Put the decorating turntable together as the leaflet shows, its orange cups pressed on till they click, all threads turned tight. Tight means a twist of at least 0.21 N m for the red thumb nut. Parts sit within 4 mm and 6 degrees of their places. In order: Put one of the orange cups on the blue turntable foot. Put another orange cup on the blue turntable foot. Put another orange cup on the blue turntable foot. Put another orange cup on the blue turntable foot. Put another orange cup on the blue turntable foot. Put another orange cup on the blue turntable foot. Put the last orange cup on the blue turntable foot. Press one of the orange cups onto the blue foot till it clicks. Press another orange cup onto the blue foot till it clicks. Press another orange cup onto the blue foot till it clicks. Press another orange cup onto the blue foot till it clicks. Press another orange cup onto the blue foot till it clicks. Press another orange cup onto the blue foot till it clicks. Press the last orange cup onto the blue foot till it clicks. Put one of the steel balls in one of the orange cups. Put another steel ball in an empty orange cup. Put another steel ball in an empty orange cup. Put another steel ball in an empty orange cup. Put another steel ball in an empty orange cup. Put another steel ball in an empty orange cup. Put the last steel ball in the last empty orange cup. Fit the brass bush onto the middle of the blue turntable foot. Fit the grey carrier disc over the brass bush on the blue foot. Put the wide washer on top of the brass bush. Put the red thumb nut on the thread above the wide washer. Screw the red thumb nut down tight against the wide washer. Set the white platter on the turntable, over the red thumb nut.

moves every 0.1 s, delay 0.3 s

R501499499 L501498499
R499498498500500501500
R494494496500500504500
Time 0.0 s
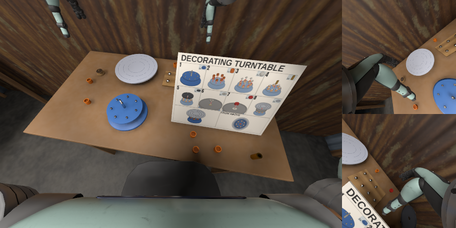C562 R529551355500600500500500600081t513490603i518589604m503590605e594513293 L435538340500600500500500400081t513510603i518411604m503410605e381525276

R487488492499500509500e500498499
R478480487498500516500e500494497 L500499498
R468471481497500523500e500492496
R460462474495499529500e502493495
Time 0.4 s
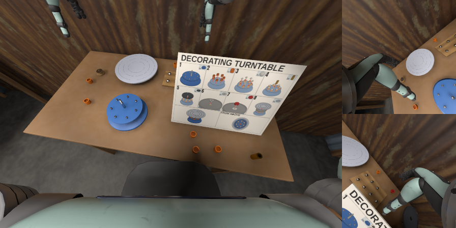C562 R527549354496600499500501600081t513490603i518589604m503590605e593514293 L435537340500600500500500400081t513510603i518411604m503410605e381525276

R455451465492499534500e501492495
R453439456487499539500e503491493 L501498499
R453426446483498543500e504489491
R457416435477496546500e503489491
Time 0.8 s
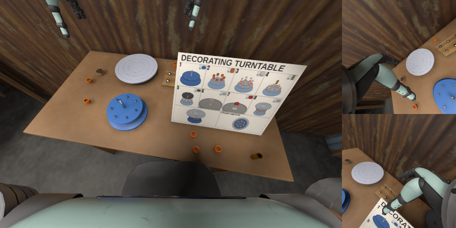C562 R510535345459591493499507600081t513490603i518589604m503590605e594510291 L435538339500600500500500400081t513510603i518411604m503410605e381525275

R465406425471493548500e504489490
R478399418464491547500e504489489
R492396413458487544500e504489488
R506399411454483541500e506490487
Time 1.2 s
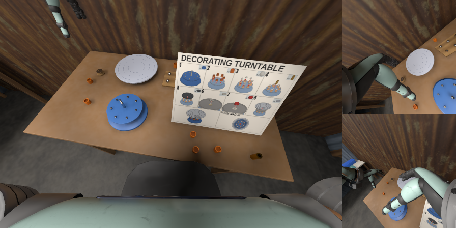C562 R488500319414542470483531594081t513490603i518589604m503590605e595504287 L435538340500600500500500400081t513510603i518411604m503410605e381525276

R520405414450479536500e505490487
R530414418448474530500e505492488
R537426426448471524500e504493489
R539440435449470518500
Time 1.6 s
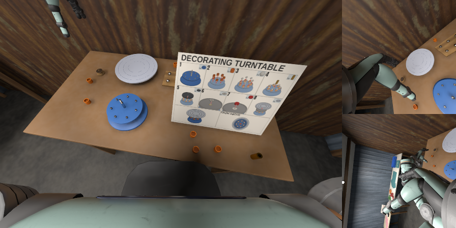C562 R486453281421459454438556555081t513490603i518589604m503590605e597498281 L435537340500600500500500400081t513510603i518411604m503410605e381525276

R538453443451469513500
R535466450455469509500
R531477458459471505500
R525485464463473502500
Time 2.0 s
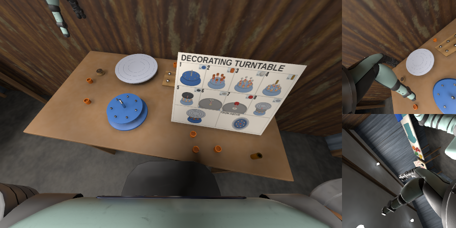C562 R503422251458411484413545478081t513490603i518589604m503590605e600493273 L435537340500600500500500400081t513510603i518411604m503410605e381525276

R520492470468476501500
R515497475473480499500
R511500480479484498500e501498496
R508501484484488498500e500499499
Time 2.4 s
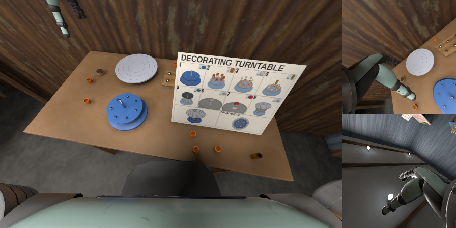C562 R515413235462411524433509426081t513490603i518589604m503590605e602490268 L435537340500600500500500400081t513510603i518411604m503410605e381525276

R505501489489492499500
R503500494495496500500
hold
hold
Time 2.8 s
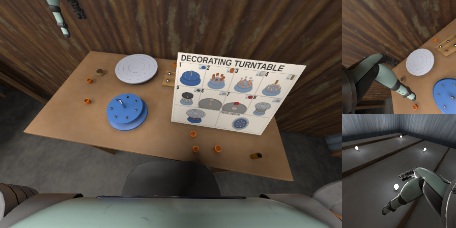C562 R519414228453422541451485414081t513490603i518589604m503590605e603489265 L435538340500600500500500400081t513510603i518411604m503410605e381525276

hold
R500499498
hold
R500498497
hold
R501499497
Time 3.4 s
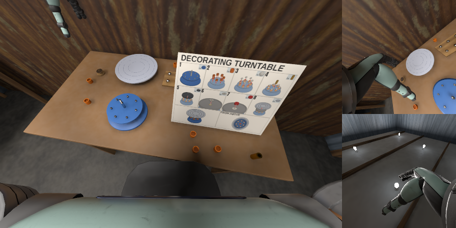C562 R520414227452423542453483413081t513490603i518589604m503590605e602489265 L435538340500600500500500400081t513510603i518411604m503410605e381525276

hold
hold
R500499499
R500500507496500499500
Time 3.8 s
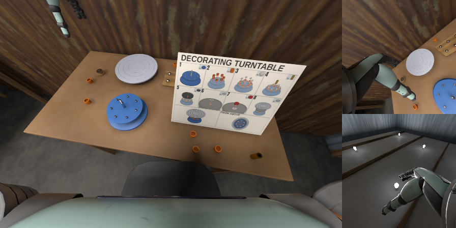C562 R520414227452423542453483413081t513490603i518589604m503590605e602489265 L435538340500600500500500400081t513510603i518411604m503410605e381525276

R500502526486500498500
R500508551474500498500e507512509
R500520575462501497500e508518514
R502537594451503496500e513524513
R506558605442505496500e516529511
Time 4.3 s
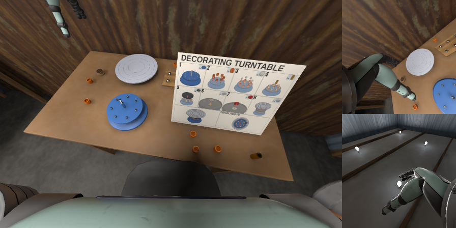C562 R519415233451428549453475415081t513490603i518589604m503590605e604490265 L435538340500600500500500400081t513510603i518411604m503410605e381525276

R511581604436508496500e517531508
R517603593432512495500e518533506
R524617573432515493500e518532502
R530623549435517491500e517531499
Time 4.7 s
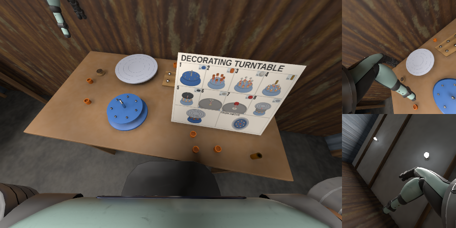C562 R520433274450480585448428453081t513490603i518589604m503590605e609501271 L435538340500600500500500400081t513510603i518411604m503410605e381525276

R535618524441517488500e516528494
R536604504448516486500e514524493
R533585491456514486500e510519495
R528564485466511488500e508514494
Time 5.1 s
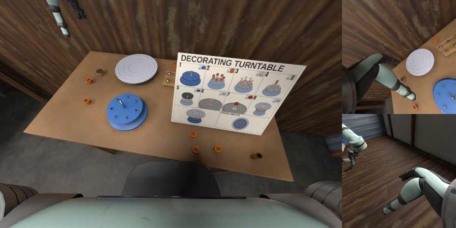C562 R530486307470568567442431543081t513490603i518589604m503590605e617516272 L435538340500600500500500400081t513510603i518411604m503410605e381525276

R522544485475507490500e506509494
R513524489485504493500e502505499
R505509494493502497500e499502502
R501501498498501499500e499502503
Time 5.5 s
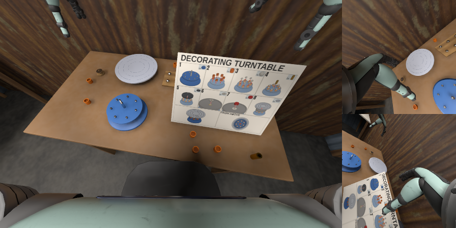C562 R545526304494599514447485584081t513490603i518589604m503590605e623525268 L435538340500600500500500400081t513510603i518411604m503410605e381525276

Re499500502
hold
hold
hold
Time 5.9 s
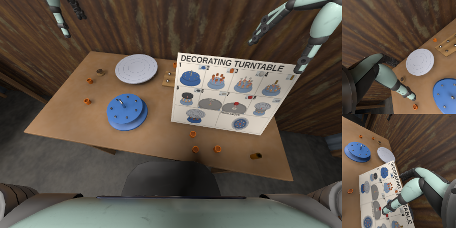C562 R549533301500600500450500587081t513490603i518589604m503590605e624527267 L435538340500600500500500400081t513510603i518411604m503410605e381525276

hold
B497497503
R500499499 B493492507
B489488510
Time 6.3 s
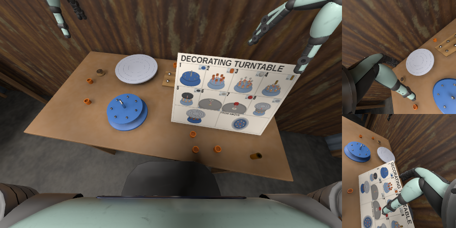C562 R549533301500600500450500587081t513490603i518589604m503590605e624527267 L435538340500600500500500400081t513510603i518411604m503410605e381525276

B485484513
B482480517
B479476521
B475472524
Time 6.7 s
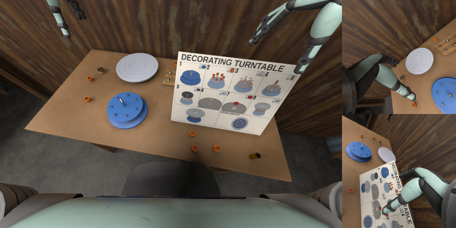C562 R549533301500600500450500587081t513490603i518589604m503590605e625526266 L435538339500600500500500400081t513510603i518411604m503410605e381525275

B471468527
B469465530
B467462532
B463459535
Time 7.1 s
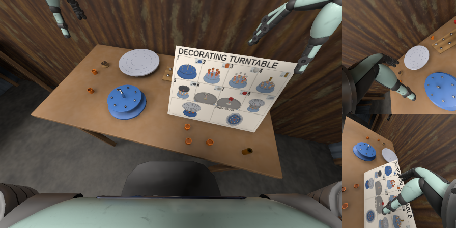C562 R549533301500600500450500587081t513490603i518589604m503590605e624526267 L435538340500600500500500400081t513510603i518411604m503410605e381525275

B461456538
B460453539
B458451541
B456449543
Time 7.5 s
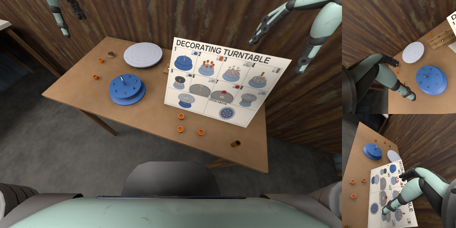C562 R549533301500600500450500587081t513490603i518589604m503590605e624526267 L435538340500600500500500400081t513510603i518411604m503410605e381525275

B455448544
B454447544
B453446545
B453446546
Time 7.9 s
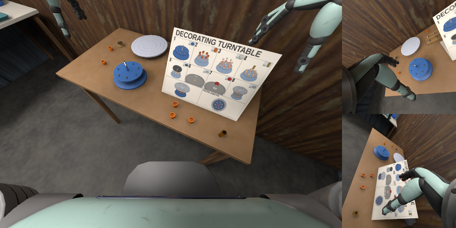C562 R549533301500600500450500587081t513490603i518589604m503590605e624527267 L435538340500600500500500400081t513510603i518411604m503410605e381525276

B453445546
B453446545
B454447545
B455448544
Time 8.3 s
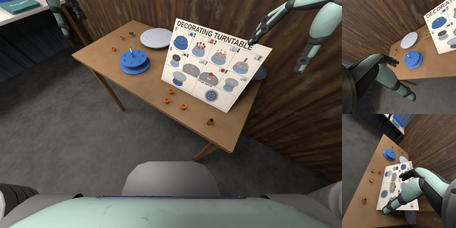C562 R549533301500600500450500587081t513490603i518589604m503590605e626527267 L435538340500600500500500400081t513510603i518411604m503410605e383526271

B456449543
B458450541
B460453539
B461456538
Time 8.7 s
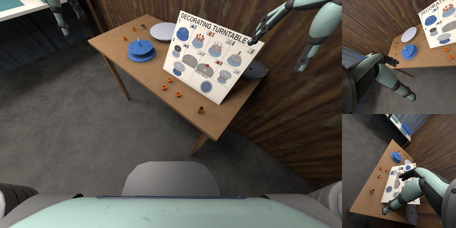C562 R549533302500600500450500587081t513490603i518589604m503590605e625527267 L435538340500600500500500400081t513510603i518411604m503410605e382526272

B463459535
B466461532
B469465530
R500499500 B472469527
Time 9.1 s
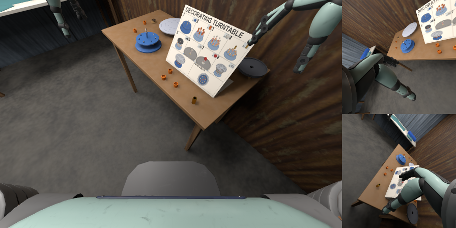C562 R549534302500600500450500587081t513490603i518589604m503590605e625527268 L435538340500600500500500400081t513510603i518411604m503410605e382526273

B475472524
B478475521
B482480517
B486484514
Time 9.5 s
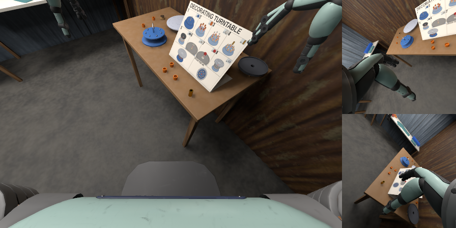C562 R549534302500600500450500587081t513490603i518589604m503590605e623527268 L435538340500600500500500400081t513510603i518411604m503410605e380526277

B489488510
B493492507
hold
B503496504
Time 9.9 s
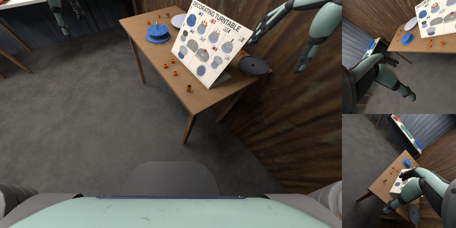C562 R549534302500600500450500587081t513490603i518589604m503590605e623527268 L435538340500600500500500400081t513510603i518411604m503410605e380526277

B512489510
B522480519
B531472526
B538466531
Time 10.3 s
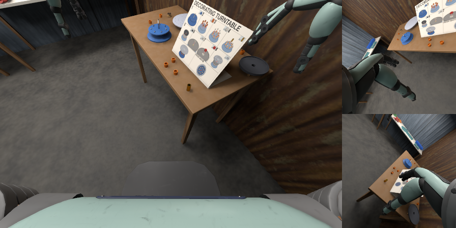C562 R549533302500600500450500587081t513490603i518589604m503590605e624527268 L435538340500600500500500400081t513510603i518411604m503410605e381526277

B542462535
B544460538
B545460538
B543463536
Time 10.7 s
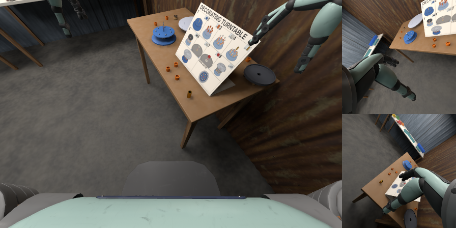C562 R550533302500600500450500587081t513490603i518589604m503590605e624527268 L436538341500600500500500400081t513510603i518411604m503410605e382526278

B537467532
B530472526
B522480518
B512489510
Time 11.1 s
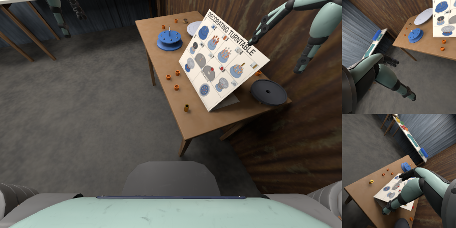C562 R549534301500600500450500587081t513490603i518589604m503590605e623527267 L435538340500600500500500400081t513510603i518411604m503410605e380525276

hold
hold
hold
hold
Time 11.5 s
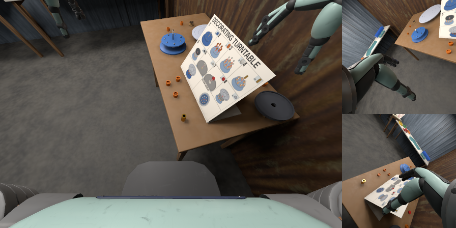C562 R549534300500600499450500587081t513490603i518589604m503590605e622526265 L434538339500600500500500400081t513510603i518411604m503410605e379525274

hold
hold
hold
hold
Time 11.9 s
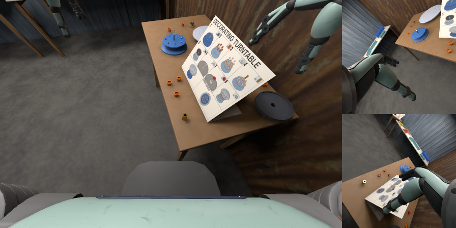C562 R549533301500600500450500587081t513490603i518589604m503590605e624527268 L435538340500600500500500400081t513510603i518411604m503410605e381526277

hold
hold
R505498508500503500500t500505501i500495501m500495500
R511498517500505500500t500510501i500490501m500489500
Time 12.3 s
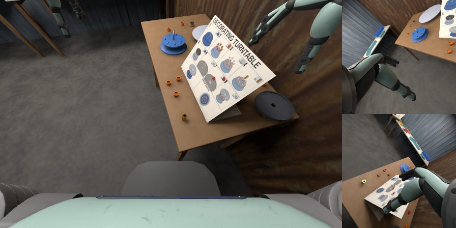C562 R549533301500600500450500587081t513490603i518589604m503590605e623527267 L435538340500600500500500400081t513510603i518411604m503410605e380525276

R515501522500506500500t500511501i500487501m500488500
R519505526500506500500t500512500i500489500m500488500
R523509530501506500500t500512500i500489500m500488500e503517502
R527513532501506500500t500511500i500489500m500488500e504520502
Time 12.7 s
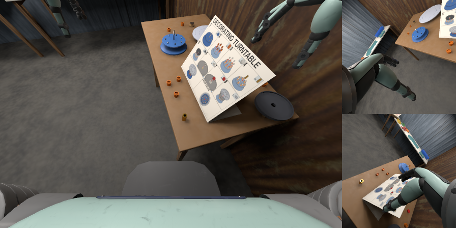C562 R551533305500600500454500589076t513495604i518583605m503584605e624527267 L435538340500600500500500400081t513510603i518411604m503410605e381525276

R530516533501506499500t500506500i500497500m500498500e502522502
R532518534501506499500t501522496i500487498m500493499
R533518533501506500500t500502500i500496500m500496500
R533520531501506500500t500505499i500495499
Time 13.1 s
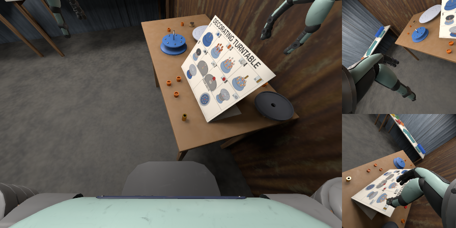C562 R561537318499600499462500592047t513509605i518568606m503569605e625533267 L435538340500600500500500400081t513510603i518411604m503410605e381525276

R534520529501506499500t499494501i500503500
R534521528501506499500i500502500e497523505
R535523527500506499500e497524504
R535524526500507499500e496522505
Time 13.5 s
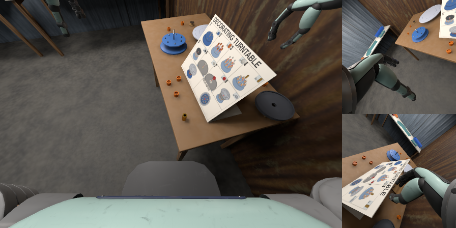C562 R576546333499600500470500595031t513519604i518561605m504564605e626542267 L435537340500600500500500400081t513510603i518411604m503410605e381525276

R535525525501506499500
R536526524501506499500
R536527521501506499500
R535527519501506499500
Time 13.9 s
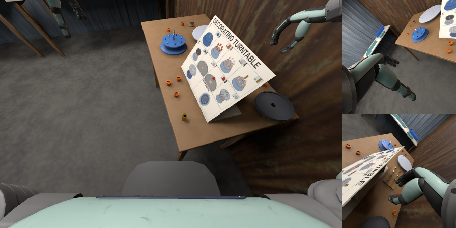C562 R592557346499600499479501598035t512516604i518563605m504564605e625552268 L435538340500600500500500400081t513510603i518411604m503410605e380525276

R535528519501507499500
R535530518501506499500
R534532516501506499500
R532534514501506500500
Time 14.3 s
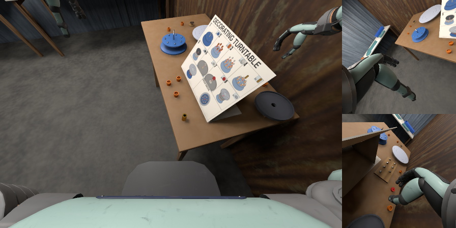C562 R608569356500600499488501599035t512515604i518563605m504564605e623560270 L435538340500600500500500400081t513510603i518411604m503410605e380525276

R531536512501506499500
R529537511501506499500
R524537508501506499500
R519536506501507499500
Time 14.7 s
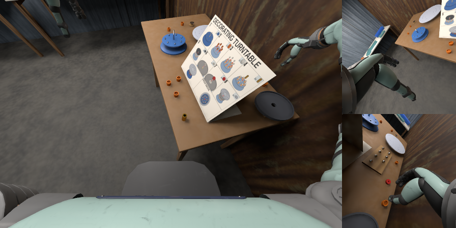C562 R621582363499600499496501600035t512515604i518563605m504564605e620566272 L435538340500600500500500400081t513510603i518411604m503410605e380525276

R514532504500507499500
R509528502500506499500
R504523500501506499500
R501517499501505500500
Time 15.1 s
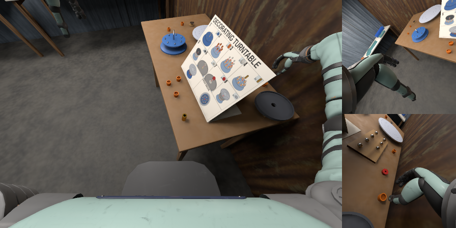C562 R634602368500600500507500600035t512515604i518563605m504564605e616570275 L435538340500600500500500400081t513510603i518411604m503410605e380525276

R500508499501503500500
hold
hold
R499498499
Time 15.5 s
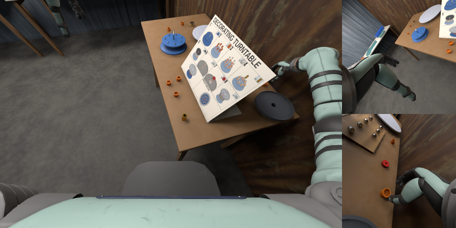C562 R637613368500600500515500599035t512515604i518563605m504564605e614574275 L435538340500600500500500400081t513510603i518411604m503410605e380525276

R499500499
R498510499
R497519498499500500500
R498520499
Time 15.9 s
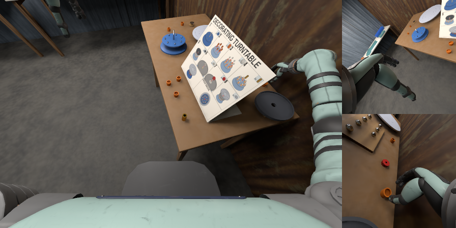C562 R637614369500600500516500599035t512515604i518563605m504564605e614575275 L435538340500600500500500400081t513510603i518411604m503410605e380525276

R499516499t500503500i500498500m500497500
R499508499t500505500i500496500m500495500
R500501498t500505500i500496500m500495500
Rt500504500i500496500m500495500
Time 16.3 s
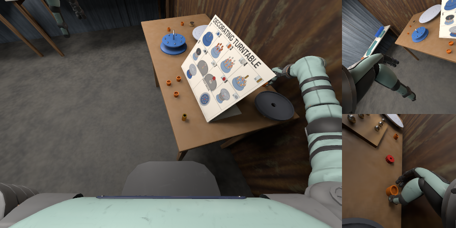C562 R637622369500600499516501599035t512515604i518563605m504563605e613577276 L435538340500600500500500400081t513510603i518411604m503410605e380525276

Rt501500500i500501500m500499500
R499498499t501513497i500492499m500496499
Rt503529489i499481494m500490496
Rt505540478i499472488m500485494
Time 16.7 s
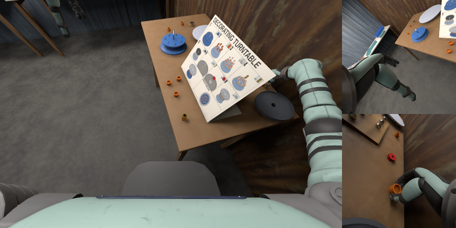C562 R637624369500600499516501599025t512520604i518559605m504558605e612578276 L435538340500600500500500400081t513510603i518411604m503410605e380525276

Rt505534483i499475490m501488495
R500498499t504529487i499478492m501489496
R499498500t502523491i500482494m501491497
Rt501517494i501487496m501494498
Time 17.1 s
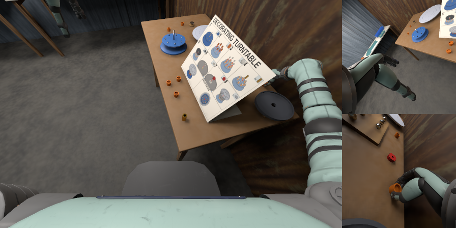C562 R637624369500600499516501599018t513526603i518557605m503555605e612578276 L435538340500600500500500400081t513510603i518411604m503410605e380525276

Rt500512497i500491498m501496499
Rt499508498i499493498m500497499
R500498498t499506499i499495499m500498500
R500492498t500504499i500497499m500499500
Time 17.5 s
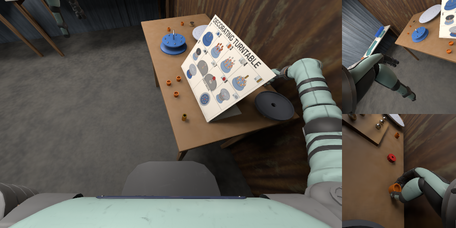C562 R636624369500600499516501599019t513524604i518557605m503555605e612578276 L435538340500600500500500400081t513510603i518411604m503410605e380525276

R499483498500499500500t501503499
R498474499500497500500t501502499i500498499m500500499
R498467499500495500500i499499500
R497461498500494500500t500506499i499497500m500499500
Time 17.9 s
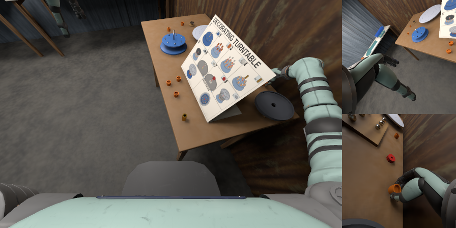C562 R637622369500600499516501599021t512523604i518557605m503555605e612578276 L435538340500600500500500400081t513510603i518411604m503410605e380525276

R494455499501493500500t501511497i499493498m500497499
R492451498500493500500t502518494i500487496m500494498
R488450498500493500500t502519494i500486496
R485450497500493500500t501517495i499488496
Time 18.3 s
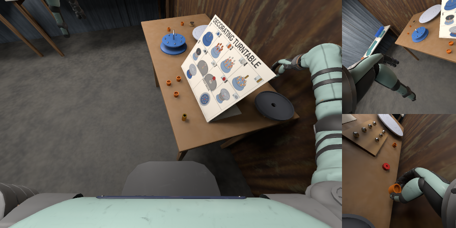C562 R636607369500600500508500600021t513523604i518557605m503556605e615573276 L435538340500600500500500400081t513510603i518411604m503410605e380525276

R482450497500493501500t501515496i499489497
R478452496500493501500t501513497i499491498m501496499
R474454495500493500500t501510497i499493498m501497499
R470457494500493500500t501508498i499494498m501498499
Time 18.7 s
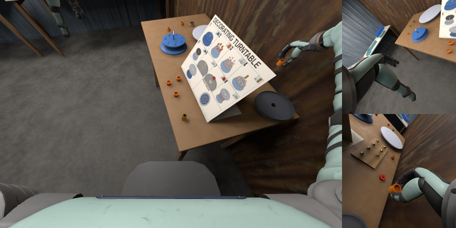C562 R630585368501600500497500600019t513524604i518556605m503555605e617565277 L435538340500600500500500400081t513510603i518411604m503410605e380525276

R467460493500493500500t501505499i499496499m500498500
R463463491500494501500t501504499m500499500
R460467490499493501500t500505499i500496499
R458472488499493500500
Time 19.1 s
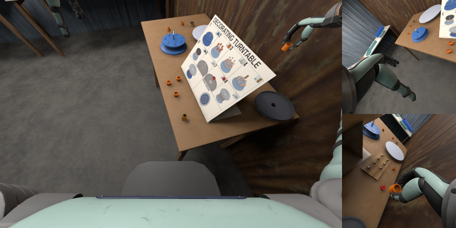C562 R618566366501600500486500599020t513523604i518557605m504555605e617557279 L435538340500600500500500400081t513510603i518411604m503410605e380525276

R455477486500493501500
R453481485500493501500e495496506
R453486484500493501500e494497507
R452490482500493501500e495497506
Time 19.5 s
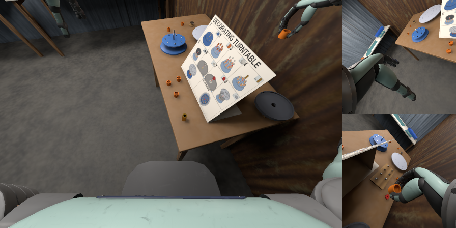C562 R600553362501600500476501597021t513523604i518557605m503556605e616551281 L435538340500600500500500400081t513510603i518411604m503410605e380525276

R452495481500493501500e495498506
R452499480499493501500e494500507
R452502479499493501500e493502507
R453507477500493501500e493505507
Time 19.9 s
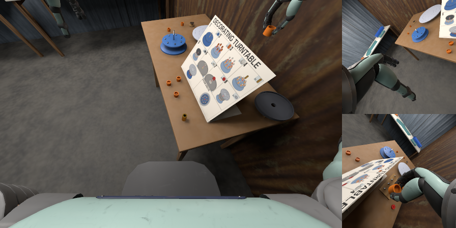C562 R579548355501600500466500594021t512522604i518557605m503556605e615549283 L435538340500600500500500400081t513510603i518411604m503410605e380525276

R454510476500493501500e493506507
R456514476499493501500e491509508
R457517476499492501500t501506498m500498499
R459520475500492501500
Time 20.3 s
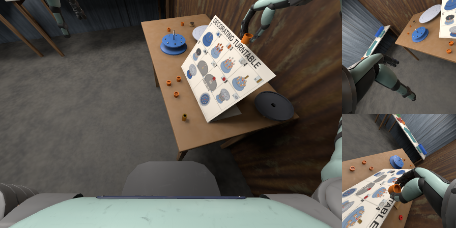C562 R559550346502600500457500590021t512522604i518557605m503556605e613549285 L435538340500600500500500400081t513510603i518411604m503410605e381525276

R461524475500493501500t501507498
R464527476499493501500t501511498i499493498m501497499e487521508
R467530476499493501500t502516496i499489497m501495498e485525507
R470533477500493501500t502518495i499488497m500494498e486528504
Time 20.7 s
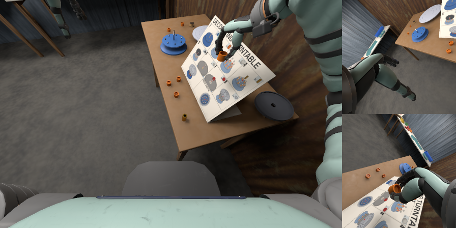C562 R540559335502600501447500585021t513523604i518557605m503555605e609553289 L435538340500600500500500400081t513510603i518411604m503410605e381526276

R473536478500493501500t502516495i500489497m500495498e486532501
R478537480500493500500t501512497i500491498m500496499e487534497
R483537484500493500500t500509498i500493498m501497499e489535492
R488535489500493500500t500506499i499495499m501498500e492535488
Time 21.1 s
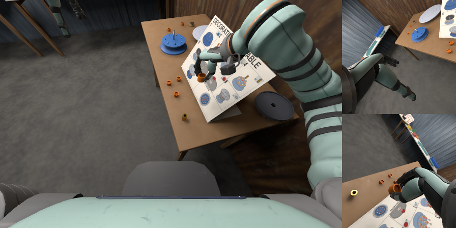C562 R526573325501600500438500579019t513524604i517557605m503555605e604563291 L435538340500600500500500400081t513510603i518411604m503410605e381525276

R493531492499493500500t500505499i499496499e494531487
R497526495500493500500t500504499i499497499m500499499
R498521497500493501500t500503499i500498499m500499499
R499513498500495501500t500502500i500498500
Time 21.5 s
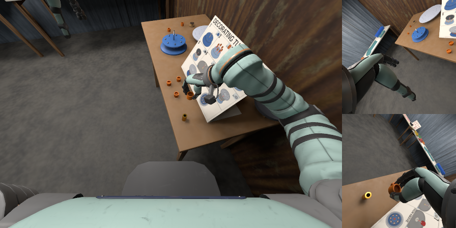C562 R518590320501600500430501571021t513523605i518557605m504555605e599578288 L435538340500600500500500400081t513510603i518411604m503410605e381526276

R501504499500498500500t501504499i500497500
R501499499t501509498i499494499m500498500
Rt501511497i499493498m500497499
Rt501508498i500495498m500498499
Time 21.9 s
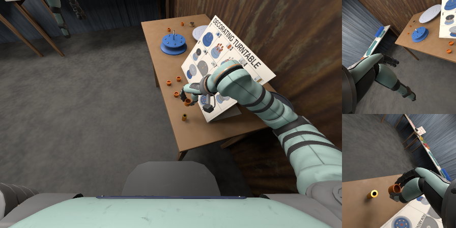C562 R518598319500600500424500565022t513522605i518557605m504556605e598587283 L435538340500600500500500400081t513510603i518411604m503410605e381525276

Rt500506499i500496499
Rt500505499m500499500
R501499499t500508498i499494499m500498500
hold
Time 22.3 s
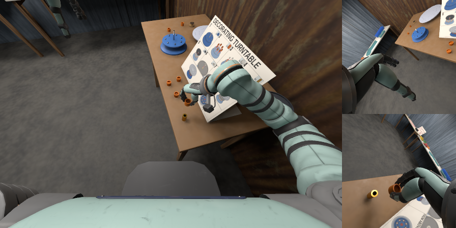C562 R518598319501600500424500565020t513523604i518557605m504555605e598587283 L435538340500600500500500400081t513510603i518411604m503410605e381525276

hold
Rt501505499i500496499 B500501499
Rt500503499i500497499m500499499 B495507494
Rt500502499i500498499 B487518484
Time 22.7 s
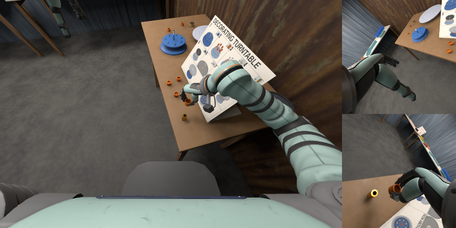C562 R518598319501600500424500565021t513523604i517557605m503556605e598587283 L435538340500600500500500400081t513510603i518411604m503410605e381525276

R498497497t500502500 B479530473
Rt501507499i500496499 B473539466
Rt501513497i500492498m500497499 B470544462
Rt502519494i500488497m501494499 B470544461
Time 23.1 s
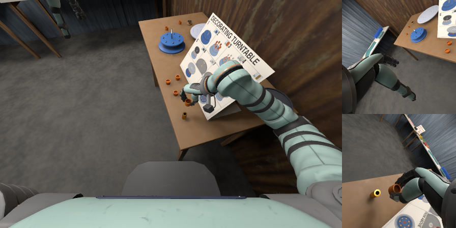C562 R517599318500600499424500565022t513522604i518557605m503556605e597587283 L435538339499600499500499400081t513510603i518411604m503410605e379525274

Rt501516495i499489497 B472541464
Rt501514496i499490498m500495499 B478533470
Rt501510497i499492498m500496498 B485522480
Rt500506499i500495499m500498499 B494509491
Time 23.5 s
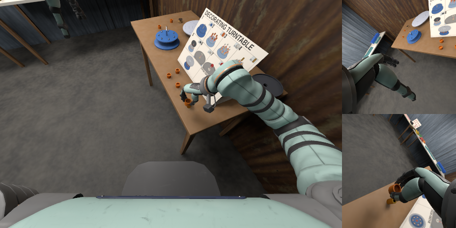C562 R518598319501600500424500565019t513524604i518556605m504555605e601587287 L435538340500600500500500400081t513510603i518411604m503410605e383526277

Rt500504499i500496499 B500503497
Rt500503499i499497499m500499499 B504505496
Rt500503499i499498499 B506510492
Rt500503500 B508515488
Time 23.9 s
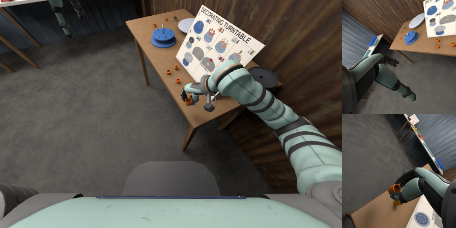C562 R519598320501600500424501565020t513523604i518557605m503555605e600587284 L436538341500600500500500400081t513510603i518411604m503410605e383526278

Rt500507499i500496499 B511520484
Rt501512497i500493498m500497499 B514524480
Rt501515496i500491498m501496499 B516528476
Rt501512496 B518532473
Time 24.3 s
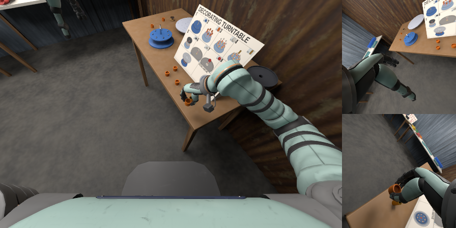C562 R518598319500600500424500565022t513522605i517557605m503555605e598587283 L435538340500600500500500400081t513510603i518411604m503410605e381526275

Rt501511497i499492498 B520536470
Rt501509498i499493499 B523539467
Rt501508499i499494499m500497500 B525543464
Rt500507499i500495499m500498500 B527546461
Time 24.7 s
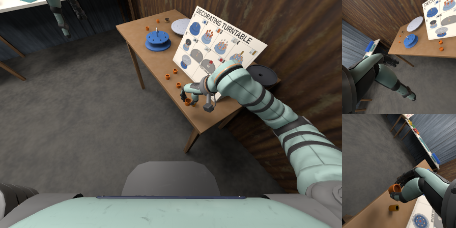C562 R518599319500600500424500565020t513524604i518556605m504556605e599587283 L435538340500600500500500400081t513510603i518411604m503410605e382526274

Rt500505499i500496499m500499500 B528549458
Rt500504498i500497499 B530551457
Rt500503499i499498499 B532554455
Rt500503499 B533556453
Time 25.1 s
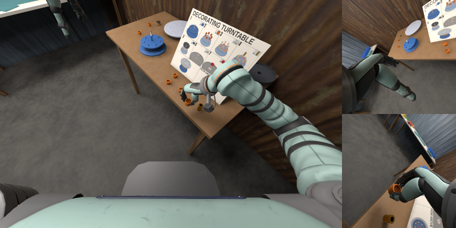C562 R518598319501600500424500565021t513523605i518556605m504555606e600587284 L435538340500600500500500400081t513510603i518411604m503410605e382526273

Rt500504499 B535558450
Rt501507498i500496499 B536559449
Rt501509498i500495499m500498499 B536560449
Rt501511498i500493499m500497499 B536561448
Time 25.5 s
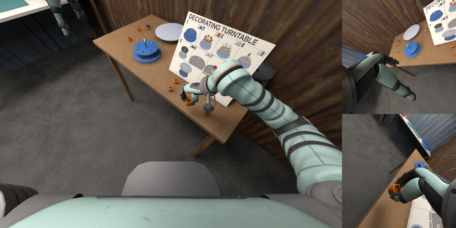C562 R518598319500600500424500565022t513522604i517557605m504556606e600587284 L435538340500600500500500400081t513510603i518411604m503410605e383526272

Rt501512497i500492498m500496498 B537562447
Rt501511497 B537562447
Rt500507498i499494498m500497499 B538563447
Rt500505499i499496499m500498500 B537562448
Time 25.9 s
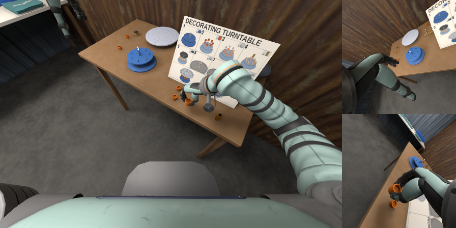C562 R518598319501600500424500565020t513523604i518557605m503556605e600587284 L435538340500600500500500400081t513510603i518411604m503410605e383526272

Ri499497499 B537561448
B536560449
Rt500505499m500499499 B535559450
Rt500504499 B534557451
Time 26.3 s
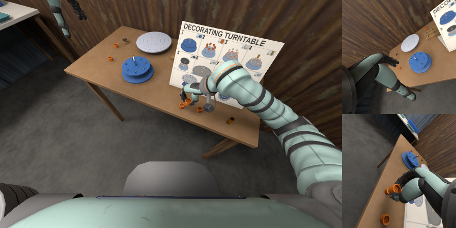C562 R518598319501600500424501565021t513523604i518556605m503555605e601587283 L435538340500600500500500400081t513510603i518411604m503410605e384526272

B533555453
Rt501507498i500496499m501498499 B532553455
Rt501511498i500494499m501497500 B530551457
Rt501514497i500492498m500496499 B528548459
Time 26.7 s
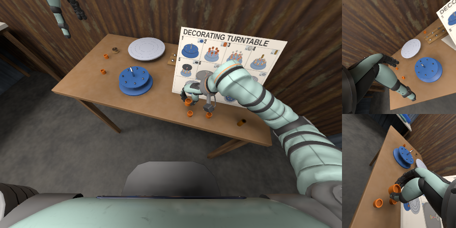C562 R518598319501600500424501565021t513522604i517557605m503556605e601587283 L435538340500600500500500400081t513510603i518411604m503410605e383525272

Rt501514496i500491497m500495498 B526545462
Rt501510497i499492498m500496498 B524542465
Rt500507498i499495499m500497499 B522538468
Rt500505499i499496500m500498500 B520535471
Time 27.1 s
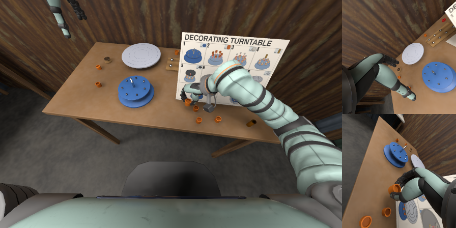C562 R518598319501600500424501565020t513524604i518557605m503556605e601587283 L435538340500600500500500400081t513510603i518411604m503410605e383525273

B518531474
Rt500504499i500497499m501498499 B515527477
Rt500503499m501499499 B513523481
Ri500498499 B511518484
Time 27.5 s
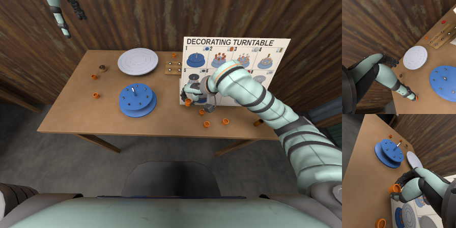C562 R518598319501600500424501565021t513523604i517557606m503556605e600587283 L435538340500600500500500400081t513510603i518411604m503410605e382525274

B508514488
Rt500507498i500496499m500498499 B505510492
Rt501512497i500493498m500496499
Rt501516495i499489497m500495498
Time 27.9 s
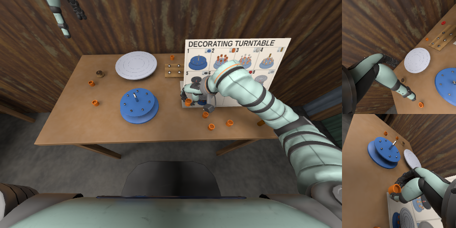C562 R518598319501600500424501565022t513522604i518557605m504556605e600587283 L435538340500600500500500400081t513510603i518411604m503410605e382525275

Rt501517495i499488497m500494498
Ri499489497
Rt501516495
Rt501514497i500491498m501495499
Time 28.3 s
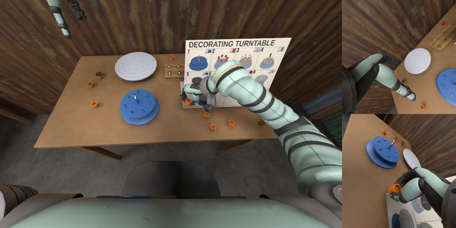C562 R518598319501600500424500565020t513524604i518556605m503555605e599587283 L435538340500600500500500400081t513510603i518411604m503410605e381525276

Rt501511497i500492498m501496499
Rt501509498i500494498m500497499
Rt501507498i499495499
Rt501505499i499497499m500498499
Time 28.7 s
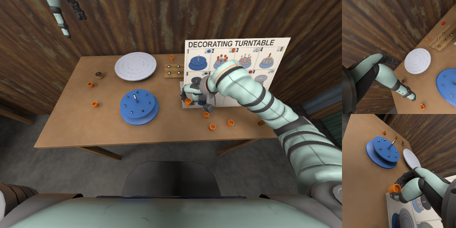C562 R518598319501600500424500565019t512524604i518556605m503555605e598587283 L435538340500600500500500400081t513510603i518411604m503410605e381526276

Rt501504499
R496496501500498500500t500503500i500498500m500499500
R489490504500495500500
R480489507500494500500t500506499i500497499
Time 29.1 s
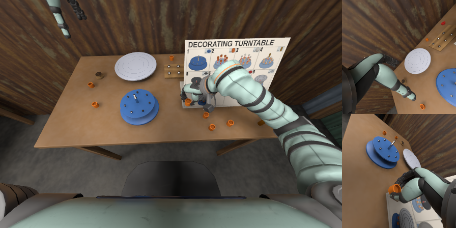C562 R518598319501600500424500565021t513523604i518557605m503555605e598587283 L435538340500600500500500400081t513510603i518411604m503410605e381525276

R473492510500493500500t500504499
R466495513500493501500t500503499i500498499
R460498516501493501500e461502517
R457501517501492501500t500502499e456502515
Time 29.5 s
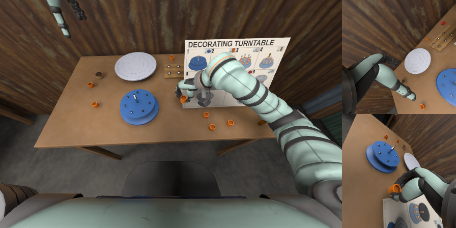C562 R511595322501600500420501559021t513522605i518557605m503556606e594585288 L435538340500600500500500400081t513510603i518411604m503410605e381525276

R456503518501493500500t500506498i499496499e456500512
R456504517501493501500t501509498i499495499m501497499e456498510
R458506516501493501500t501513497i499492498m501496498e459498507
R464508514501493501500t501516496i500489498m501494498
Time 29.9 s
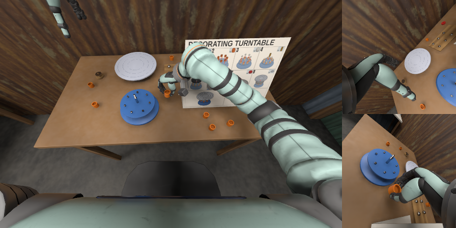C562 R493596329501600500413501550022t513522604i518557605m503556605e578584295 L435538340500600500500500400081t513510603i518411604m503410605e381525276

R470509512501493501500t501515496
R477510509501493501500t501513497i500491498m500495499e480492504
R484511506501493501500t501509498i499494498m500497499e490489505
R492509504501494501500t500507499i499496499e495492503
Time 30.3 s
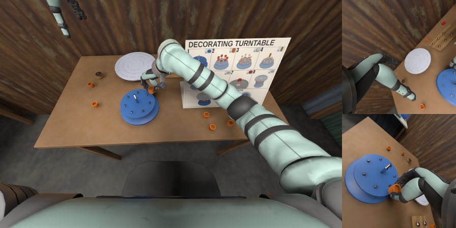C562 R476599337501600499408501540020t513524604i518556605m504555605e560582299 L435538340500600500500500400081t513510603i518411604m503410605e381525276

R498503501t500505499i499497499m500498499
Rt500504499i500498499m500499499
Rt500503499
Ri500498500
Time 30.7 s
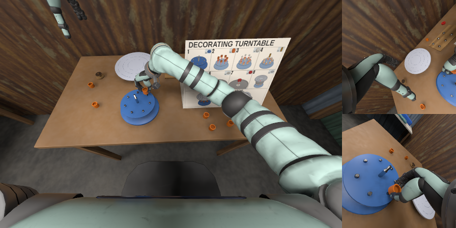C562 R469604340500600500405500531021t513523605i518556605m504555605e554579301 L435538340500600500500500400081t513510603i518411604m503410605e381525276

R501502500m500499500
R502508500t501507498i499496499m500498499
R503510499
R502509499t501506499
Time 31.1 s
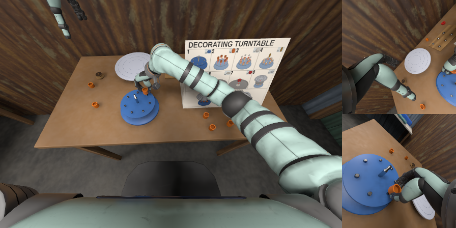C562 R469604340500600500405500531022t513522605i518557605m503556605e554579301 L435538340500600500500500400081t513510603i518411604m503410605e381526276

R501507499t501508499i500495499m500497500
R501504499t501513497i500492498m500496499
R501502499t500507498i500496499m500498499
Rt500500499i500501500m500501500
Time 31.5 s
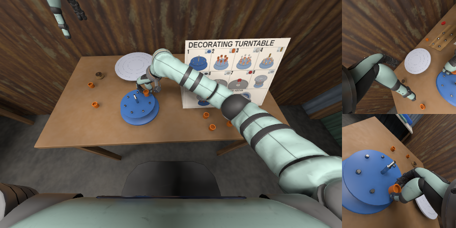C562 R470609340500600500405500531021t513523604i517557605m503556605e555581300 L435538340500600500500500400081t513510603i518411604m503410605e381526276

Rt500499500i500502500m500502500
Rt500498500i500502500m500502500
Rt500498500i499502500m500503500
Rt500497500i499503500m500503500
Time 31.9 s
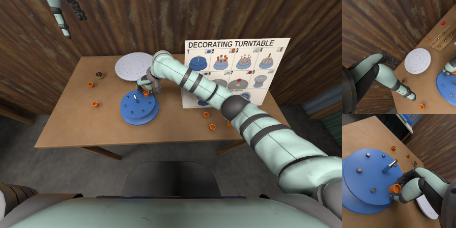C562 R470610340500600501405500531022t513522604i518557605m503556605e554582300 L435538340500600500500500400081t513510603i518411604m503410605e381526276

Rt500495500i500504500m500505500
Rt500496500
hold
hold
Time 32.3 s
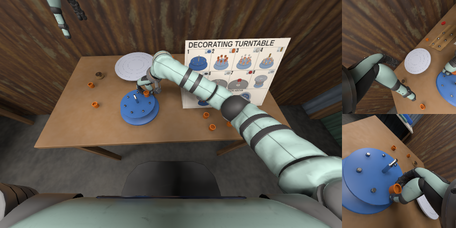C562 R470611340500600500405500531027t513520604i517560605m503559605e555582299 L435538340500600500500500400081t513510603i518411604m503410605e381526276

Rm500501500
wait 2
R501487499
R503477498
R513475495500501500500
R524477491499502500500
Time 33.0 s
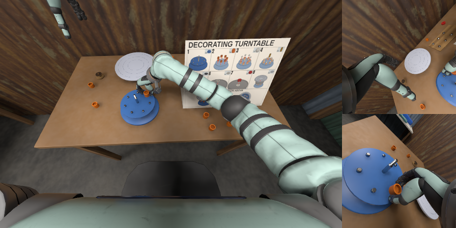C562 R470611340500600500405500531034t513516604i518563605m503563605e555582299 L435538340500600500500500400081t513510603i518411604m503410605e381526276

R536483488500502500500
R545489485500503500500
R550494483499503500500
R551498482499502500500
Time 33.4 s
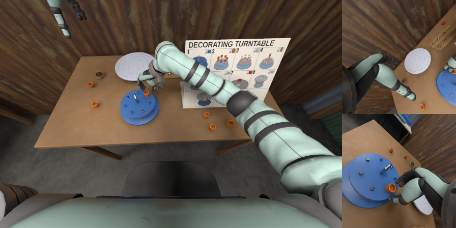C562 R475601338500600500405500532035t513516604i518563605m503563605e560578301 L435538340500600500500500400081t513510603i518411604m503410605e381525276

R551501482499502500500e545508481
R551503482499502499500e544507477
R551504483499502499500e544503474
R551505483499502500500e544501470
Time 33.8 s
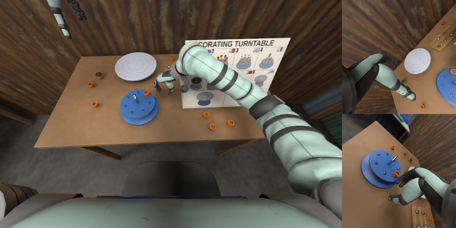C562 R495598331499600501407499536035t513516604i518563605m503563605e581580297 L435538340500600500500500400081t513510603i518411604m503410605e381526276

R551506482499503500500e542501466
R551507482e540499463
R551507482499502499500e537496460
R550508483499503499500
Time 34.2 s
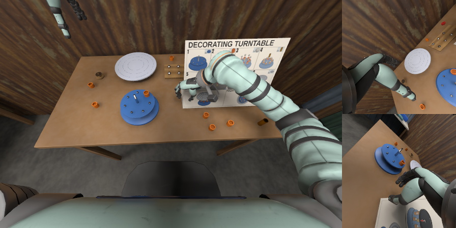C562 R517600324499600500408499539035t513516604i518563605m503563605e600582285 L435538340500600500500500400081t513510603i518411604m503410605e381526276

R550509483500503499500
R550510483500502500500
R547511484499502500500e521493454
R543511485499503499500e515495458
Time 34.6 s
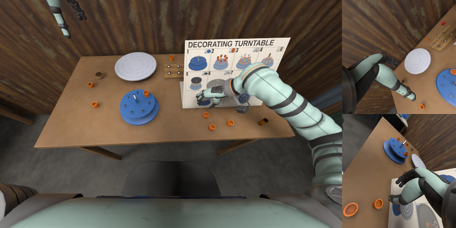C562 R537603317500600500410500543035t513516604i518563605m503563605e617581266 L435538340500600500500500400081t513510603i518411604m503410605e380526276

R537511487500503499500
R531511489500502499500
R524510491500502499500
R517509494500503499500
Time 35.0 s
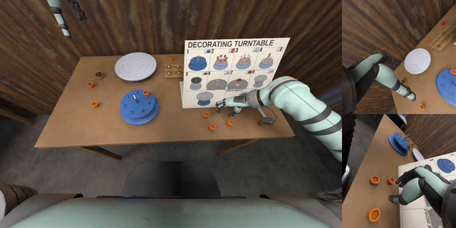C562 R558608311499600500411499546035t513516604i518563605m503563605e627577246 L435538340500600500500500400081t513510603i518411604m503410605e380526276

R509506497
hold
hold
hold
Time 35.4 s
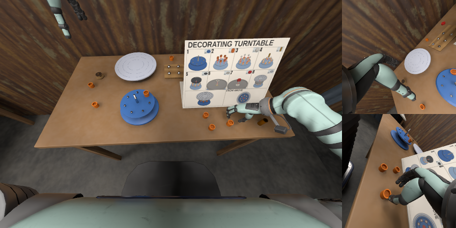C562 R571614306500600500413500550035t513516604i518563605m503563605e629576235 L435538340500600500500500400081t513510603i518411604m503410605e380526276

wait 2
R499498498
hold
R499499499
hold
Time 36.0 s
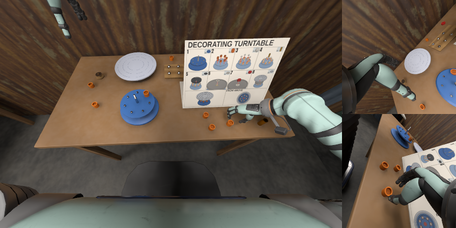C562 R572614306500600500414500550035t513516604i518563605m503563605e629576234 L435538340500600500500500400081t513510603i518411604m503410605e381526276

hold
R498510500500500501500
R498521500
R499521500
R499516499t500502500i500498500m500498500e493515499
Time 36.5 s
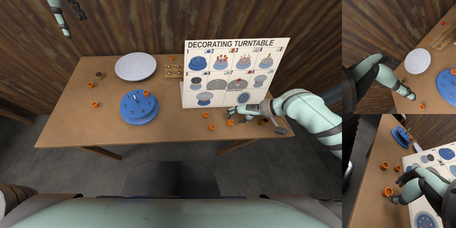C562 R571614306500600500414500550035t513516604i518563605m503563605e629576234 L435538340500600500500500400081t513510603i518411604m503410605e381526276

R499508499t500505500i500496500m500496500
R500502499i500496500m500496500
Rt500504500i500496500m500496500
Rt500501500i500499500m500498500
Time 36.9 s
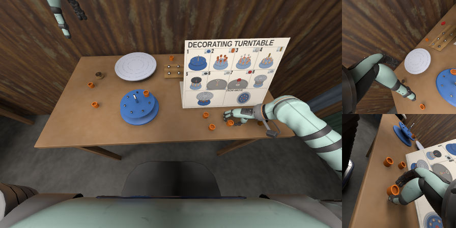C562 R571623306499600500413500550034t513516604i518562605m503563605e627583233 L435538340500600500500500400081t513510603i518411604m503410605e380526276

Rt501511497i500492498m501496499
Rt503530488i499480493m501490497
R499497500500499500500t504535483i499476490m501488495
R498488500500498500500t503529488i499479492m500491497
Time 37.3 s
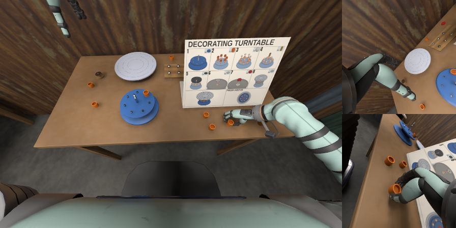C562 R571624306499600500414500550025t513520604i518558605m503558605e626583232 L435538340500600500500500400081t513510603i518411604m503410605e381525276

R495479500500497500500t503526489
R485476502500495500500t501523492i503483495m500493498
R473476505500493500500t500518494i502486496m501495499
R463478507500492500500t499513496i501490497m501497499e492501538
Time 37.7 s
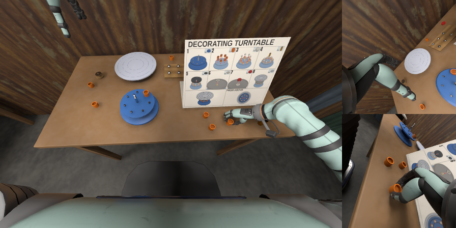C562 R570622306499600500413500549019t514525603i514557605m503555604e627582234 L435538340500600500500500400081t513510603i518411604m503410605e381525276

R456481509500492500500t500510497i500492498m501498499e486506544
R451484510500492500500t500506498i500494499m500499499e480508548
R449486510500492501500t501506499i500495499
R449488510500492501500i500494499
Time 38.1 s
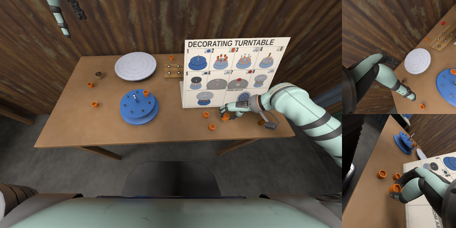C562 R559612309500600500408500540019t513524604i517556605m503556605e626579246 L435538340500600500500500400081t513510603i518411604m503410605e380526276

R449490510500493501500t501511497i500491497m500497499
R448491510501493501500t501513496i499490497m500496499e461508543
R448492510501492501500t502514496m500495499e457507540
R448493510500492501500t502515496i499490497e456504536
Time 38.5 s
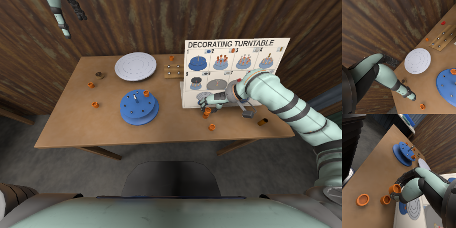C562 R540607313500600499405500530021t512523604i518557605m503556605e616582267 L435538340500600500500500400081t513510603i518411604m503410605e381526276

R448494510500492501500e454501532
R448495510501492501500t502514497e452500528
R448496510501493501500t502512497i500491498m501497499e451499524
R451497509501493501500t501510497i500493498e452498519
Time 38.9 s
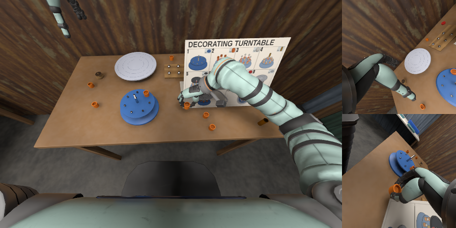C562 R517604318500600499402500518020t512523604i517556605m503555605e598584285 L435538340500600500500500400081t513510603i518411604m503410605e381525276

R454498508501492501500t501507498i500494499m500498499e454497514
R460500507500492501500t501505499i499496499m500499500
R467501507500493501500t501505499
R475503505501493501500
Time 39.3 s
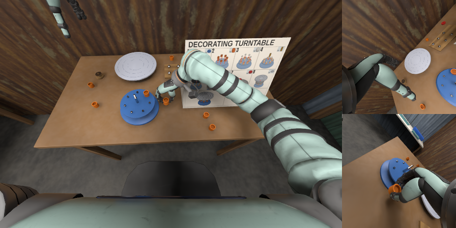C562 R492602323501600499400501505020t513523604i518556605m503555605e578582296 L435538340500600500500500400081t513510603i518411604m503410605e381525276

R481504503501493501500t500505499i500496499
R490502501500496501500
Rt500504499
Rm500499499
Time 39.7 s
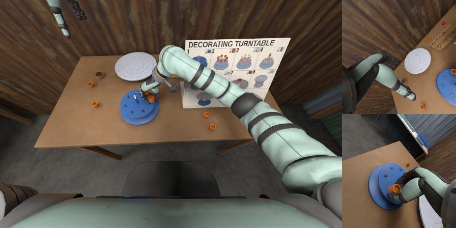C562 R477603327501600500400501493021t513522604i517556605m503556605e562580300 L435538340500600500500500400081t513510603i518411604m503410605e381525276

Ri500497499
Rt501507498i500496499
Rt501511498i500493499m500498500
Rt502515496i499490497m500496499
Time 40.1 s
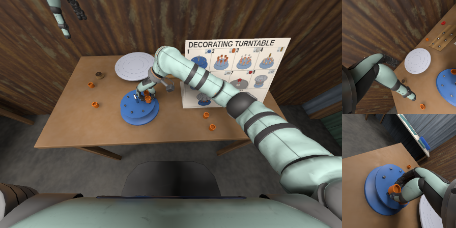C562 R474604327500600499401500489021t513522604i518556605m503556605e559580300 L435538340500600500500500400081t513510603i518411604m503410605e381525276

R502499500t502516496i499489497m500495499
Rt501511497i499491498m500496499
R502498499t501508498i500494498m501498499
Rt500504499i500496499m501499499
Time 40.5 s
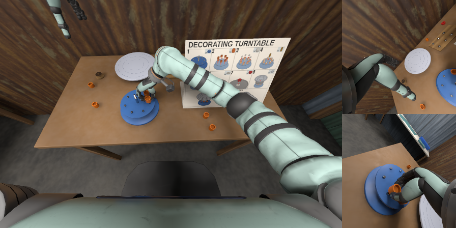C562 R474604327500600499401500489020t513524604i518556605m503556605e559580300 L435538340500600500500500400081t513510603i518411604m503410605e381525276

Rt500502499i500497499
R501502499m500499500
R501508499
R501510499t501508499i499495499
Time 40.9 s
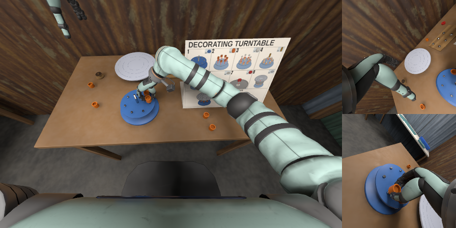C562 R474604327500600499401500489020t513523604i518556605m504556605e559580300 L435538340500600500500500400081t513510603i518411604m503410605e381525276

R501509499t501512497i499493498m500497499
R501507499i499492498
R501504499t501510498i500493498
R501501499t500505499i500496499m500499499
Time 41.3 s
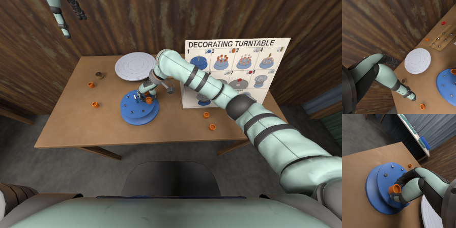C562 R474608328500600499401500489021t513522604i518556605m503556605e559582299 L435538340500600500500500400081t513510603i518411604m503410605e381525276

Rt499500500i500501500m500501500
R501500499t500499500
Rt500499500i500502500m500502501
Rt500498500i500502500m500503500
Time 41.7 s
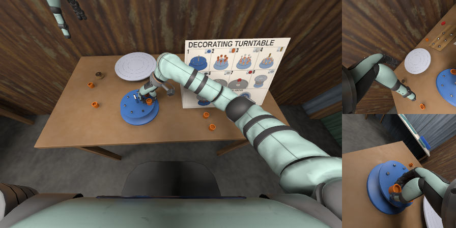C562 R474610328500600500401500489020t513523604i518556605m503555605e559583299 L435538340500600500500500400081t513510603i518411604m503410605e381525276

Rt500497500i500503500m500503500
Rt500494500i500505500m500505500
Rt500496500
Rm500503500
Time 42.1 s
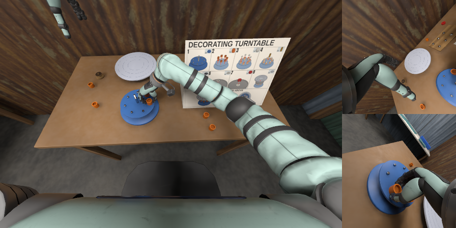C562 R474610328500600499401500489025t513521604i518558605m503558605e559583299 L435538340500600500500500400081t513510603i518411604m503410605e381525276

hold
hold
hold
R501488499
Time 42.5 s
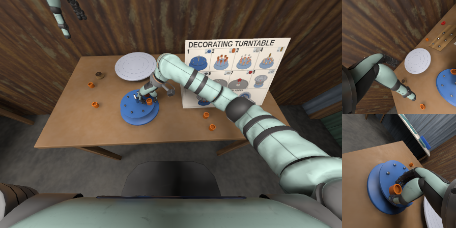C562 R474610328500600499401500489034t513516604i518563605m503562605e559583299 L435538340500600500500500400081t513510603i518411604m503410605e381525276

R501476499500501500500
R504467499500506500500
R508462500500511500500 L503498498500501500500t500498501i500502501m500503500
R516459502500513500500e515482508 L511497495500505500500t500492501i500508501m500508500
R524458504500513500500 L519496492500510500500t500489501i500511501m500512500
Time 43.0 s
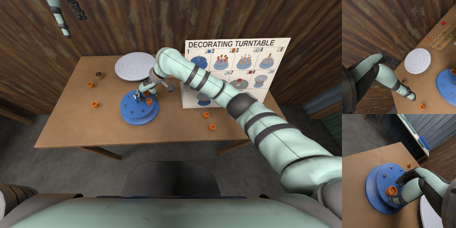C562 R474604328500600499400500491034t513516604i518563605m503563605e559580300 L435538340500600500500500400081t513510603i518411604m503410605e381525276

R532459505500513500500 L527500490500513500500t500487500i500512500m500512500
R538462507500513500500 L534504488500513500500t500489500i500511500m500512500
R542467508500512500500 L540509486500512500500t500488500i500511500m500512500
R543471508500510500500 L544512484500512500500t500497500i500504500m500505500
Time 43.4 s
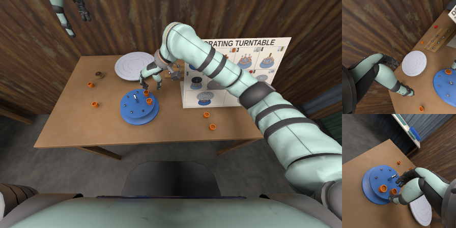C562 R483586329500600500401500511034t513516604i518563605m503563605e567571304 L441537338500600500489500401068t513501605i518421606m503420605e382525277

R543476508e530488493 L546513483500513500500t501484498i500508499m500503499
R543481508e526492491 L546515483500513500500t500498500i500502500m500502500
R538486507499500500500 L546517483500513499500t500497500i500504500m500505500
R533490506 L546517483500512499500t500491499i500507499m500504500e526514525
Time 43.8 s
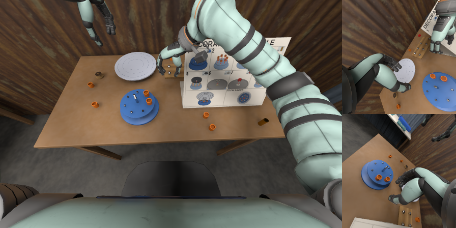C562 R501572333500600500404500528034t513516604i518563605m503563605e582561303 L458542332500600500470500405046t513490605i518432605m504432605e386527283

R527496505 L545519483500512500500t502471491i499520495m500509498
R519501504 L545520484500513500500t500497500i500503500m500502500
R510500501 L544520484500513499500t499511502i500493502m500499501
L543521483500513499500
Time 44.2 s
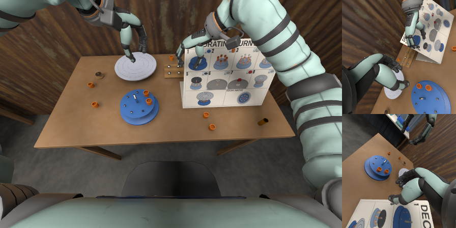C562 R517567336499600500404499528034t513516604i518563605m503563605e593558299 L479551324500600500452500412029t513479604i518440605m504436605e396531294

L542522483500513499500e535524517
R499499499 L542523484500512499500e537528515
L542524485500512500500
L541525485500513500500
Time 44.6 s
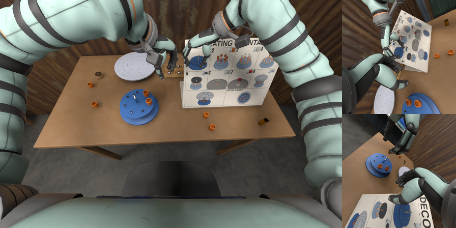C562 R520567337500600499404500528034t513516604i518563605m503563605e596558297 L498561317500600500436500424032t513483604i517438606m504437605e410536303

L540527485500512499500
L539529485500512499500
L538530485500513499500
L536531486500513499500e531535494
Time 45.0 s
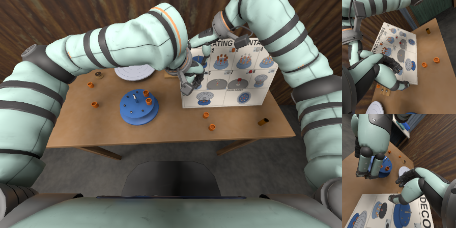C562 R520568337500600499404500528034t513516604i518563605m503563605e596558297 L517572311499600500422499437035t512485604i517437606m504437605e427547308

L534534487500512499500
L532537488501512499500
L526538491501513499500
L521536492500513499500
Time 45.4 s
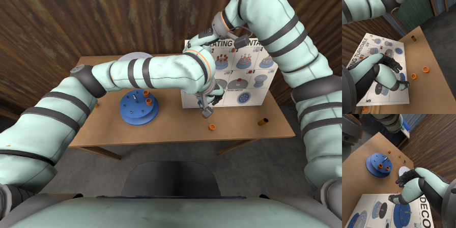C562 R520568337500600500404500528034t513516604i518563605m503563605e596559297 L534587305499600499411499454035t512485604i517437606m504437605e442560308

L514533495500512499500
L508530497501512500500
L504524498501512500500
L502518498500512499500
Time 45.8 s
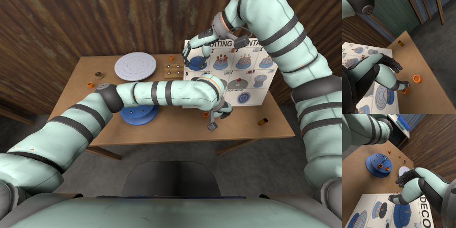C562 R520568337500600499404500528034t513516604i518563605m503563605e596559297 L546604301500600500404500472035t512485604i517437606m504437605e451573303

L500509499500507499500
hold
L498499499500500500500
hold
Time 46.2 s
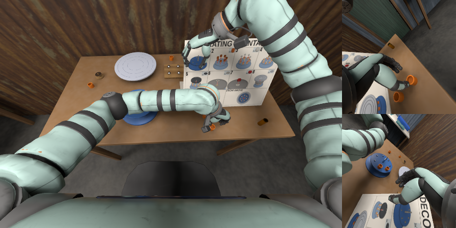C562 R520568337500600499404500528034t513516604i518563605m503563605e596559297 L548614300500600500401500489035t512485604i517437606m504437605e453579300

L499498499
hold
L499497499
R497499499
L498497499
R498498498
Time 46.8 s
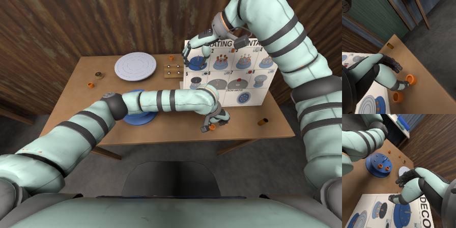C562 R520568337500600499404500528034t513516604i518563605m503563605e596559297 L548614300500600500401500490035t512485604i517437606m504437605e452580300

R499498498
hold
L499503499
L498515499
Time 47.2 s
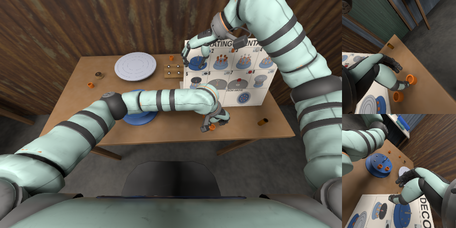C562 R520568337500600499404500528034t513516604i518563605m503563605e595559297 L548614300500600500401500489035t512485604i517437606m504437605e452579300

L498523499
L498520499
L499514499t500495500i500506500m500505500
L499507499t500494500i500507500
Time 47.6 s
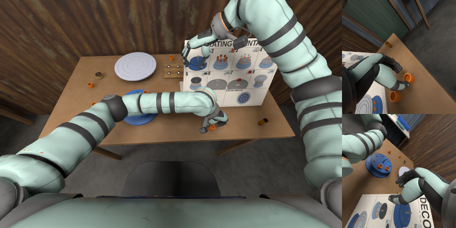C562 R520568337500600499404500528034t513516604i518563605m503563605e595559297 L548617300500600500401500489035t512485604i517437606m504437605e452581299

Lm500506500
Lt500497499i500504499m500502499
Lt502483495i500512496m500506498
Lt503476492i500517494m500507497
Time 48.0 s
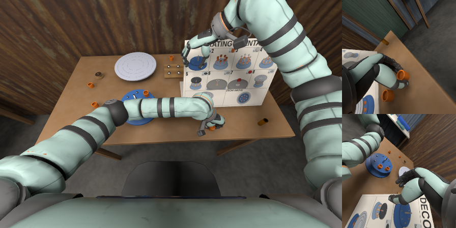C562 R520568337500600499404500528034t513516604i518563605m503563605e595559297 L547624300500600500401500489026t512480605i517442606m504441605e451585297

hold
L499495499m500507498
L497485499t502481494i498514496
L492477500500499500500t502484495i498512496m500505498
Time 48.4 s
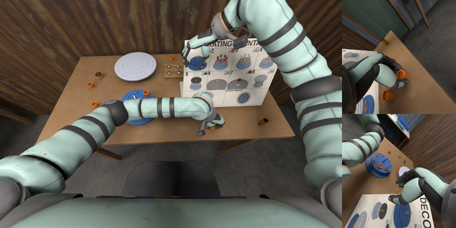C562 R520568337500600499404500528034t513516604i518563605m503563605e596559297 L547624300500600500401500489019t513477604i518445605m503444604e451585297

L483475502500498500500t501488497i499509498m501503499
L473476504500497500500t501492498i500507498m501502499e476493507
L463478507500497500500t501493499i500506499m501501500
L456481508499497500500t501494499i499505499
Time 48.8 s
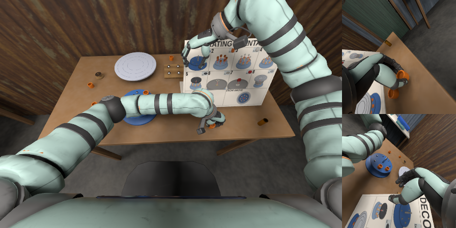C562 R520568337499600499404500528034t513516604i518563605m503563605e595559297 L545618301500600500401500488019t513477604i517445605m503445605e450582299

L452484508499497500500t501496499i499504499m500501500
L451487508500497500500t501497499i500503499m500501500
L450489509500497501500t501498499i500502499
L450490509t501496499
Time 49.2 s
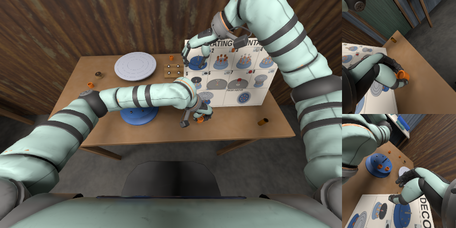C562 R520568337500600499404500528034t513516604i518563605m503563605e596559297 L528609304501600500401501484021t512478604i518445606m504444605e436578301

L450492509499498501500t501493499i500504499m500501499e455493484
L450494510499497501500t501488498i499508498m500503499
L449495510500497500500t501482495i499512496m500505498
L450496509500497500500t501484495
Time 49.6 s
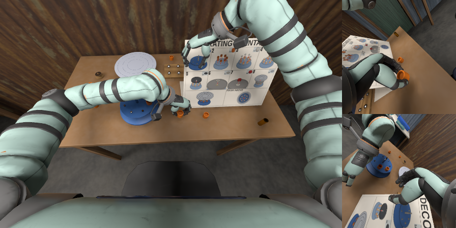C562 R520568337500600499404500528034t513516604i518563605m503563605e596559297 L507604308500600500402500480022t513479604i518444605m504444605e415574299

L453497508500497501500t501487496i500510497
L458498508500497501500t501489497i500508498
L464500507500497501500t501490498m500504499
L470501505500497501500t501491498i499507498
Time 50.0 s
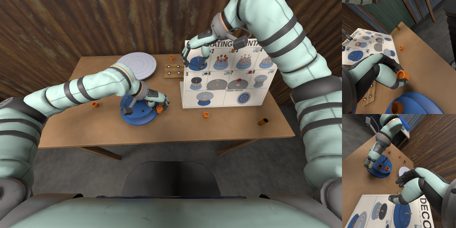C562 R520568337500600499404500528034t513516604i518563605m503563605e596559297 L485603313501600500403501475020t513477604i517445605m504444605e395571289

L477503504500497500500t501492498i499506499m500503499
L485504502t501493498i500505499m500502499e493503489
L493502501500499501500t501495499i500504499
Lt500496499i500503499
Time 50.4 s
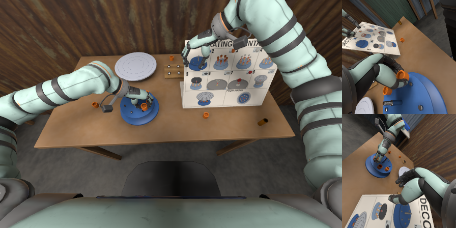C562 R520568337500600499404500528034t513516604i518563605m503563605e596559297 L470603316500600500404500471020t513478604i518445605m503445605e383566279

Lt500495499m500501500
Lt500493499i499505499m500502500
Lt501490498i499506499
Lt501491498m501503499
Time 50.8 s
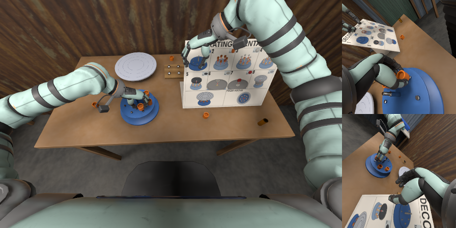C562 R520568337500600499404500528034t513516604i518563605m503563605e596559298 L467605317500600500405500469021t513479604i518445605m503445605e381567276

L501499498t501494499i500505499
L502499498t500495499i500504499m500502499
Lt500496499i500503499
Lt500497499m500501499
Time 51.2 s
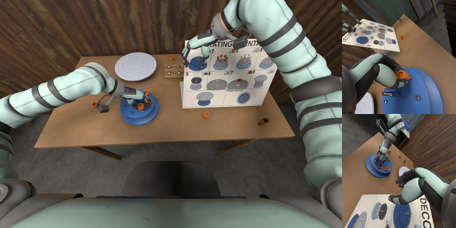C562 R520568337500600499404500528034t513516604i518563605m503563605e596559298 L467605317500600500405500470021t513478604i517445606m504444605e381566276

Li500502500
Li500502499m500501500
L501503498t501492499i500505499
L502509497t501490498i500507498m500503499
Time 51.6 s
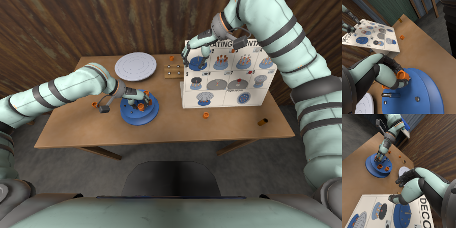C562 R520568337500600499404500528034t513516604i518563605m503563605e596559298 L467605317499600500405500470022t513479604i518445605m503444605e381567276

L502511497t501489498
L501509499t500492498i499506498
L500506499t500494499i499504499m500502500
L500503499t500496499i500503499m500501500
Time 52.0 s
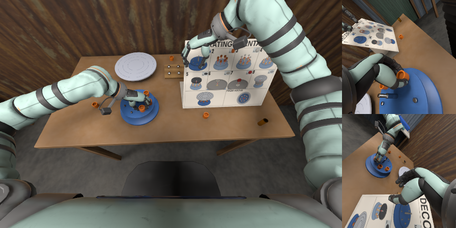C562 R520568337500600499404500528034t513516604i518563605m503563605e596559298 L468608316500600500405500470021t513478604i518445605m503444605e382568276

L501501499t500498500i500501500
Lt501500500i501500500m500500499
Lt501500500i500499500m500499500
L500500499t501501500i500498500m500498500
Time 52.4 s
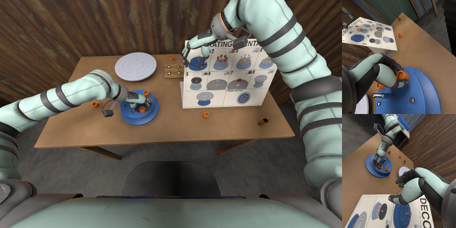C562 R520568337500600500404500528034t513516604i518563605m503563605e596559298 L468610316500600500405500469021t512479604i518445605m503444605e382570275

Lt500502500i500497500m500497500
Lt500504500i500495500m500495500
Lt500504500i500494500m500495500
hold
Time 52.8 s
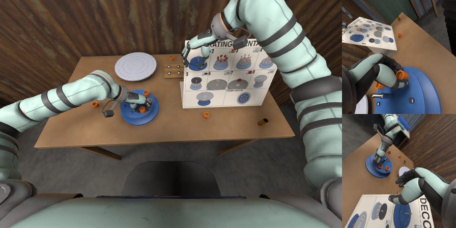C562 R520568337500600499404500528034t513516604i518563605m503563605e596559298 L468611316499600500405499470025t513480605i518443605m503443605e382570275

hold
hold
hold
R501489502 L501488499
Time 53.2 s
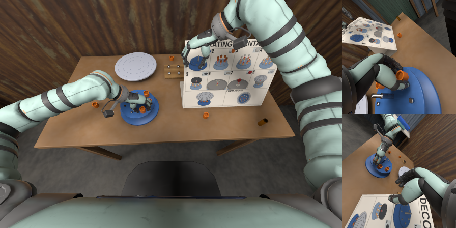C562 R520568337500600499404500528034t513516604i518563605m503563605e596559298 L468611316499600500405500470033t513484605i518438605m503438605e382570275

R503479506 L502478499
R505477513 L509475499500502500500
R507479520 L519476499500505499500
R509484525 L531482500500506499500
R510490525 L541489500500506500500
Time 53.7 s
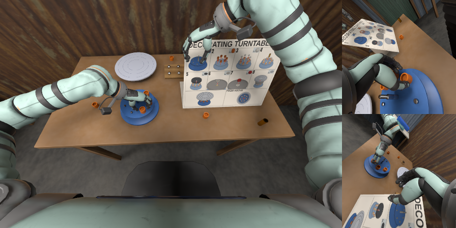C562 R521563340500600499404500528034t513516604i518563605m503563605e595556299 L468605316500600500405500470034t513484605i518437605m503437605e382568276

R508496521 L547495500500506500500
R506501515 L549499499500506500500
R503502507 L549502498500506500500e544512525
L549505498500506499500
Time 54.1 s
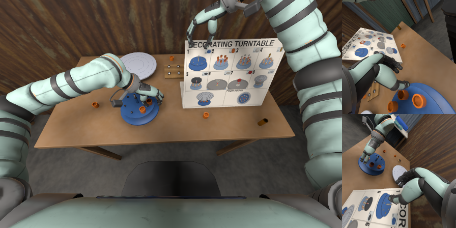C562 R524557351500600499404500528034t513516604i518563605m503563605e591550301 L483599316500600500402500479035t513484605i518437605m503437605e391566287

L549506499501506499500
L548508499501506499500
L547510500501505499500
L547510500501505499500
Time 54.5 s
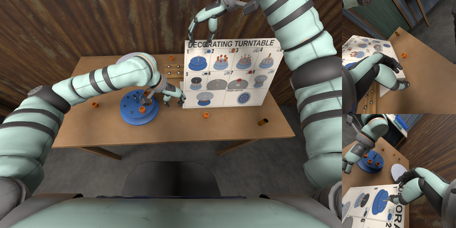C562 R525558354500600499404500528034t513516604i518563605m503563605e589550302 L505601316500600499401500488035t513484605i518437605m503437605e410570298

R500498499 L544511499500506499500
L539512499500506499500
L533511500501506499500
L527511499501506499500
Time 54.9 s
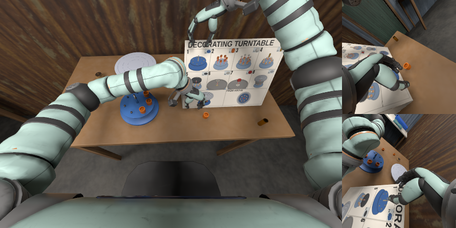C562 R525558354500600499404500528034t513516604i518563605m503563605e589550302 L524605317500600500400500496035t513484605i518437605m503437605e430572303

L520512499501505499500
L513510500500505499500
L506505499500503499500
L501501499
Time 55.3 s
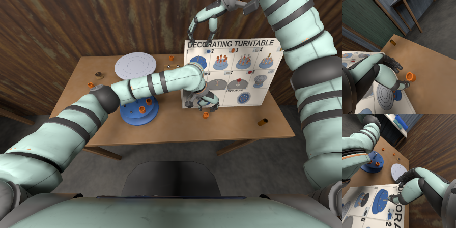C562 R525558354500600499404500528034t513516604i518563605m503563605e589550302 L541611316500600500400500507035t513484605i518437605m503437605e446574303

hold
hold
hold
hold
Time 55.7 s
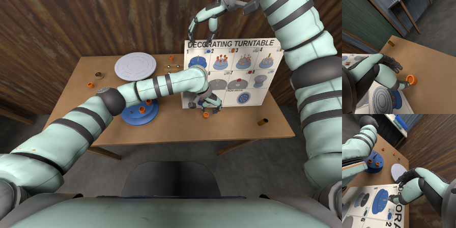C562 R525558354500600499404500528034t513516604i518563605m503563605e589550302 L543614317500600499401500510035t513484605i518437605m503437605e450576302

hold
L498498499
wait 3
L498511499
L497523499501501501500
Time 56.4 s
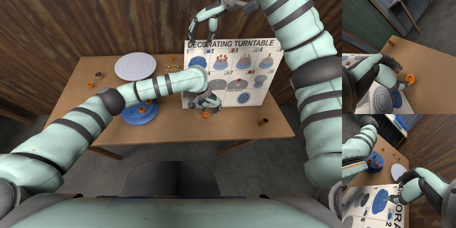C562 R525558354500600499404500528034t513516604i518563605m503563605e589550302 L543614317501600500401501510035t513484605i518437605m503437605e450576302

L498522499
L499516499t500495500i500503500m500502501
L499509498t500493500i500505500m500504501
Li500505500m500505500
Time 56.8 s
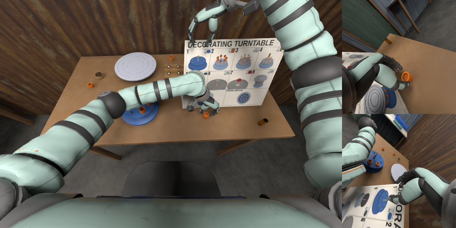C562 R525558354500600499404500528034t513516604i518563605m503563605e589550302 L543620317500600500401500511035t513484605i518437605m503437605e450579301

Lt500499500i500501500m500501500
Lt501488497i499508498m500504499
Lt502476491i499516495m500508497
Lt503469487i499521493m501511496
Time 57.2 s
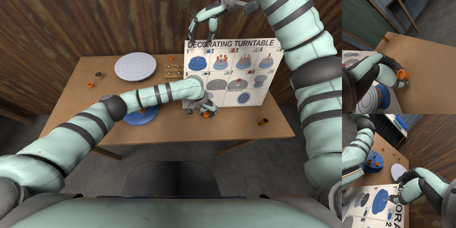C562 R525558354500600499404500528034t513516604i518563605m503563605e589550302 L542624317500600500401500511024t513479605i518441606m503441605e450581299

L499497499t503474489i499519493m501508497
L498488499500499499500t503477491i499518494
L496477499500497499500t502481493i499514496m500507498
L491470499500496500500t502485495i499511497m500505498
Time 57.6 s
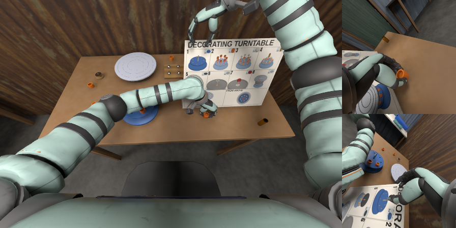C562 R525558354500600499404500528034t513516604i518563605m503563605e589550302 L542624317500600500401500511019t513474604i518443605m503443605e450581299

L483467499500496500500t501489497i499508498m500503499
L472467498499495500500t501493498i499506498m501502499e473489507
L462469498499495500500t501495499i499505499
L456472498500495500500t500496499i499504499m500501500
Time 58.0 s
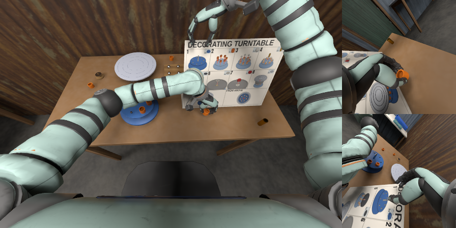C562 R525558354500600499404500528034t513516604i518563605m503563605e589550302 L540614317500600501400500506019t513475604i518443605m503443605e447577302

L452477498500495501500t501493499i500506499m500502500
L449481497499495501500t501489497i500509498m500503499
L448485497499495500500t501488497
L447488498499495500500t501490497i499507498
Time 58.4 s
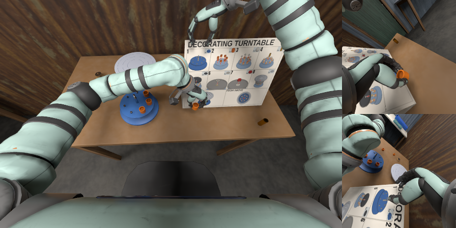C562 R525558354500600499404500528034t513516604i518563605m503563605e589550302 L523601316501600501400501498021t513476604i518442605m503443605e432572304

L447491498499495501500t500492498i499506499m500502500
L447494498499495501500t500493498i499505499m500501500e454495475
L446496497499495500500e455497470
L446499497500495500500t501495499i500504499
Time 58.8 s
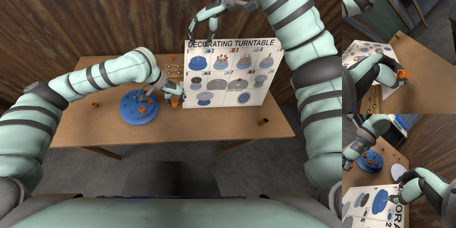C562 R525558354500600499404500528034t513516604i518563605m503563605e590550302 L500595316501600500400501490020t513476604i518443605m503443605e410567299

L447502498500495501500t501496499
L450505498499495501500
L455508498499495500500
L462511498500495501500t500494499i499505499
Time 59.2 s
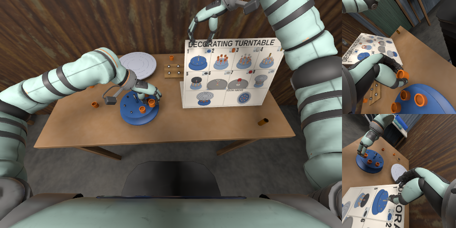C562 R525558354500600499404500528034t513516604i518563605m503563605e590550302 L477595315501600501402501482021t513476604i518442605m503443605e390564286

L470514499500495501500
L480516499500494500500
L489515499500495501500t500495499i500504499
L495508499500497501500t500496499i500503499m500501500
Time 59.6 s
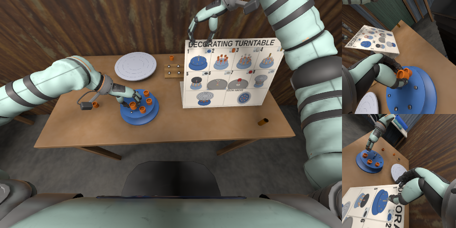C562 R525558354500600499404500528034t513516604i518563605m503563605e590550302 L458599314501600500403501475021t513477604i518443605m503443605e376561270

Lt500497499
L501499499
hold
Lt501493498i500504499
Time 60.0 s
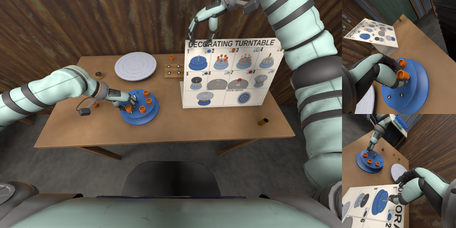C562 R525558354500600499404500528034t513516604i518563605m503563605e590550302 L453605314501600500405501469021t513477605i518443605m503443605e373562264

Lt501491498i500506499m501502499
Lt501491498
L502499498t501491498i499507499
Li499507498
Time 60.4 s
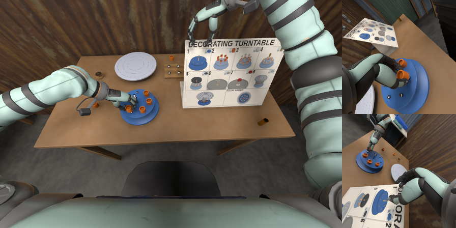C562 R525558354500600499404500528034t513516604i518563605m503563605e590550302 L454605314500600500405500469021t513477604i518443605m503443605e373562264

L501498499t500492498i499506498
Lt500494498i499505498m500502499
Lt500494499i499505499
L501502499t501492498
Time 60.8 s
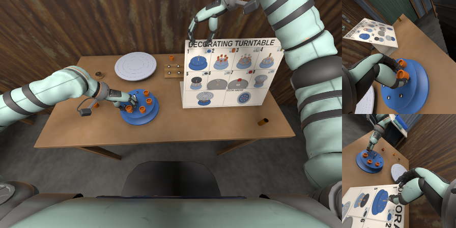C562 R525558354500600499404500528034t513516604i518563605m503563605e590550302 L454605314500600500405500469020t513476604i518443605m504443605e373562265

L501507499t501488497i500508498m500503499
L501509499t501489497
L501508499i500507498
L500506499t501491498
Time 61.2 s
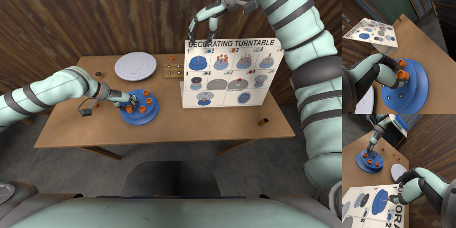C562 R525558354500600499404500528034t513516604i518563605m503563605e590550302 L454606314500600500405500469021t513476604i518443605m503443605e373562265

L500504499m500502499
L501502499t500496499i499503499m500501500
Lt500499500i500499500m500500501
Lt500501500m500499500
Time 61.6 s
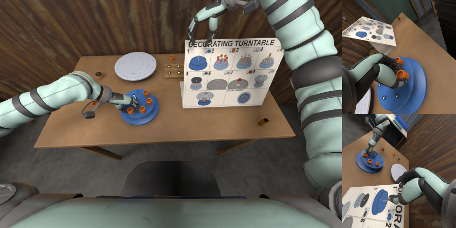C562 R525558354500600499404500528034t513516604i518563605m503563605e590550302 L454610314500600500405500469020t513476604i518443605m503443605e374565264

Lt500501500i500498500m500498500
Lt500502500i500498500m500497500
Lt500502500i500497500m500497500
Lt500506500i500496500m500496500
hold
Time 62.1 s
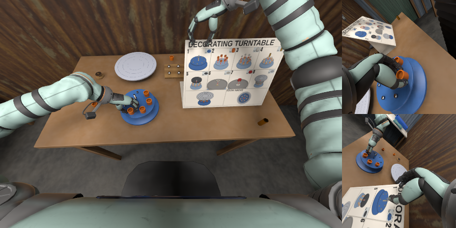C562 R525558354500600499404500528034t513516604i518563605m503563605e590550302 L454610314500600500405500469024t512478604i518441605m503442605e374565264

hold
hold
hold
hold
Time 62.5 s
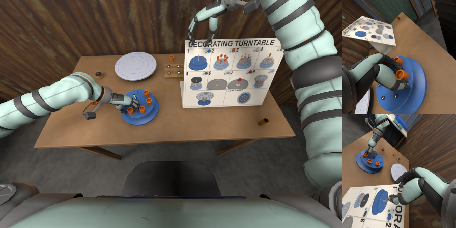C562 R525558354500600499404500528034t513516604i518563605m503563605e590550302 L454610314500600500405500469032t512483604i518438605m503438605e374565264

L500488499
L500477499i499500500
L500469499
L501465498
L501465499
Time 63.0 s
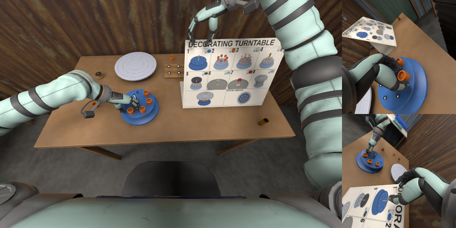C562 R525558354500600499404500528034t513516604i518563605m503563605e590550302 L454607314500600500405500469034t512484604i518437605m503437605e374564264

L500467499
L500472499
L500478499
L501488499
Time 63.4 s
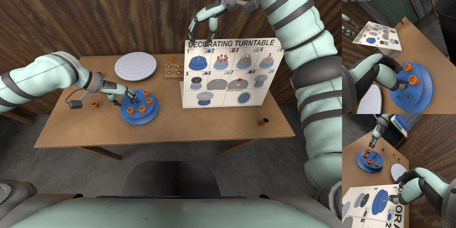C562 R525558354500600499404500528034t513516604i518563605m503563605e590550302 L454593314500600500405500469035t512484604i517437605m503437605e373555266

L501496499
hold
hold
B501498496
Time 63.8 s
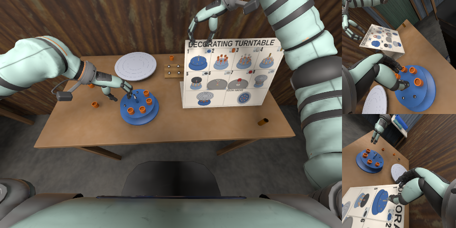C562 R525558354500600499404500528034t513516604i518563605m503563605e590550302 L454585314500600500405500469035t512484604i517437605m503437605e373550266

B505491486
B510480472
B515470457
L508498502 B519463446
B522458438
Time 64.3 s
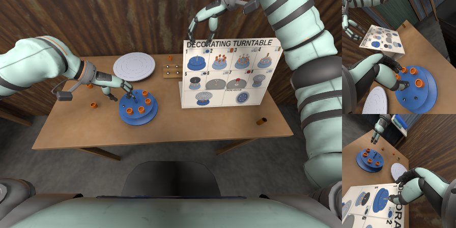C562 R526557354500600500404500528034t513516604i518563605m503563605e591550303 L455586315501600500405501469035t512484604i517437605m503437605e374550267

B523454432
B523453431
B522454433
B520458439
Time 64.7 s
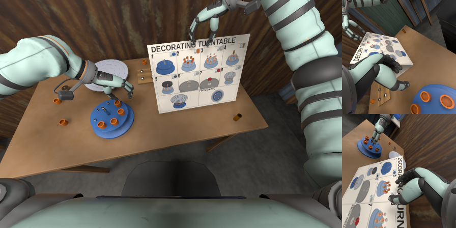C562 R526558354500600499404500528034t513516604i518563605m503563605e590550301 L455585315500600500405500469035t512484604i517437605m503437605e373550267

B517464448
B514473460
B509483474
B504493488
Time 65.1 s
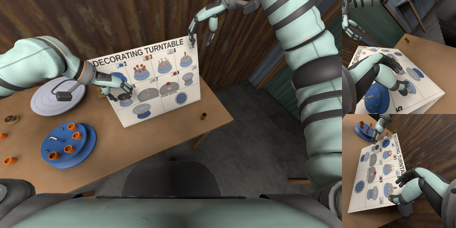C562 R525558353500600499404500528034t513516604i518563605m503563605e594549300 L454585314500600500405500469035t512484604i517437605m503437605e376550269

hold
hold
hold
hold
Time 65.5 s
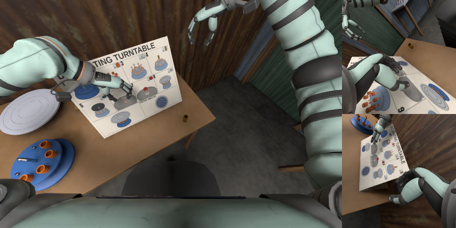C562 R525558353499600499404499528034t513516604i518563605m503563605e588549301 L453585314500600500405500469035t512484604i517437605m503437605e370550265

hold
hold
hold
hold
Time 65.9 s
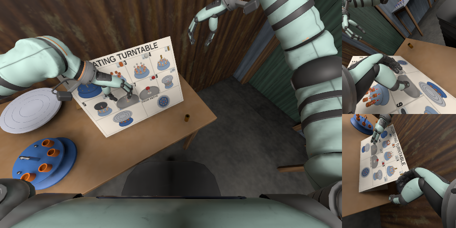C562 R526558354500600499404500528034t513516604i518563605m503563605e590550302 L454585314501600500405501469035t512484604i517437605m503437605e373550267

L499488499
L499477500
L498469501
L495463503
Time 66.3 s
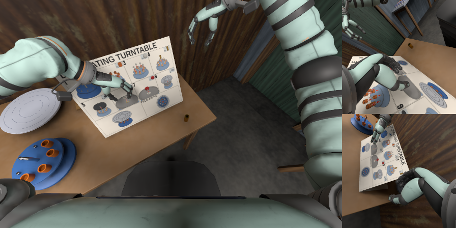C562 R525558354500600499404500528034t513516604i518563605m503563605e590550302 L454585314500600500405500469035t512484604i517437605m503437605e373550267

L489458507
L483456510500499500500
L476458515500494500500
L470462519500490500500
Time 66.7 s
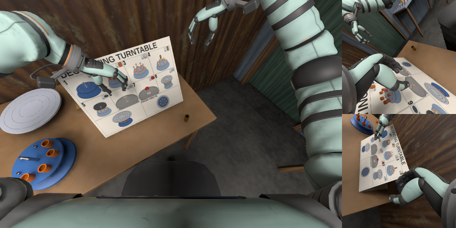C562 R525558354500600499404500528034t513516604i518563605m503563605e590550302 L452573315500600500405500469035t512484604i517437605m503437605e373543267

L464469522500488500500
L461476524500487500500
L459484526500487501500
L457490527500487501500
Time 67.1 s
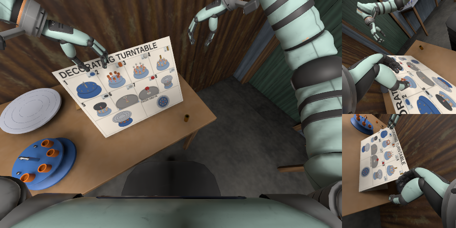C562 R525558354500600499404500528034t513516604i518563605m503563605e590550302 L442555322501600500408501461035t512484604i517437605m503437605e373535265

L456497528501487501500
L456502528501486501500
L457508528500486501500
L458513527500487501500
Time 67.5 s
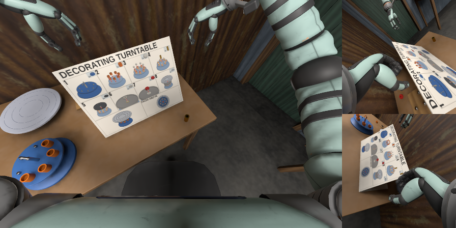C562 R525558354500600500404500528034t513516604i518563605m503563605e590550302 L426548333501600499416501446035t512484604i517437605m503437605e373532264

L459518526501487502500
L461522526501487502500
L463526525501487501500
L465530523500487501500
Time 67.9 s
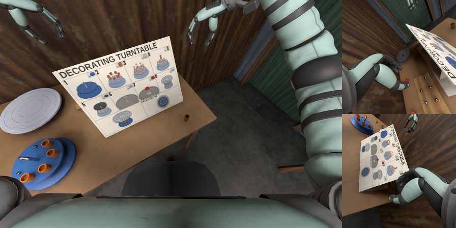C562 R525558354500600500404500528034t513516604i518563605m503563605e590550302 L404550347502600499430501428035t512484604i517437605m503437605e373534266

L467533522500487501500
L469537520501486501500
L472541518501486502500
L476543516500487502500
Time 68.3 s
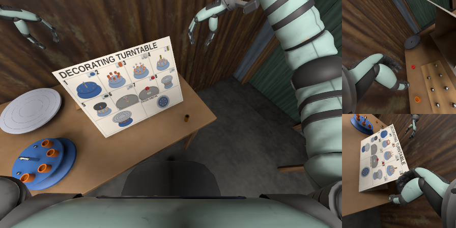C562 R525558354500600500404500528034t513516604i518563605m503563605e590550302 L386562358501600499445500416035t512484604i517437605m503437605e375540271

L480546513500487501500
L483548511501487501500
L488548508501487502500
L492545505500487502500
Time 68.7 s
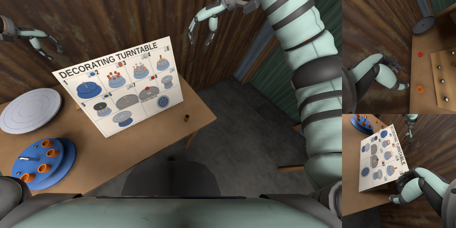C562 R525558354500600500404500528034t513516604i518563605m503563605e590549302 L373579367501600499464500407035t512484604i517437605m503437605e378547276

L495540503500487501500
L498534501501487501500
L500526500501487501500e501508499
L501519499500488501500
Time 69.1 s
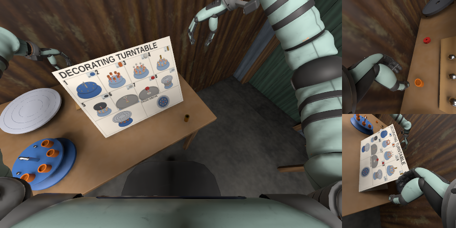C562 R525558354500600499404500528034t513516604i518563605m503563605e590549302 L367600371501600500483500401035t512484604i517437605m503437605e381556278

L501509498500493500500
hold
hold
hold
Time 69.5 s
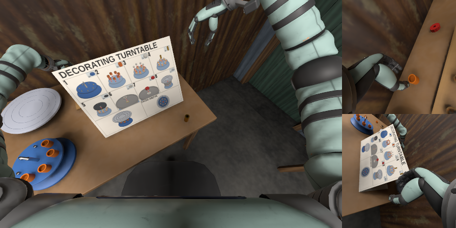C562 R525558354500600499404500528034t513516604i518563605m503563605e590549302 L366613372500600500502500400035t512484604i517437605m503437605e381560278

hold
L502498499
hold
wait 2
L503509497500499501500
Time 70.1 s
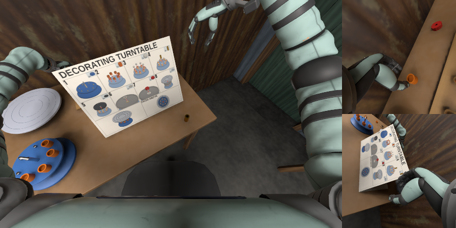C562 R525558354500600499404500528034t513516604i518563605m503563605e590549302 L366614372501600500504500400035t512484604i517437605m503437605e381560277

L504519496
L503519498
L502515499t500497500i500502500m500503500
L502508498t500495500i500504500m500505500
L502502498i500504500
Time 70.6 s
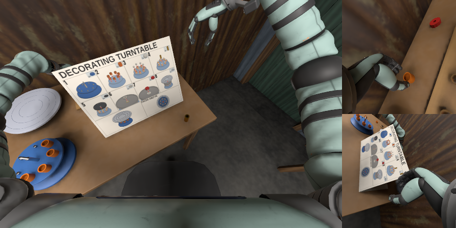C562 R525558354500600499404500528034t513516604i518563605m503563605e590549302 L367619371500600500505500400035t512484604i517437605m503437605e381562277

Lt500496500i500504500m500504500
Lt501500500i500499500m501500500
Lt501487497i500507498m500504499
Lt503471489i500519494m500510497
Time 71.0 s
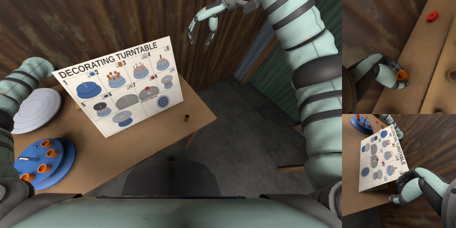C562 R525558354500600499404500528034t513516604i518563605m503563605e590549302 L367624371500600500505500400027t512481604i517440605m503441605e383565278

L501496499t505460478i499528488m500515494
L501490499t505463480i499526489
L501483499t505467484i498523491m501513495
L502481498t504474488i498519493m501510496
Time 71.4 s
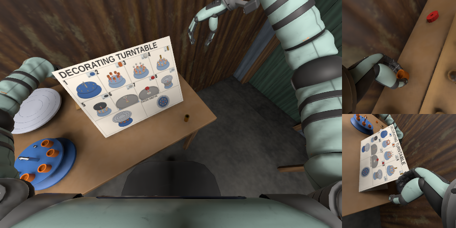C562 R525558354500600499404500528034t513516604i518563605m503563605e590549302 L367624371500600500505500400019t513475604i518443605m503444605e383565278

L501483498t504480493i497514496m501508498
L501489498t504486496i495509498m501505499
Lt504491498i497507498m501504499
Lt502494499i498506499m501503499
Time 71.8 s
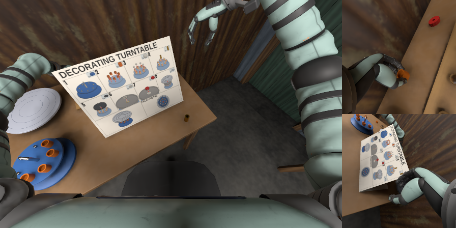C562 R525558354500600499404500528034t513516604i518563605m503563605e590549302 L367618371500600500505500400017t511475604i522445605m503445605e381562277

L501498499t501495499i499504499m501501499
L501497499t500497499i499503499m501500500
R501492498e500490498 L501491499501500500500t500497499i500502499e504499502
R501484497e501477495 L501482498t499498499e507495501
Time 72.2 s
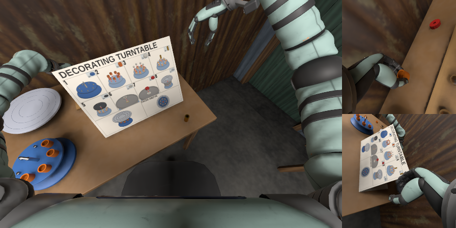C562 R525558354500600499404500528034t513516604i518563605m503563605e590549302 L367616371500600500505500400019t514476604i518443605m503445605e381561277

R501476496501500500500e500470494 L501475497t500496499e510490502
R502472497e498468494 L502472497t500492498i499505499m500502499e511487504
R502474499e496471496 L502474498t501488497i499508498m500504499e512487505
R501480500e495477496 L502479500t501489498m500503499e512487506
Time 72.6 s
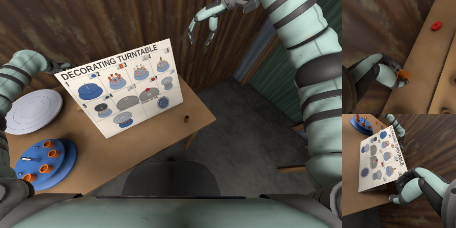C561 R525557355500600499404500528034t513516604i518563605m503563605e591547302 L367615373500600501505501400021t514478604i518443605m504444605e381563277

R501485500e495481497 L501484500500500501500e512487506
R501483500e495480496 L501483499t500491498i500506499e512485505
R501482499e495479496 L502482498t500493498i500505499e514484507
R501488499e496484497 L502487498t500495498i500504499m500502499e516486509
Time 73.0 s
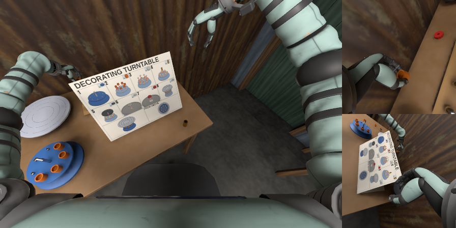C559 R525556359500600500404500528034t513516604i518563605m503563605e590544305 L367614377500600501505501400020t513477604i518443605m503445605e385566283

Re497493499 L502496498t500496499i499503499m500501499e511495508
R501501500499500500500 Lt500497499
Lt500494499i499504499
R501497500 L500496500500500500500t500489497i500507498m501503499
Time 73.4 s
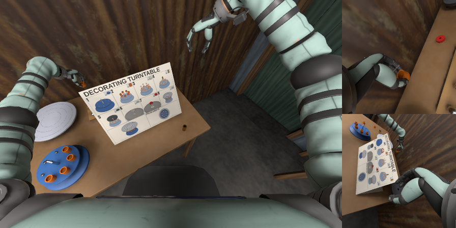C557 R525560364500600500404500528034t513516604i518563605m503563605e589545306 L367618381500600501505501400020t513477604i518443605m503445605e390570289

Lt501486496i500509498m501504499
L501495495t501486496
L501492488500499500500m500505499
L501489481500498500500t501487497
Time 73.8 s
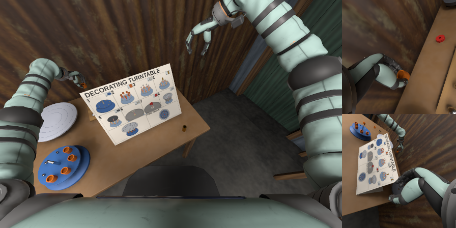C557 R525561364500600499404500528034t513516604i518563605m503563605e588545306 L367619381499600500505500400020t513477604i517443605m503445605e391571289

L501491472500497500500t501488497
L500493465
L500495458500498499500t501492498i499506499m500503499
L500496454500497499500t501494499i499504499m500502499
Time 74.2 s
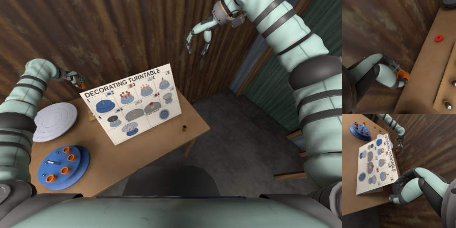C557 R525560364500600499404500528034t513516604i518563605m503563605e588545306 L367617377499600500506500400020t513476604i518444605m503445605e386572283

L500497451t500496499i499503499m501501499
L500499449499498499500t500497499i500502499
L500500449499497499500t500498500
L500500449t500495499i500503499m500501500
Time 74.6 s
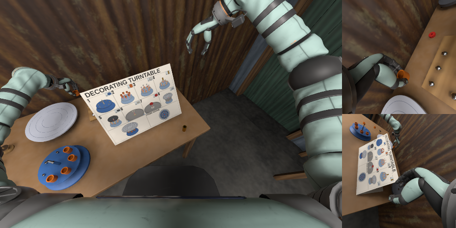C557 R526560364500600499404500528034t513516604i518563605m503563605e589545307 L366616360499600501511501401020t513477604i518443605m503445605e374572263

L500501449499498499500t501490498i499506499m500502500e491478456
L500502450499497499500t501485496i499509498m500504499e495480458
L500503450500497500500t501487496e499486457
L500503449500498500500t501490497i500507498e503493454
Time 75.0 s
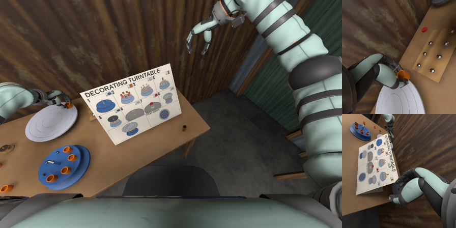C557 R526560364500600499404500528034t513516604i518563605m503563605e588545307 L366616338499600501513501401021t513478605i518443605m504444605e366564242

L500504449499498500500t500493498i500505499m500503499e506498454
L499505450499497500500t500495499i500504499m500502499
L499506454499497500500t500495499
L499506459500497500500t500496499i499503499
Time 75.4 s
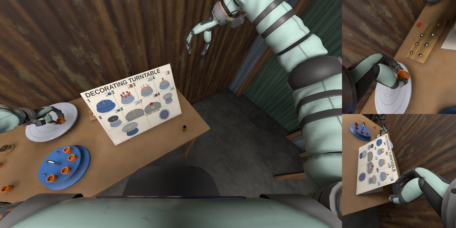C557 R526561364500600499404500528034t513516604i518563605m503563605e588546307 L366619317500600501517501401020t513476604i518443605m504444605e366558221

L499507464
L499508470499498500500t501494499i499504499
L500509477499497500500t501490498i500506499
L501509485t501488497i500507498m500503499
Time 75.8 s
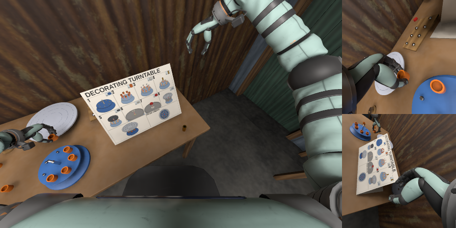C557 R526560364500600499404500528034t513516604i518563605m503563605e588545307 L366621299500600500521500402021t513477604i518443605m503444605e371560202

L500505492500499500500
Lt501491497
Lt500492498i499506499
hold
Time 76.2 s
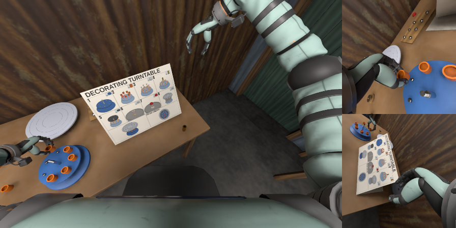C557 R526560365500600499404500528034t513516604i518563605m503563605e588545307 L365626287500600500524500403020t513477604i518443605m503444605e375562194

Lt501490497
Lt501491498
L503500499t501492498
L505503500t500493498i500506498
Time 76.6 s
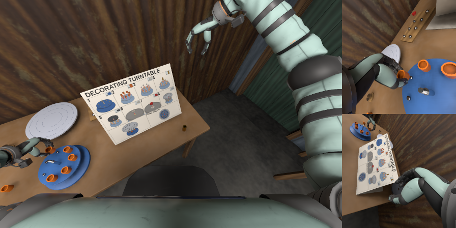C557 R525560365500600499404500528034t513516604i518563605m503563605e588545307 L365626286500600500525500403020t513477604i517443605m503444605e376562193

L505505500t500494499i500505499m501502500
L503507499
L501508499t500491498
L501508499t500492498
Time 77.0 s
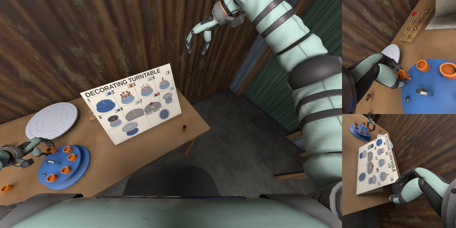C557 R526560365500600499404500528034t513516604i518563605m503563605e588545307 L366627287500600500525500403020t513477604i517443605m503444605e376563193

L501506499t500495499i500504499
L501504499t501497499i500503499m500502499
L501501499t500498500i500501500m500501500
Lt500499500i500499500m500499500
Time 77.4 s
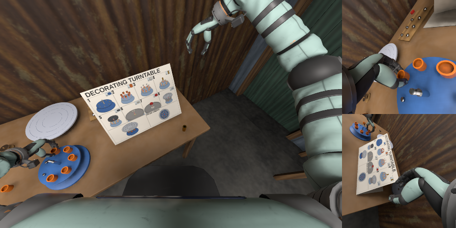C557 R525560364500600499404500528034t513516604i518563605m503563605e588545307 L367632287500600500525500403021t512477604i518443605m504444605e376566194

Lt500501500i500499500
Li500498500m500498500
Lt500502500i500497500m500497500
Lt500503500i500496500m500496500
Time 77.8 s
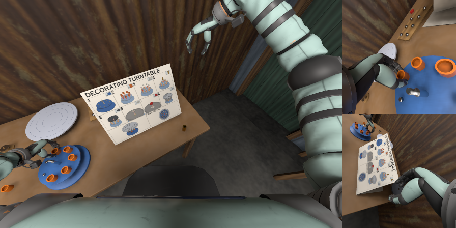C557 R525560365500600499404500528034t513516604i518563605m503563605e588545307 L366633287500600500525500403022t512478605i518443605m504444605e376567194

Lt500505500i500496500m500494500
Lm500496500
hold
hold
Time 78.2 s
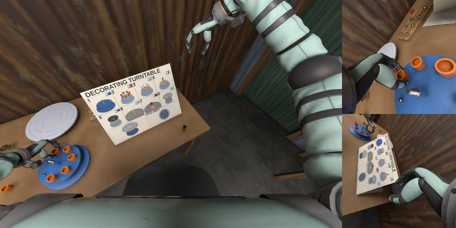C557 R525560364500600499404500528034t513516604i518563605m503563605e588545307 L367633286500600500525500403029t512481604i518439605m504440605e376567194

Lt501501500
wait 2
L501497499
L501488499
L499480497500499500500
L490481490500494500500
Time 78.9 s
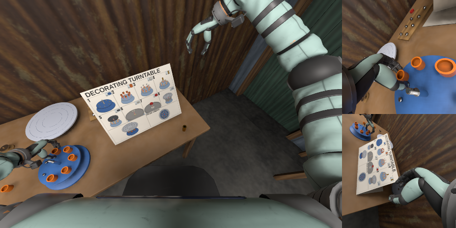C557 R526560365500600499404500528034t513516604i518563605m503563605e588545307 L367633286500600500525500403035t513484604i518437605m504437605e376567194

L479486483500490500500e509501485
L471492476500489500500e517518482
L466498472500489500500e519520481
L463502470500488500500e517518486
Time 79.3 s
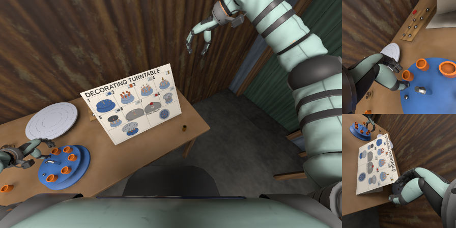C557 R526560364500600499404500528034t513516604i518563605m503563605e588545307 L364627285500600500529500404035t513485604i518437605m504437605e376563192

L462505469500488501500e515517490
L463507469500489501500e510511494
L463508469500488500500e506504495
L465508471500488501500e503503498
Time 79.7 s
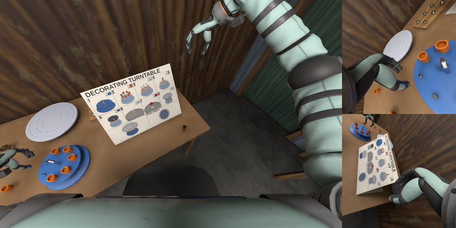C557 R525560365500600499404500528034t513516604i518563605m503563605e588545307 L349626273501600500545500411035t513485604i518437605m504437605e384570184

L468508474499488501500e502506501
L473509477499488501500e501507503
L477509481500489501500
L483510486500489501500
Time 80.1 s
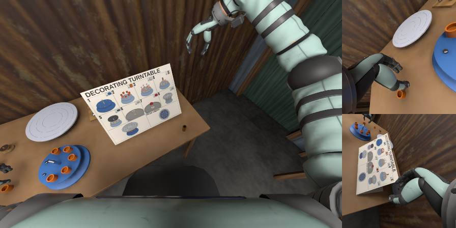C557 R525561365500600499404500528034t513516604i518563605m503563605e588545307 L333630260501600500560500420035t513485604i518437605m504437605e387573182

L490510490500489501500
L496505495500493501500
hold
hold
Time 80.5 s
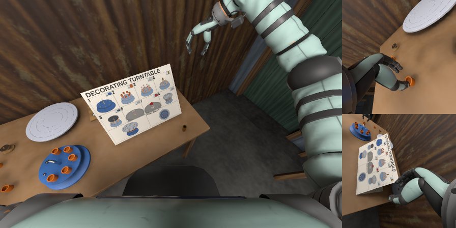C557 R526561365500600499404500528034t513516604i518563605m503563605e588546308 L322636252501600500573499432035t513485604i518437605m504437605e388577184

L501498499500500500500
hold
L500505499
L500515500
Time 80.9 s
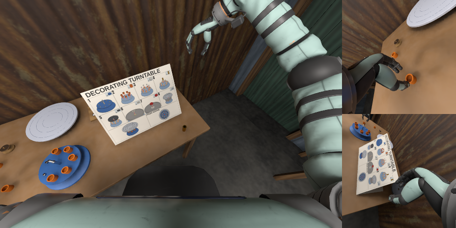C557 R526561365500600499404500528034t513516604i518563605m503563605e588546307 L321637251500600500577500437035t513485604i518437605m504437605e388578184

L501519500
L501518499
L501512499t500495500i500505500m500505500
L501504499
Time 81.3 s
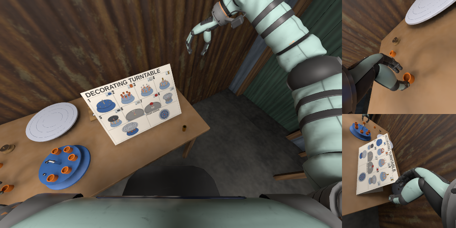C557 R525561365500600499404500528034t513516604i518563605m503563605e588546308 L320641251500600500577500437035t513485604i518437605m504437605e388580185

Lt500495500i500505500m500505500
L501498499t499500500i500501500m500501500
Lt501487497i499509498m500505499
Lt503472489i499519493m500510496
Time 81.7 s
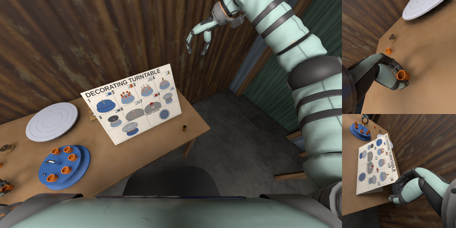C557 R526561365500600499404500528034t513516604i518563605m503563605e588546307 L320647251500600500577500437027t513481604i518441605m504441605e389584187

Lt504466485i499523491m500512495
Lt503471488i499521492m500509497
L501497499t502475490i499519493
L502488499500503500500t502480493i500515495m501506498
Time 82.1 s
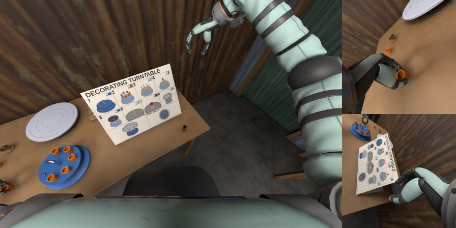C557 R526561365500600499404500528034t513516604i518563605m503563605e588546307 L320647251500600500577500437019t513476604i518444605m503445604e389584187

L504478500500505500500t501485496i501511497m501504499
L511473502500508500500t501490497i501508498m501502499
L519471505500511500500t500493498i500506498m500502499
L529472507500513500500t500494498i499505499m500501499e506486485
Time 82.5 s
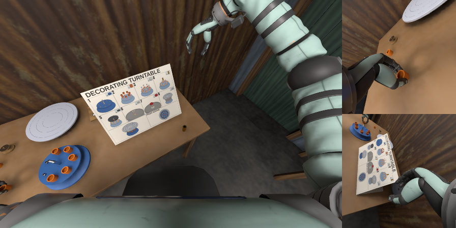C557 R526561365500600499404500528034t513516604i518563605m503563605e588546307 L321644251500600500575500434019t513476604i517444605m503445605e389582186

L538475509500513500500t500496499i499504499e514501486
L544479511500513499500t501494499i500505499e520515489
L547483512501513499500t501488497i500509498m500503499e517510490
L545488512501513500500t502483495i499512497m500505499e515508492
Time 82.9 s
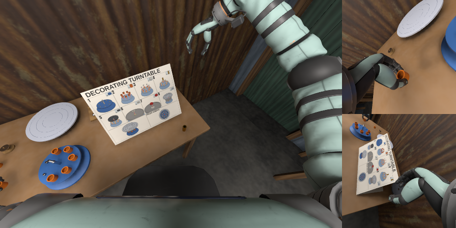C557 R526561365500600499404500528034t513516604i518563605m503563605e588545307 L331632254500600499563500423021t512477604i518444605m503444605e389574180

L543491511500513500500e513510496
L538495510500513499500t502485496e510507496
L533498508500513499500t502488497i500509497m501504499e505502497
L526502506500513499500t501491498i500507498m501503499
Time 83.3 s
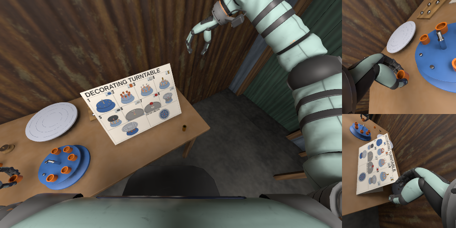C557 R525560365500600499404500528034t513516604i518563605m503563605e588545307 L348626259499600500549500413020t512477604i518444605m503444605e397579176

L518505504500512499500t501494499i500505499m500502500
L510502502501507499500t501495499i500504499m500501500
Lt501496499i500503499
Lt501497499m500500499
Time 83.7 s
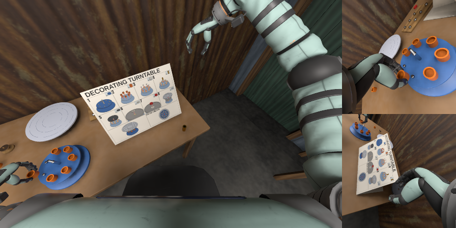C557 R525560365500600499404500528034t513516604i518563605m503563605e588545307 L363626263500600499529499404020t512477604i518445605m504445605e400581175

L501499499500500500500t501498500i499502500
Lt501496500i499503500
L501499499t501492499i499506499m500502500
L501504499t501488497i500509498m500503500
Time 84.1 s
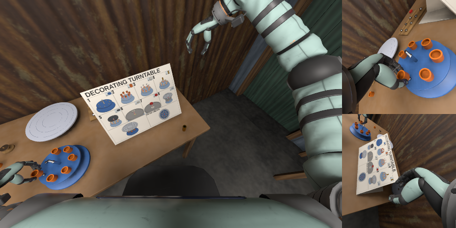C557 R525560365500600499404500528034t513516604i518563605m503563605e588545307 L365627263500600500525500403022t513478604i518444605m503444605e400581175

L501510499t500491498i500506498
L501510499t500494498i500505498m500502499
L501508499t500496499i499504499m500501499
L501505499t501497499i499503499
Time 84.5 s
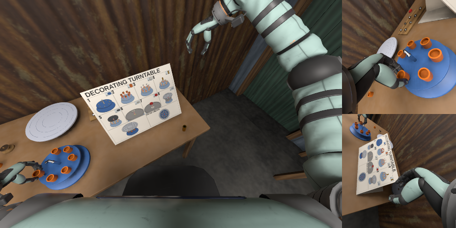C557 R525560365500600499404500528034t513516604i518563605m503563605e588545307 L365629263500600500525500403020t513477605i518444606m503445605e400581175

L501503499t500498500i500502500m501500500
Lt500499500i500501500m500501500
Lt500499500i501500500m500499500
Lt500501500i500499500
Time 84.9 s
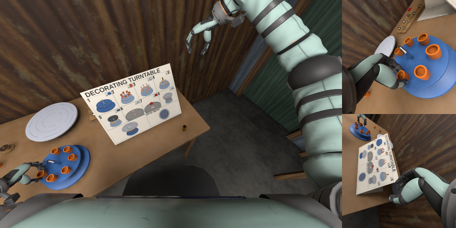C557 R525560365500600499404500528034t513516604i518563605m503563605e588545307 L365633263500600500525500403021t512478604i518444605m503445605e402584175

Lt500502500i500498500m500498500
Lt500503500i500497500m500497500
Lt500505500i500494500m500494501
Lm500495500
hold
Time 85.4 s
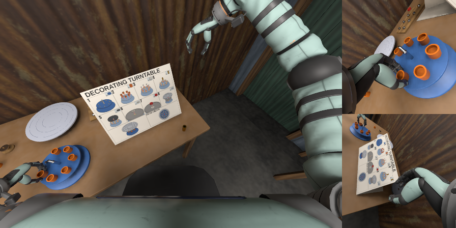C557 R525560365500600499404500528034t513516604i518563605m503563605e588545307 L365633263500600500525500403024t512480605i518443606m503443605e402584176

Lt501501500
Lm500499500
hold
hold
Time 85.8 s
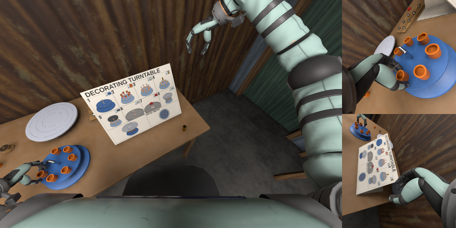C557 R525560365500600499404500528034t513516604i518563605m503563605e588545307 L365633263500600500525500403034t512484605i518437606m503438605e402584176

L500487499
L497478499500499500500
L485480501500494500500e490493503
L470487503500489500500
L459493505500487500500
L452497507500487501500
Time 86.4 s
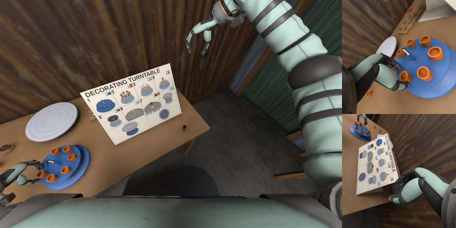C557 R525560365500600499404500528034t513516604i518563605m503563605e588545307 L364629263500600500526500403035t513485605i518437606m503437605e400581175

L449500507500487501500
L449501506501486501500e481507526
L448503506501486501500e482508529
L448504507500486501500e481505531
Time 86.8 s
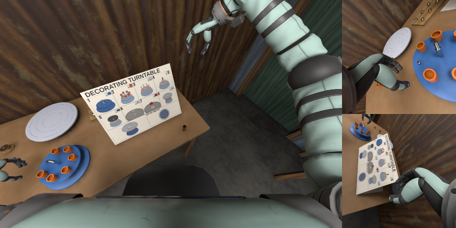C557 R525560365500600499404500528034t513516604i518563605m503563605e588545307 L347626266501600499543499410035t513485605i518437606m503437605e392581181

L449505507500486501500e481504534
L449506506500486502500
L451507506499486502500
L455508506499486501500
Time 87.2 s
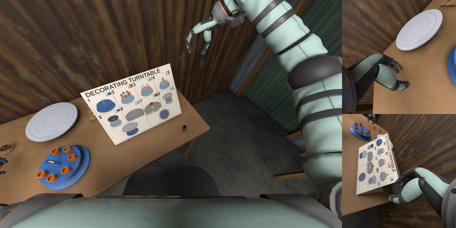C557 R526560365500600499404500528034t513516604i518563605m503563605e588545307 L324628269501600500560499420035t513485605i518437606m503437605e383583194

L461508505500486501500
L467508504500487502500
L476509503500487502500
L484509501499487502500
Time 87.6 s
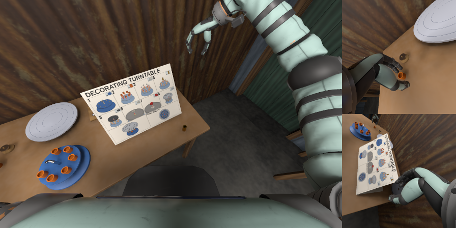C557 R526560365500600499404500528034t513516604i518563605m503563605e588545307 L302632272501600500576499435035t513485605i518437606m503437605e376583211

L492505500499492501500
L498500500500497501500
hold
hold
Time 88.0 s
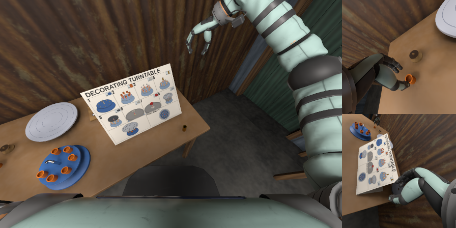C557 R526560364500600499404500528034t513516604i518563605m503563605e589545307 L290636274500600500587500451035t513485605i518437606m503437605e373583224

hold
hold
hold
L501499500
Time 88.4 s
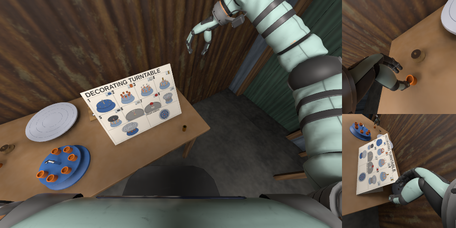C557 R526560364500600499404500528034t513516604i518563605m503563605e589545307 L290637274500600500589500454035t513485605i518437606m503437605e372583225

hold
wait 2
L501509497
L502520496
L502520498
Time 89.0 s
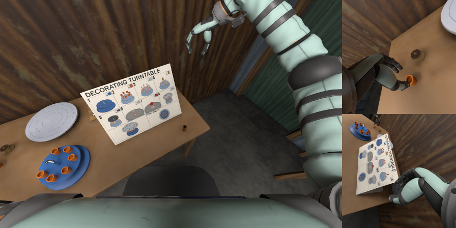C557 R526560364500600499404500528034t513516604i518563605m503563605e589545307 L290637274500600500589500454035t513485605i518437606m503437605e372583225

L501516499t500497500i500504500m500502500
L501508499t500494500i500506500m500505500
Li500506500
Lt500495500m500505500
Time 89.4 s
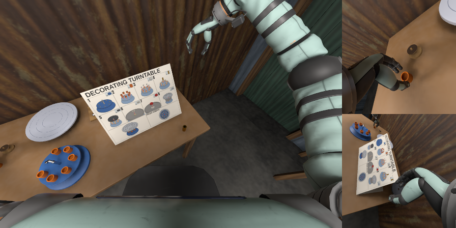C557 R526560364500600499404500528034t513516604i518563605m503563605e588545307 L290644274500600500589500454035t513485605i518437606m503437605e373585228

Lt500495499i499505499m500501500
L501498499t502480494i499514496m501506498
Lt503469486i499522491m501509496
L501497499t503473489i499520492m500508497
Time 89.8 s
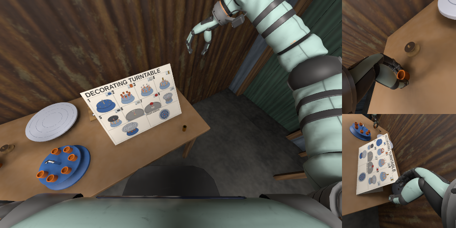C557 R526560364500600499404500528034t513516604i518563605m503563605e589545307 L290647273500600500589500454024t513479605i518443606m503442605e374586230

L503488499500502500500t503477492i499519494m500507498
L505478499501505500500t503481494i499516495m500506499
L513474499501509500500t503485495i499513496m500503499
L524473499500512500500t502489497i499510497m500502499
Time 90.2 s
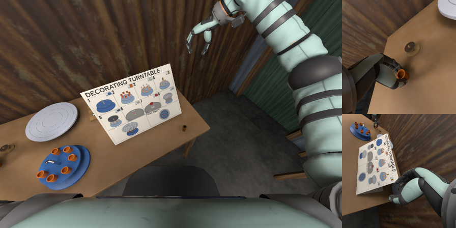C557 R526561364500600499404500528034t513516604i518563605m503563605e588545307 L290647273500600500589500454019t512475604i518444605m504444604e374586230

L535475500500513499500t502492498i499508498m500501500
L542478500500513499500t501494499i500506498m501500500
L547481500501513500500t501496499i500505499m500499500
L550485500501513499500t501497499i500504499
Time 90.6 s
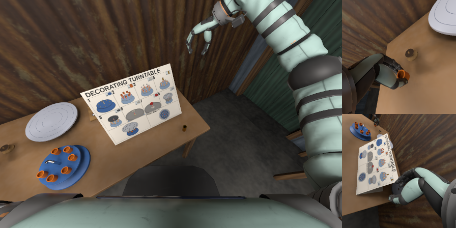C557 R526560364500600499404500528034t513516604i518563605m503563605e589545307 L295637274499600500582501443020t512477604i518444606m503445604e374584218

L551488500500513499500
L551489501500513499500t501495499i500505499e514500475
L551491501500513499500t501491498i500508498m500502500
L551493501501513499500t502485496i499511497m500504499
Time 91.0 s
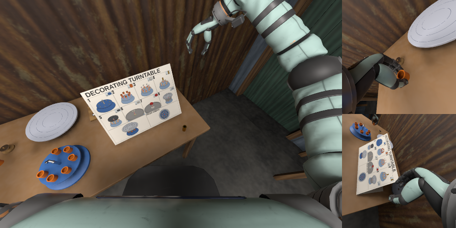C557 R526560365500600499404500528034t513516604i518563605m503563605e588545307 L315629274499600500569501428022t513478604i518444606m503443605e379583202

L549495501501513498500t502484496i499512497
L546496500500513498500t502486496i499511497
L540498500500513499500t501489497i499510497m500502499
L534500500500513499500t501492498i499508498m501501500e508502492
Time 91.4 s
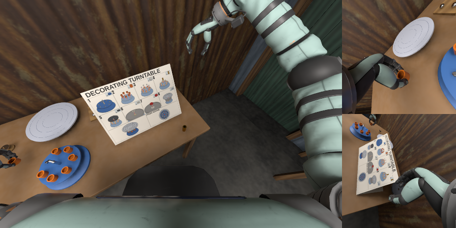C557 R526561365500600499404500528034t513516604i518563605m503563605e588545307 L337626275499600500554501416020t513477604i518444606m503445605e385583191

L527503500500514499500t501494499i500506498m501500500
L519504500500513500500t501495499
L510502500501507500500t501496499i500505499
hold
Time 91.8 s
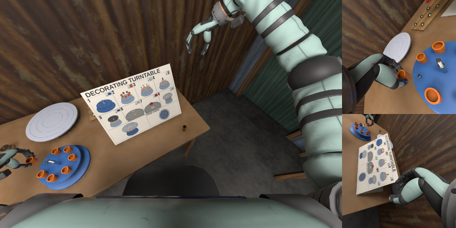C557 R525561365500600499404500528034t513516604i518563605m503563605e588545307 L355625275500600500537500407020t513477604i517444606m503445605e389582185

L502498499500500499500t501493499i499506499
L501498499t501492499
Li500507498
L501500499t501495499i500505499
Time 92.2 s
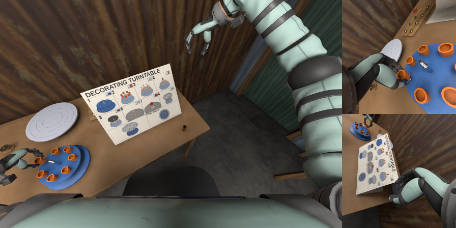C557 R525561365500600499404500528034t513516604i518563605m503563605e588545307 L360627275500600501525501403022t513478604i518444606m504444605e391583184

L501506499t501496499
L501511500t501497499i500504499m499500500
L501511500m499499500
L501508499t500497499i500503499m500499500
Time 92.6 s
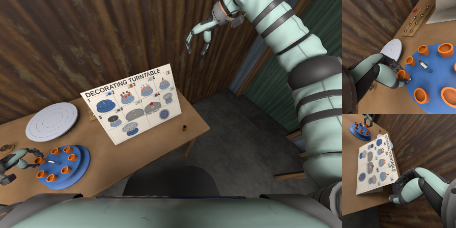C557 R525561365500600499404500528034t513516604i518563605m503563605e588545307 L360627275501600500525500403021t513478605i518444606m504444605e390582184

L501505499
L500502499m500501500
L501500499t500499500i500501500m500501500
L501500499t500501500i500499500m499500500
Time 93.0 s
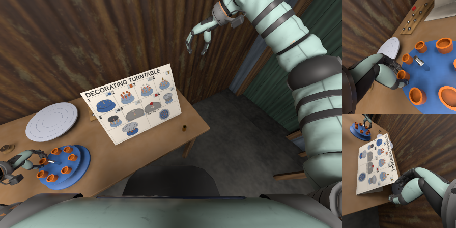C557 R525561365500600499404500528034t513516604i518563605m503563605e588545307 L360632276501600500525500403022t513479604i518444606m503444605e392585185

Li500499500m500498500
Lt501502500i500498500m500497500
Lt501503500i500497500m500496500
Lt500505500i500493500m500495500
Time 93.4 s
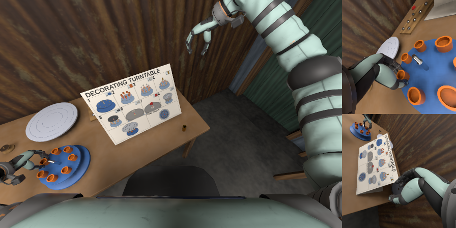C557 R525561365500600499404500528034t513516604i518563605m503563605e588545307 L360633276501600500525500403023t512480604i518443606m503444605e392586185

Lt500503500i500495500
hold
hold
hold
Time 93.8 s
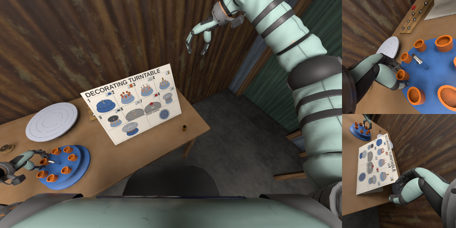C557 R525561365500600499404500528034t513516604i518563605m503563605e588545307 L360634276501600500525500403031t513483604i518439606m503440605e392586185

hold
L501489499
L501479499500501500500
L500474499500506500500
L500473498500511501500
L500475498500514501500e490483500
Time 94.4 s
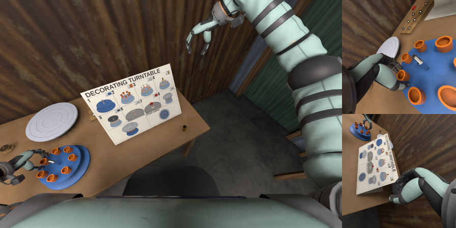C557 R525561365500600499404500528034t513516604i518563605m503563605e588545307 L360632276501600500525500403035t513484604i519437606m503437605e392585185

L500480499500513500500e492488501
L500488499500508500500
hold
hold
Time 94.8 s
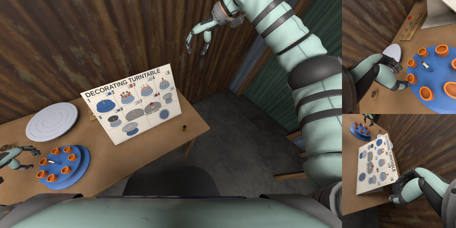C557 R525561365500600499404500528034t513516604i518563605m503563605e588545307 L359621275500600500511500401035t513484604i519437606m503437605e387577184

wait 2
Li499500500
Lt513496501i500492500m500495501
Lt534478494i501473496m500479503
Lt543459481i503455485m500459498
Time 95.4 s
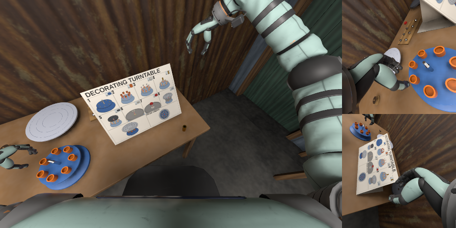C557 R526560365500600499404500528034t513516604i518563605m503563605e588545307 L359618275500600500504500400035t513484604i518437606m503437605e386575184

Lt530447467i504457480m501447485
Lt497446462i503474484m501460482
L501498499t488465474m501477483
Lt491485488i500495495m500494494
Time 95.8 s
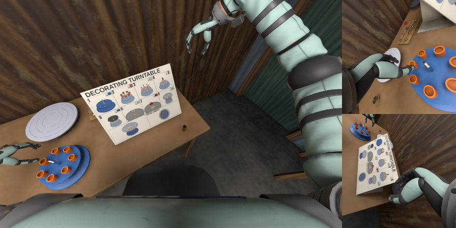C557 R526560365500600499404500528034t513516604i518563605m503563605e588545307 L359618275500600500504500400041t554457595i520401598m503406607e386575184

Lt498498498i497506505m500506504
Lt499511507i492530519m499538517
Lt492523511i493558522m500574502
Lt482533507i497567511m501575470
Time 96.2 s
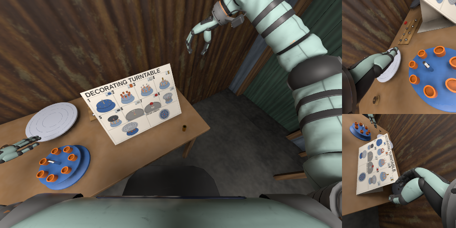C557 R525560365500600499404500528034t513516604i518563605m503563605e588545307 L359618275500600500504500400023t550415564i522383585m504375589e386575184

Lt473536497i499545501m502547461
Lt480526494i500520497m501515471
Lt488515496i500505499
Lt494504497i500501500m500501495
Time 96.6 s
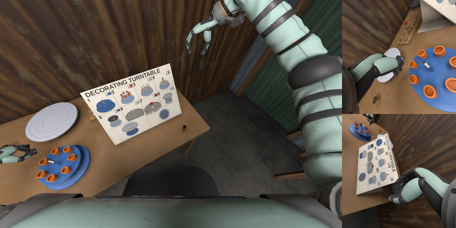C557 R525560365500600499404500528034t513516604i518563605m503563605e588545307 L359618275500600500504500400000t535441574i515445608m504457582e386575184

L501501499t496502498i500502499m500500498
L501514499t498501499i500503499
L501526499t498502499
L501526499
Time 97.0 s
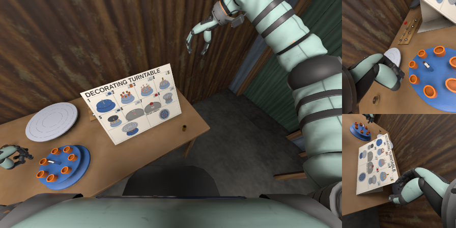C557 R526560365500600499404500528034t513516604i518563605m503563605e588545307 L359618275500600500504500400000t520461568i514457605m505464563e386575184

L501520499
L501513499
L500509499
L501510499
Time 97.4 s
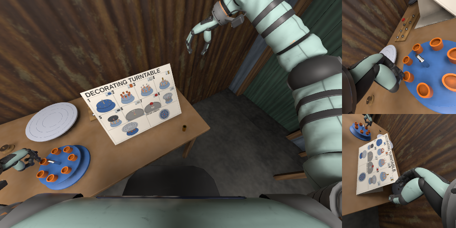C557 R525560365500600499404500528034t513516604i518563605m503563605e588545307 L359629275500600500504500400000t517463567i514460605m505464563e388580186

L501514498
L501515497499500499500
hold
L498500500500500500500
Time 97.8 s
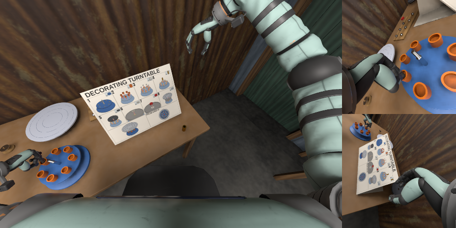C557 R525561365500600499404500528034t513516604i518563605m503563605e587545308 L358632276499600501504501400000t517463567i515463604m505464563e388583187

Li499495502
Li499495502
Li499495502
Li499494502
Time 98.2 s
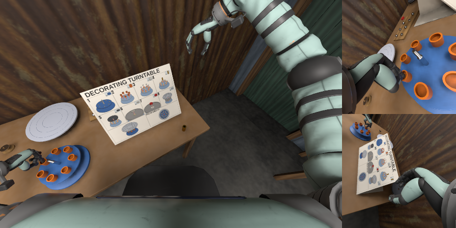C557 R525561365500600499404500528034t513516604i518563605m503563605e588545307 L358632276500600501504501400000t517463567i515462604m505464563e388583187

Li499494502
L500500499
L500498499i499494502
L500498499i499493502
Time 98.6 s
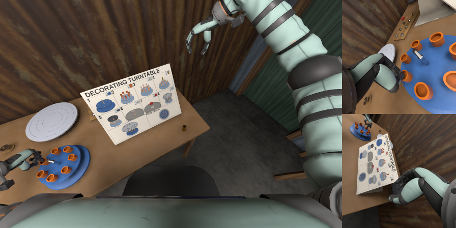C557 R525560365500600499404500528034t513516604i518563605m503563605e588545308 L358632276500600501504501400000t517463567i515462604m505464563e388583187

L501495498
L502488497499500500500
L505484492
L509486481i500499500
L511492473i500501500
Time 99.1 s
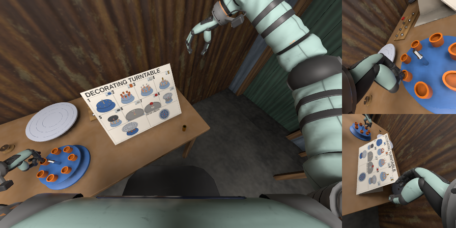C557 R525561365500600499404500528034t513516604i518563605m503563605e588545308 L358632276500600501504501400000t517463567i515460605m505464563e389583187

L512499472500500499500i500501500
L510507477
L505514489
L501516497
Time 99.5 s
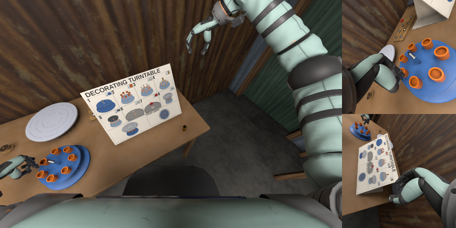C557 R526560364500600499404500528034t513516604i518563605m503563605e588545307 L362627267500600500504500400000t517463567i514460605m505464563e392578180

L500515500e506514504
L501514499e505511503
L500513497i500498501e503507502
hold
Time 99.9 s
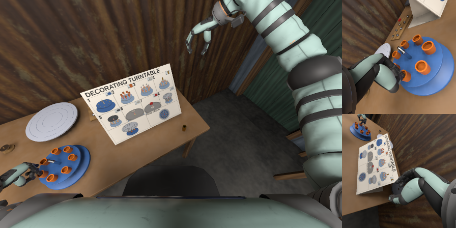C557 R525561365500600499404500528034t513516604i518563605m503563605e588545308 L364632264500600501504501400000t517463567i515462604m505464563e397580177

hold
hold
L501498496i499496501
L503485495
L512481495i499497501e506493491
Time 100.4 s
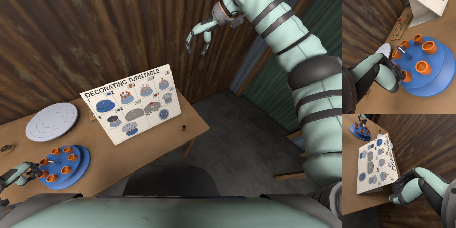C557 R525561365500600499404500528034t513516604i518563605m503563605e587546308 L363633264500600501504501400000t517463567i515463603m505464563e396582177

L524486492i500499501e518505490
L529495491i500501500e523510490
L527503492e522509491
L517511495500500500500
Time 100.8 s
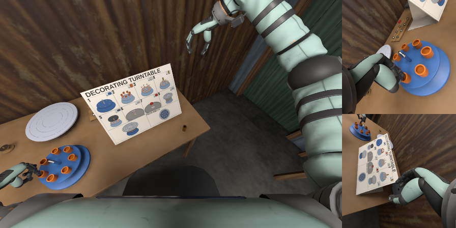C557 R526560365500600499404500528034t513516604i518563605m503563605e589545307 L368628262500600500504500400000t517463567i514459605m505464563e399579175

L505516498
L500516499
L500513499
L500513498
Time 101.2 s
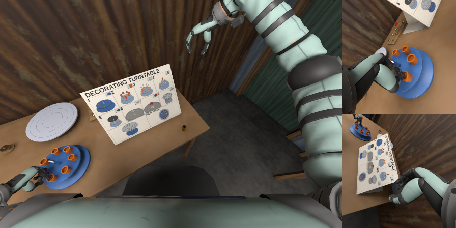C557 R525561365500600499404500528034t513516604i518563605m503563605e587545308 L376631260500600500505500400000t517463567i514460605m505464563e407583171

hold
hold
L500498496
L501485497i499495502
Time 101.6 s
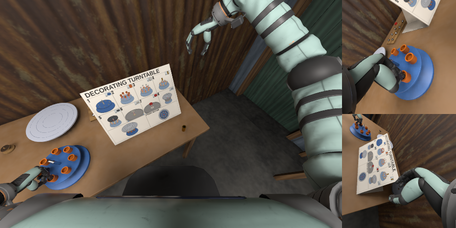C557 R525561365500600499404500528034t513516604i518563605m503563605e587546308 L376633260500600501504501400000t517463567i515464603m505464563e407585172

L510481506i499497501
L520486513i500499500e496502504
L524495515
L523503515
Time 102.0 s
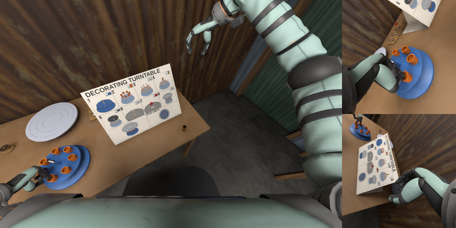C557 R526561365500600499404500528034t513516604i518563605m503563605e588546307 L377629260500600500505500400000t517463567i514460605m505464563e407583171

L515510509i500501500
L505516502i500502500
L500516499i500501500
L500513498
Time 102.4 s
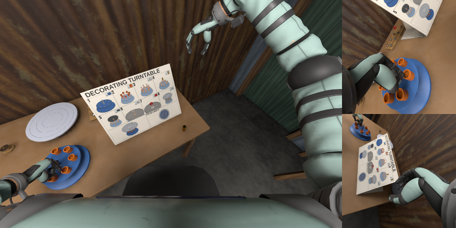C557 R525561365500600499404500528034t513516604i518563605m503563605e588545307 L386629267500600500504500400000t517463567i515459604m505464563e406586173

L500513497i500497501
hold
L500512496i500497501
Li499494502
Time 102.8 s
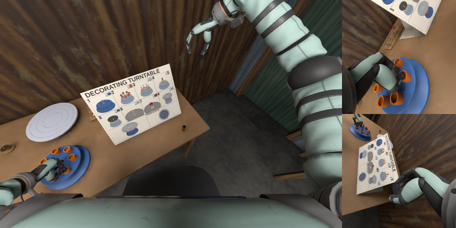C557 R525561365500600499404500528034t513516604i518563605m503563605e587546308 L386633268500600501504501400000t517463567i515463603m505464563e408589175

L500510497i499493502
L500498497e501500499
L500485499i499492503e494494499
L500481511i499496501e484496507
L502486522i500499500e478503518
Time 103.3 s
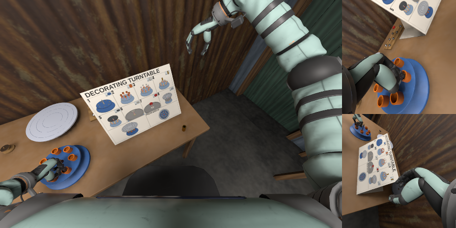C557 R525561365500600499404500528034t513516604i518563605m503563605e587546308 L387633267500600500504500400000t517463568i515462604m505464563e407589175

L503495527i500501500e480510524
L503503526e485514524
L501511516e496514516
L501515504
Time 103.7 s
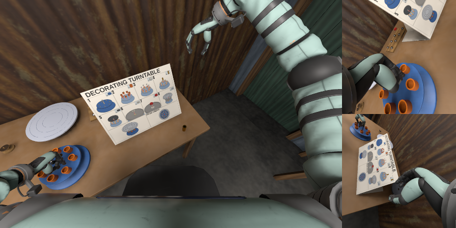C557 R525561365500600499404500528034t513516604i518563605m503563605e588545308 L387627274500600500504500400000t517463567i515461604m505464563e402588178

L501515499
L501514498
L500514497
hold
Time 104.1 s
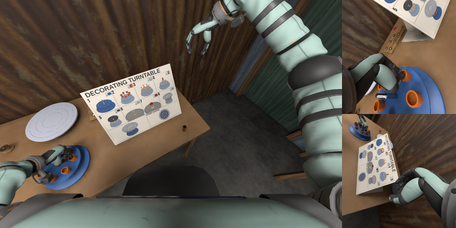C557 R525561364500600499404500528034t513516604i518563605m503563605e588545307 L388632280500600500504500400000t517463567i515461604m505464563e400594185

hold
Li499497501
L500511496i499496501
L500498495i499495502
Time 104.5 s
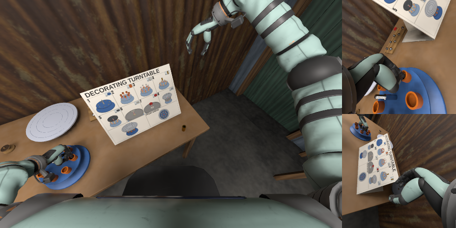C557 R525561365500600499404500528034t513516604i518563605m503563605e587546308 L387633281500600501504501400000t517463567i515462604m505464563e399595186

L499486497
L490481507
L483486514i500501500e480496517
L480496518e484502521
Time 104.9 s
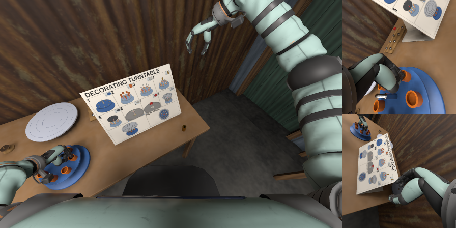C557 R525561365500600499404500528034t513516604i518563605m503563605e588545307 L388631280500600500504500400000t517463567i514459605m505464563e399594185

L481503518i500502499e488505520
L489510510
L497516502
L500516499
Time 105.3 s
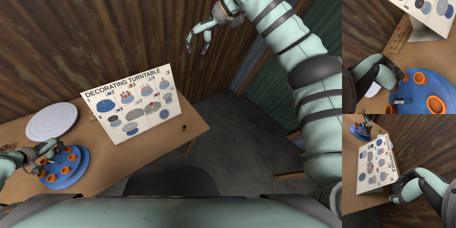C557 R525560365500600499404500528034t513516604i518563605m503563605e588545307 L380628287500600500504500400000t517463567i514459605m505464563e392592191

L501513498i500499500
L501513497i499496502
Li499495502
Li499494502
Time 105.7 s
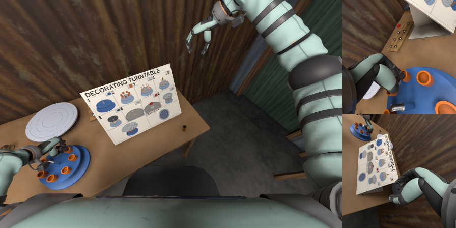C557 R525560364500600499404500528034t513516604i518563605m503563605e588545307 L378633289500600501504501400000t517464568i515463603m505464563e392595194

Li499495502
L501511496i499495502
L501498496i499493502
L498485496
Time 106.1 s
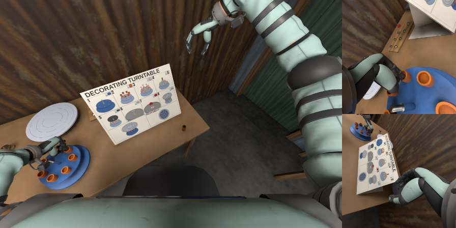C557 R525561365500600499404500528034t513516604i518563605m503563605e587546308 L378633290500600501504501400000t517463567i515464603m505464563e391595195

L487481497e492489499
L478486495i500498501e492491501
L474495494i500499500e494494501
L474503494e497498503
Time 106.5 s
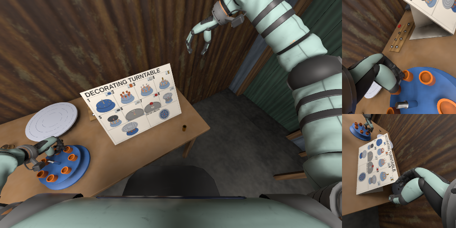C557 R525560365500600499404500528034t513516604i518563605m503563605e588545307 L377629288500600500504500400000t517463567i515460604m505464563e391593194

L484511496
L496516498i500501500
L501516500i500502500
L501514499i500501500
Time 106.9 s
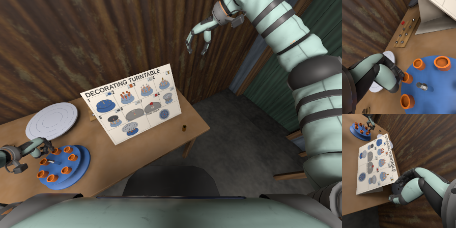C557 R525561365500600499404500528034t513516604i518563605m503563605e588546307 L366629287501600500504500400000t517463567i515460604m505464563e388590194

L501514497i499497501
hold
hold
Li499494502
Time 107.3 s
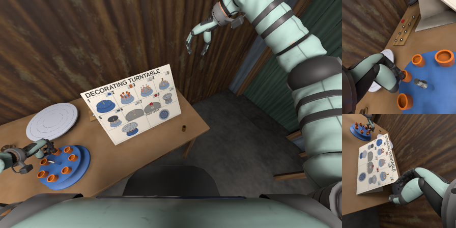C557 R525561365500600499404500528034t513516604i518563605m503563605e587546308 L364633288500600501504501400000t517463567i515464603m505464563e389593196

L501510497i499493502
L501496497i499492503
L501479497i499492503
L501463499i499496501e488482497
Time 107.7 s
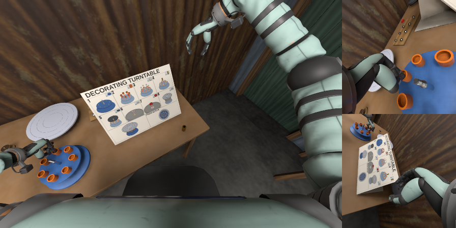C557 R525561365500600499404500528034t513516604i518563605m503563605e587546308 L364633288500600501504501400000t517463568i515464603m505464563e389593196

L502460499i500501500
L502475499i500503499
hold
L501498499
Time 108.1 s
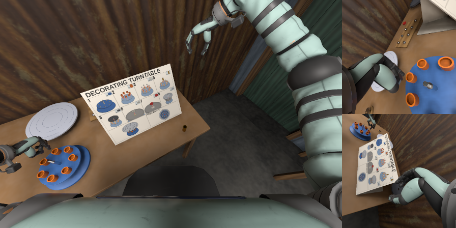C557 R526561365500600499404500528034t513516604i518563605m503563605e588545307 L365622286500600500504500400000t517463567i514457605m505464563e387588194

hold
hold
hold
hold
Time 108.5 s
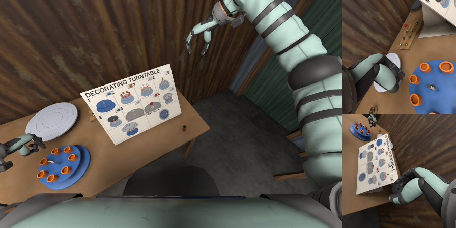C557 R525561365500600499404500528034t513516604i518563605m503563605e588545307 L365619287500600500504500400000t517463567i514459605m505464563e384584194

L500498498
hold
hold
hold
Lt500500502i500498501
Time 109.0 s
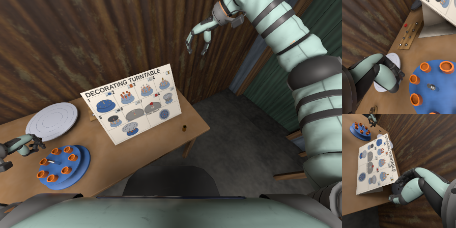C557 R525561365500600499404500528034t513516604i518563605m503563605e588545307 L365619286500600500504500400000t517463567i514460605m505464563e384584194

Lt500501513i499486503m500499509
Lt498515532i500472504m499491527
Lt496539534i501459499m498467539
Lt496542522i503467498m499450531
Lt498531505i504480497m500457514
Lt499516498i503488497
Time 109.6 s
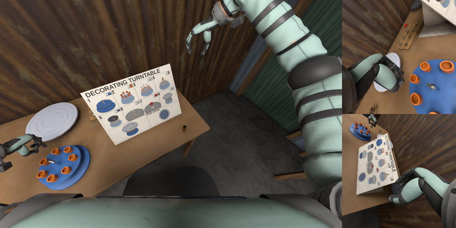C557 R525561365500600499404500528034t513516604i518563605m503563605e588545307 L365619286500600500504500400000t517465583i514448608m505463575e384584194

hold
Lm500497500
L502496504500502500500t500493501i500506501m500506500
L503492512500506500500t500486501i500512501m500512500
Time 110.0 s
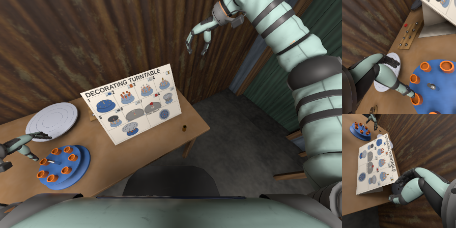C557 R525561365500600499404500528034t513516604i518563605m503563605e588545307 L365619286500600500504500400080t513507604i517414605m504413606e384584194

L504492522500508500500t500486501i500512501m500511500
L504495530500509500500t500489500i500510500m500512500
L505498536500509500500t500490500i500510500m500512500e485502536
L506500542500509500500t500488500i500510500m500512500
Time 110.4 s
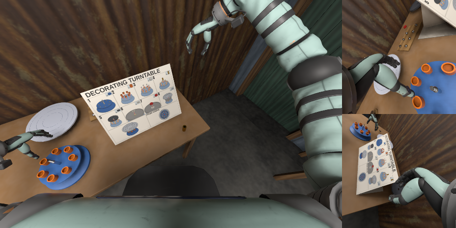C557 R525561365500600499404500528034t513516604i518563605m503563605e588545307 L366617289500600500500500400072t513502605i518419606m504417605e382583196

L507502546501509500500t500489500i500510500m500512500
L508504548501509501500t500497500i500505500m500505500
L508506548501509501500t500497500i500506500m500504500e497508551
L507508548501509500500t500495499i500506499m500502499e502510553
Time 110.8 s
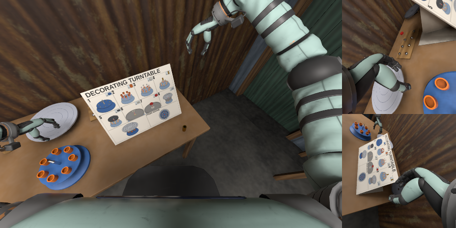C557 R525561365500600499404500528034t513516604i518563605m503563605e588545307 L368617305501600499486499401044t513488605i518432606m504432606e375583212

L507510548501509500500t501482496i500513497m500507498e507510554
L507511548501509500500t500496499i500503499m500502499e511509554
L508512546501509501500t500504501i500496501m500499501e515508553
L508514542501508501500
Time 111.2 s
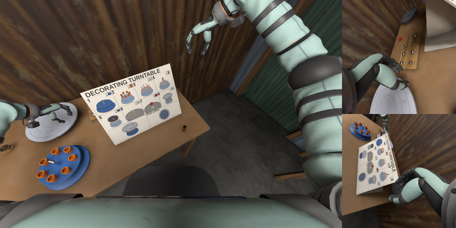C557 R526561364500600499404500528034t513516604i518563605m503563605e588545307 L370620324500600499474499403032t513483605i518439606m504439605e373585234

L507515536501508500500t500505501
L505516530501509500500i500499500
L505517522501509501500
L504516513501509501500
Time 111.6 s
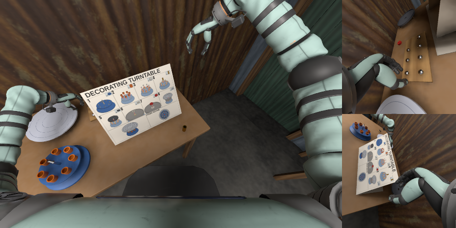C557 R526561364500600499404500528034t513516604i518563605m503563605e588545307 L373627347500600499460499409025t513479604i518441605m504441605e379588257

L503512506500507501500
hold
hold
hold
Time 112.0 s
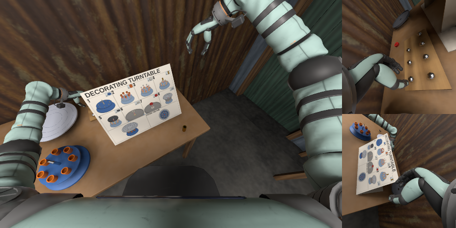C557 R525561364500600499404500528034t513516604i518563605m503563605e588545306 L374634357500600500449500414028t513481605i518440605m504440606e386587272

L501498499
L501500499
L500510499
L499519498501501499500
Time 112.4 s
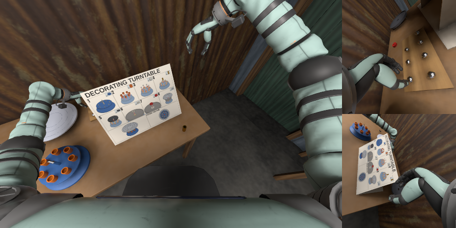C557 R525561364500600499404500528034t513516604i518563605m503563605e588545307 L374636359500600500445499416028t513481605i518440605m504440606e387587274

L499520498
L500516499
L502508499
hold
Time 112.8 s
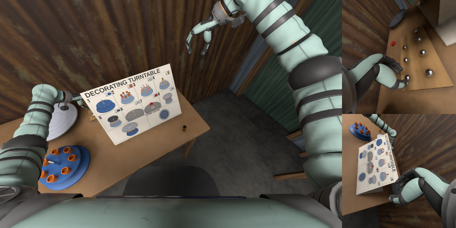C557 R525561364500600499404500528034t513516604i518563605m503563605e588545307 L374641359501600500445500417028t513481605i518440605m504440606e389588275

L501499498
Lt501496500i500503500m500503500
Lt501494500i500506500m500506500
hold
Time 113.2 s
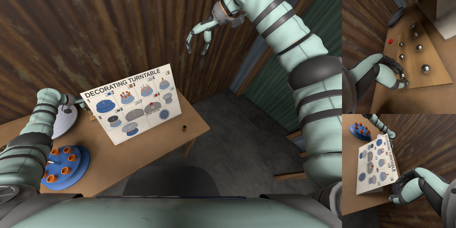C557 R525561364500600499404500528034t513516604i518563605m503563605e588545307 L374646359501600500444501417028t512481605i518440605m504440606e391588277

Lt500494500i500506500m500506500
Lt500494500i500506500m500506500
Lt500494500i500501500m500506500
Lm500506499
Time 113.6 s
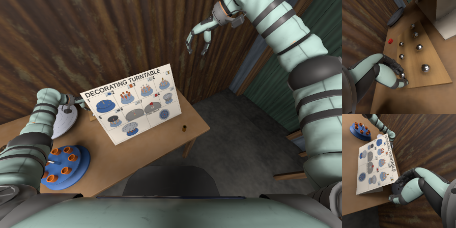C557 R525561364500600499404500528034t513516604i518563605m503563605e588545307 L373646359500600500444501417021t513478605i518445606m504445606e391588277

Lt500495499i500505499m500501499
Lt501491497i500508498m500501498
Lm500501499
Li499506498m500502499
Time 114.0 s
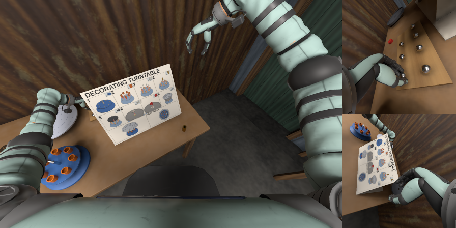C557 R525561364500600499404500528034t513516604i518563605m503563605e588545307 L373646359500600500444501417015t512476606i518446606m504451606e391588277

hold
hold
L501489497500498500500
L501478495500497500500
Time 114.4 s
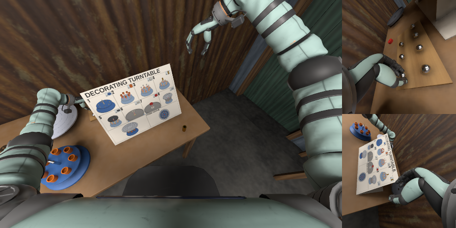C557 R525561364500600499404500528034t513516604i518563605m503563605e588545307 L374646359501600500444501417014t513476605i518448606m504450605e391588277

L501473486500496500500
L502472476500494500500
L504474466500493500500
L505477458500494500500
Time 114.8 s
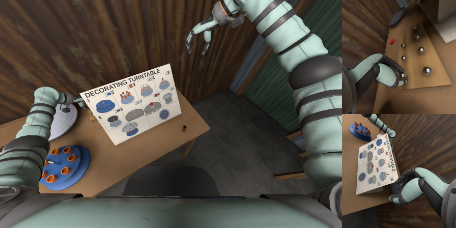C557 R525561364500600499404500528034t513516604i518563605m503563605e588545306 L374643358500600500446500416014t512476605i518448606m504450605e389589274

L505480453500494500500
L505483450500494499500
L506486449500494499500e491495447
L506489449500493499500e496495448
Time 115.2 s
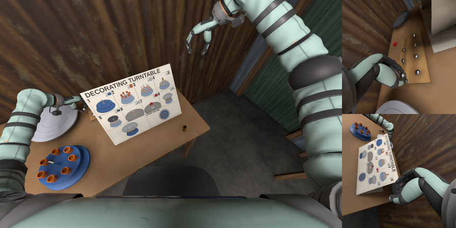C557 R526560364500600499404500528034t513516604i518563605m503563605e589545307 L375631344499600500455500411014t512476605i518448606m504450605e379590254

L505491449499493499500e499493448
L505492448499494499500e503493449
L505494451499494500500e507494453
L504495455500494500500e511495456
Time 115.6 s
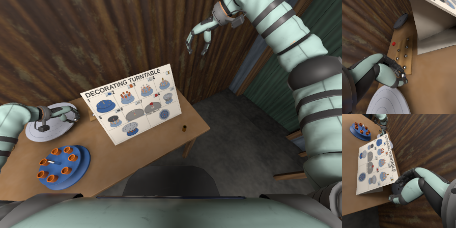C557 R526561364500600499404500528034t513516604i518563605m503563605e588545307 L377626325499600501463501407014t512476605i518448606m504450605e375588229

L504497460500494499500e513496461
L503500465499493500500e514498467
L502503473499493500500
L502504481500494500500
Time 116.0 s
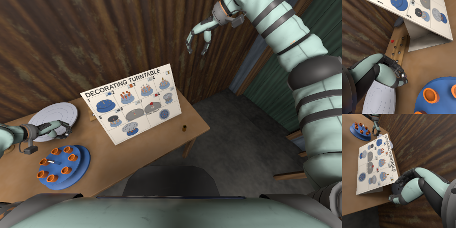C557 R526561364500600499404500528034t513516604i518563605m503563605e588545307 L379623302499600501473501404014t512476605i518448606m504450605e378585207

L502502489
L501499496499499500500
hold
hold
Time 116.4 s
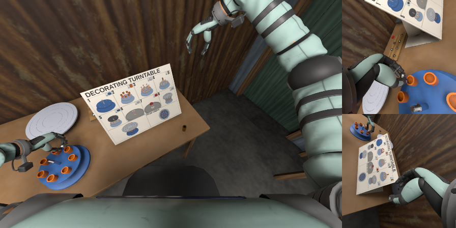C557 R525561365500600499404500528034t513516604i518563605m503563605e588545307 L379625290499600501483501401014t512475605i518448606m504450605e384585195

L502505499
L503511499
L502509499
L501506499t500494499i500505499m500501500
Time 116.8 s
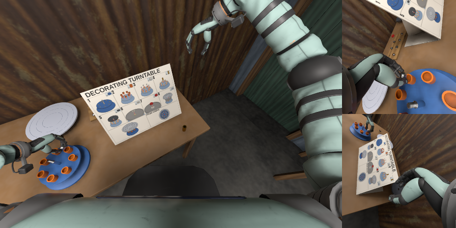C557 R525561365500600499404500528034t513516604i518563605m503563605e588545307 L379625289500600500484500401014t512475605i518448606m504450605e384585194

Lt500498500i500502500
Lt500501500i500499500m500499500
Lm500499500
Lt501502500i500498500m500498500
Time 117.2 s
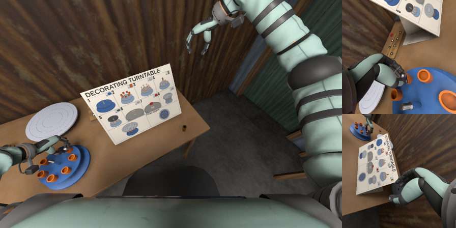C557 R525561365500600499404500528034t513516604i518563605m503563605e588545307 L380629289500600500484500401014t512476605i518448606m504450605e386588194

Lt500502500i500497500m500497500
Lt500505500i500494500m500493500
Lm500493500
Lt501502500m500494500
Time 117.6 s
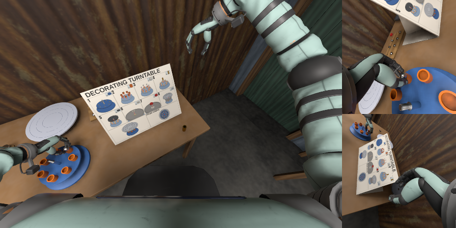C557 R525561365500600499404500528034t513516604i518563605m503563605e588545307 L380630289500600500484500401017t512478605i518446606m504449605e386588194

Lm500497500
hold
hold
hold
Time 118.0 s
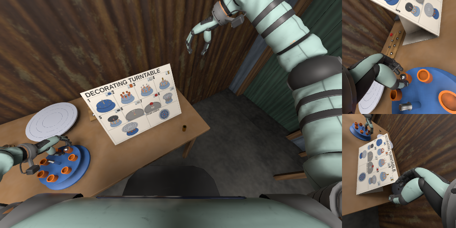C557 R525561365500600499404500528034t513516604i518563605m503563605e588545307 L380630289500600500484500401028t512482605i518441606m503442605e386588194

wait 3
L501488500500501500500
L501478503501503500500
L501477513501505500500e486491514
L501480524500506500500e481493527
L502487536500507500500e479495538
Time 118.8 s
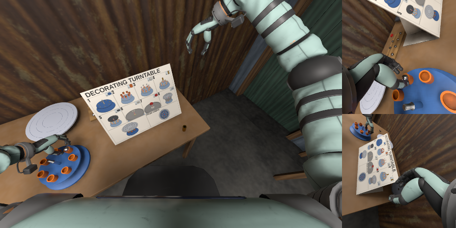C557 R525561365500600499404500528034t513516604i518563605m503563605e588545307 L380626289499600500483500402028t513481605i518440606m503440605e385586195

L502495544500508500500e481499546
L502501547500507500500e487504550
L503505548501507500500e492507552
L503509548501508500500e498509552
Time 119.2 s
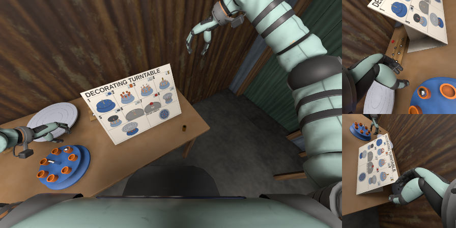C557 R525561365500600499404500528034t513516604i518563605m503563605e588545307 L380620302500600500473500404028t513481605i518440606m503440605e377583206

L503512547501507500500e503512552
L503513544501507501500e508513549
L503515540501508501500
L503515535501508500500
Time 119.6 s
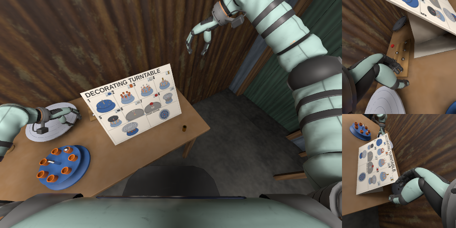C557 R526561364500600499404500528034t513516604i518563605m503563605e588546307 L381624324500600500462500408028t513481605i518440606m503440605e373585228

L503516528501507500500
L502515519501507501500
L502513511501507501500
L502507505
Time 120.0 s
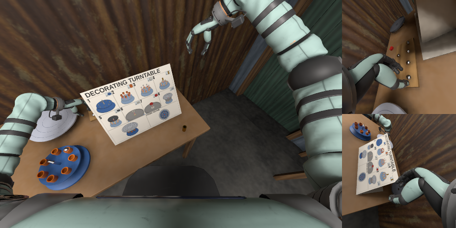C557 R525561364500600499404500528034t513516604i518563605m503563605e588545307 L381631341501600500451500413028t513481605i518440606m503440605e377590248

L502501501500501500500
hold
hold
L501511497
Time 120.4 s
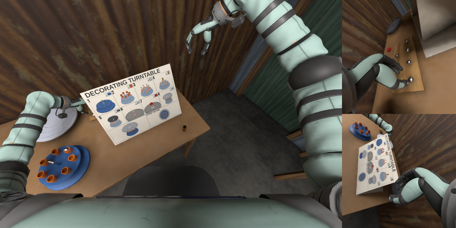C557 R525561364500600499404500528034t513516604i518563605m503563605e588545307 L382636346500600500445500417028t513481605i518440606m503440605e381592256

L501522496
L501522498
L501516499
L501508499
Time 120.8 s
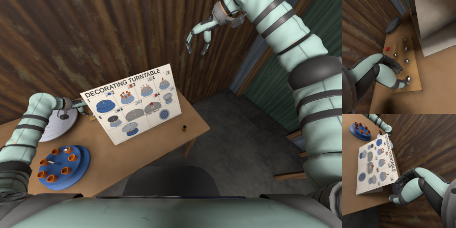C557 R525561364500600499404500528034t513516604i518563605m503563605e588545307 L382640345500600500445500417028t513481605i518440606m503440605e382593256

hold
Lt500499499i500500499
Lt500495499i500506499m500503500
Lt500494500m500505500
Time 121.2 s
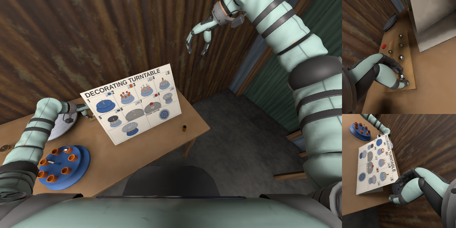C557 R525561364500600499404500528034t513516604i518563605m503563605e588545307 L382646345500600500445500417028t513482605i518440606m503440605e384596257

Lt500495500m500505500
Lt500495500i500504500m500505500
Lt500495500i500504500m500505500
Lt500495500i500504500m500505500
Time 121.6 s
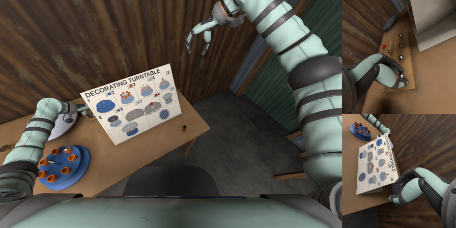C557 R525561364500600499404500528034t513516604i518563605m503563605e588545307 L382646345500600500445500417021t513479605i518445605m503444605e384596257

Lt500494500i500499500m500501500
Lt500496499i500501500m500502499
Lt500493498i499504499
L501500499m500503499
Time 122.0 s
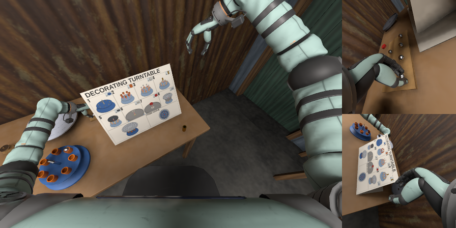C557 R525561364500600499404500528034t513516604i518563605m503563605e588545307 L382646345500600500445500417015t513476605i518448605m503448606e384596257

Lt500492498i500505499m500504499
hold
hold
L500489497500498500500
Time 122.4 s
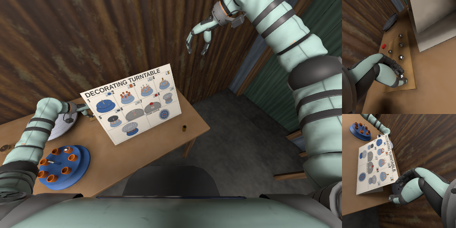C557 R525561364500600499404500528034t513516604i518563605m503563605e588545307 L382646345500600500445500417014t513475605i517449605m503448606e384596257

L500478495500496500500
L497471487500493500500i499503499
L495470477500490500500
L493472466500489500500e485490462
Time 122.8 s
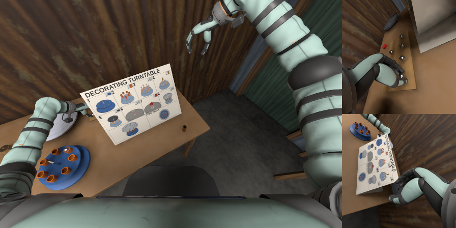C557 R525561364500600499404500528034t513516604i518563605m503563605e588545307 L382644345500600500446500416014t513475605i518449606m503448606e384595256

L491476458500490500500
L489480454500490500500
L488483452500489500500
L488487450500489499500e499489450
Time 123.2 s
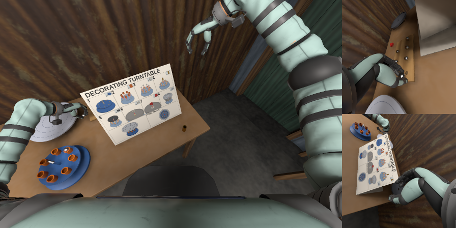C557 R525561364500600499404500528034t513516604i518563605m503563605e588545307 L379631333500600500460500408014t513475605i518449606m503448606e377590243

L488489450500489499500e505492450
L488492451500489500500e509493453
L488494454499489500500e512494457
L489497459499489500500
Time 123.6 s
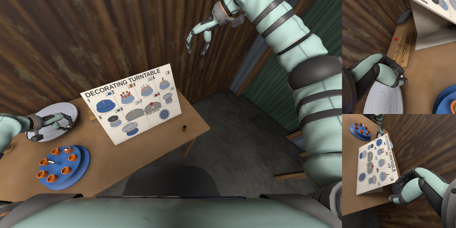C557 R526561364500600499404500528034t513516604i518563605m503563605e588545307 L373625312500600501476501403014t513475605i517449606m503448606e374585220

L491500465499489500500
L494502473500489500500
L496504481500490500500t500494499
L498503489499494500500
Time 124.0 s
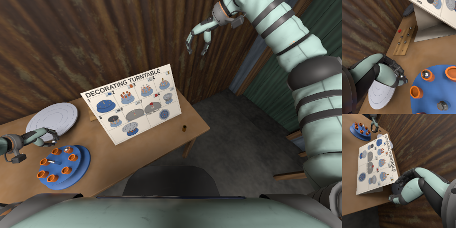C557 R526561365500600499404500528034t513516604i518563605m503563605e588546307 L368624294500600501492500400014t513475605i517449606m503448606e379582201

hold
hold
hold
hold
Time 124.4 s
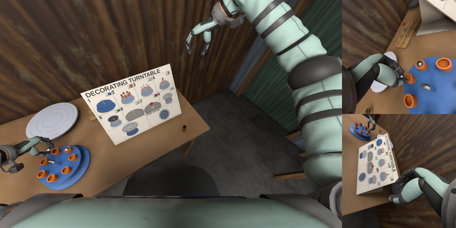C557 R525561365500600499404500528034t513516604i518563605m503563605e588546307 L366625287500600500504500400014t513475605i517449606m503448606e384582193

L502503499
L503508499
L502508500
L501506500t500495499i500502499m500503499
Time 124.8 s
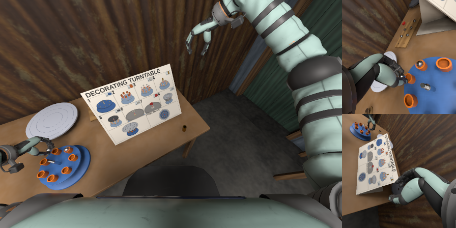C557 R525561365500600499404500528034t513516604i518563605m503563605e588546307 L366626287500600500504500400014t513475605i517449606m503448606e384582193

L501503499t500498500i500501500m500501500
Lt500501500i500499500m500499500
Lt500501500i500499500m500499500
Lt500502500i500498500m500498500
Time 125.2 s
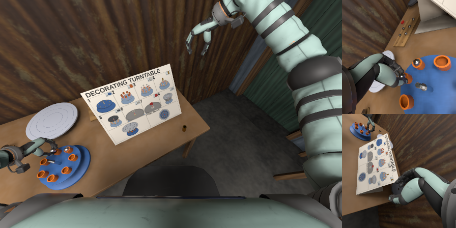C557 R526561365500600499404500528034t513516604i518563605m503563605e588546307 L367630287500600500504500400014t513475605i518449605m503448606e385585193

Lt500502500i500497500m500497500
Lt500505500i500494500m500494500
Lt500504499i500493500m500494499
Li500495500
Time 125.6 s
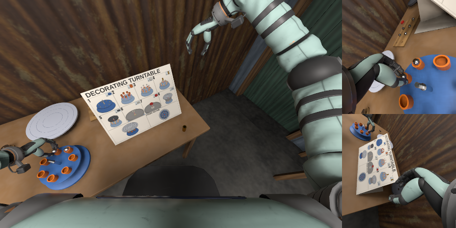C557 R525561365500600499404500528034t513516604i518563605m503563605e588546307 L367630287500600500504500400018t513477605i518447606m503446606e385585193

hold
hold
Lm501500500
hold
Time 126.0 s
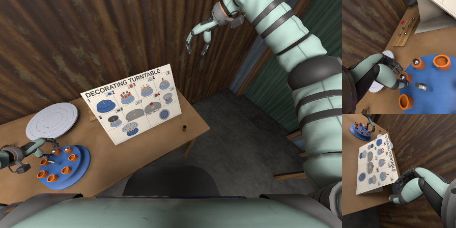C557 R525561365500600499404500528034t513516604i518563605m503563605e588546307 L367630287500600500504500400029t512481605i518440606m503440605e385585193

hold
L501488500501501500500
L502478503501503500500
L505477513500506500500e486490512
L508480525500508500500t500499500e482493524
L510486536500509500500e480496535
L512493544500509500500e481499542
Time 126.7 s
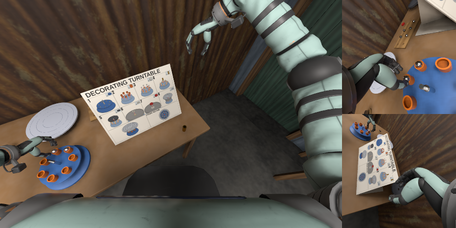C557 R525561365500600499404500528034t513516604i518563605m503563605e588546307 L367625288500600500502500400029t512482604i518440606m504440605e383582193

L513497547500508500500e484501547
L514500548501508500500e489503549
L514502548501509500500e494506550
L514504548501509500500e498509551
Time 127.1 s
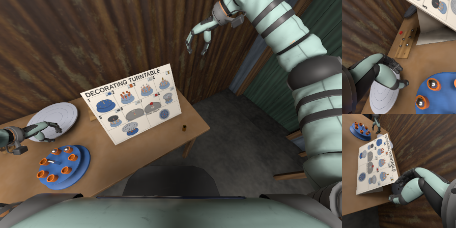C557 R525561365500600499404500528034t513516604i518563605m503563605e588545307 L371620303500600500489500401028t513481604i518440606m504440605e375580208

L514506548501508500500e503511552
L514508548501508500500e509513552
L514509548501509500500e514513553
L514511547501509500500
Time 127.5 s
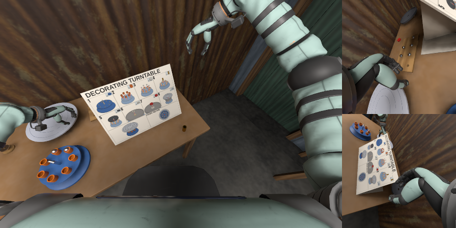C557 R526561364500600499404500528034t513516604i518563605m503563605e588546307 L376621322500600500477500403028t513481604i518440606m504440605e372582230

L514512544501509501500
L513512540501508501500
L511512535501508500500
L509513529501509500500
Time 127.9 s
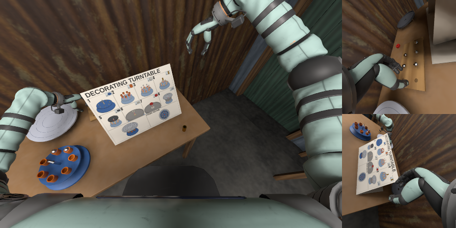C557 R526561364500600499404500528034t513516604i518563605m503563605e588545307 L382626346500600500463500407028t513481604i518440606m504440605e377587253

L508513520501509501500
L506512513501508501500
L504506506
L502501500500501500500
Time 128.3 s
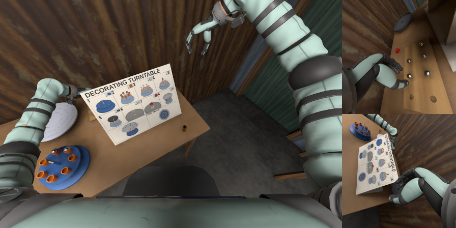C557 R525561364500600499404500528034t513516604i518563605m503563605e588545307 L386632362501600500451500413028t513481604i518440606m504440605e386588271

hold
L501498499
hold
hold
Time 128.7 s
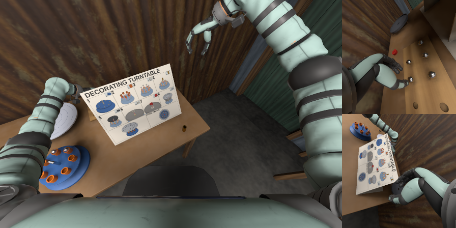C557 R525561364500600499404500528034t513516604i518563605m503563605e588545306 L387636366500600500445500417028t513481604i518440606m504440605e390587277

L501503502
L501508505
L501511504
L501513501500500501500
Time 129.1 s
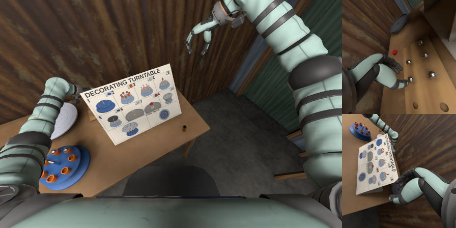C557 R525561364500600499404500528034t513516604i518563605m503563605e588545307 L387636366500600500445500416028t513481604i518440606m504440605e390587277

L501515498
L501514498
L501507498
L501501499
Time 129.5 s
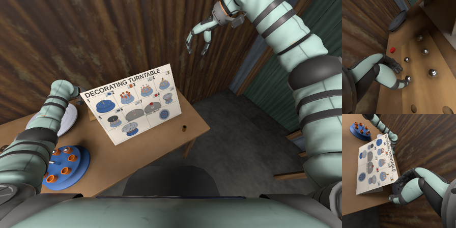C557 R525561364500600499404500528034t513516604i518563605m503563605e588545306 L387642368500600500445500417028t513481604i518440606m504440605e394588281

hold
Lt501499500i500504500m500503500
Li500506500m500505500
Li500506500m500505500
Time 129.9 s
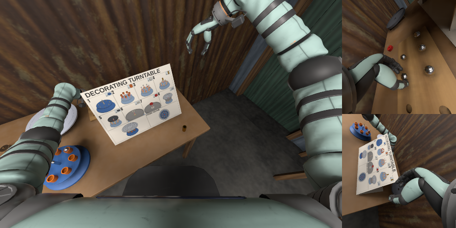C557 R525561364500600499404500528034t513516604i518563605m503563605e588545307 L387646368500600500445500417029t512482605i518440606m504440605e395588282

Lt500499500i500506500m500505500
Li500507500m500505500
Li500507500m500505500
Li500507499m500505500
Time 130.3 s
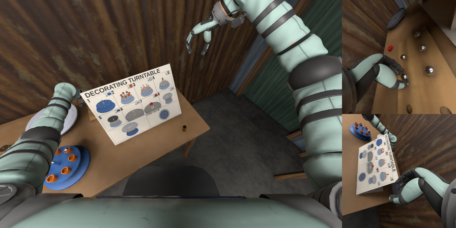C557 R525561364500600499404500528034t513516604i518563605m503563605e588545307 L387646368500600500445500417025t512483605i518445606m504445605e395588282

Li500508499m500505500
Li500507500m500505500
Li500501500m500505500
Lt501496500i500503499m500501500
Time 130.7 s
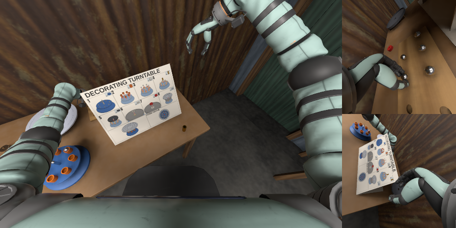C557 R525561364500600499404500528034t513516604i518563605m503563605e588545307 L387646368500600500445500416019t512483605i518452606m504450605e395588282

Lt501491499i499505498m500500499
Li499506498m500500499
hold
hold
L501489498
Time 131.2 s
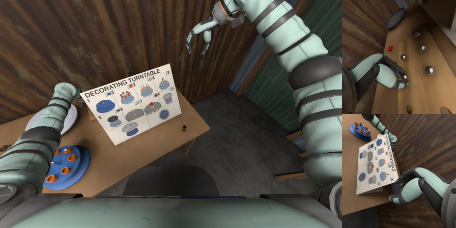C557 R525561364500600499404500528034t513516604i518563605m503563605e588545307 L387646368500600500445500416015t512482605i518454606m504455605e395588282

L501478496
L501471490t501494499i500506498
L500469483
L500470472
L501472462
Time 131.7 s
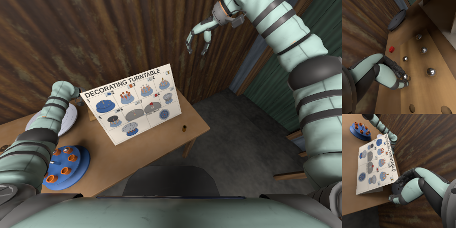C557 R525561364500600499404500528034t513516604i518563605m503563605e588545306 L387642367499600500445500417014t512481605i518454606m504455605e393588280

L502477456
L502481452t501493499
L501485450
L501488449
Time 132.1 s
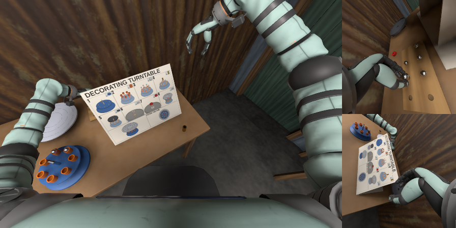C557 R525561364500600499404500528034t513516604i518563605m503563605e588545306 L387631358499600501445500416014t512481605i518454606m504455605e383588265

L502491449t502493499i499507498e490494454
L502493449499501499500e494495453
L501495449e497494453
L501496449
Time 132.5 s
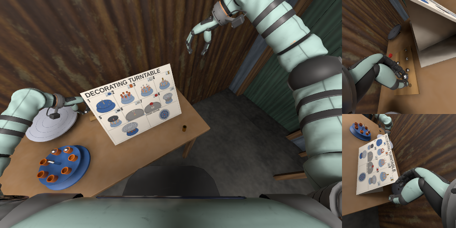C557 R526561364500600499404500528034t513516604i518563605m503563605e588545307 L388623335499600501445500416014t512481605i518454606m504455605e374585244

L501497449
L501499449
L501501452e514499455
L501502455
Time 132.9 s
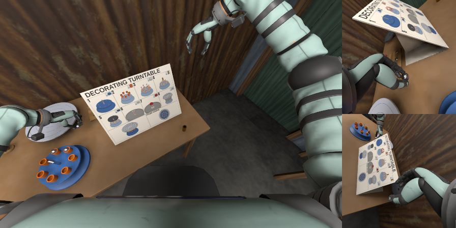C557 R526560364500600499404500528034t513516604i518563605m503563605e588545307 L388621313499600500445500417014t512481605i518454607m504455605e372582222

L500502461
L500503468
L501505475
L501506481t502495499i499506498
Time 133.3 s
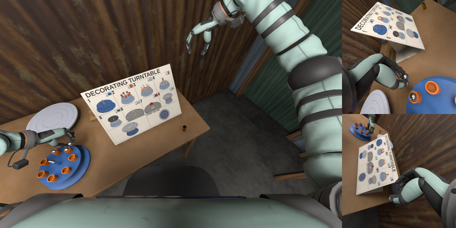C557 R526561365500600499404500528034t513516604i518563605m503563605e588546307 L389622292500600500444500417014t512481605i518454607m504455605e378581202

L500503489
L500500496
Lt501494499
hold
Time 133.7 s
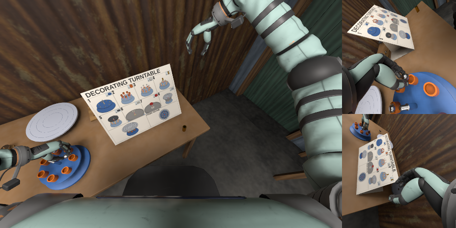C557 R525561365500600499404500528034t513516604i518563605m503563605e588546307 L389625281500600500444500417014t512481605i518454607m504455605e384581191

L501499500
L503500503
L505502505
L504505504
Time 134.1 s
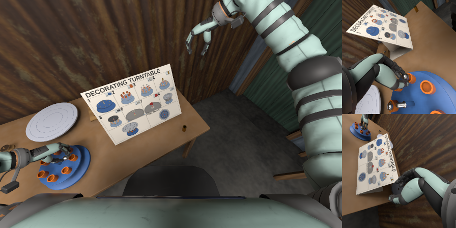C557 R525561365500600499404500528034t513516604i518563605m503563605e588546307 L388625280500600500444500417014t512482605i518454606m504455605e384581190

L502506501
L500506499
L500506499t501495499i500505498
Lt500498500i500502500
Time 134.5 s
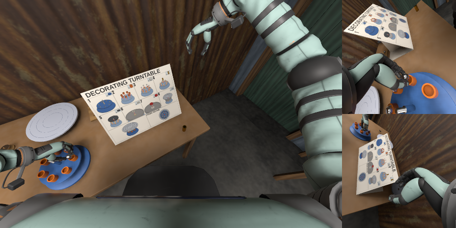C557 R525561365500600499404500528034t513516604i518563605m503563605e588546307 L390627282500600500444500417014t512482605i518454606m504455605e384582192

L501499499t500501500i500499500m500499500
Li500499500m500498500
Lt500502500i500498500m500497500
Lt500503500i500497500m500497500
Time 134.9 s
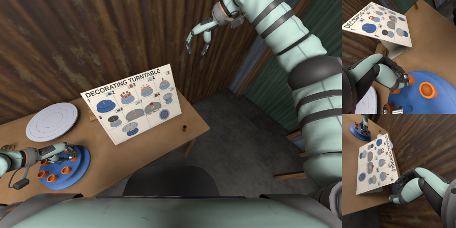C557 R525561365500600499404500528034t513516604i518563605m503563605e588546307 L389630282500600500444500417015t512482605i518453607m504455605e385584192

Lt500505499i499494499m500493500
Li499488499m500488501
Lt501500500i500490499
Lt501497500
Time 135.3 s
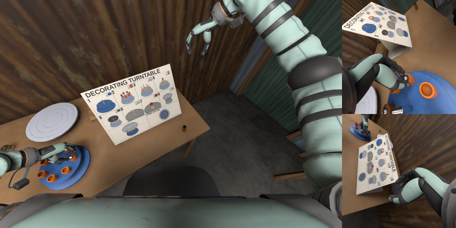C557 R525561365500600499404500528034t513516604i518563605m503563605e588546307 L389630282500600500444500417020t512484605i518451607m504453605e385584192

Lt501495500
Lt500495500
hold
hold
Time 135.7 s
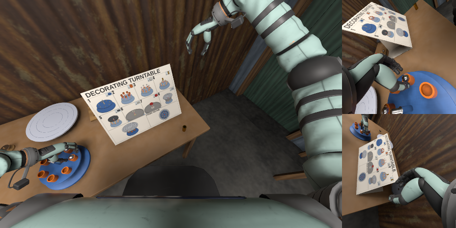C557 R525561365500600499404500528034t513516604i518563605m503563605e588546307 L390630282500600500444500417032t513486604i517441605m504441606e385584192

hold
L501489500i500501500e498498501
L500480502t500499500
L495478510
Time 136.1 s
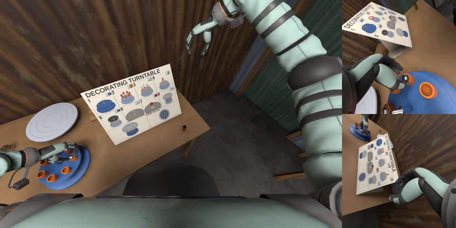C557 R525561365500600499404500528034t513516604i518563605m503563605e588546307 L389630282500600500444500417029t513482605i518440605m504441606e385584192

L490480521
L488486531
L488492538
L490497543
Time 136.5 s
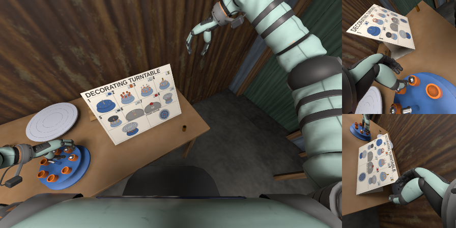C557 R525561365500600499404500528034t513516604i518563605m503563605e588546308 L388623284500600500444500417028t513481605i518441605m504441606e382581194

L493500546e489507546
L497502546
L501504546
L504507546
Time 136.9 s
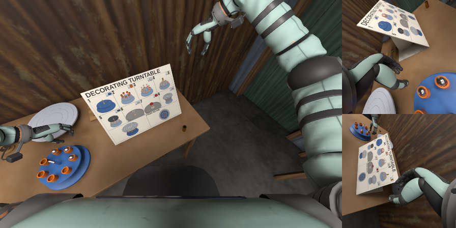C557 R525561365500600499404500528034t513516604i518563605m503563605e588546307 L383620301500600499444499417028t513481605i518441605m504441606e373578211

L507509546
L511510545
L514512543e514517544
L517513539
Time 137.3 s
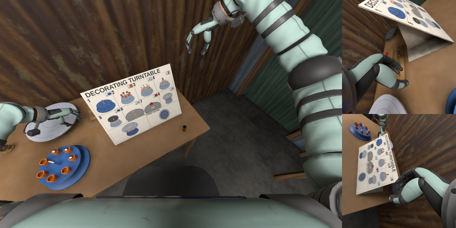C557 R526561364500600499404500528034t513516604i518563605m503563605e588545307 L383622322500600499444499417028t513481605i518441605m504441606e371581232

L518512534
L517512528
L516512522501499500500
L513512516
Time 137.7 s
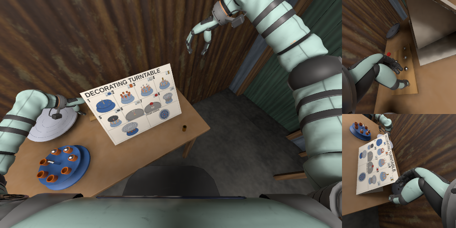C557 R526560364500600499404500528034t513516604i518563605m503563605e588545307 L388628341500600499444499417028t513481605i518441605m504441606e376587250

L510511510501500500500
L506506504
hold
hold
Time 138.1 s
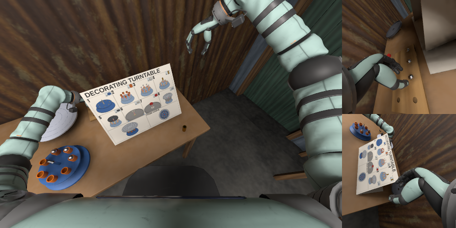C557 R525560364500600499404500528034t513516604i518563605m503563605e588545307 L393634351500600499445500416028t513481605i518441605m504441606e382591261

hold
L499510499
L497521500500500501500
L498521500
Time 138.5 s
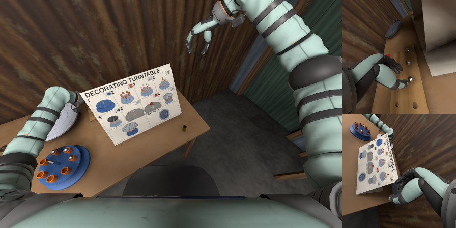C557 R525560364500600499404500528034t513516604i518563605m503563605e588545307 L395636353500600500445500417028t513481605i518441605m504441606e384592262

L500517499
L501509498
hold
hold
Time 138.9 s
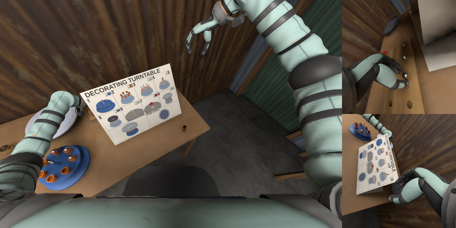C557 R525560364500600499404500528034t513516604i518563605m503563605e588545307 L394644353500600500445500417028t513481605i518441605m504441606e386594263

Lt500497500i500503500m500503500
Lt500495500i500505500m500505500
Lt500495500i500505500m500505500
Lt500495500i500505500m500505500
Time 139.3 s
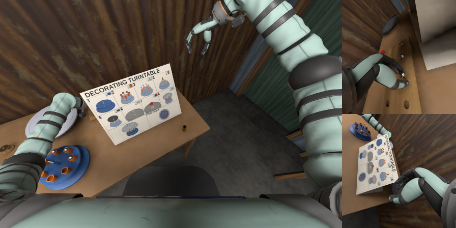C557 R525560364500600499404500528034t513516604i518563605m503563605e588545307 L394646353500600500445500417027t513481605i518441605m504441605e387595263

Lt500496500i500506500m500505500
Lt500495500i500506500m500505500
Lt500501500i500502500m500506500
Li500501499m500506500
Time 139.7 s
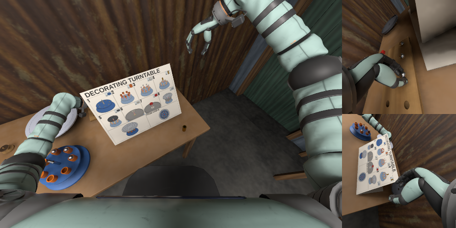C557 R525560364500600499404500528034t513516604i518563605m503563605e588545307 L394646353500600500445500417018t513476605i518445606m504446605e387595263

Lt500495499i500506498m500501499
Lt501490498i500508498
hold
Lt501492498m500501499
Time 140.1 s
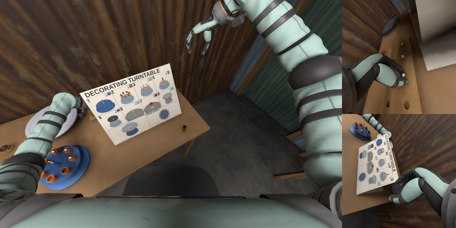C557 R525560364500600499404500528034t513516604i518563605m503563605e588545307 L394646353500600500445500417015t513477605i518447606m504452606e387595263

hold
hold
L500489498500499500500
L499479496500497500500
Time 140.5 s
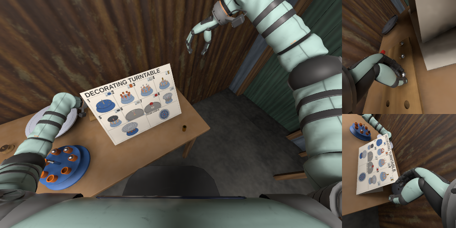C557 R525560364500600499404500528034t513516604i518563605m503563605e588545307 L394646353500600500445500417013t513475605i518447606m504451605e387595263

L496474489500494500500
L493473480500491500500
L489474471500490500500
L486476465500490500500e483489463
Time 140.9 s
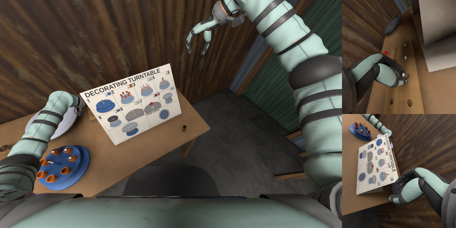C557 R525560364500600499404500528034t513516604i518563605m503563605e588545306 L393640352500600500448500415013t513475605i518447606m504451605e385594261

L484478461500489499500e485488460
L483480458500489499500e486485457
L482483457500490500500e489484456
L482485456500490500500e493485456
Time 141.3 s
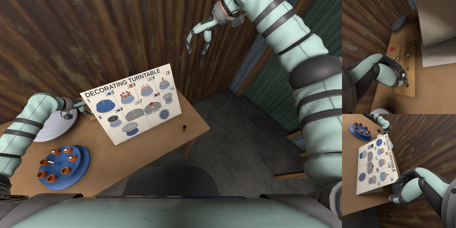C557 R525560364500600499404500528034t513516604i518563605m503563605e588545307 L388630339499600500462500408013t513475605i518447606m504451605e377589247

L481486455500490500500e497486455
L481488455499490500500e501488456
L481490455499489500500
L481492454500489500500
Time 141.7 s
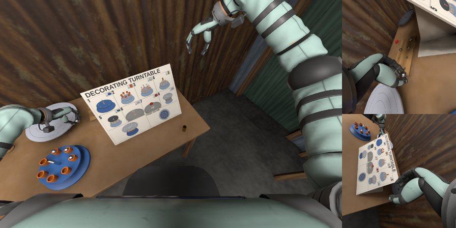C557 R526561364500600499404500528034t513516604i518563605m503563605e588545307 L379623320500600501477501403013t513475605i518447606m504451605e372582227

L481494454500489500500
L480495454499489500500
L481498457499490500500
L484501461500490500500e520502469
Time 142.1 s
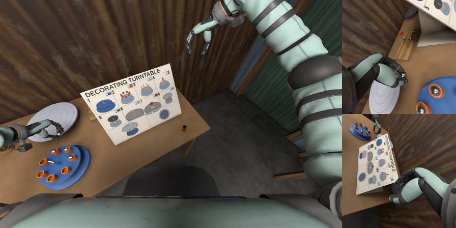C557 R526560364500600499404500528034t513516604i518563605m503563605e588545307 L372620303500600501491501400013t513475605i518447606m504451605e374577207

L486504466500489500500
L489508472499489500500
L492511481499490500500
L496511489500491500500
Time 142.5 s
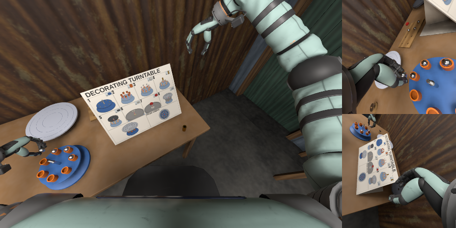C557 R526561365500600499404500528034t513516604i518563605m503563605e588545307 L363620283500600501509501400013t513475605i518447606m504451605e382576190

L499507494500494501500
hold
hold
L500503499500500500500
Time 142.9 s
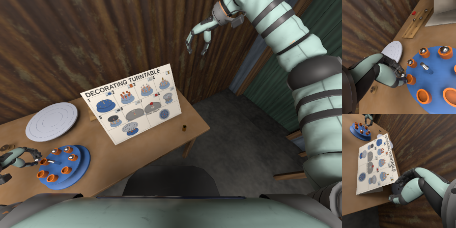C557 R525561365500600499404500528034t513516604i518563605m503563605e588545307 L360625276500600500524500403013t512475605i518447606m504451605e388579184

L500508499
L500508500
L500506500t501494499i499505499m500500501
L501503499t500498500i500502500m500500501
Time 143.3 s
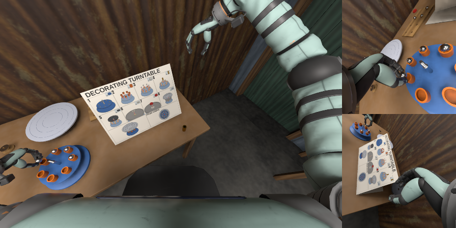C557 R525561365500600499404500528034t513516604i518563605m503563605e588545307 L360626275500600500525500403013t512475605i518447606m504451605e389580184

Lt500501500i500499500m500500499
Lt500501500m500499499
Lt500502499i500498499m500498499
Lt500502499i500498499m500497500
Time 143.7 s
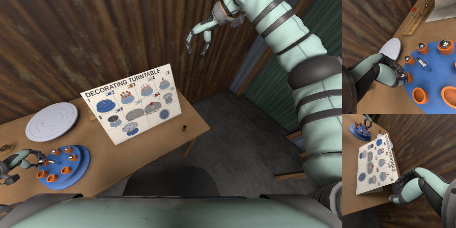C557 R525561365500600499404500528034t513516604i518563605m503563605e588545307 L359630276500600500525500403014t512476605i518447606m504451606e390582184

Lt500505500i500494500m500492501
Lm500492501
Lm500494500
Lm500497500
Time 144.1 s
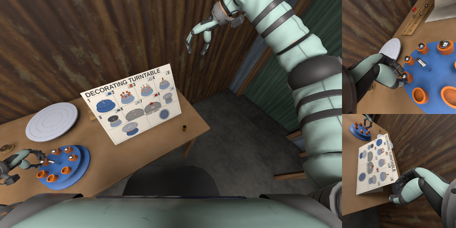C557 R525561365500600499404500528034t513516604i518563605m503563605e588545307 L359629276500600500525500403019t512478604i518444605m504448605e390582184

hold
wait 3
L501488501500501500500
L501478504500503500500
L501477515500507500500e484490512
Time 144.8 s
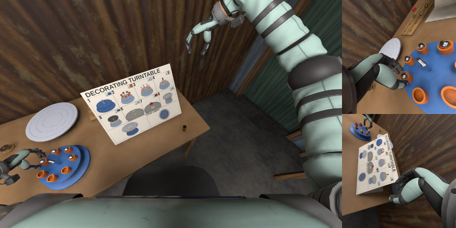C557 R525561365500600499404500528034t513516604i518563605m503563605e588545307 L359629276500600500525500403028t512481605i518440606m504441605e390582184

L501481527500510500500
L503484537500511500500
L505485544500512500500
L508487547501512500500
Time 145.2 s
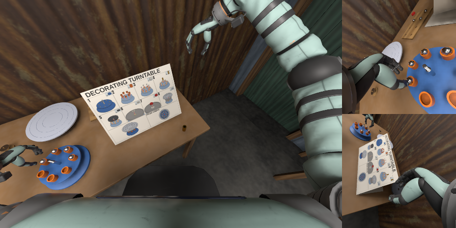C557 R525560365500600499404500528034t513516604i518563605m503563605e588545308 L360623279500600500519500402028t512482605i518440606m504441605e385578187

L511489548501512500500
L513490549501512500500e484498548
L514491549501512500500e488500550
L517493548501512500500e492500550
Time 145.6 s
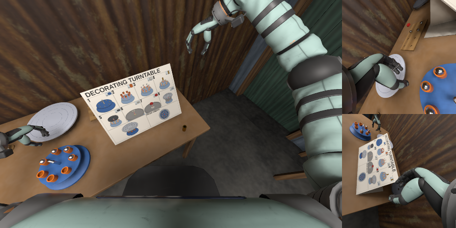C557 R525560365500600499404500528034t513516604i518563605m503563605e588545307 L362617298500600500501500400029t512482605i518440606m504441605e374574203

L519494547501512500500e496502550
L520494547501512500500e500504551
L522496546500512500500e505508552
L525496546501512500500
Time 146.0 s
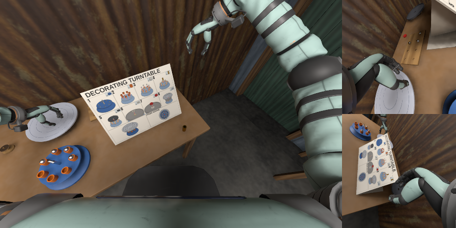C557 R526561364500600499404500528034t513516604i518563605m503563605e588545307 L367614320500600500483500402029t512482605i518440606m504441605e368573225

L527497545501512500500
L528497544501512500500
L530498543501512500500
L530500539501512500500
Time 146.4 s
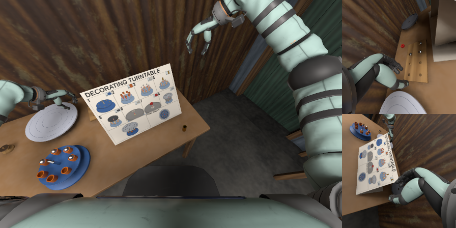C557 R526560364500600499404500528034t513516604i518563605m503563605e588545307 L376613341500600499465500406029t512482605i518440606m504441605e370575248

L530500535501512500500
L528501529501512501500
L524501524501512501500
L519503518501512500500
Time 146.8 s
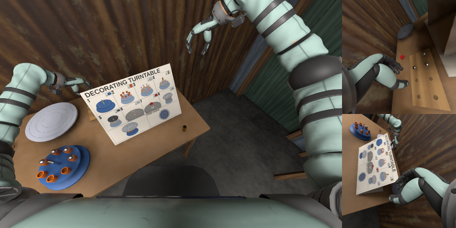C557 R526560364500600499404500528034t513516604i518563605m503563605e588545307 L388613360501600499448500415029t512482605i518440606m504441605e379577269

L515503512500511500500
L509501506500506500500
L503499501501502500500
hold
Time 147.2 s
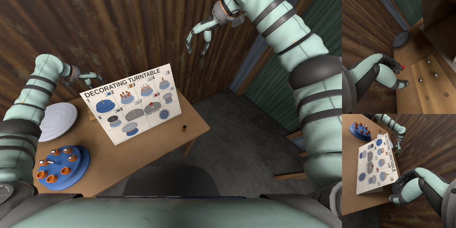C557 R525560364500600499404500528034t513516604i518563605m503563605e588545306 L398614371500600500433500426029t512482605i518440606m504441605e389577284

L501498498
R501499499 L501499498
R501505499e499505502 L501504499e503506503
R501513500e500514503 L501512499e502515504
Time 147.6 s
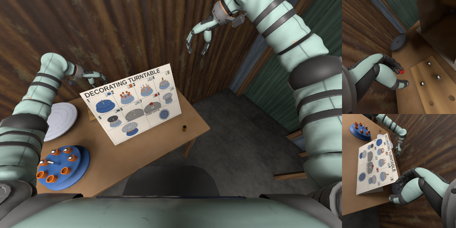C557 R525560364500600499404500528034t513516604i518563605m503563605e588545306 L400615373500600500429500430029t512482605i518440606m504441605e392576287

R501520500e501521504 L501520499499500500500e501523503
R501525500499500500500e503525505 L501525500e500526503
R501524500e503525505 L501524499e498526502
R500519499e503522505 L500519498e496524501
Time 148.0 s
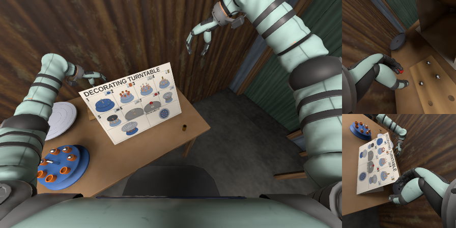C557 R525561364500600499404500528034t513516604i518563605m503563605e589547307 L400616373500600500429501430029t512482605i518440606m504441605e392578287

R500517497e504521505 L500516498e496522501
R501516497e504520505 L501515498e496522502
R501513497e504518505 L501513498e495521502
R501507498501500500500e503513505 L501507499e493516501
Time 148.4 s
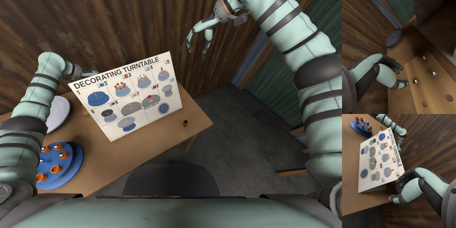C560 R525562359500600498404500528034t513516604i518563605m503563605e591546303 L400617368500600499429500430029t512482605i518440606m504441605e390579281

R501500498e501505503 L501499499501500500500
hold
hold
hold
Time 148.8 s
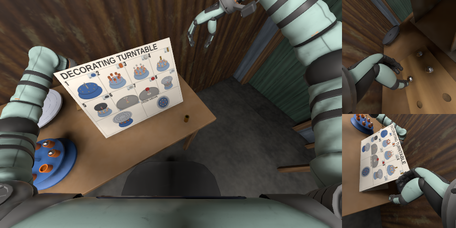C562 R525558354500600499404500528034t513516604i518563605m503563605e593543300 L400613363500600499429500430029t512482605i518440606m504441605e387577277

R501500499
hold
L501500500
L502500499500500501500
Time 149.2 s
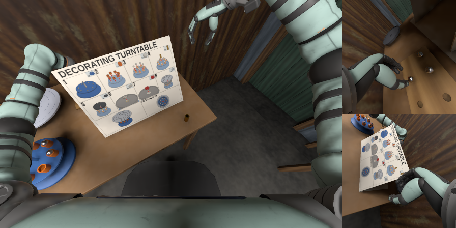C562 R525557353500600499404500528034t513516604i518563605m503563605e593543300 L400612363500600500429500430029t512482605i518440606m504441605e386577276

hold
L501499499
hold
hold
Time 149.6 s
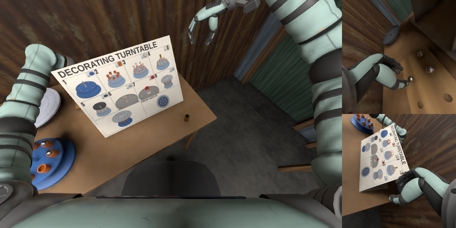C562 R525558354500600499404500528034t513516604i518563605m503563605e593543300 L400613363500600500429500430029t512482605i518440606m504441605e387577276

L499510498
L498520497
L499521497
L500517498
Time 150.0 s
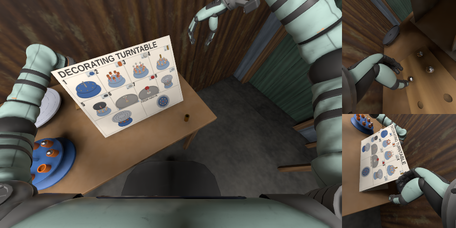C562 R525558354500600499404500528034t513516604i518563605m503563605e593543300 L400613363500600500429500430029t512482605i518440606m504441605e387577276

L501509499500500500500
hold
Lt501499500i499500500
Lt501495500i499505500m500503500
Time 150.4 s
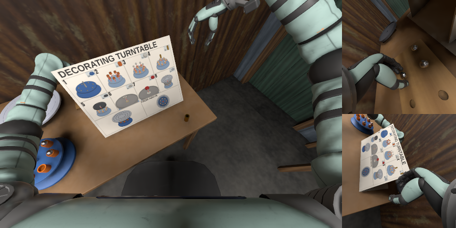C562 R525558354500600499404500528034t513516604i518563605m503563605e593543300 L400622363500600500429500430029t512482605i518440606m504441605e389581276

Lt501493500i500507500m500505500
Lt500493500i500507500m500505500
Lt500495500i500508499m500505500
Lt500499500i500509499m500505500
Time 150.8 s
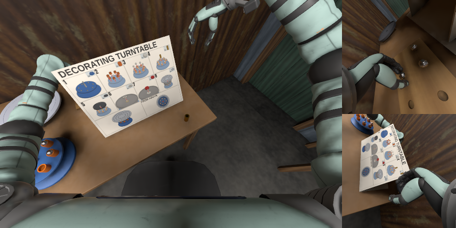C562 R525558354500600499404500528034t513516604i518563605m503563605e593543301 L400622363500600500429500430027t512481605i518441606m504441605e389581276

Li500503499m500505500
Lt500500499m500506500
Lt500496499i499505499m500501500
Lt500491498i499507498m500501499
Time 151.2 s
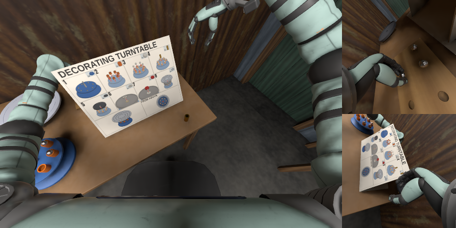C562 R525558354500600499404500528034t513516604i518563605m503563605e593543301 L400622363500600500429500430015t513476605i518447606m504448606e389581276

hold
Li500507498
Lm500502499
hold
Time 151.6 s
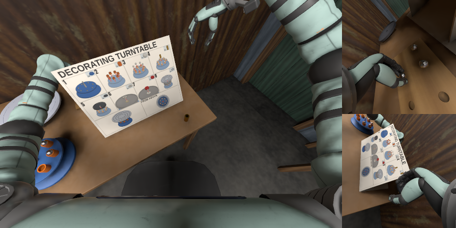C562 R525558354500600499404500528034t513516604i518563605m503563605e593543300 L400622363500600500429500430014t513476605i518448606m504450606e389581276

hold
L499490497
L498480494
L494475487
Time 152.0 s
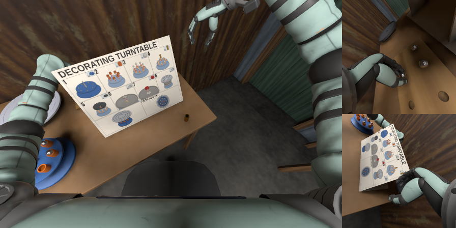C562 R525558354500600499404500528034t513516604i518563605m503563605e593543300 L400622363500600500429500430014t512475605i518448606m503449606e389581276

L490475479
L487476470
L485478463
L485480458499500499500
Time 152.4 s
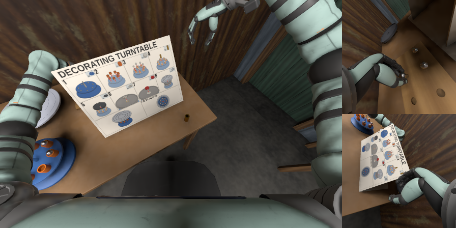C562 R525558353500600499404500528034t513516604i518563605m503563605e593543300 L398616360500600500429500430014t512475605i518448606m503449605e385579273

L485482455t502492498
L486484453
L488485452
L490487451e489489456
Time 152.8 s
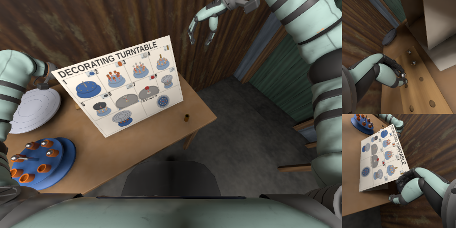C562 R525558354500600499404500528034t513516604i518563605m503563605e593543300 L392607345500600500429500430014t512475605i518448606m503449605e375574259

L492488451e493492456
L493489451e496494456
L495490450e500497456
L496491450e504501456
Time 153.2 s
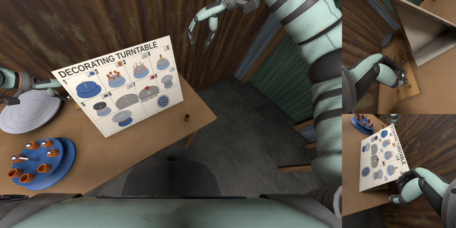C562 R526558354500600499404500528034t513516604i518563605m503563605e593543301 L386601325500600500429500430014t513475605i518448606m503450605e368569238

L497492449
L500493449
L501494449
L503496449
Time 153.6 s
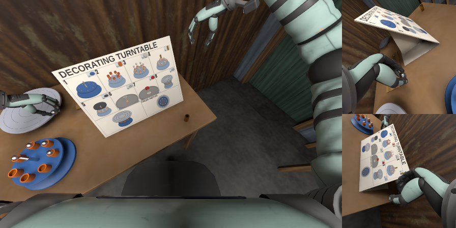C562 R526558354500600499404500528034t513516604i518563605m503563605e593543301 L384597306500600500429500430014t513475605i518448606m503450605e368568218

L505498450
L506500453
L507502457e524505465
L507505464
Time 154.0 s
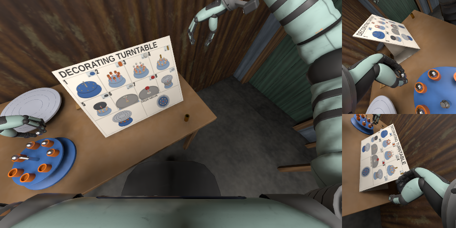C562 R526558354500600499404500528034t513516604i518563605m503563605e593543301 L384595281500600500429500430014t513475605i518448606m503450605e374569197

L507507470
L506509478
L504511486
L502507493
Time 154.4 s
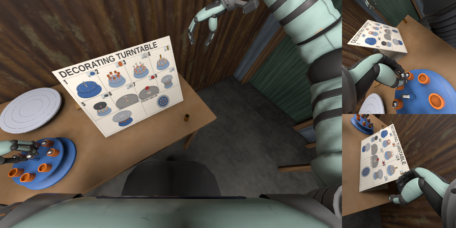C562 R525558354500600499404500528034t513516604i518563605m503563605e593543301 L386596265500600500429500430014t513475605i518448606m503450605e384571181

hold
hold
hold
L501505499
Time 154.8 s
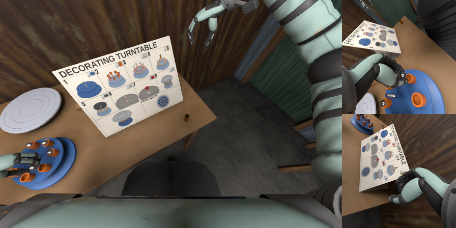C562 R525558354500600499404500528034t513516604i518563605m503563605e593543301 L388601257500600500429500430014t513475605i518448606m503450605e391574176

L501511499
L501510500
L501506500t501494499i499505499
L501503499t500498500i500502500m500501500
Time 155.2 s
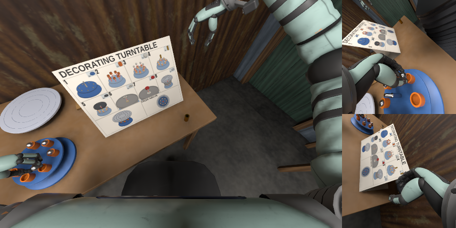C562 R525558354500600499404500528034t513516604i518563605m503563605e593543301 L388603257501600499429500430014t513475605i518448606m503450605e391574176

Lt500501500i500499500m500499500
Lt500501500m500498500
Lt500502500i500498500m500498500
Lt500502500i500497500m500497500
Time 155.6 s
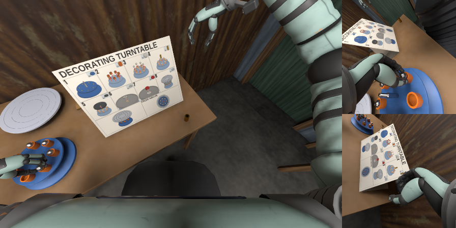C562 R525558354500600499404500528034t513516604i518563605m503563605e593543301 L388606257500600499429500430015t512476605i518448606m503449606e392577176

Lt500505500i500494500m500494500
Lt500504499i500494499m500493499
Lm500495500
Lt501500499i499498499
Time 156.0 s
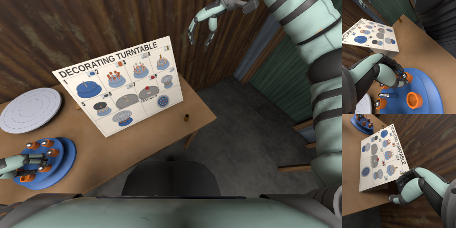C562 R525558354500600499404500528034t513516604i518563605m503563605e593543301 L388606257500600499429500430020t512478605i518445606m503446606e392577176

Li499500500
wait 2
L501488500
L501478502e490489504
L501475511500499501500
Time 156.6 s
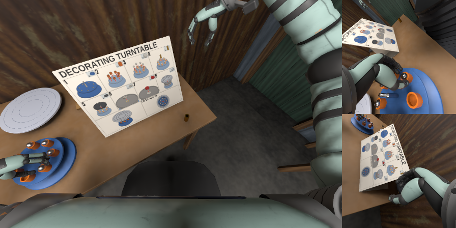C562 R525558354500600499404500528034t513516604i518563605m503563605e593543301 L388606257500600499429500430028t513481604i518440605m503440605e392577176

L501477523
L501481534500499500500
L501485542501498500500
L501489547501498500500
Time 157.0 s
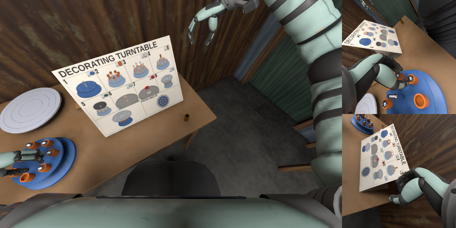C562 R525558354500600499404500528034t513516604i518563605m503563605e593543301 L388598259500600499429499429028t513481604i517440605m503440605e388572178

L501493549e475495547
L502496550501498500500e479495548
L502497550e483493547
L501499550e487493547
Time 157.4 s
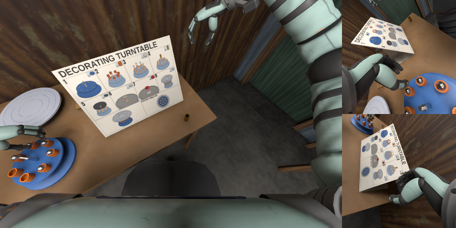C562 R525558354500600499404500528034t513516604i518563605m503563605e593543301 L388592277500600499431499428028t513481604i517440605m503440605e375567193

L501500550501498500500
L502502550
L502503550502498501500
L501504550502498501500
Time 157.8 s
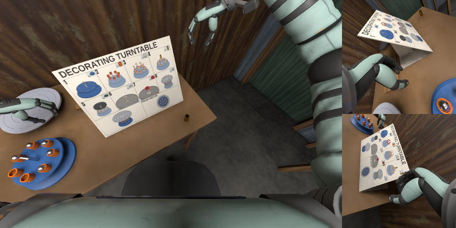C562 R526558354500600499404500528034t513516604i518563605m503563605e593543301 L388592297500600499432499427028t513481604i517440605m503440605e367564215

L501504549
L501505546502499501500
L502506543502498500500
L502506537501498500500
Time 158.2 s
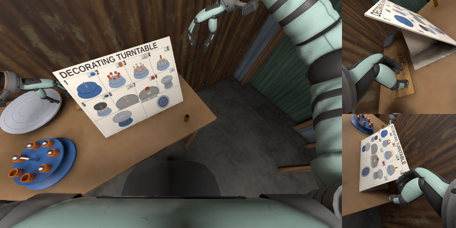C562 R526558354500600499404500528034t513516604i518563605m503563605e593543301 L389594323500600499434499425028t513481604i517440605m503440605e365559236

L503506531
L503507524501499501500
L502508517
L502505508501499501500
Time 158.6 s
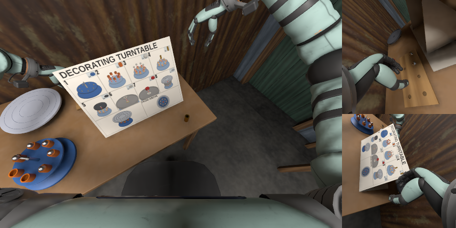C562 R525558354500600499404500528034t513516604i518563605m503563605e593543301 L389597342500600499436500423028t513481604i517440605m503440605e370563254

L502500502
hold
hold
hold
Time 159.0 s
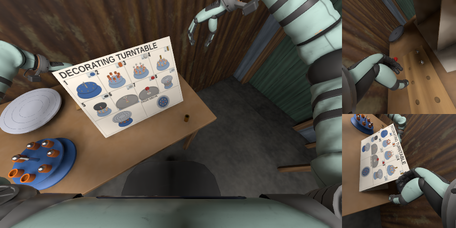C562 R525558354500600499404500528034t513516604i518563605m503563605e593543300 L389600350500600500437499422028t513481604i517440605m503440605e373566261

B496504494
B488512483
B480520471
B473527461
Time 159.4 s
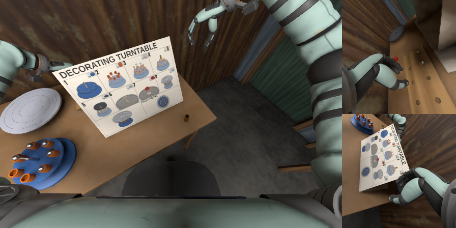C562 R525558354500600499404500528034t513516604i518563605m503563605e593543301 L389600350499600500437499422028t513481604i517440605m503440605e373566261

B467534453
B462539445
B459543439
B457546436
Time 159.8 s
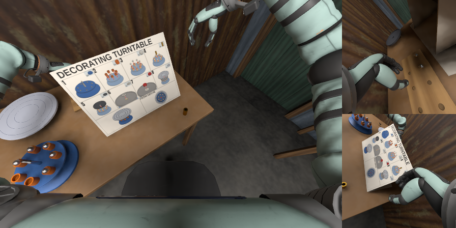C562 R525558353500600499404500528034t513516604i518563605m503563605e593543299 L389600349499600500437499422028t513481604i517440605m503440605e372566260

B457547435
B458545436
B459543439
B462539445
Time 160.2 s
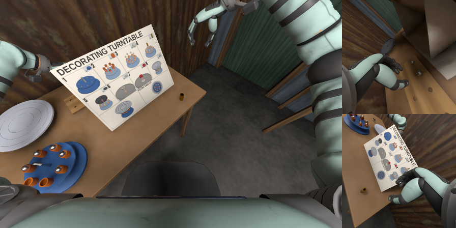C562 R525558354500600499404500528034t513516604i518563605m503563605e593543306 L389600350499600500437499422028t513481604i517440605m503440605e374566261

B468533453
B474527462
B481520472
B489511483
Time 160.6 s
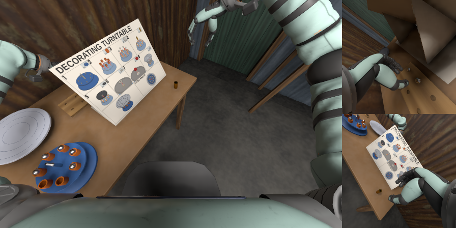C562 R526558355500600499404500528034t513516604i518563605m503563605e594543305 L389600351499600500437500422028t513481604i517440605m503440605e375567263

hold
hold
hold
hold
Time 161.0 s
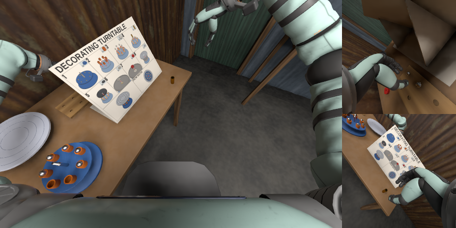C562 R526558355500600499404501528034t513516604i518563605m503563605e594543302 L390601351500600500437500422028t513481604i517440605m503440605e375567263

hold
hold
hold
hold
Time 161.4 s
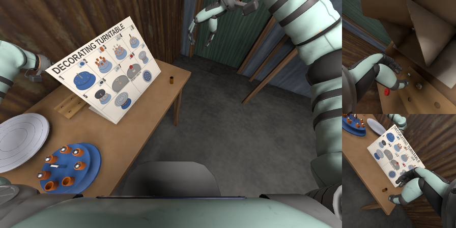C562 R525559354500600499404500528034t513516604i518563605m503563605e593543300 L389600350499600500437499422028t513481604i517440605m503440605e373566261

L499506498
L496513496
L495518495
L496519496
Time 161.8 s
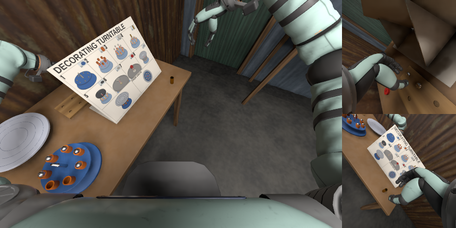C562 R526558354500600499404500528034t513516604i518563605m503563605e593543301 L389601350499600500437500422028t513481604i517440605m503440605e373567262

L498518497
L500514499500499500500
L501507499
L501501499500500500500
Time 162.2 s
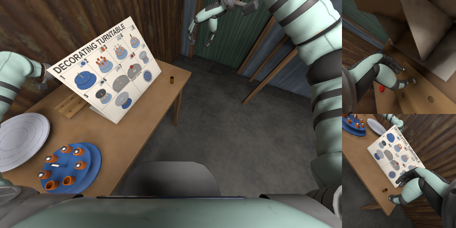C562 R525558354500600499404500528034t513516604i518563605m503563605e593543301 L387610349500600500437500422028t513481604i517440605m503440605e374570260

hold
hold
hold
hold
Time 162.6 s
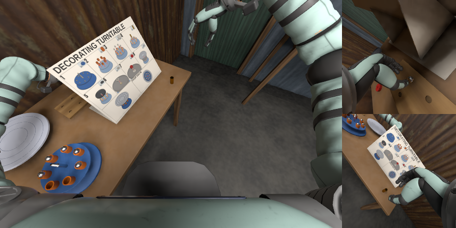C562 R525558354500600499404500528034t513516604i518563605m503563605e593543301 L387613349500600500438500422028t513481604i517440605m503440605e375573260

L503510497
L505521496
L504520497
L502516498
L501508499
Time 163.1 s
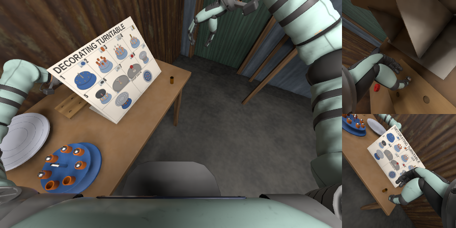C562 R525558354500600499404500528034t513516604i518563605m503563605e593543301 L387615349500600500438500422028t513481604i517440605m503440605e375574260

L501501499
hold
Lt500498501i500503500m500503500
Lt500496501i500506500m500505500
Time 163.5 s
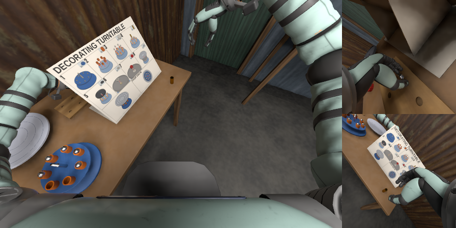C562 R525558354500600499404500528034t513516604i518563605m503563605e593543301 L388623348500600500438500422028t513481604i517441605m503441605e376578259

Lt500496500m500506500
Lt500494500i500506500m500506500
Li500506500m500506500
Lt500495500i500506500m500506500
L500499499t500500499i500507499m500501499
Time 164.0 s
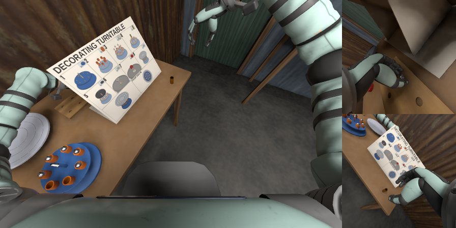C562 R525558354500600499404500528034t513516604i518563605m503563605e593543301 L388623348500600500438500422021t513478605i517445606m503445606e376578259

Li500507499m500500499
Li500506500
Lt499497500i500500499m500502500
Lt500493499i500501499m500503499
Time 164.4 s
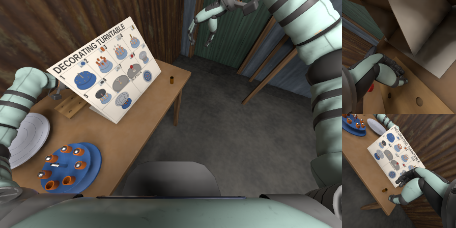C562 R525558354500600499404500528034t513516604i518563605m503563605e593543301 L388623348500600500438500422013t513476605i517453605m503448606e376578259

Li500501498
Li500502499m500503499
Lt500496499
hold
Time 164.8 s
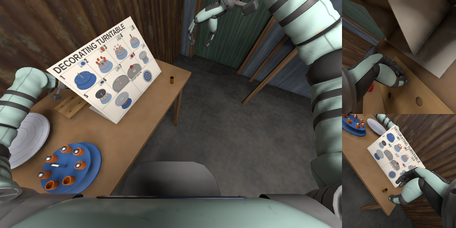C562 R525558354500600499404500528034t513516604i518563605m503563605e593543301 L388623348500600500438500422011t513475605i518454605m503448605e376578259

hold
L501491499
L501483499
L501480499
L501482499
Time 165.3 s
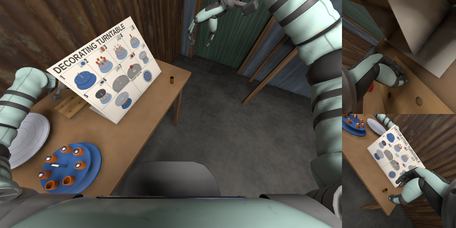C562 R525558354500600499404500528034t513516604i518563605m503563605e593543301 L388623348500600500438500422011t514475604i518455605m503448605e376578259

L501489499
hold
hold
hold
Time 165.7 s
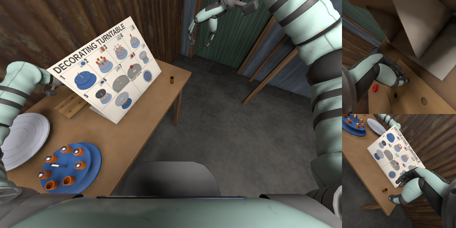C562 R525558354500600499404500528034t513516604i518563605m503563605e593543301 L388616348500600500438500422010t514474604i518455605m503448606e375574259

R501496498 L501496499
R501491497e498492499 L501490498501500500500e502494501
R501484497501500500500e497485497 L501483498e503487501
R501478497e495479496 L501478498e504481502
R501475498e494476496 L501475498e504479503
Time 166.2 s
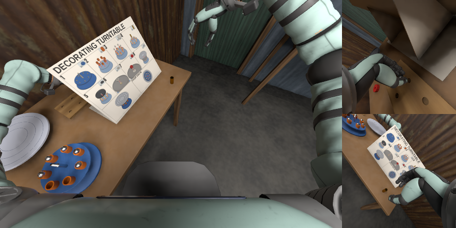C562 R525558354500600499404500528034t513516604i518563605m503563605e593543300 L388615348500600500438500422010t514474604i518455605m503448606e375574259

R501474499e493476497 L501474499e504478503
R501478499e494479497 L501477499e505480503
R502479499e494479497 L501478499e505480503
R502479499e494479497 L501478499t499496499i500499500m501504498e505480503
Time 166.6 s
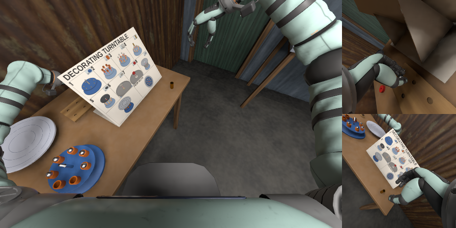C560 R525557357500600500404500528034t513516604i518563605m503563605e592542303 L388614352500600501438501422010t514474604i518456605m503448606e375574263

R501479499e494479497 L501478499e505480503
R501480499e494480497 L501479499e505480503
R501480499e495480497 L501479499i500501500m500503499e505481503
R501481499e495481498 L501480499e505482503
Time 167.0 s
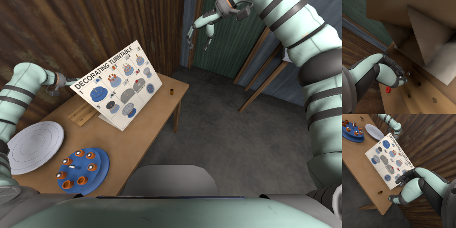C558 R526557362500600500404500528034t513516604i518563605m503563605e590542305 L388615356500600501438500422010t514474604i518455604m503448606e377575267

R501480499e494481498 L501480499e504481503
R501480499e495481498 L501479499e504480503
R502481499e495481498 L501480499e505481503
R502481499e495481499 L501480499e505481503
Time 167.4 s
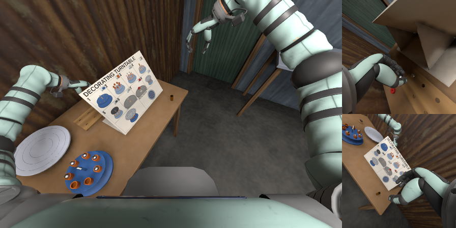C556 R525559365500600500404500528034t513516604i518563605m503563605e588541307 L388616360500600501438500422010t513474604i518455605m504448605e378575271

R501484499e495483499 L502483498e505482503
R501489499e496487499 L502488498e505486503
Re497495500 L501494499e504495503
R501499499499500500500 Le501500503
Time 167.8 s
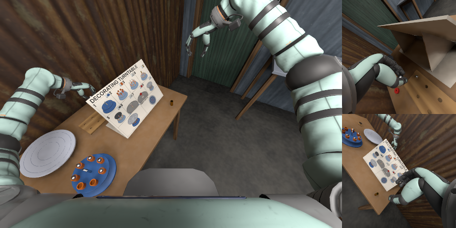C555 R526560368500600500404500528034t513516604i518563605m503563605e587544309 L388618363500600501438500422010t513474604i518455605m503448605e380577274

hold
L501496500500500500500
hold
L501496498
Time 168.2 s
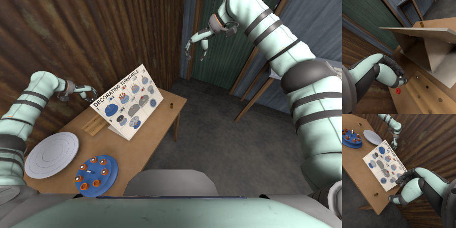C554 R526563370500600499404500528034t513516604i518563605m503563605e586546310 L388621364500600500438500422010t513474604i518455605m503448605e381579275

L501488496500501500500
L500478494500502500500
L499473487500502500500
L498472478500502500500
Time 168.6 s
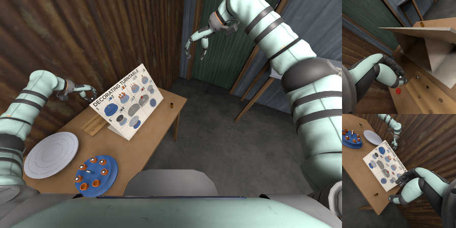C555 R525563369500600499404501528034t513516604i518563605m503563605e586545310 L388620364500600500438500422010t513474604i518455605m503448605e381578275

L498475466500502500500
L499481456500502500500i500502500m500504499
L500490450500502500500t500495499
L502497447499502499500i500502499
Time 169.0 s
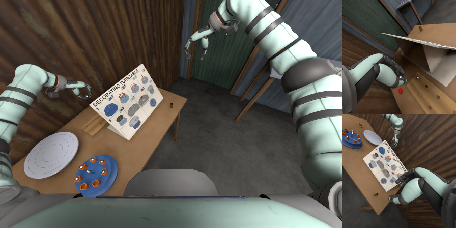C555 R525563369500600499404501528034t513516604i518563605m503563605e586545309 L387610358500600500435500424010t513474604i518455605m503448605e376573270

L505501447499503499500t500494499m500505498e490493452
L507505448
L508509448499502500500m500501500
L510512449499503499500t499502501i500497502
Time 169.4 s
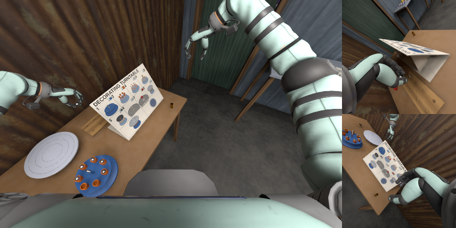C555 R525562369500600499404501528034t513516604i518563605m503563605e586545310 L387605338500600501433500426008t513473604i518457604m503449606e368567250

L512513450499503499500t499498501i500501501m500503501
L513515450i500502501
L514517451499502500500t500496500m500504500
L516518453t500495500m500504500
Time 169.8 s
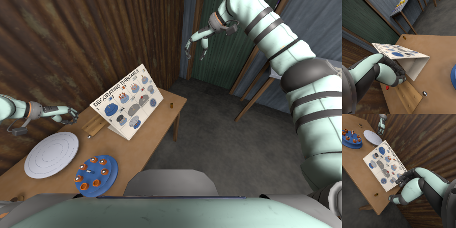C555 R525563370500600499404501528034t513516604i518563605m503563605e586545310 L390610316500600501430500428002t513469604i518457604m503453605e366567228

L511511469500501500500t500497499i500503499m500501500
L504503489t501494498i499505498m500502499e505506491
Lt501494498
L501499500t501495499i499503499
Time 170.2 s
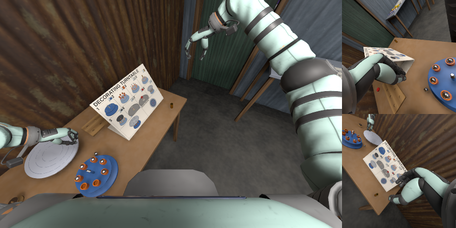C555 R525563370500600499404501528034t513516604i518563605m503563605e586545310 L396618295500600500429500430000t513467605i518457606m503457605e372571208

Lt501496499i500503499
hold
hold
hold
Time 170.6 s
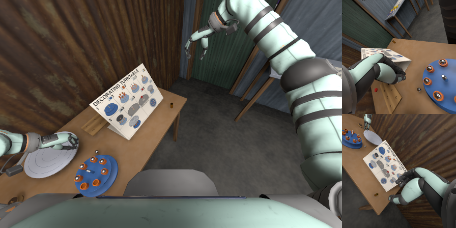C555 R525562370500600499404501528034t513516604i518563605m503563605e586545310 L397619293500600500428500430000t512465604i517458605m503458605e373572206

hold
hold
hold
hold
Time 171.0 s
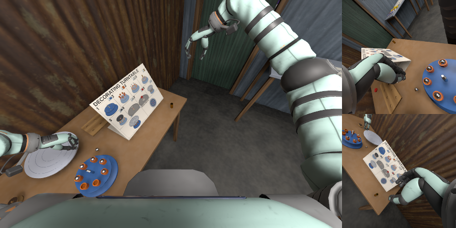C555 R525562370500600499404501528034t513516604i518563605m503563605e586545310 L397619293500600500428500430000t512465604i518458605m503458605e373572206

Li500503499
L501499499
L499502504500498500500t501500499i500499500m500497500
L496506511500494500500t500508500i500491501m500490501
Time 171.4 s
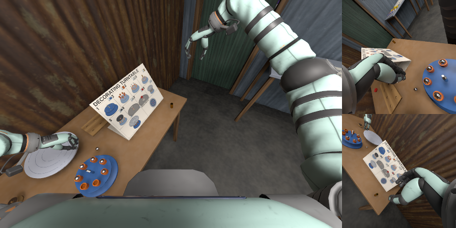C555 R525562370500600499404501528034t513516604i518563605m503563605e586545310 L397619293500600500428500430000t512465604i518458605m503458605e373572206

L493514515500493500500t500515500i501483501m500484501
L492523516500493500500i500483501m500486501
L492532516501493501500i499486499
L493538516501493501500i499495498
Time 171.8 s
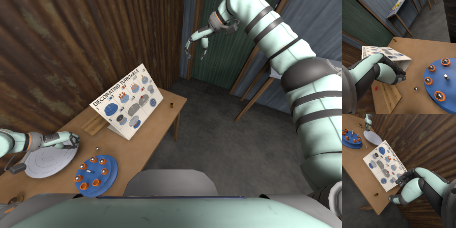C555 R525562370500600499404501528034t513516604i518563605m503563605e586545311 L396620295500600500431500427000t512468604i518457606m503455605e373573208

L494539514501492500500e512531512
L495539511500492500500e514530510
L497536507500493501500e514526508
L499531505501493501500
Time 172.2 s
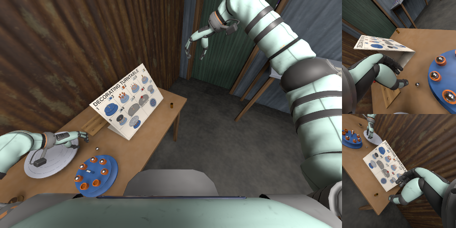C555 R525562370500600499404501528034t513516604i518563605m503563605e586545310 L392635303500600500439500421027t512480604i518440606m503441606e374582214

L500526502501492501500
L500520500500493500500
L501511499500496500500
hold
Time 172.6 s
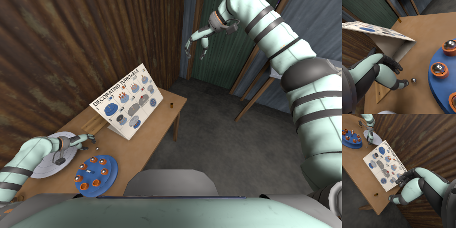C555 R525562370500600499404501528034t513516604i518563605m503563605e586545310 L390652307500600500449500414027t512481604i518441605m503441606e381594217

R501499499
hold
L501499499
L500508500500499500500
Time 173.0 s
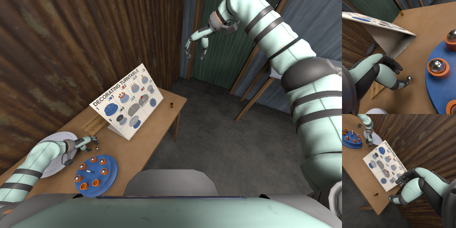C555 R525562370500600499404501528034t513516604i518563605m503563605e586545310 L390658307500600500455500411027t512481604i518441605m503441606e383597217

L500519501
L500521501
L501518500
L501510500
hold
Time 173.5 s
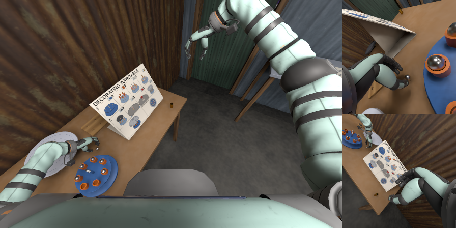C555 R525562370500600499404501528034t513516604i518563605m503563605e586545310 L389662308500600500455500411027t512481604i518441605m503441606e385600218

hold
Lt500499500m500503499
Lt500495500i500504500m500506499
hold
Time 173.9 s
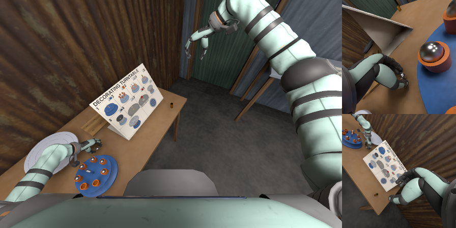C555 R525562370500600499404501528034t513516604i518563605m503563605e586545310 L390668308500600500455500411027t512481604i518441605m503441606e387602220

Lt500496500i500504500m500505500
Lt500496500i500504500m500504500
Li500504500m500504500
Lt500501500i500504500m501500500
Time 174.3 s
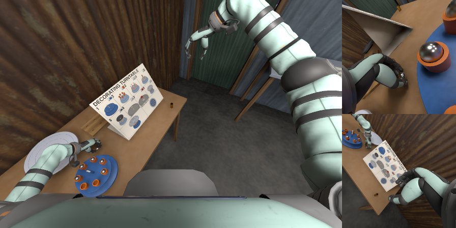C555 R525562370500600499404501528034t513516604i518563605m503563605e586545310 L389668308500600500455500411019t512477604i518444605m503446605e387602220

Lt500497499i500501500m501500500
Lt501494498i500501499m500501499
Lt501495499i500500499
Li500502499m500502499
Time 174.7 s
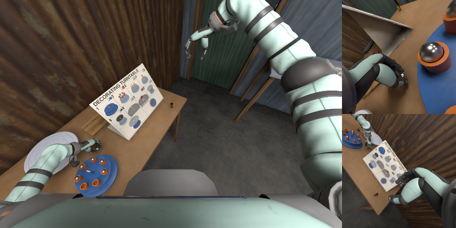C555 R525562370500600499404501528034t513516604i518563605m503563605e586545310 L389668308500600500455500411016t512477605i518447605m504448605e387602220

hold
Lm500502500
hold
L500490498500501500500
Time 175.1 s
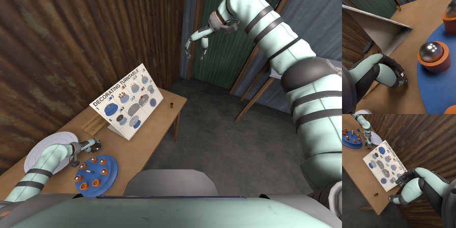C555 R525562370500600499404501528034t513516604i518563605m503563605e586545310 L389668308500600500455500411015t513475604i518446605m503448605e387602220

L499479496500502500500
L497472490500504500500
L494469483501506500500e489481485
L492468474500508500500t500496499e491478478
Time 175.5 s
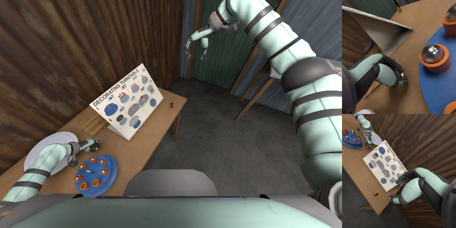C555 R525562370500600499404501528034t513516604i518563605m503563605e586545310 L389665308500600500454500411015t513475604i518446605m503448605e386601219

L491468465500508500500t500495499i500503500
L495471459500507500500m500502499
L499474455500507500500
L506477453500508500500
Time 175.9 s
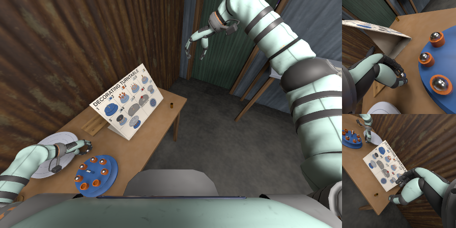C555 R525562370500600499404501528034t513516604i518563605m503563605e586545310 L386652299500600500446500416015t513475604i518446605m503448605e381593212

L513481452500508500500
L519487455499507499500
L524493459499507499500e520489469
L525499467500508500500
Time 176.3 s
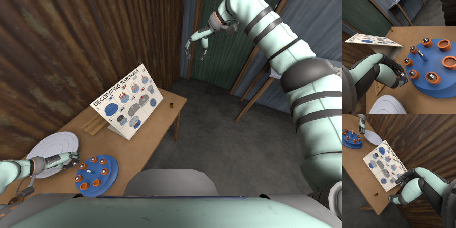C555 R525563370500600499404501528034t513516604i518563605m503563605e586545310 L387641279499600501437500423014t513475604i518446605m503449605e382580196

L524505474500508500500
L519511482499507499500
L512513490499507499500
L506509496500505500500
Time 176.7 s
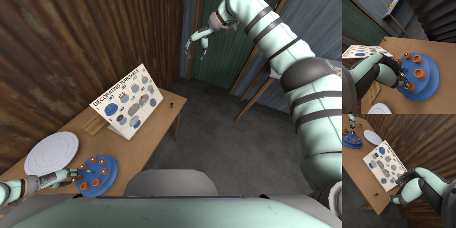C554 R525562370500600499404501528034t513516604i518563605m503563605e585545311 L396640263499600501428500430014t513475604i518446605m503449605e390575182

L503503498
L501499499
hold
hold
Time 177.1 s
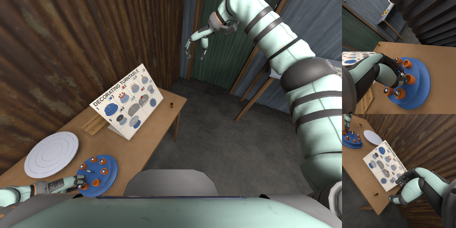C555 R525562370500600499404501528034t513516604i518563605m503563605e585545311 L401644259500600500423500436014t513475604i518446605m503449605e393576180

L500503500
L499509501
L499510501
L500507500t499496499
L501503499t500498500i500501500m500501500
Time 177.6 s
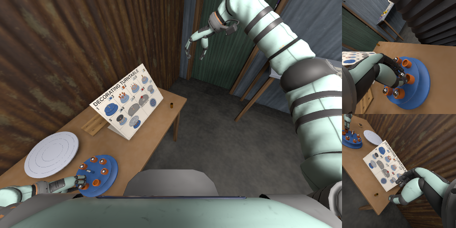C554 R525562370500600499404501528034t513516604i518563605m503563605e585545311 L401646260500600500423500437014t513475604i518446605m503449605e393577180

L501500499t500501500i500499500m500499500
hold
Lt500502500i500498500m500498500
Lt500502500i500497500m500497500
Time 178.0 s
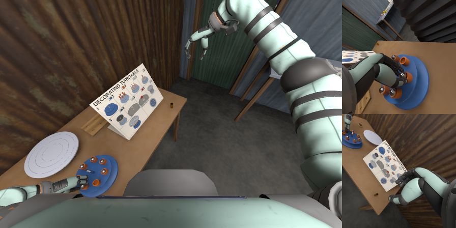C555 R525562370500600499404501528034t513516604i518563605m503563605e586545311 L400649260500600500423500437015t513475605i518446606m503448605e394579181

Lt500505500i500495500m500493500
hold
hold
hold
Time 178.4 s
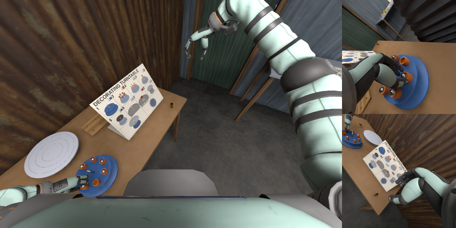C555 R525562370500600499404501528034t513516604i518563605m503563605e585545311 L400649260500600500423500437020t513477605i518443606m503446605e394580181

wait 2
L501488500
L500477501
L497471507
L494468514
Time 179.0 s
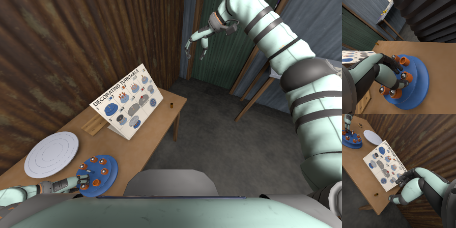C555 R525562370500600499404501528034t513516604i518563605m503563605e585545311 L400649260500600500423500437028t513481604i518440606m503440605e394579181

L491467523
L488467532
L487469538
L488472541e474492537
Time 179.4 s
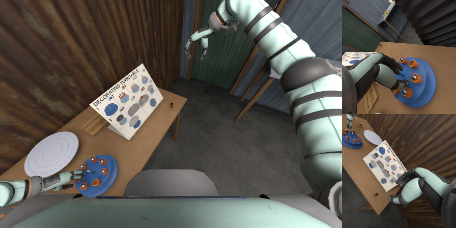C554 R525562370500600499404501528034t513516604i518563605m503563605e585545311 L399638264499600500423500436028t513481604i518440606m503440605e388572182

L489474543e477495540
L490475545e478491544
L491477546e480488545
L493479546e484488547
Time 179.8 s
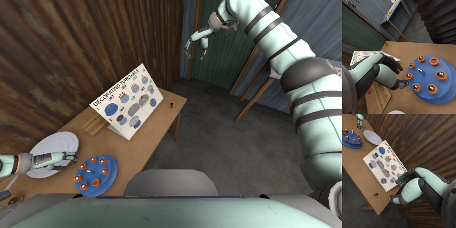C555 R525562370500600499404501528034t513516604i518563605m503563605e586545310 L393625280500600500423500437028t513481604i518440606m503440605e376567196

L494480547e488490547
L496482548501500500500
L497483548
L498484548
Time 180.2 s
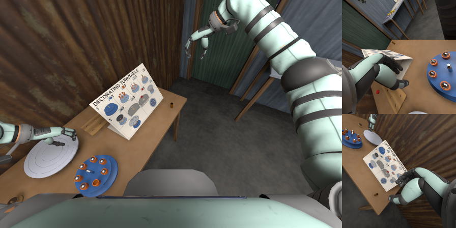C555 R525562370500600499404501528034t513516604i518563605m503563605e586545310 L389615301500600500423500437028t513481604i518440606m503440605e367561216

L499485549
L500486550
L503488550
L505490551
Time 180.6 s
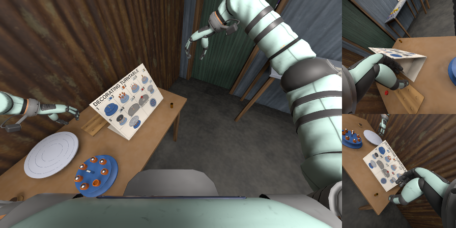C555 R525562370500600499404501528034t513516604i518563605m503563605e586545310 L387608320500600500423500437028t513481604i518440606m503440605e365558238

L507492551
L510493550
L512495548
L512498544
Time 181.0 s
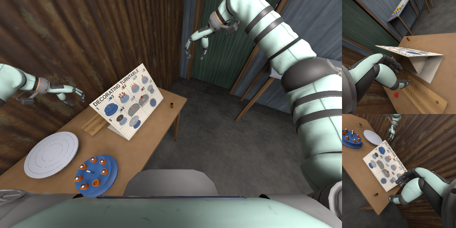C555 R525562370500600499404501528034t513516604i518563605m503563605e586545310 L387602345501600500423500436028t513481604i518440606m503440605e369563260

L511502537
L511505530
L510509521
L508511513
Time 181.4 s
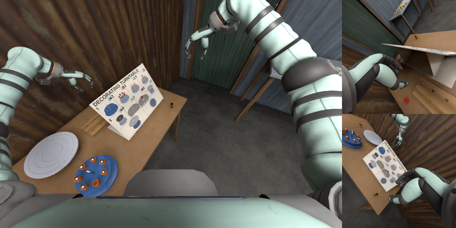C555 R525562369500600499404501528034t513516604i518563605m503563605e586545310 L390600367501600500423500436028t513481604i518440606m503440605e381564283

L506508506
hold
L502499498
hold
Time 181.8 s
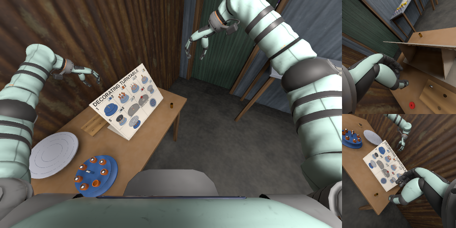C555 R525562369500600499404501528034t513516604i518563605m503563605e586545309 L393604377501600500423500437028t513481604i518440606m503440605e391563294

hold
hold
hold
L502498498
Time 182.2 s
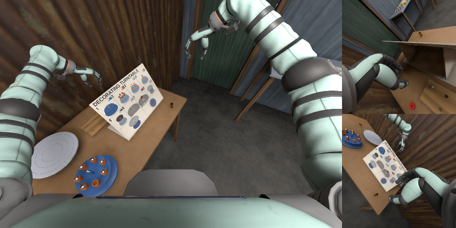C555 R525562369500600499404501528034t513516604i518563605m503563605e586545310 L393605378500600500423500437028t513481604i518440606m503440605e392564295

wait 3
R501502499 L501501498
R501507499e498509502 L501507498e504510505
R501512499e499516503 L502512499499500500500e504519505
R501518499e499522504 L502517499e502525504
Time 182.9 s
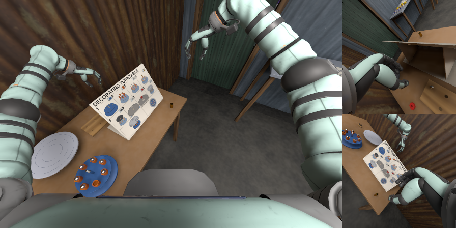C555 R525562369500600499404501528034t513516604i518563605m503563605e586545310 L394605378500600500423500437028t513481604i518440606m503440605e392564295

R501521499e500524504 L501520499e500527502
R501524499e501525503 L501524499e500527502
R501523499e501524503 L501523498e500526502
R501518498e501521504 L501518498e499523502
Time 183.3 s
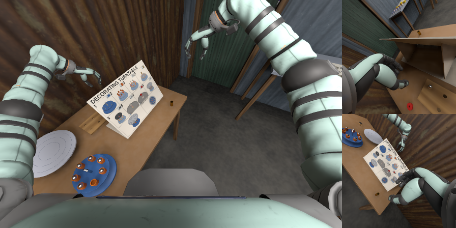C555 R525563369500600499404501528034t513516604i518563605m503563605e586547310 L394606377500600499423500437028t513481604i518440606m503440605e393567295

R502516498e501520504 L501516498e499522502
R501516498499500500500e500520504 L501516498e499522502
R501516499e500519505 L501516499e499521503
R501517499e501519504 L501516499e498521503
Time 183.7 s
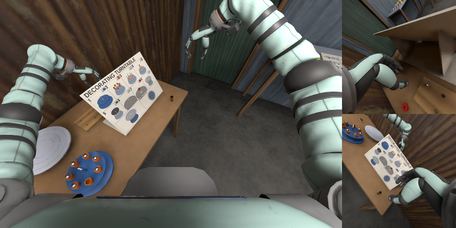C557 R525564366500600499404501528034t513516604i518563605m503563605e588547307 L394607374500600499423500437028t513481604i518440606m503440605e392568291

R501517499e502520504 L501516498e498522502
R501516499e502519504 L501516498e498521502
R501516499e502519505 L501515498e498520503
R501516498e502519505 L501515499e498520503
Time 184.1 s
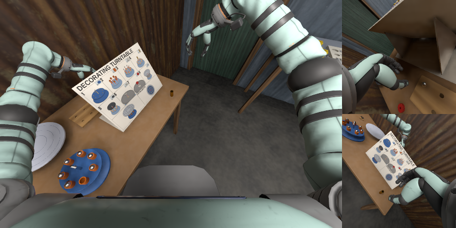C558 R525563363500600498404501528034t513516604i518563605m503563605e589548306 L394606371500600499423500437028t513481604i518440606m503440605e390570288

R501517498e503520505 L501517499e497521503
R501518499e503521505 L501517499e497523502
R501517499e503521506 L501517498e497523502
R501516499e503520506 L501516498e496522502
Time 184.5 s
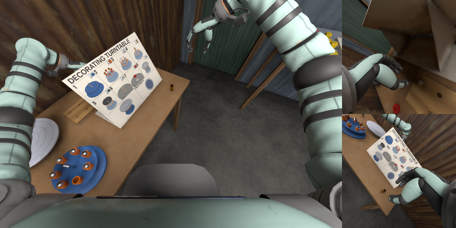C560 R525563359501600498404501528034t513516604i518563605m503563605e591547303 L393606367500600499423500437028t513481604i518440606m503440605e388570284

R501517498e503520506 L501516498e496522503
R501517498e504521506 L501517498e496522503
R501516498e504520506 L501515499e496521503
R501514498e504518506 L501513499e495520503
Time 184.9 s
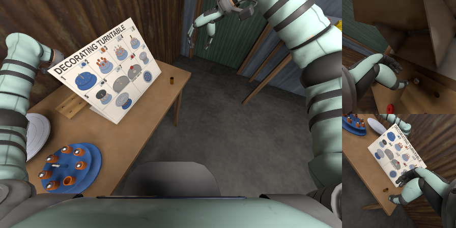C562 R525561354500600498404501528034t513516604i518563605m503563605e593545301 L393604362500600499423499437028t513481604i518440606m503440605e385570279

R501508498e503515506 L501508498e494517502
R501502498501500500500e502508504 Le497510502
R500498497e500502501
R501498497e499500500 L501497498501500500500
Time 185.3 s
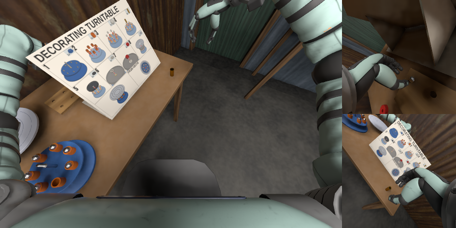C565 R525558348501600498404501528034t513516604i518563605m503563605e595543297 L394601357500600499423500437028t513481604i518440606m503440605e382569273

hold
hold
hold
L501501500
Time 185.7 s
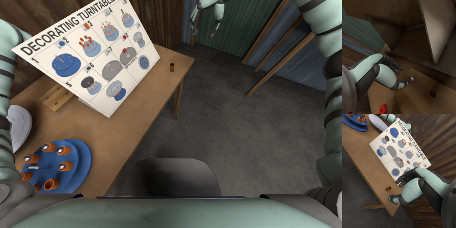C566 R525555346501600499404501528034t513516604i518563605m503563605e596540296 L393597354500600500423500437028t513481604i518440606m503440605e381567270

L501501499
hold
hold
L500499499
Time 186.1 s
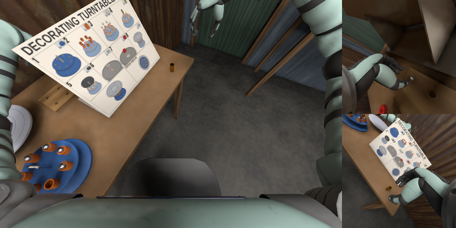C566 R525555346501600499404501528034t513516604i518563605m503563605e596541296 L394598355500600500423500437028t513481604i518440606m503440605e381568271

L500500499499500500500
L501499499
hold
L501500499
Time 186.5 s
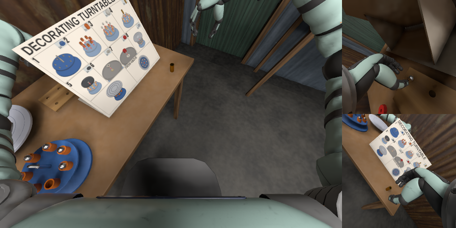C566 R525555346501600499404501528034t513516604i518563605m503563605e596541296 L393598355500600500423500437028t513481604i518440606m503440605e381568271

L501509498501500500500
L501519498
L501520499
L501517499
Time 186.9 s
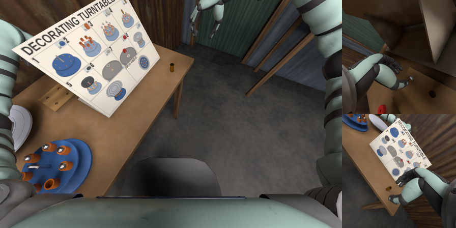C566 R525555346501600499404501528034t513516604i518563605m503563605e596541296 L393599355500600499423500437028t513481604i518440606m503440605e381568271

L501509499
hold
hold
Lt500496500i499503500m500503500
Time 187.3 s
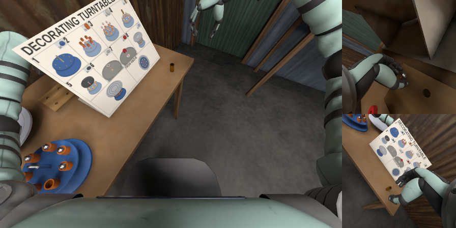C566 R525555346501600499404501528034t513516604i518563605m503563605e596541296 L394608355500600500423500437028t513481604i518440606m503440605e383572270

Lt500494500i500506500m500505500
Lm500505500
Lt500497500i500506500m500505500
Lt500501500i500506500m500505500
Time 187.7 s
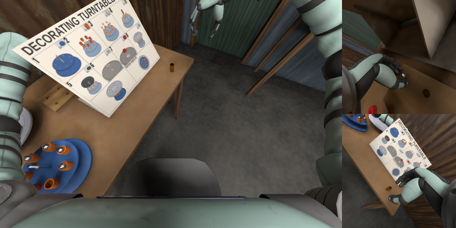C566 R525555346501600499404501528034t513516604i518563605m503563605e596541296 L394608355500600500423500437025t513480605i518441606m503442605e383572270

Li500506500m500505500
Li500507500m500505500
Li500505499m500505500
L500500498i500502499m500506500
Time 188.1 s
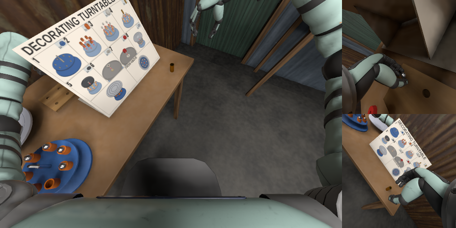C566 R525555346501600499404501528034t513516604i518563605m503563605e596541296 L394608355500600500423500437018t513478605i518448606m503448605e383572271

Lm500506500
Lt501494499i499506498m501501499
Lt501491498i499508498
hold
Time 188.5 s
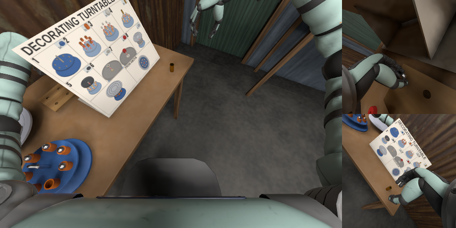C566 R525555346501600499404501528034t513516604i518563605m503563605e596541296 L394608355500600500423500437015t512480605i518450606m503454606e382572270

Lm500501499
Lt500493499m500502499
hold
hold
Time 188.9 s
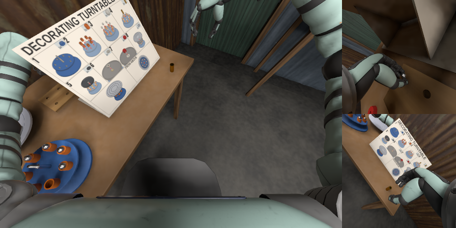C566 R525555346501600499404501528034t513516604i518563605m503563605e596541296 L394608355500600500423500437013t513478605i518451606m504454605e382572270

R500489499 L500488498
R500479499 L500476498
R501474498 L501466499
R502473498 L501460498
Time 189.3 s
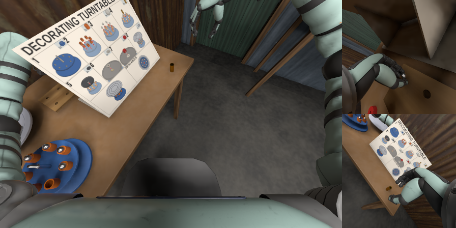C566 R525555346501600499404501528034t513516604i518563605m503563605e596541296 L394607355500600500423500437014t512479605i518451606m504454605e382572270

R502476498 L501455498
R501481499 L501454499
R501489499 L501458499
R501495499 L501463499
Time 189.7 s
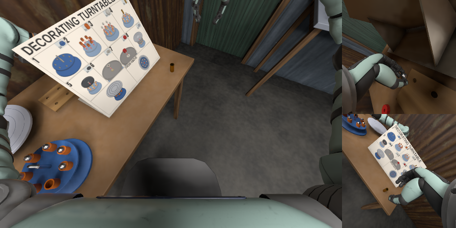C566 R525544346501600499404501528034t513516604i518563605m503563605e594534297 L394592354500600500423500437014t512479605i518451606m504454605e381566271

L501469499t502492498i500506498
L501475498
L501486498
L501495499
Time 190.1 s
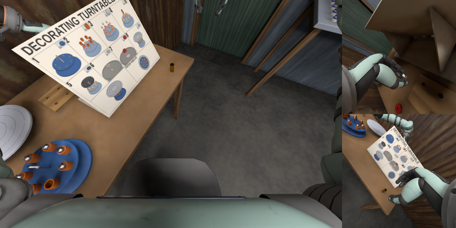C566 R525540346501600499404501528034t513516604i518563605m503563605e593531297 L394575355500600500423500437014t512479605i518451606m504454605e380556273

L501498499
hold
hold
hold
R502499498
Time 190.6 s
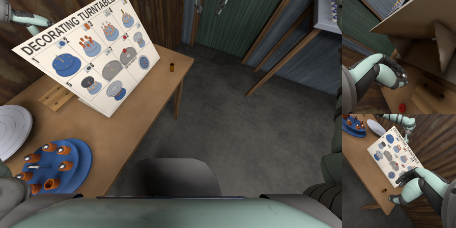C566 R525540346501600499404501528034t513516604i518563605m503563605e593531297 L394570355500600500423500437013t512479605i519451606m504454605e380553274

R503499498
hold
hold
hold
B500499501
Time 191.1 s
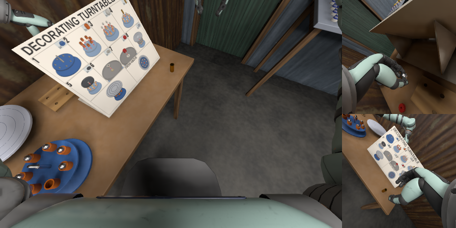C566 R526540346501600499404501528034t513516604i518563605m503563605e593531297 L394570354500600500423500437013t512479605i519451606m504454605e380553274

B501496506
B503492514
B505487522
B506482529
B507478536
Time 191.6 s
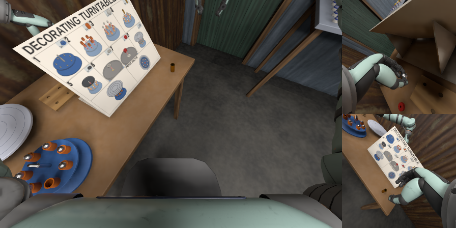C565 R526540346501600499404501528034t513516604i518563605m503563605e594531296 L394571355500600500423500437013t512479605i519451606m504454605e380553275

B509474542
B511470549
B512467555
B513463560
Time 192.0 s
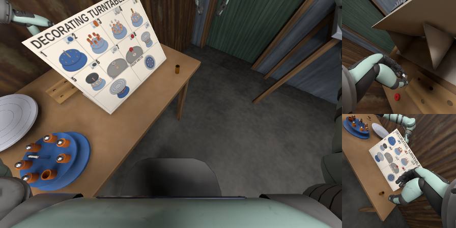C566 R526540346501600499404501528034t513516604i518563605m503563605e594531295 L394570355500600500423500437013t512479605i519451606m504454605e380553276

B515460565
B516458569
B517456573
B518454576
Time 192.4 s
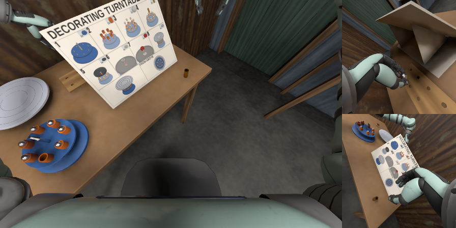C566 R526540346501600499404501528034t513516604i518563605m503563605e594531294 L394571355500600500423500437013t512479605i519451606m504454605e380553277

Lt503492499m500501500 B518453579
B519452581
B519451581
B519451581
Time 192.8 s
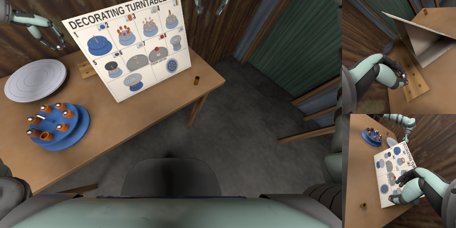C565 R526540346501600499404501528034t513516604i518563605m503563605e593531293 L394570355500600500423500437013t512479605i519451606m504454605e379553278

B519452580
B519453579
B518454577
Lt500492498 B517455575
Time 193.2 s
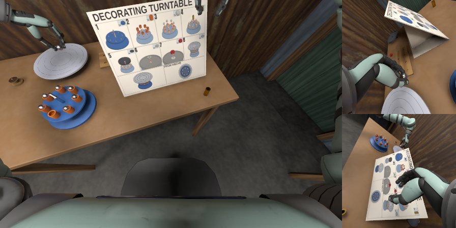C565 R526540346501600499404501528034t513516604i518563605m503563605e593531293 L394570355500600500423500437013t514478605i519451606m504454605e379553278

B516457571
B515460567
B514462563
B513465557
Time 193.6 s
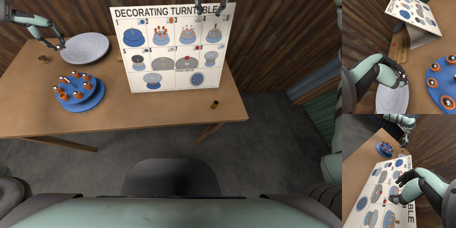C566 R526540346501600499404501528034t513516604i518563605m503563605e593531293 L394570355500600500423500437013t513478605i519451606m504454606e379553277

B512468552
B510473545
B508477539
B506480532
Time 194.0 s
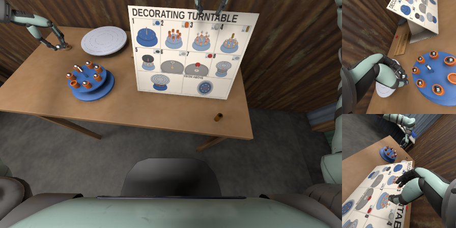C566 R526540346501600499404501528034t513516604i518563605m503563605e593531297 L394570355500600500423500437013t513478605i519451606m504454606e380553275

B505484525
B504490517
B502494510
hold
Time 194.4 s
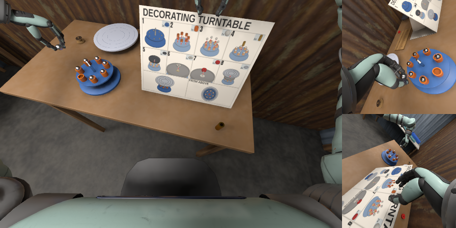C566 R526540346501600499404501528034t513516604i518563605m503563605e593531295 L394570354500600500423500437013t513478605i519451606m504454606e379553275

hold
hold
hold
hold
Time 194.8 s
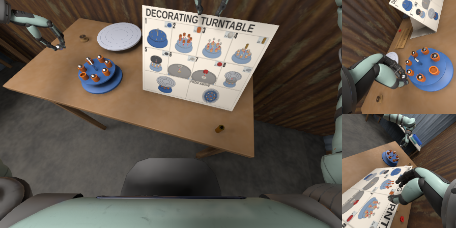C566 R526540346501600499404501528034t513516604i518563605m503563605e593531296 L394570354500600500423500437013t513478605i519451606m504454606e380553274

L508497492500498500500
L514498484500496500500
L517507478500496500500
L519517476500496500500
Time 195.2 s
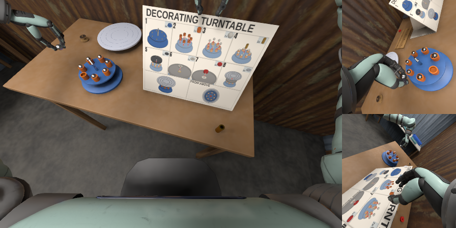C566 R526540346501600499404501528034t513516604i518563605m503563605e593531296 L394570354500600500423500436013t513478605i519451606m504454606e380553274

L518523479500496500500
L514526484500496500500
L509524490500496499500
L505519494500496499500
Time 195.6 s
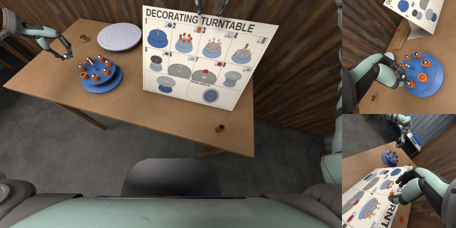C566 R526540346501600499404501528034t513516604i518563605m503563605e593531297 L401576345499600500427500431013t513478605i519451606m504454606e374556265

L503510496
hold
L501499499
hold
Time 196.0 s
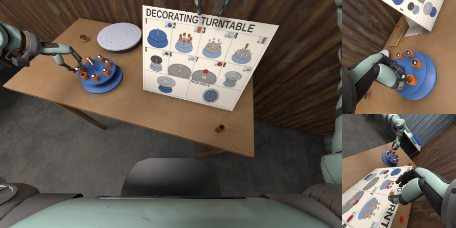C566 R526540346501600499404501528034t513516604i518563605m503563605e593531297 L405586342500600500432500427013t513478605i519451606m504454606e372561258

hold
hold
hold
L500497499
hold
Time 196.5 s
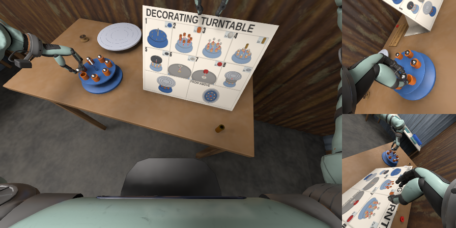C566 R526540346501600499404501528034t513516604i518563605m503563605e593531297 L405586342500600500431500427013t513478605i519451606m504454606e372562258

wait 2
L501505500
L501511501
L501510500
L501506499t501494499i499505499
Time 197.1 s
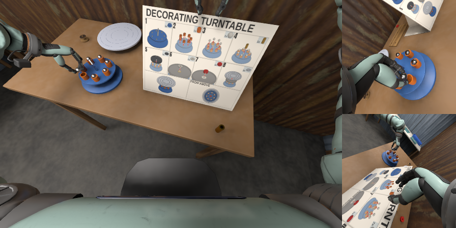C566 R526540346501600499404501528034t513516604i518563605m503563605e593531297 L404586342500600500431500427013t513478605i519451606m504454606e372562258

L501502499t500498500i500502500
Lt500501500i500499500m500499500
Lt500501500m500498500
Lt500502500i500498500m500498500
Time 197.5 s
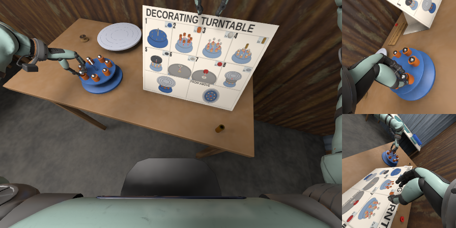C566 R526540346501600499404501528034t513516604i518563605m503563605e593531297 L405591342500600500431500427013t513478605i519451606m504454606e373565258

Lt500502500i500498500m500497500
Lt500505500i500493500m500493500
Li499491499m500489500
Lt500502500
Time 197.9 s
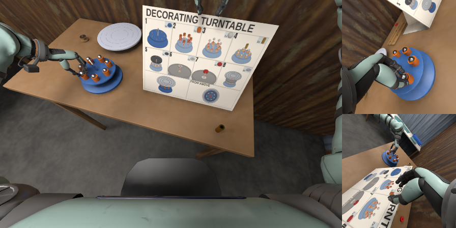C566 R526540346501600499404501528034t513516604i518563605m503563605e593531297 L405591343500600500431500427017t513480605i519449607m504452606e373565258

Lt500498500i499497499
hold
hold
hold
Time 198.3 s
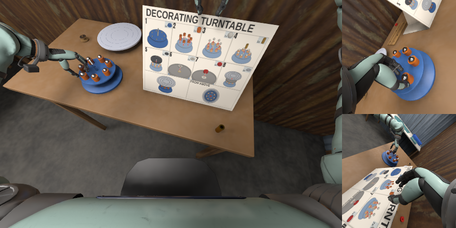C566 R526540346501600499404501528034t513516604i518563605m503563605e593531297 L405591343500600500431500427030t513484605i518441606m503442606e373565258

hold
L503489498t500501500i500498500m500498500
L506479496500502500500
L516479492500506500500i500499500
L528482488500509500500
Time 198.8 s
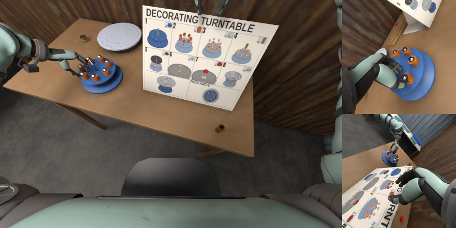C566 R526540346501600499404501528034t513516604i518563605m503563605e593531297 L405591342500600500432500427029t513482605i518440605m503440606e373565258

L538486485500510500500e504500509
L544490482500511500500
L547494480500511500500
L549496480500511500500
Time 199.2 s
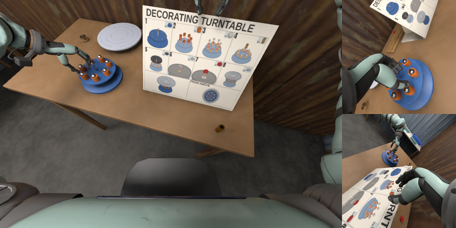C566 R526540346501600499404501528034t513516604i518563605m503563605e593531297 L414583339500600500425500434031t513483605i518439605m503439606e372561259

L550497480499511499500
L550498479499511499500
L549499479500511499500e515510521
L549500480500511499500e519512524
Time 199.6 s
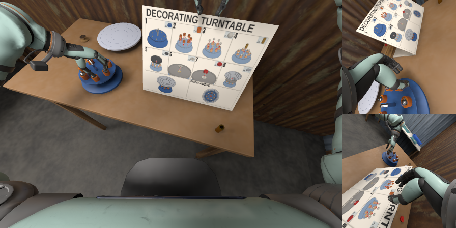C566 R526540346501600499404501528034t513516604i518563605m503563605e593531297 L434581331499600500415499448031t513483605i518439605m503439606e374561263

L550501480500511499500e521510525
L550501480500510500500e524508526
L549501480500510500500e527509527
L549502479500511499500
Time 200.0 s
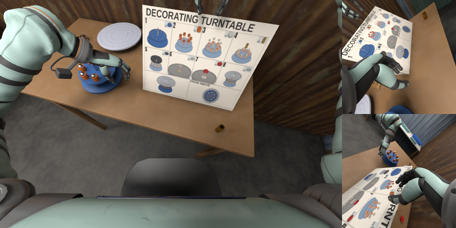C566 R526540346501600499404501528034t513516604i518563605m503563605e593531297 L456581322499600500407500463031t513483605i518439605m503439606e380564272

L549503480499511499500
L549503480499511499500
L549503480500511499500e539510523
L549503479500510499500e542511521
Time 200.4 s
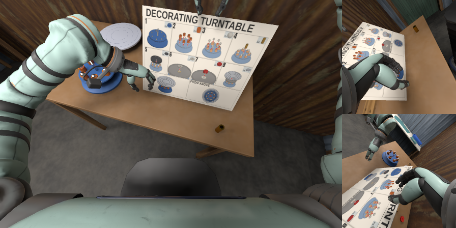C566 R526540346501600499404501528034t513516604i518563605m503563605e593531297 L478583313499600500402499478031t513483605i518439605m503439606e391567283

L548504480500510499500e543509518
L548505481500511500500e545508515
L548505480500511500500
L548505480500510499500
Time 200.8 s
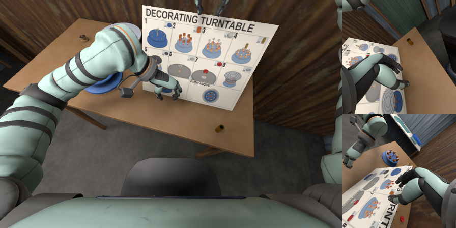C566 R526540346501600499404501528034t513516604i518563605m503563605e593531297 L499585304499600500400499494031t513483605i518439605m503439606e408570294

L547506480501510499500
L546507480500510499500e547509500
L544507482500511499500
L540507483500511499500
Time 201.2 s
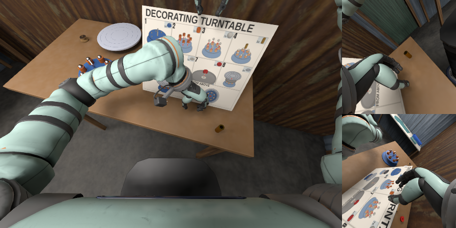C566 R526540346501600499404501528034t513516604i518563605m503563605e593531297 L521588296499600500401499511031t513483605i518439605m503439606e429572300

L535507485500510499500
L529507488500510499500
L521508491500510499500
L514507494500510499500
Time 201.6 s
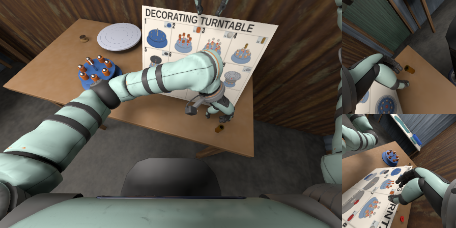C566 R526540346501600499404501528034t513516604i518563605m503563605e593531297 L540592288498600500404499528031t513483605i518439605m503439606e449573300

L507504496
L502500498
L499498499501500499500
hold
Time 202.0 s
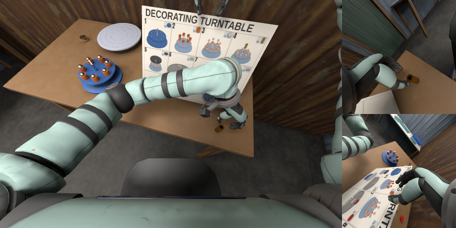C566 R526540346501600499404501528034t513516604i518563605m503563605e592531297 L549596285499600499409499541031t513483605i518439605m503439606e460574297

hold
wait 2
L498499500
hold
hold
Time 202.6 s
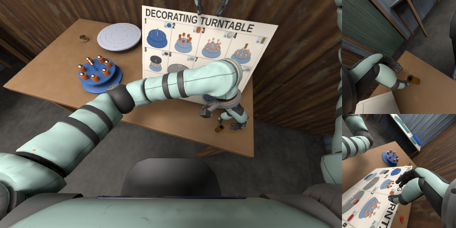C566 R526540346500600499404501528034t513516604i518563605m503563605e593531297 L549596285500600500409500542031t513483605i518439605m503439606e460575297

hold
L496503498500501500500
L494507496
L495510497e496513495
L497513498
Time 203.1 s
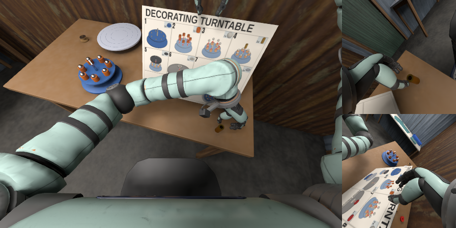C566 R526540346500600499404501528034t513516604i518563605m503563605e593531297 L549596285500600500409500542031t513483605i518439605m503439606e460575297

L499515498
L500514499500500499500
L499508499
L499502499500500500500
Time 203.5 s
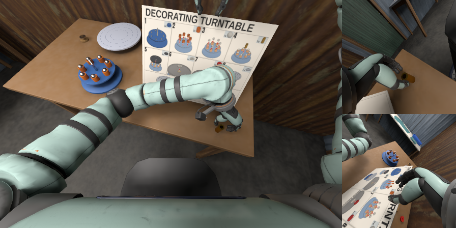C566 R526540346501600499404501528034t513516604i518563605m503563605e593531297 L547601284500600500409500542031t513483605i518439605m503439606e459579295

L499499499
Lt500495500i500503500m500504500
Lt500493500i500505500m500506500
Lt500493500i500505500m500506500
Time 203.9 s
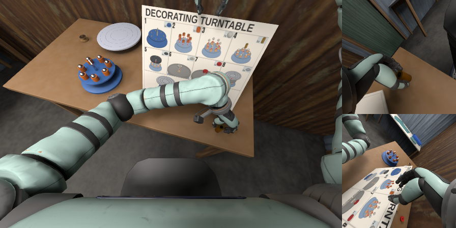C566 R526540346500600499404501528034t513516604i518563605m503563605e593531297 L547605284500600500409500542031t513483605i518439605m503439606e458582293

Lt500494500i500505500m500506500
Lt500498499i500501500m500501499
Lt500492498i500505499m500503499
Lt501484495i500509497m500505498
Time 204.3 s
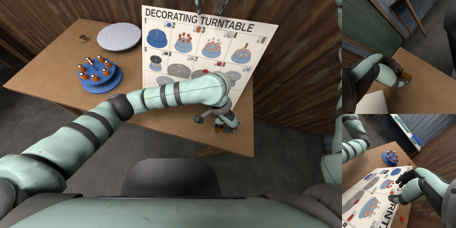C566 R526540346500600499404501528034t513516604i518563605m503563605e593531297 L547605284500600500409500542021t513477605i518443605m503444606e458582293

Lt502478492i499514495m500508497
hold
Lt501486495i499509497m500506497
Lm501506498
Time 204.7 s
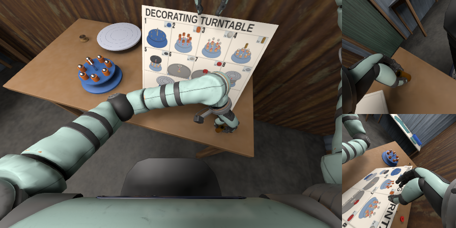C566 R526540346500600499404501528034t513516604i518563605m503563605e593531297 L547605284500600500409500542015t513474604i518446605m503446605e458582293

hold
hold
L498488500500497500500
L495478501500494500500
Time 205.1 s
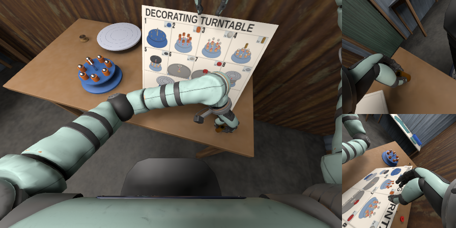C566 R526540346500600499404501528034t513516604i518563605m503563605e593531297 L547605284500600500409500542014t513473604i517446605m503447605e458582293

L487473505500490500500
L478472510500486500500t501485495i500510497
L469474514500484500500t501483494i500511496m500507497
L463476518500484500500t502481493i500513496m500508497e464490508
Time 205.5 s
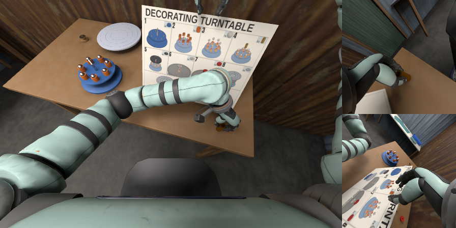C566 R526540346500600499404501528034t513516604i518563605m503563605e592531297 L547602284500600500408500539014t513473604i517446605m504446605e457580295

L459477520500485500500t502480493
L456480521500485500500t502480492
L455482522500484500500
L454483523500484501500t502482493i499511496e456489497
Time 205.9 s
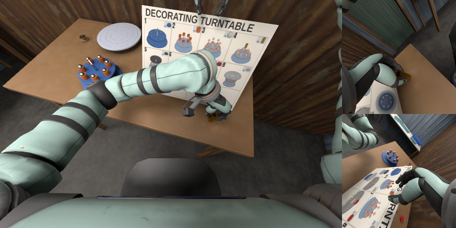C566 R526540346500600499404501528034t513516604i518563605m503563605e593531297 L534590291500600500401500516013t513473604i518447605m503446605e444574300

L454485522499484501500t501484494i499510496m501507497
L454486523500484501500
L453487523500485501500t501485495i499509497
L453488523500485500500t502482493i499511496e460491485
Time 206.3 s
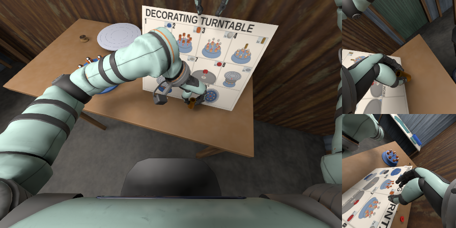C566 R526540346500600499404501528034t513516604i518563605m503563605e593531297 L515582301501600500400501491013t513472604i518447605m503446605e425568300

L453488523500484500500t502480493i499512496m500508497e464493483
L454489523500484501500e467491481
L454489523500484501500e469490480
L453490523500484501500
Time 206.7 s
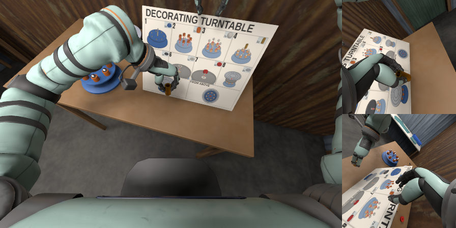C566 R526540346500600499404501528034t513516604i518563605m503563605e593531297 L494577312501600500405501468014t513473604i518447605m504447605e406563295

L453492523500484500500t502482493i499511496
L454492524500485500500t502483494i499510497m500507497
L454492523500485501500t502484494
L454493523500484501500e485494484
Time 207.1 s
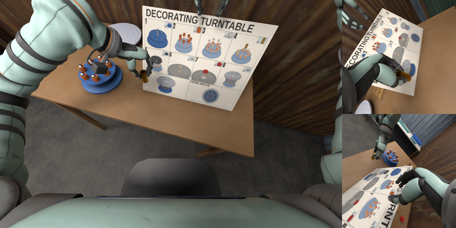C566 R526540346501600499404501528034t513516604i518563605m503563605e593531297 L474573322501600500416500446013t513473604i518447605m504447605e391559286

L454494523500484501500t502485495i499509497e488497486
L454494523500484501500m501506498
L454496523501484501500
L455497523501484501500
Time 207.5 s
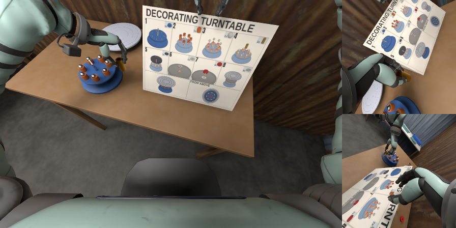C566 R526540346501600499404501528034t513516604i518563605m503563605e593531297 L453570333501600500431500427013t513473604i518447605m503447605e382555277

L457499521500484500500
L461501519500484500500
L467503517501485501500
L472505514501485501500
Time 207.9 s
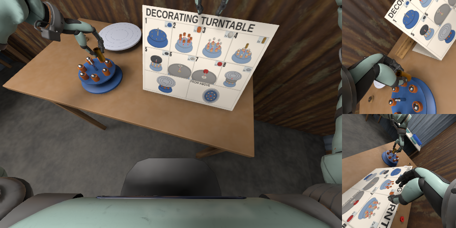C566 R526540346501600499404501528034t513516604i518563605m503563605e593531297 L432568344500600500451500413014t513473604i518447605m504446605e377552271

L480508510500484501500
L489510506500485501500
L496506502501491501500t501486495
hold
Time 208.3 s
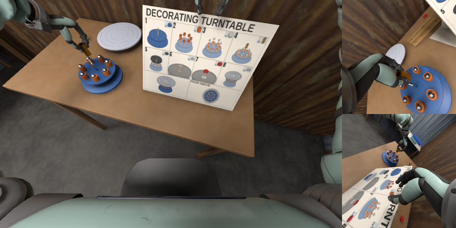C566 R526540346501600499404501528034t513516604i518563605m503563605e593531297 L416570352501600500473500404014t513473604i518447605m504446605e376551269

L501498499
L501498499500500500500
L501499498t501483494i499511496m500507497
L501504497e502508501
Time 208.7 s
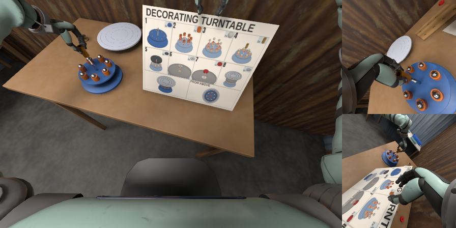C566 R526540346501600499404501528034t513516604i518563605m503563605e593531296 L413573354500600500487500401014t513473604i518447605m504447605e376551268

L502509495t501482494
L502513496i499511496
L501513498t502481493
L501510499
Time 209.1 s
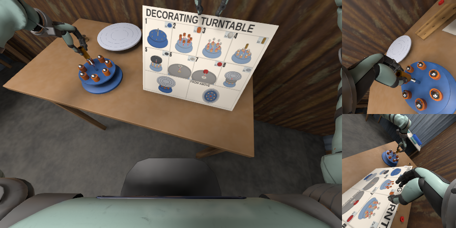C566 R526540346501600499404501528034t513516604i518563605m503563605e593531297 L413575354500600500487500401014t513473604i518447605m504447605e376553268

L500509499t502482493
L501512499
L501516498
L500516498
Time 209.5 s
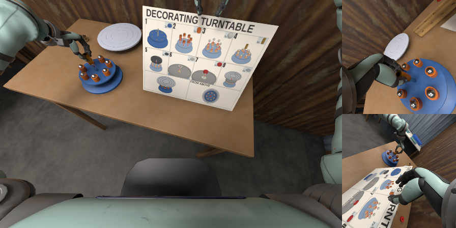C565 R526540346501600499404501528034t513516604i518563605m503563605e593531297 L413582353500600500487500401013t513473604i517447605m504447605e375556267

L501513499
L501508499
L500504498t501486495i500510497m500506498
L501501498t500495499i500503499m500502499
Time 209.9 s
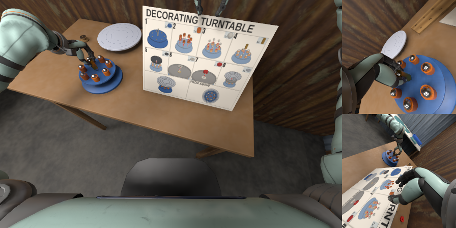C565 R526540346501600499404501528034t513516604i518563605m503563605e593531297 L413589353500600500487500401013t514473604i517447605m504447605e375560266

L501499499t500501500i500499500m500499500
Lt500501500i499499500m500499500
Lt500501500i500498500m500498500
Lt500502500i500498500m500498500
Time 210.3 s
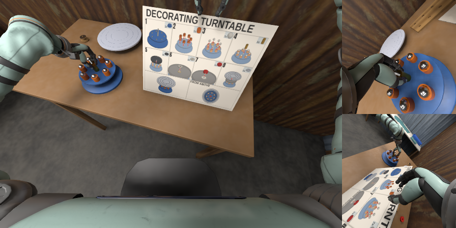C565 R526540346501600499404501528034t513516604i518563605m503563605e593531297 L413591353500600500487500401015t513474604i518446605m503446605e375561265

Lt500506500i500494500m500495500
Lt500507500m500495500
Li500497500m500496500
Li500499500
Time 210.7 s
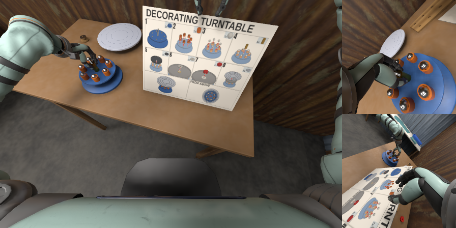C565 R526540346501600499404501528034t513516604i518563605m503563605e593531297 L413591353500600500487500401019t513476605i518444605m503444605e376561265

hold
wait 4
L502498498
hold
hold
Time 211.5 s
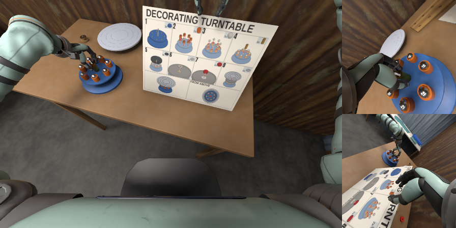C565 R526540346501600499404501528034t513516604i518563605m503563605e593531297 L413591353500600500487500401031t513482605i518439605m503439605e376561265

hold
R505490500500504500500t500494500i500505500m500506500 L501489499
R511482503500508500500t500489500i500511500m500511500 L501478499
R520483507500510500500t500484500i500515500m500515500 L502471498
R529489512501510500500t500482500i500517500m500517500 L504469495
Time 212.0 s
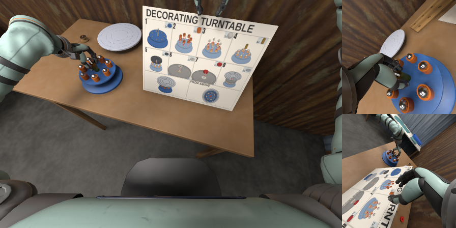C565 R526540346501600499404501528034t513516604i518563605m503563605e593531297 L413591353500600500487500401031t513482605i518439605m503439605e376561265

R537498516501509500500t500484499i500514499m500515500 L515472488500502500500
R542505519500509500500i500509499 L527478481500503500500
R545510520500510500500 L534486475500503500500
R545514519501510500500 L537493472500503500500
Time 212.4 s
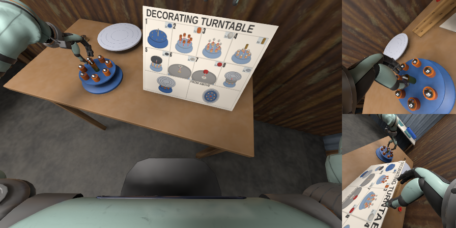C565 R534534350501600499409501541067t513500605i518580606m503579605e596527294 L414581352500600500487500401031t513482605i518439605m503439605e375555267

R543518518501509500500 L537498471499503499500
R542520518500510500500 L537502471499503499500
R540523518500510500500 L535504473500503500500e506506510
R539525518501509499500 L532505475500503500500
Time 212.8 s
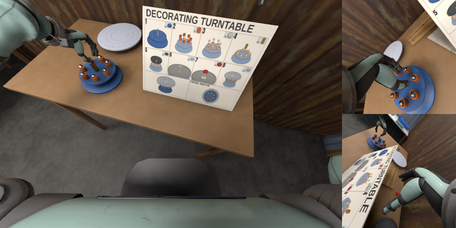C565 R553539359500600499416500554081t513490604i518589604m503588605e602530291 L428575342499600501483501401031t513482605i518439605m503439605e374551267

R538528517501509499500 L527507479499503499500
R536530516501510499500 L523507483499503499500
R533532515501510499500 L517508486500503500500
R531535514500510500500 L512508490500503500500
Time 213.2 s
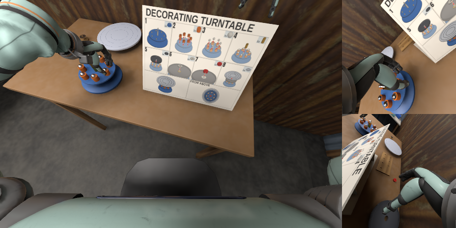C566 R571550367499600499424500565081t513490603i518589604m503588605e605535289 L443576330499600501479501402031t513482605i518439605m503439605e376551270

R528537512500510500500 L506505494
R525539511501509499500
R520540509501509499500
R515539506501510500500
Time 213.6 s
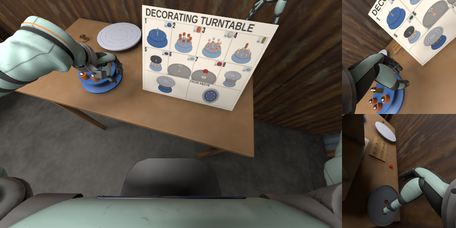C566 R587565375499600499435500576081t513490603i518589604m503588605e606542289 L451580325499600501474500403031t513482605i518439605m503439605e378554273

R510535504501510500500
R506529502501509499500
R502524500500509499500
R500518499500509500500
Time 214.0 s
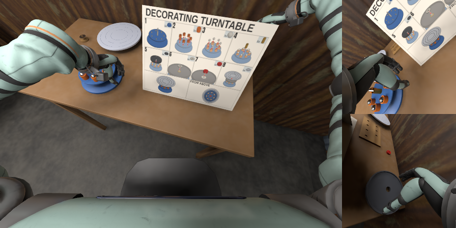C566 R597583379499600499447500585081t513490603i518589604m503588605e606549289 L451581324500600500474500403031t513482605i518439605m503439605e378554272

R500509499501506500500
hold
hold
hold
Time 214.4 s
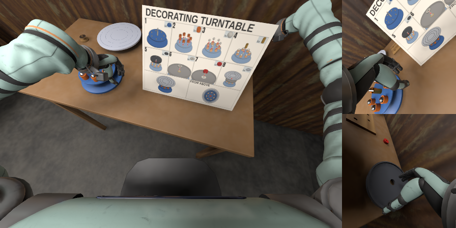C566 R598595380500600499459500591081t513490603i518589604m503588605e607555287 L451581324500600500474500403031t513482605i518439605m503439605e378554272

hold
hold
R498497498 L499499499
hold
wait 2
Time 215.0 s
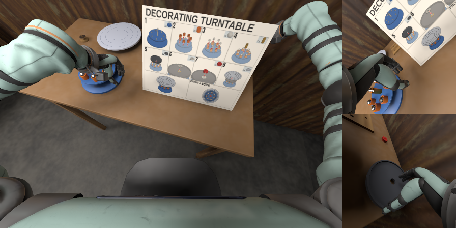C566 R598596380500600500461500592081t513490603i518589604m503588605e607556287 L451581324500600500474500403031t513482605i518439605m503439605e378554273

hold
R499498499i498500500m500488500
Ri496500500m500466489
Rt500499500i495500500m501454470
Rm502464460
hold
Rm501496486
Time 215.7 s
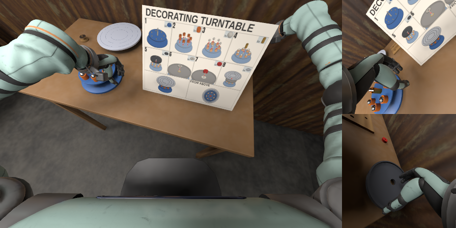C566 R598595380500600500461500592078t513490603i516589604m503572604e607555287 L451581324500600500474500403031t513482605i518439605m503439605e378554272

Rm501499495
Rm500500498
Rt500503501i500499500
R499503498t500501500i500501499
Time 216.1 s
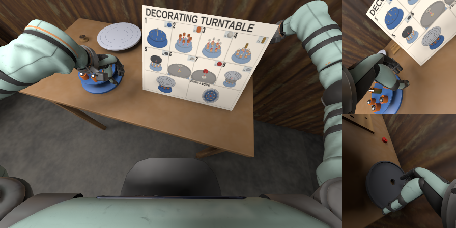C566 R598595380500600500461500592060t513490603i513587604m505537565e607555287 L451581324500600500474500403031t513482605i518439605m503439605e378554272

R498509496
R498513496499500500500e498504501
R499516497e496505502
R499515498e495507502
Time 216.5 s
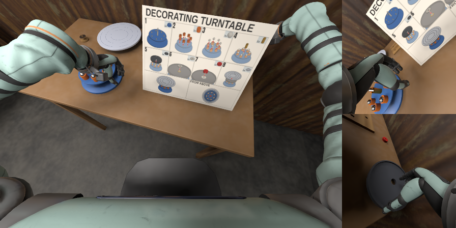C566 R598597380500600500461500592057t513491604i513585605m505537563e607556286 L451581324500600500474500403031t513482605i518439605m503439605e378554272

R500512499
R500507499
R499504498
R499502498
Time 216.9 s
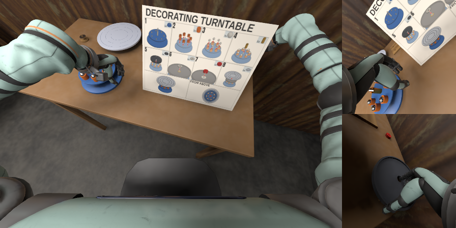C566 R598604380500600499461501592057t513491603i513585605m505537563e607558286 L451581324500600500474500403031t513482605i518439605m503439605e378554272

hold
hold
Rt500508501i500497500
Rt500509501i500496500
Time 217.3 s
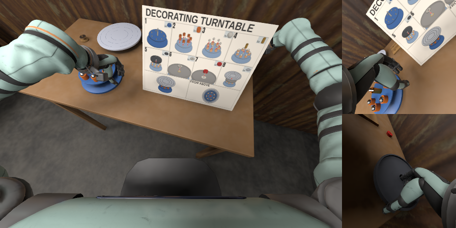C566 R597607380500600499461501592058t513490603i513585605m505537563e607560286 L451581324500600500474500403031t513482605i518439605m503439605e378554272

Rt500508501i500500499
Rt500508502i500497501
Rt500518502i500485502m500500497
Rt501528500i501474501
Rt501530499i501472501
Ri501472501m500500497
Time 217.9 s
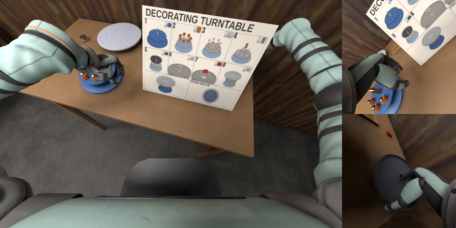C566 R597607380500600499461501592051t513496604i513582606m505537563e607560286 L451581324500600500474500403031t513482605i518439605m503439605e378554272

hold
Rm500500497
Rt501527499m500500497
hold
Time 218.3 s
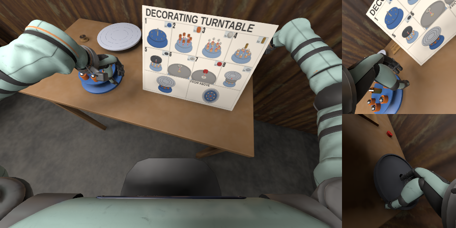C566 R597607380500600499461501592047t512499605i512582606m505537558e607560286 L451581324500600500474500403031t513482605i518439605m503439605e378554272

R500496499
R500492499m500500498
R500489498
R499487498
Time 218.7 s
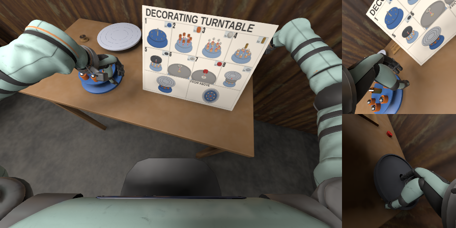C566 R597607380500600499461500592047t512499605i512582606m505537555e607560286 L451581324500600500474500403031t513482605i518439605m503439605e378554272

R499487498m500501499
R499489498
R499492499501500500500
hold
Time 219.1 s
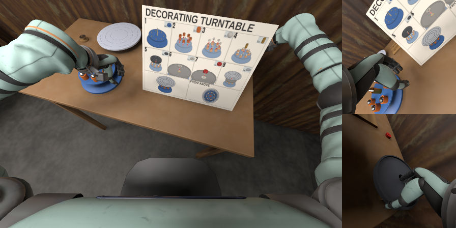C566 R597603379500600499461501592047t512499605i512581606m505537553e607558286 L451581324500600500474500403031t513482605i518439605m503439605e378554272

hold
R501497497501499500500
R505491494501495500500
R511484489501491500500
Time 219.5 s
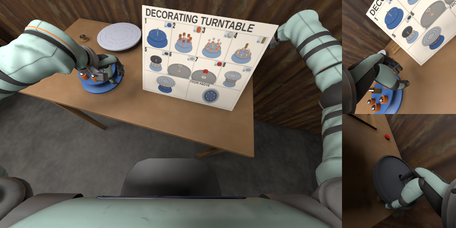C566 R597601380500600499461501592047t512499605i512581606m505538553e607557286 L451581324500600500474500403031t513482605i518439605m503439605e378554272

R517484483500489500500
R521487479500488501500
R522490477500488501500
R522492476500489500500
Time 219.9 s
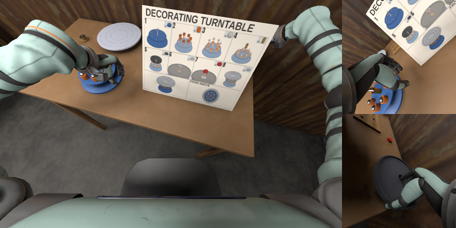C566 R601597376500600500452500588047t512499605i512581606m505538553e609556284 L451581324500600500474500403031t513482605i518439605m503439605e378554272

R521493474500489500500
R520493473500489500500
R519494473500489500500
R518495472500489500500
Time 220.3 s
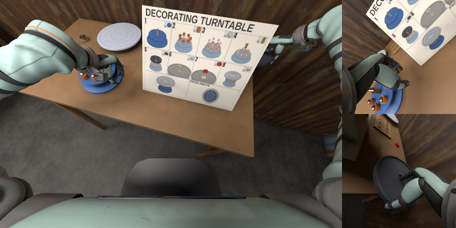C566 R611594367500600500437500578047t512499605i512581606m505538553e614555279 L451581324500600500474500403031t513482605i518439605m503439605e378554272

R517496471500489500500
R515496470500488501500t500527499i502471500
R513497469500488501500
R512497468500489500500
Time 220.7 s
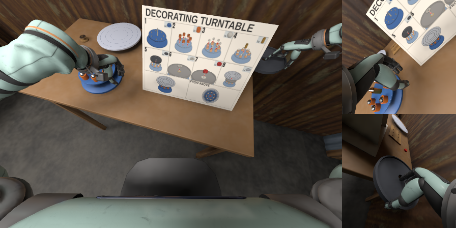C566 R620593355500600500425500566047t512499605i512581606m505538553e620555272 L451581324500600500474500403031t513482605i518439605m503439605e378554272

R510498467500489500500
R507499467500489500500e510494481
R503499466500489500500e510492479
R501499466499489501500e509492480
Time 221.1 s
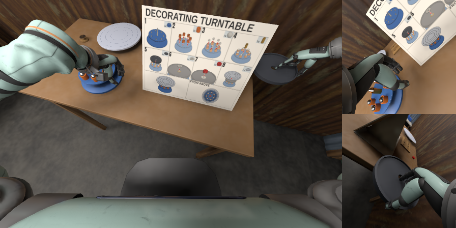C566 R626592342500600501414500552047t511499605i513580606m505538553e625554264 L451581324500600500474500403031t513482605i518439605m503439605e378554272

R498500466499488501500t502528499e508492480
R494501466500488500500e508492479
R491500467500489500500e506493476
R488501467499489501500e505498480
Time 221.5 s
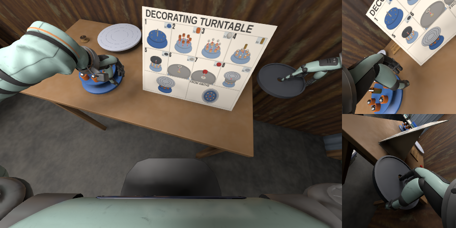C565 R628593328500600501407500536047t511499605i513580606m505538553e630550253 L451581324500600500474500403031t513482605i518439605m503439605e378554273

R485502468499489501500e504503481
R482503470499489501500t503528499e503502480
R480501471500489501500
R478502472500488501500 L499499499
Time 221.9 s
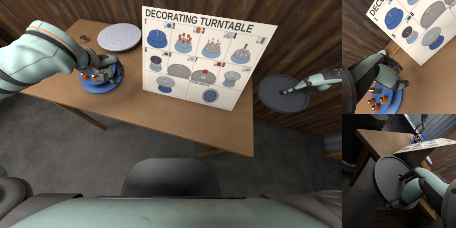C566 R624594314501600501402500519047t511499605i513580606m505538553e633546242 L451581324500600500474500403031t513482605i518439605m503439605e378554273

R477503474499489500500
R475503476499489500500
R473503478499489501500
R473503479500489501500
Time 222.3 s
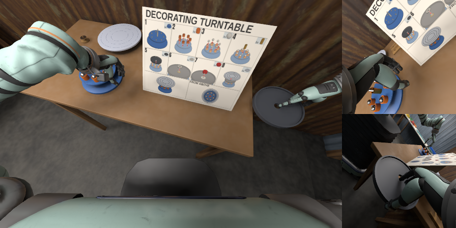C565 R615597303500600501400500501047t512499605i513580606m505538553e634545234 L451582325500600500474500403031t513482605i518439605m503439605e378555273

R472503480500491501500
R471503481499494501500
R471503483499497501500
R470503484
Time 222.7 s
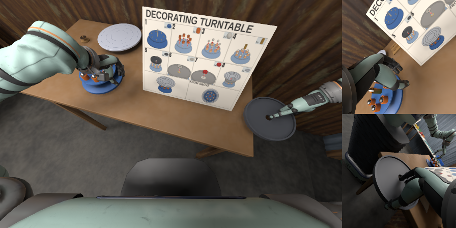C565 R604599294501600501401501485047t512499605i513580606m505538553e635546229 L451582325500600500474500403031t513482605i518439605m503439605e378555273

R470503485500500501500
R470504487
R470506488
R473508490
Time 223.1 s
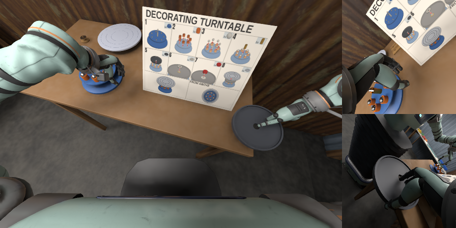C565 R591601287501600501402501481047t513499605i513580606m505538553e635548226 L451582325500600500474500403031t513482605i518439605m503439605e378555273

R484512494
R494514497
R498512498
R500508499
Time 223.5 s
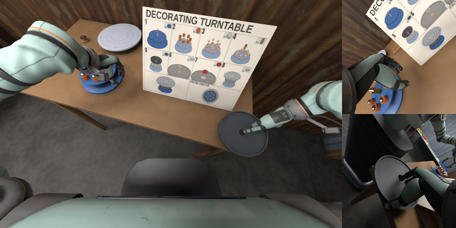C565 R579605282501600501402501481047t513499605i513580606m505538553e635550226 L451582325500600500474500403031t513482605i518439605m503439605e378555273

R500505499
R500503499
R500502499
hold
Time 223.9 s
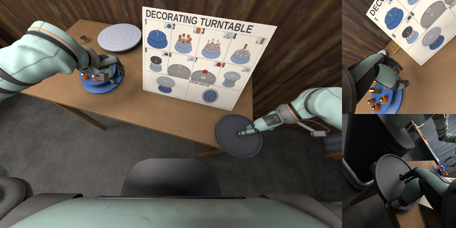C565 R578611282499600500402499481048t513499605i513581606m505538553e634555226 L451582325500600500474500403031t513482605i518439605m503439605e378555273

hold
R500502500500500498500t501514501i500486502
R500502501500500497500t500499500i500499500
R500497500i500501500
R500489500t500499500
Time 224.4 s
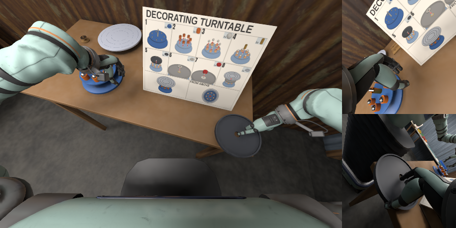C565 R578612282499600500402499481048t513499605i513580606m505538553e635556227 L451582325500600500474500403031t513482605i518439605m503439605e378555273

R500479499t500499500i500501500
R500474498t500498500
R499476498t500494499i500504499m500499503
R499481499m500500505
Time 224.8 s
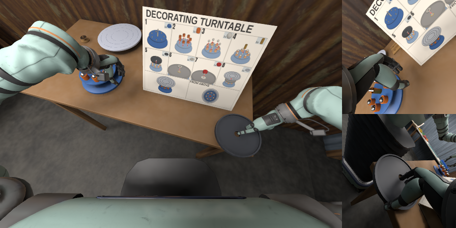C565 R578610283501600500402501481051t513497604i513583606m505538553e635554227 L451582325500600500474500403031t513482605i518439605m503439605e378555273

R500489499i500503499m500500505
Ri500502499m500500505
Rm500499504
Ri500502499m500499504
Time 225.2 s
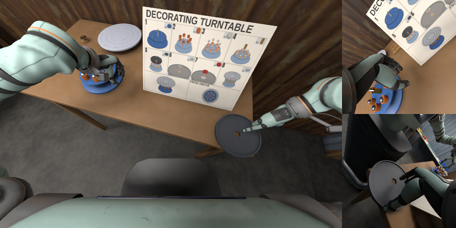C565 R578600283501600500402501481057t513492604i513586605m505537556e635547227 L451582325500600500474500403031t513482605i518439605m503439605e378555273

hold
hold
hold
R500499499
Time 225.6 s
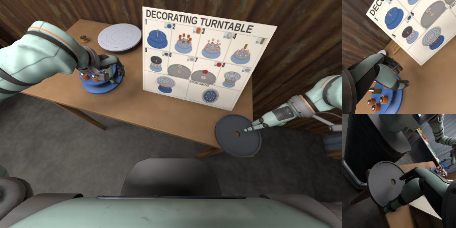C565 R578600283501600500402501481057t513491604i513584605m505536562e635547227 L451582325500600500474500403031t513482605i518439605m503439605e378555273

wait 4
Ri501504499m500500504
Rt500499500i503504499m499503520
Ri504504499m499522536
Ri504502500m499549536
Rm500549521
Rm499529505
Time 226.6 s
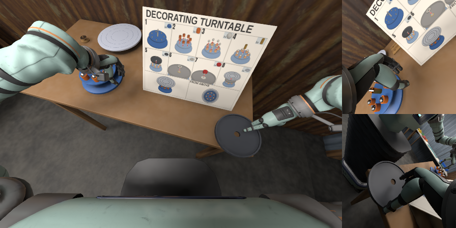C565 R578600283501600500402501481058t513490603i514587605m504536570e635547227 L451582325500600500474500403031t513482605i518439605m503439605e378555273

Rm499513499
hold
Rm500503500 B500501499
B499505494
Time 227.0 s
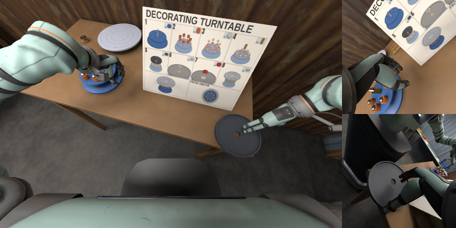C565 R578600283501600500402501481081t513490603i518589604m504585606e635547227 L451582325500600500474500403031t513482605i518439605m503439605e378555273

B497514484
B495524474
L495499498500501499500 B494533464
B493540454
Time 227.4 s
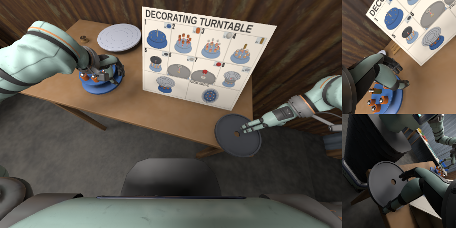C565 R578600283501600500402501481081t513490603i518589604m503590605e634547227 L451582325499600500474500403031t513482605i518439605m503439605e378555273

B491548446
B490554440
B490559434
B491562429
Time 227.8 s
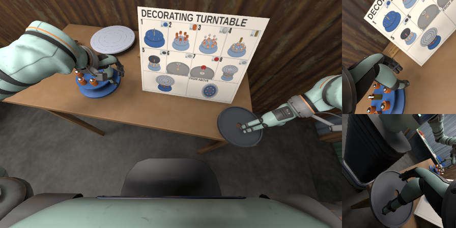C565 R577600283501600500402501481081t513490603i518589604m503590605e632547224 L450581325500600500473500404031t513482605i518439605m503439605e376555274

B490565426
B490566426
L499499499 B490566427
B490564428
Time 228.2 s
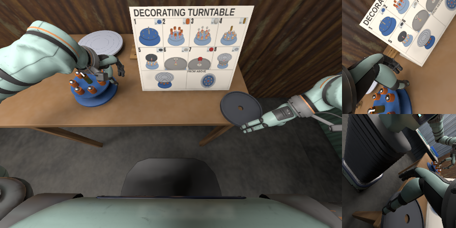C565 R578600283501600500402501481081t513490603i518589604m503590605e634547228 L451582325500600500473500404031t513482605i518439605m503439605e378555273

B490560432
B491556437
B491551443
B492544450
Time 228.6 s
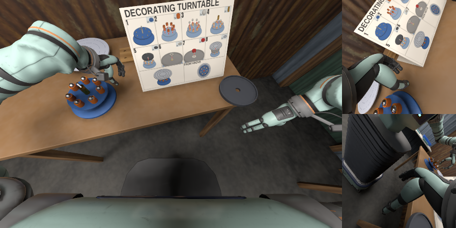C565 R578600283501600500402501481081t513490603i518589604m503590605e635547228 L451582325500600500473500404031t513482605i518439605m503439605e379555273

B494536459
B495527469
B496518479
B498509490
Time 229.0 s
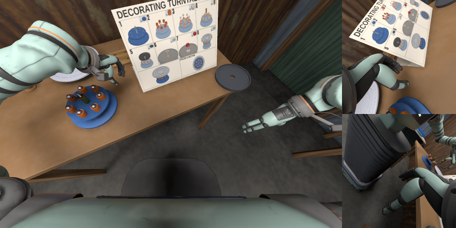C565 R579599283501600500402501481081t513490603i518589604m503590605e636547228 L451582325500600500473500404031t513482605i518439605m503439605e379555273

hold
hold
hold
hold
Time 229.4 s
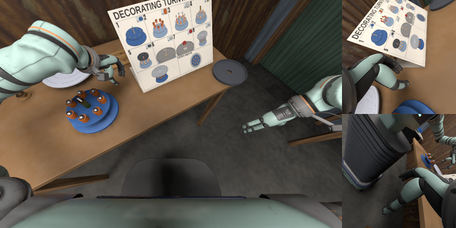C565 R579599283501600500402502481081t513490603i518589604m503590605e636547227 L452582325500600500473500404031t513482605i518439605m503439605e379555273

hold
R494494506t500507501i500494501m500496500 L504491501500498498500t500503500i500497500m500497500
R489491515t500508501i500493501m500495500 L511483503499496496500t500509500i500491500m500491500
R487491523i500494501m500495500 L520485507498495495500t500514500i500486500m500486500
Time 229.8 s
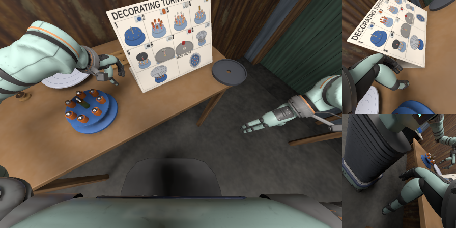C565 R578600283501600500402501481081t513490603i518589604m503590605e635547227 L451582325500600500473500404031t513482605i518439605m503439605e378555273

R485492530m500495500 L529489510499494495500t500517500i500484500m500484500
R484494537t500503500i500498500m500499500 L537492513499494496500
R484495541501501500500t500514501i500492501m500496500 L542496514499495496500
R488495539499507500500t500503501i500500499m500499500 L544499515500495495500e539508530
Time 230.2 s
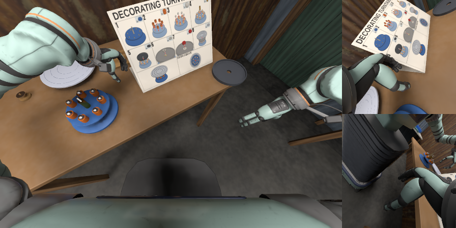C565 R574597289501600500402501481074t513497604i518582606m503585605e634544236 L456577327505600498478500402047t513490605i518431605m503430606e382553278

R491496534498513500500t500496500i500502499m500498500 L546501516500495495500e541511527
R494497531497516500500 L546504515500495495500
R497497531497517500500i500502500 L546505515500495494500
R499498532497517500500 L546506515501495494500
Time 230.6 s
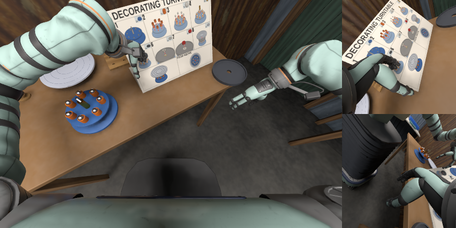C565 R568596306502600498401501485061t513505605i518577606m504581605e630554253 L475576333511599497487499401070t513502605i518420605m503420606e397553292

R501498531497517501500 L546508515501495495500
R504498531497518501500 L545510516500495495500
R506499530496517501500 L545510516501495494500
R509499529497517501500 L545511515501495494500
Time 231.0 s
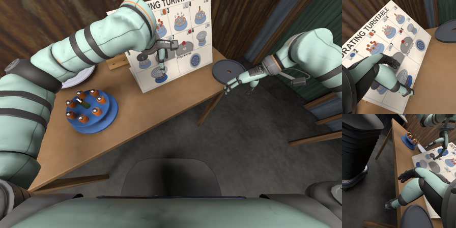C565 R567595321501600492400502509070t513498605i518581605m504581605e626557262 L496578341519598498495499400070t513503605i518420605m503420606e416556302

R511499529497518501500 L544512515501495495500
R513500528497518502500 L543514515501495495500
R515500527497517502500 L542515515501495494500
R517500526497517502500 L540516514501494494500
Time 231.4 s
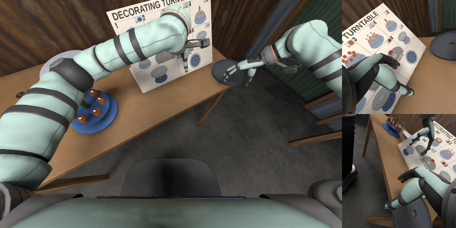C565 R570596334496599486406502535070t513498605i518581605m504581605e622558268 L517583348526597499502498400070t513503605i518420605m503420606e436559305

R518501525497518502500 L535516512502494494500
R520501523498518503500 L529517510502495494500
R521501521498517503500 L522517508502495494500
R522501520498517503500 L515516505502495495500
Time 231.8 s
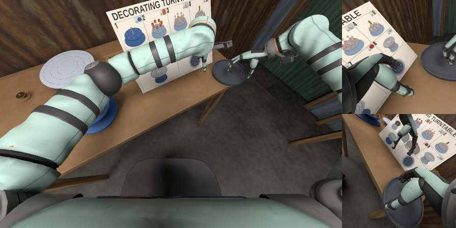C565 R576596347489598481418502558070t513498605i518581605m504581605e619559273 L536590355532595501511498401070t513503605i518420605m503419606e455560303

R523502518498518503500 L508514502501495495500
R522502515498518503500 L503508500
R521502513498517503500
R519502510498517503500 L498499499
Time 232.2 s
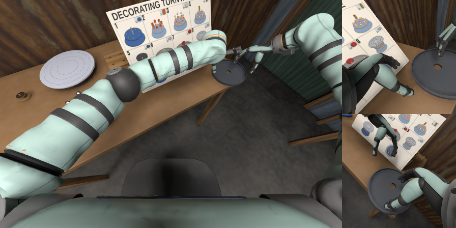C565 R585597357479596481436501577070t513498605i518581605m504581605e616559276 L548598359539592506518499402070t513503605i518420605m503419606e467562299

R517502508499517503500
R516501506499517504500
R514501505499517504500
R511502503500517504500
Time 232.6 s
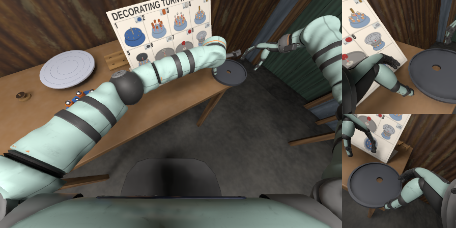C565 R594598364470594484458502591070t513498605i518581605m504581605e615559277 L549601360541591507520499402070t513503605i518420605m503420606e468563298

R508503501500516504500
R503501500500510502500
R500499499
hold
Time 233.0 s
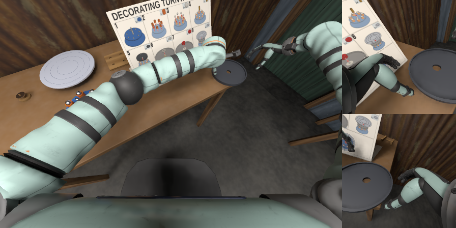C565 R601600367460591492484502599070t513498605i518581605m504581605e617559275 L549601360541591507520499402070t513503605i518420605m503420606e468563298

hold
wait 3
R498497499 L498497498
hold
hold
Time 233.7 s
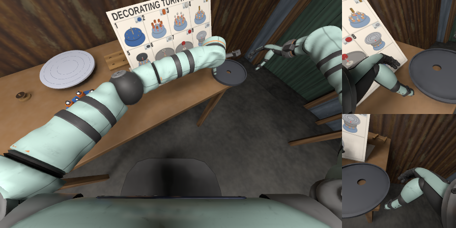C565 R602601368458591495492502600070t513498605i518581605m504581605e618560273 L549601360541591507520499402070t513503605i518420605m503420606e468563298

hold
R500504498 L499504498500499500500
R500510497 L500510497
R500514498 L500514498
R500516498 L499516499
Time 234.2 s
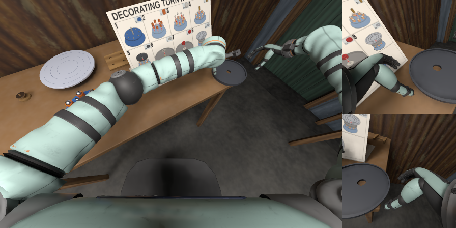C565 R602601368458591495492501600070t513498605i518581605m504581605e618560273 L548601360541591507520499402070t513503605i518420605m503420606e468563298

R499515498 L499515498e503503499
R498511499 L499512498e503500500
R494506498 L503506499e509496497
R490500497 L507501500e515492495
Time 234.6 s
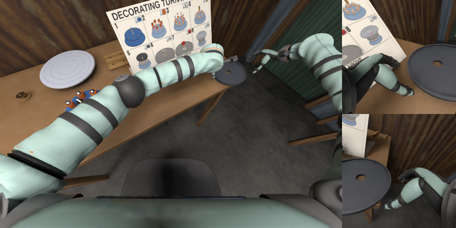C565 R602607367458591495492502600070t513498605i518581605m504581605e617563273 L549607360541591508521499402070t513503605i518420605m503419606e469566297

R489499498 L510501500e518492493
R490499498t500501500i500497500m500497500 L510501500t500497500i500503500m500503501e518493493
R492499498t500504500i500495500m500495500 L508501500t500495500i500505500m500505501e516493493
R494498499 L506501499i500504500e513495494
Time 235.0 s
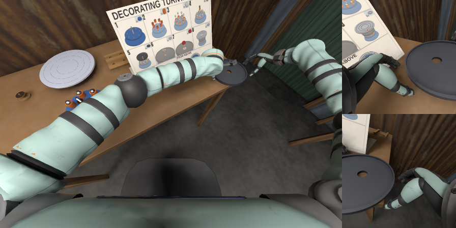C565 R601610367458591495492501600070t513498605i518581605m504581605e617565273 L550610360541591508521499402070t513503605i518420605m504420605e472564297

R495498499 Lt501496500m500503500e509498496
R496498499i501496501 L502501498t502492501i500505501m500504501
Rt502507501i501493501m500498500 Lt503492501
Lt503492501m499503501
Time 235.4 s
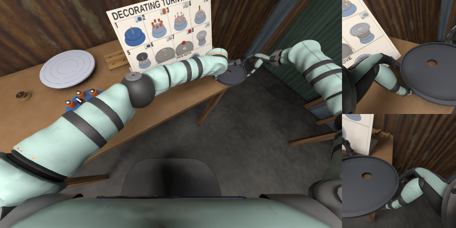C565 R597611367458591496492501600066t511500605i517579605m504577605e618565272 L554610361541591509522500402066t511500604i517423605m504421605e478561295

L502500496
R497496499 L502498496
R497493499 L502496497
R497491499 L501493497e502493501
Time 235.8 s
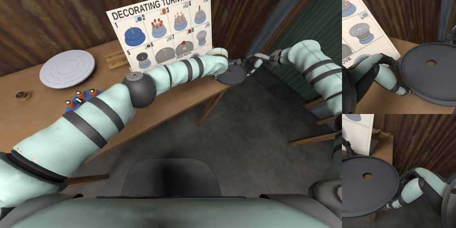C565 R597611367458591496493501600062t510502605i516579605m504575605e618564272 L554610361541591509522500402062t509498604i516423606m504423605e478561295

R497489498 L500489496e501490502
R496487498 L500486497500500499500e501491501
R496487498 L500487497e502492500
R496492498 L500492497
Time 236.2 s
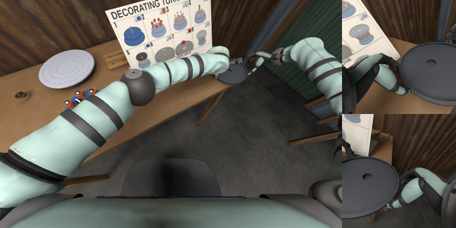C566 R597608366458591495493502600061t510502605i515578605m504575605e618563271 L554609360541591508522499402060t508497604i516423606m503425606e477559295

hold
hold
R491492501500494501500 L496492490500495499500e497494503
R484486502500488500500 L491486483500489499500e492488507
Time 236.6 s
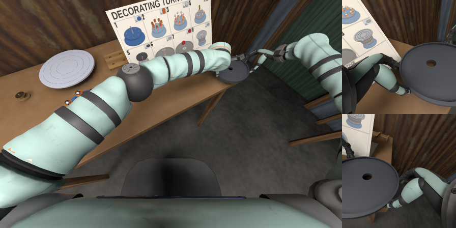C565 R597605366459591496493502600061t509502605i515578605m504575605e619562271 L554605361541591508522499402060t508497604i516423606m503425606e476556296

R476484499501487500500 L484485479500488500500e486489509
R470485495501489500500 L478485477500490500500e479497510
R468485491500491500500 L475486479499492500500
R467485489500493500500 L473486481499494500500
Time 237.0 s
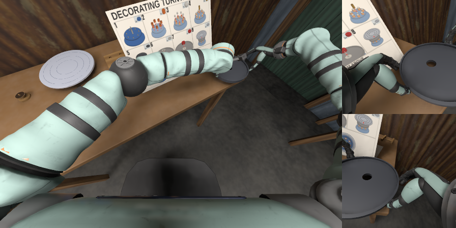C565 R593602367459591491482502598061t509503605i515578605m504575605e617561274 L551602357541591513532499405060t508496604i516423606m503425606e473553298

R467486489500495501500 L473487483500496500500
R468486488500497501500 L473487485500497500500
R468486488 L472486486
R468486487 L471485487
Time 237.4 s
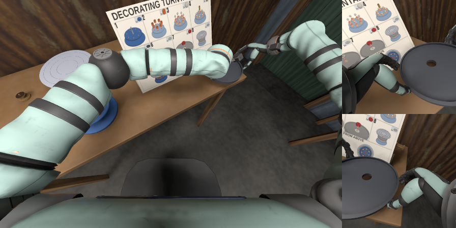C565 R580597364461591487471501596060t509503605i516577605m504575605e617560275 L540597349539591517543499410059t508496605i516424606m503425606e462552303

R468485487 L471485488
R469485487 L472485489499501500500
R469484487500501501500 L471485490
R469484486 L471485491500502500500e470489500
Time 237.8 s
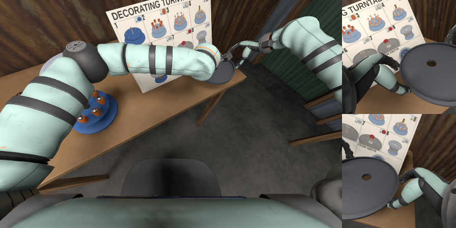C565 R569593360461591486469501595060t509503605i516577605m504575605e618558274 L529593344539590518545499410059t508496605i516424606m503425606e448549306

R470484486500502500500e498490505 L471484492500503500500
R469484486500503500500 L471484492500504500500
R469483485500504501500 L470483493500504500500
R470484485500504501500 L470484493500505500500
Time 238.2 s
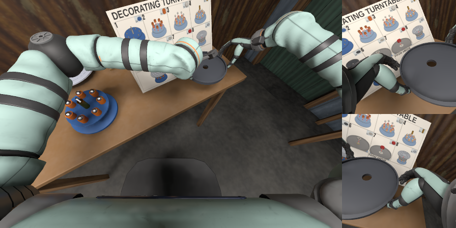C565 R555586354460591487471501596060t509503605i516577605m504575605e618554274 L515587339539590517542499409059t508496605i516424606m503425606e435545306

R470484485500504501500 L471484493500505500500
R469484484500505500500 L470485494500505500500i501505500m500501500
R470485483500505500500 L470485494500506500500
R469486483500505501500 L470486494500506500500
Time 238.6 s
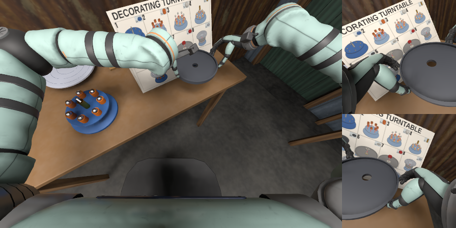C565 R543580349460591490478501597060t509503605i516577605m504575605e618550276 L502581336540590514536499407058t508496605i516424606m503425606e420541304

R469487483500506501500 L470486493500506500500
R469487482500506500500t503504500i502495500m500499500 L470487493500507500500
R468488482500506500500 L470489493500507500500
R468489482500506500500i502495500 L470490493500506500500i501503500
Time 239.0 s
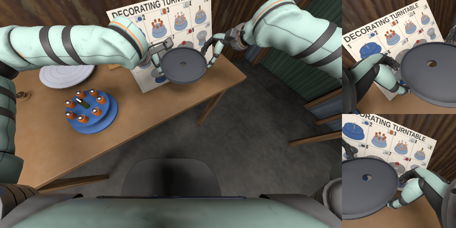C565 R532575343459591493485501599060t509503605i516577605m504575605e615546280 L490576334541590511529499404057t508496605i516425606m503426606e405539298

R468491482499506500500t503505500i501494500 L470491493500506500500t505497500
R468493482500505501500 L470492493500507500500
R468494481500505501500t503503500i501496501 L470494492500506500500t505498500i501502500
R468495482500505500500i502497501m500501500 L470495492500506500500
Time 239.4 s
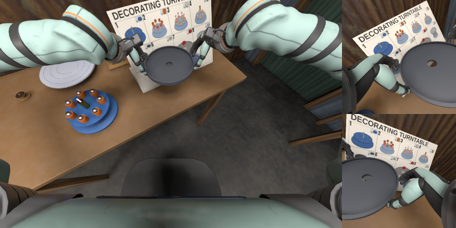C565 R518571335459591498496501600058t510504605i516576605m504574605e608543287 L475572331542591507519499402057t508496604i516425605m503426606e390537287

R467497483500505500500t503501500i502498500 L470496491500506500500i501501500m500499499
R467498483500504500500 L470497491500505500500t505498500
R467499484500504500500t503500500 L470499492500504500500t505499501m500499500
R468499485500504500500 L471500492500504500500i501501500
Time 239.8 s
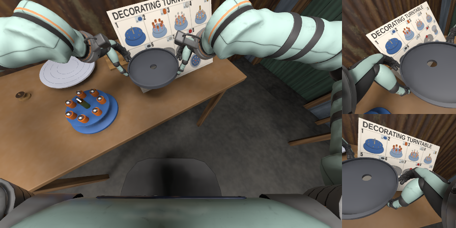C565 R504569328458591501505501600058t510505604i516576605m504574605e597539295 L461570328542591502509498400058t508496604i516425605m503426606e378535273

R468500485500503501500i501498501 L471500492500503500500
R468501486500502501500 L471500491500503500500
R468501487500502500500m500501500 L470501491
R468502488 L470502492501502500500t505496500i501502500m500501500
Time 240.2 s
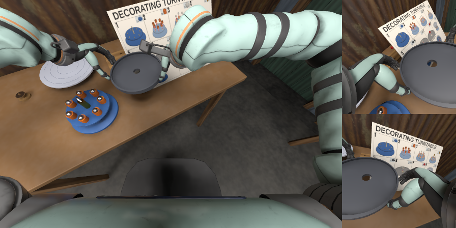C565 R491570322459591503512502599059t510504604i516576605m504575605e582535302 L447571325543591500503498400060t508497604i516425605m503425605e371530257

R467502489500501501500i502498500 L471502492t505495501i501503501
R468502489 L471502491
R468502490 L470502491t505497500i501502500
R468503491 L470502491t505496500i501503500
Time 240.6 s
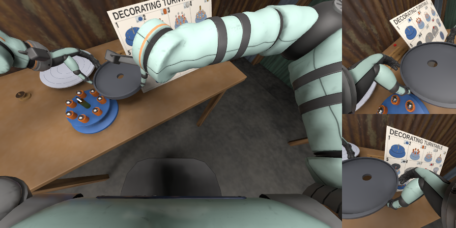C565 R478571318459591504514502599059t510504604i516577605m504575605e567532305 L435572323543590499500499400059t508497604i517425605m503425605e369523242

R468502491501499500500e467507498 L471502491t505494500i501504500m500501500
R467502491501498500500 L470502490500499500500t505496501i501503500
R468501492500497501500 L470501489500498500500t505497501i501502500m501500500
R468500492500496501500 L471501487500497500500t505498501m500499500e502497484
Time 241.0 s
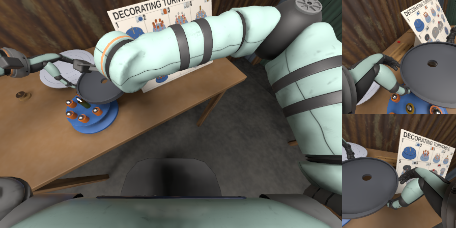C565 R463573314459591505515502599059t510504604i516577605m504575605e552531306 L420575319543590499500499400058t508496604i517425605m503426605e371515232

R469500491501495501500 L471500485500495501500t505498500i501501500
R471499491501495501500 L474499484500495501500t505499500
R482499494500496501500 L486499489499497500500
L497498496i501501500
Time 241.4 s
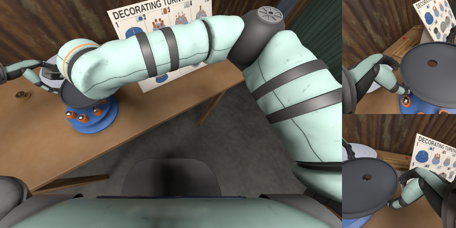C565 R450574312459591503512502599059t510504604i516577605m504575605e538534303 L407576315543590500503499400058t508496604i517425605m504426605e373512223

hold
hold
R491498495501494500500 L494498486500494500500t505499501
R482499492501488500500 L486499474500489500500
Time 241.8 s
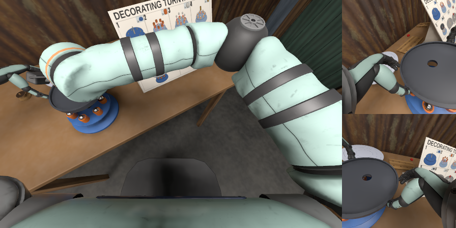C565 R442575310458591501507502600059t510504604i516577605m504575605e533535302 L399577311543590502508498400059t508497604i517425605m503425605e375511219

R486503493500489501500 L490503477501490500500
R494506498500492501500 L498507487500493500500m500499500
R498505501 L502505495499496500500
hold
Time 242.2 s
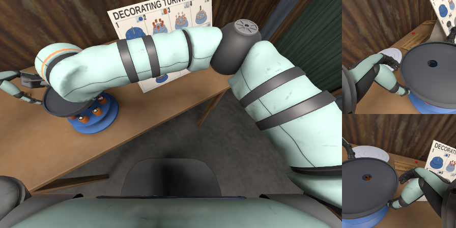C565 R439575308459591498498501600059t510504604i516577605m504575605e531537301 L395577306542590505516498401059t508497604i517425605m503425605e377508212

hold
hold
R501500496 L504500498
R503504497 L506503498
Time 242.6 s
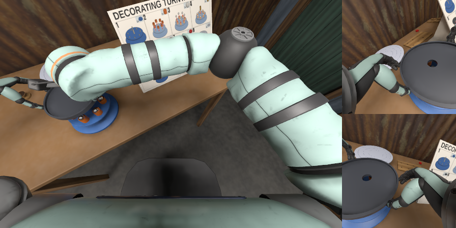C565 R437578309458591495492502600059t510504604i516577605m504575605e531540301 L394580303542590508523498403060t508497604i517425605m503425605e379506211

R502509498 L506508499t505498500
R501512499500499500500 L504512500
R500510498 L503510499
R499507498 L503506499
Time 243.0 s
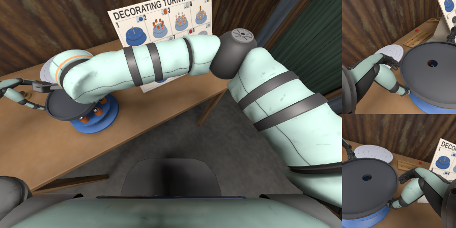C565 R438579309458591495492501600059t510504604i516577605m504575605e532541302 L395581303542590508523498403060t508497604i517425605m503425605e379506212

L503502499
hold
hold
R501499498 L504499499
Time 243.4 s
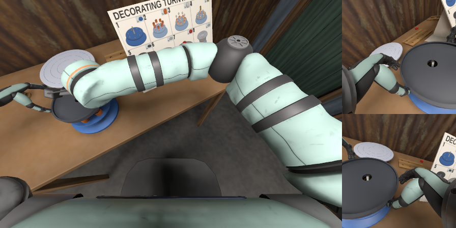C565 R438584308459591495491501600059t510504604i516577605m504575605e532544302 L395586303542590508523498403060t508497604i517425605m503425605e378507214

R501501499 L504501500t505499501
R500502499 L503502500
R500503499 L503503499
R500504498 L503504499
R500505498 L503504499
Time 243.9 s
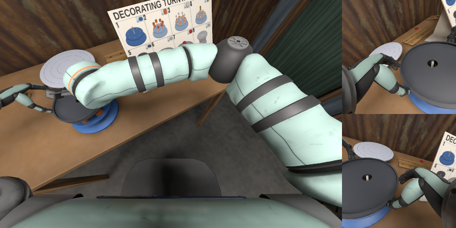C565 R438585309458591495491501600059t510504604i516577605m504575605e532545302 L395587303542590508523498403060t508497604i517425605m503425605e377507215

hold
R499500498
hold
hold
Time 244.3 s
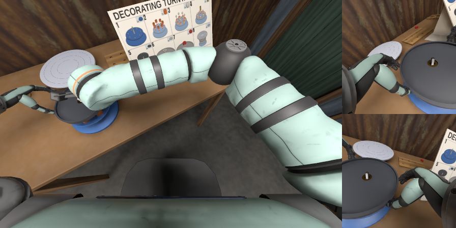C565 R438587309458591495491501600059t510504604i516577605m504575605e532546302 L395589303542590508523498403060t508497604i517425605m503425605e377508216

R503498499t502500500 L499499499
R507498499t502498500i501499500m500501500 L496499498t504500500i500499500m500499500
R509495500t501496500i501502500m500504500 L494496498t503502500i500496500m500496500
R509491500t501494500i500504500m500505500 L493491498t501505500i500494500m500495500
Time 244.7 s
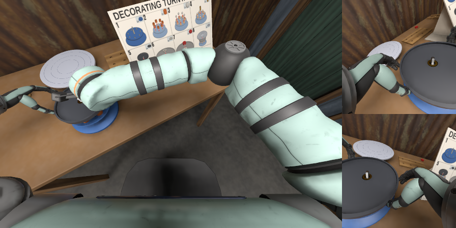C565 R438588309458591495491502600059t510504604i516577605m504575605e532546302 L395589303542590508523498403060t508498604i517425605m503425605e377508217

R507486500i500504500 L495486498
R506482499 L498483498500500501500t501498500i500503500m500503500
R506479500 L499481500498497502500t501494501m500502500
R508477500 L499481503495495504500t500498500i500502500
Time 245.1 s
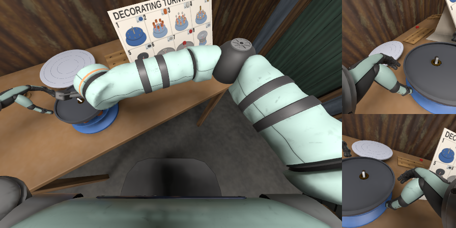C565 R441586309458591495491501600065t512501604i517579605m504579605e535546303 L392588303542590508523498403066t512499604i518421605m503421605e376509214

R519478502 L497485511492493507500t500499500i500502500m500501500
R530480504 L492489520490492509500t500495500i500504501m500502500
R540484505 L485492529488493509500t500501500i500502500m500501500
R547488506 L478495535488495508500t500496500i500503500m500502500
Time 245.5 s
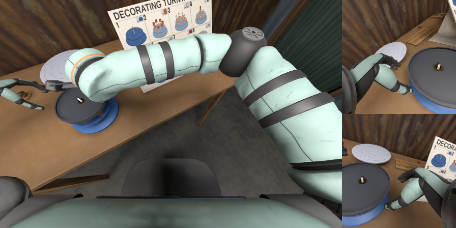C565 R443579309458591495491501600070t513498604i517580605m504580605e538541304 L391582303540592507526496403062t513498605i518424605m503422605e380505213

R550491507 L470498537488498507500t500501500i500498500m500501500
R551493506 L465500537489501506500
R553495506 L461502535490504505500
R553497506 L460504533490507505500
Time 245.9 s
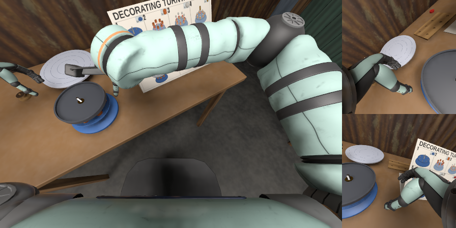C565 R460571312458591495491501600070t513498604i517581605m504580605e553537306 L383578315526596492538482409058t513496605i518427605m503424605e377504228

R551499506 L463505531491512505500
R548501506 L467505527493515504500
R543502505 L468503518497517503500
R536503504 L468503508502519503500
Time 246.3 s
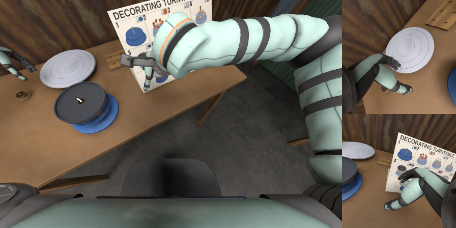C565 R483569315458591495491501600070t513498604i517581605m504580605e578537304 L365579331519595474535469411059t513496605i518424606m503424605e368534247

R527504502 L463507497507517503500
R519505501 L459512489510515502500
R510504501 L462518483512511502500
R503501500 L468522480513507502500
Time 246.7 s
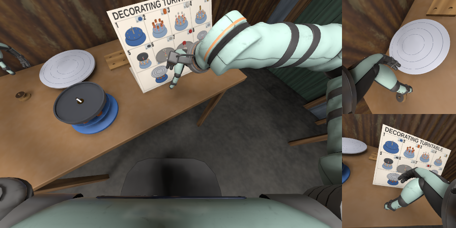C565 R501570317458591495491501600070t513498604i517581605m504580605e596539296 L349582338509594466514465407059t513496605i518424606m503424605e373545264

L477522479512503502500
L486521480512499502500
L493518483512496502500e489504463
L497514487511495502500
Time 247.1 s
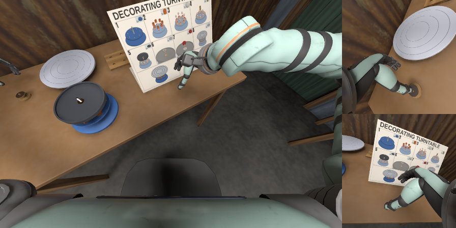C565 R506572318458591495491501600070t513498604i517581605m504580605e601541293 L332591333502598481498481402059t513496605i518424606m503424605e371550259

L500507492506497501500
L501502496502499500500
L502499499
hold
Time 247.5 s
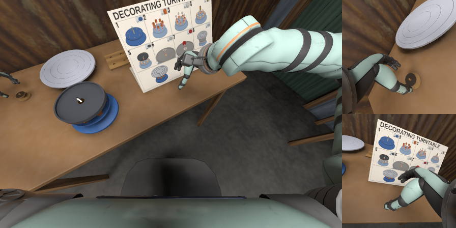C565 R506572318458591495491501600070t513498604i517581605m504580605e602541293 L327600327500600499503499400059t513496605i518424606m503424605e366551243

hold
L501498498
R502498499
R503499499
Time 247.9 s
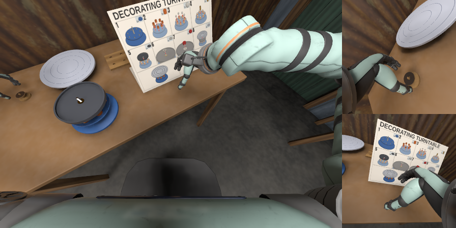C565 R506572318458591495491501600070t513498604i517581605m504580605e601541293 L327601326500600501504501400059t513496605i518424606m503424605e366552241

hold
hold
hold
Lt500501500
Lt500504500i499496500m500508499
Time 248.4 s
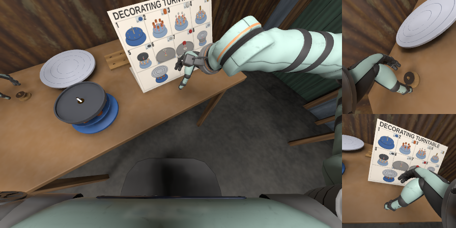C565 R507572318458591495491501600070t513498604i517581605m504580605e602541293 L327601326500600500504500400059t513496605i518424606m503424605e366552241

Lt500508500i497494500m501526487
Lt500510499i496490499m502536468
Lt500509498i496491498m502527463
Lt500507498i498494498m501512472
Lt500504499
hold
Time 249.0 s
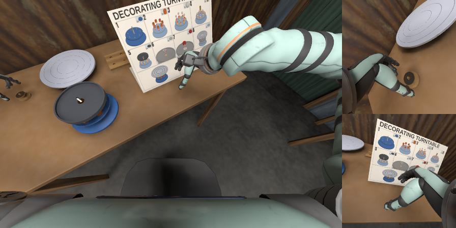C565 R507572318458591495491501600070t513498604i517581605m504580605e602541293 L327601326500600500504500400056t513505604i514415605m504458583e366552241

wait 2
L501499499t501491501i500509500
L501501499t501488497i500516492
L502502499500499500500t500485490i500517487
L502503499t500488487
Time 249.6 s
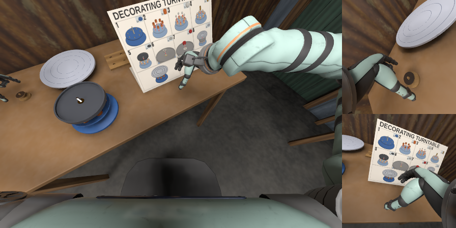C565 R507572318458591495491501600070t513498604i517581605m504580605e602541293 L327601326500600500504500400061t512510603i513411604m505464563e366552241

L501504498500500500500t500494496i500501500m500500499
L501505498t499496499i500503500m500500497
L501505499t499499497i500501498m501500500
L501505499t500500499i500501499
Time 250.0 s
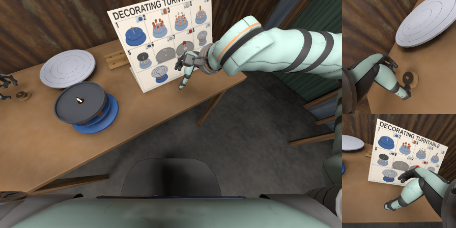C565 R507572318458591495491501600070t513498604i517581605m504580605e602541293 L328602326500600500505500400034t513493596i513431593m505464563e366553241

L501505499t500499500i500501500m500500498
L501506498t500500498i500498500m499500500
L501505498t500498498i500501499
L501504499t500497498i500502499m500500498
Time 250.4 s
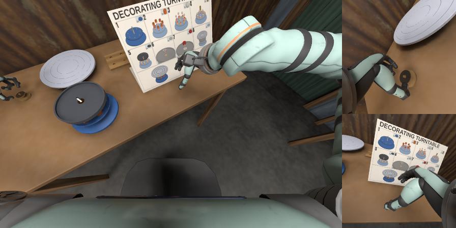C565 R507572318458591495491501600070t513498604i517581605m504580605e602541293 L327606326500600500504500400030t513491593i513432592m506464562e366555242

L502503499
L502502499t500501499i500499499m500500501
L501501499m500500503
L501500499
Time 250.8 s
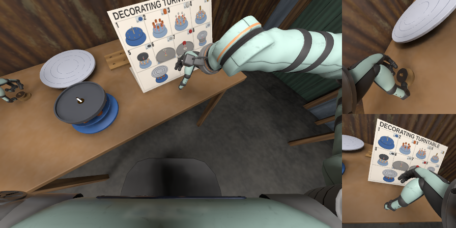C565 R507572318458591495491501600070t513498604i517581605m504580605e602541293 L327609326500600500504500400028t513489592i513433592m505464561e367557242

hold
hold
Lt501495500i501505500
hold
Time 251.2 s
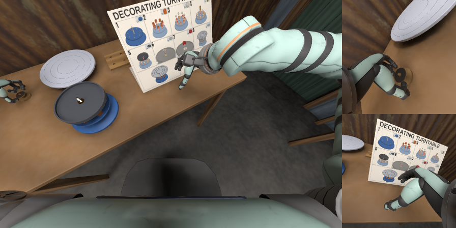C565 R507572318458591495491501600070t513498604i517581605m504580605e602541293 L327610326500600500504500400029t513489591i513432591m505464562e367558243

Li500505500
Lt500497500i500505500
Li500505500
Lt500498500i501505500
Lt500502500i500501500
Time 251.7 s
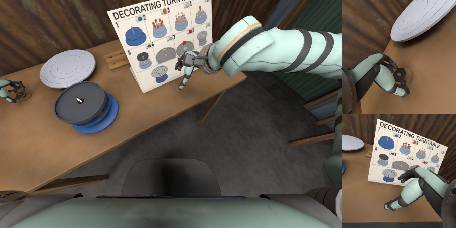C565 R507572318458591495491501600070t513498604i517581605m504580605e602541293 L327610326500600500504500400023t514485591i514436591m505464562e367558243

Lt500499499i500502499m500500499
Lm500500497
Lt500496499i500504499
Lm500500497
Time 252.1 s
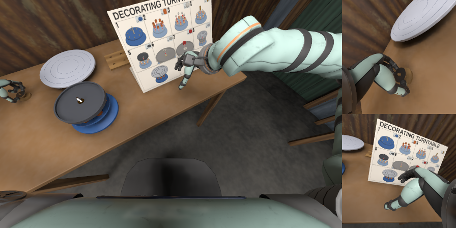C565 R507572318458591495491501600070t513498604i517581605m504580605e602541293 L327610326500600500504500400020t514485591i514440591m505464562e367558243

Lt500497500m500500497
hold
Lm500500497
hold
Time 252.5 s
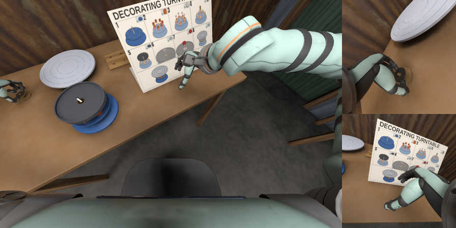C565 R507572318458591495491501600070t513498604i517581605m504580605e602541293 L327610326500600500504500400018t514483590i514441591m505463559e367558243

L503498499
hold
hold
hold
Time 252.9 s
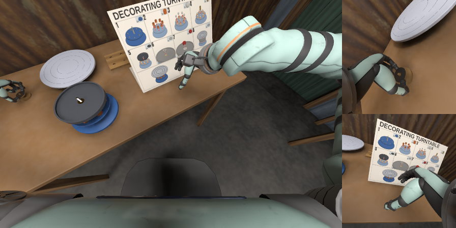C565 R507572318458591495491501600070t513498604i517581605m504580605e602541293 L327610326500600500504500400018t514483591i514441591m505463556e367557243

L502488500500502500500
L504478502500505500500
L510473509500510500500t501497499i501505499m500499499
L517473516500514500500
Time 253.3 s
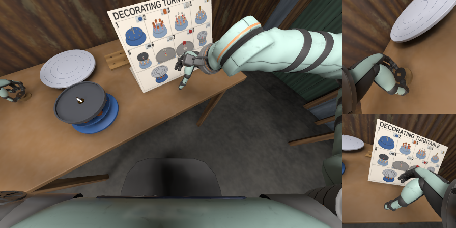C565 R507572318458591495491501600070t513498604i517581605m504580605e602541293 L328610326500600500504500400018t514483591i514441591m505463555e367557242

L524474524500516500500
L530476529500517500500
L534477530500516500500
L538478529500516500500
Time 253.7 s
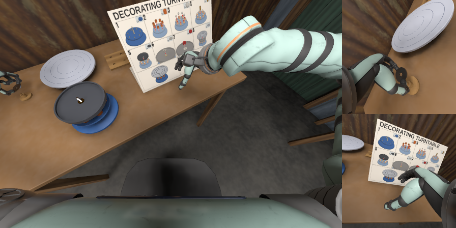C565 R507572318458591495491501600070t513498604i517581605m504580605e602541293 L332600331500600500490500401018t514483591i514442591m505463555e367555247

L541478527501516500500
L542479524501516500500
L545481520500517500500
L547482516500517499500
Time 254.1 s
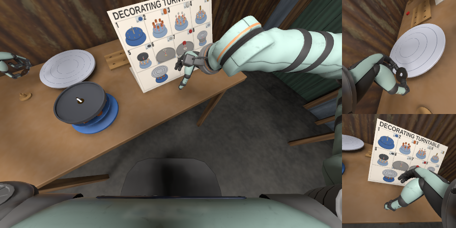C565 R507572318458591495491501600070t513498604i517581605m504580605e602541293 L344592342500600500468500405018t515483591i514442591m505462554e372554260

L549482510500516499500
L550482502500516500500
L549484492500516500500e499498498
L548486484500516499500
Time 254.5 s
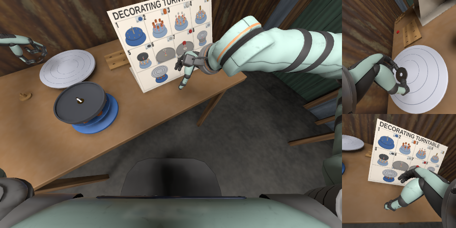C565 R507572318458591495491501600070t513498604i517581605m504580605e602541293 L363584353500600500445500417018t515483591i514442591m505462554e377553270

L545488475500516499500
L542489468500516499500
L537491462500516499500
L533494458500516499500
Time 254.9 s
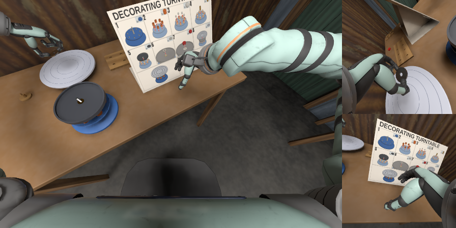C565 R507572318458591495491501600070t513498604i517581605m504580605e602541293 L387577352499600500424499435018t515483591i514442591m505462554e376552269

L529497454499514498500
L526498452499511498500
L521500454499506499500
L517502456
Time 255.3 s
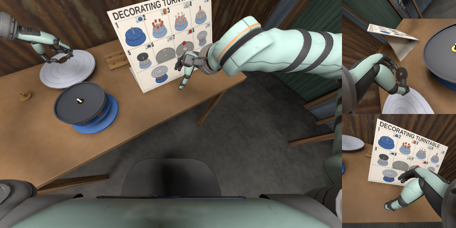C565 R507572318458591495491501600070t513498604i517581605m504580605e602541293 L404573337499600501410499456018t515483591i514442591m505462554e371551260

L513504460
L510505466e496503476
L507508475
L504510483
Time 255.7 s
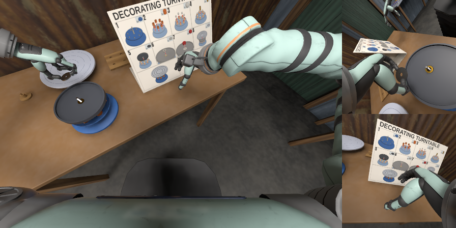C565 R507572318458591495491501600070t513498604i517581605m504580605e602541293 L413574317500600501406500465018t515483591i514442591m505462554e366546245

L502505490
hold
hold
L501499499t499496498
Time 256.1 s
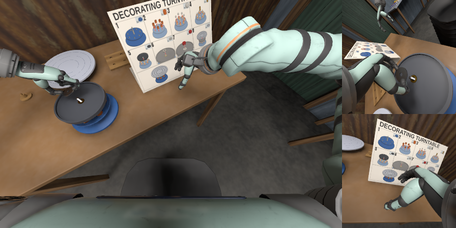C565 R507573319458591495491501600070t513498604i517581605m504580605e602541293 L416578307500600501406500465018t515483591i514442591m505462554e365549236

hold
L501499499
L500506500
L500513501
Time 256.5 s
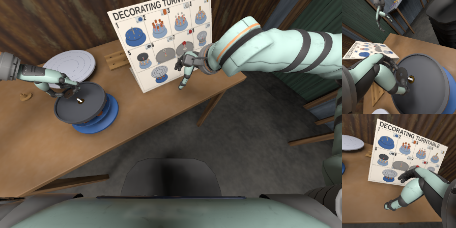C565 R507573319458591495491501600070t513498604i517581605m504580605e602541293 L416579306500600500406500465017t514482591i514442591m505462554e365549235

L500513501
L501508500
L501504499
L501501498
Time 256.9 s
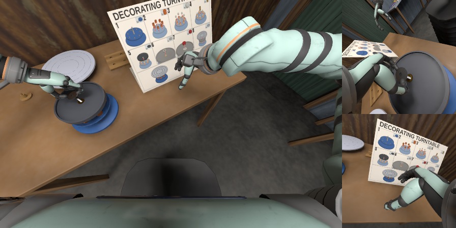C565 R507573319458591495491501600070t513498604i517581605m504580605e602541293 L416583306501600500406501465017t514482591i514442591m505462554e365551235

hold
hold
hold
L501500499
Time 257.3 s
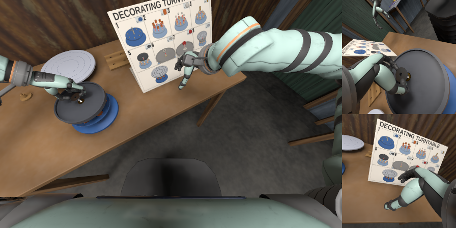C565 R507573318458591495491501600070t513498604i517581605m504580605e602541293 L416585307500600500406500465017t514482591i514442591m505462554e365553235

L501501499
L500501499
L500501499
L501501499
L501500498
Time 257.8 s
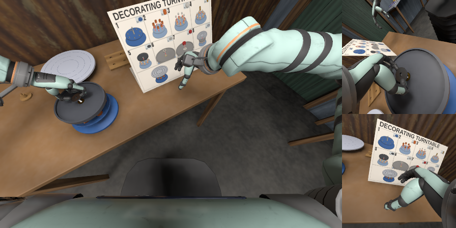C565 R507573318458591495491501600070t513498604i517581605m504580605e602541293 L416586307500600500406500465017t514482591i514442591m505462554e365554235

L501499498
hold
hold
L501502499
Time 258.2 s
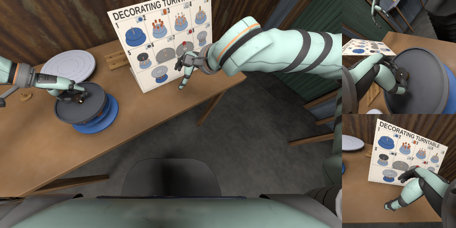C565 R507573318458591495491501600070t513498604i517581605m504580605e602541293 L416587307500600500406500465017t514482591i514442592m505462554e365554235

L501505499
L501504499
L500503499t500498499i500503500
L500502499t500499500i500501500
L501500498t500501500i500500499
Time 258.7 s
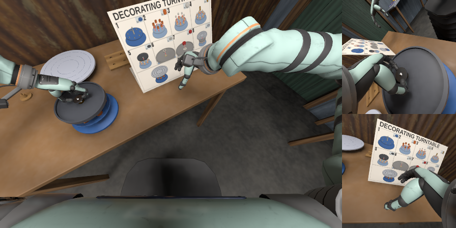C565 R507573318458591495491501600070t513498604i517581605m504580605e602541293 L416589307500600500406500465017t514482591i514442592m505462554e365555235

Li500499500
Lt500502500i500498500
Lt500503500i500497500
Lt499506500i499494500m500500501
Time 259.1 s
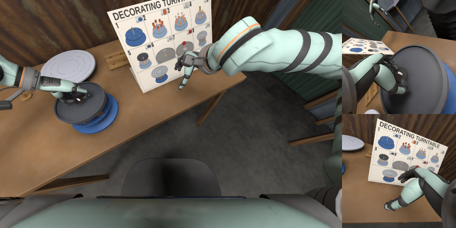C565 R507573318458591495491501600070t513498604i517581605m504580605e602541293 L416590307500600500406500465018t514482592i514441592m505462554e365556235

Lt499506500i499492500m500501504
Lm500501506
Lm500500505
Lt499500499m500500504
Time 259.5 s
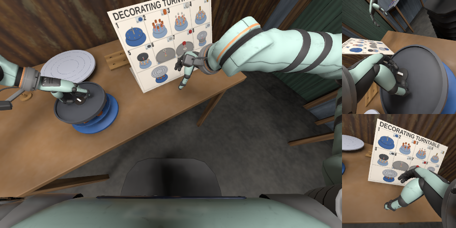C565 R507573318458591495491501600070t513498604i517581605m504580605e602541293 L416590307500600500406500465022t514485591i514438592m505462554e365556235

hold
L501497499
L501492499
L501486499
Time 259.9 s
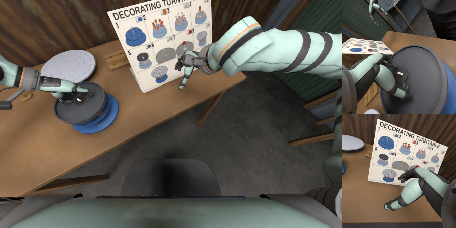C565 R507573319458591495491501600070t513498604i517581605m504580605e602541293 L416590307500600500406500465030t513490591i513431592m505463561e365556235

L501480499
L501475499
L501476499
L500480498
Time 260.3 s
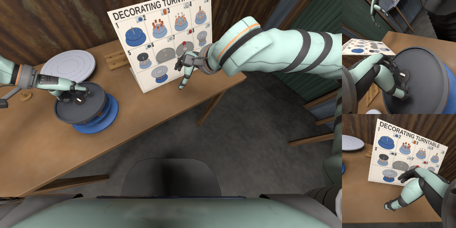C565 R507573318458591495491501600070t513498604i517581605m504580605e602541293 L416587307500600500406500465029t512490591i513431592m505464562e365554235

L501488498
L501495499
hold
hold
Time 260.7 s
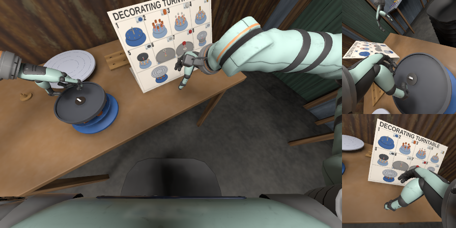C565 R507573319458591495491501600070t513498604i517581605m504580605e602541293 L416578307500600500406500465029t512490591i513431592m505464562e365548236

Lt501501500
Lt501502503i500498504m500500504
Lt502507509i501491510m499496519
Lt501513512i503484512m498476537
Lt501517509i504486508m499456536
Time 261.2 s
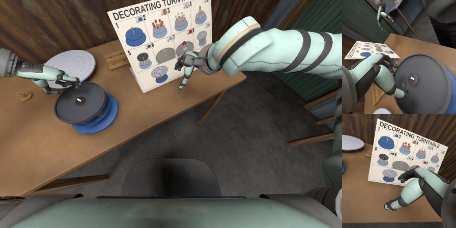C565 R507573318458591495491501600070t513498604i517581605m504580605e602541293 L416577307500600500406500465030t512490591i513431592m505464562e365548236

Lt501513504i502491502m499454522
Lt499506501i502497500m500471506
Lt498503500m500485500
hold
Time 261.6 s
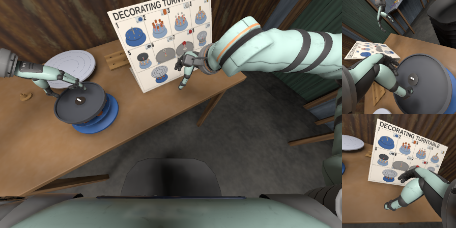C565 R507573318458591495491501600070t513498604i517581605m504580605e602541293 L416577307500600500406500465062t514503603i516414605m504443599e365548236

hold
L499487496500497500500t500493501i500503501m500504500
L495476493500493500500t500487501i500509501m500510500
L490472487500491501500t500484501i500511501m500512500
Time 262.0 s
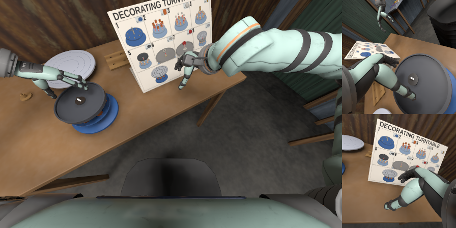C565 R507573318458591495491501600070t513498604i517581605m504580605e602541293 L416577307500600500406500465081t513510603i517411604m504411605e365548236

L487469481500490501500t500487500i500511500m500512500
L486468472500491500500t500489500i500510500m500512500
L487469464499491500500i500511500m500511500
L497473460499491500500t500494500i500501500m500500499
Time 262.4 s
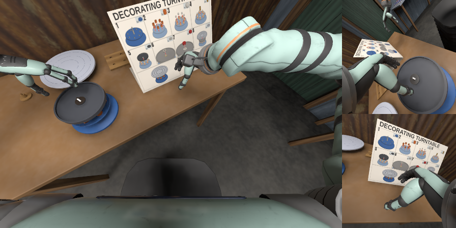C565 R507573318458591495491501600070t513498604i517581605m504580605e602541293 L413569304500600500410500457066t513498605i517420606m504420605e364546232

L509478459499491500500t500491500i500501500m500500499
L518485465499491500500t500499500i500503500m500503500
L523492473499491500500t500499500i500503500m500503501
L522498481499492500500t500503500i500501500
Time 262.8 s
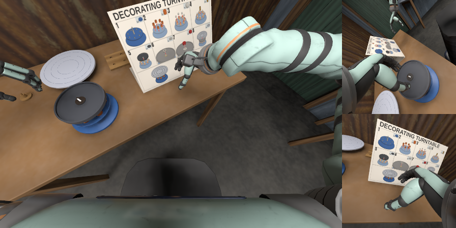C565 R507573319458591495491501600070t513498604i517581605m504580605e602541293 L409556290500600501417501444044t513488604i517431606m504431605e364550222

L518502487499492500500i500502500m500502500
L511502493
Lt500501500
L501499499500500499500
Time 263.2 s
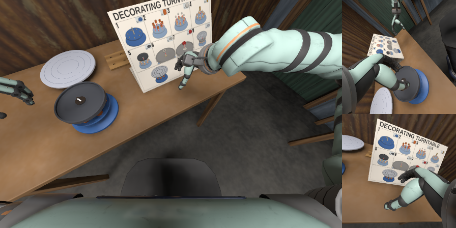C565 R507573319458591495491501600070t513498604i517581605m504580605e602541293 L417553278499600501426500433040t513485605i517433606m504433606e365551216

hold
B500500499
B500502494
B501504484
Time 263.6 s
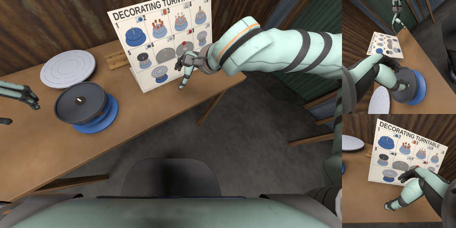C565 R507573319458591495491501600070t513498604i517581605m504580605e602541293 L420554276500600500429500430040t513487605i517434606m504434605e365552215

B501507473
B502510462
B503512452
B503514443
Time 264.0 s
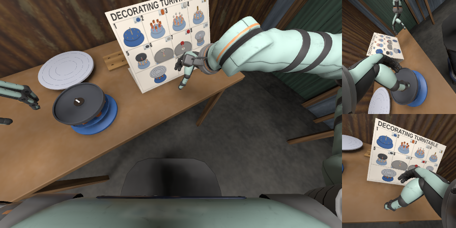C565 R507573319458591495491501600070t513498604i517581605m504580605e601541293 L419554276500600500429500430040t513487605i517434606m504434605e365552215

B503516436
B504518431
B504519427
B504519425
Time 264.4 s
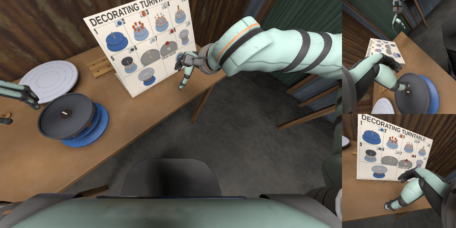C565 R507573319458591495491501600070t513498604i517581605m504580605e602541293 L420554276500600500429500430040t513487605i517434606m504434605e365552215

B505519423
B505519425
B504519428
B503517434
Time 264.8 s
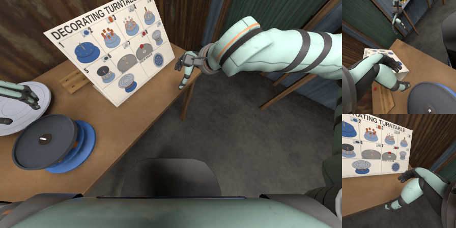C565 R507573319458591495491501600070t513498604i517581605m504580605e602541293 L420554276500600500429500430040t513487605i517434606m504434605e365552215

R501498498 B503515440
B503513447
B503511456
B502509466
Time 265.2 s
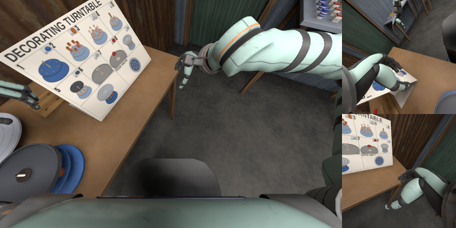C565 R507573319458591495491501600070t513498604i517581605m504580605e602541293 L420554276500600500429500430040t513487605i517434606m504434605e365552215

B501506477
B500503489
hold
hold
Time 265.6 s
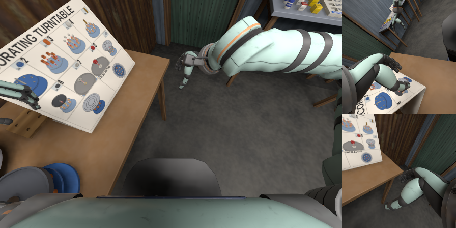C565 R507573319458591495491501600070t513498604i517581605m504580605e602541293 L420554276500600500429500430040t513487605i517434606m504434605e365552215

hold
hold
hold
hold
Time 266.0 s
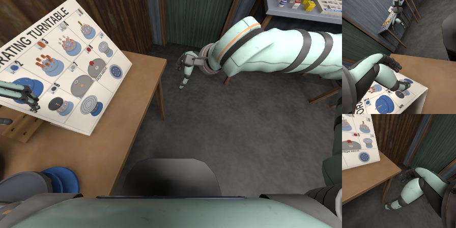C565 R507573319458591495491501600070t513498604i517581605m504580605e602541293 L420554276500600500429500430040t513487605i517434606m504434605e365552215

hold
L494492496500496500500
L486487493500492500500
L477488491500490500500
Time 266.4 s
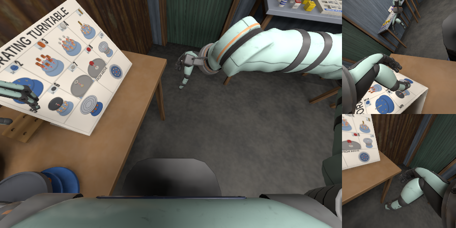C565 R507573319458591495491501600070t513498604i517581605m504580605e602541293 L420554276500600500429500430040t513487605i517434606m504434605e365552215

L470492489500490500500
L462495489500491501500
L456498489500491501500
L453500491500490501500
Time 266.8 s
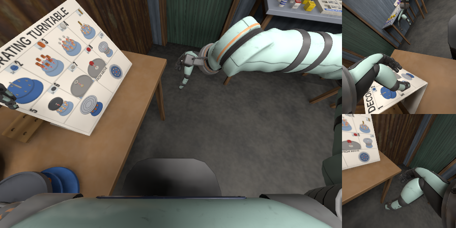C565 R507573319458591495491501600070t513498604i517581605m504580605e602541293 L411550274501600500438501422040t513487605i517434606m504434605e366552211

L451502494500490501500e505509490
L450505498500491501500e503510496
L450507501499491501500e502508498
L451509506499490501500e500506503
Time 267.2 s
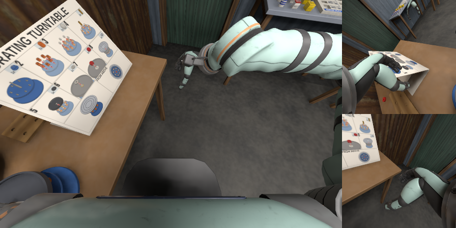C565 R507573319458591495491501600070t513498604i517581605m504580605e602541293 L391550270501600500450501414040t513487605i517434606m504434605e369557201

L453510509500490501500e498506510
L455512514500490501500e496508518
L456513521500490502500
L460515525500490502500
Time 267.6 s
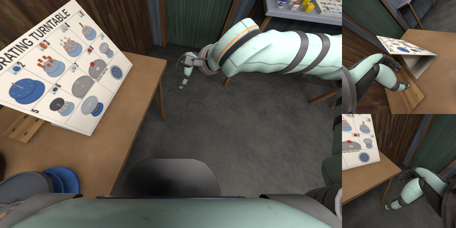C565 R507573319458591495491501600070t513498604i517581605m504580605e602541293 L369554272501600500462500407040t513487605i517434606m504434605e370561201

L464516529501490501500
L468517533501490501500
L472518536500490502500e498508536
L476518539500491502500
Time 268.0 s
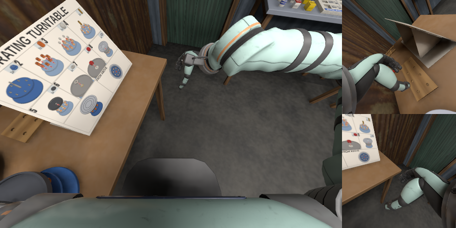C565 R507572319458591495491501600070t513498604i517581605m504580605e602541293 L352560280501600499475500403040t513487605i517434606m504434605e368563209

L480518542501491502500
L484519543501490502500
L488519544501490502500
L492519545501490501500e505504537
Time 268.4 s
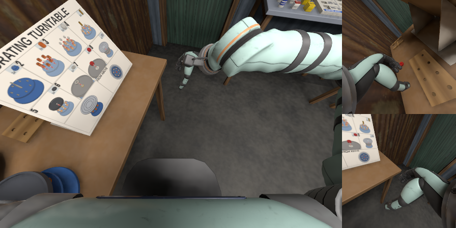C565 R507573319458591495491501600070t513498604i517581605m504580605e602541293 L338570298502600499491499400040t513487605i517434606m504434605e367566224

L495520546501490501500e508506539
L497521546501490502500
L499521544501490502500
L501522540501490501500
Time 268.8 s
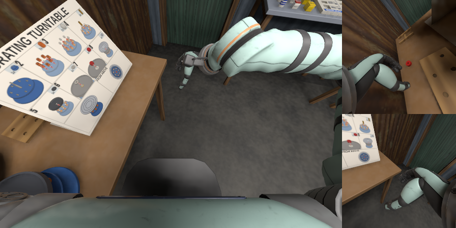C565 R507573319458591495491501600070t513498604i517581605m504580605e602541293 L333580318502600499506499400040t513487605i517434606m504434605e368567239

L503521536501491501500
L504521530501491501500
L504519523501490501500
L503517514501490502500
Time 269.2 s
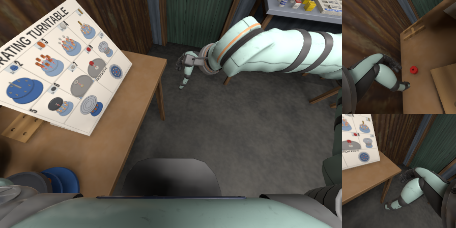C565 R507573318458591495491501600070t513498604i517581605m504580605e602541293 L332590336501600499521499402040t513487605i517434606m504434605e372568254

L503515507501491501500
L502507503501495501500
hold
hold
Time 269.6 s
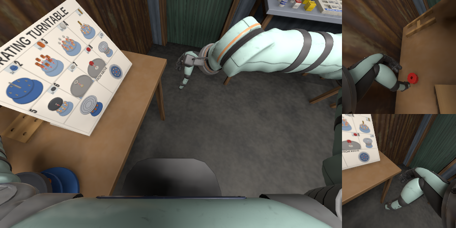C565 R507573318458591495491501600070t513498604i517581605m504580605e602541293 L333600345500600500535500406040t513487605i517434606m504434605e377570262

L501498498500500500500
L501500498
L502509498
L503519498500499500500
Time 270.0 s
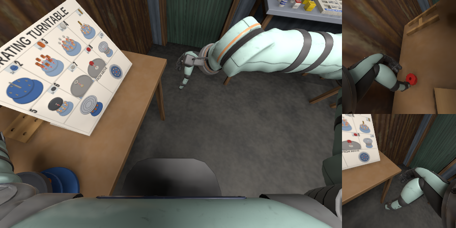C565 R507573318458591495491501600070t513498604i517581605m504580605e602541293 L333601346500600500537500407040t513487605i517434606m504434605e377571262

L502520498
L501515499t500497500i500504500m500503500
L501508499t500495500i500506500m500505500
Li500506500m500505500
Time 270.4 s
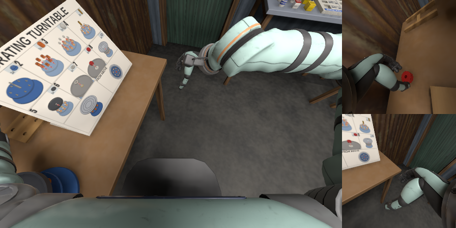C565 R507573318458591495491501600070t513498604i517581605m504580605e602541293 L333607346500600500538500408040t513487605i517434606m504434605e378574262

Lt500496500i501504500m500505500
Lt500495499i500505499m500502499
L501498499t502477493i500516495m500507497
Lt504465486i499524491m500511496
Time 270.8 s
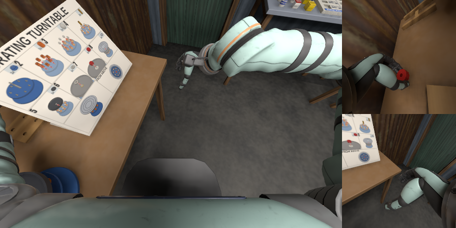C565 R507573318458591495491501600070t513498604i517581605m504580605e602541293 L333611346500600500538500408030t513483605i517440606m504439605e379575262

L501496499t504468487i499522492m500510497
L501487498t503471489
L501478495t503475491i499519494m501508498
L500472488t502481495i499515496m501506499
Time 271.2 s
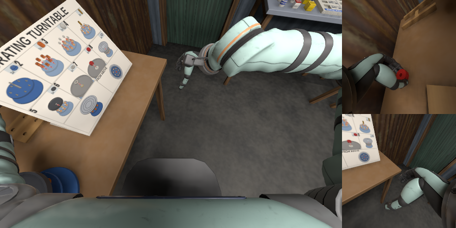C565 R507573318458591495491501600070t513498604i517581605m504580605e602541293 L333611346500600500538500408024t513479604i518442605m503442604e379575262

L499469481t502486496i499511497m500504499
L498467471t501490498i499509498m500503499
L499468463t501492498i499507498m500502499
L500470458500504500500t501494499i500505499m500501500
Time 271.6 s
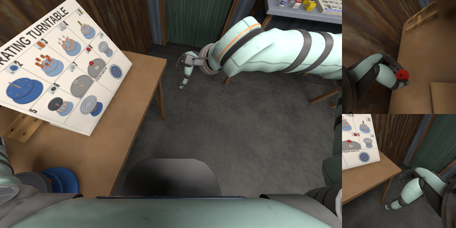C565 R507573318458591495491501600070t513498604i517581605m504580605e602541293 L333602343500600500538500408025t513479604i518442605m504442605e376573259

L502471455500507500500t501496499i500504499e491498465
L504473453499509499500t501495499e493498467
L507475453499511499500t501494499i499505499
L510476453499513499500t501491498i499507498m500502499
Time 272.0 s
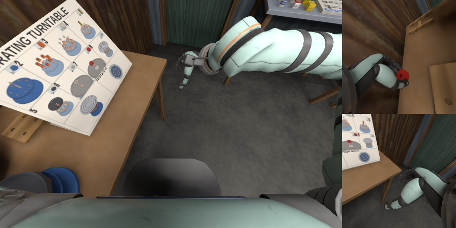C565 R507573318458591495491501600070t513498604i517581605m504580605e602541293 L332589326499600501535501406026t513481604i518442605m503442605e371571245

L513476453499513499500t501488498i499509498m500503499
L517477454499512500500t501487497
L520478455499512500500t501485497i500510498m501504499
L525479458499512499500t501487497e503498471
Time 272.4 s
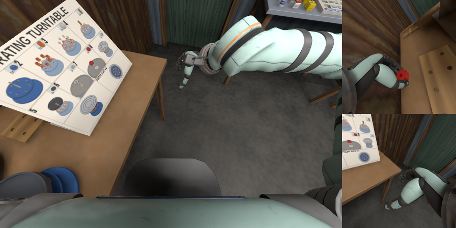C565 R507572318458591495491501600070t513498604i517581605m504580605e602541293 L335578306500600500518500402026t513481604i517442605m503442605e368570229

L529480460500513499500t501489498i500509498m501503499
L533480464500513499500t501492498i499507498m500502499
L538481467499512499500t500494499i499505499
L542482472499512499500t500495499i499504499m500501500
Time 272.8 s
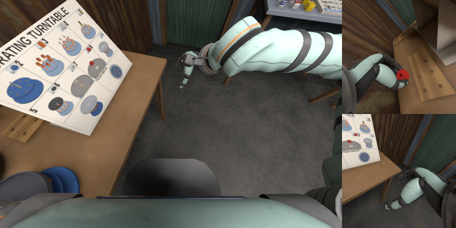C565 R507573319458591495491501600070t513498604i517581605m504580605e602541293 L345570288499600500500500400025t513480604i518442606m504442605e369570214

L545484477499513498500e504492480
L548485482499513498500t501494499i500504499e503493485
L550486487499512499500e501491490
L551487492500512499500
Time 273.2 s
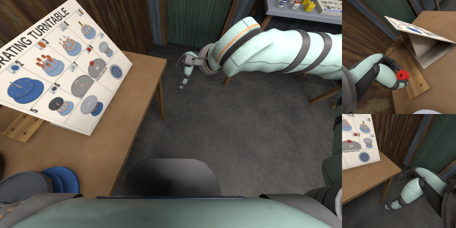C565 R507573319458591495491501600070t513498604i517581605m504580605e602541293 L359563275498600500484500401026t513481605i517442606m504442605e371567201

L552488496500513498500t501493499i500505499
L552490500500513498500m500502499
L552491503500512499500e492488516
L549493506500512499500e490490522
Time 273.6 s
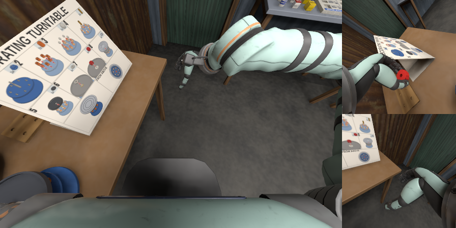C565 R507572319458591495491501600070t513498604i517581605m504580605e602541293 L384556269499600500463499407027t513481605i518442606m504442605e372563196

L545494508500513498500
L539495509500512498500
L533496508500512499500
L526499507501512499500
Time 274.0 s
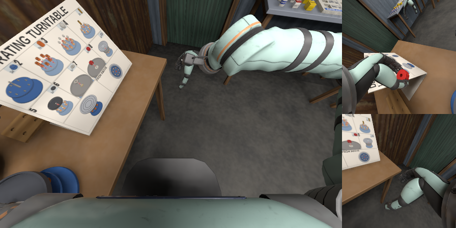C565 R507572319458591495491501600070t513498604i517581605m504580605e602541293 L403554271498600500448499414026t513481605i518442606m504442605e368557202

L519500505501512499500
L510500502
L504499501500502499500
hold
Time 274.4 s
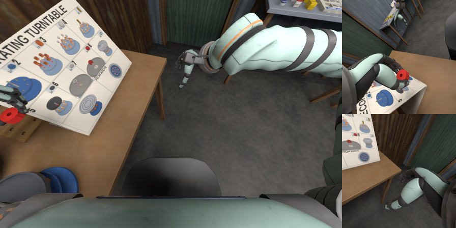C566 R507572318458591495491501600070t513498604i517581605m504580605e602540293 L418553275499600499432499427026t513481605i518442606m504442605e365550211

hold
B499500501
B495501509
B487501523
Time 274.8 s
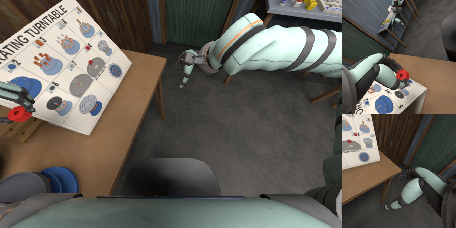C566 R507572318458591495491501600070t513498604i517581605m504580605e602540293 L420553275500600499429499430026t513481605i518442606m504442605e365549213

L500498496501500500500 B477502539
B469502552
B463502561
B461502565
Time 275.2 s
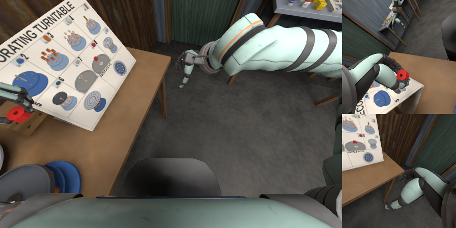C566 R507572317458591494491502600070t513498604i517581605m504580605e603540291 L420553275500600499429499430026t513481605i518442606m504442605e365549215

B461502566
B464502562
L502498501 B469502553
B476502540
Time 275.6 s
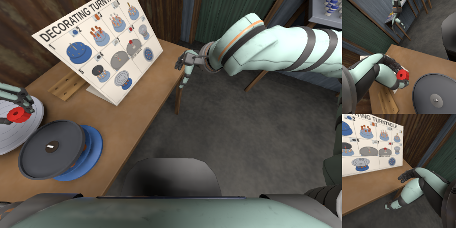C565 R507571318459591495491501600070t513498604i517581605m504580605e605540293 L420553275500600500429500430026t513481605i518442606m504442605e366550219

B485501525
B494501511
B497505511
B494513524
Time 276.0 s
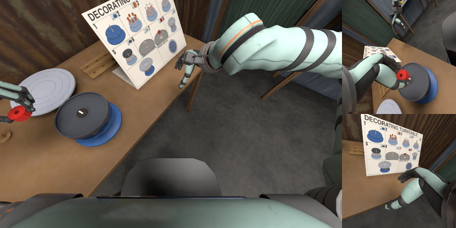C565 R507572319459591495491501600070t513498604i517581605m504580605e603541294 L420553276500600500429500430026t513481605i518442606m504442605e366550217

B489521540
B485527553
B482531562
B481533565
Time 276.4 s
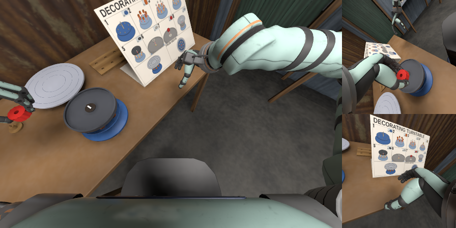C566 R506572318458590494491502600070t513498604i517581605m504580605e602540290 L420552275499600499429499430026t513481605i518442606m504442605e364549214

B482533564
B484530559
B486525550
B490518537
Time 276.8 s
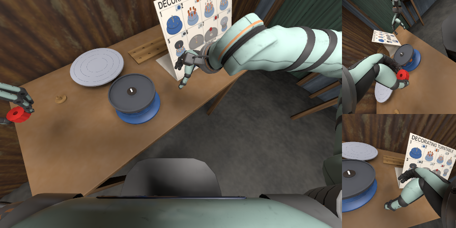C565 R507571318459591495491501600070t513498604i517581605m504580605e602540293 L420553275500600500429500430026t513481605i518442606m504442605e366550213

B494510521
hold
hold
hold
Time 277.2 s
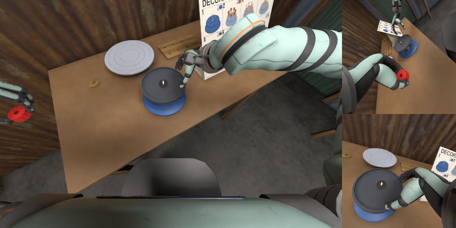C565 R507572318459591495491501600070t513498604i517581605m504580605e605541293 L421553276500600500429500430026t513481605i518442606m504442605e367549216

hold
hold
hold
hold
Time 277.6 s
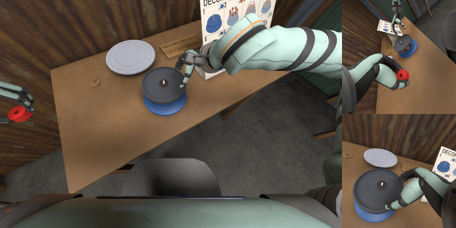C566 R507572318458591495491502600070t513498604i517581605m504580605e601540292 L420553275499600500429499430026t513481605i518442606m504442605e364549213

hold
R503489499500502500500 L502500503503507499500
R504477499500503500500 L500502507506513498500
R506470499500503500500 L499506513508514497500
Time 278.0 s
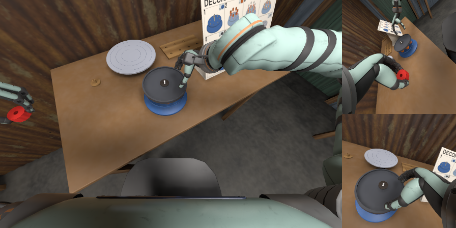C565 R507572318458591495491501600070t513498604i517581605m504580605e602540293 L420553275500600500429500430026t513481605i518442606m504442605e365550213

R511467500500504500500 L500510520509513496500
R517466501500504500500 L506514525510510495500
R522466502500504500500 L512517529510506493500
R525471502500504500500 L520520531508502493500
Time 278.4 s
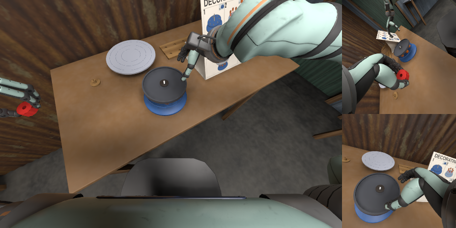C565 R509562318458591497495501600070t513498604i517581605m504580605e602534292 L420556281505600509418509444026t513481605i518442606m504442605e365554215

R525478502500504500500 L527521530507499493500
R522487502500504500500 L532520529505496494500e503515525
R517494501500503500500 L534519528503495495500e503510529
R510498501500502500500 L536518527502494496500e503503532
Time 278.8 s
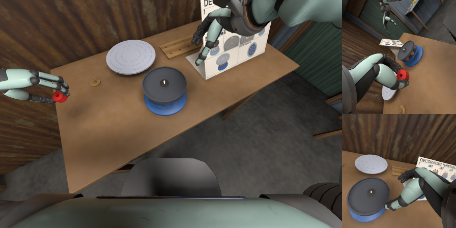C566 R518549320458591499502501600070t513498604i517581605m504580605e608525285 L427565295515597520415523452026t513481605i518442606m504442605e366563222

L539516526500493497500e503498538
L541512523498493497500e508495547
L544507521496493498500e513499554
L547500517495493500500e521500562
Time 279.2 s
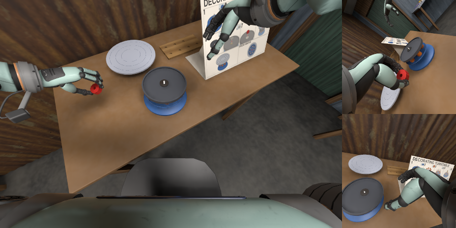C565 R524547320458591501505501600070t513498604i517581605m504580605e612523280 L440573306520595525420530448026t513481605i518442606m504442605e367566235

L549494513493494502500e529498566
R501498498 L550490510492495503500e536494566
L549488508493496504500e542489561
L546489508494497505500e543487553
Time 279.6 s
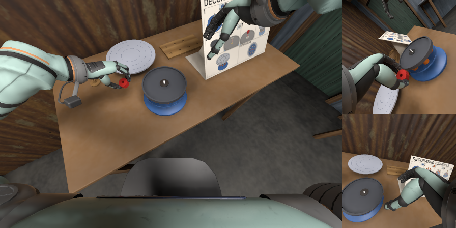C566 R524547320458591501506501600070t513498604i517581605m504580605e613523280 L461577316518596519427526437026t513481605i518442606m504442605e373565258

L541491509494498505500e543486544
L535495509494499505500e539489533
L529498508495500505500
L520502506496500505500
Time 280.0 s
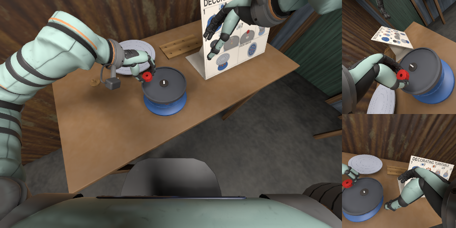C566 R524547320458591501506501600070t513498604i517581605m504580605e612523280 L482573321510599509428514432026t513481605i518442606m504442605e390560285

L512504503496500505500
L505502501498500503500
hold
hold
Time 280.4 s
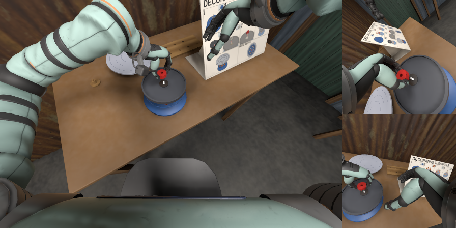C565 R524547320458591501506502600070t513498604i517581605m504580605e612523280 L492575324501600501428502431026t513481605i518442606m504442605e405556296

hold
hold
hold
R499499500 L499499500
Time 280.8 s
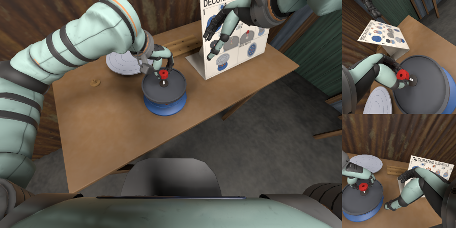C565 R524547320458591501506501600070t513498604i517581605m504580605e612523280 L493575324500600500428500431026t513481605i518442606m504442605e407555298

R498499500
hold
hold
hold
L499504498
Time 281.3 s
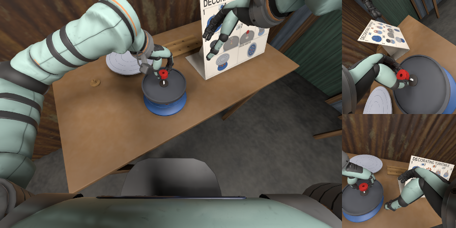C566 R524547320458591501506502600070t513498604i517581605m504580605e612523280 L493575325500600500428500431026t513481605i518442606m504442605e407555298

L499510498
L499510499
L499507499
L500504499
L500502499
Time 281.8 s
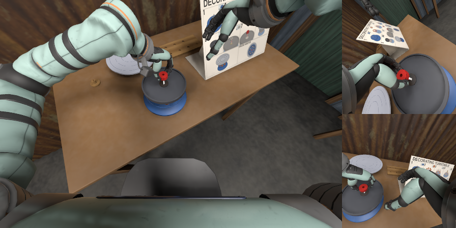C565 R524547320458591501506501600070t513498604i517581605m504580605e612523280 L493578325500600500428500431026t513481605i518442606m504442605e406557297

hold
hold
hold
L500499498
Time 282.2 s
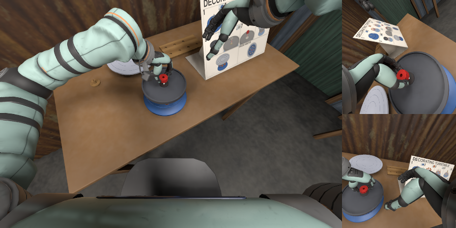C566 R524547320458591501506501600070t513498604i517581605m504580605e612523280 L493581325500600500428500431026t513481605i518442606m504442605e406559297

L500500498
L500501499
L500501499
L500501499
L500501499
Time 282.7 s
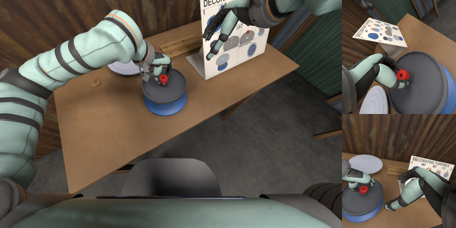C565 R524547320458591501506501600070t513498604i517581605m504580605e612523280 L493581324500600500428500431026t513481605i518442606m504442605e406559296

hold
hold
hold
L499501499t500493499
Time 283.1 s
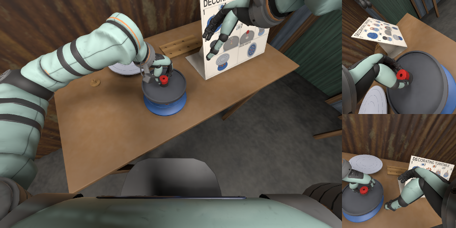C566 R524547320458591501506501600070t513498604i517581605m504580605e612523280 L493582325500600500428500431026t513481605i518442606m504442605e406560296

L499503499
L500503499
L500503499500504500500
L499502498500522500500t500494499m500501500
L499500498500541500500t500495499i499504499e501515496
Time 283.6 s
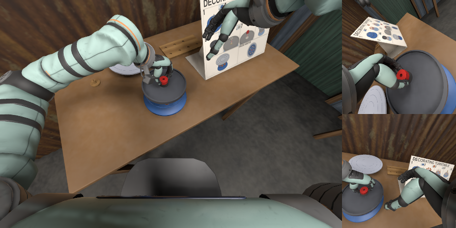C565 R524547320458591501506501600070t513498604i517581605m504580605e612523280 L493583325500600500428500431026t513481605i518442606m504442605e406561296

L499499499500550500500t500496499m500501500
L499499499500552500500t500497499e516508506
L500499499500553500500t500495499i500505499
L500499499500548499500m500502499
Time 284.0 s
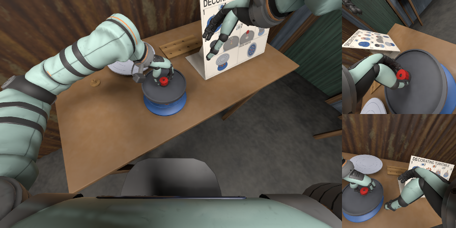C565 R524547320458591501506501600070t513498604i517581605m504580605e612523280 L493585324499600500409499458026t513480605i518442606m504441605e406564295

L500499499500527499500t500498500i500501500m500501500
L500499499500502500500t499500500i500499500m500499500
L499499499500477501500t499501500i500498500m500498500
L499499499500459501500t499501500i500497500m500497500e480505490
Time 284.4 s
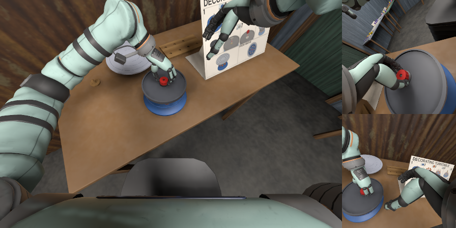C566 R524547320458591501506501600070t513498604i517581605m504580605e612523280 L493584324500600500406500533027t514481604i517442605m503442605e414565298

L500499499500451500500t500502500i500497500m500497500
L500498499501450500500t500505500i500493500m500494500e484496493
L500498498501451500500t500507500i500492500m500493500
L500498498500454499500m500494500
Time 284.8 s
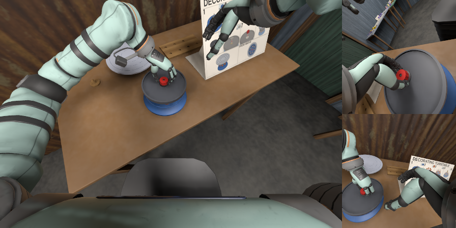C566 R524547320458591501506501600070t513498604i517581605m504580605e612523280 L493585324499600500400499507030t513482605i517439606m503440605e410565297

L500498500500471499500
L500498500500490499500
hold
hold
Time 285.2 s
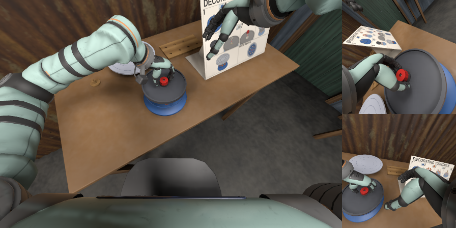C566 R524547320458591501506501600070t513498604i517581605m504580605e612523280 L493585324499600500422499437044t513488605i517432606m503433605e405561296

L502498508
L505498517e511505505
L506499517
L507499513
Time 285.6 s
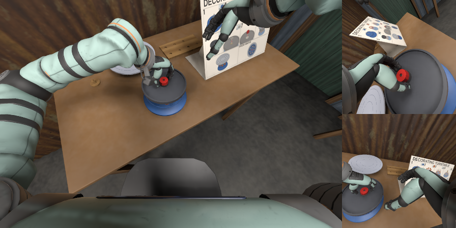C566 R524547320458591501506502600070t513498604i517581605m504580605e612523280 L493584325500600500428500431046t513490605i517431606m503431605e405560296

L510499510t500493500
L513499506t502490500
L516499500t505489500
L515498494t508490500
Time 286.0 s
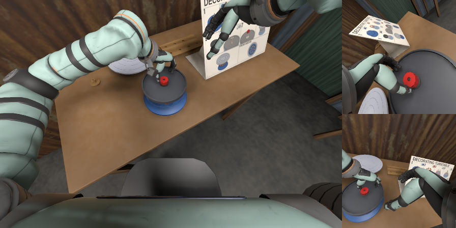C566 R524546320458591501506501600070t513498604i517581605m504580605e612523280 L495584332500600500428500431054t511497604i517431606m503431605e410561298

L511498488t510493500
L506499485t511499501
L500499484t509503501
L494499485t506507501
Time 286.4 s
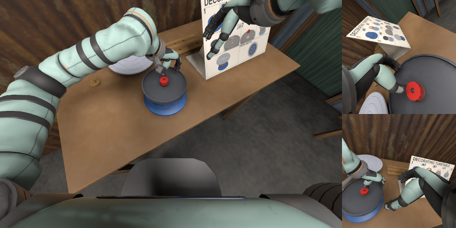C566 R524547320458591501506502600070t513498604i517581605m504580605e612523279 L500584333500600500428500431045t505488603i517431606m503431605e415560299

L489499489t502507501
L486499493t499507501
L486500498t496507500
L487499502t495505500
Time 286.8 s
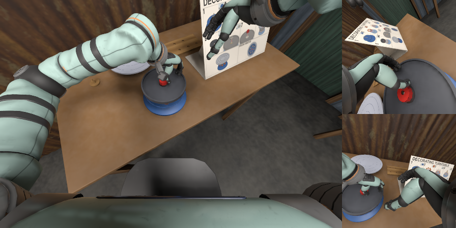C566 R524546320458591501506501600070t513498604i517581605m504580605e612523280 L501584327500600500428500431040t518484604i517431606m503431605e413560300

L490499507t494503500
L495499510t494500500
L501499512t494498500
L506499512t495496500
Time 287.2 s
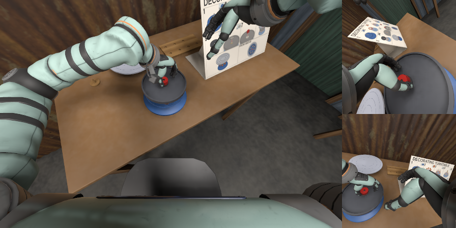C566 R524546320458591501506501600070t513498604i517581605m504580605e612523280 L495584326500600500428500431049t518492605i517431606m503431605e408560297

L510498510t497493500
L513498506t500491500
L515498500t503490500
L514498495t507490500
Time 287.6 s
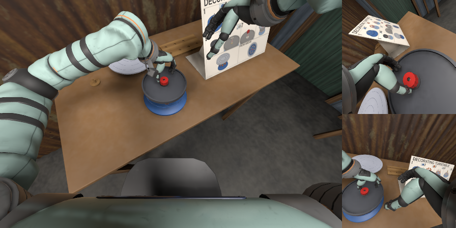C566 R524546320458591501506501600070t513498604i517581605m504580605e612523280 L495585332500600500428500431054t510498604i517431606m503431605e409560298

L511499489t510493500e509504502
L507499484t511498501
L501499483t511503501
L494500484t508508502
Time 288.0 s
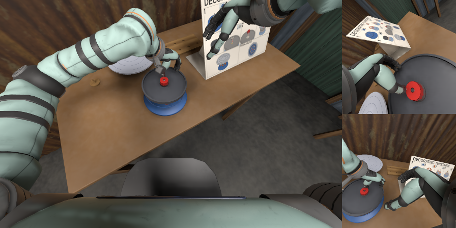C566 R524547320458591501506502600070t513498604i517581605m504580605e612523279 L500584333500600500428500431044t505487603i517431606m503431605e414560299

L489500488t504510501
L486500492t500511501
L485500497t497510501
L487499502t495507500
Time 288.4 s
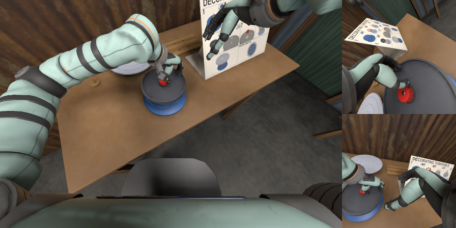C566 R523547320458591501506501600070t513498604i517581605m504580605e612523280 L501584327500600500428500431037t517481604i517431606m503431605e413561299

L490499507t494504500
L495499510t495502500
L501498512t496499500
L506498512t497497500
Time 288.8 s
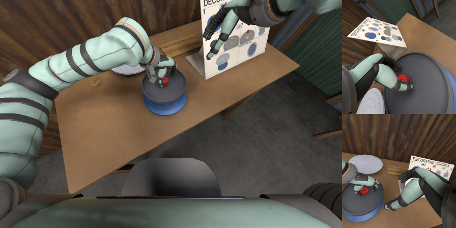C566 R524547320458591501506501600070t513498604i517581605m504580605e612523280 L496585326500600500428500431048t519492605i517431606m503431605e408561297

L510499509t497494500
L513499506t500491500
L515498500t503489500
L515498495t507489500
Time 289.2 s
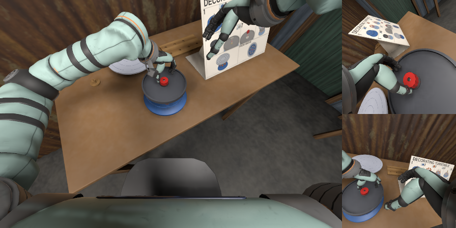C566 R524547320458591501506501600070t513498604i517581605m504580605e612523280 L495585332500600500428500431055t511499604i517431606m503431605e409561298

L512498489t511491501
L507499484t512496501
L500499483t512502501
L494499484t509507501
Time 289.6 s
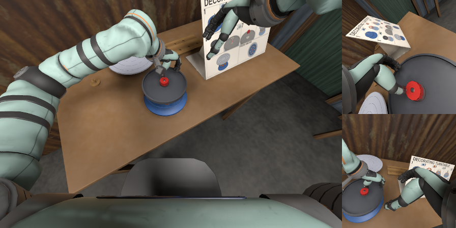C566 R524547320458591501506502600070t513498604i517581605m504580605e612523279 L500585333500600500428500431045t504489603i517431606m503431605e414560299

L489500488t504509501
L486500492t500509501e489504494
L485499497t497508500e490504494
L487499501t496506500
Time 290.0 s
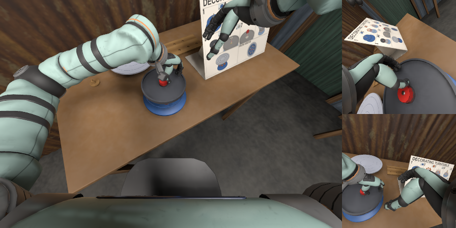C566 R524547320458591501506501600070t513498604i517581605m504580605e612523280 L501585327500600500428500431038t518482604i517431606m503431605e413560299

L493499502t495504500
Lt495501500
L500498499t496498500
Lt497497500
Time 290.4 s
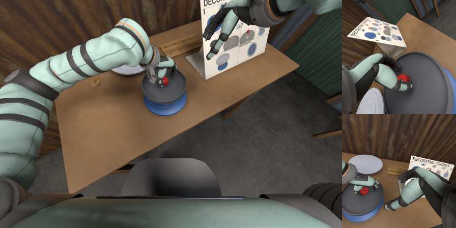C566 R524547320458591501506501600070t513498604i517581605m504580605e612523280 L495585326500600500428500431048t518492604i517431606m503431605e408561297

L499498500t498496500
L498498505
L497498510t498496500
L501498512t498495500
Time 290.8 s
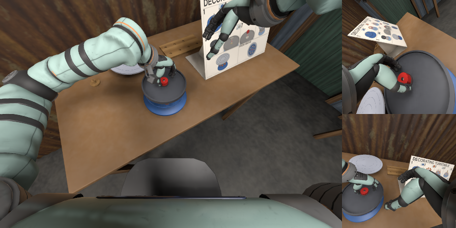C566 R524547320458591501506501600070t513498604i517581605m504580605e612523280 L495585326500600500428500431049t514493604i517431606m503431605e408561297

L506499512t498493500
L510499510t499491500
L514498506t502490500
L515498500t505491500
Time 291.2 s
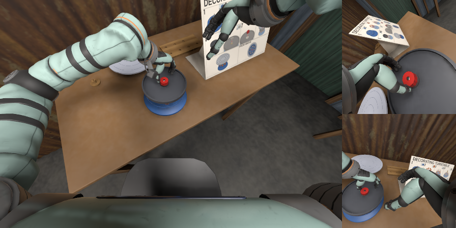C566 R524547320458591501506501600070t513498604i517581605m504580605e612523280 L495585331500600500428500431052t511495604i517431606m503431605e409561297

L514498494t507493500
L511499489t508496500
L506499486t508501500
L500499484t508505501
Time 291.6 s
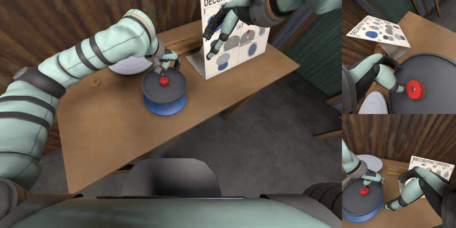C566 R524547320458591501506502600070t513498604i517581605m504580605e612523279 L500585333500600500428500431042t507486604i517431606m503431605e413561299

L494499485t506508501
L489499488t502509501
L486500492t499510501
L485500498t496509500
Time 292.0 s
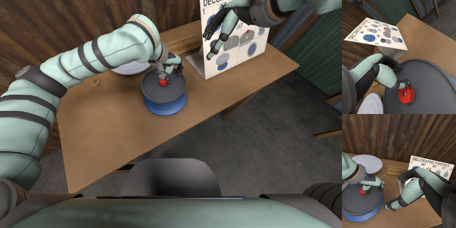C566 R524547320458591501506501600070t513498604i517581605m504580605e612523280 L501585328500600500428500431038t517481604i517431606m503431605e414560300

L487499503t495507500
L490499507t494504500
L495499510t495501500
L501498512t496499500
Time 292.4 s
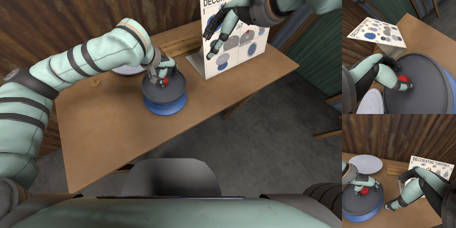C566 R524547320458591501506501600070t513498604i517581605m504580605e612523280 L496585326500600500428500431048t518492604i517431606m503431605e409561298

L505498512t497497500
L510498509t498494500
L513498505t500491500e515504506
L515498500t503490501
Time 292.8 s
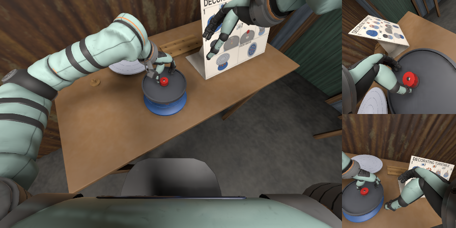C566 R524547320458591501506501600070t513498604i517581605m504580605e612523280 L495585331500600500428500431054t512498604i517431606m503431605e408561297

L515498495t507490501
L512498489t510491501
L507499485t513496501
L501499483t513502501
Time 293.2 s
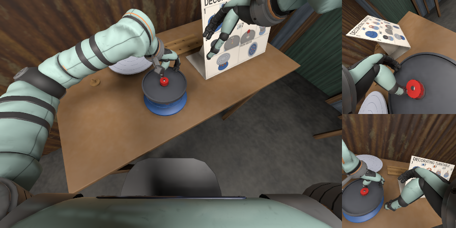C566 R524547320458591501506502600070t513498604i517581605m504580605e612523280 L499585333500600500428500431050t504494603i517431606m503431605e414561299

L494499484t509506501
L489500488t505508501
L486500492t501509500
L485499497t497508500
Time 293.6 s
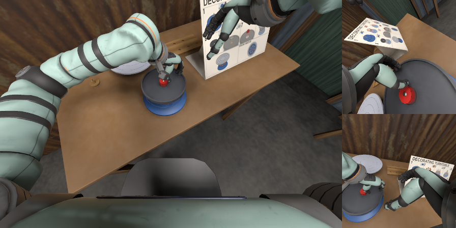C566 R523546320458591501506501600070t513498604i517581605m504580605e612523280 L501584328500600500428500431037t516481604i517431606m503431605e414561300

L487499502t495506500
L491499507t494504500
L495499510t494501500
L500499512t494499500
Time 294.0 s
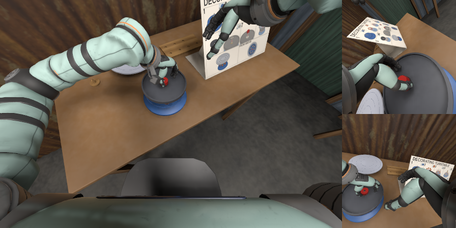C566 R524546320458591501506501600070t513498604i517581605m504580605e612523280 L496585326500600500428500431047t519491605i517431606m503431605e409561298

L505498512t496496500
L510498510t497493500
L514499506t499491500
L515498500t503490500
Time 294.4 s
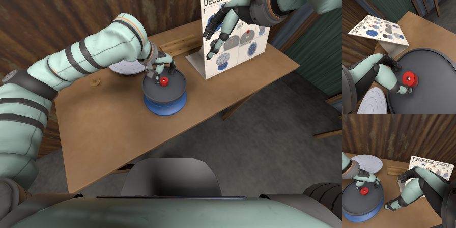C566 R524546320458591501506501600070t513498604i517581605m504580605e612523280 L495585331500600500428500431054t513498604i517431606m503431605e408561297

L515498494t507490500
L512498489t510492500
L507499485t512497501
L500499483t511502501
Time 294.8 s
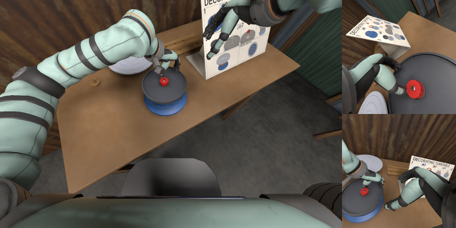C566 R524547320458591501506502600070t513498604i517581605m504580605e612523279 L500585333500600500428500431047t504491603i517431606m503431605e413561299

L494499484t508506501
L489499488t504509501
L486500492t500511501e490504494
L485500497t497511501e490504494
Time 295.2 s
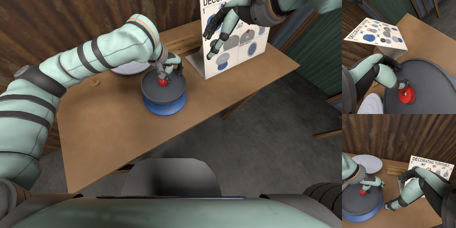C566 R523546320458591501506501600070t513498604i517581605m504580605e611523280 L501585328500600500428500431036t516480603i517431606m503431605e414560300

L487499501t495508501e491502495
L492499502t494505500e495501497
Lt495501500e500501499
Lt497497500
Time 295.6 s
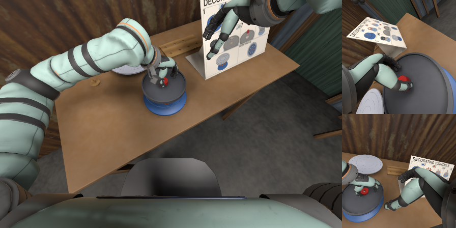C566 R524547320458591501506501600070t513498604i517581605m504580605e612523280 L496585326500600500428500431048t519491604i517431606m503431605e409561298

hold
L499498498t499499500i500502500m500503500
L495497495i500504500m500505500
L492497493i500505500m500505500
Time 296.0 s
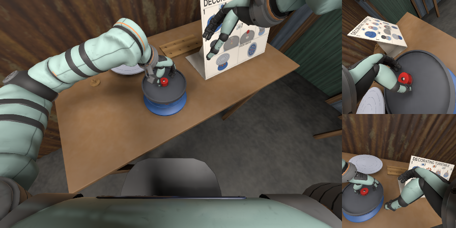C566 R524547320458591501506501600070t513498604i517581605m504580605e612523280 L495585327500600500428500431049t513493605i517431606m503431605e408561297

L494498494i500505500
Lt501488499i500507499m500503499
L500499499500500501500t500498500i500502500m500501500
Lt500495500i500502500m500503500
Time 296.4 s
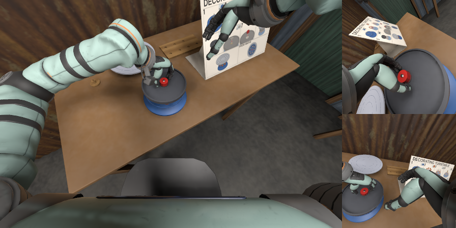C566 R524547320458591501506501600070t513498604i517581605m504580605e612523280 L493585325500600500428500431044t513493605i517435606m503436605e406561296

Lt499493500i500505500m500504501
Lt500488500m500504500
Lt500495500i500501500m500505500
Lt500496499i500504499m500502499
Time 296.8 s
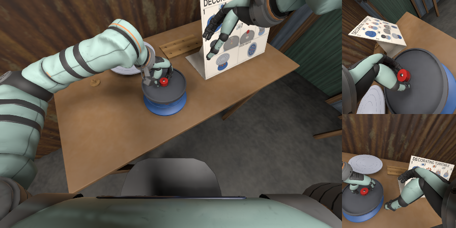C566 R524547320458591501506501600070t513498604i517581605m504580605e612523280 L493585325499600500428500431035t513487605i517439605m503439605e405561296

Lt502479493i500516495m500506497
Lt504465484i499526490m500512495
Lt506460479i499529487m501514495
L500498499500504500500t506461480m501513495
L500498499500522500500t504461479i503530486m501513495
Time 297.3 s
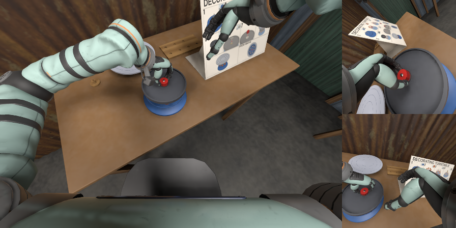C566 R524547320458591501506501600070t513498604i517581605m504580605e612523280 L493585325499600500428500431025t512480604i518442605m503443605e406561296

L501498498500541500500t504461480i500530487e501513497
L501498498500550500500t503463482i499528488m501512496
L501498498500552500500t503466484i500526490m501511496
L501498498500552499500t503470488i499523492m501510497e524503510
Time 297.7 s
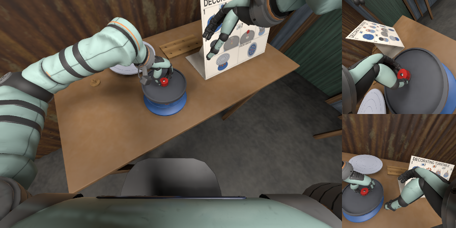C566 R524547320458591501506501600070t513498604i517581605m504580605e612523280 L493585325499600500423499436023t514478604i517442605m503444604e405562295

L500498498500548499500t503474490i500520493m500508497
L501498499500530500500t501476491i503519494
Lt500478493i501517495m500506498
L500498497501502501500
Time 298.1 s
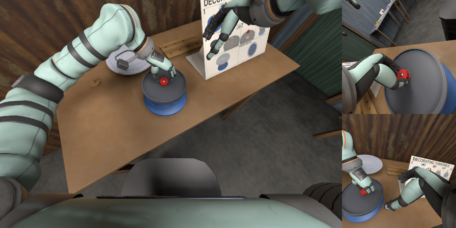C566 R524547320458591501506501600070t513498604i517581605m504580605e612523280 L493585325500600500401500516023t514479604i514442605m503444605e411565297

Lt499474491i500519494m501506498
L499498498t500479494i499514496m501505498
L499498498500497500500t501493499i499504499m500502500
L499498498500494500500t501500500i500499500m499500500
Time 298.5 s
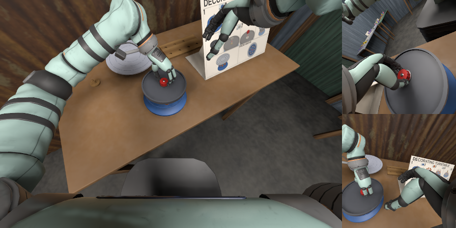C566 R524547320458591501506501600070t513498604i517581605m504580605e612523280 L493585325500600500409500542024t513480604i518443605m503444605e416564299

L499498499500492500500t501501500i500498500m499499500
L499499499500488500500t502501500i500498500m500498500
L499499499500475501500t502501500i500497500m500497500
L499499499500461501500t501504500i500495500m500495500e481503491
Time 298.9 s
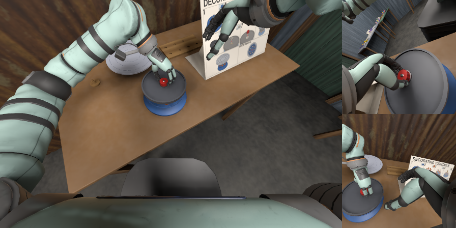C566 R524547320458591501506501600070t513498604i517581605m504580605e612523280 L493585324500600500408500538026t512482605i518442606m503444605e415564299

L499499499501455500500t500503500i500497500
L499498499501454500500t499501500i500499500m501497500
L499498498500454500500m501499500e494491499
L500498499500456499500t499499500
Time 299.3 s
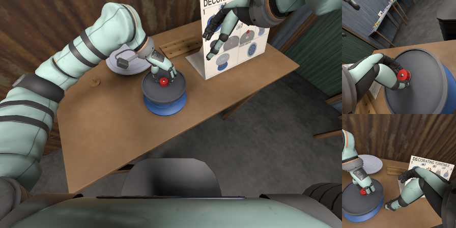C566 R524547320458591501506502600070t513498604i517581605m504580605e612523280 L493585325499600499400499501032t514484605i518438606m503440605e409564296

L500498499501473499500
L500498499500491499500t500499500
hold
Lt500497500i500504500m500503500
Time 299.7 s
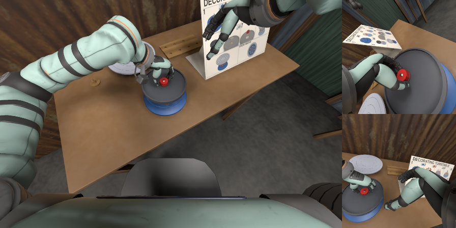C566 R524547320458591501506501600070t513498604i517581605m504580605e612523280 L493585325499600500423499436035t513485605i518437606m503437605e405560296

Lt500494500i500506500m500505500
Li500506500m500505500
Lt500498500i500501500m500505500
Lt500491498i499507498m500502499
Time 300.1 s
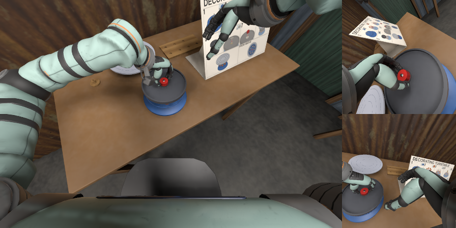C566 R524547320458591501506502600070t513498604i517581605m504580605e612523280 L493585325500600500428500430033t513484605i518438606m503438605e405559296

Lt502474491i499518494m500507497
Lt503468487i499522492m500509496
Lt503468487m501510496
L500498499500504500500t503468486i499523491m501511496
L500499499500522501500t503466484i499525490
L500499499500542501500t503464482i498526489m501513495
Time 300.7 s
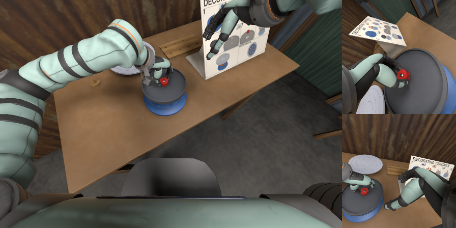C566 R524547320458591501506501600070t513498604i517581605m504580605e612523280 L493585325500600500428500431024t513479604i518442605m503443605e405559296

L501499499500551500500t504463482i496527489e508513501
L501498500500552499500t503465484i491521491
L501498500500552500500t501469487i492519493m501512496
L500499501500549500500t497473489i498519493m501510496e528499513
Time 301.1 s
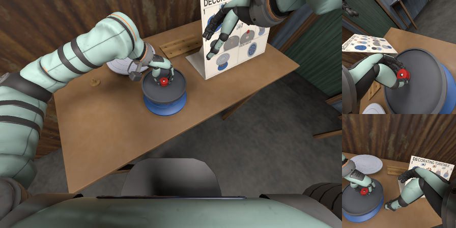C566 R524547320458591501506501600070t513498604i517581605m504580605e612523280 L493585325499600499406499467021t514478604i526447604m503442605e405561295

L500499502500530499500t493476491i502517494m501508497
L500498501501511500500t490480493i502515495m501506498
R499498498 Lt486482494i502514496m500504499
Lt485483494
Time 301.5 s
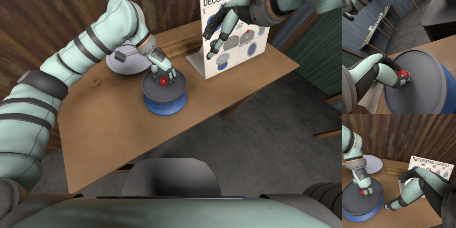C566 R524547320458591501506501600070t513498604i517581605m504580605e612523280 L493585325500600499407501538021t523477604i515443605m503445604e413563299

L500498500500500500500t493487497i500511497m500504499
L500499500500497500500t497495499i499504499m501501499
L500499500500494501500t501500500i499499500m501500500
L499499500500493501500t501500500i500498500m500499500
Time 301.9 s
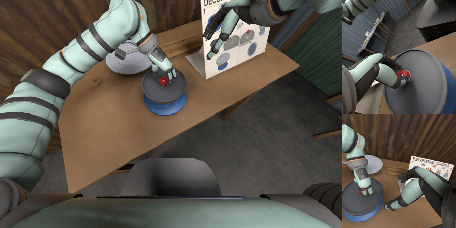C566 R524546320458591501506501600070t513498604i517581605m504580605e612523280 L493585324500600500409500542022t522478604i518443605m503444605e415563300

L499499499501489501500t500501500i500498500m500498500
L499499499501475501500t499502500i500498500m500498500
L499499499500461500500t498505500i500496500m500495500
L499498499500455499500t494505500m500495500e482499491
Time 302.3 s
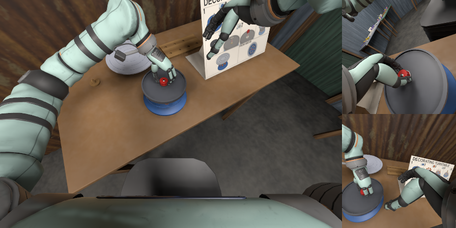C566 R524546320458591501506501600070t513498604i517581605m504580605e612523280 L493585325500600500405500533025t524479604i517441606m503443605e414563299

L499498499500454500500t492503500m500497500
L500499498500454500500t493501500e493490499
L500498498501457499500t495500500
L500498499501473499500i500501500
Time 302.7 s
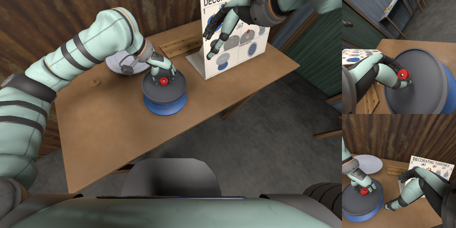C566 R524546320458591501506501600070t513498604i517581605m504580605e612523280 L493585325499600500403499474034t520484604i517437606m503438605e406563295

L500498500
hold
L499498499500500500500t499497500i500503500m500502500
Lt499495500i500506500m500505500
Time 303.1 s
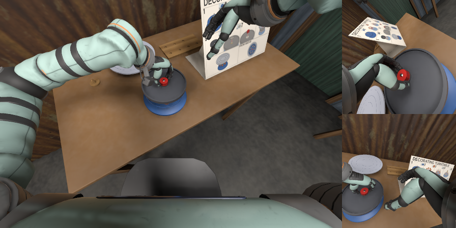C566 R524546320458591501506501600070t513498604i517581605m504580605e612523280 L493585325500600500428500431035t514484604i517437606m503437605e404558296

Li500506500
Lt500495500i500501500m500505500
Lt501493499i500507499m500502500
L500499498t502476492i500518494m500506497
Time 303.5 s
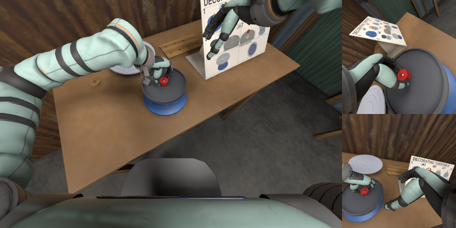C566 R524546320458591501506501600070t513498604i517581605m504580605e612523280 L493585325500600500428500431029t513482605i518440606m503440605e404557296

Lt503469487i499523491m500509496
hold
L500498499500504500500t504471488i499522492
L500498499499522501500
L500499499499541501500e501513497
L501499498500550499500t503469487i499524491m501508497
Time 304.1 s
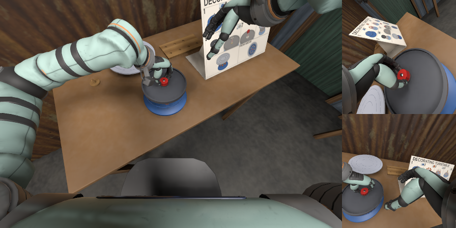C566 R524546320458591501506501600070t513498604i517581605m504580605e612523280 L493585324500600500427500431023t511479604i517442605m503443604e404558296

L501498497500549499500t500468486i500525490
L501498497500531499500t497467485i501527489m501507497
Lt494469486
Lt493470487i495523491m501506498
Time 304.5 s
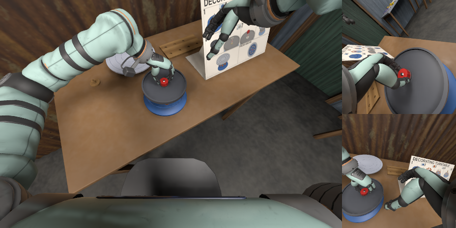C566 R524547320458591501506502600070t513498604i517581605m504580605e612523279 L493585325500600500401500485022t520478604i514441605m503445604e405561295

Lt492472488i492519493m502506498
Lt496480493i493514495m502505498
L501499499500498501500t498493498i499505499m501502499
L500499500500495501500t502500500i503501500m500501499
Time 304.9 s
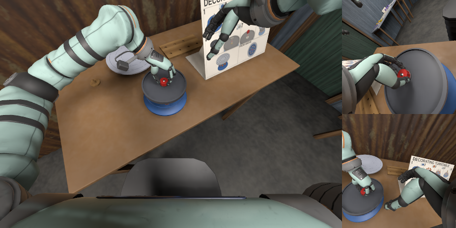C566 R524547320458591501506501600070t513498604i517581605m504580605e612523280 L493585325501600500400501502020t519477604i524445605m502445604e408562296

L500499500500493500500t502501500i503499500m499500500
L500499500500489500500t501501500i503499500m499500500
L499499499500476501500t500501500i502498500m500498500e494499497
L499498498500462501500t498504500i499494500m500495500
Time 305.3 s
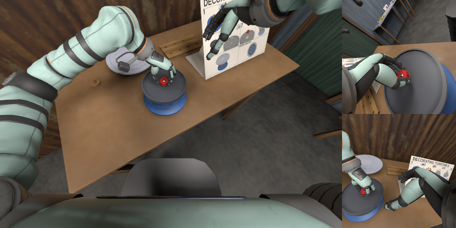C566 R524547320458591501506501600070t513498604i517581605m504580605e612523280 L493585325500600500400500498024t519480604i524444605m502443604e407562296

L500498498500457500500t495504500i497495500m501496500
L500498499501460499500t495502500i495496500
L500498499501475499500t496501500i496499500m501499501
Lt497500500i496500500m501499501
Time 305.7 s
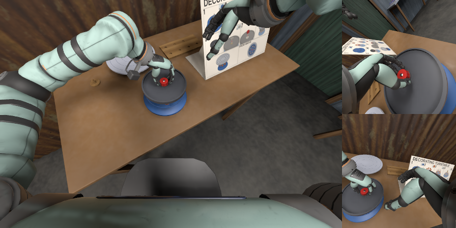C566 R524547320458591501506501600070t513498604i517581605m504580605e612523280 L493585325499600500410499456031t519483604i525440605m502440605e404560295

Li497500500
L499498499500500500500t499497500i497503500m501503500
Lt499495500i499505500m500505500
Li499505500m500505500
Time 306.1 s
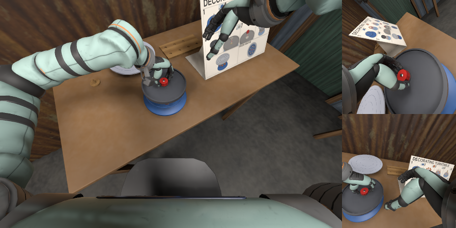C566 R524547320458591501506501600070t513498604i517581605m504580605e612523280 L493585325500600500428500431034t514484604i520438605m503438605e404556296

Lt500496500i500501500m500505500
Lt501493499i500506499m500502499
Lt502476493i499517495m500507497
Lt503469488i499522492m501510496
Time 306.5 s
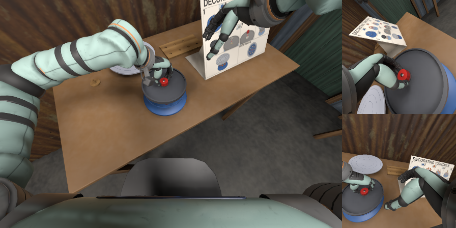C566 R524547320458591501506501600070t513498604i517581605m504580605e612523280 L493585325500600500428500431027t513481605i518440606m503443606e404556296

hold
L500499499500503500500t504469487i499523492m501511496
L500499499499522500500e499511497
L500499499499542500500t504467486i498524491m500512496
L501499498500550500500t501466484i498525490
L502499497501549500500i500527489e515511506
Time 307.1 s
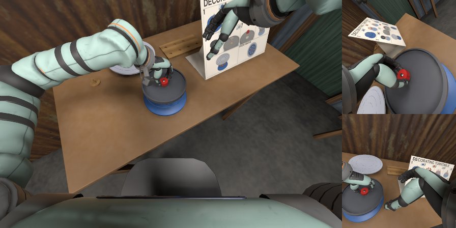C566 R524547320458591501506501600070t513498604i517581605m504580605e612523280 L493585325499600500423500436023t514478604i519442605m503443605e404556296

L502498496500531499500t491470486i504525491m502508496
L502498495499512499500t486473489i504523492m503506497
Lt485476490i500521493m502503498
Lt485478492i500518495m502502499
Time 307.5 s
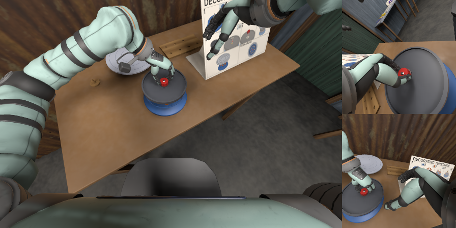C566 R524547320458591501506502600070t513498604i517581605m504580605e612523279 L493585325500600500400500498019t525476603i515441605m501448604e406561295

Lt486482494i500516496m502501500
Lt494488496i501512497m501501499
Lt499495499i500504499m500501499
Lt503499500i500499500
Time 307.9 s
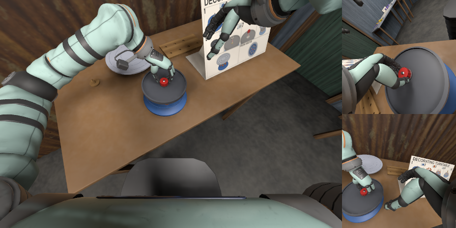C566 R524546320458591501506502600070t513498604i517581605m504580605e612523279 L493585325500600500400500502021t518478604i517440606m502448604e407561295

Lt503500500i499498500m500501500
Lt503500499i499497500m500500499
Lt502500499i500497500m500499499
Lt500504500i500495500m500494500
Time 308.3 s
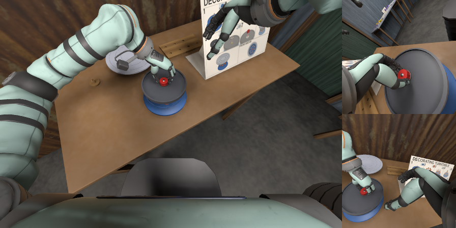C566 R524546320458591501506501600070t513498604i517581605m504580605e612523279 L493585325500600500400500503026t517481605i517440606m502445605e407562296

Lt496507500i501495500m501490500
Lt495505500i501498499m502490500
Lt496502500i501501499m501495500
R499497500 L500497499t497502500i500499500m501497501
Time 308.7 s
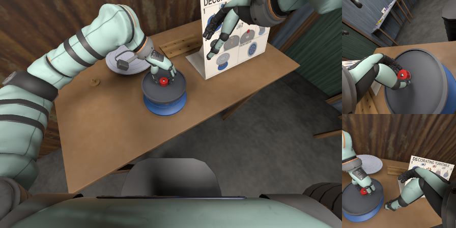C566 R524546320458591501506501600070t513498604i517581605m504580605e612523280 L493585324500600500400500503032t519483604i517435606m502441605e408562296

R494491502 L500488499t498508500i500493500m500493500
R487485505500500501500 L498478500500499501500t499513500i500487500m500488500
R478489511 L493475504499494501500t499513500i500487500m500488500
R471496517501500501500 L486476509497489500500
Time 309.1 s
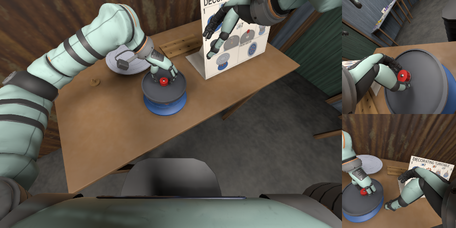C566 R523546321458591501506501600070t513498604i517581605m504580605e612523280 L493584324500600499400500503042t514488604i518434605m503433605e408561296

R466504524501500501500 L477483515495485499500t500504500
R464510529 L470490520495483499500
R465515532501500502500 L466495523495483499500m500499500
R468519534 L464499525495483499500
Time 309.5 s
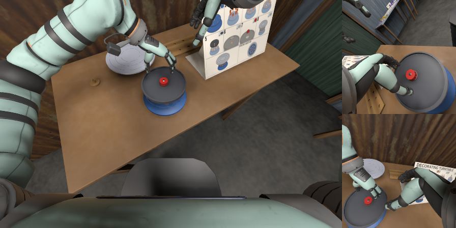C566 R513543327457590501506502600070t513498604i517581605m504580605e603521287 L489574328500600496400500491069t512501604i518420605m503420605e406554297

R471522536 L464501525495483499500
R474524536501501502500 L465503525496483499500
R477526537 L465504524496483498500
R480528538501500502500 L465505524496484498500
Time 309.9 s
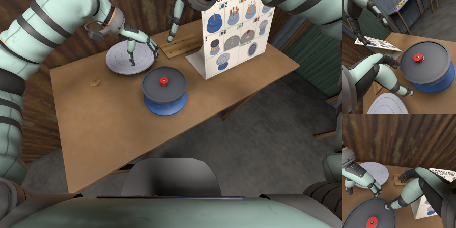C566 R500549340456590501505502600070t513498604i517581605m504580605e589527298 L476573337503599489405500469070t513502604i518419605m503419605e398551292

R484530538 L464506524496484498500
R487532538501500502500 L465507524496483497500
R489533537 L466508524496483497500
R492535535 L466509523497483497500
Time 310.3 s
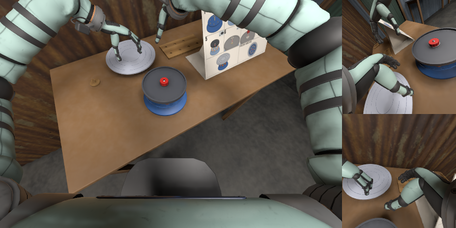C566 R488563359454589500505502600070t513498604i517581605m504580605e575537304 L458576350511598483418499443070t513502604i518419605m503419605e393551288

R495536531501501502500 L466509523497483497500
R497535527 L466510523497483497500
R500533520 L467511523498483497500
R501530514502500501500 L467511523498483496500
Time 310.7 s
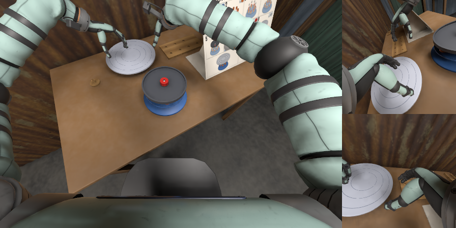C566 R483579376453588500505503600070t513498604i517581605m504580605e563547306 L442580361521596481436499423070t513502604i518419605m503419605e390552286

R502525508501500502500 L467512522498483496500
R502519503 L469513521499483496500
R502510500501501501500 L473512518499483496500
R502502498 L475512516499483496500
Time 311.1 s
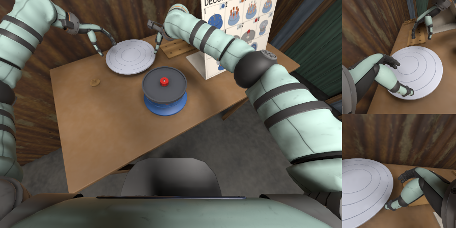C566 R482593384451587500505502600070t513498604i517581605m504580605e554554305 L427586372533593483458498409070t513502604i518419605m503419605e391554286

L480512513500483496500
L484512510500483495500
L489512507500483495500
L493511503500484496500
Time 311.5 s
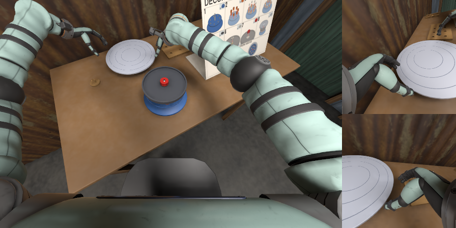C566 R482598385450587501506502600070t513498604i517581605m504580605e552558304 L415592380543590490482498402070t513502604i518419605m503419605e394556288

L497505500501490498500
hold
L503497498500500500500
hold
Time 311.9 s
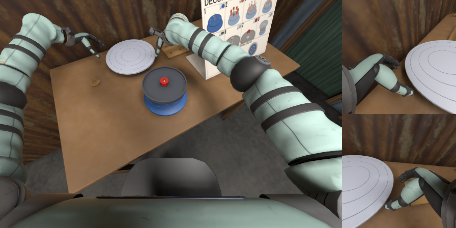C566 R482598385450587502506502600070t513498604i517581605m504580605e552558304 L410598384550587501506498400070t513502604i518419605m503419605e393559287

L501498499
hold
hold
hold
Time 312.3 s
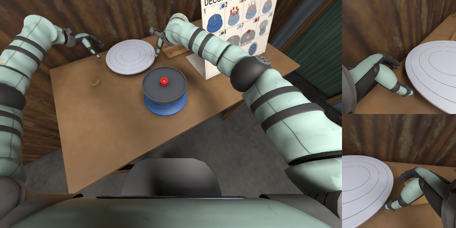C566 R482597385450587502506502600070t513498604i517581605m504580605e552558304 L410598384550587502507498400070t513502604i518419605m503419605e392560286

hold
L503497497
R502497497
hold
R502498498
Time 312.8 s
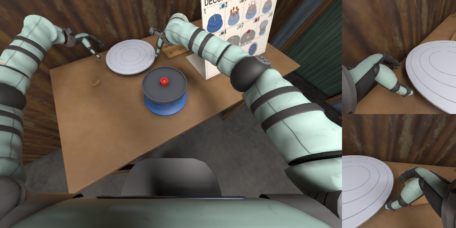C566 R482597385450587502506502600070t513498604i517581605m504580605e552558304 L410598384550586502507498400070t513502604i518419605m503419605e392560286

hold
hold
R501504497 L502503499
R502510497 L503508499
R502514497499499500500 L503513499
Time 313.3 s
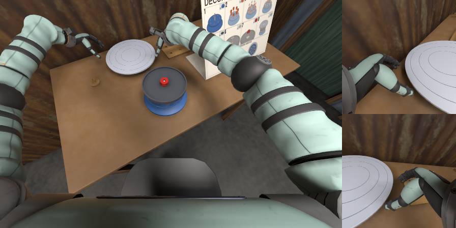C566 R483597385450587502506502600070t513498604i517581605m504580605e553558304 L410598384550587502507498400070t513502604i518419605m503419605e392560286

R502517498 L501516499
R501515498 L501515499
R500511498 L502511498
R497506497 L506505498
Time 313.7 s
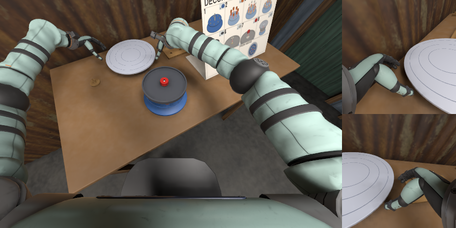C566 R483601385450587501506502600070t513498604i517581605m504580605e552560304 L411601384550586502507498400070t513502604i518419605m503419605e393562286

R493501497 L511500498
R491498497 L512498498
R493497498t500504500i500497500m500497500 L509498498t500497500i500503500m500503500
R495498498i500498500m500499500 L507498498i500502500m500501500
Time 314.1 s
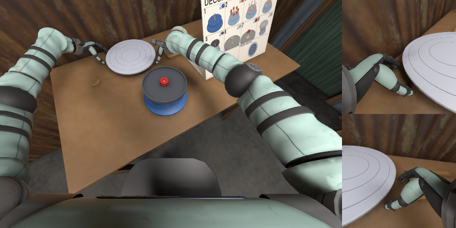C566 R482608385450587500505503600070t513498604i517581605m504580605e550562303 L411608384550586502507498400070t513502604i518419605m503419605e395564286

Rt501509501i500495501m500498500 Lt501493501i500505501m500503500
R498497497t502509501i501494501m500497500 L504497499t502491501i501506501m500503500
Rt502509501
hold
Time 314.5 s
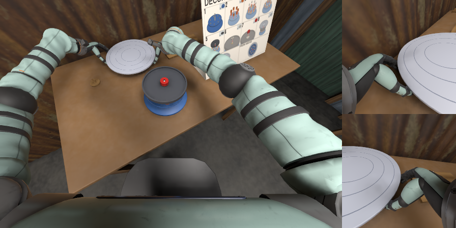C566 R479608385450587500505503600067t511500604i517580605m504579605e545562302 L415608384550587502507498400068t511501604i517420605m503421605e395565286

R499497496i501494501m500499500 Lt503495500i501506500m500502500
R499495496 L504495498
R499486496 L504486498t503495500i501506500m500502500
R499475495 L504476497m500502500
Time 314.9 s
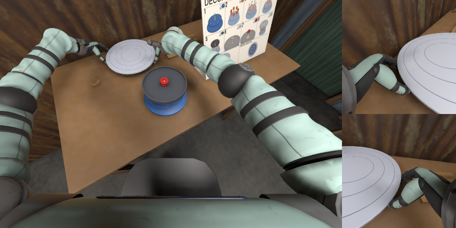C566 R478608385450587500505503600060t509505605i516578605m504576605e545562302 L415608384550587502507498400061t510496605i516422605m503424605e395565286

R502468492501501501500 L506468495t504497500m500501500
R504466488e517486505 L508465493500501500500t504499500i502503500
R508467484500501500500 L512466490500502500500m500499500
R511469480 L515469486500502500500t504500500i502502500e491485495
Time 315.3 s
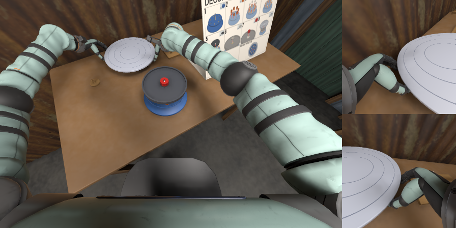C566 R479603385450587500505502600058t509506605i516577606m504576605e547560302 L415603384550587502508498400057t509494604i516424605m503426605e393563285

R513473477499501500500t504505500i502495500m500499500 L517473482500502500500
R515476475 L519475480i501501501
R516479474500501501500 L520479478500502500500
R517482472500501501500t504501500m500499500 L521481476t504500501
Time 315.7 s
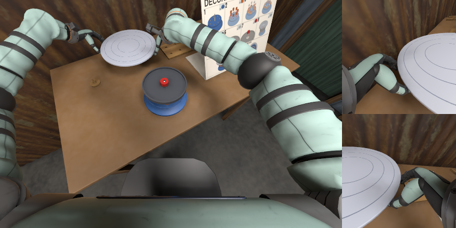C566 R482591379450587502508502600057t509506605i516577606m504576605e559555305 L419591380550587501506498400058t509495604i516425605m503426605e388556283

R518485471500501500500t503499500i501498500 L522483476500502499500
R518486471t503498500 L523485476500503499500
R519487471499501500500i501499500 L523487475
R519489470t503499500m500501500 L523488474500502500500
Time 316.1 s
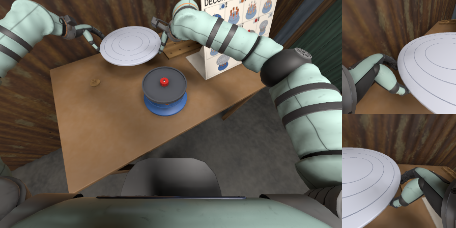C566 R489582369450586504510502599054t509508604i516575605m504575605e573552304 L426582371549587500504498400059t509496604i516424605m503425605e382551277

R519491470 L523489474t504498500
R519492470499501500500t504499501i502500500 L523490474500502499500
R519492470 L523491474
R519493470500501500500 L524492474500502500500
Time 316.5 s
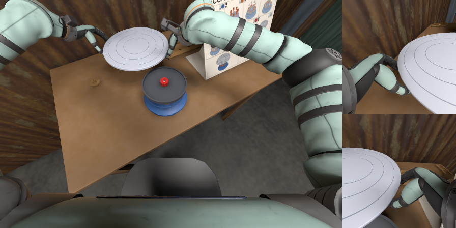C566 R498578357450586505512502599056t509506604i516575605m504574605e585550301 L435578361549587499501498400059t509497604i516424605m503425605e378547272

R520494470 L524494474
R520495470499501500500t503499500 L524495474499502500500
R519496470499501500500 L524495473t504499501
R519498470500501499500 L523496474500502499500
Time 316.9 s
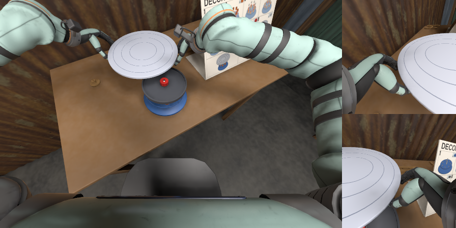C566 R506576345450586506515502599057t509505605i516575605m504575605e596548296 L443575350550587498499499400059t509496604i516424605m503425605e376544269

R520499470500501499500e520491484 L523498474
R519500470499501500500 L523499474500502500500
R518503471499501500500 L522502474
R516507474 L520505477500502500500t505496500i502503500m500501500
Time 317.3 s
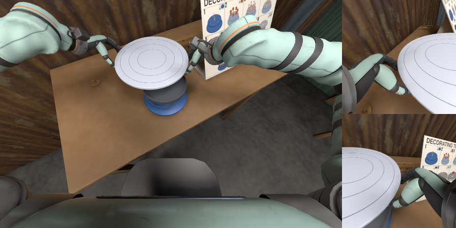C566 R514575334450586507516502599058t509505605i516575605m504575605e606546289 L451575341549587497497498400059t508496604i516424605m503425605e375542267

R509512484 L513511486t505495500i501504500
R502515494500500500500 L506515494
R499510498 L502510498t504497501i501502500
Lt504499501m500499500
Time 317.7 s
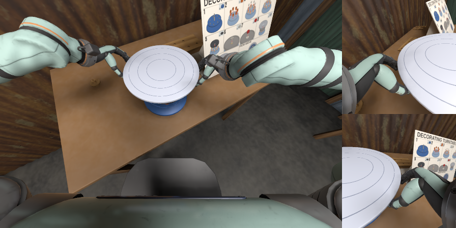C566 R524577321450586508519502598058t509505604i516575605m504575605e615543281 L461577329549587496495499400059t508496604i516424605m503425605e375543268

L502498498
Lt504499500i502501500
Lt504499500
R498499500 L501499500
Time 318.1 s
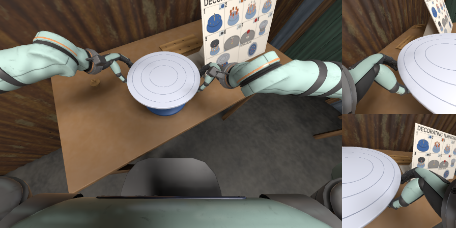C566 R525582320450586508519502598058t509505604i516575605m504575605e616546279 L462581328550587496494498400058t508495604i516424605m503426605e375546268

R497501502 L500501502
R498503500 L501503501
R499504499 L502504499
R499504498 L502503498500500500500
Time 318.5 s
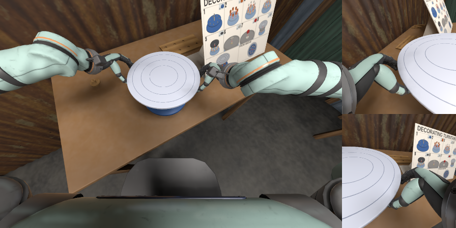C566 R524582320450586508519502598058t509505604i516575605m504575605e615547280 L462581329550587496494498400058t508496604i516424605m503425605e375546268

R499503498 L502503499t504500500
R499501498 L502501499
hold
Lt504500501
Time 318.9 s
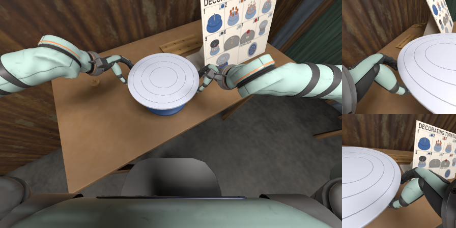C566 R524584321450586508519502598058t509505604i516575605m504575605e615548280 L462584329550587495494498400058t508496604i516424605m503425605e375547268

R499499499
hold
hold
R503498498 L497499500m500499500
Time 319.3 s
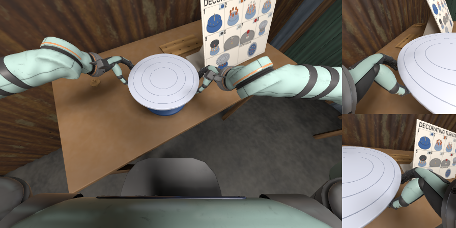C566 R524585321450586508519502598058t509504604i517576605m504575605e615549280 L462585329550587495494498400059t509496604i517424605m503425605e375548268

R507498498t503498500i501501500m500502500 L493498500t504501500i501499500m500498500
R509495497t502496500i500504500m500504500 L491495500t503503500i500496500m500496500
R509491497t501494500i500505500m500505500 L491490500t501505500i500495500m500495500
R508484498 L493483500
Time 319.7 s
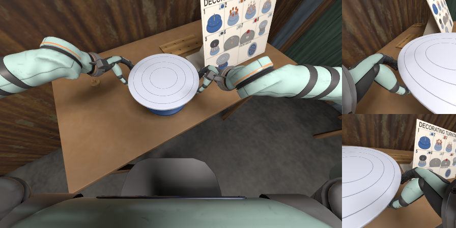C566 R525585321450586508519502598059t510504604i517575605m504575605e616549279 L461585329550587495494498400059t510497604i518425605m503425605e375547268

R506477499 L495477500
R503470499 L497470500
R501465499 L499465499
R500464499 L500464499
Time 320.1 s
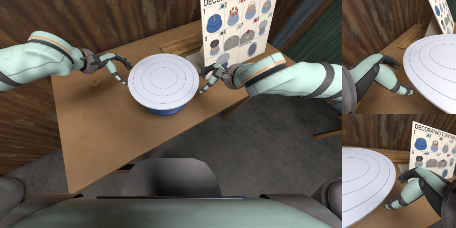C566 R528581320450586508519502598069t512499605i518580605m504580605e619545276 L457581330550587495494498400068t513501604i518420605m503420605e373544265

R500467499 L500467499
R500480498 L500480499
R501493499 L500493499
hold
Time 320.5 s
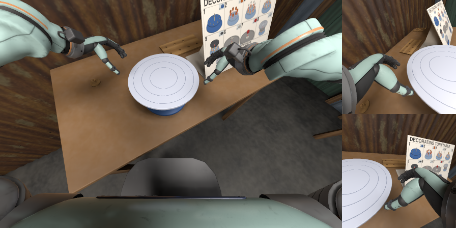C566 R529567320450586508519502598070t512498605i518580605m504580605e619536275 L457567330550587496494498400069t513502604i518420605m503420605e373537265

R500499499
hold
hold
hold
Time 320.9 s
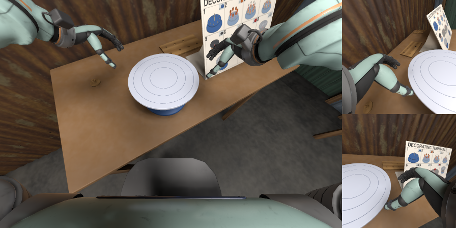C566 R529563320450586508519502598070t512498605i518580605m504580605e619533275 L456562330550587495494498400069t513502604i518420605m503420605e374535265

R499499500 L499499499
hold
hold
hold
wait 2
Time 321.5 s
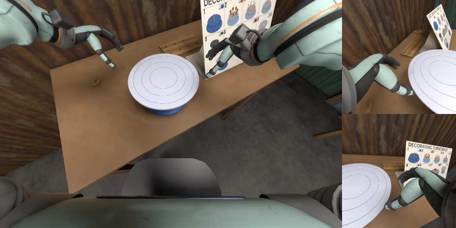C566 R529563320450586508519502598070t512498605i518580605m504580605e618533275 L456562330550587495494498400069t513502604i518420605m503420605e373535264

hold
hold
hold
hold
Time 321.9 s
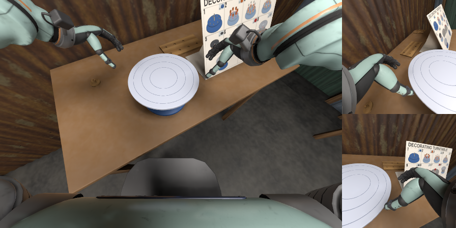C566 R529563320450586508519502598070t512498605i518580605m504580605e618533275 L456562330550587495494498400069t513502604i518420605m503420605e373535264

hold
hold
hold
hold
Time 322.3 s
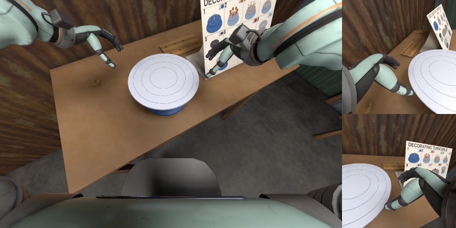C566 R529563320450586508519502598070t512498605i518580605m504580605e619533275 L456562330550587495494498400069t513502604i518420605m503420605e373535264

done
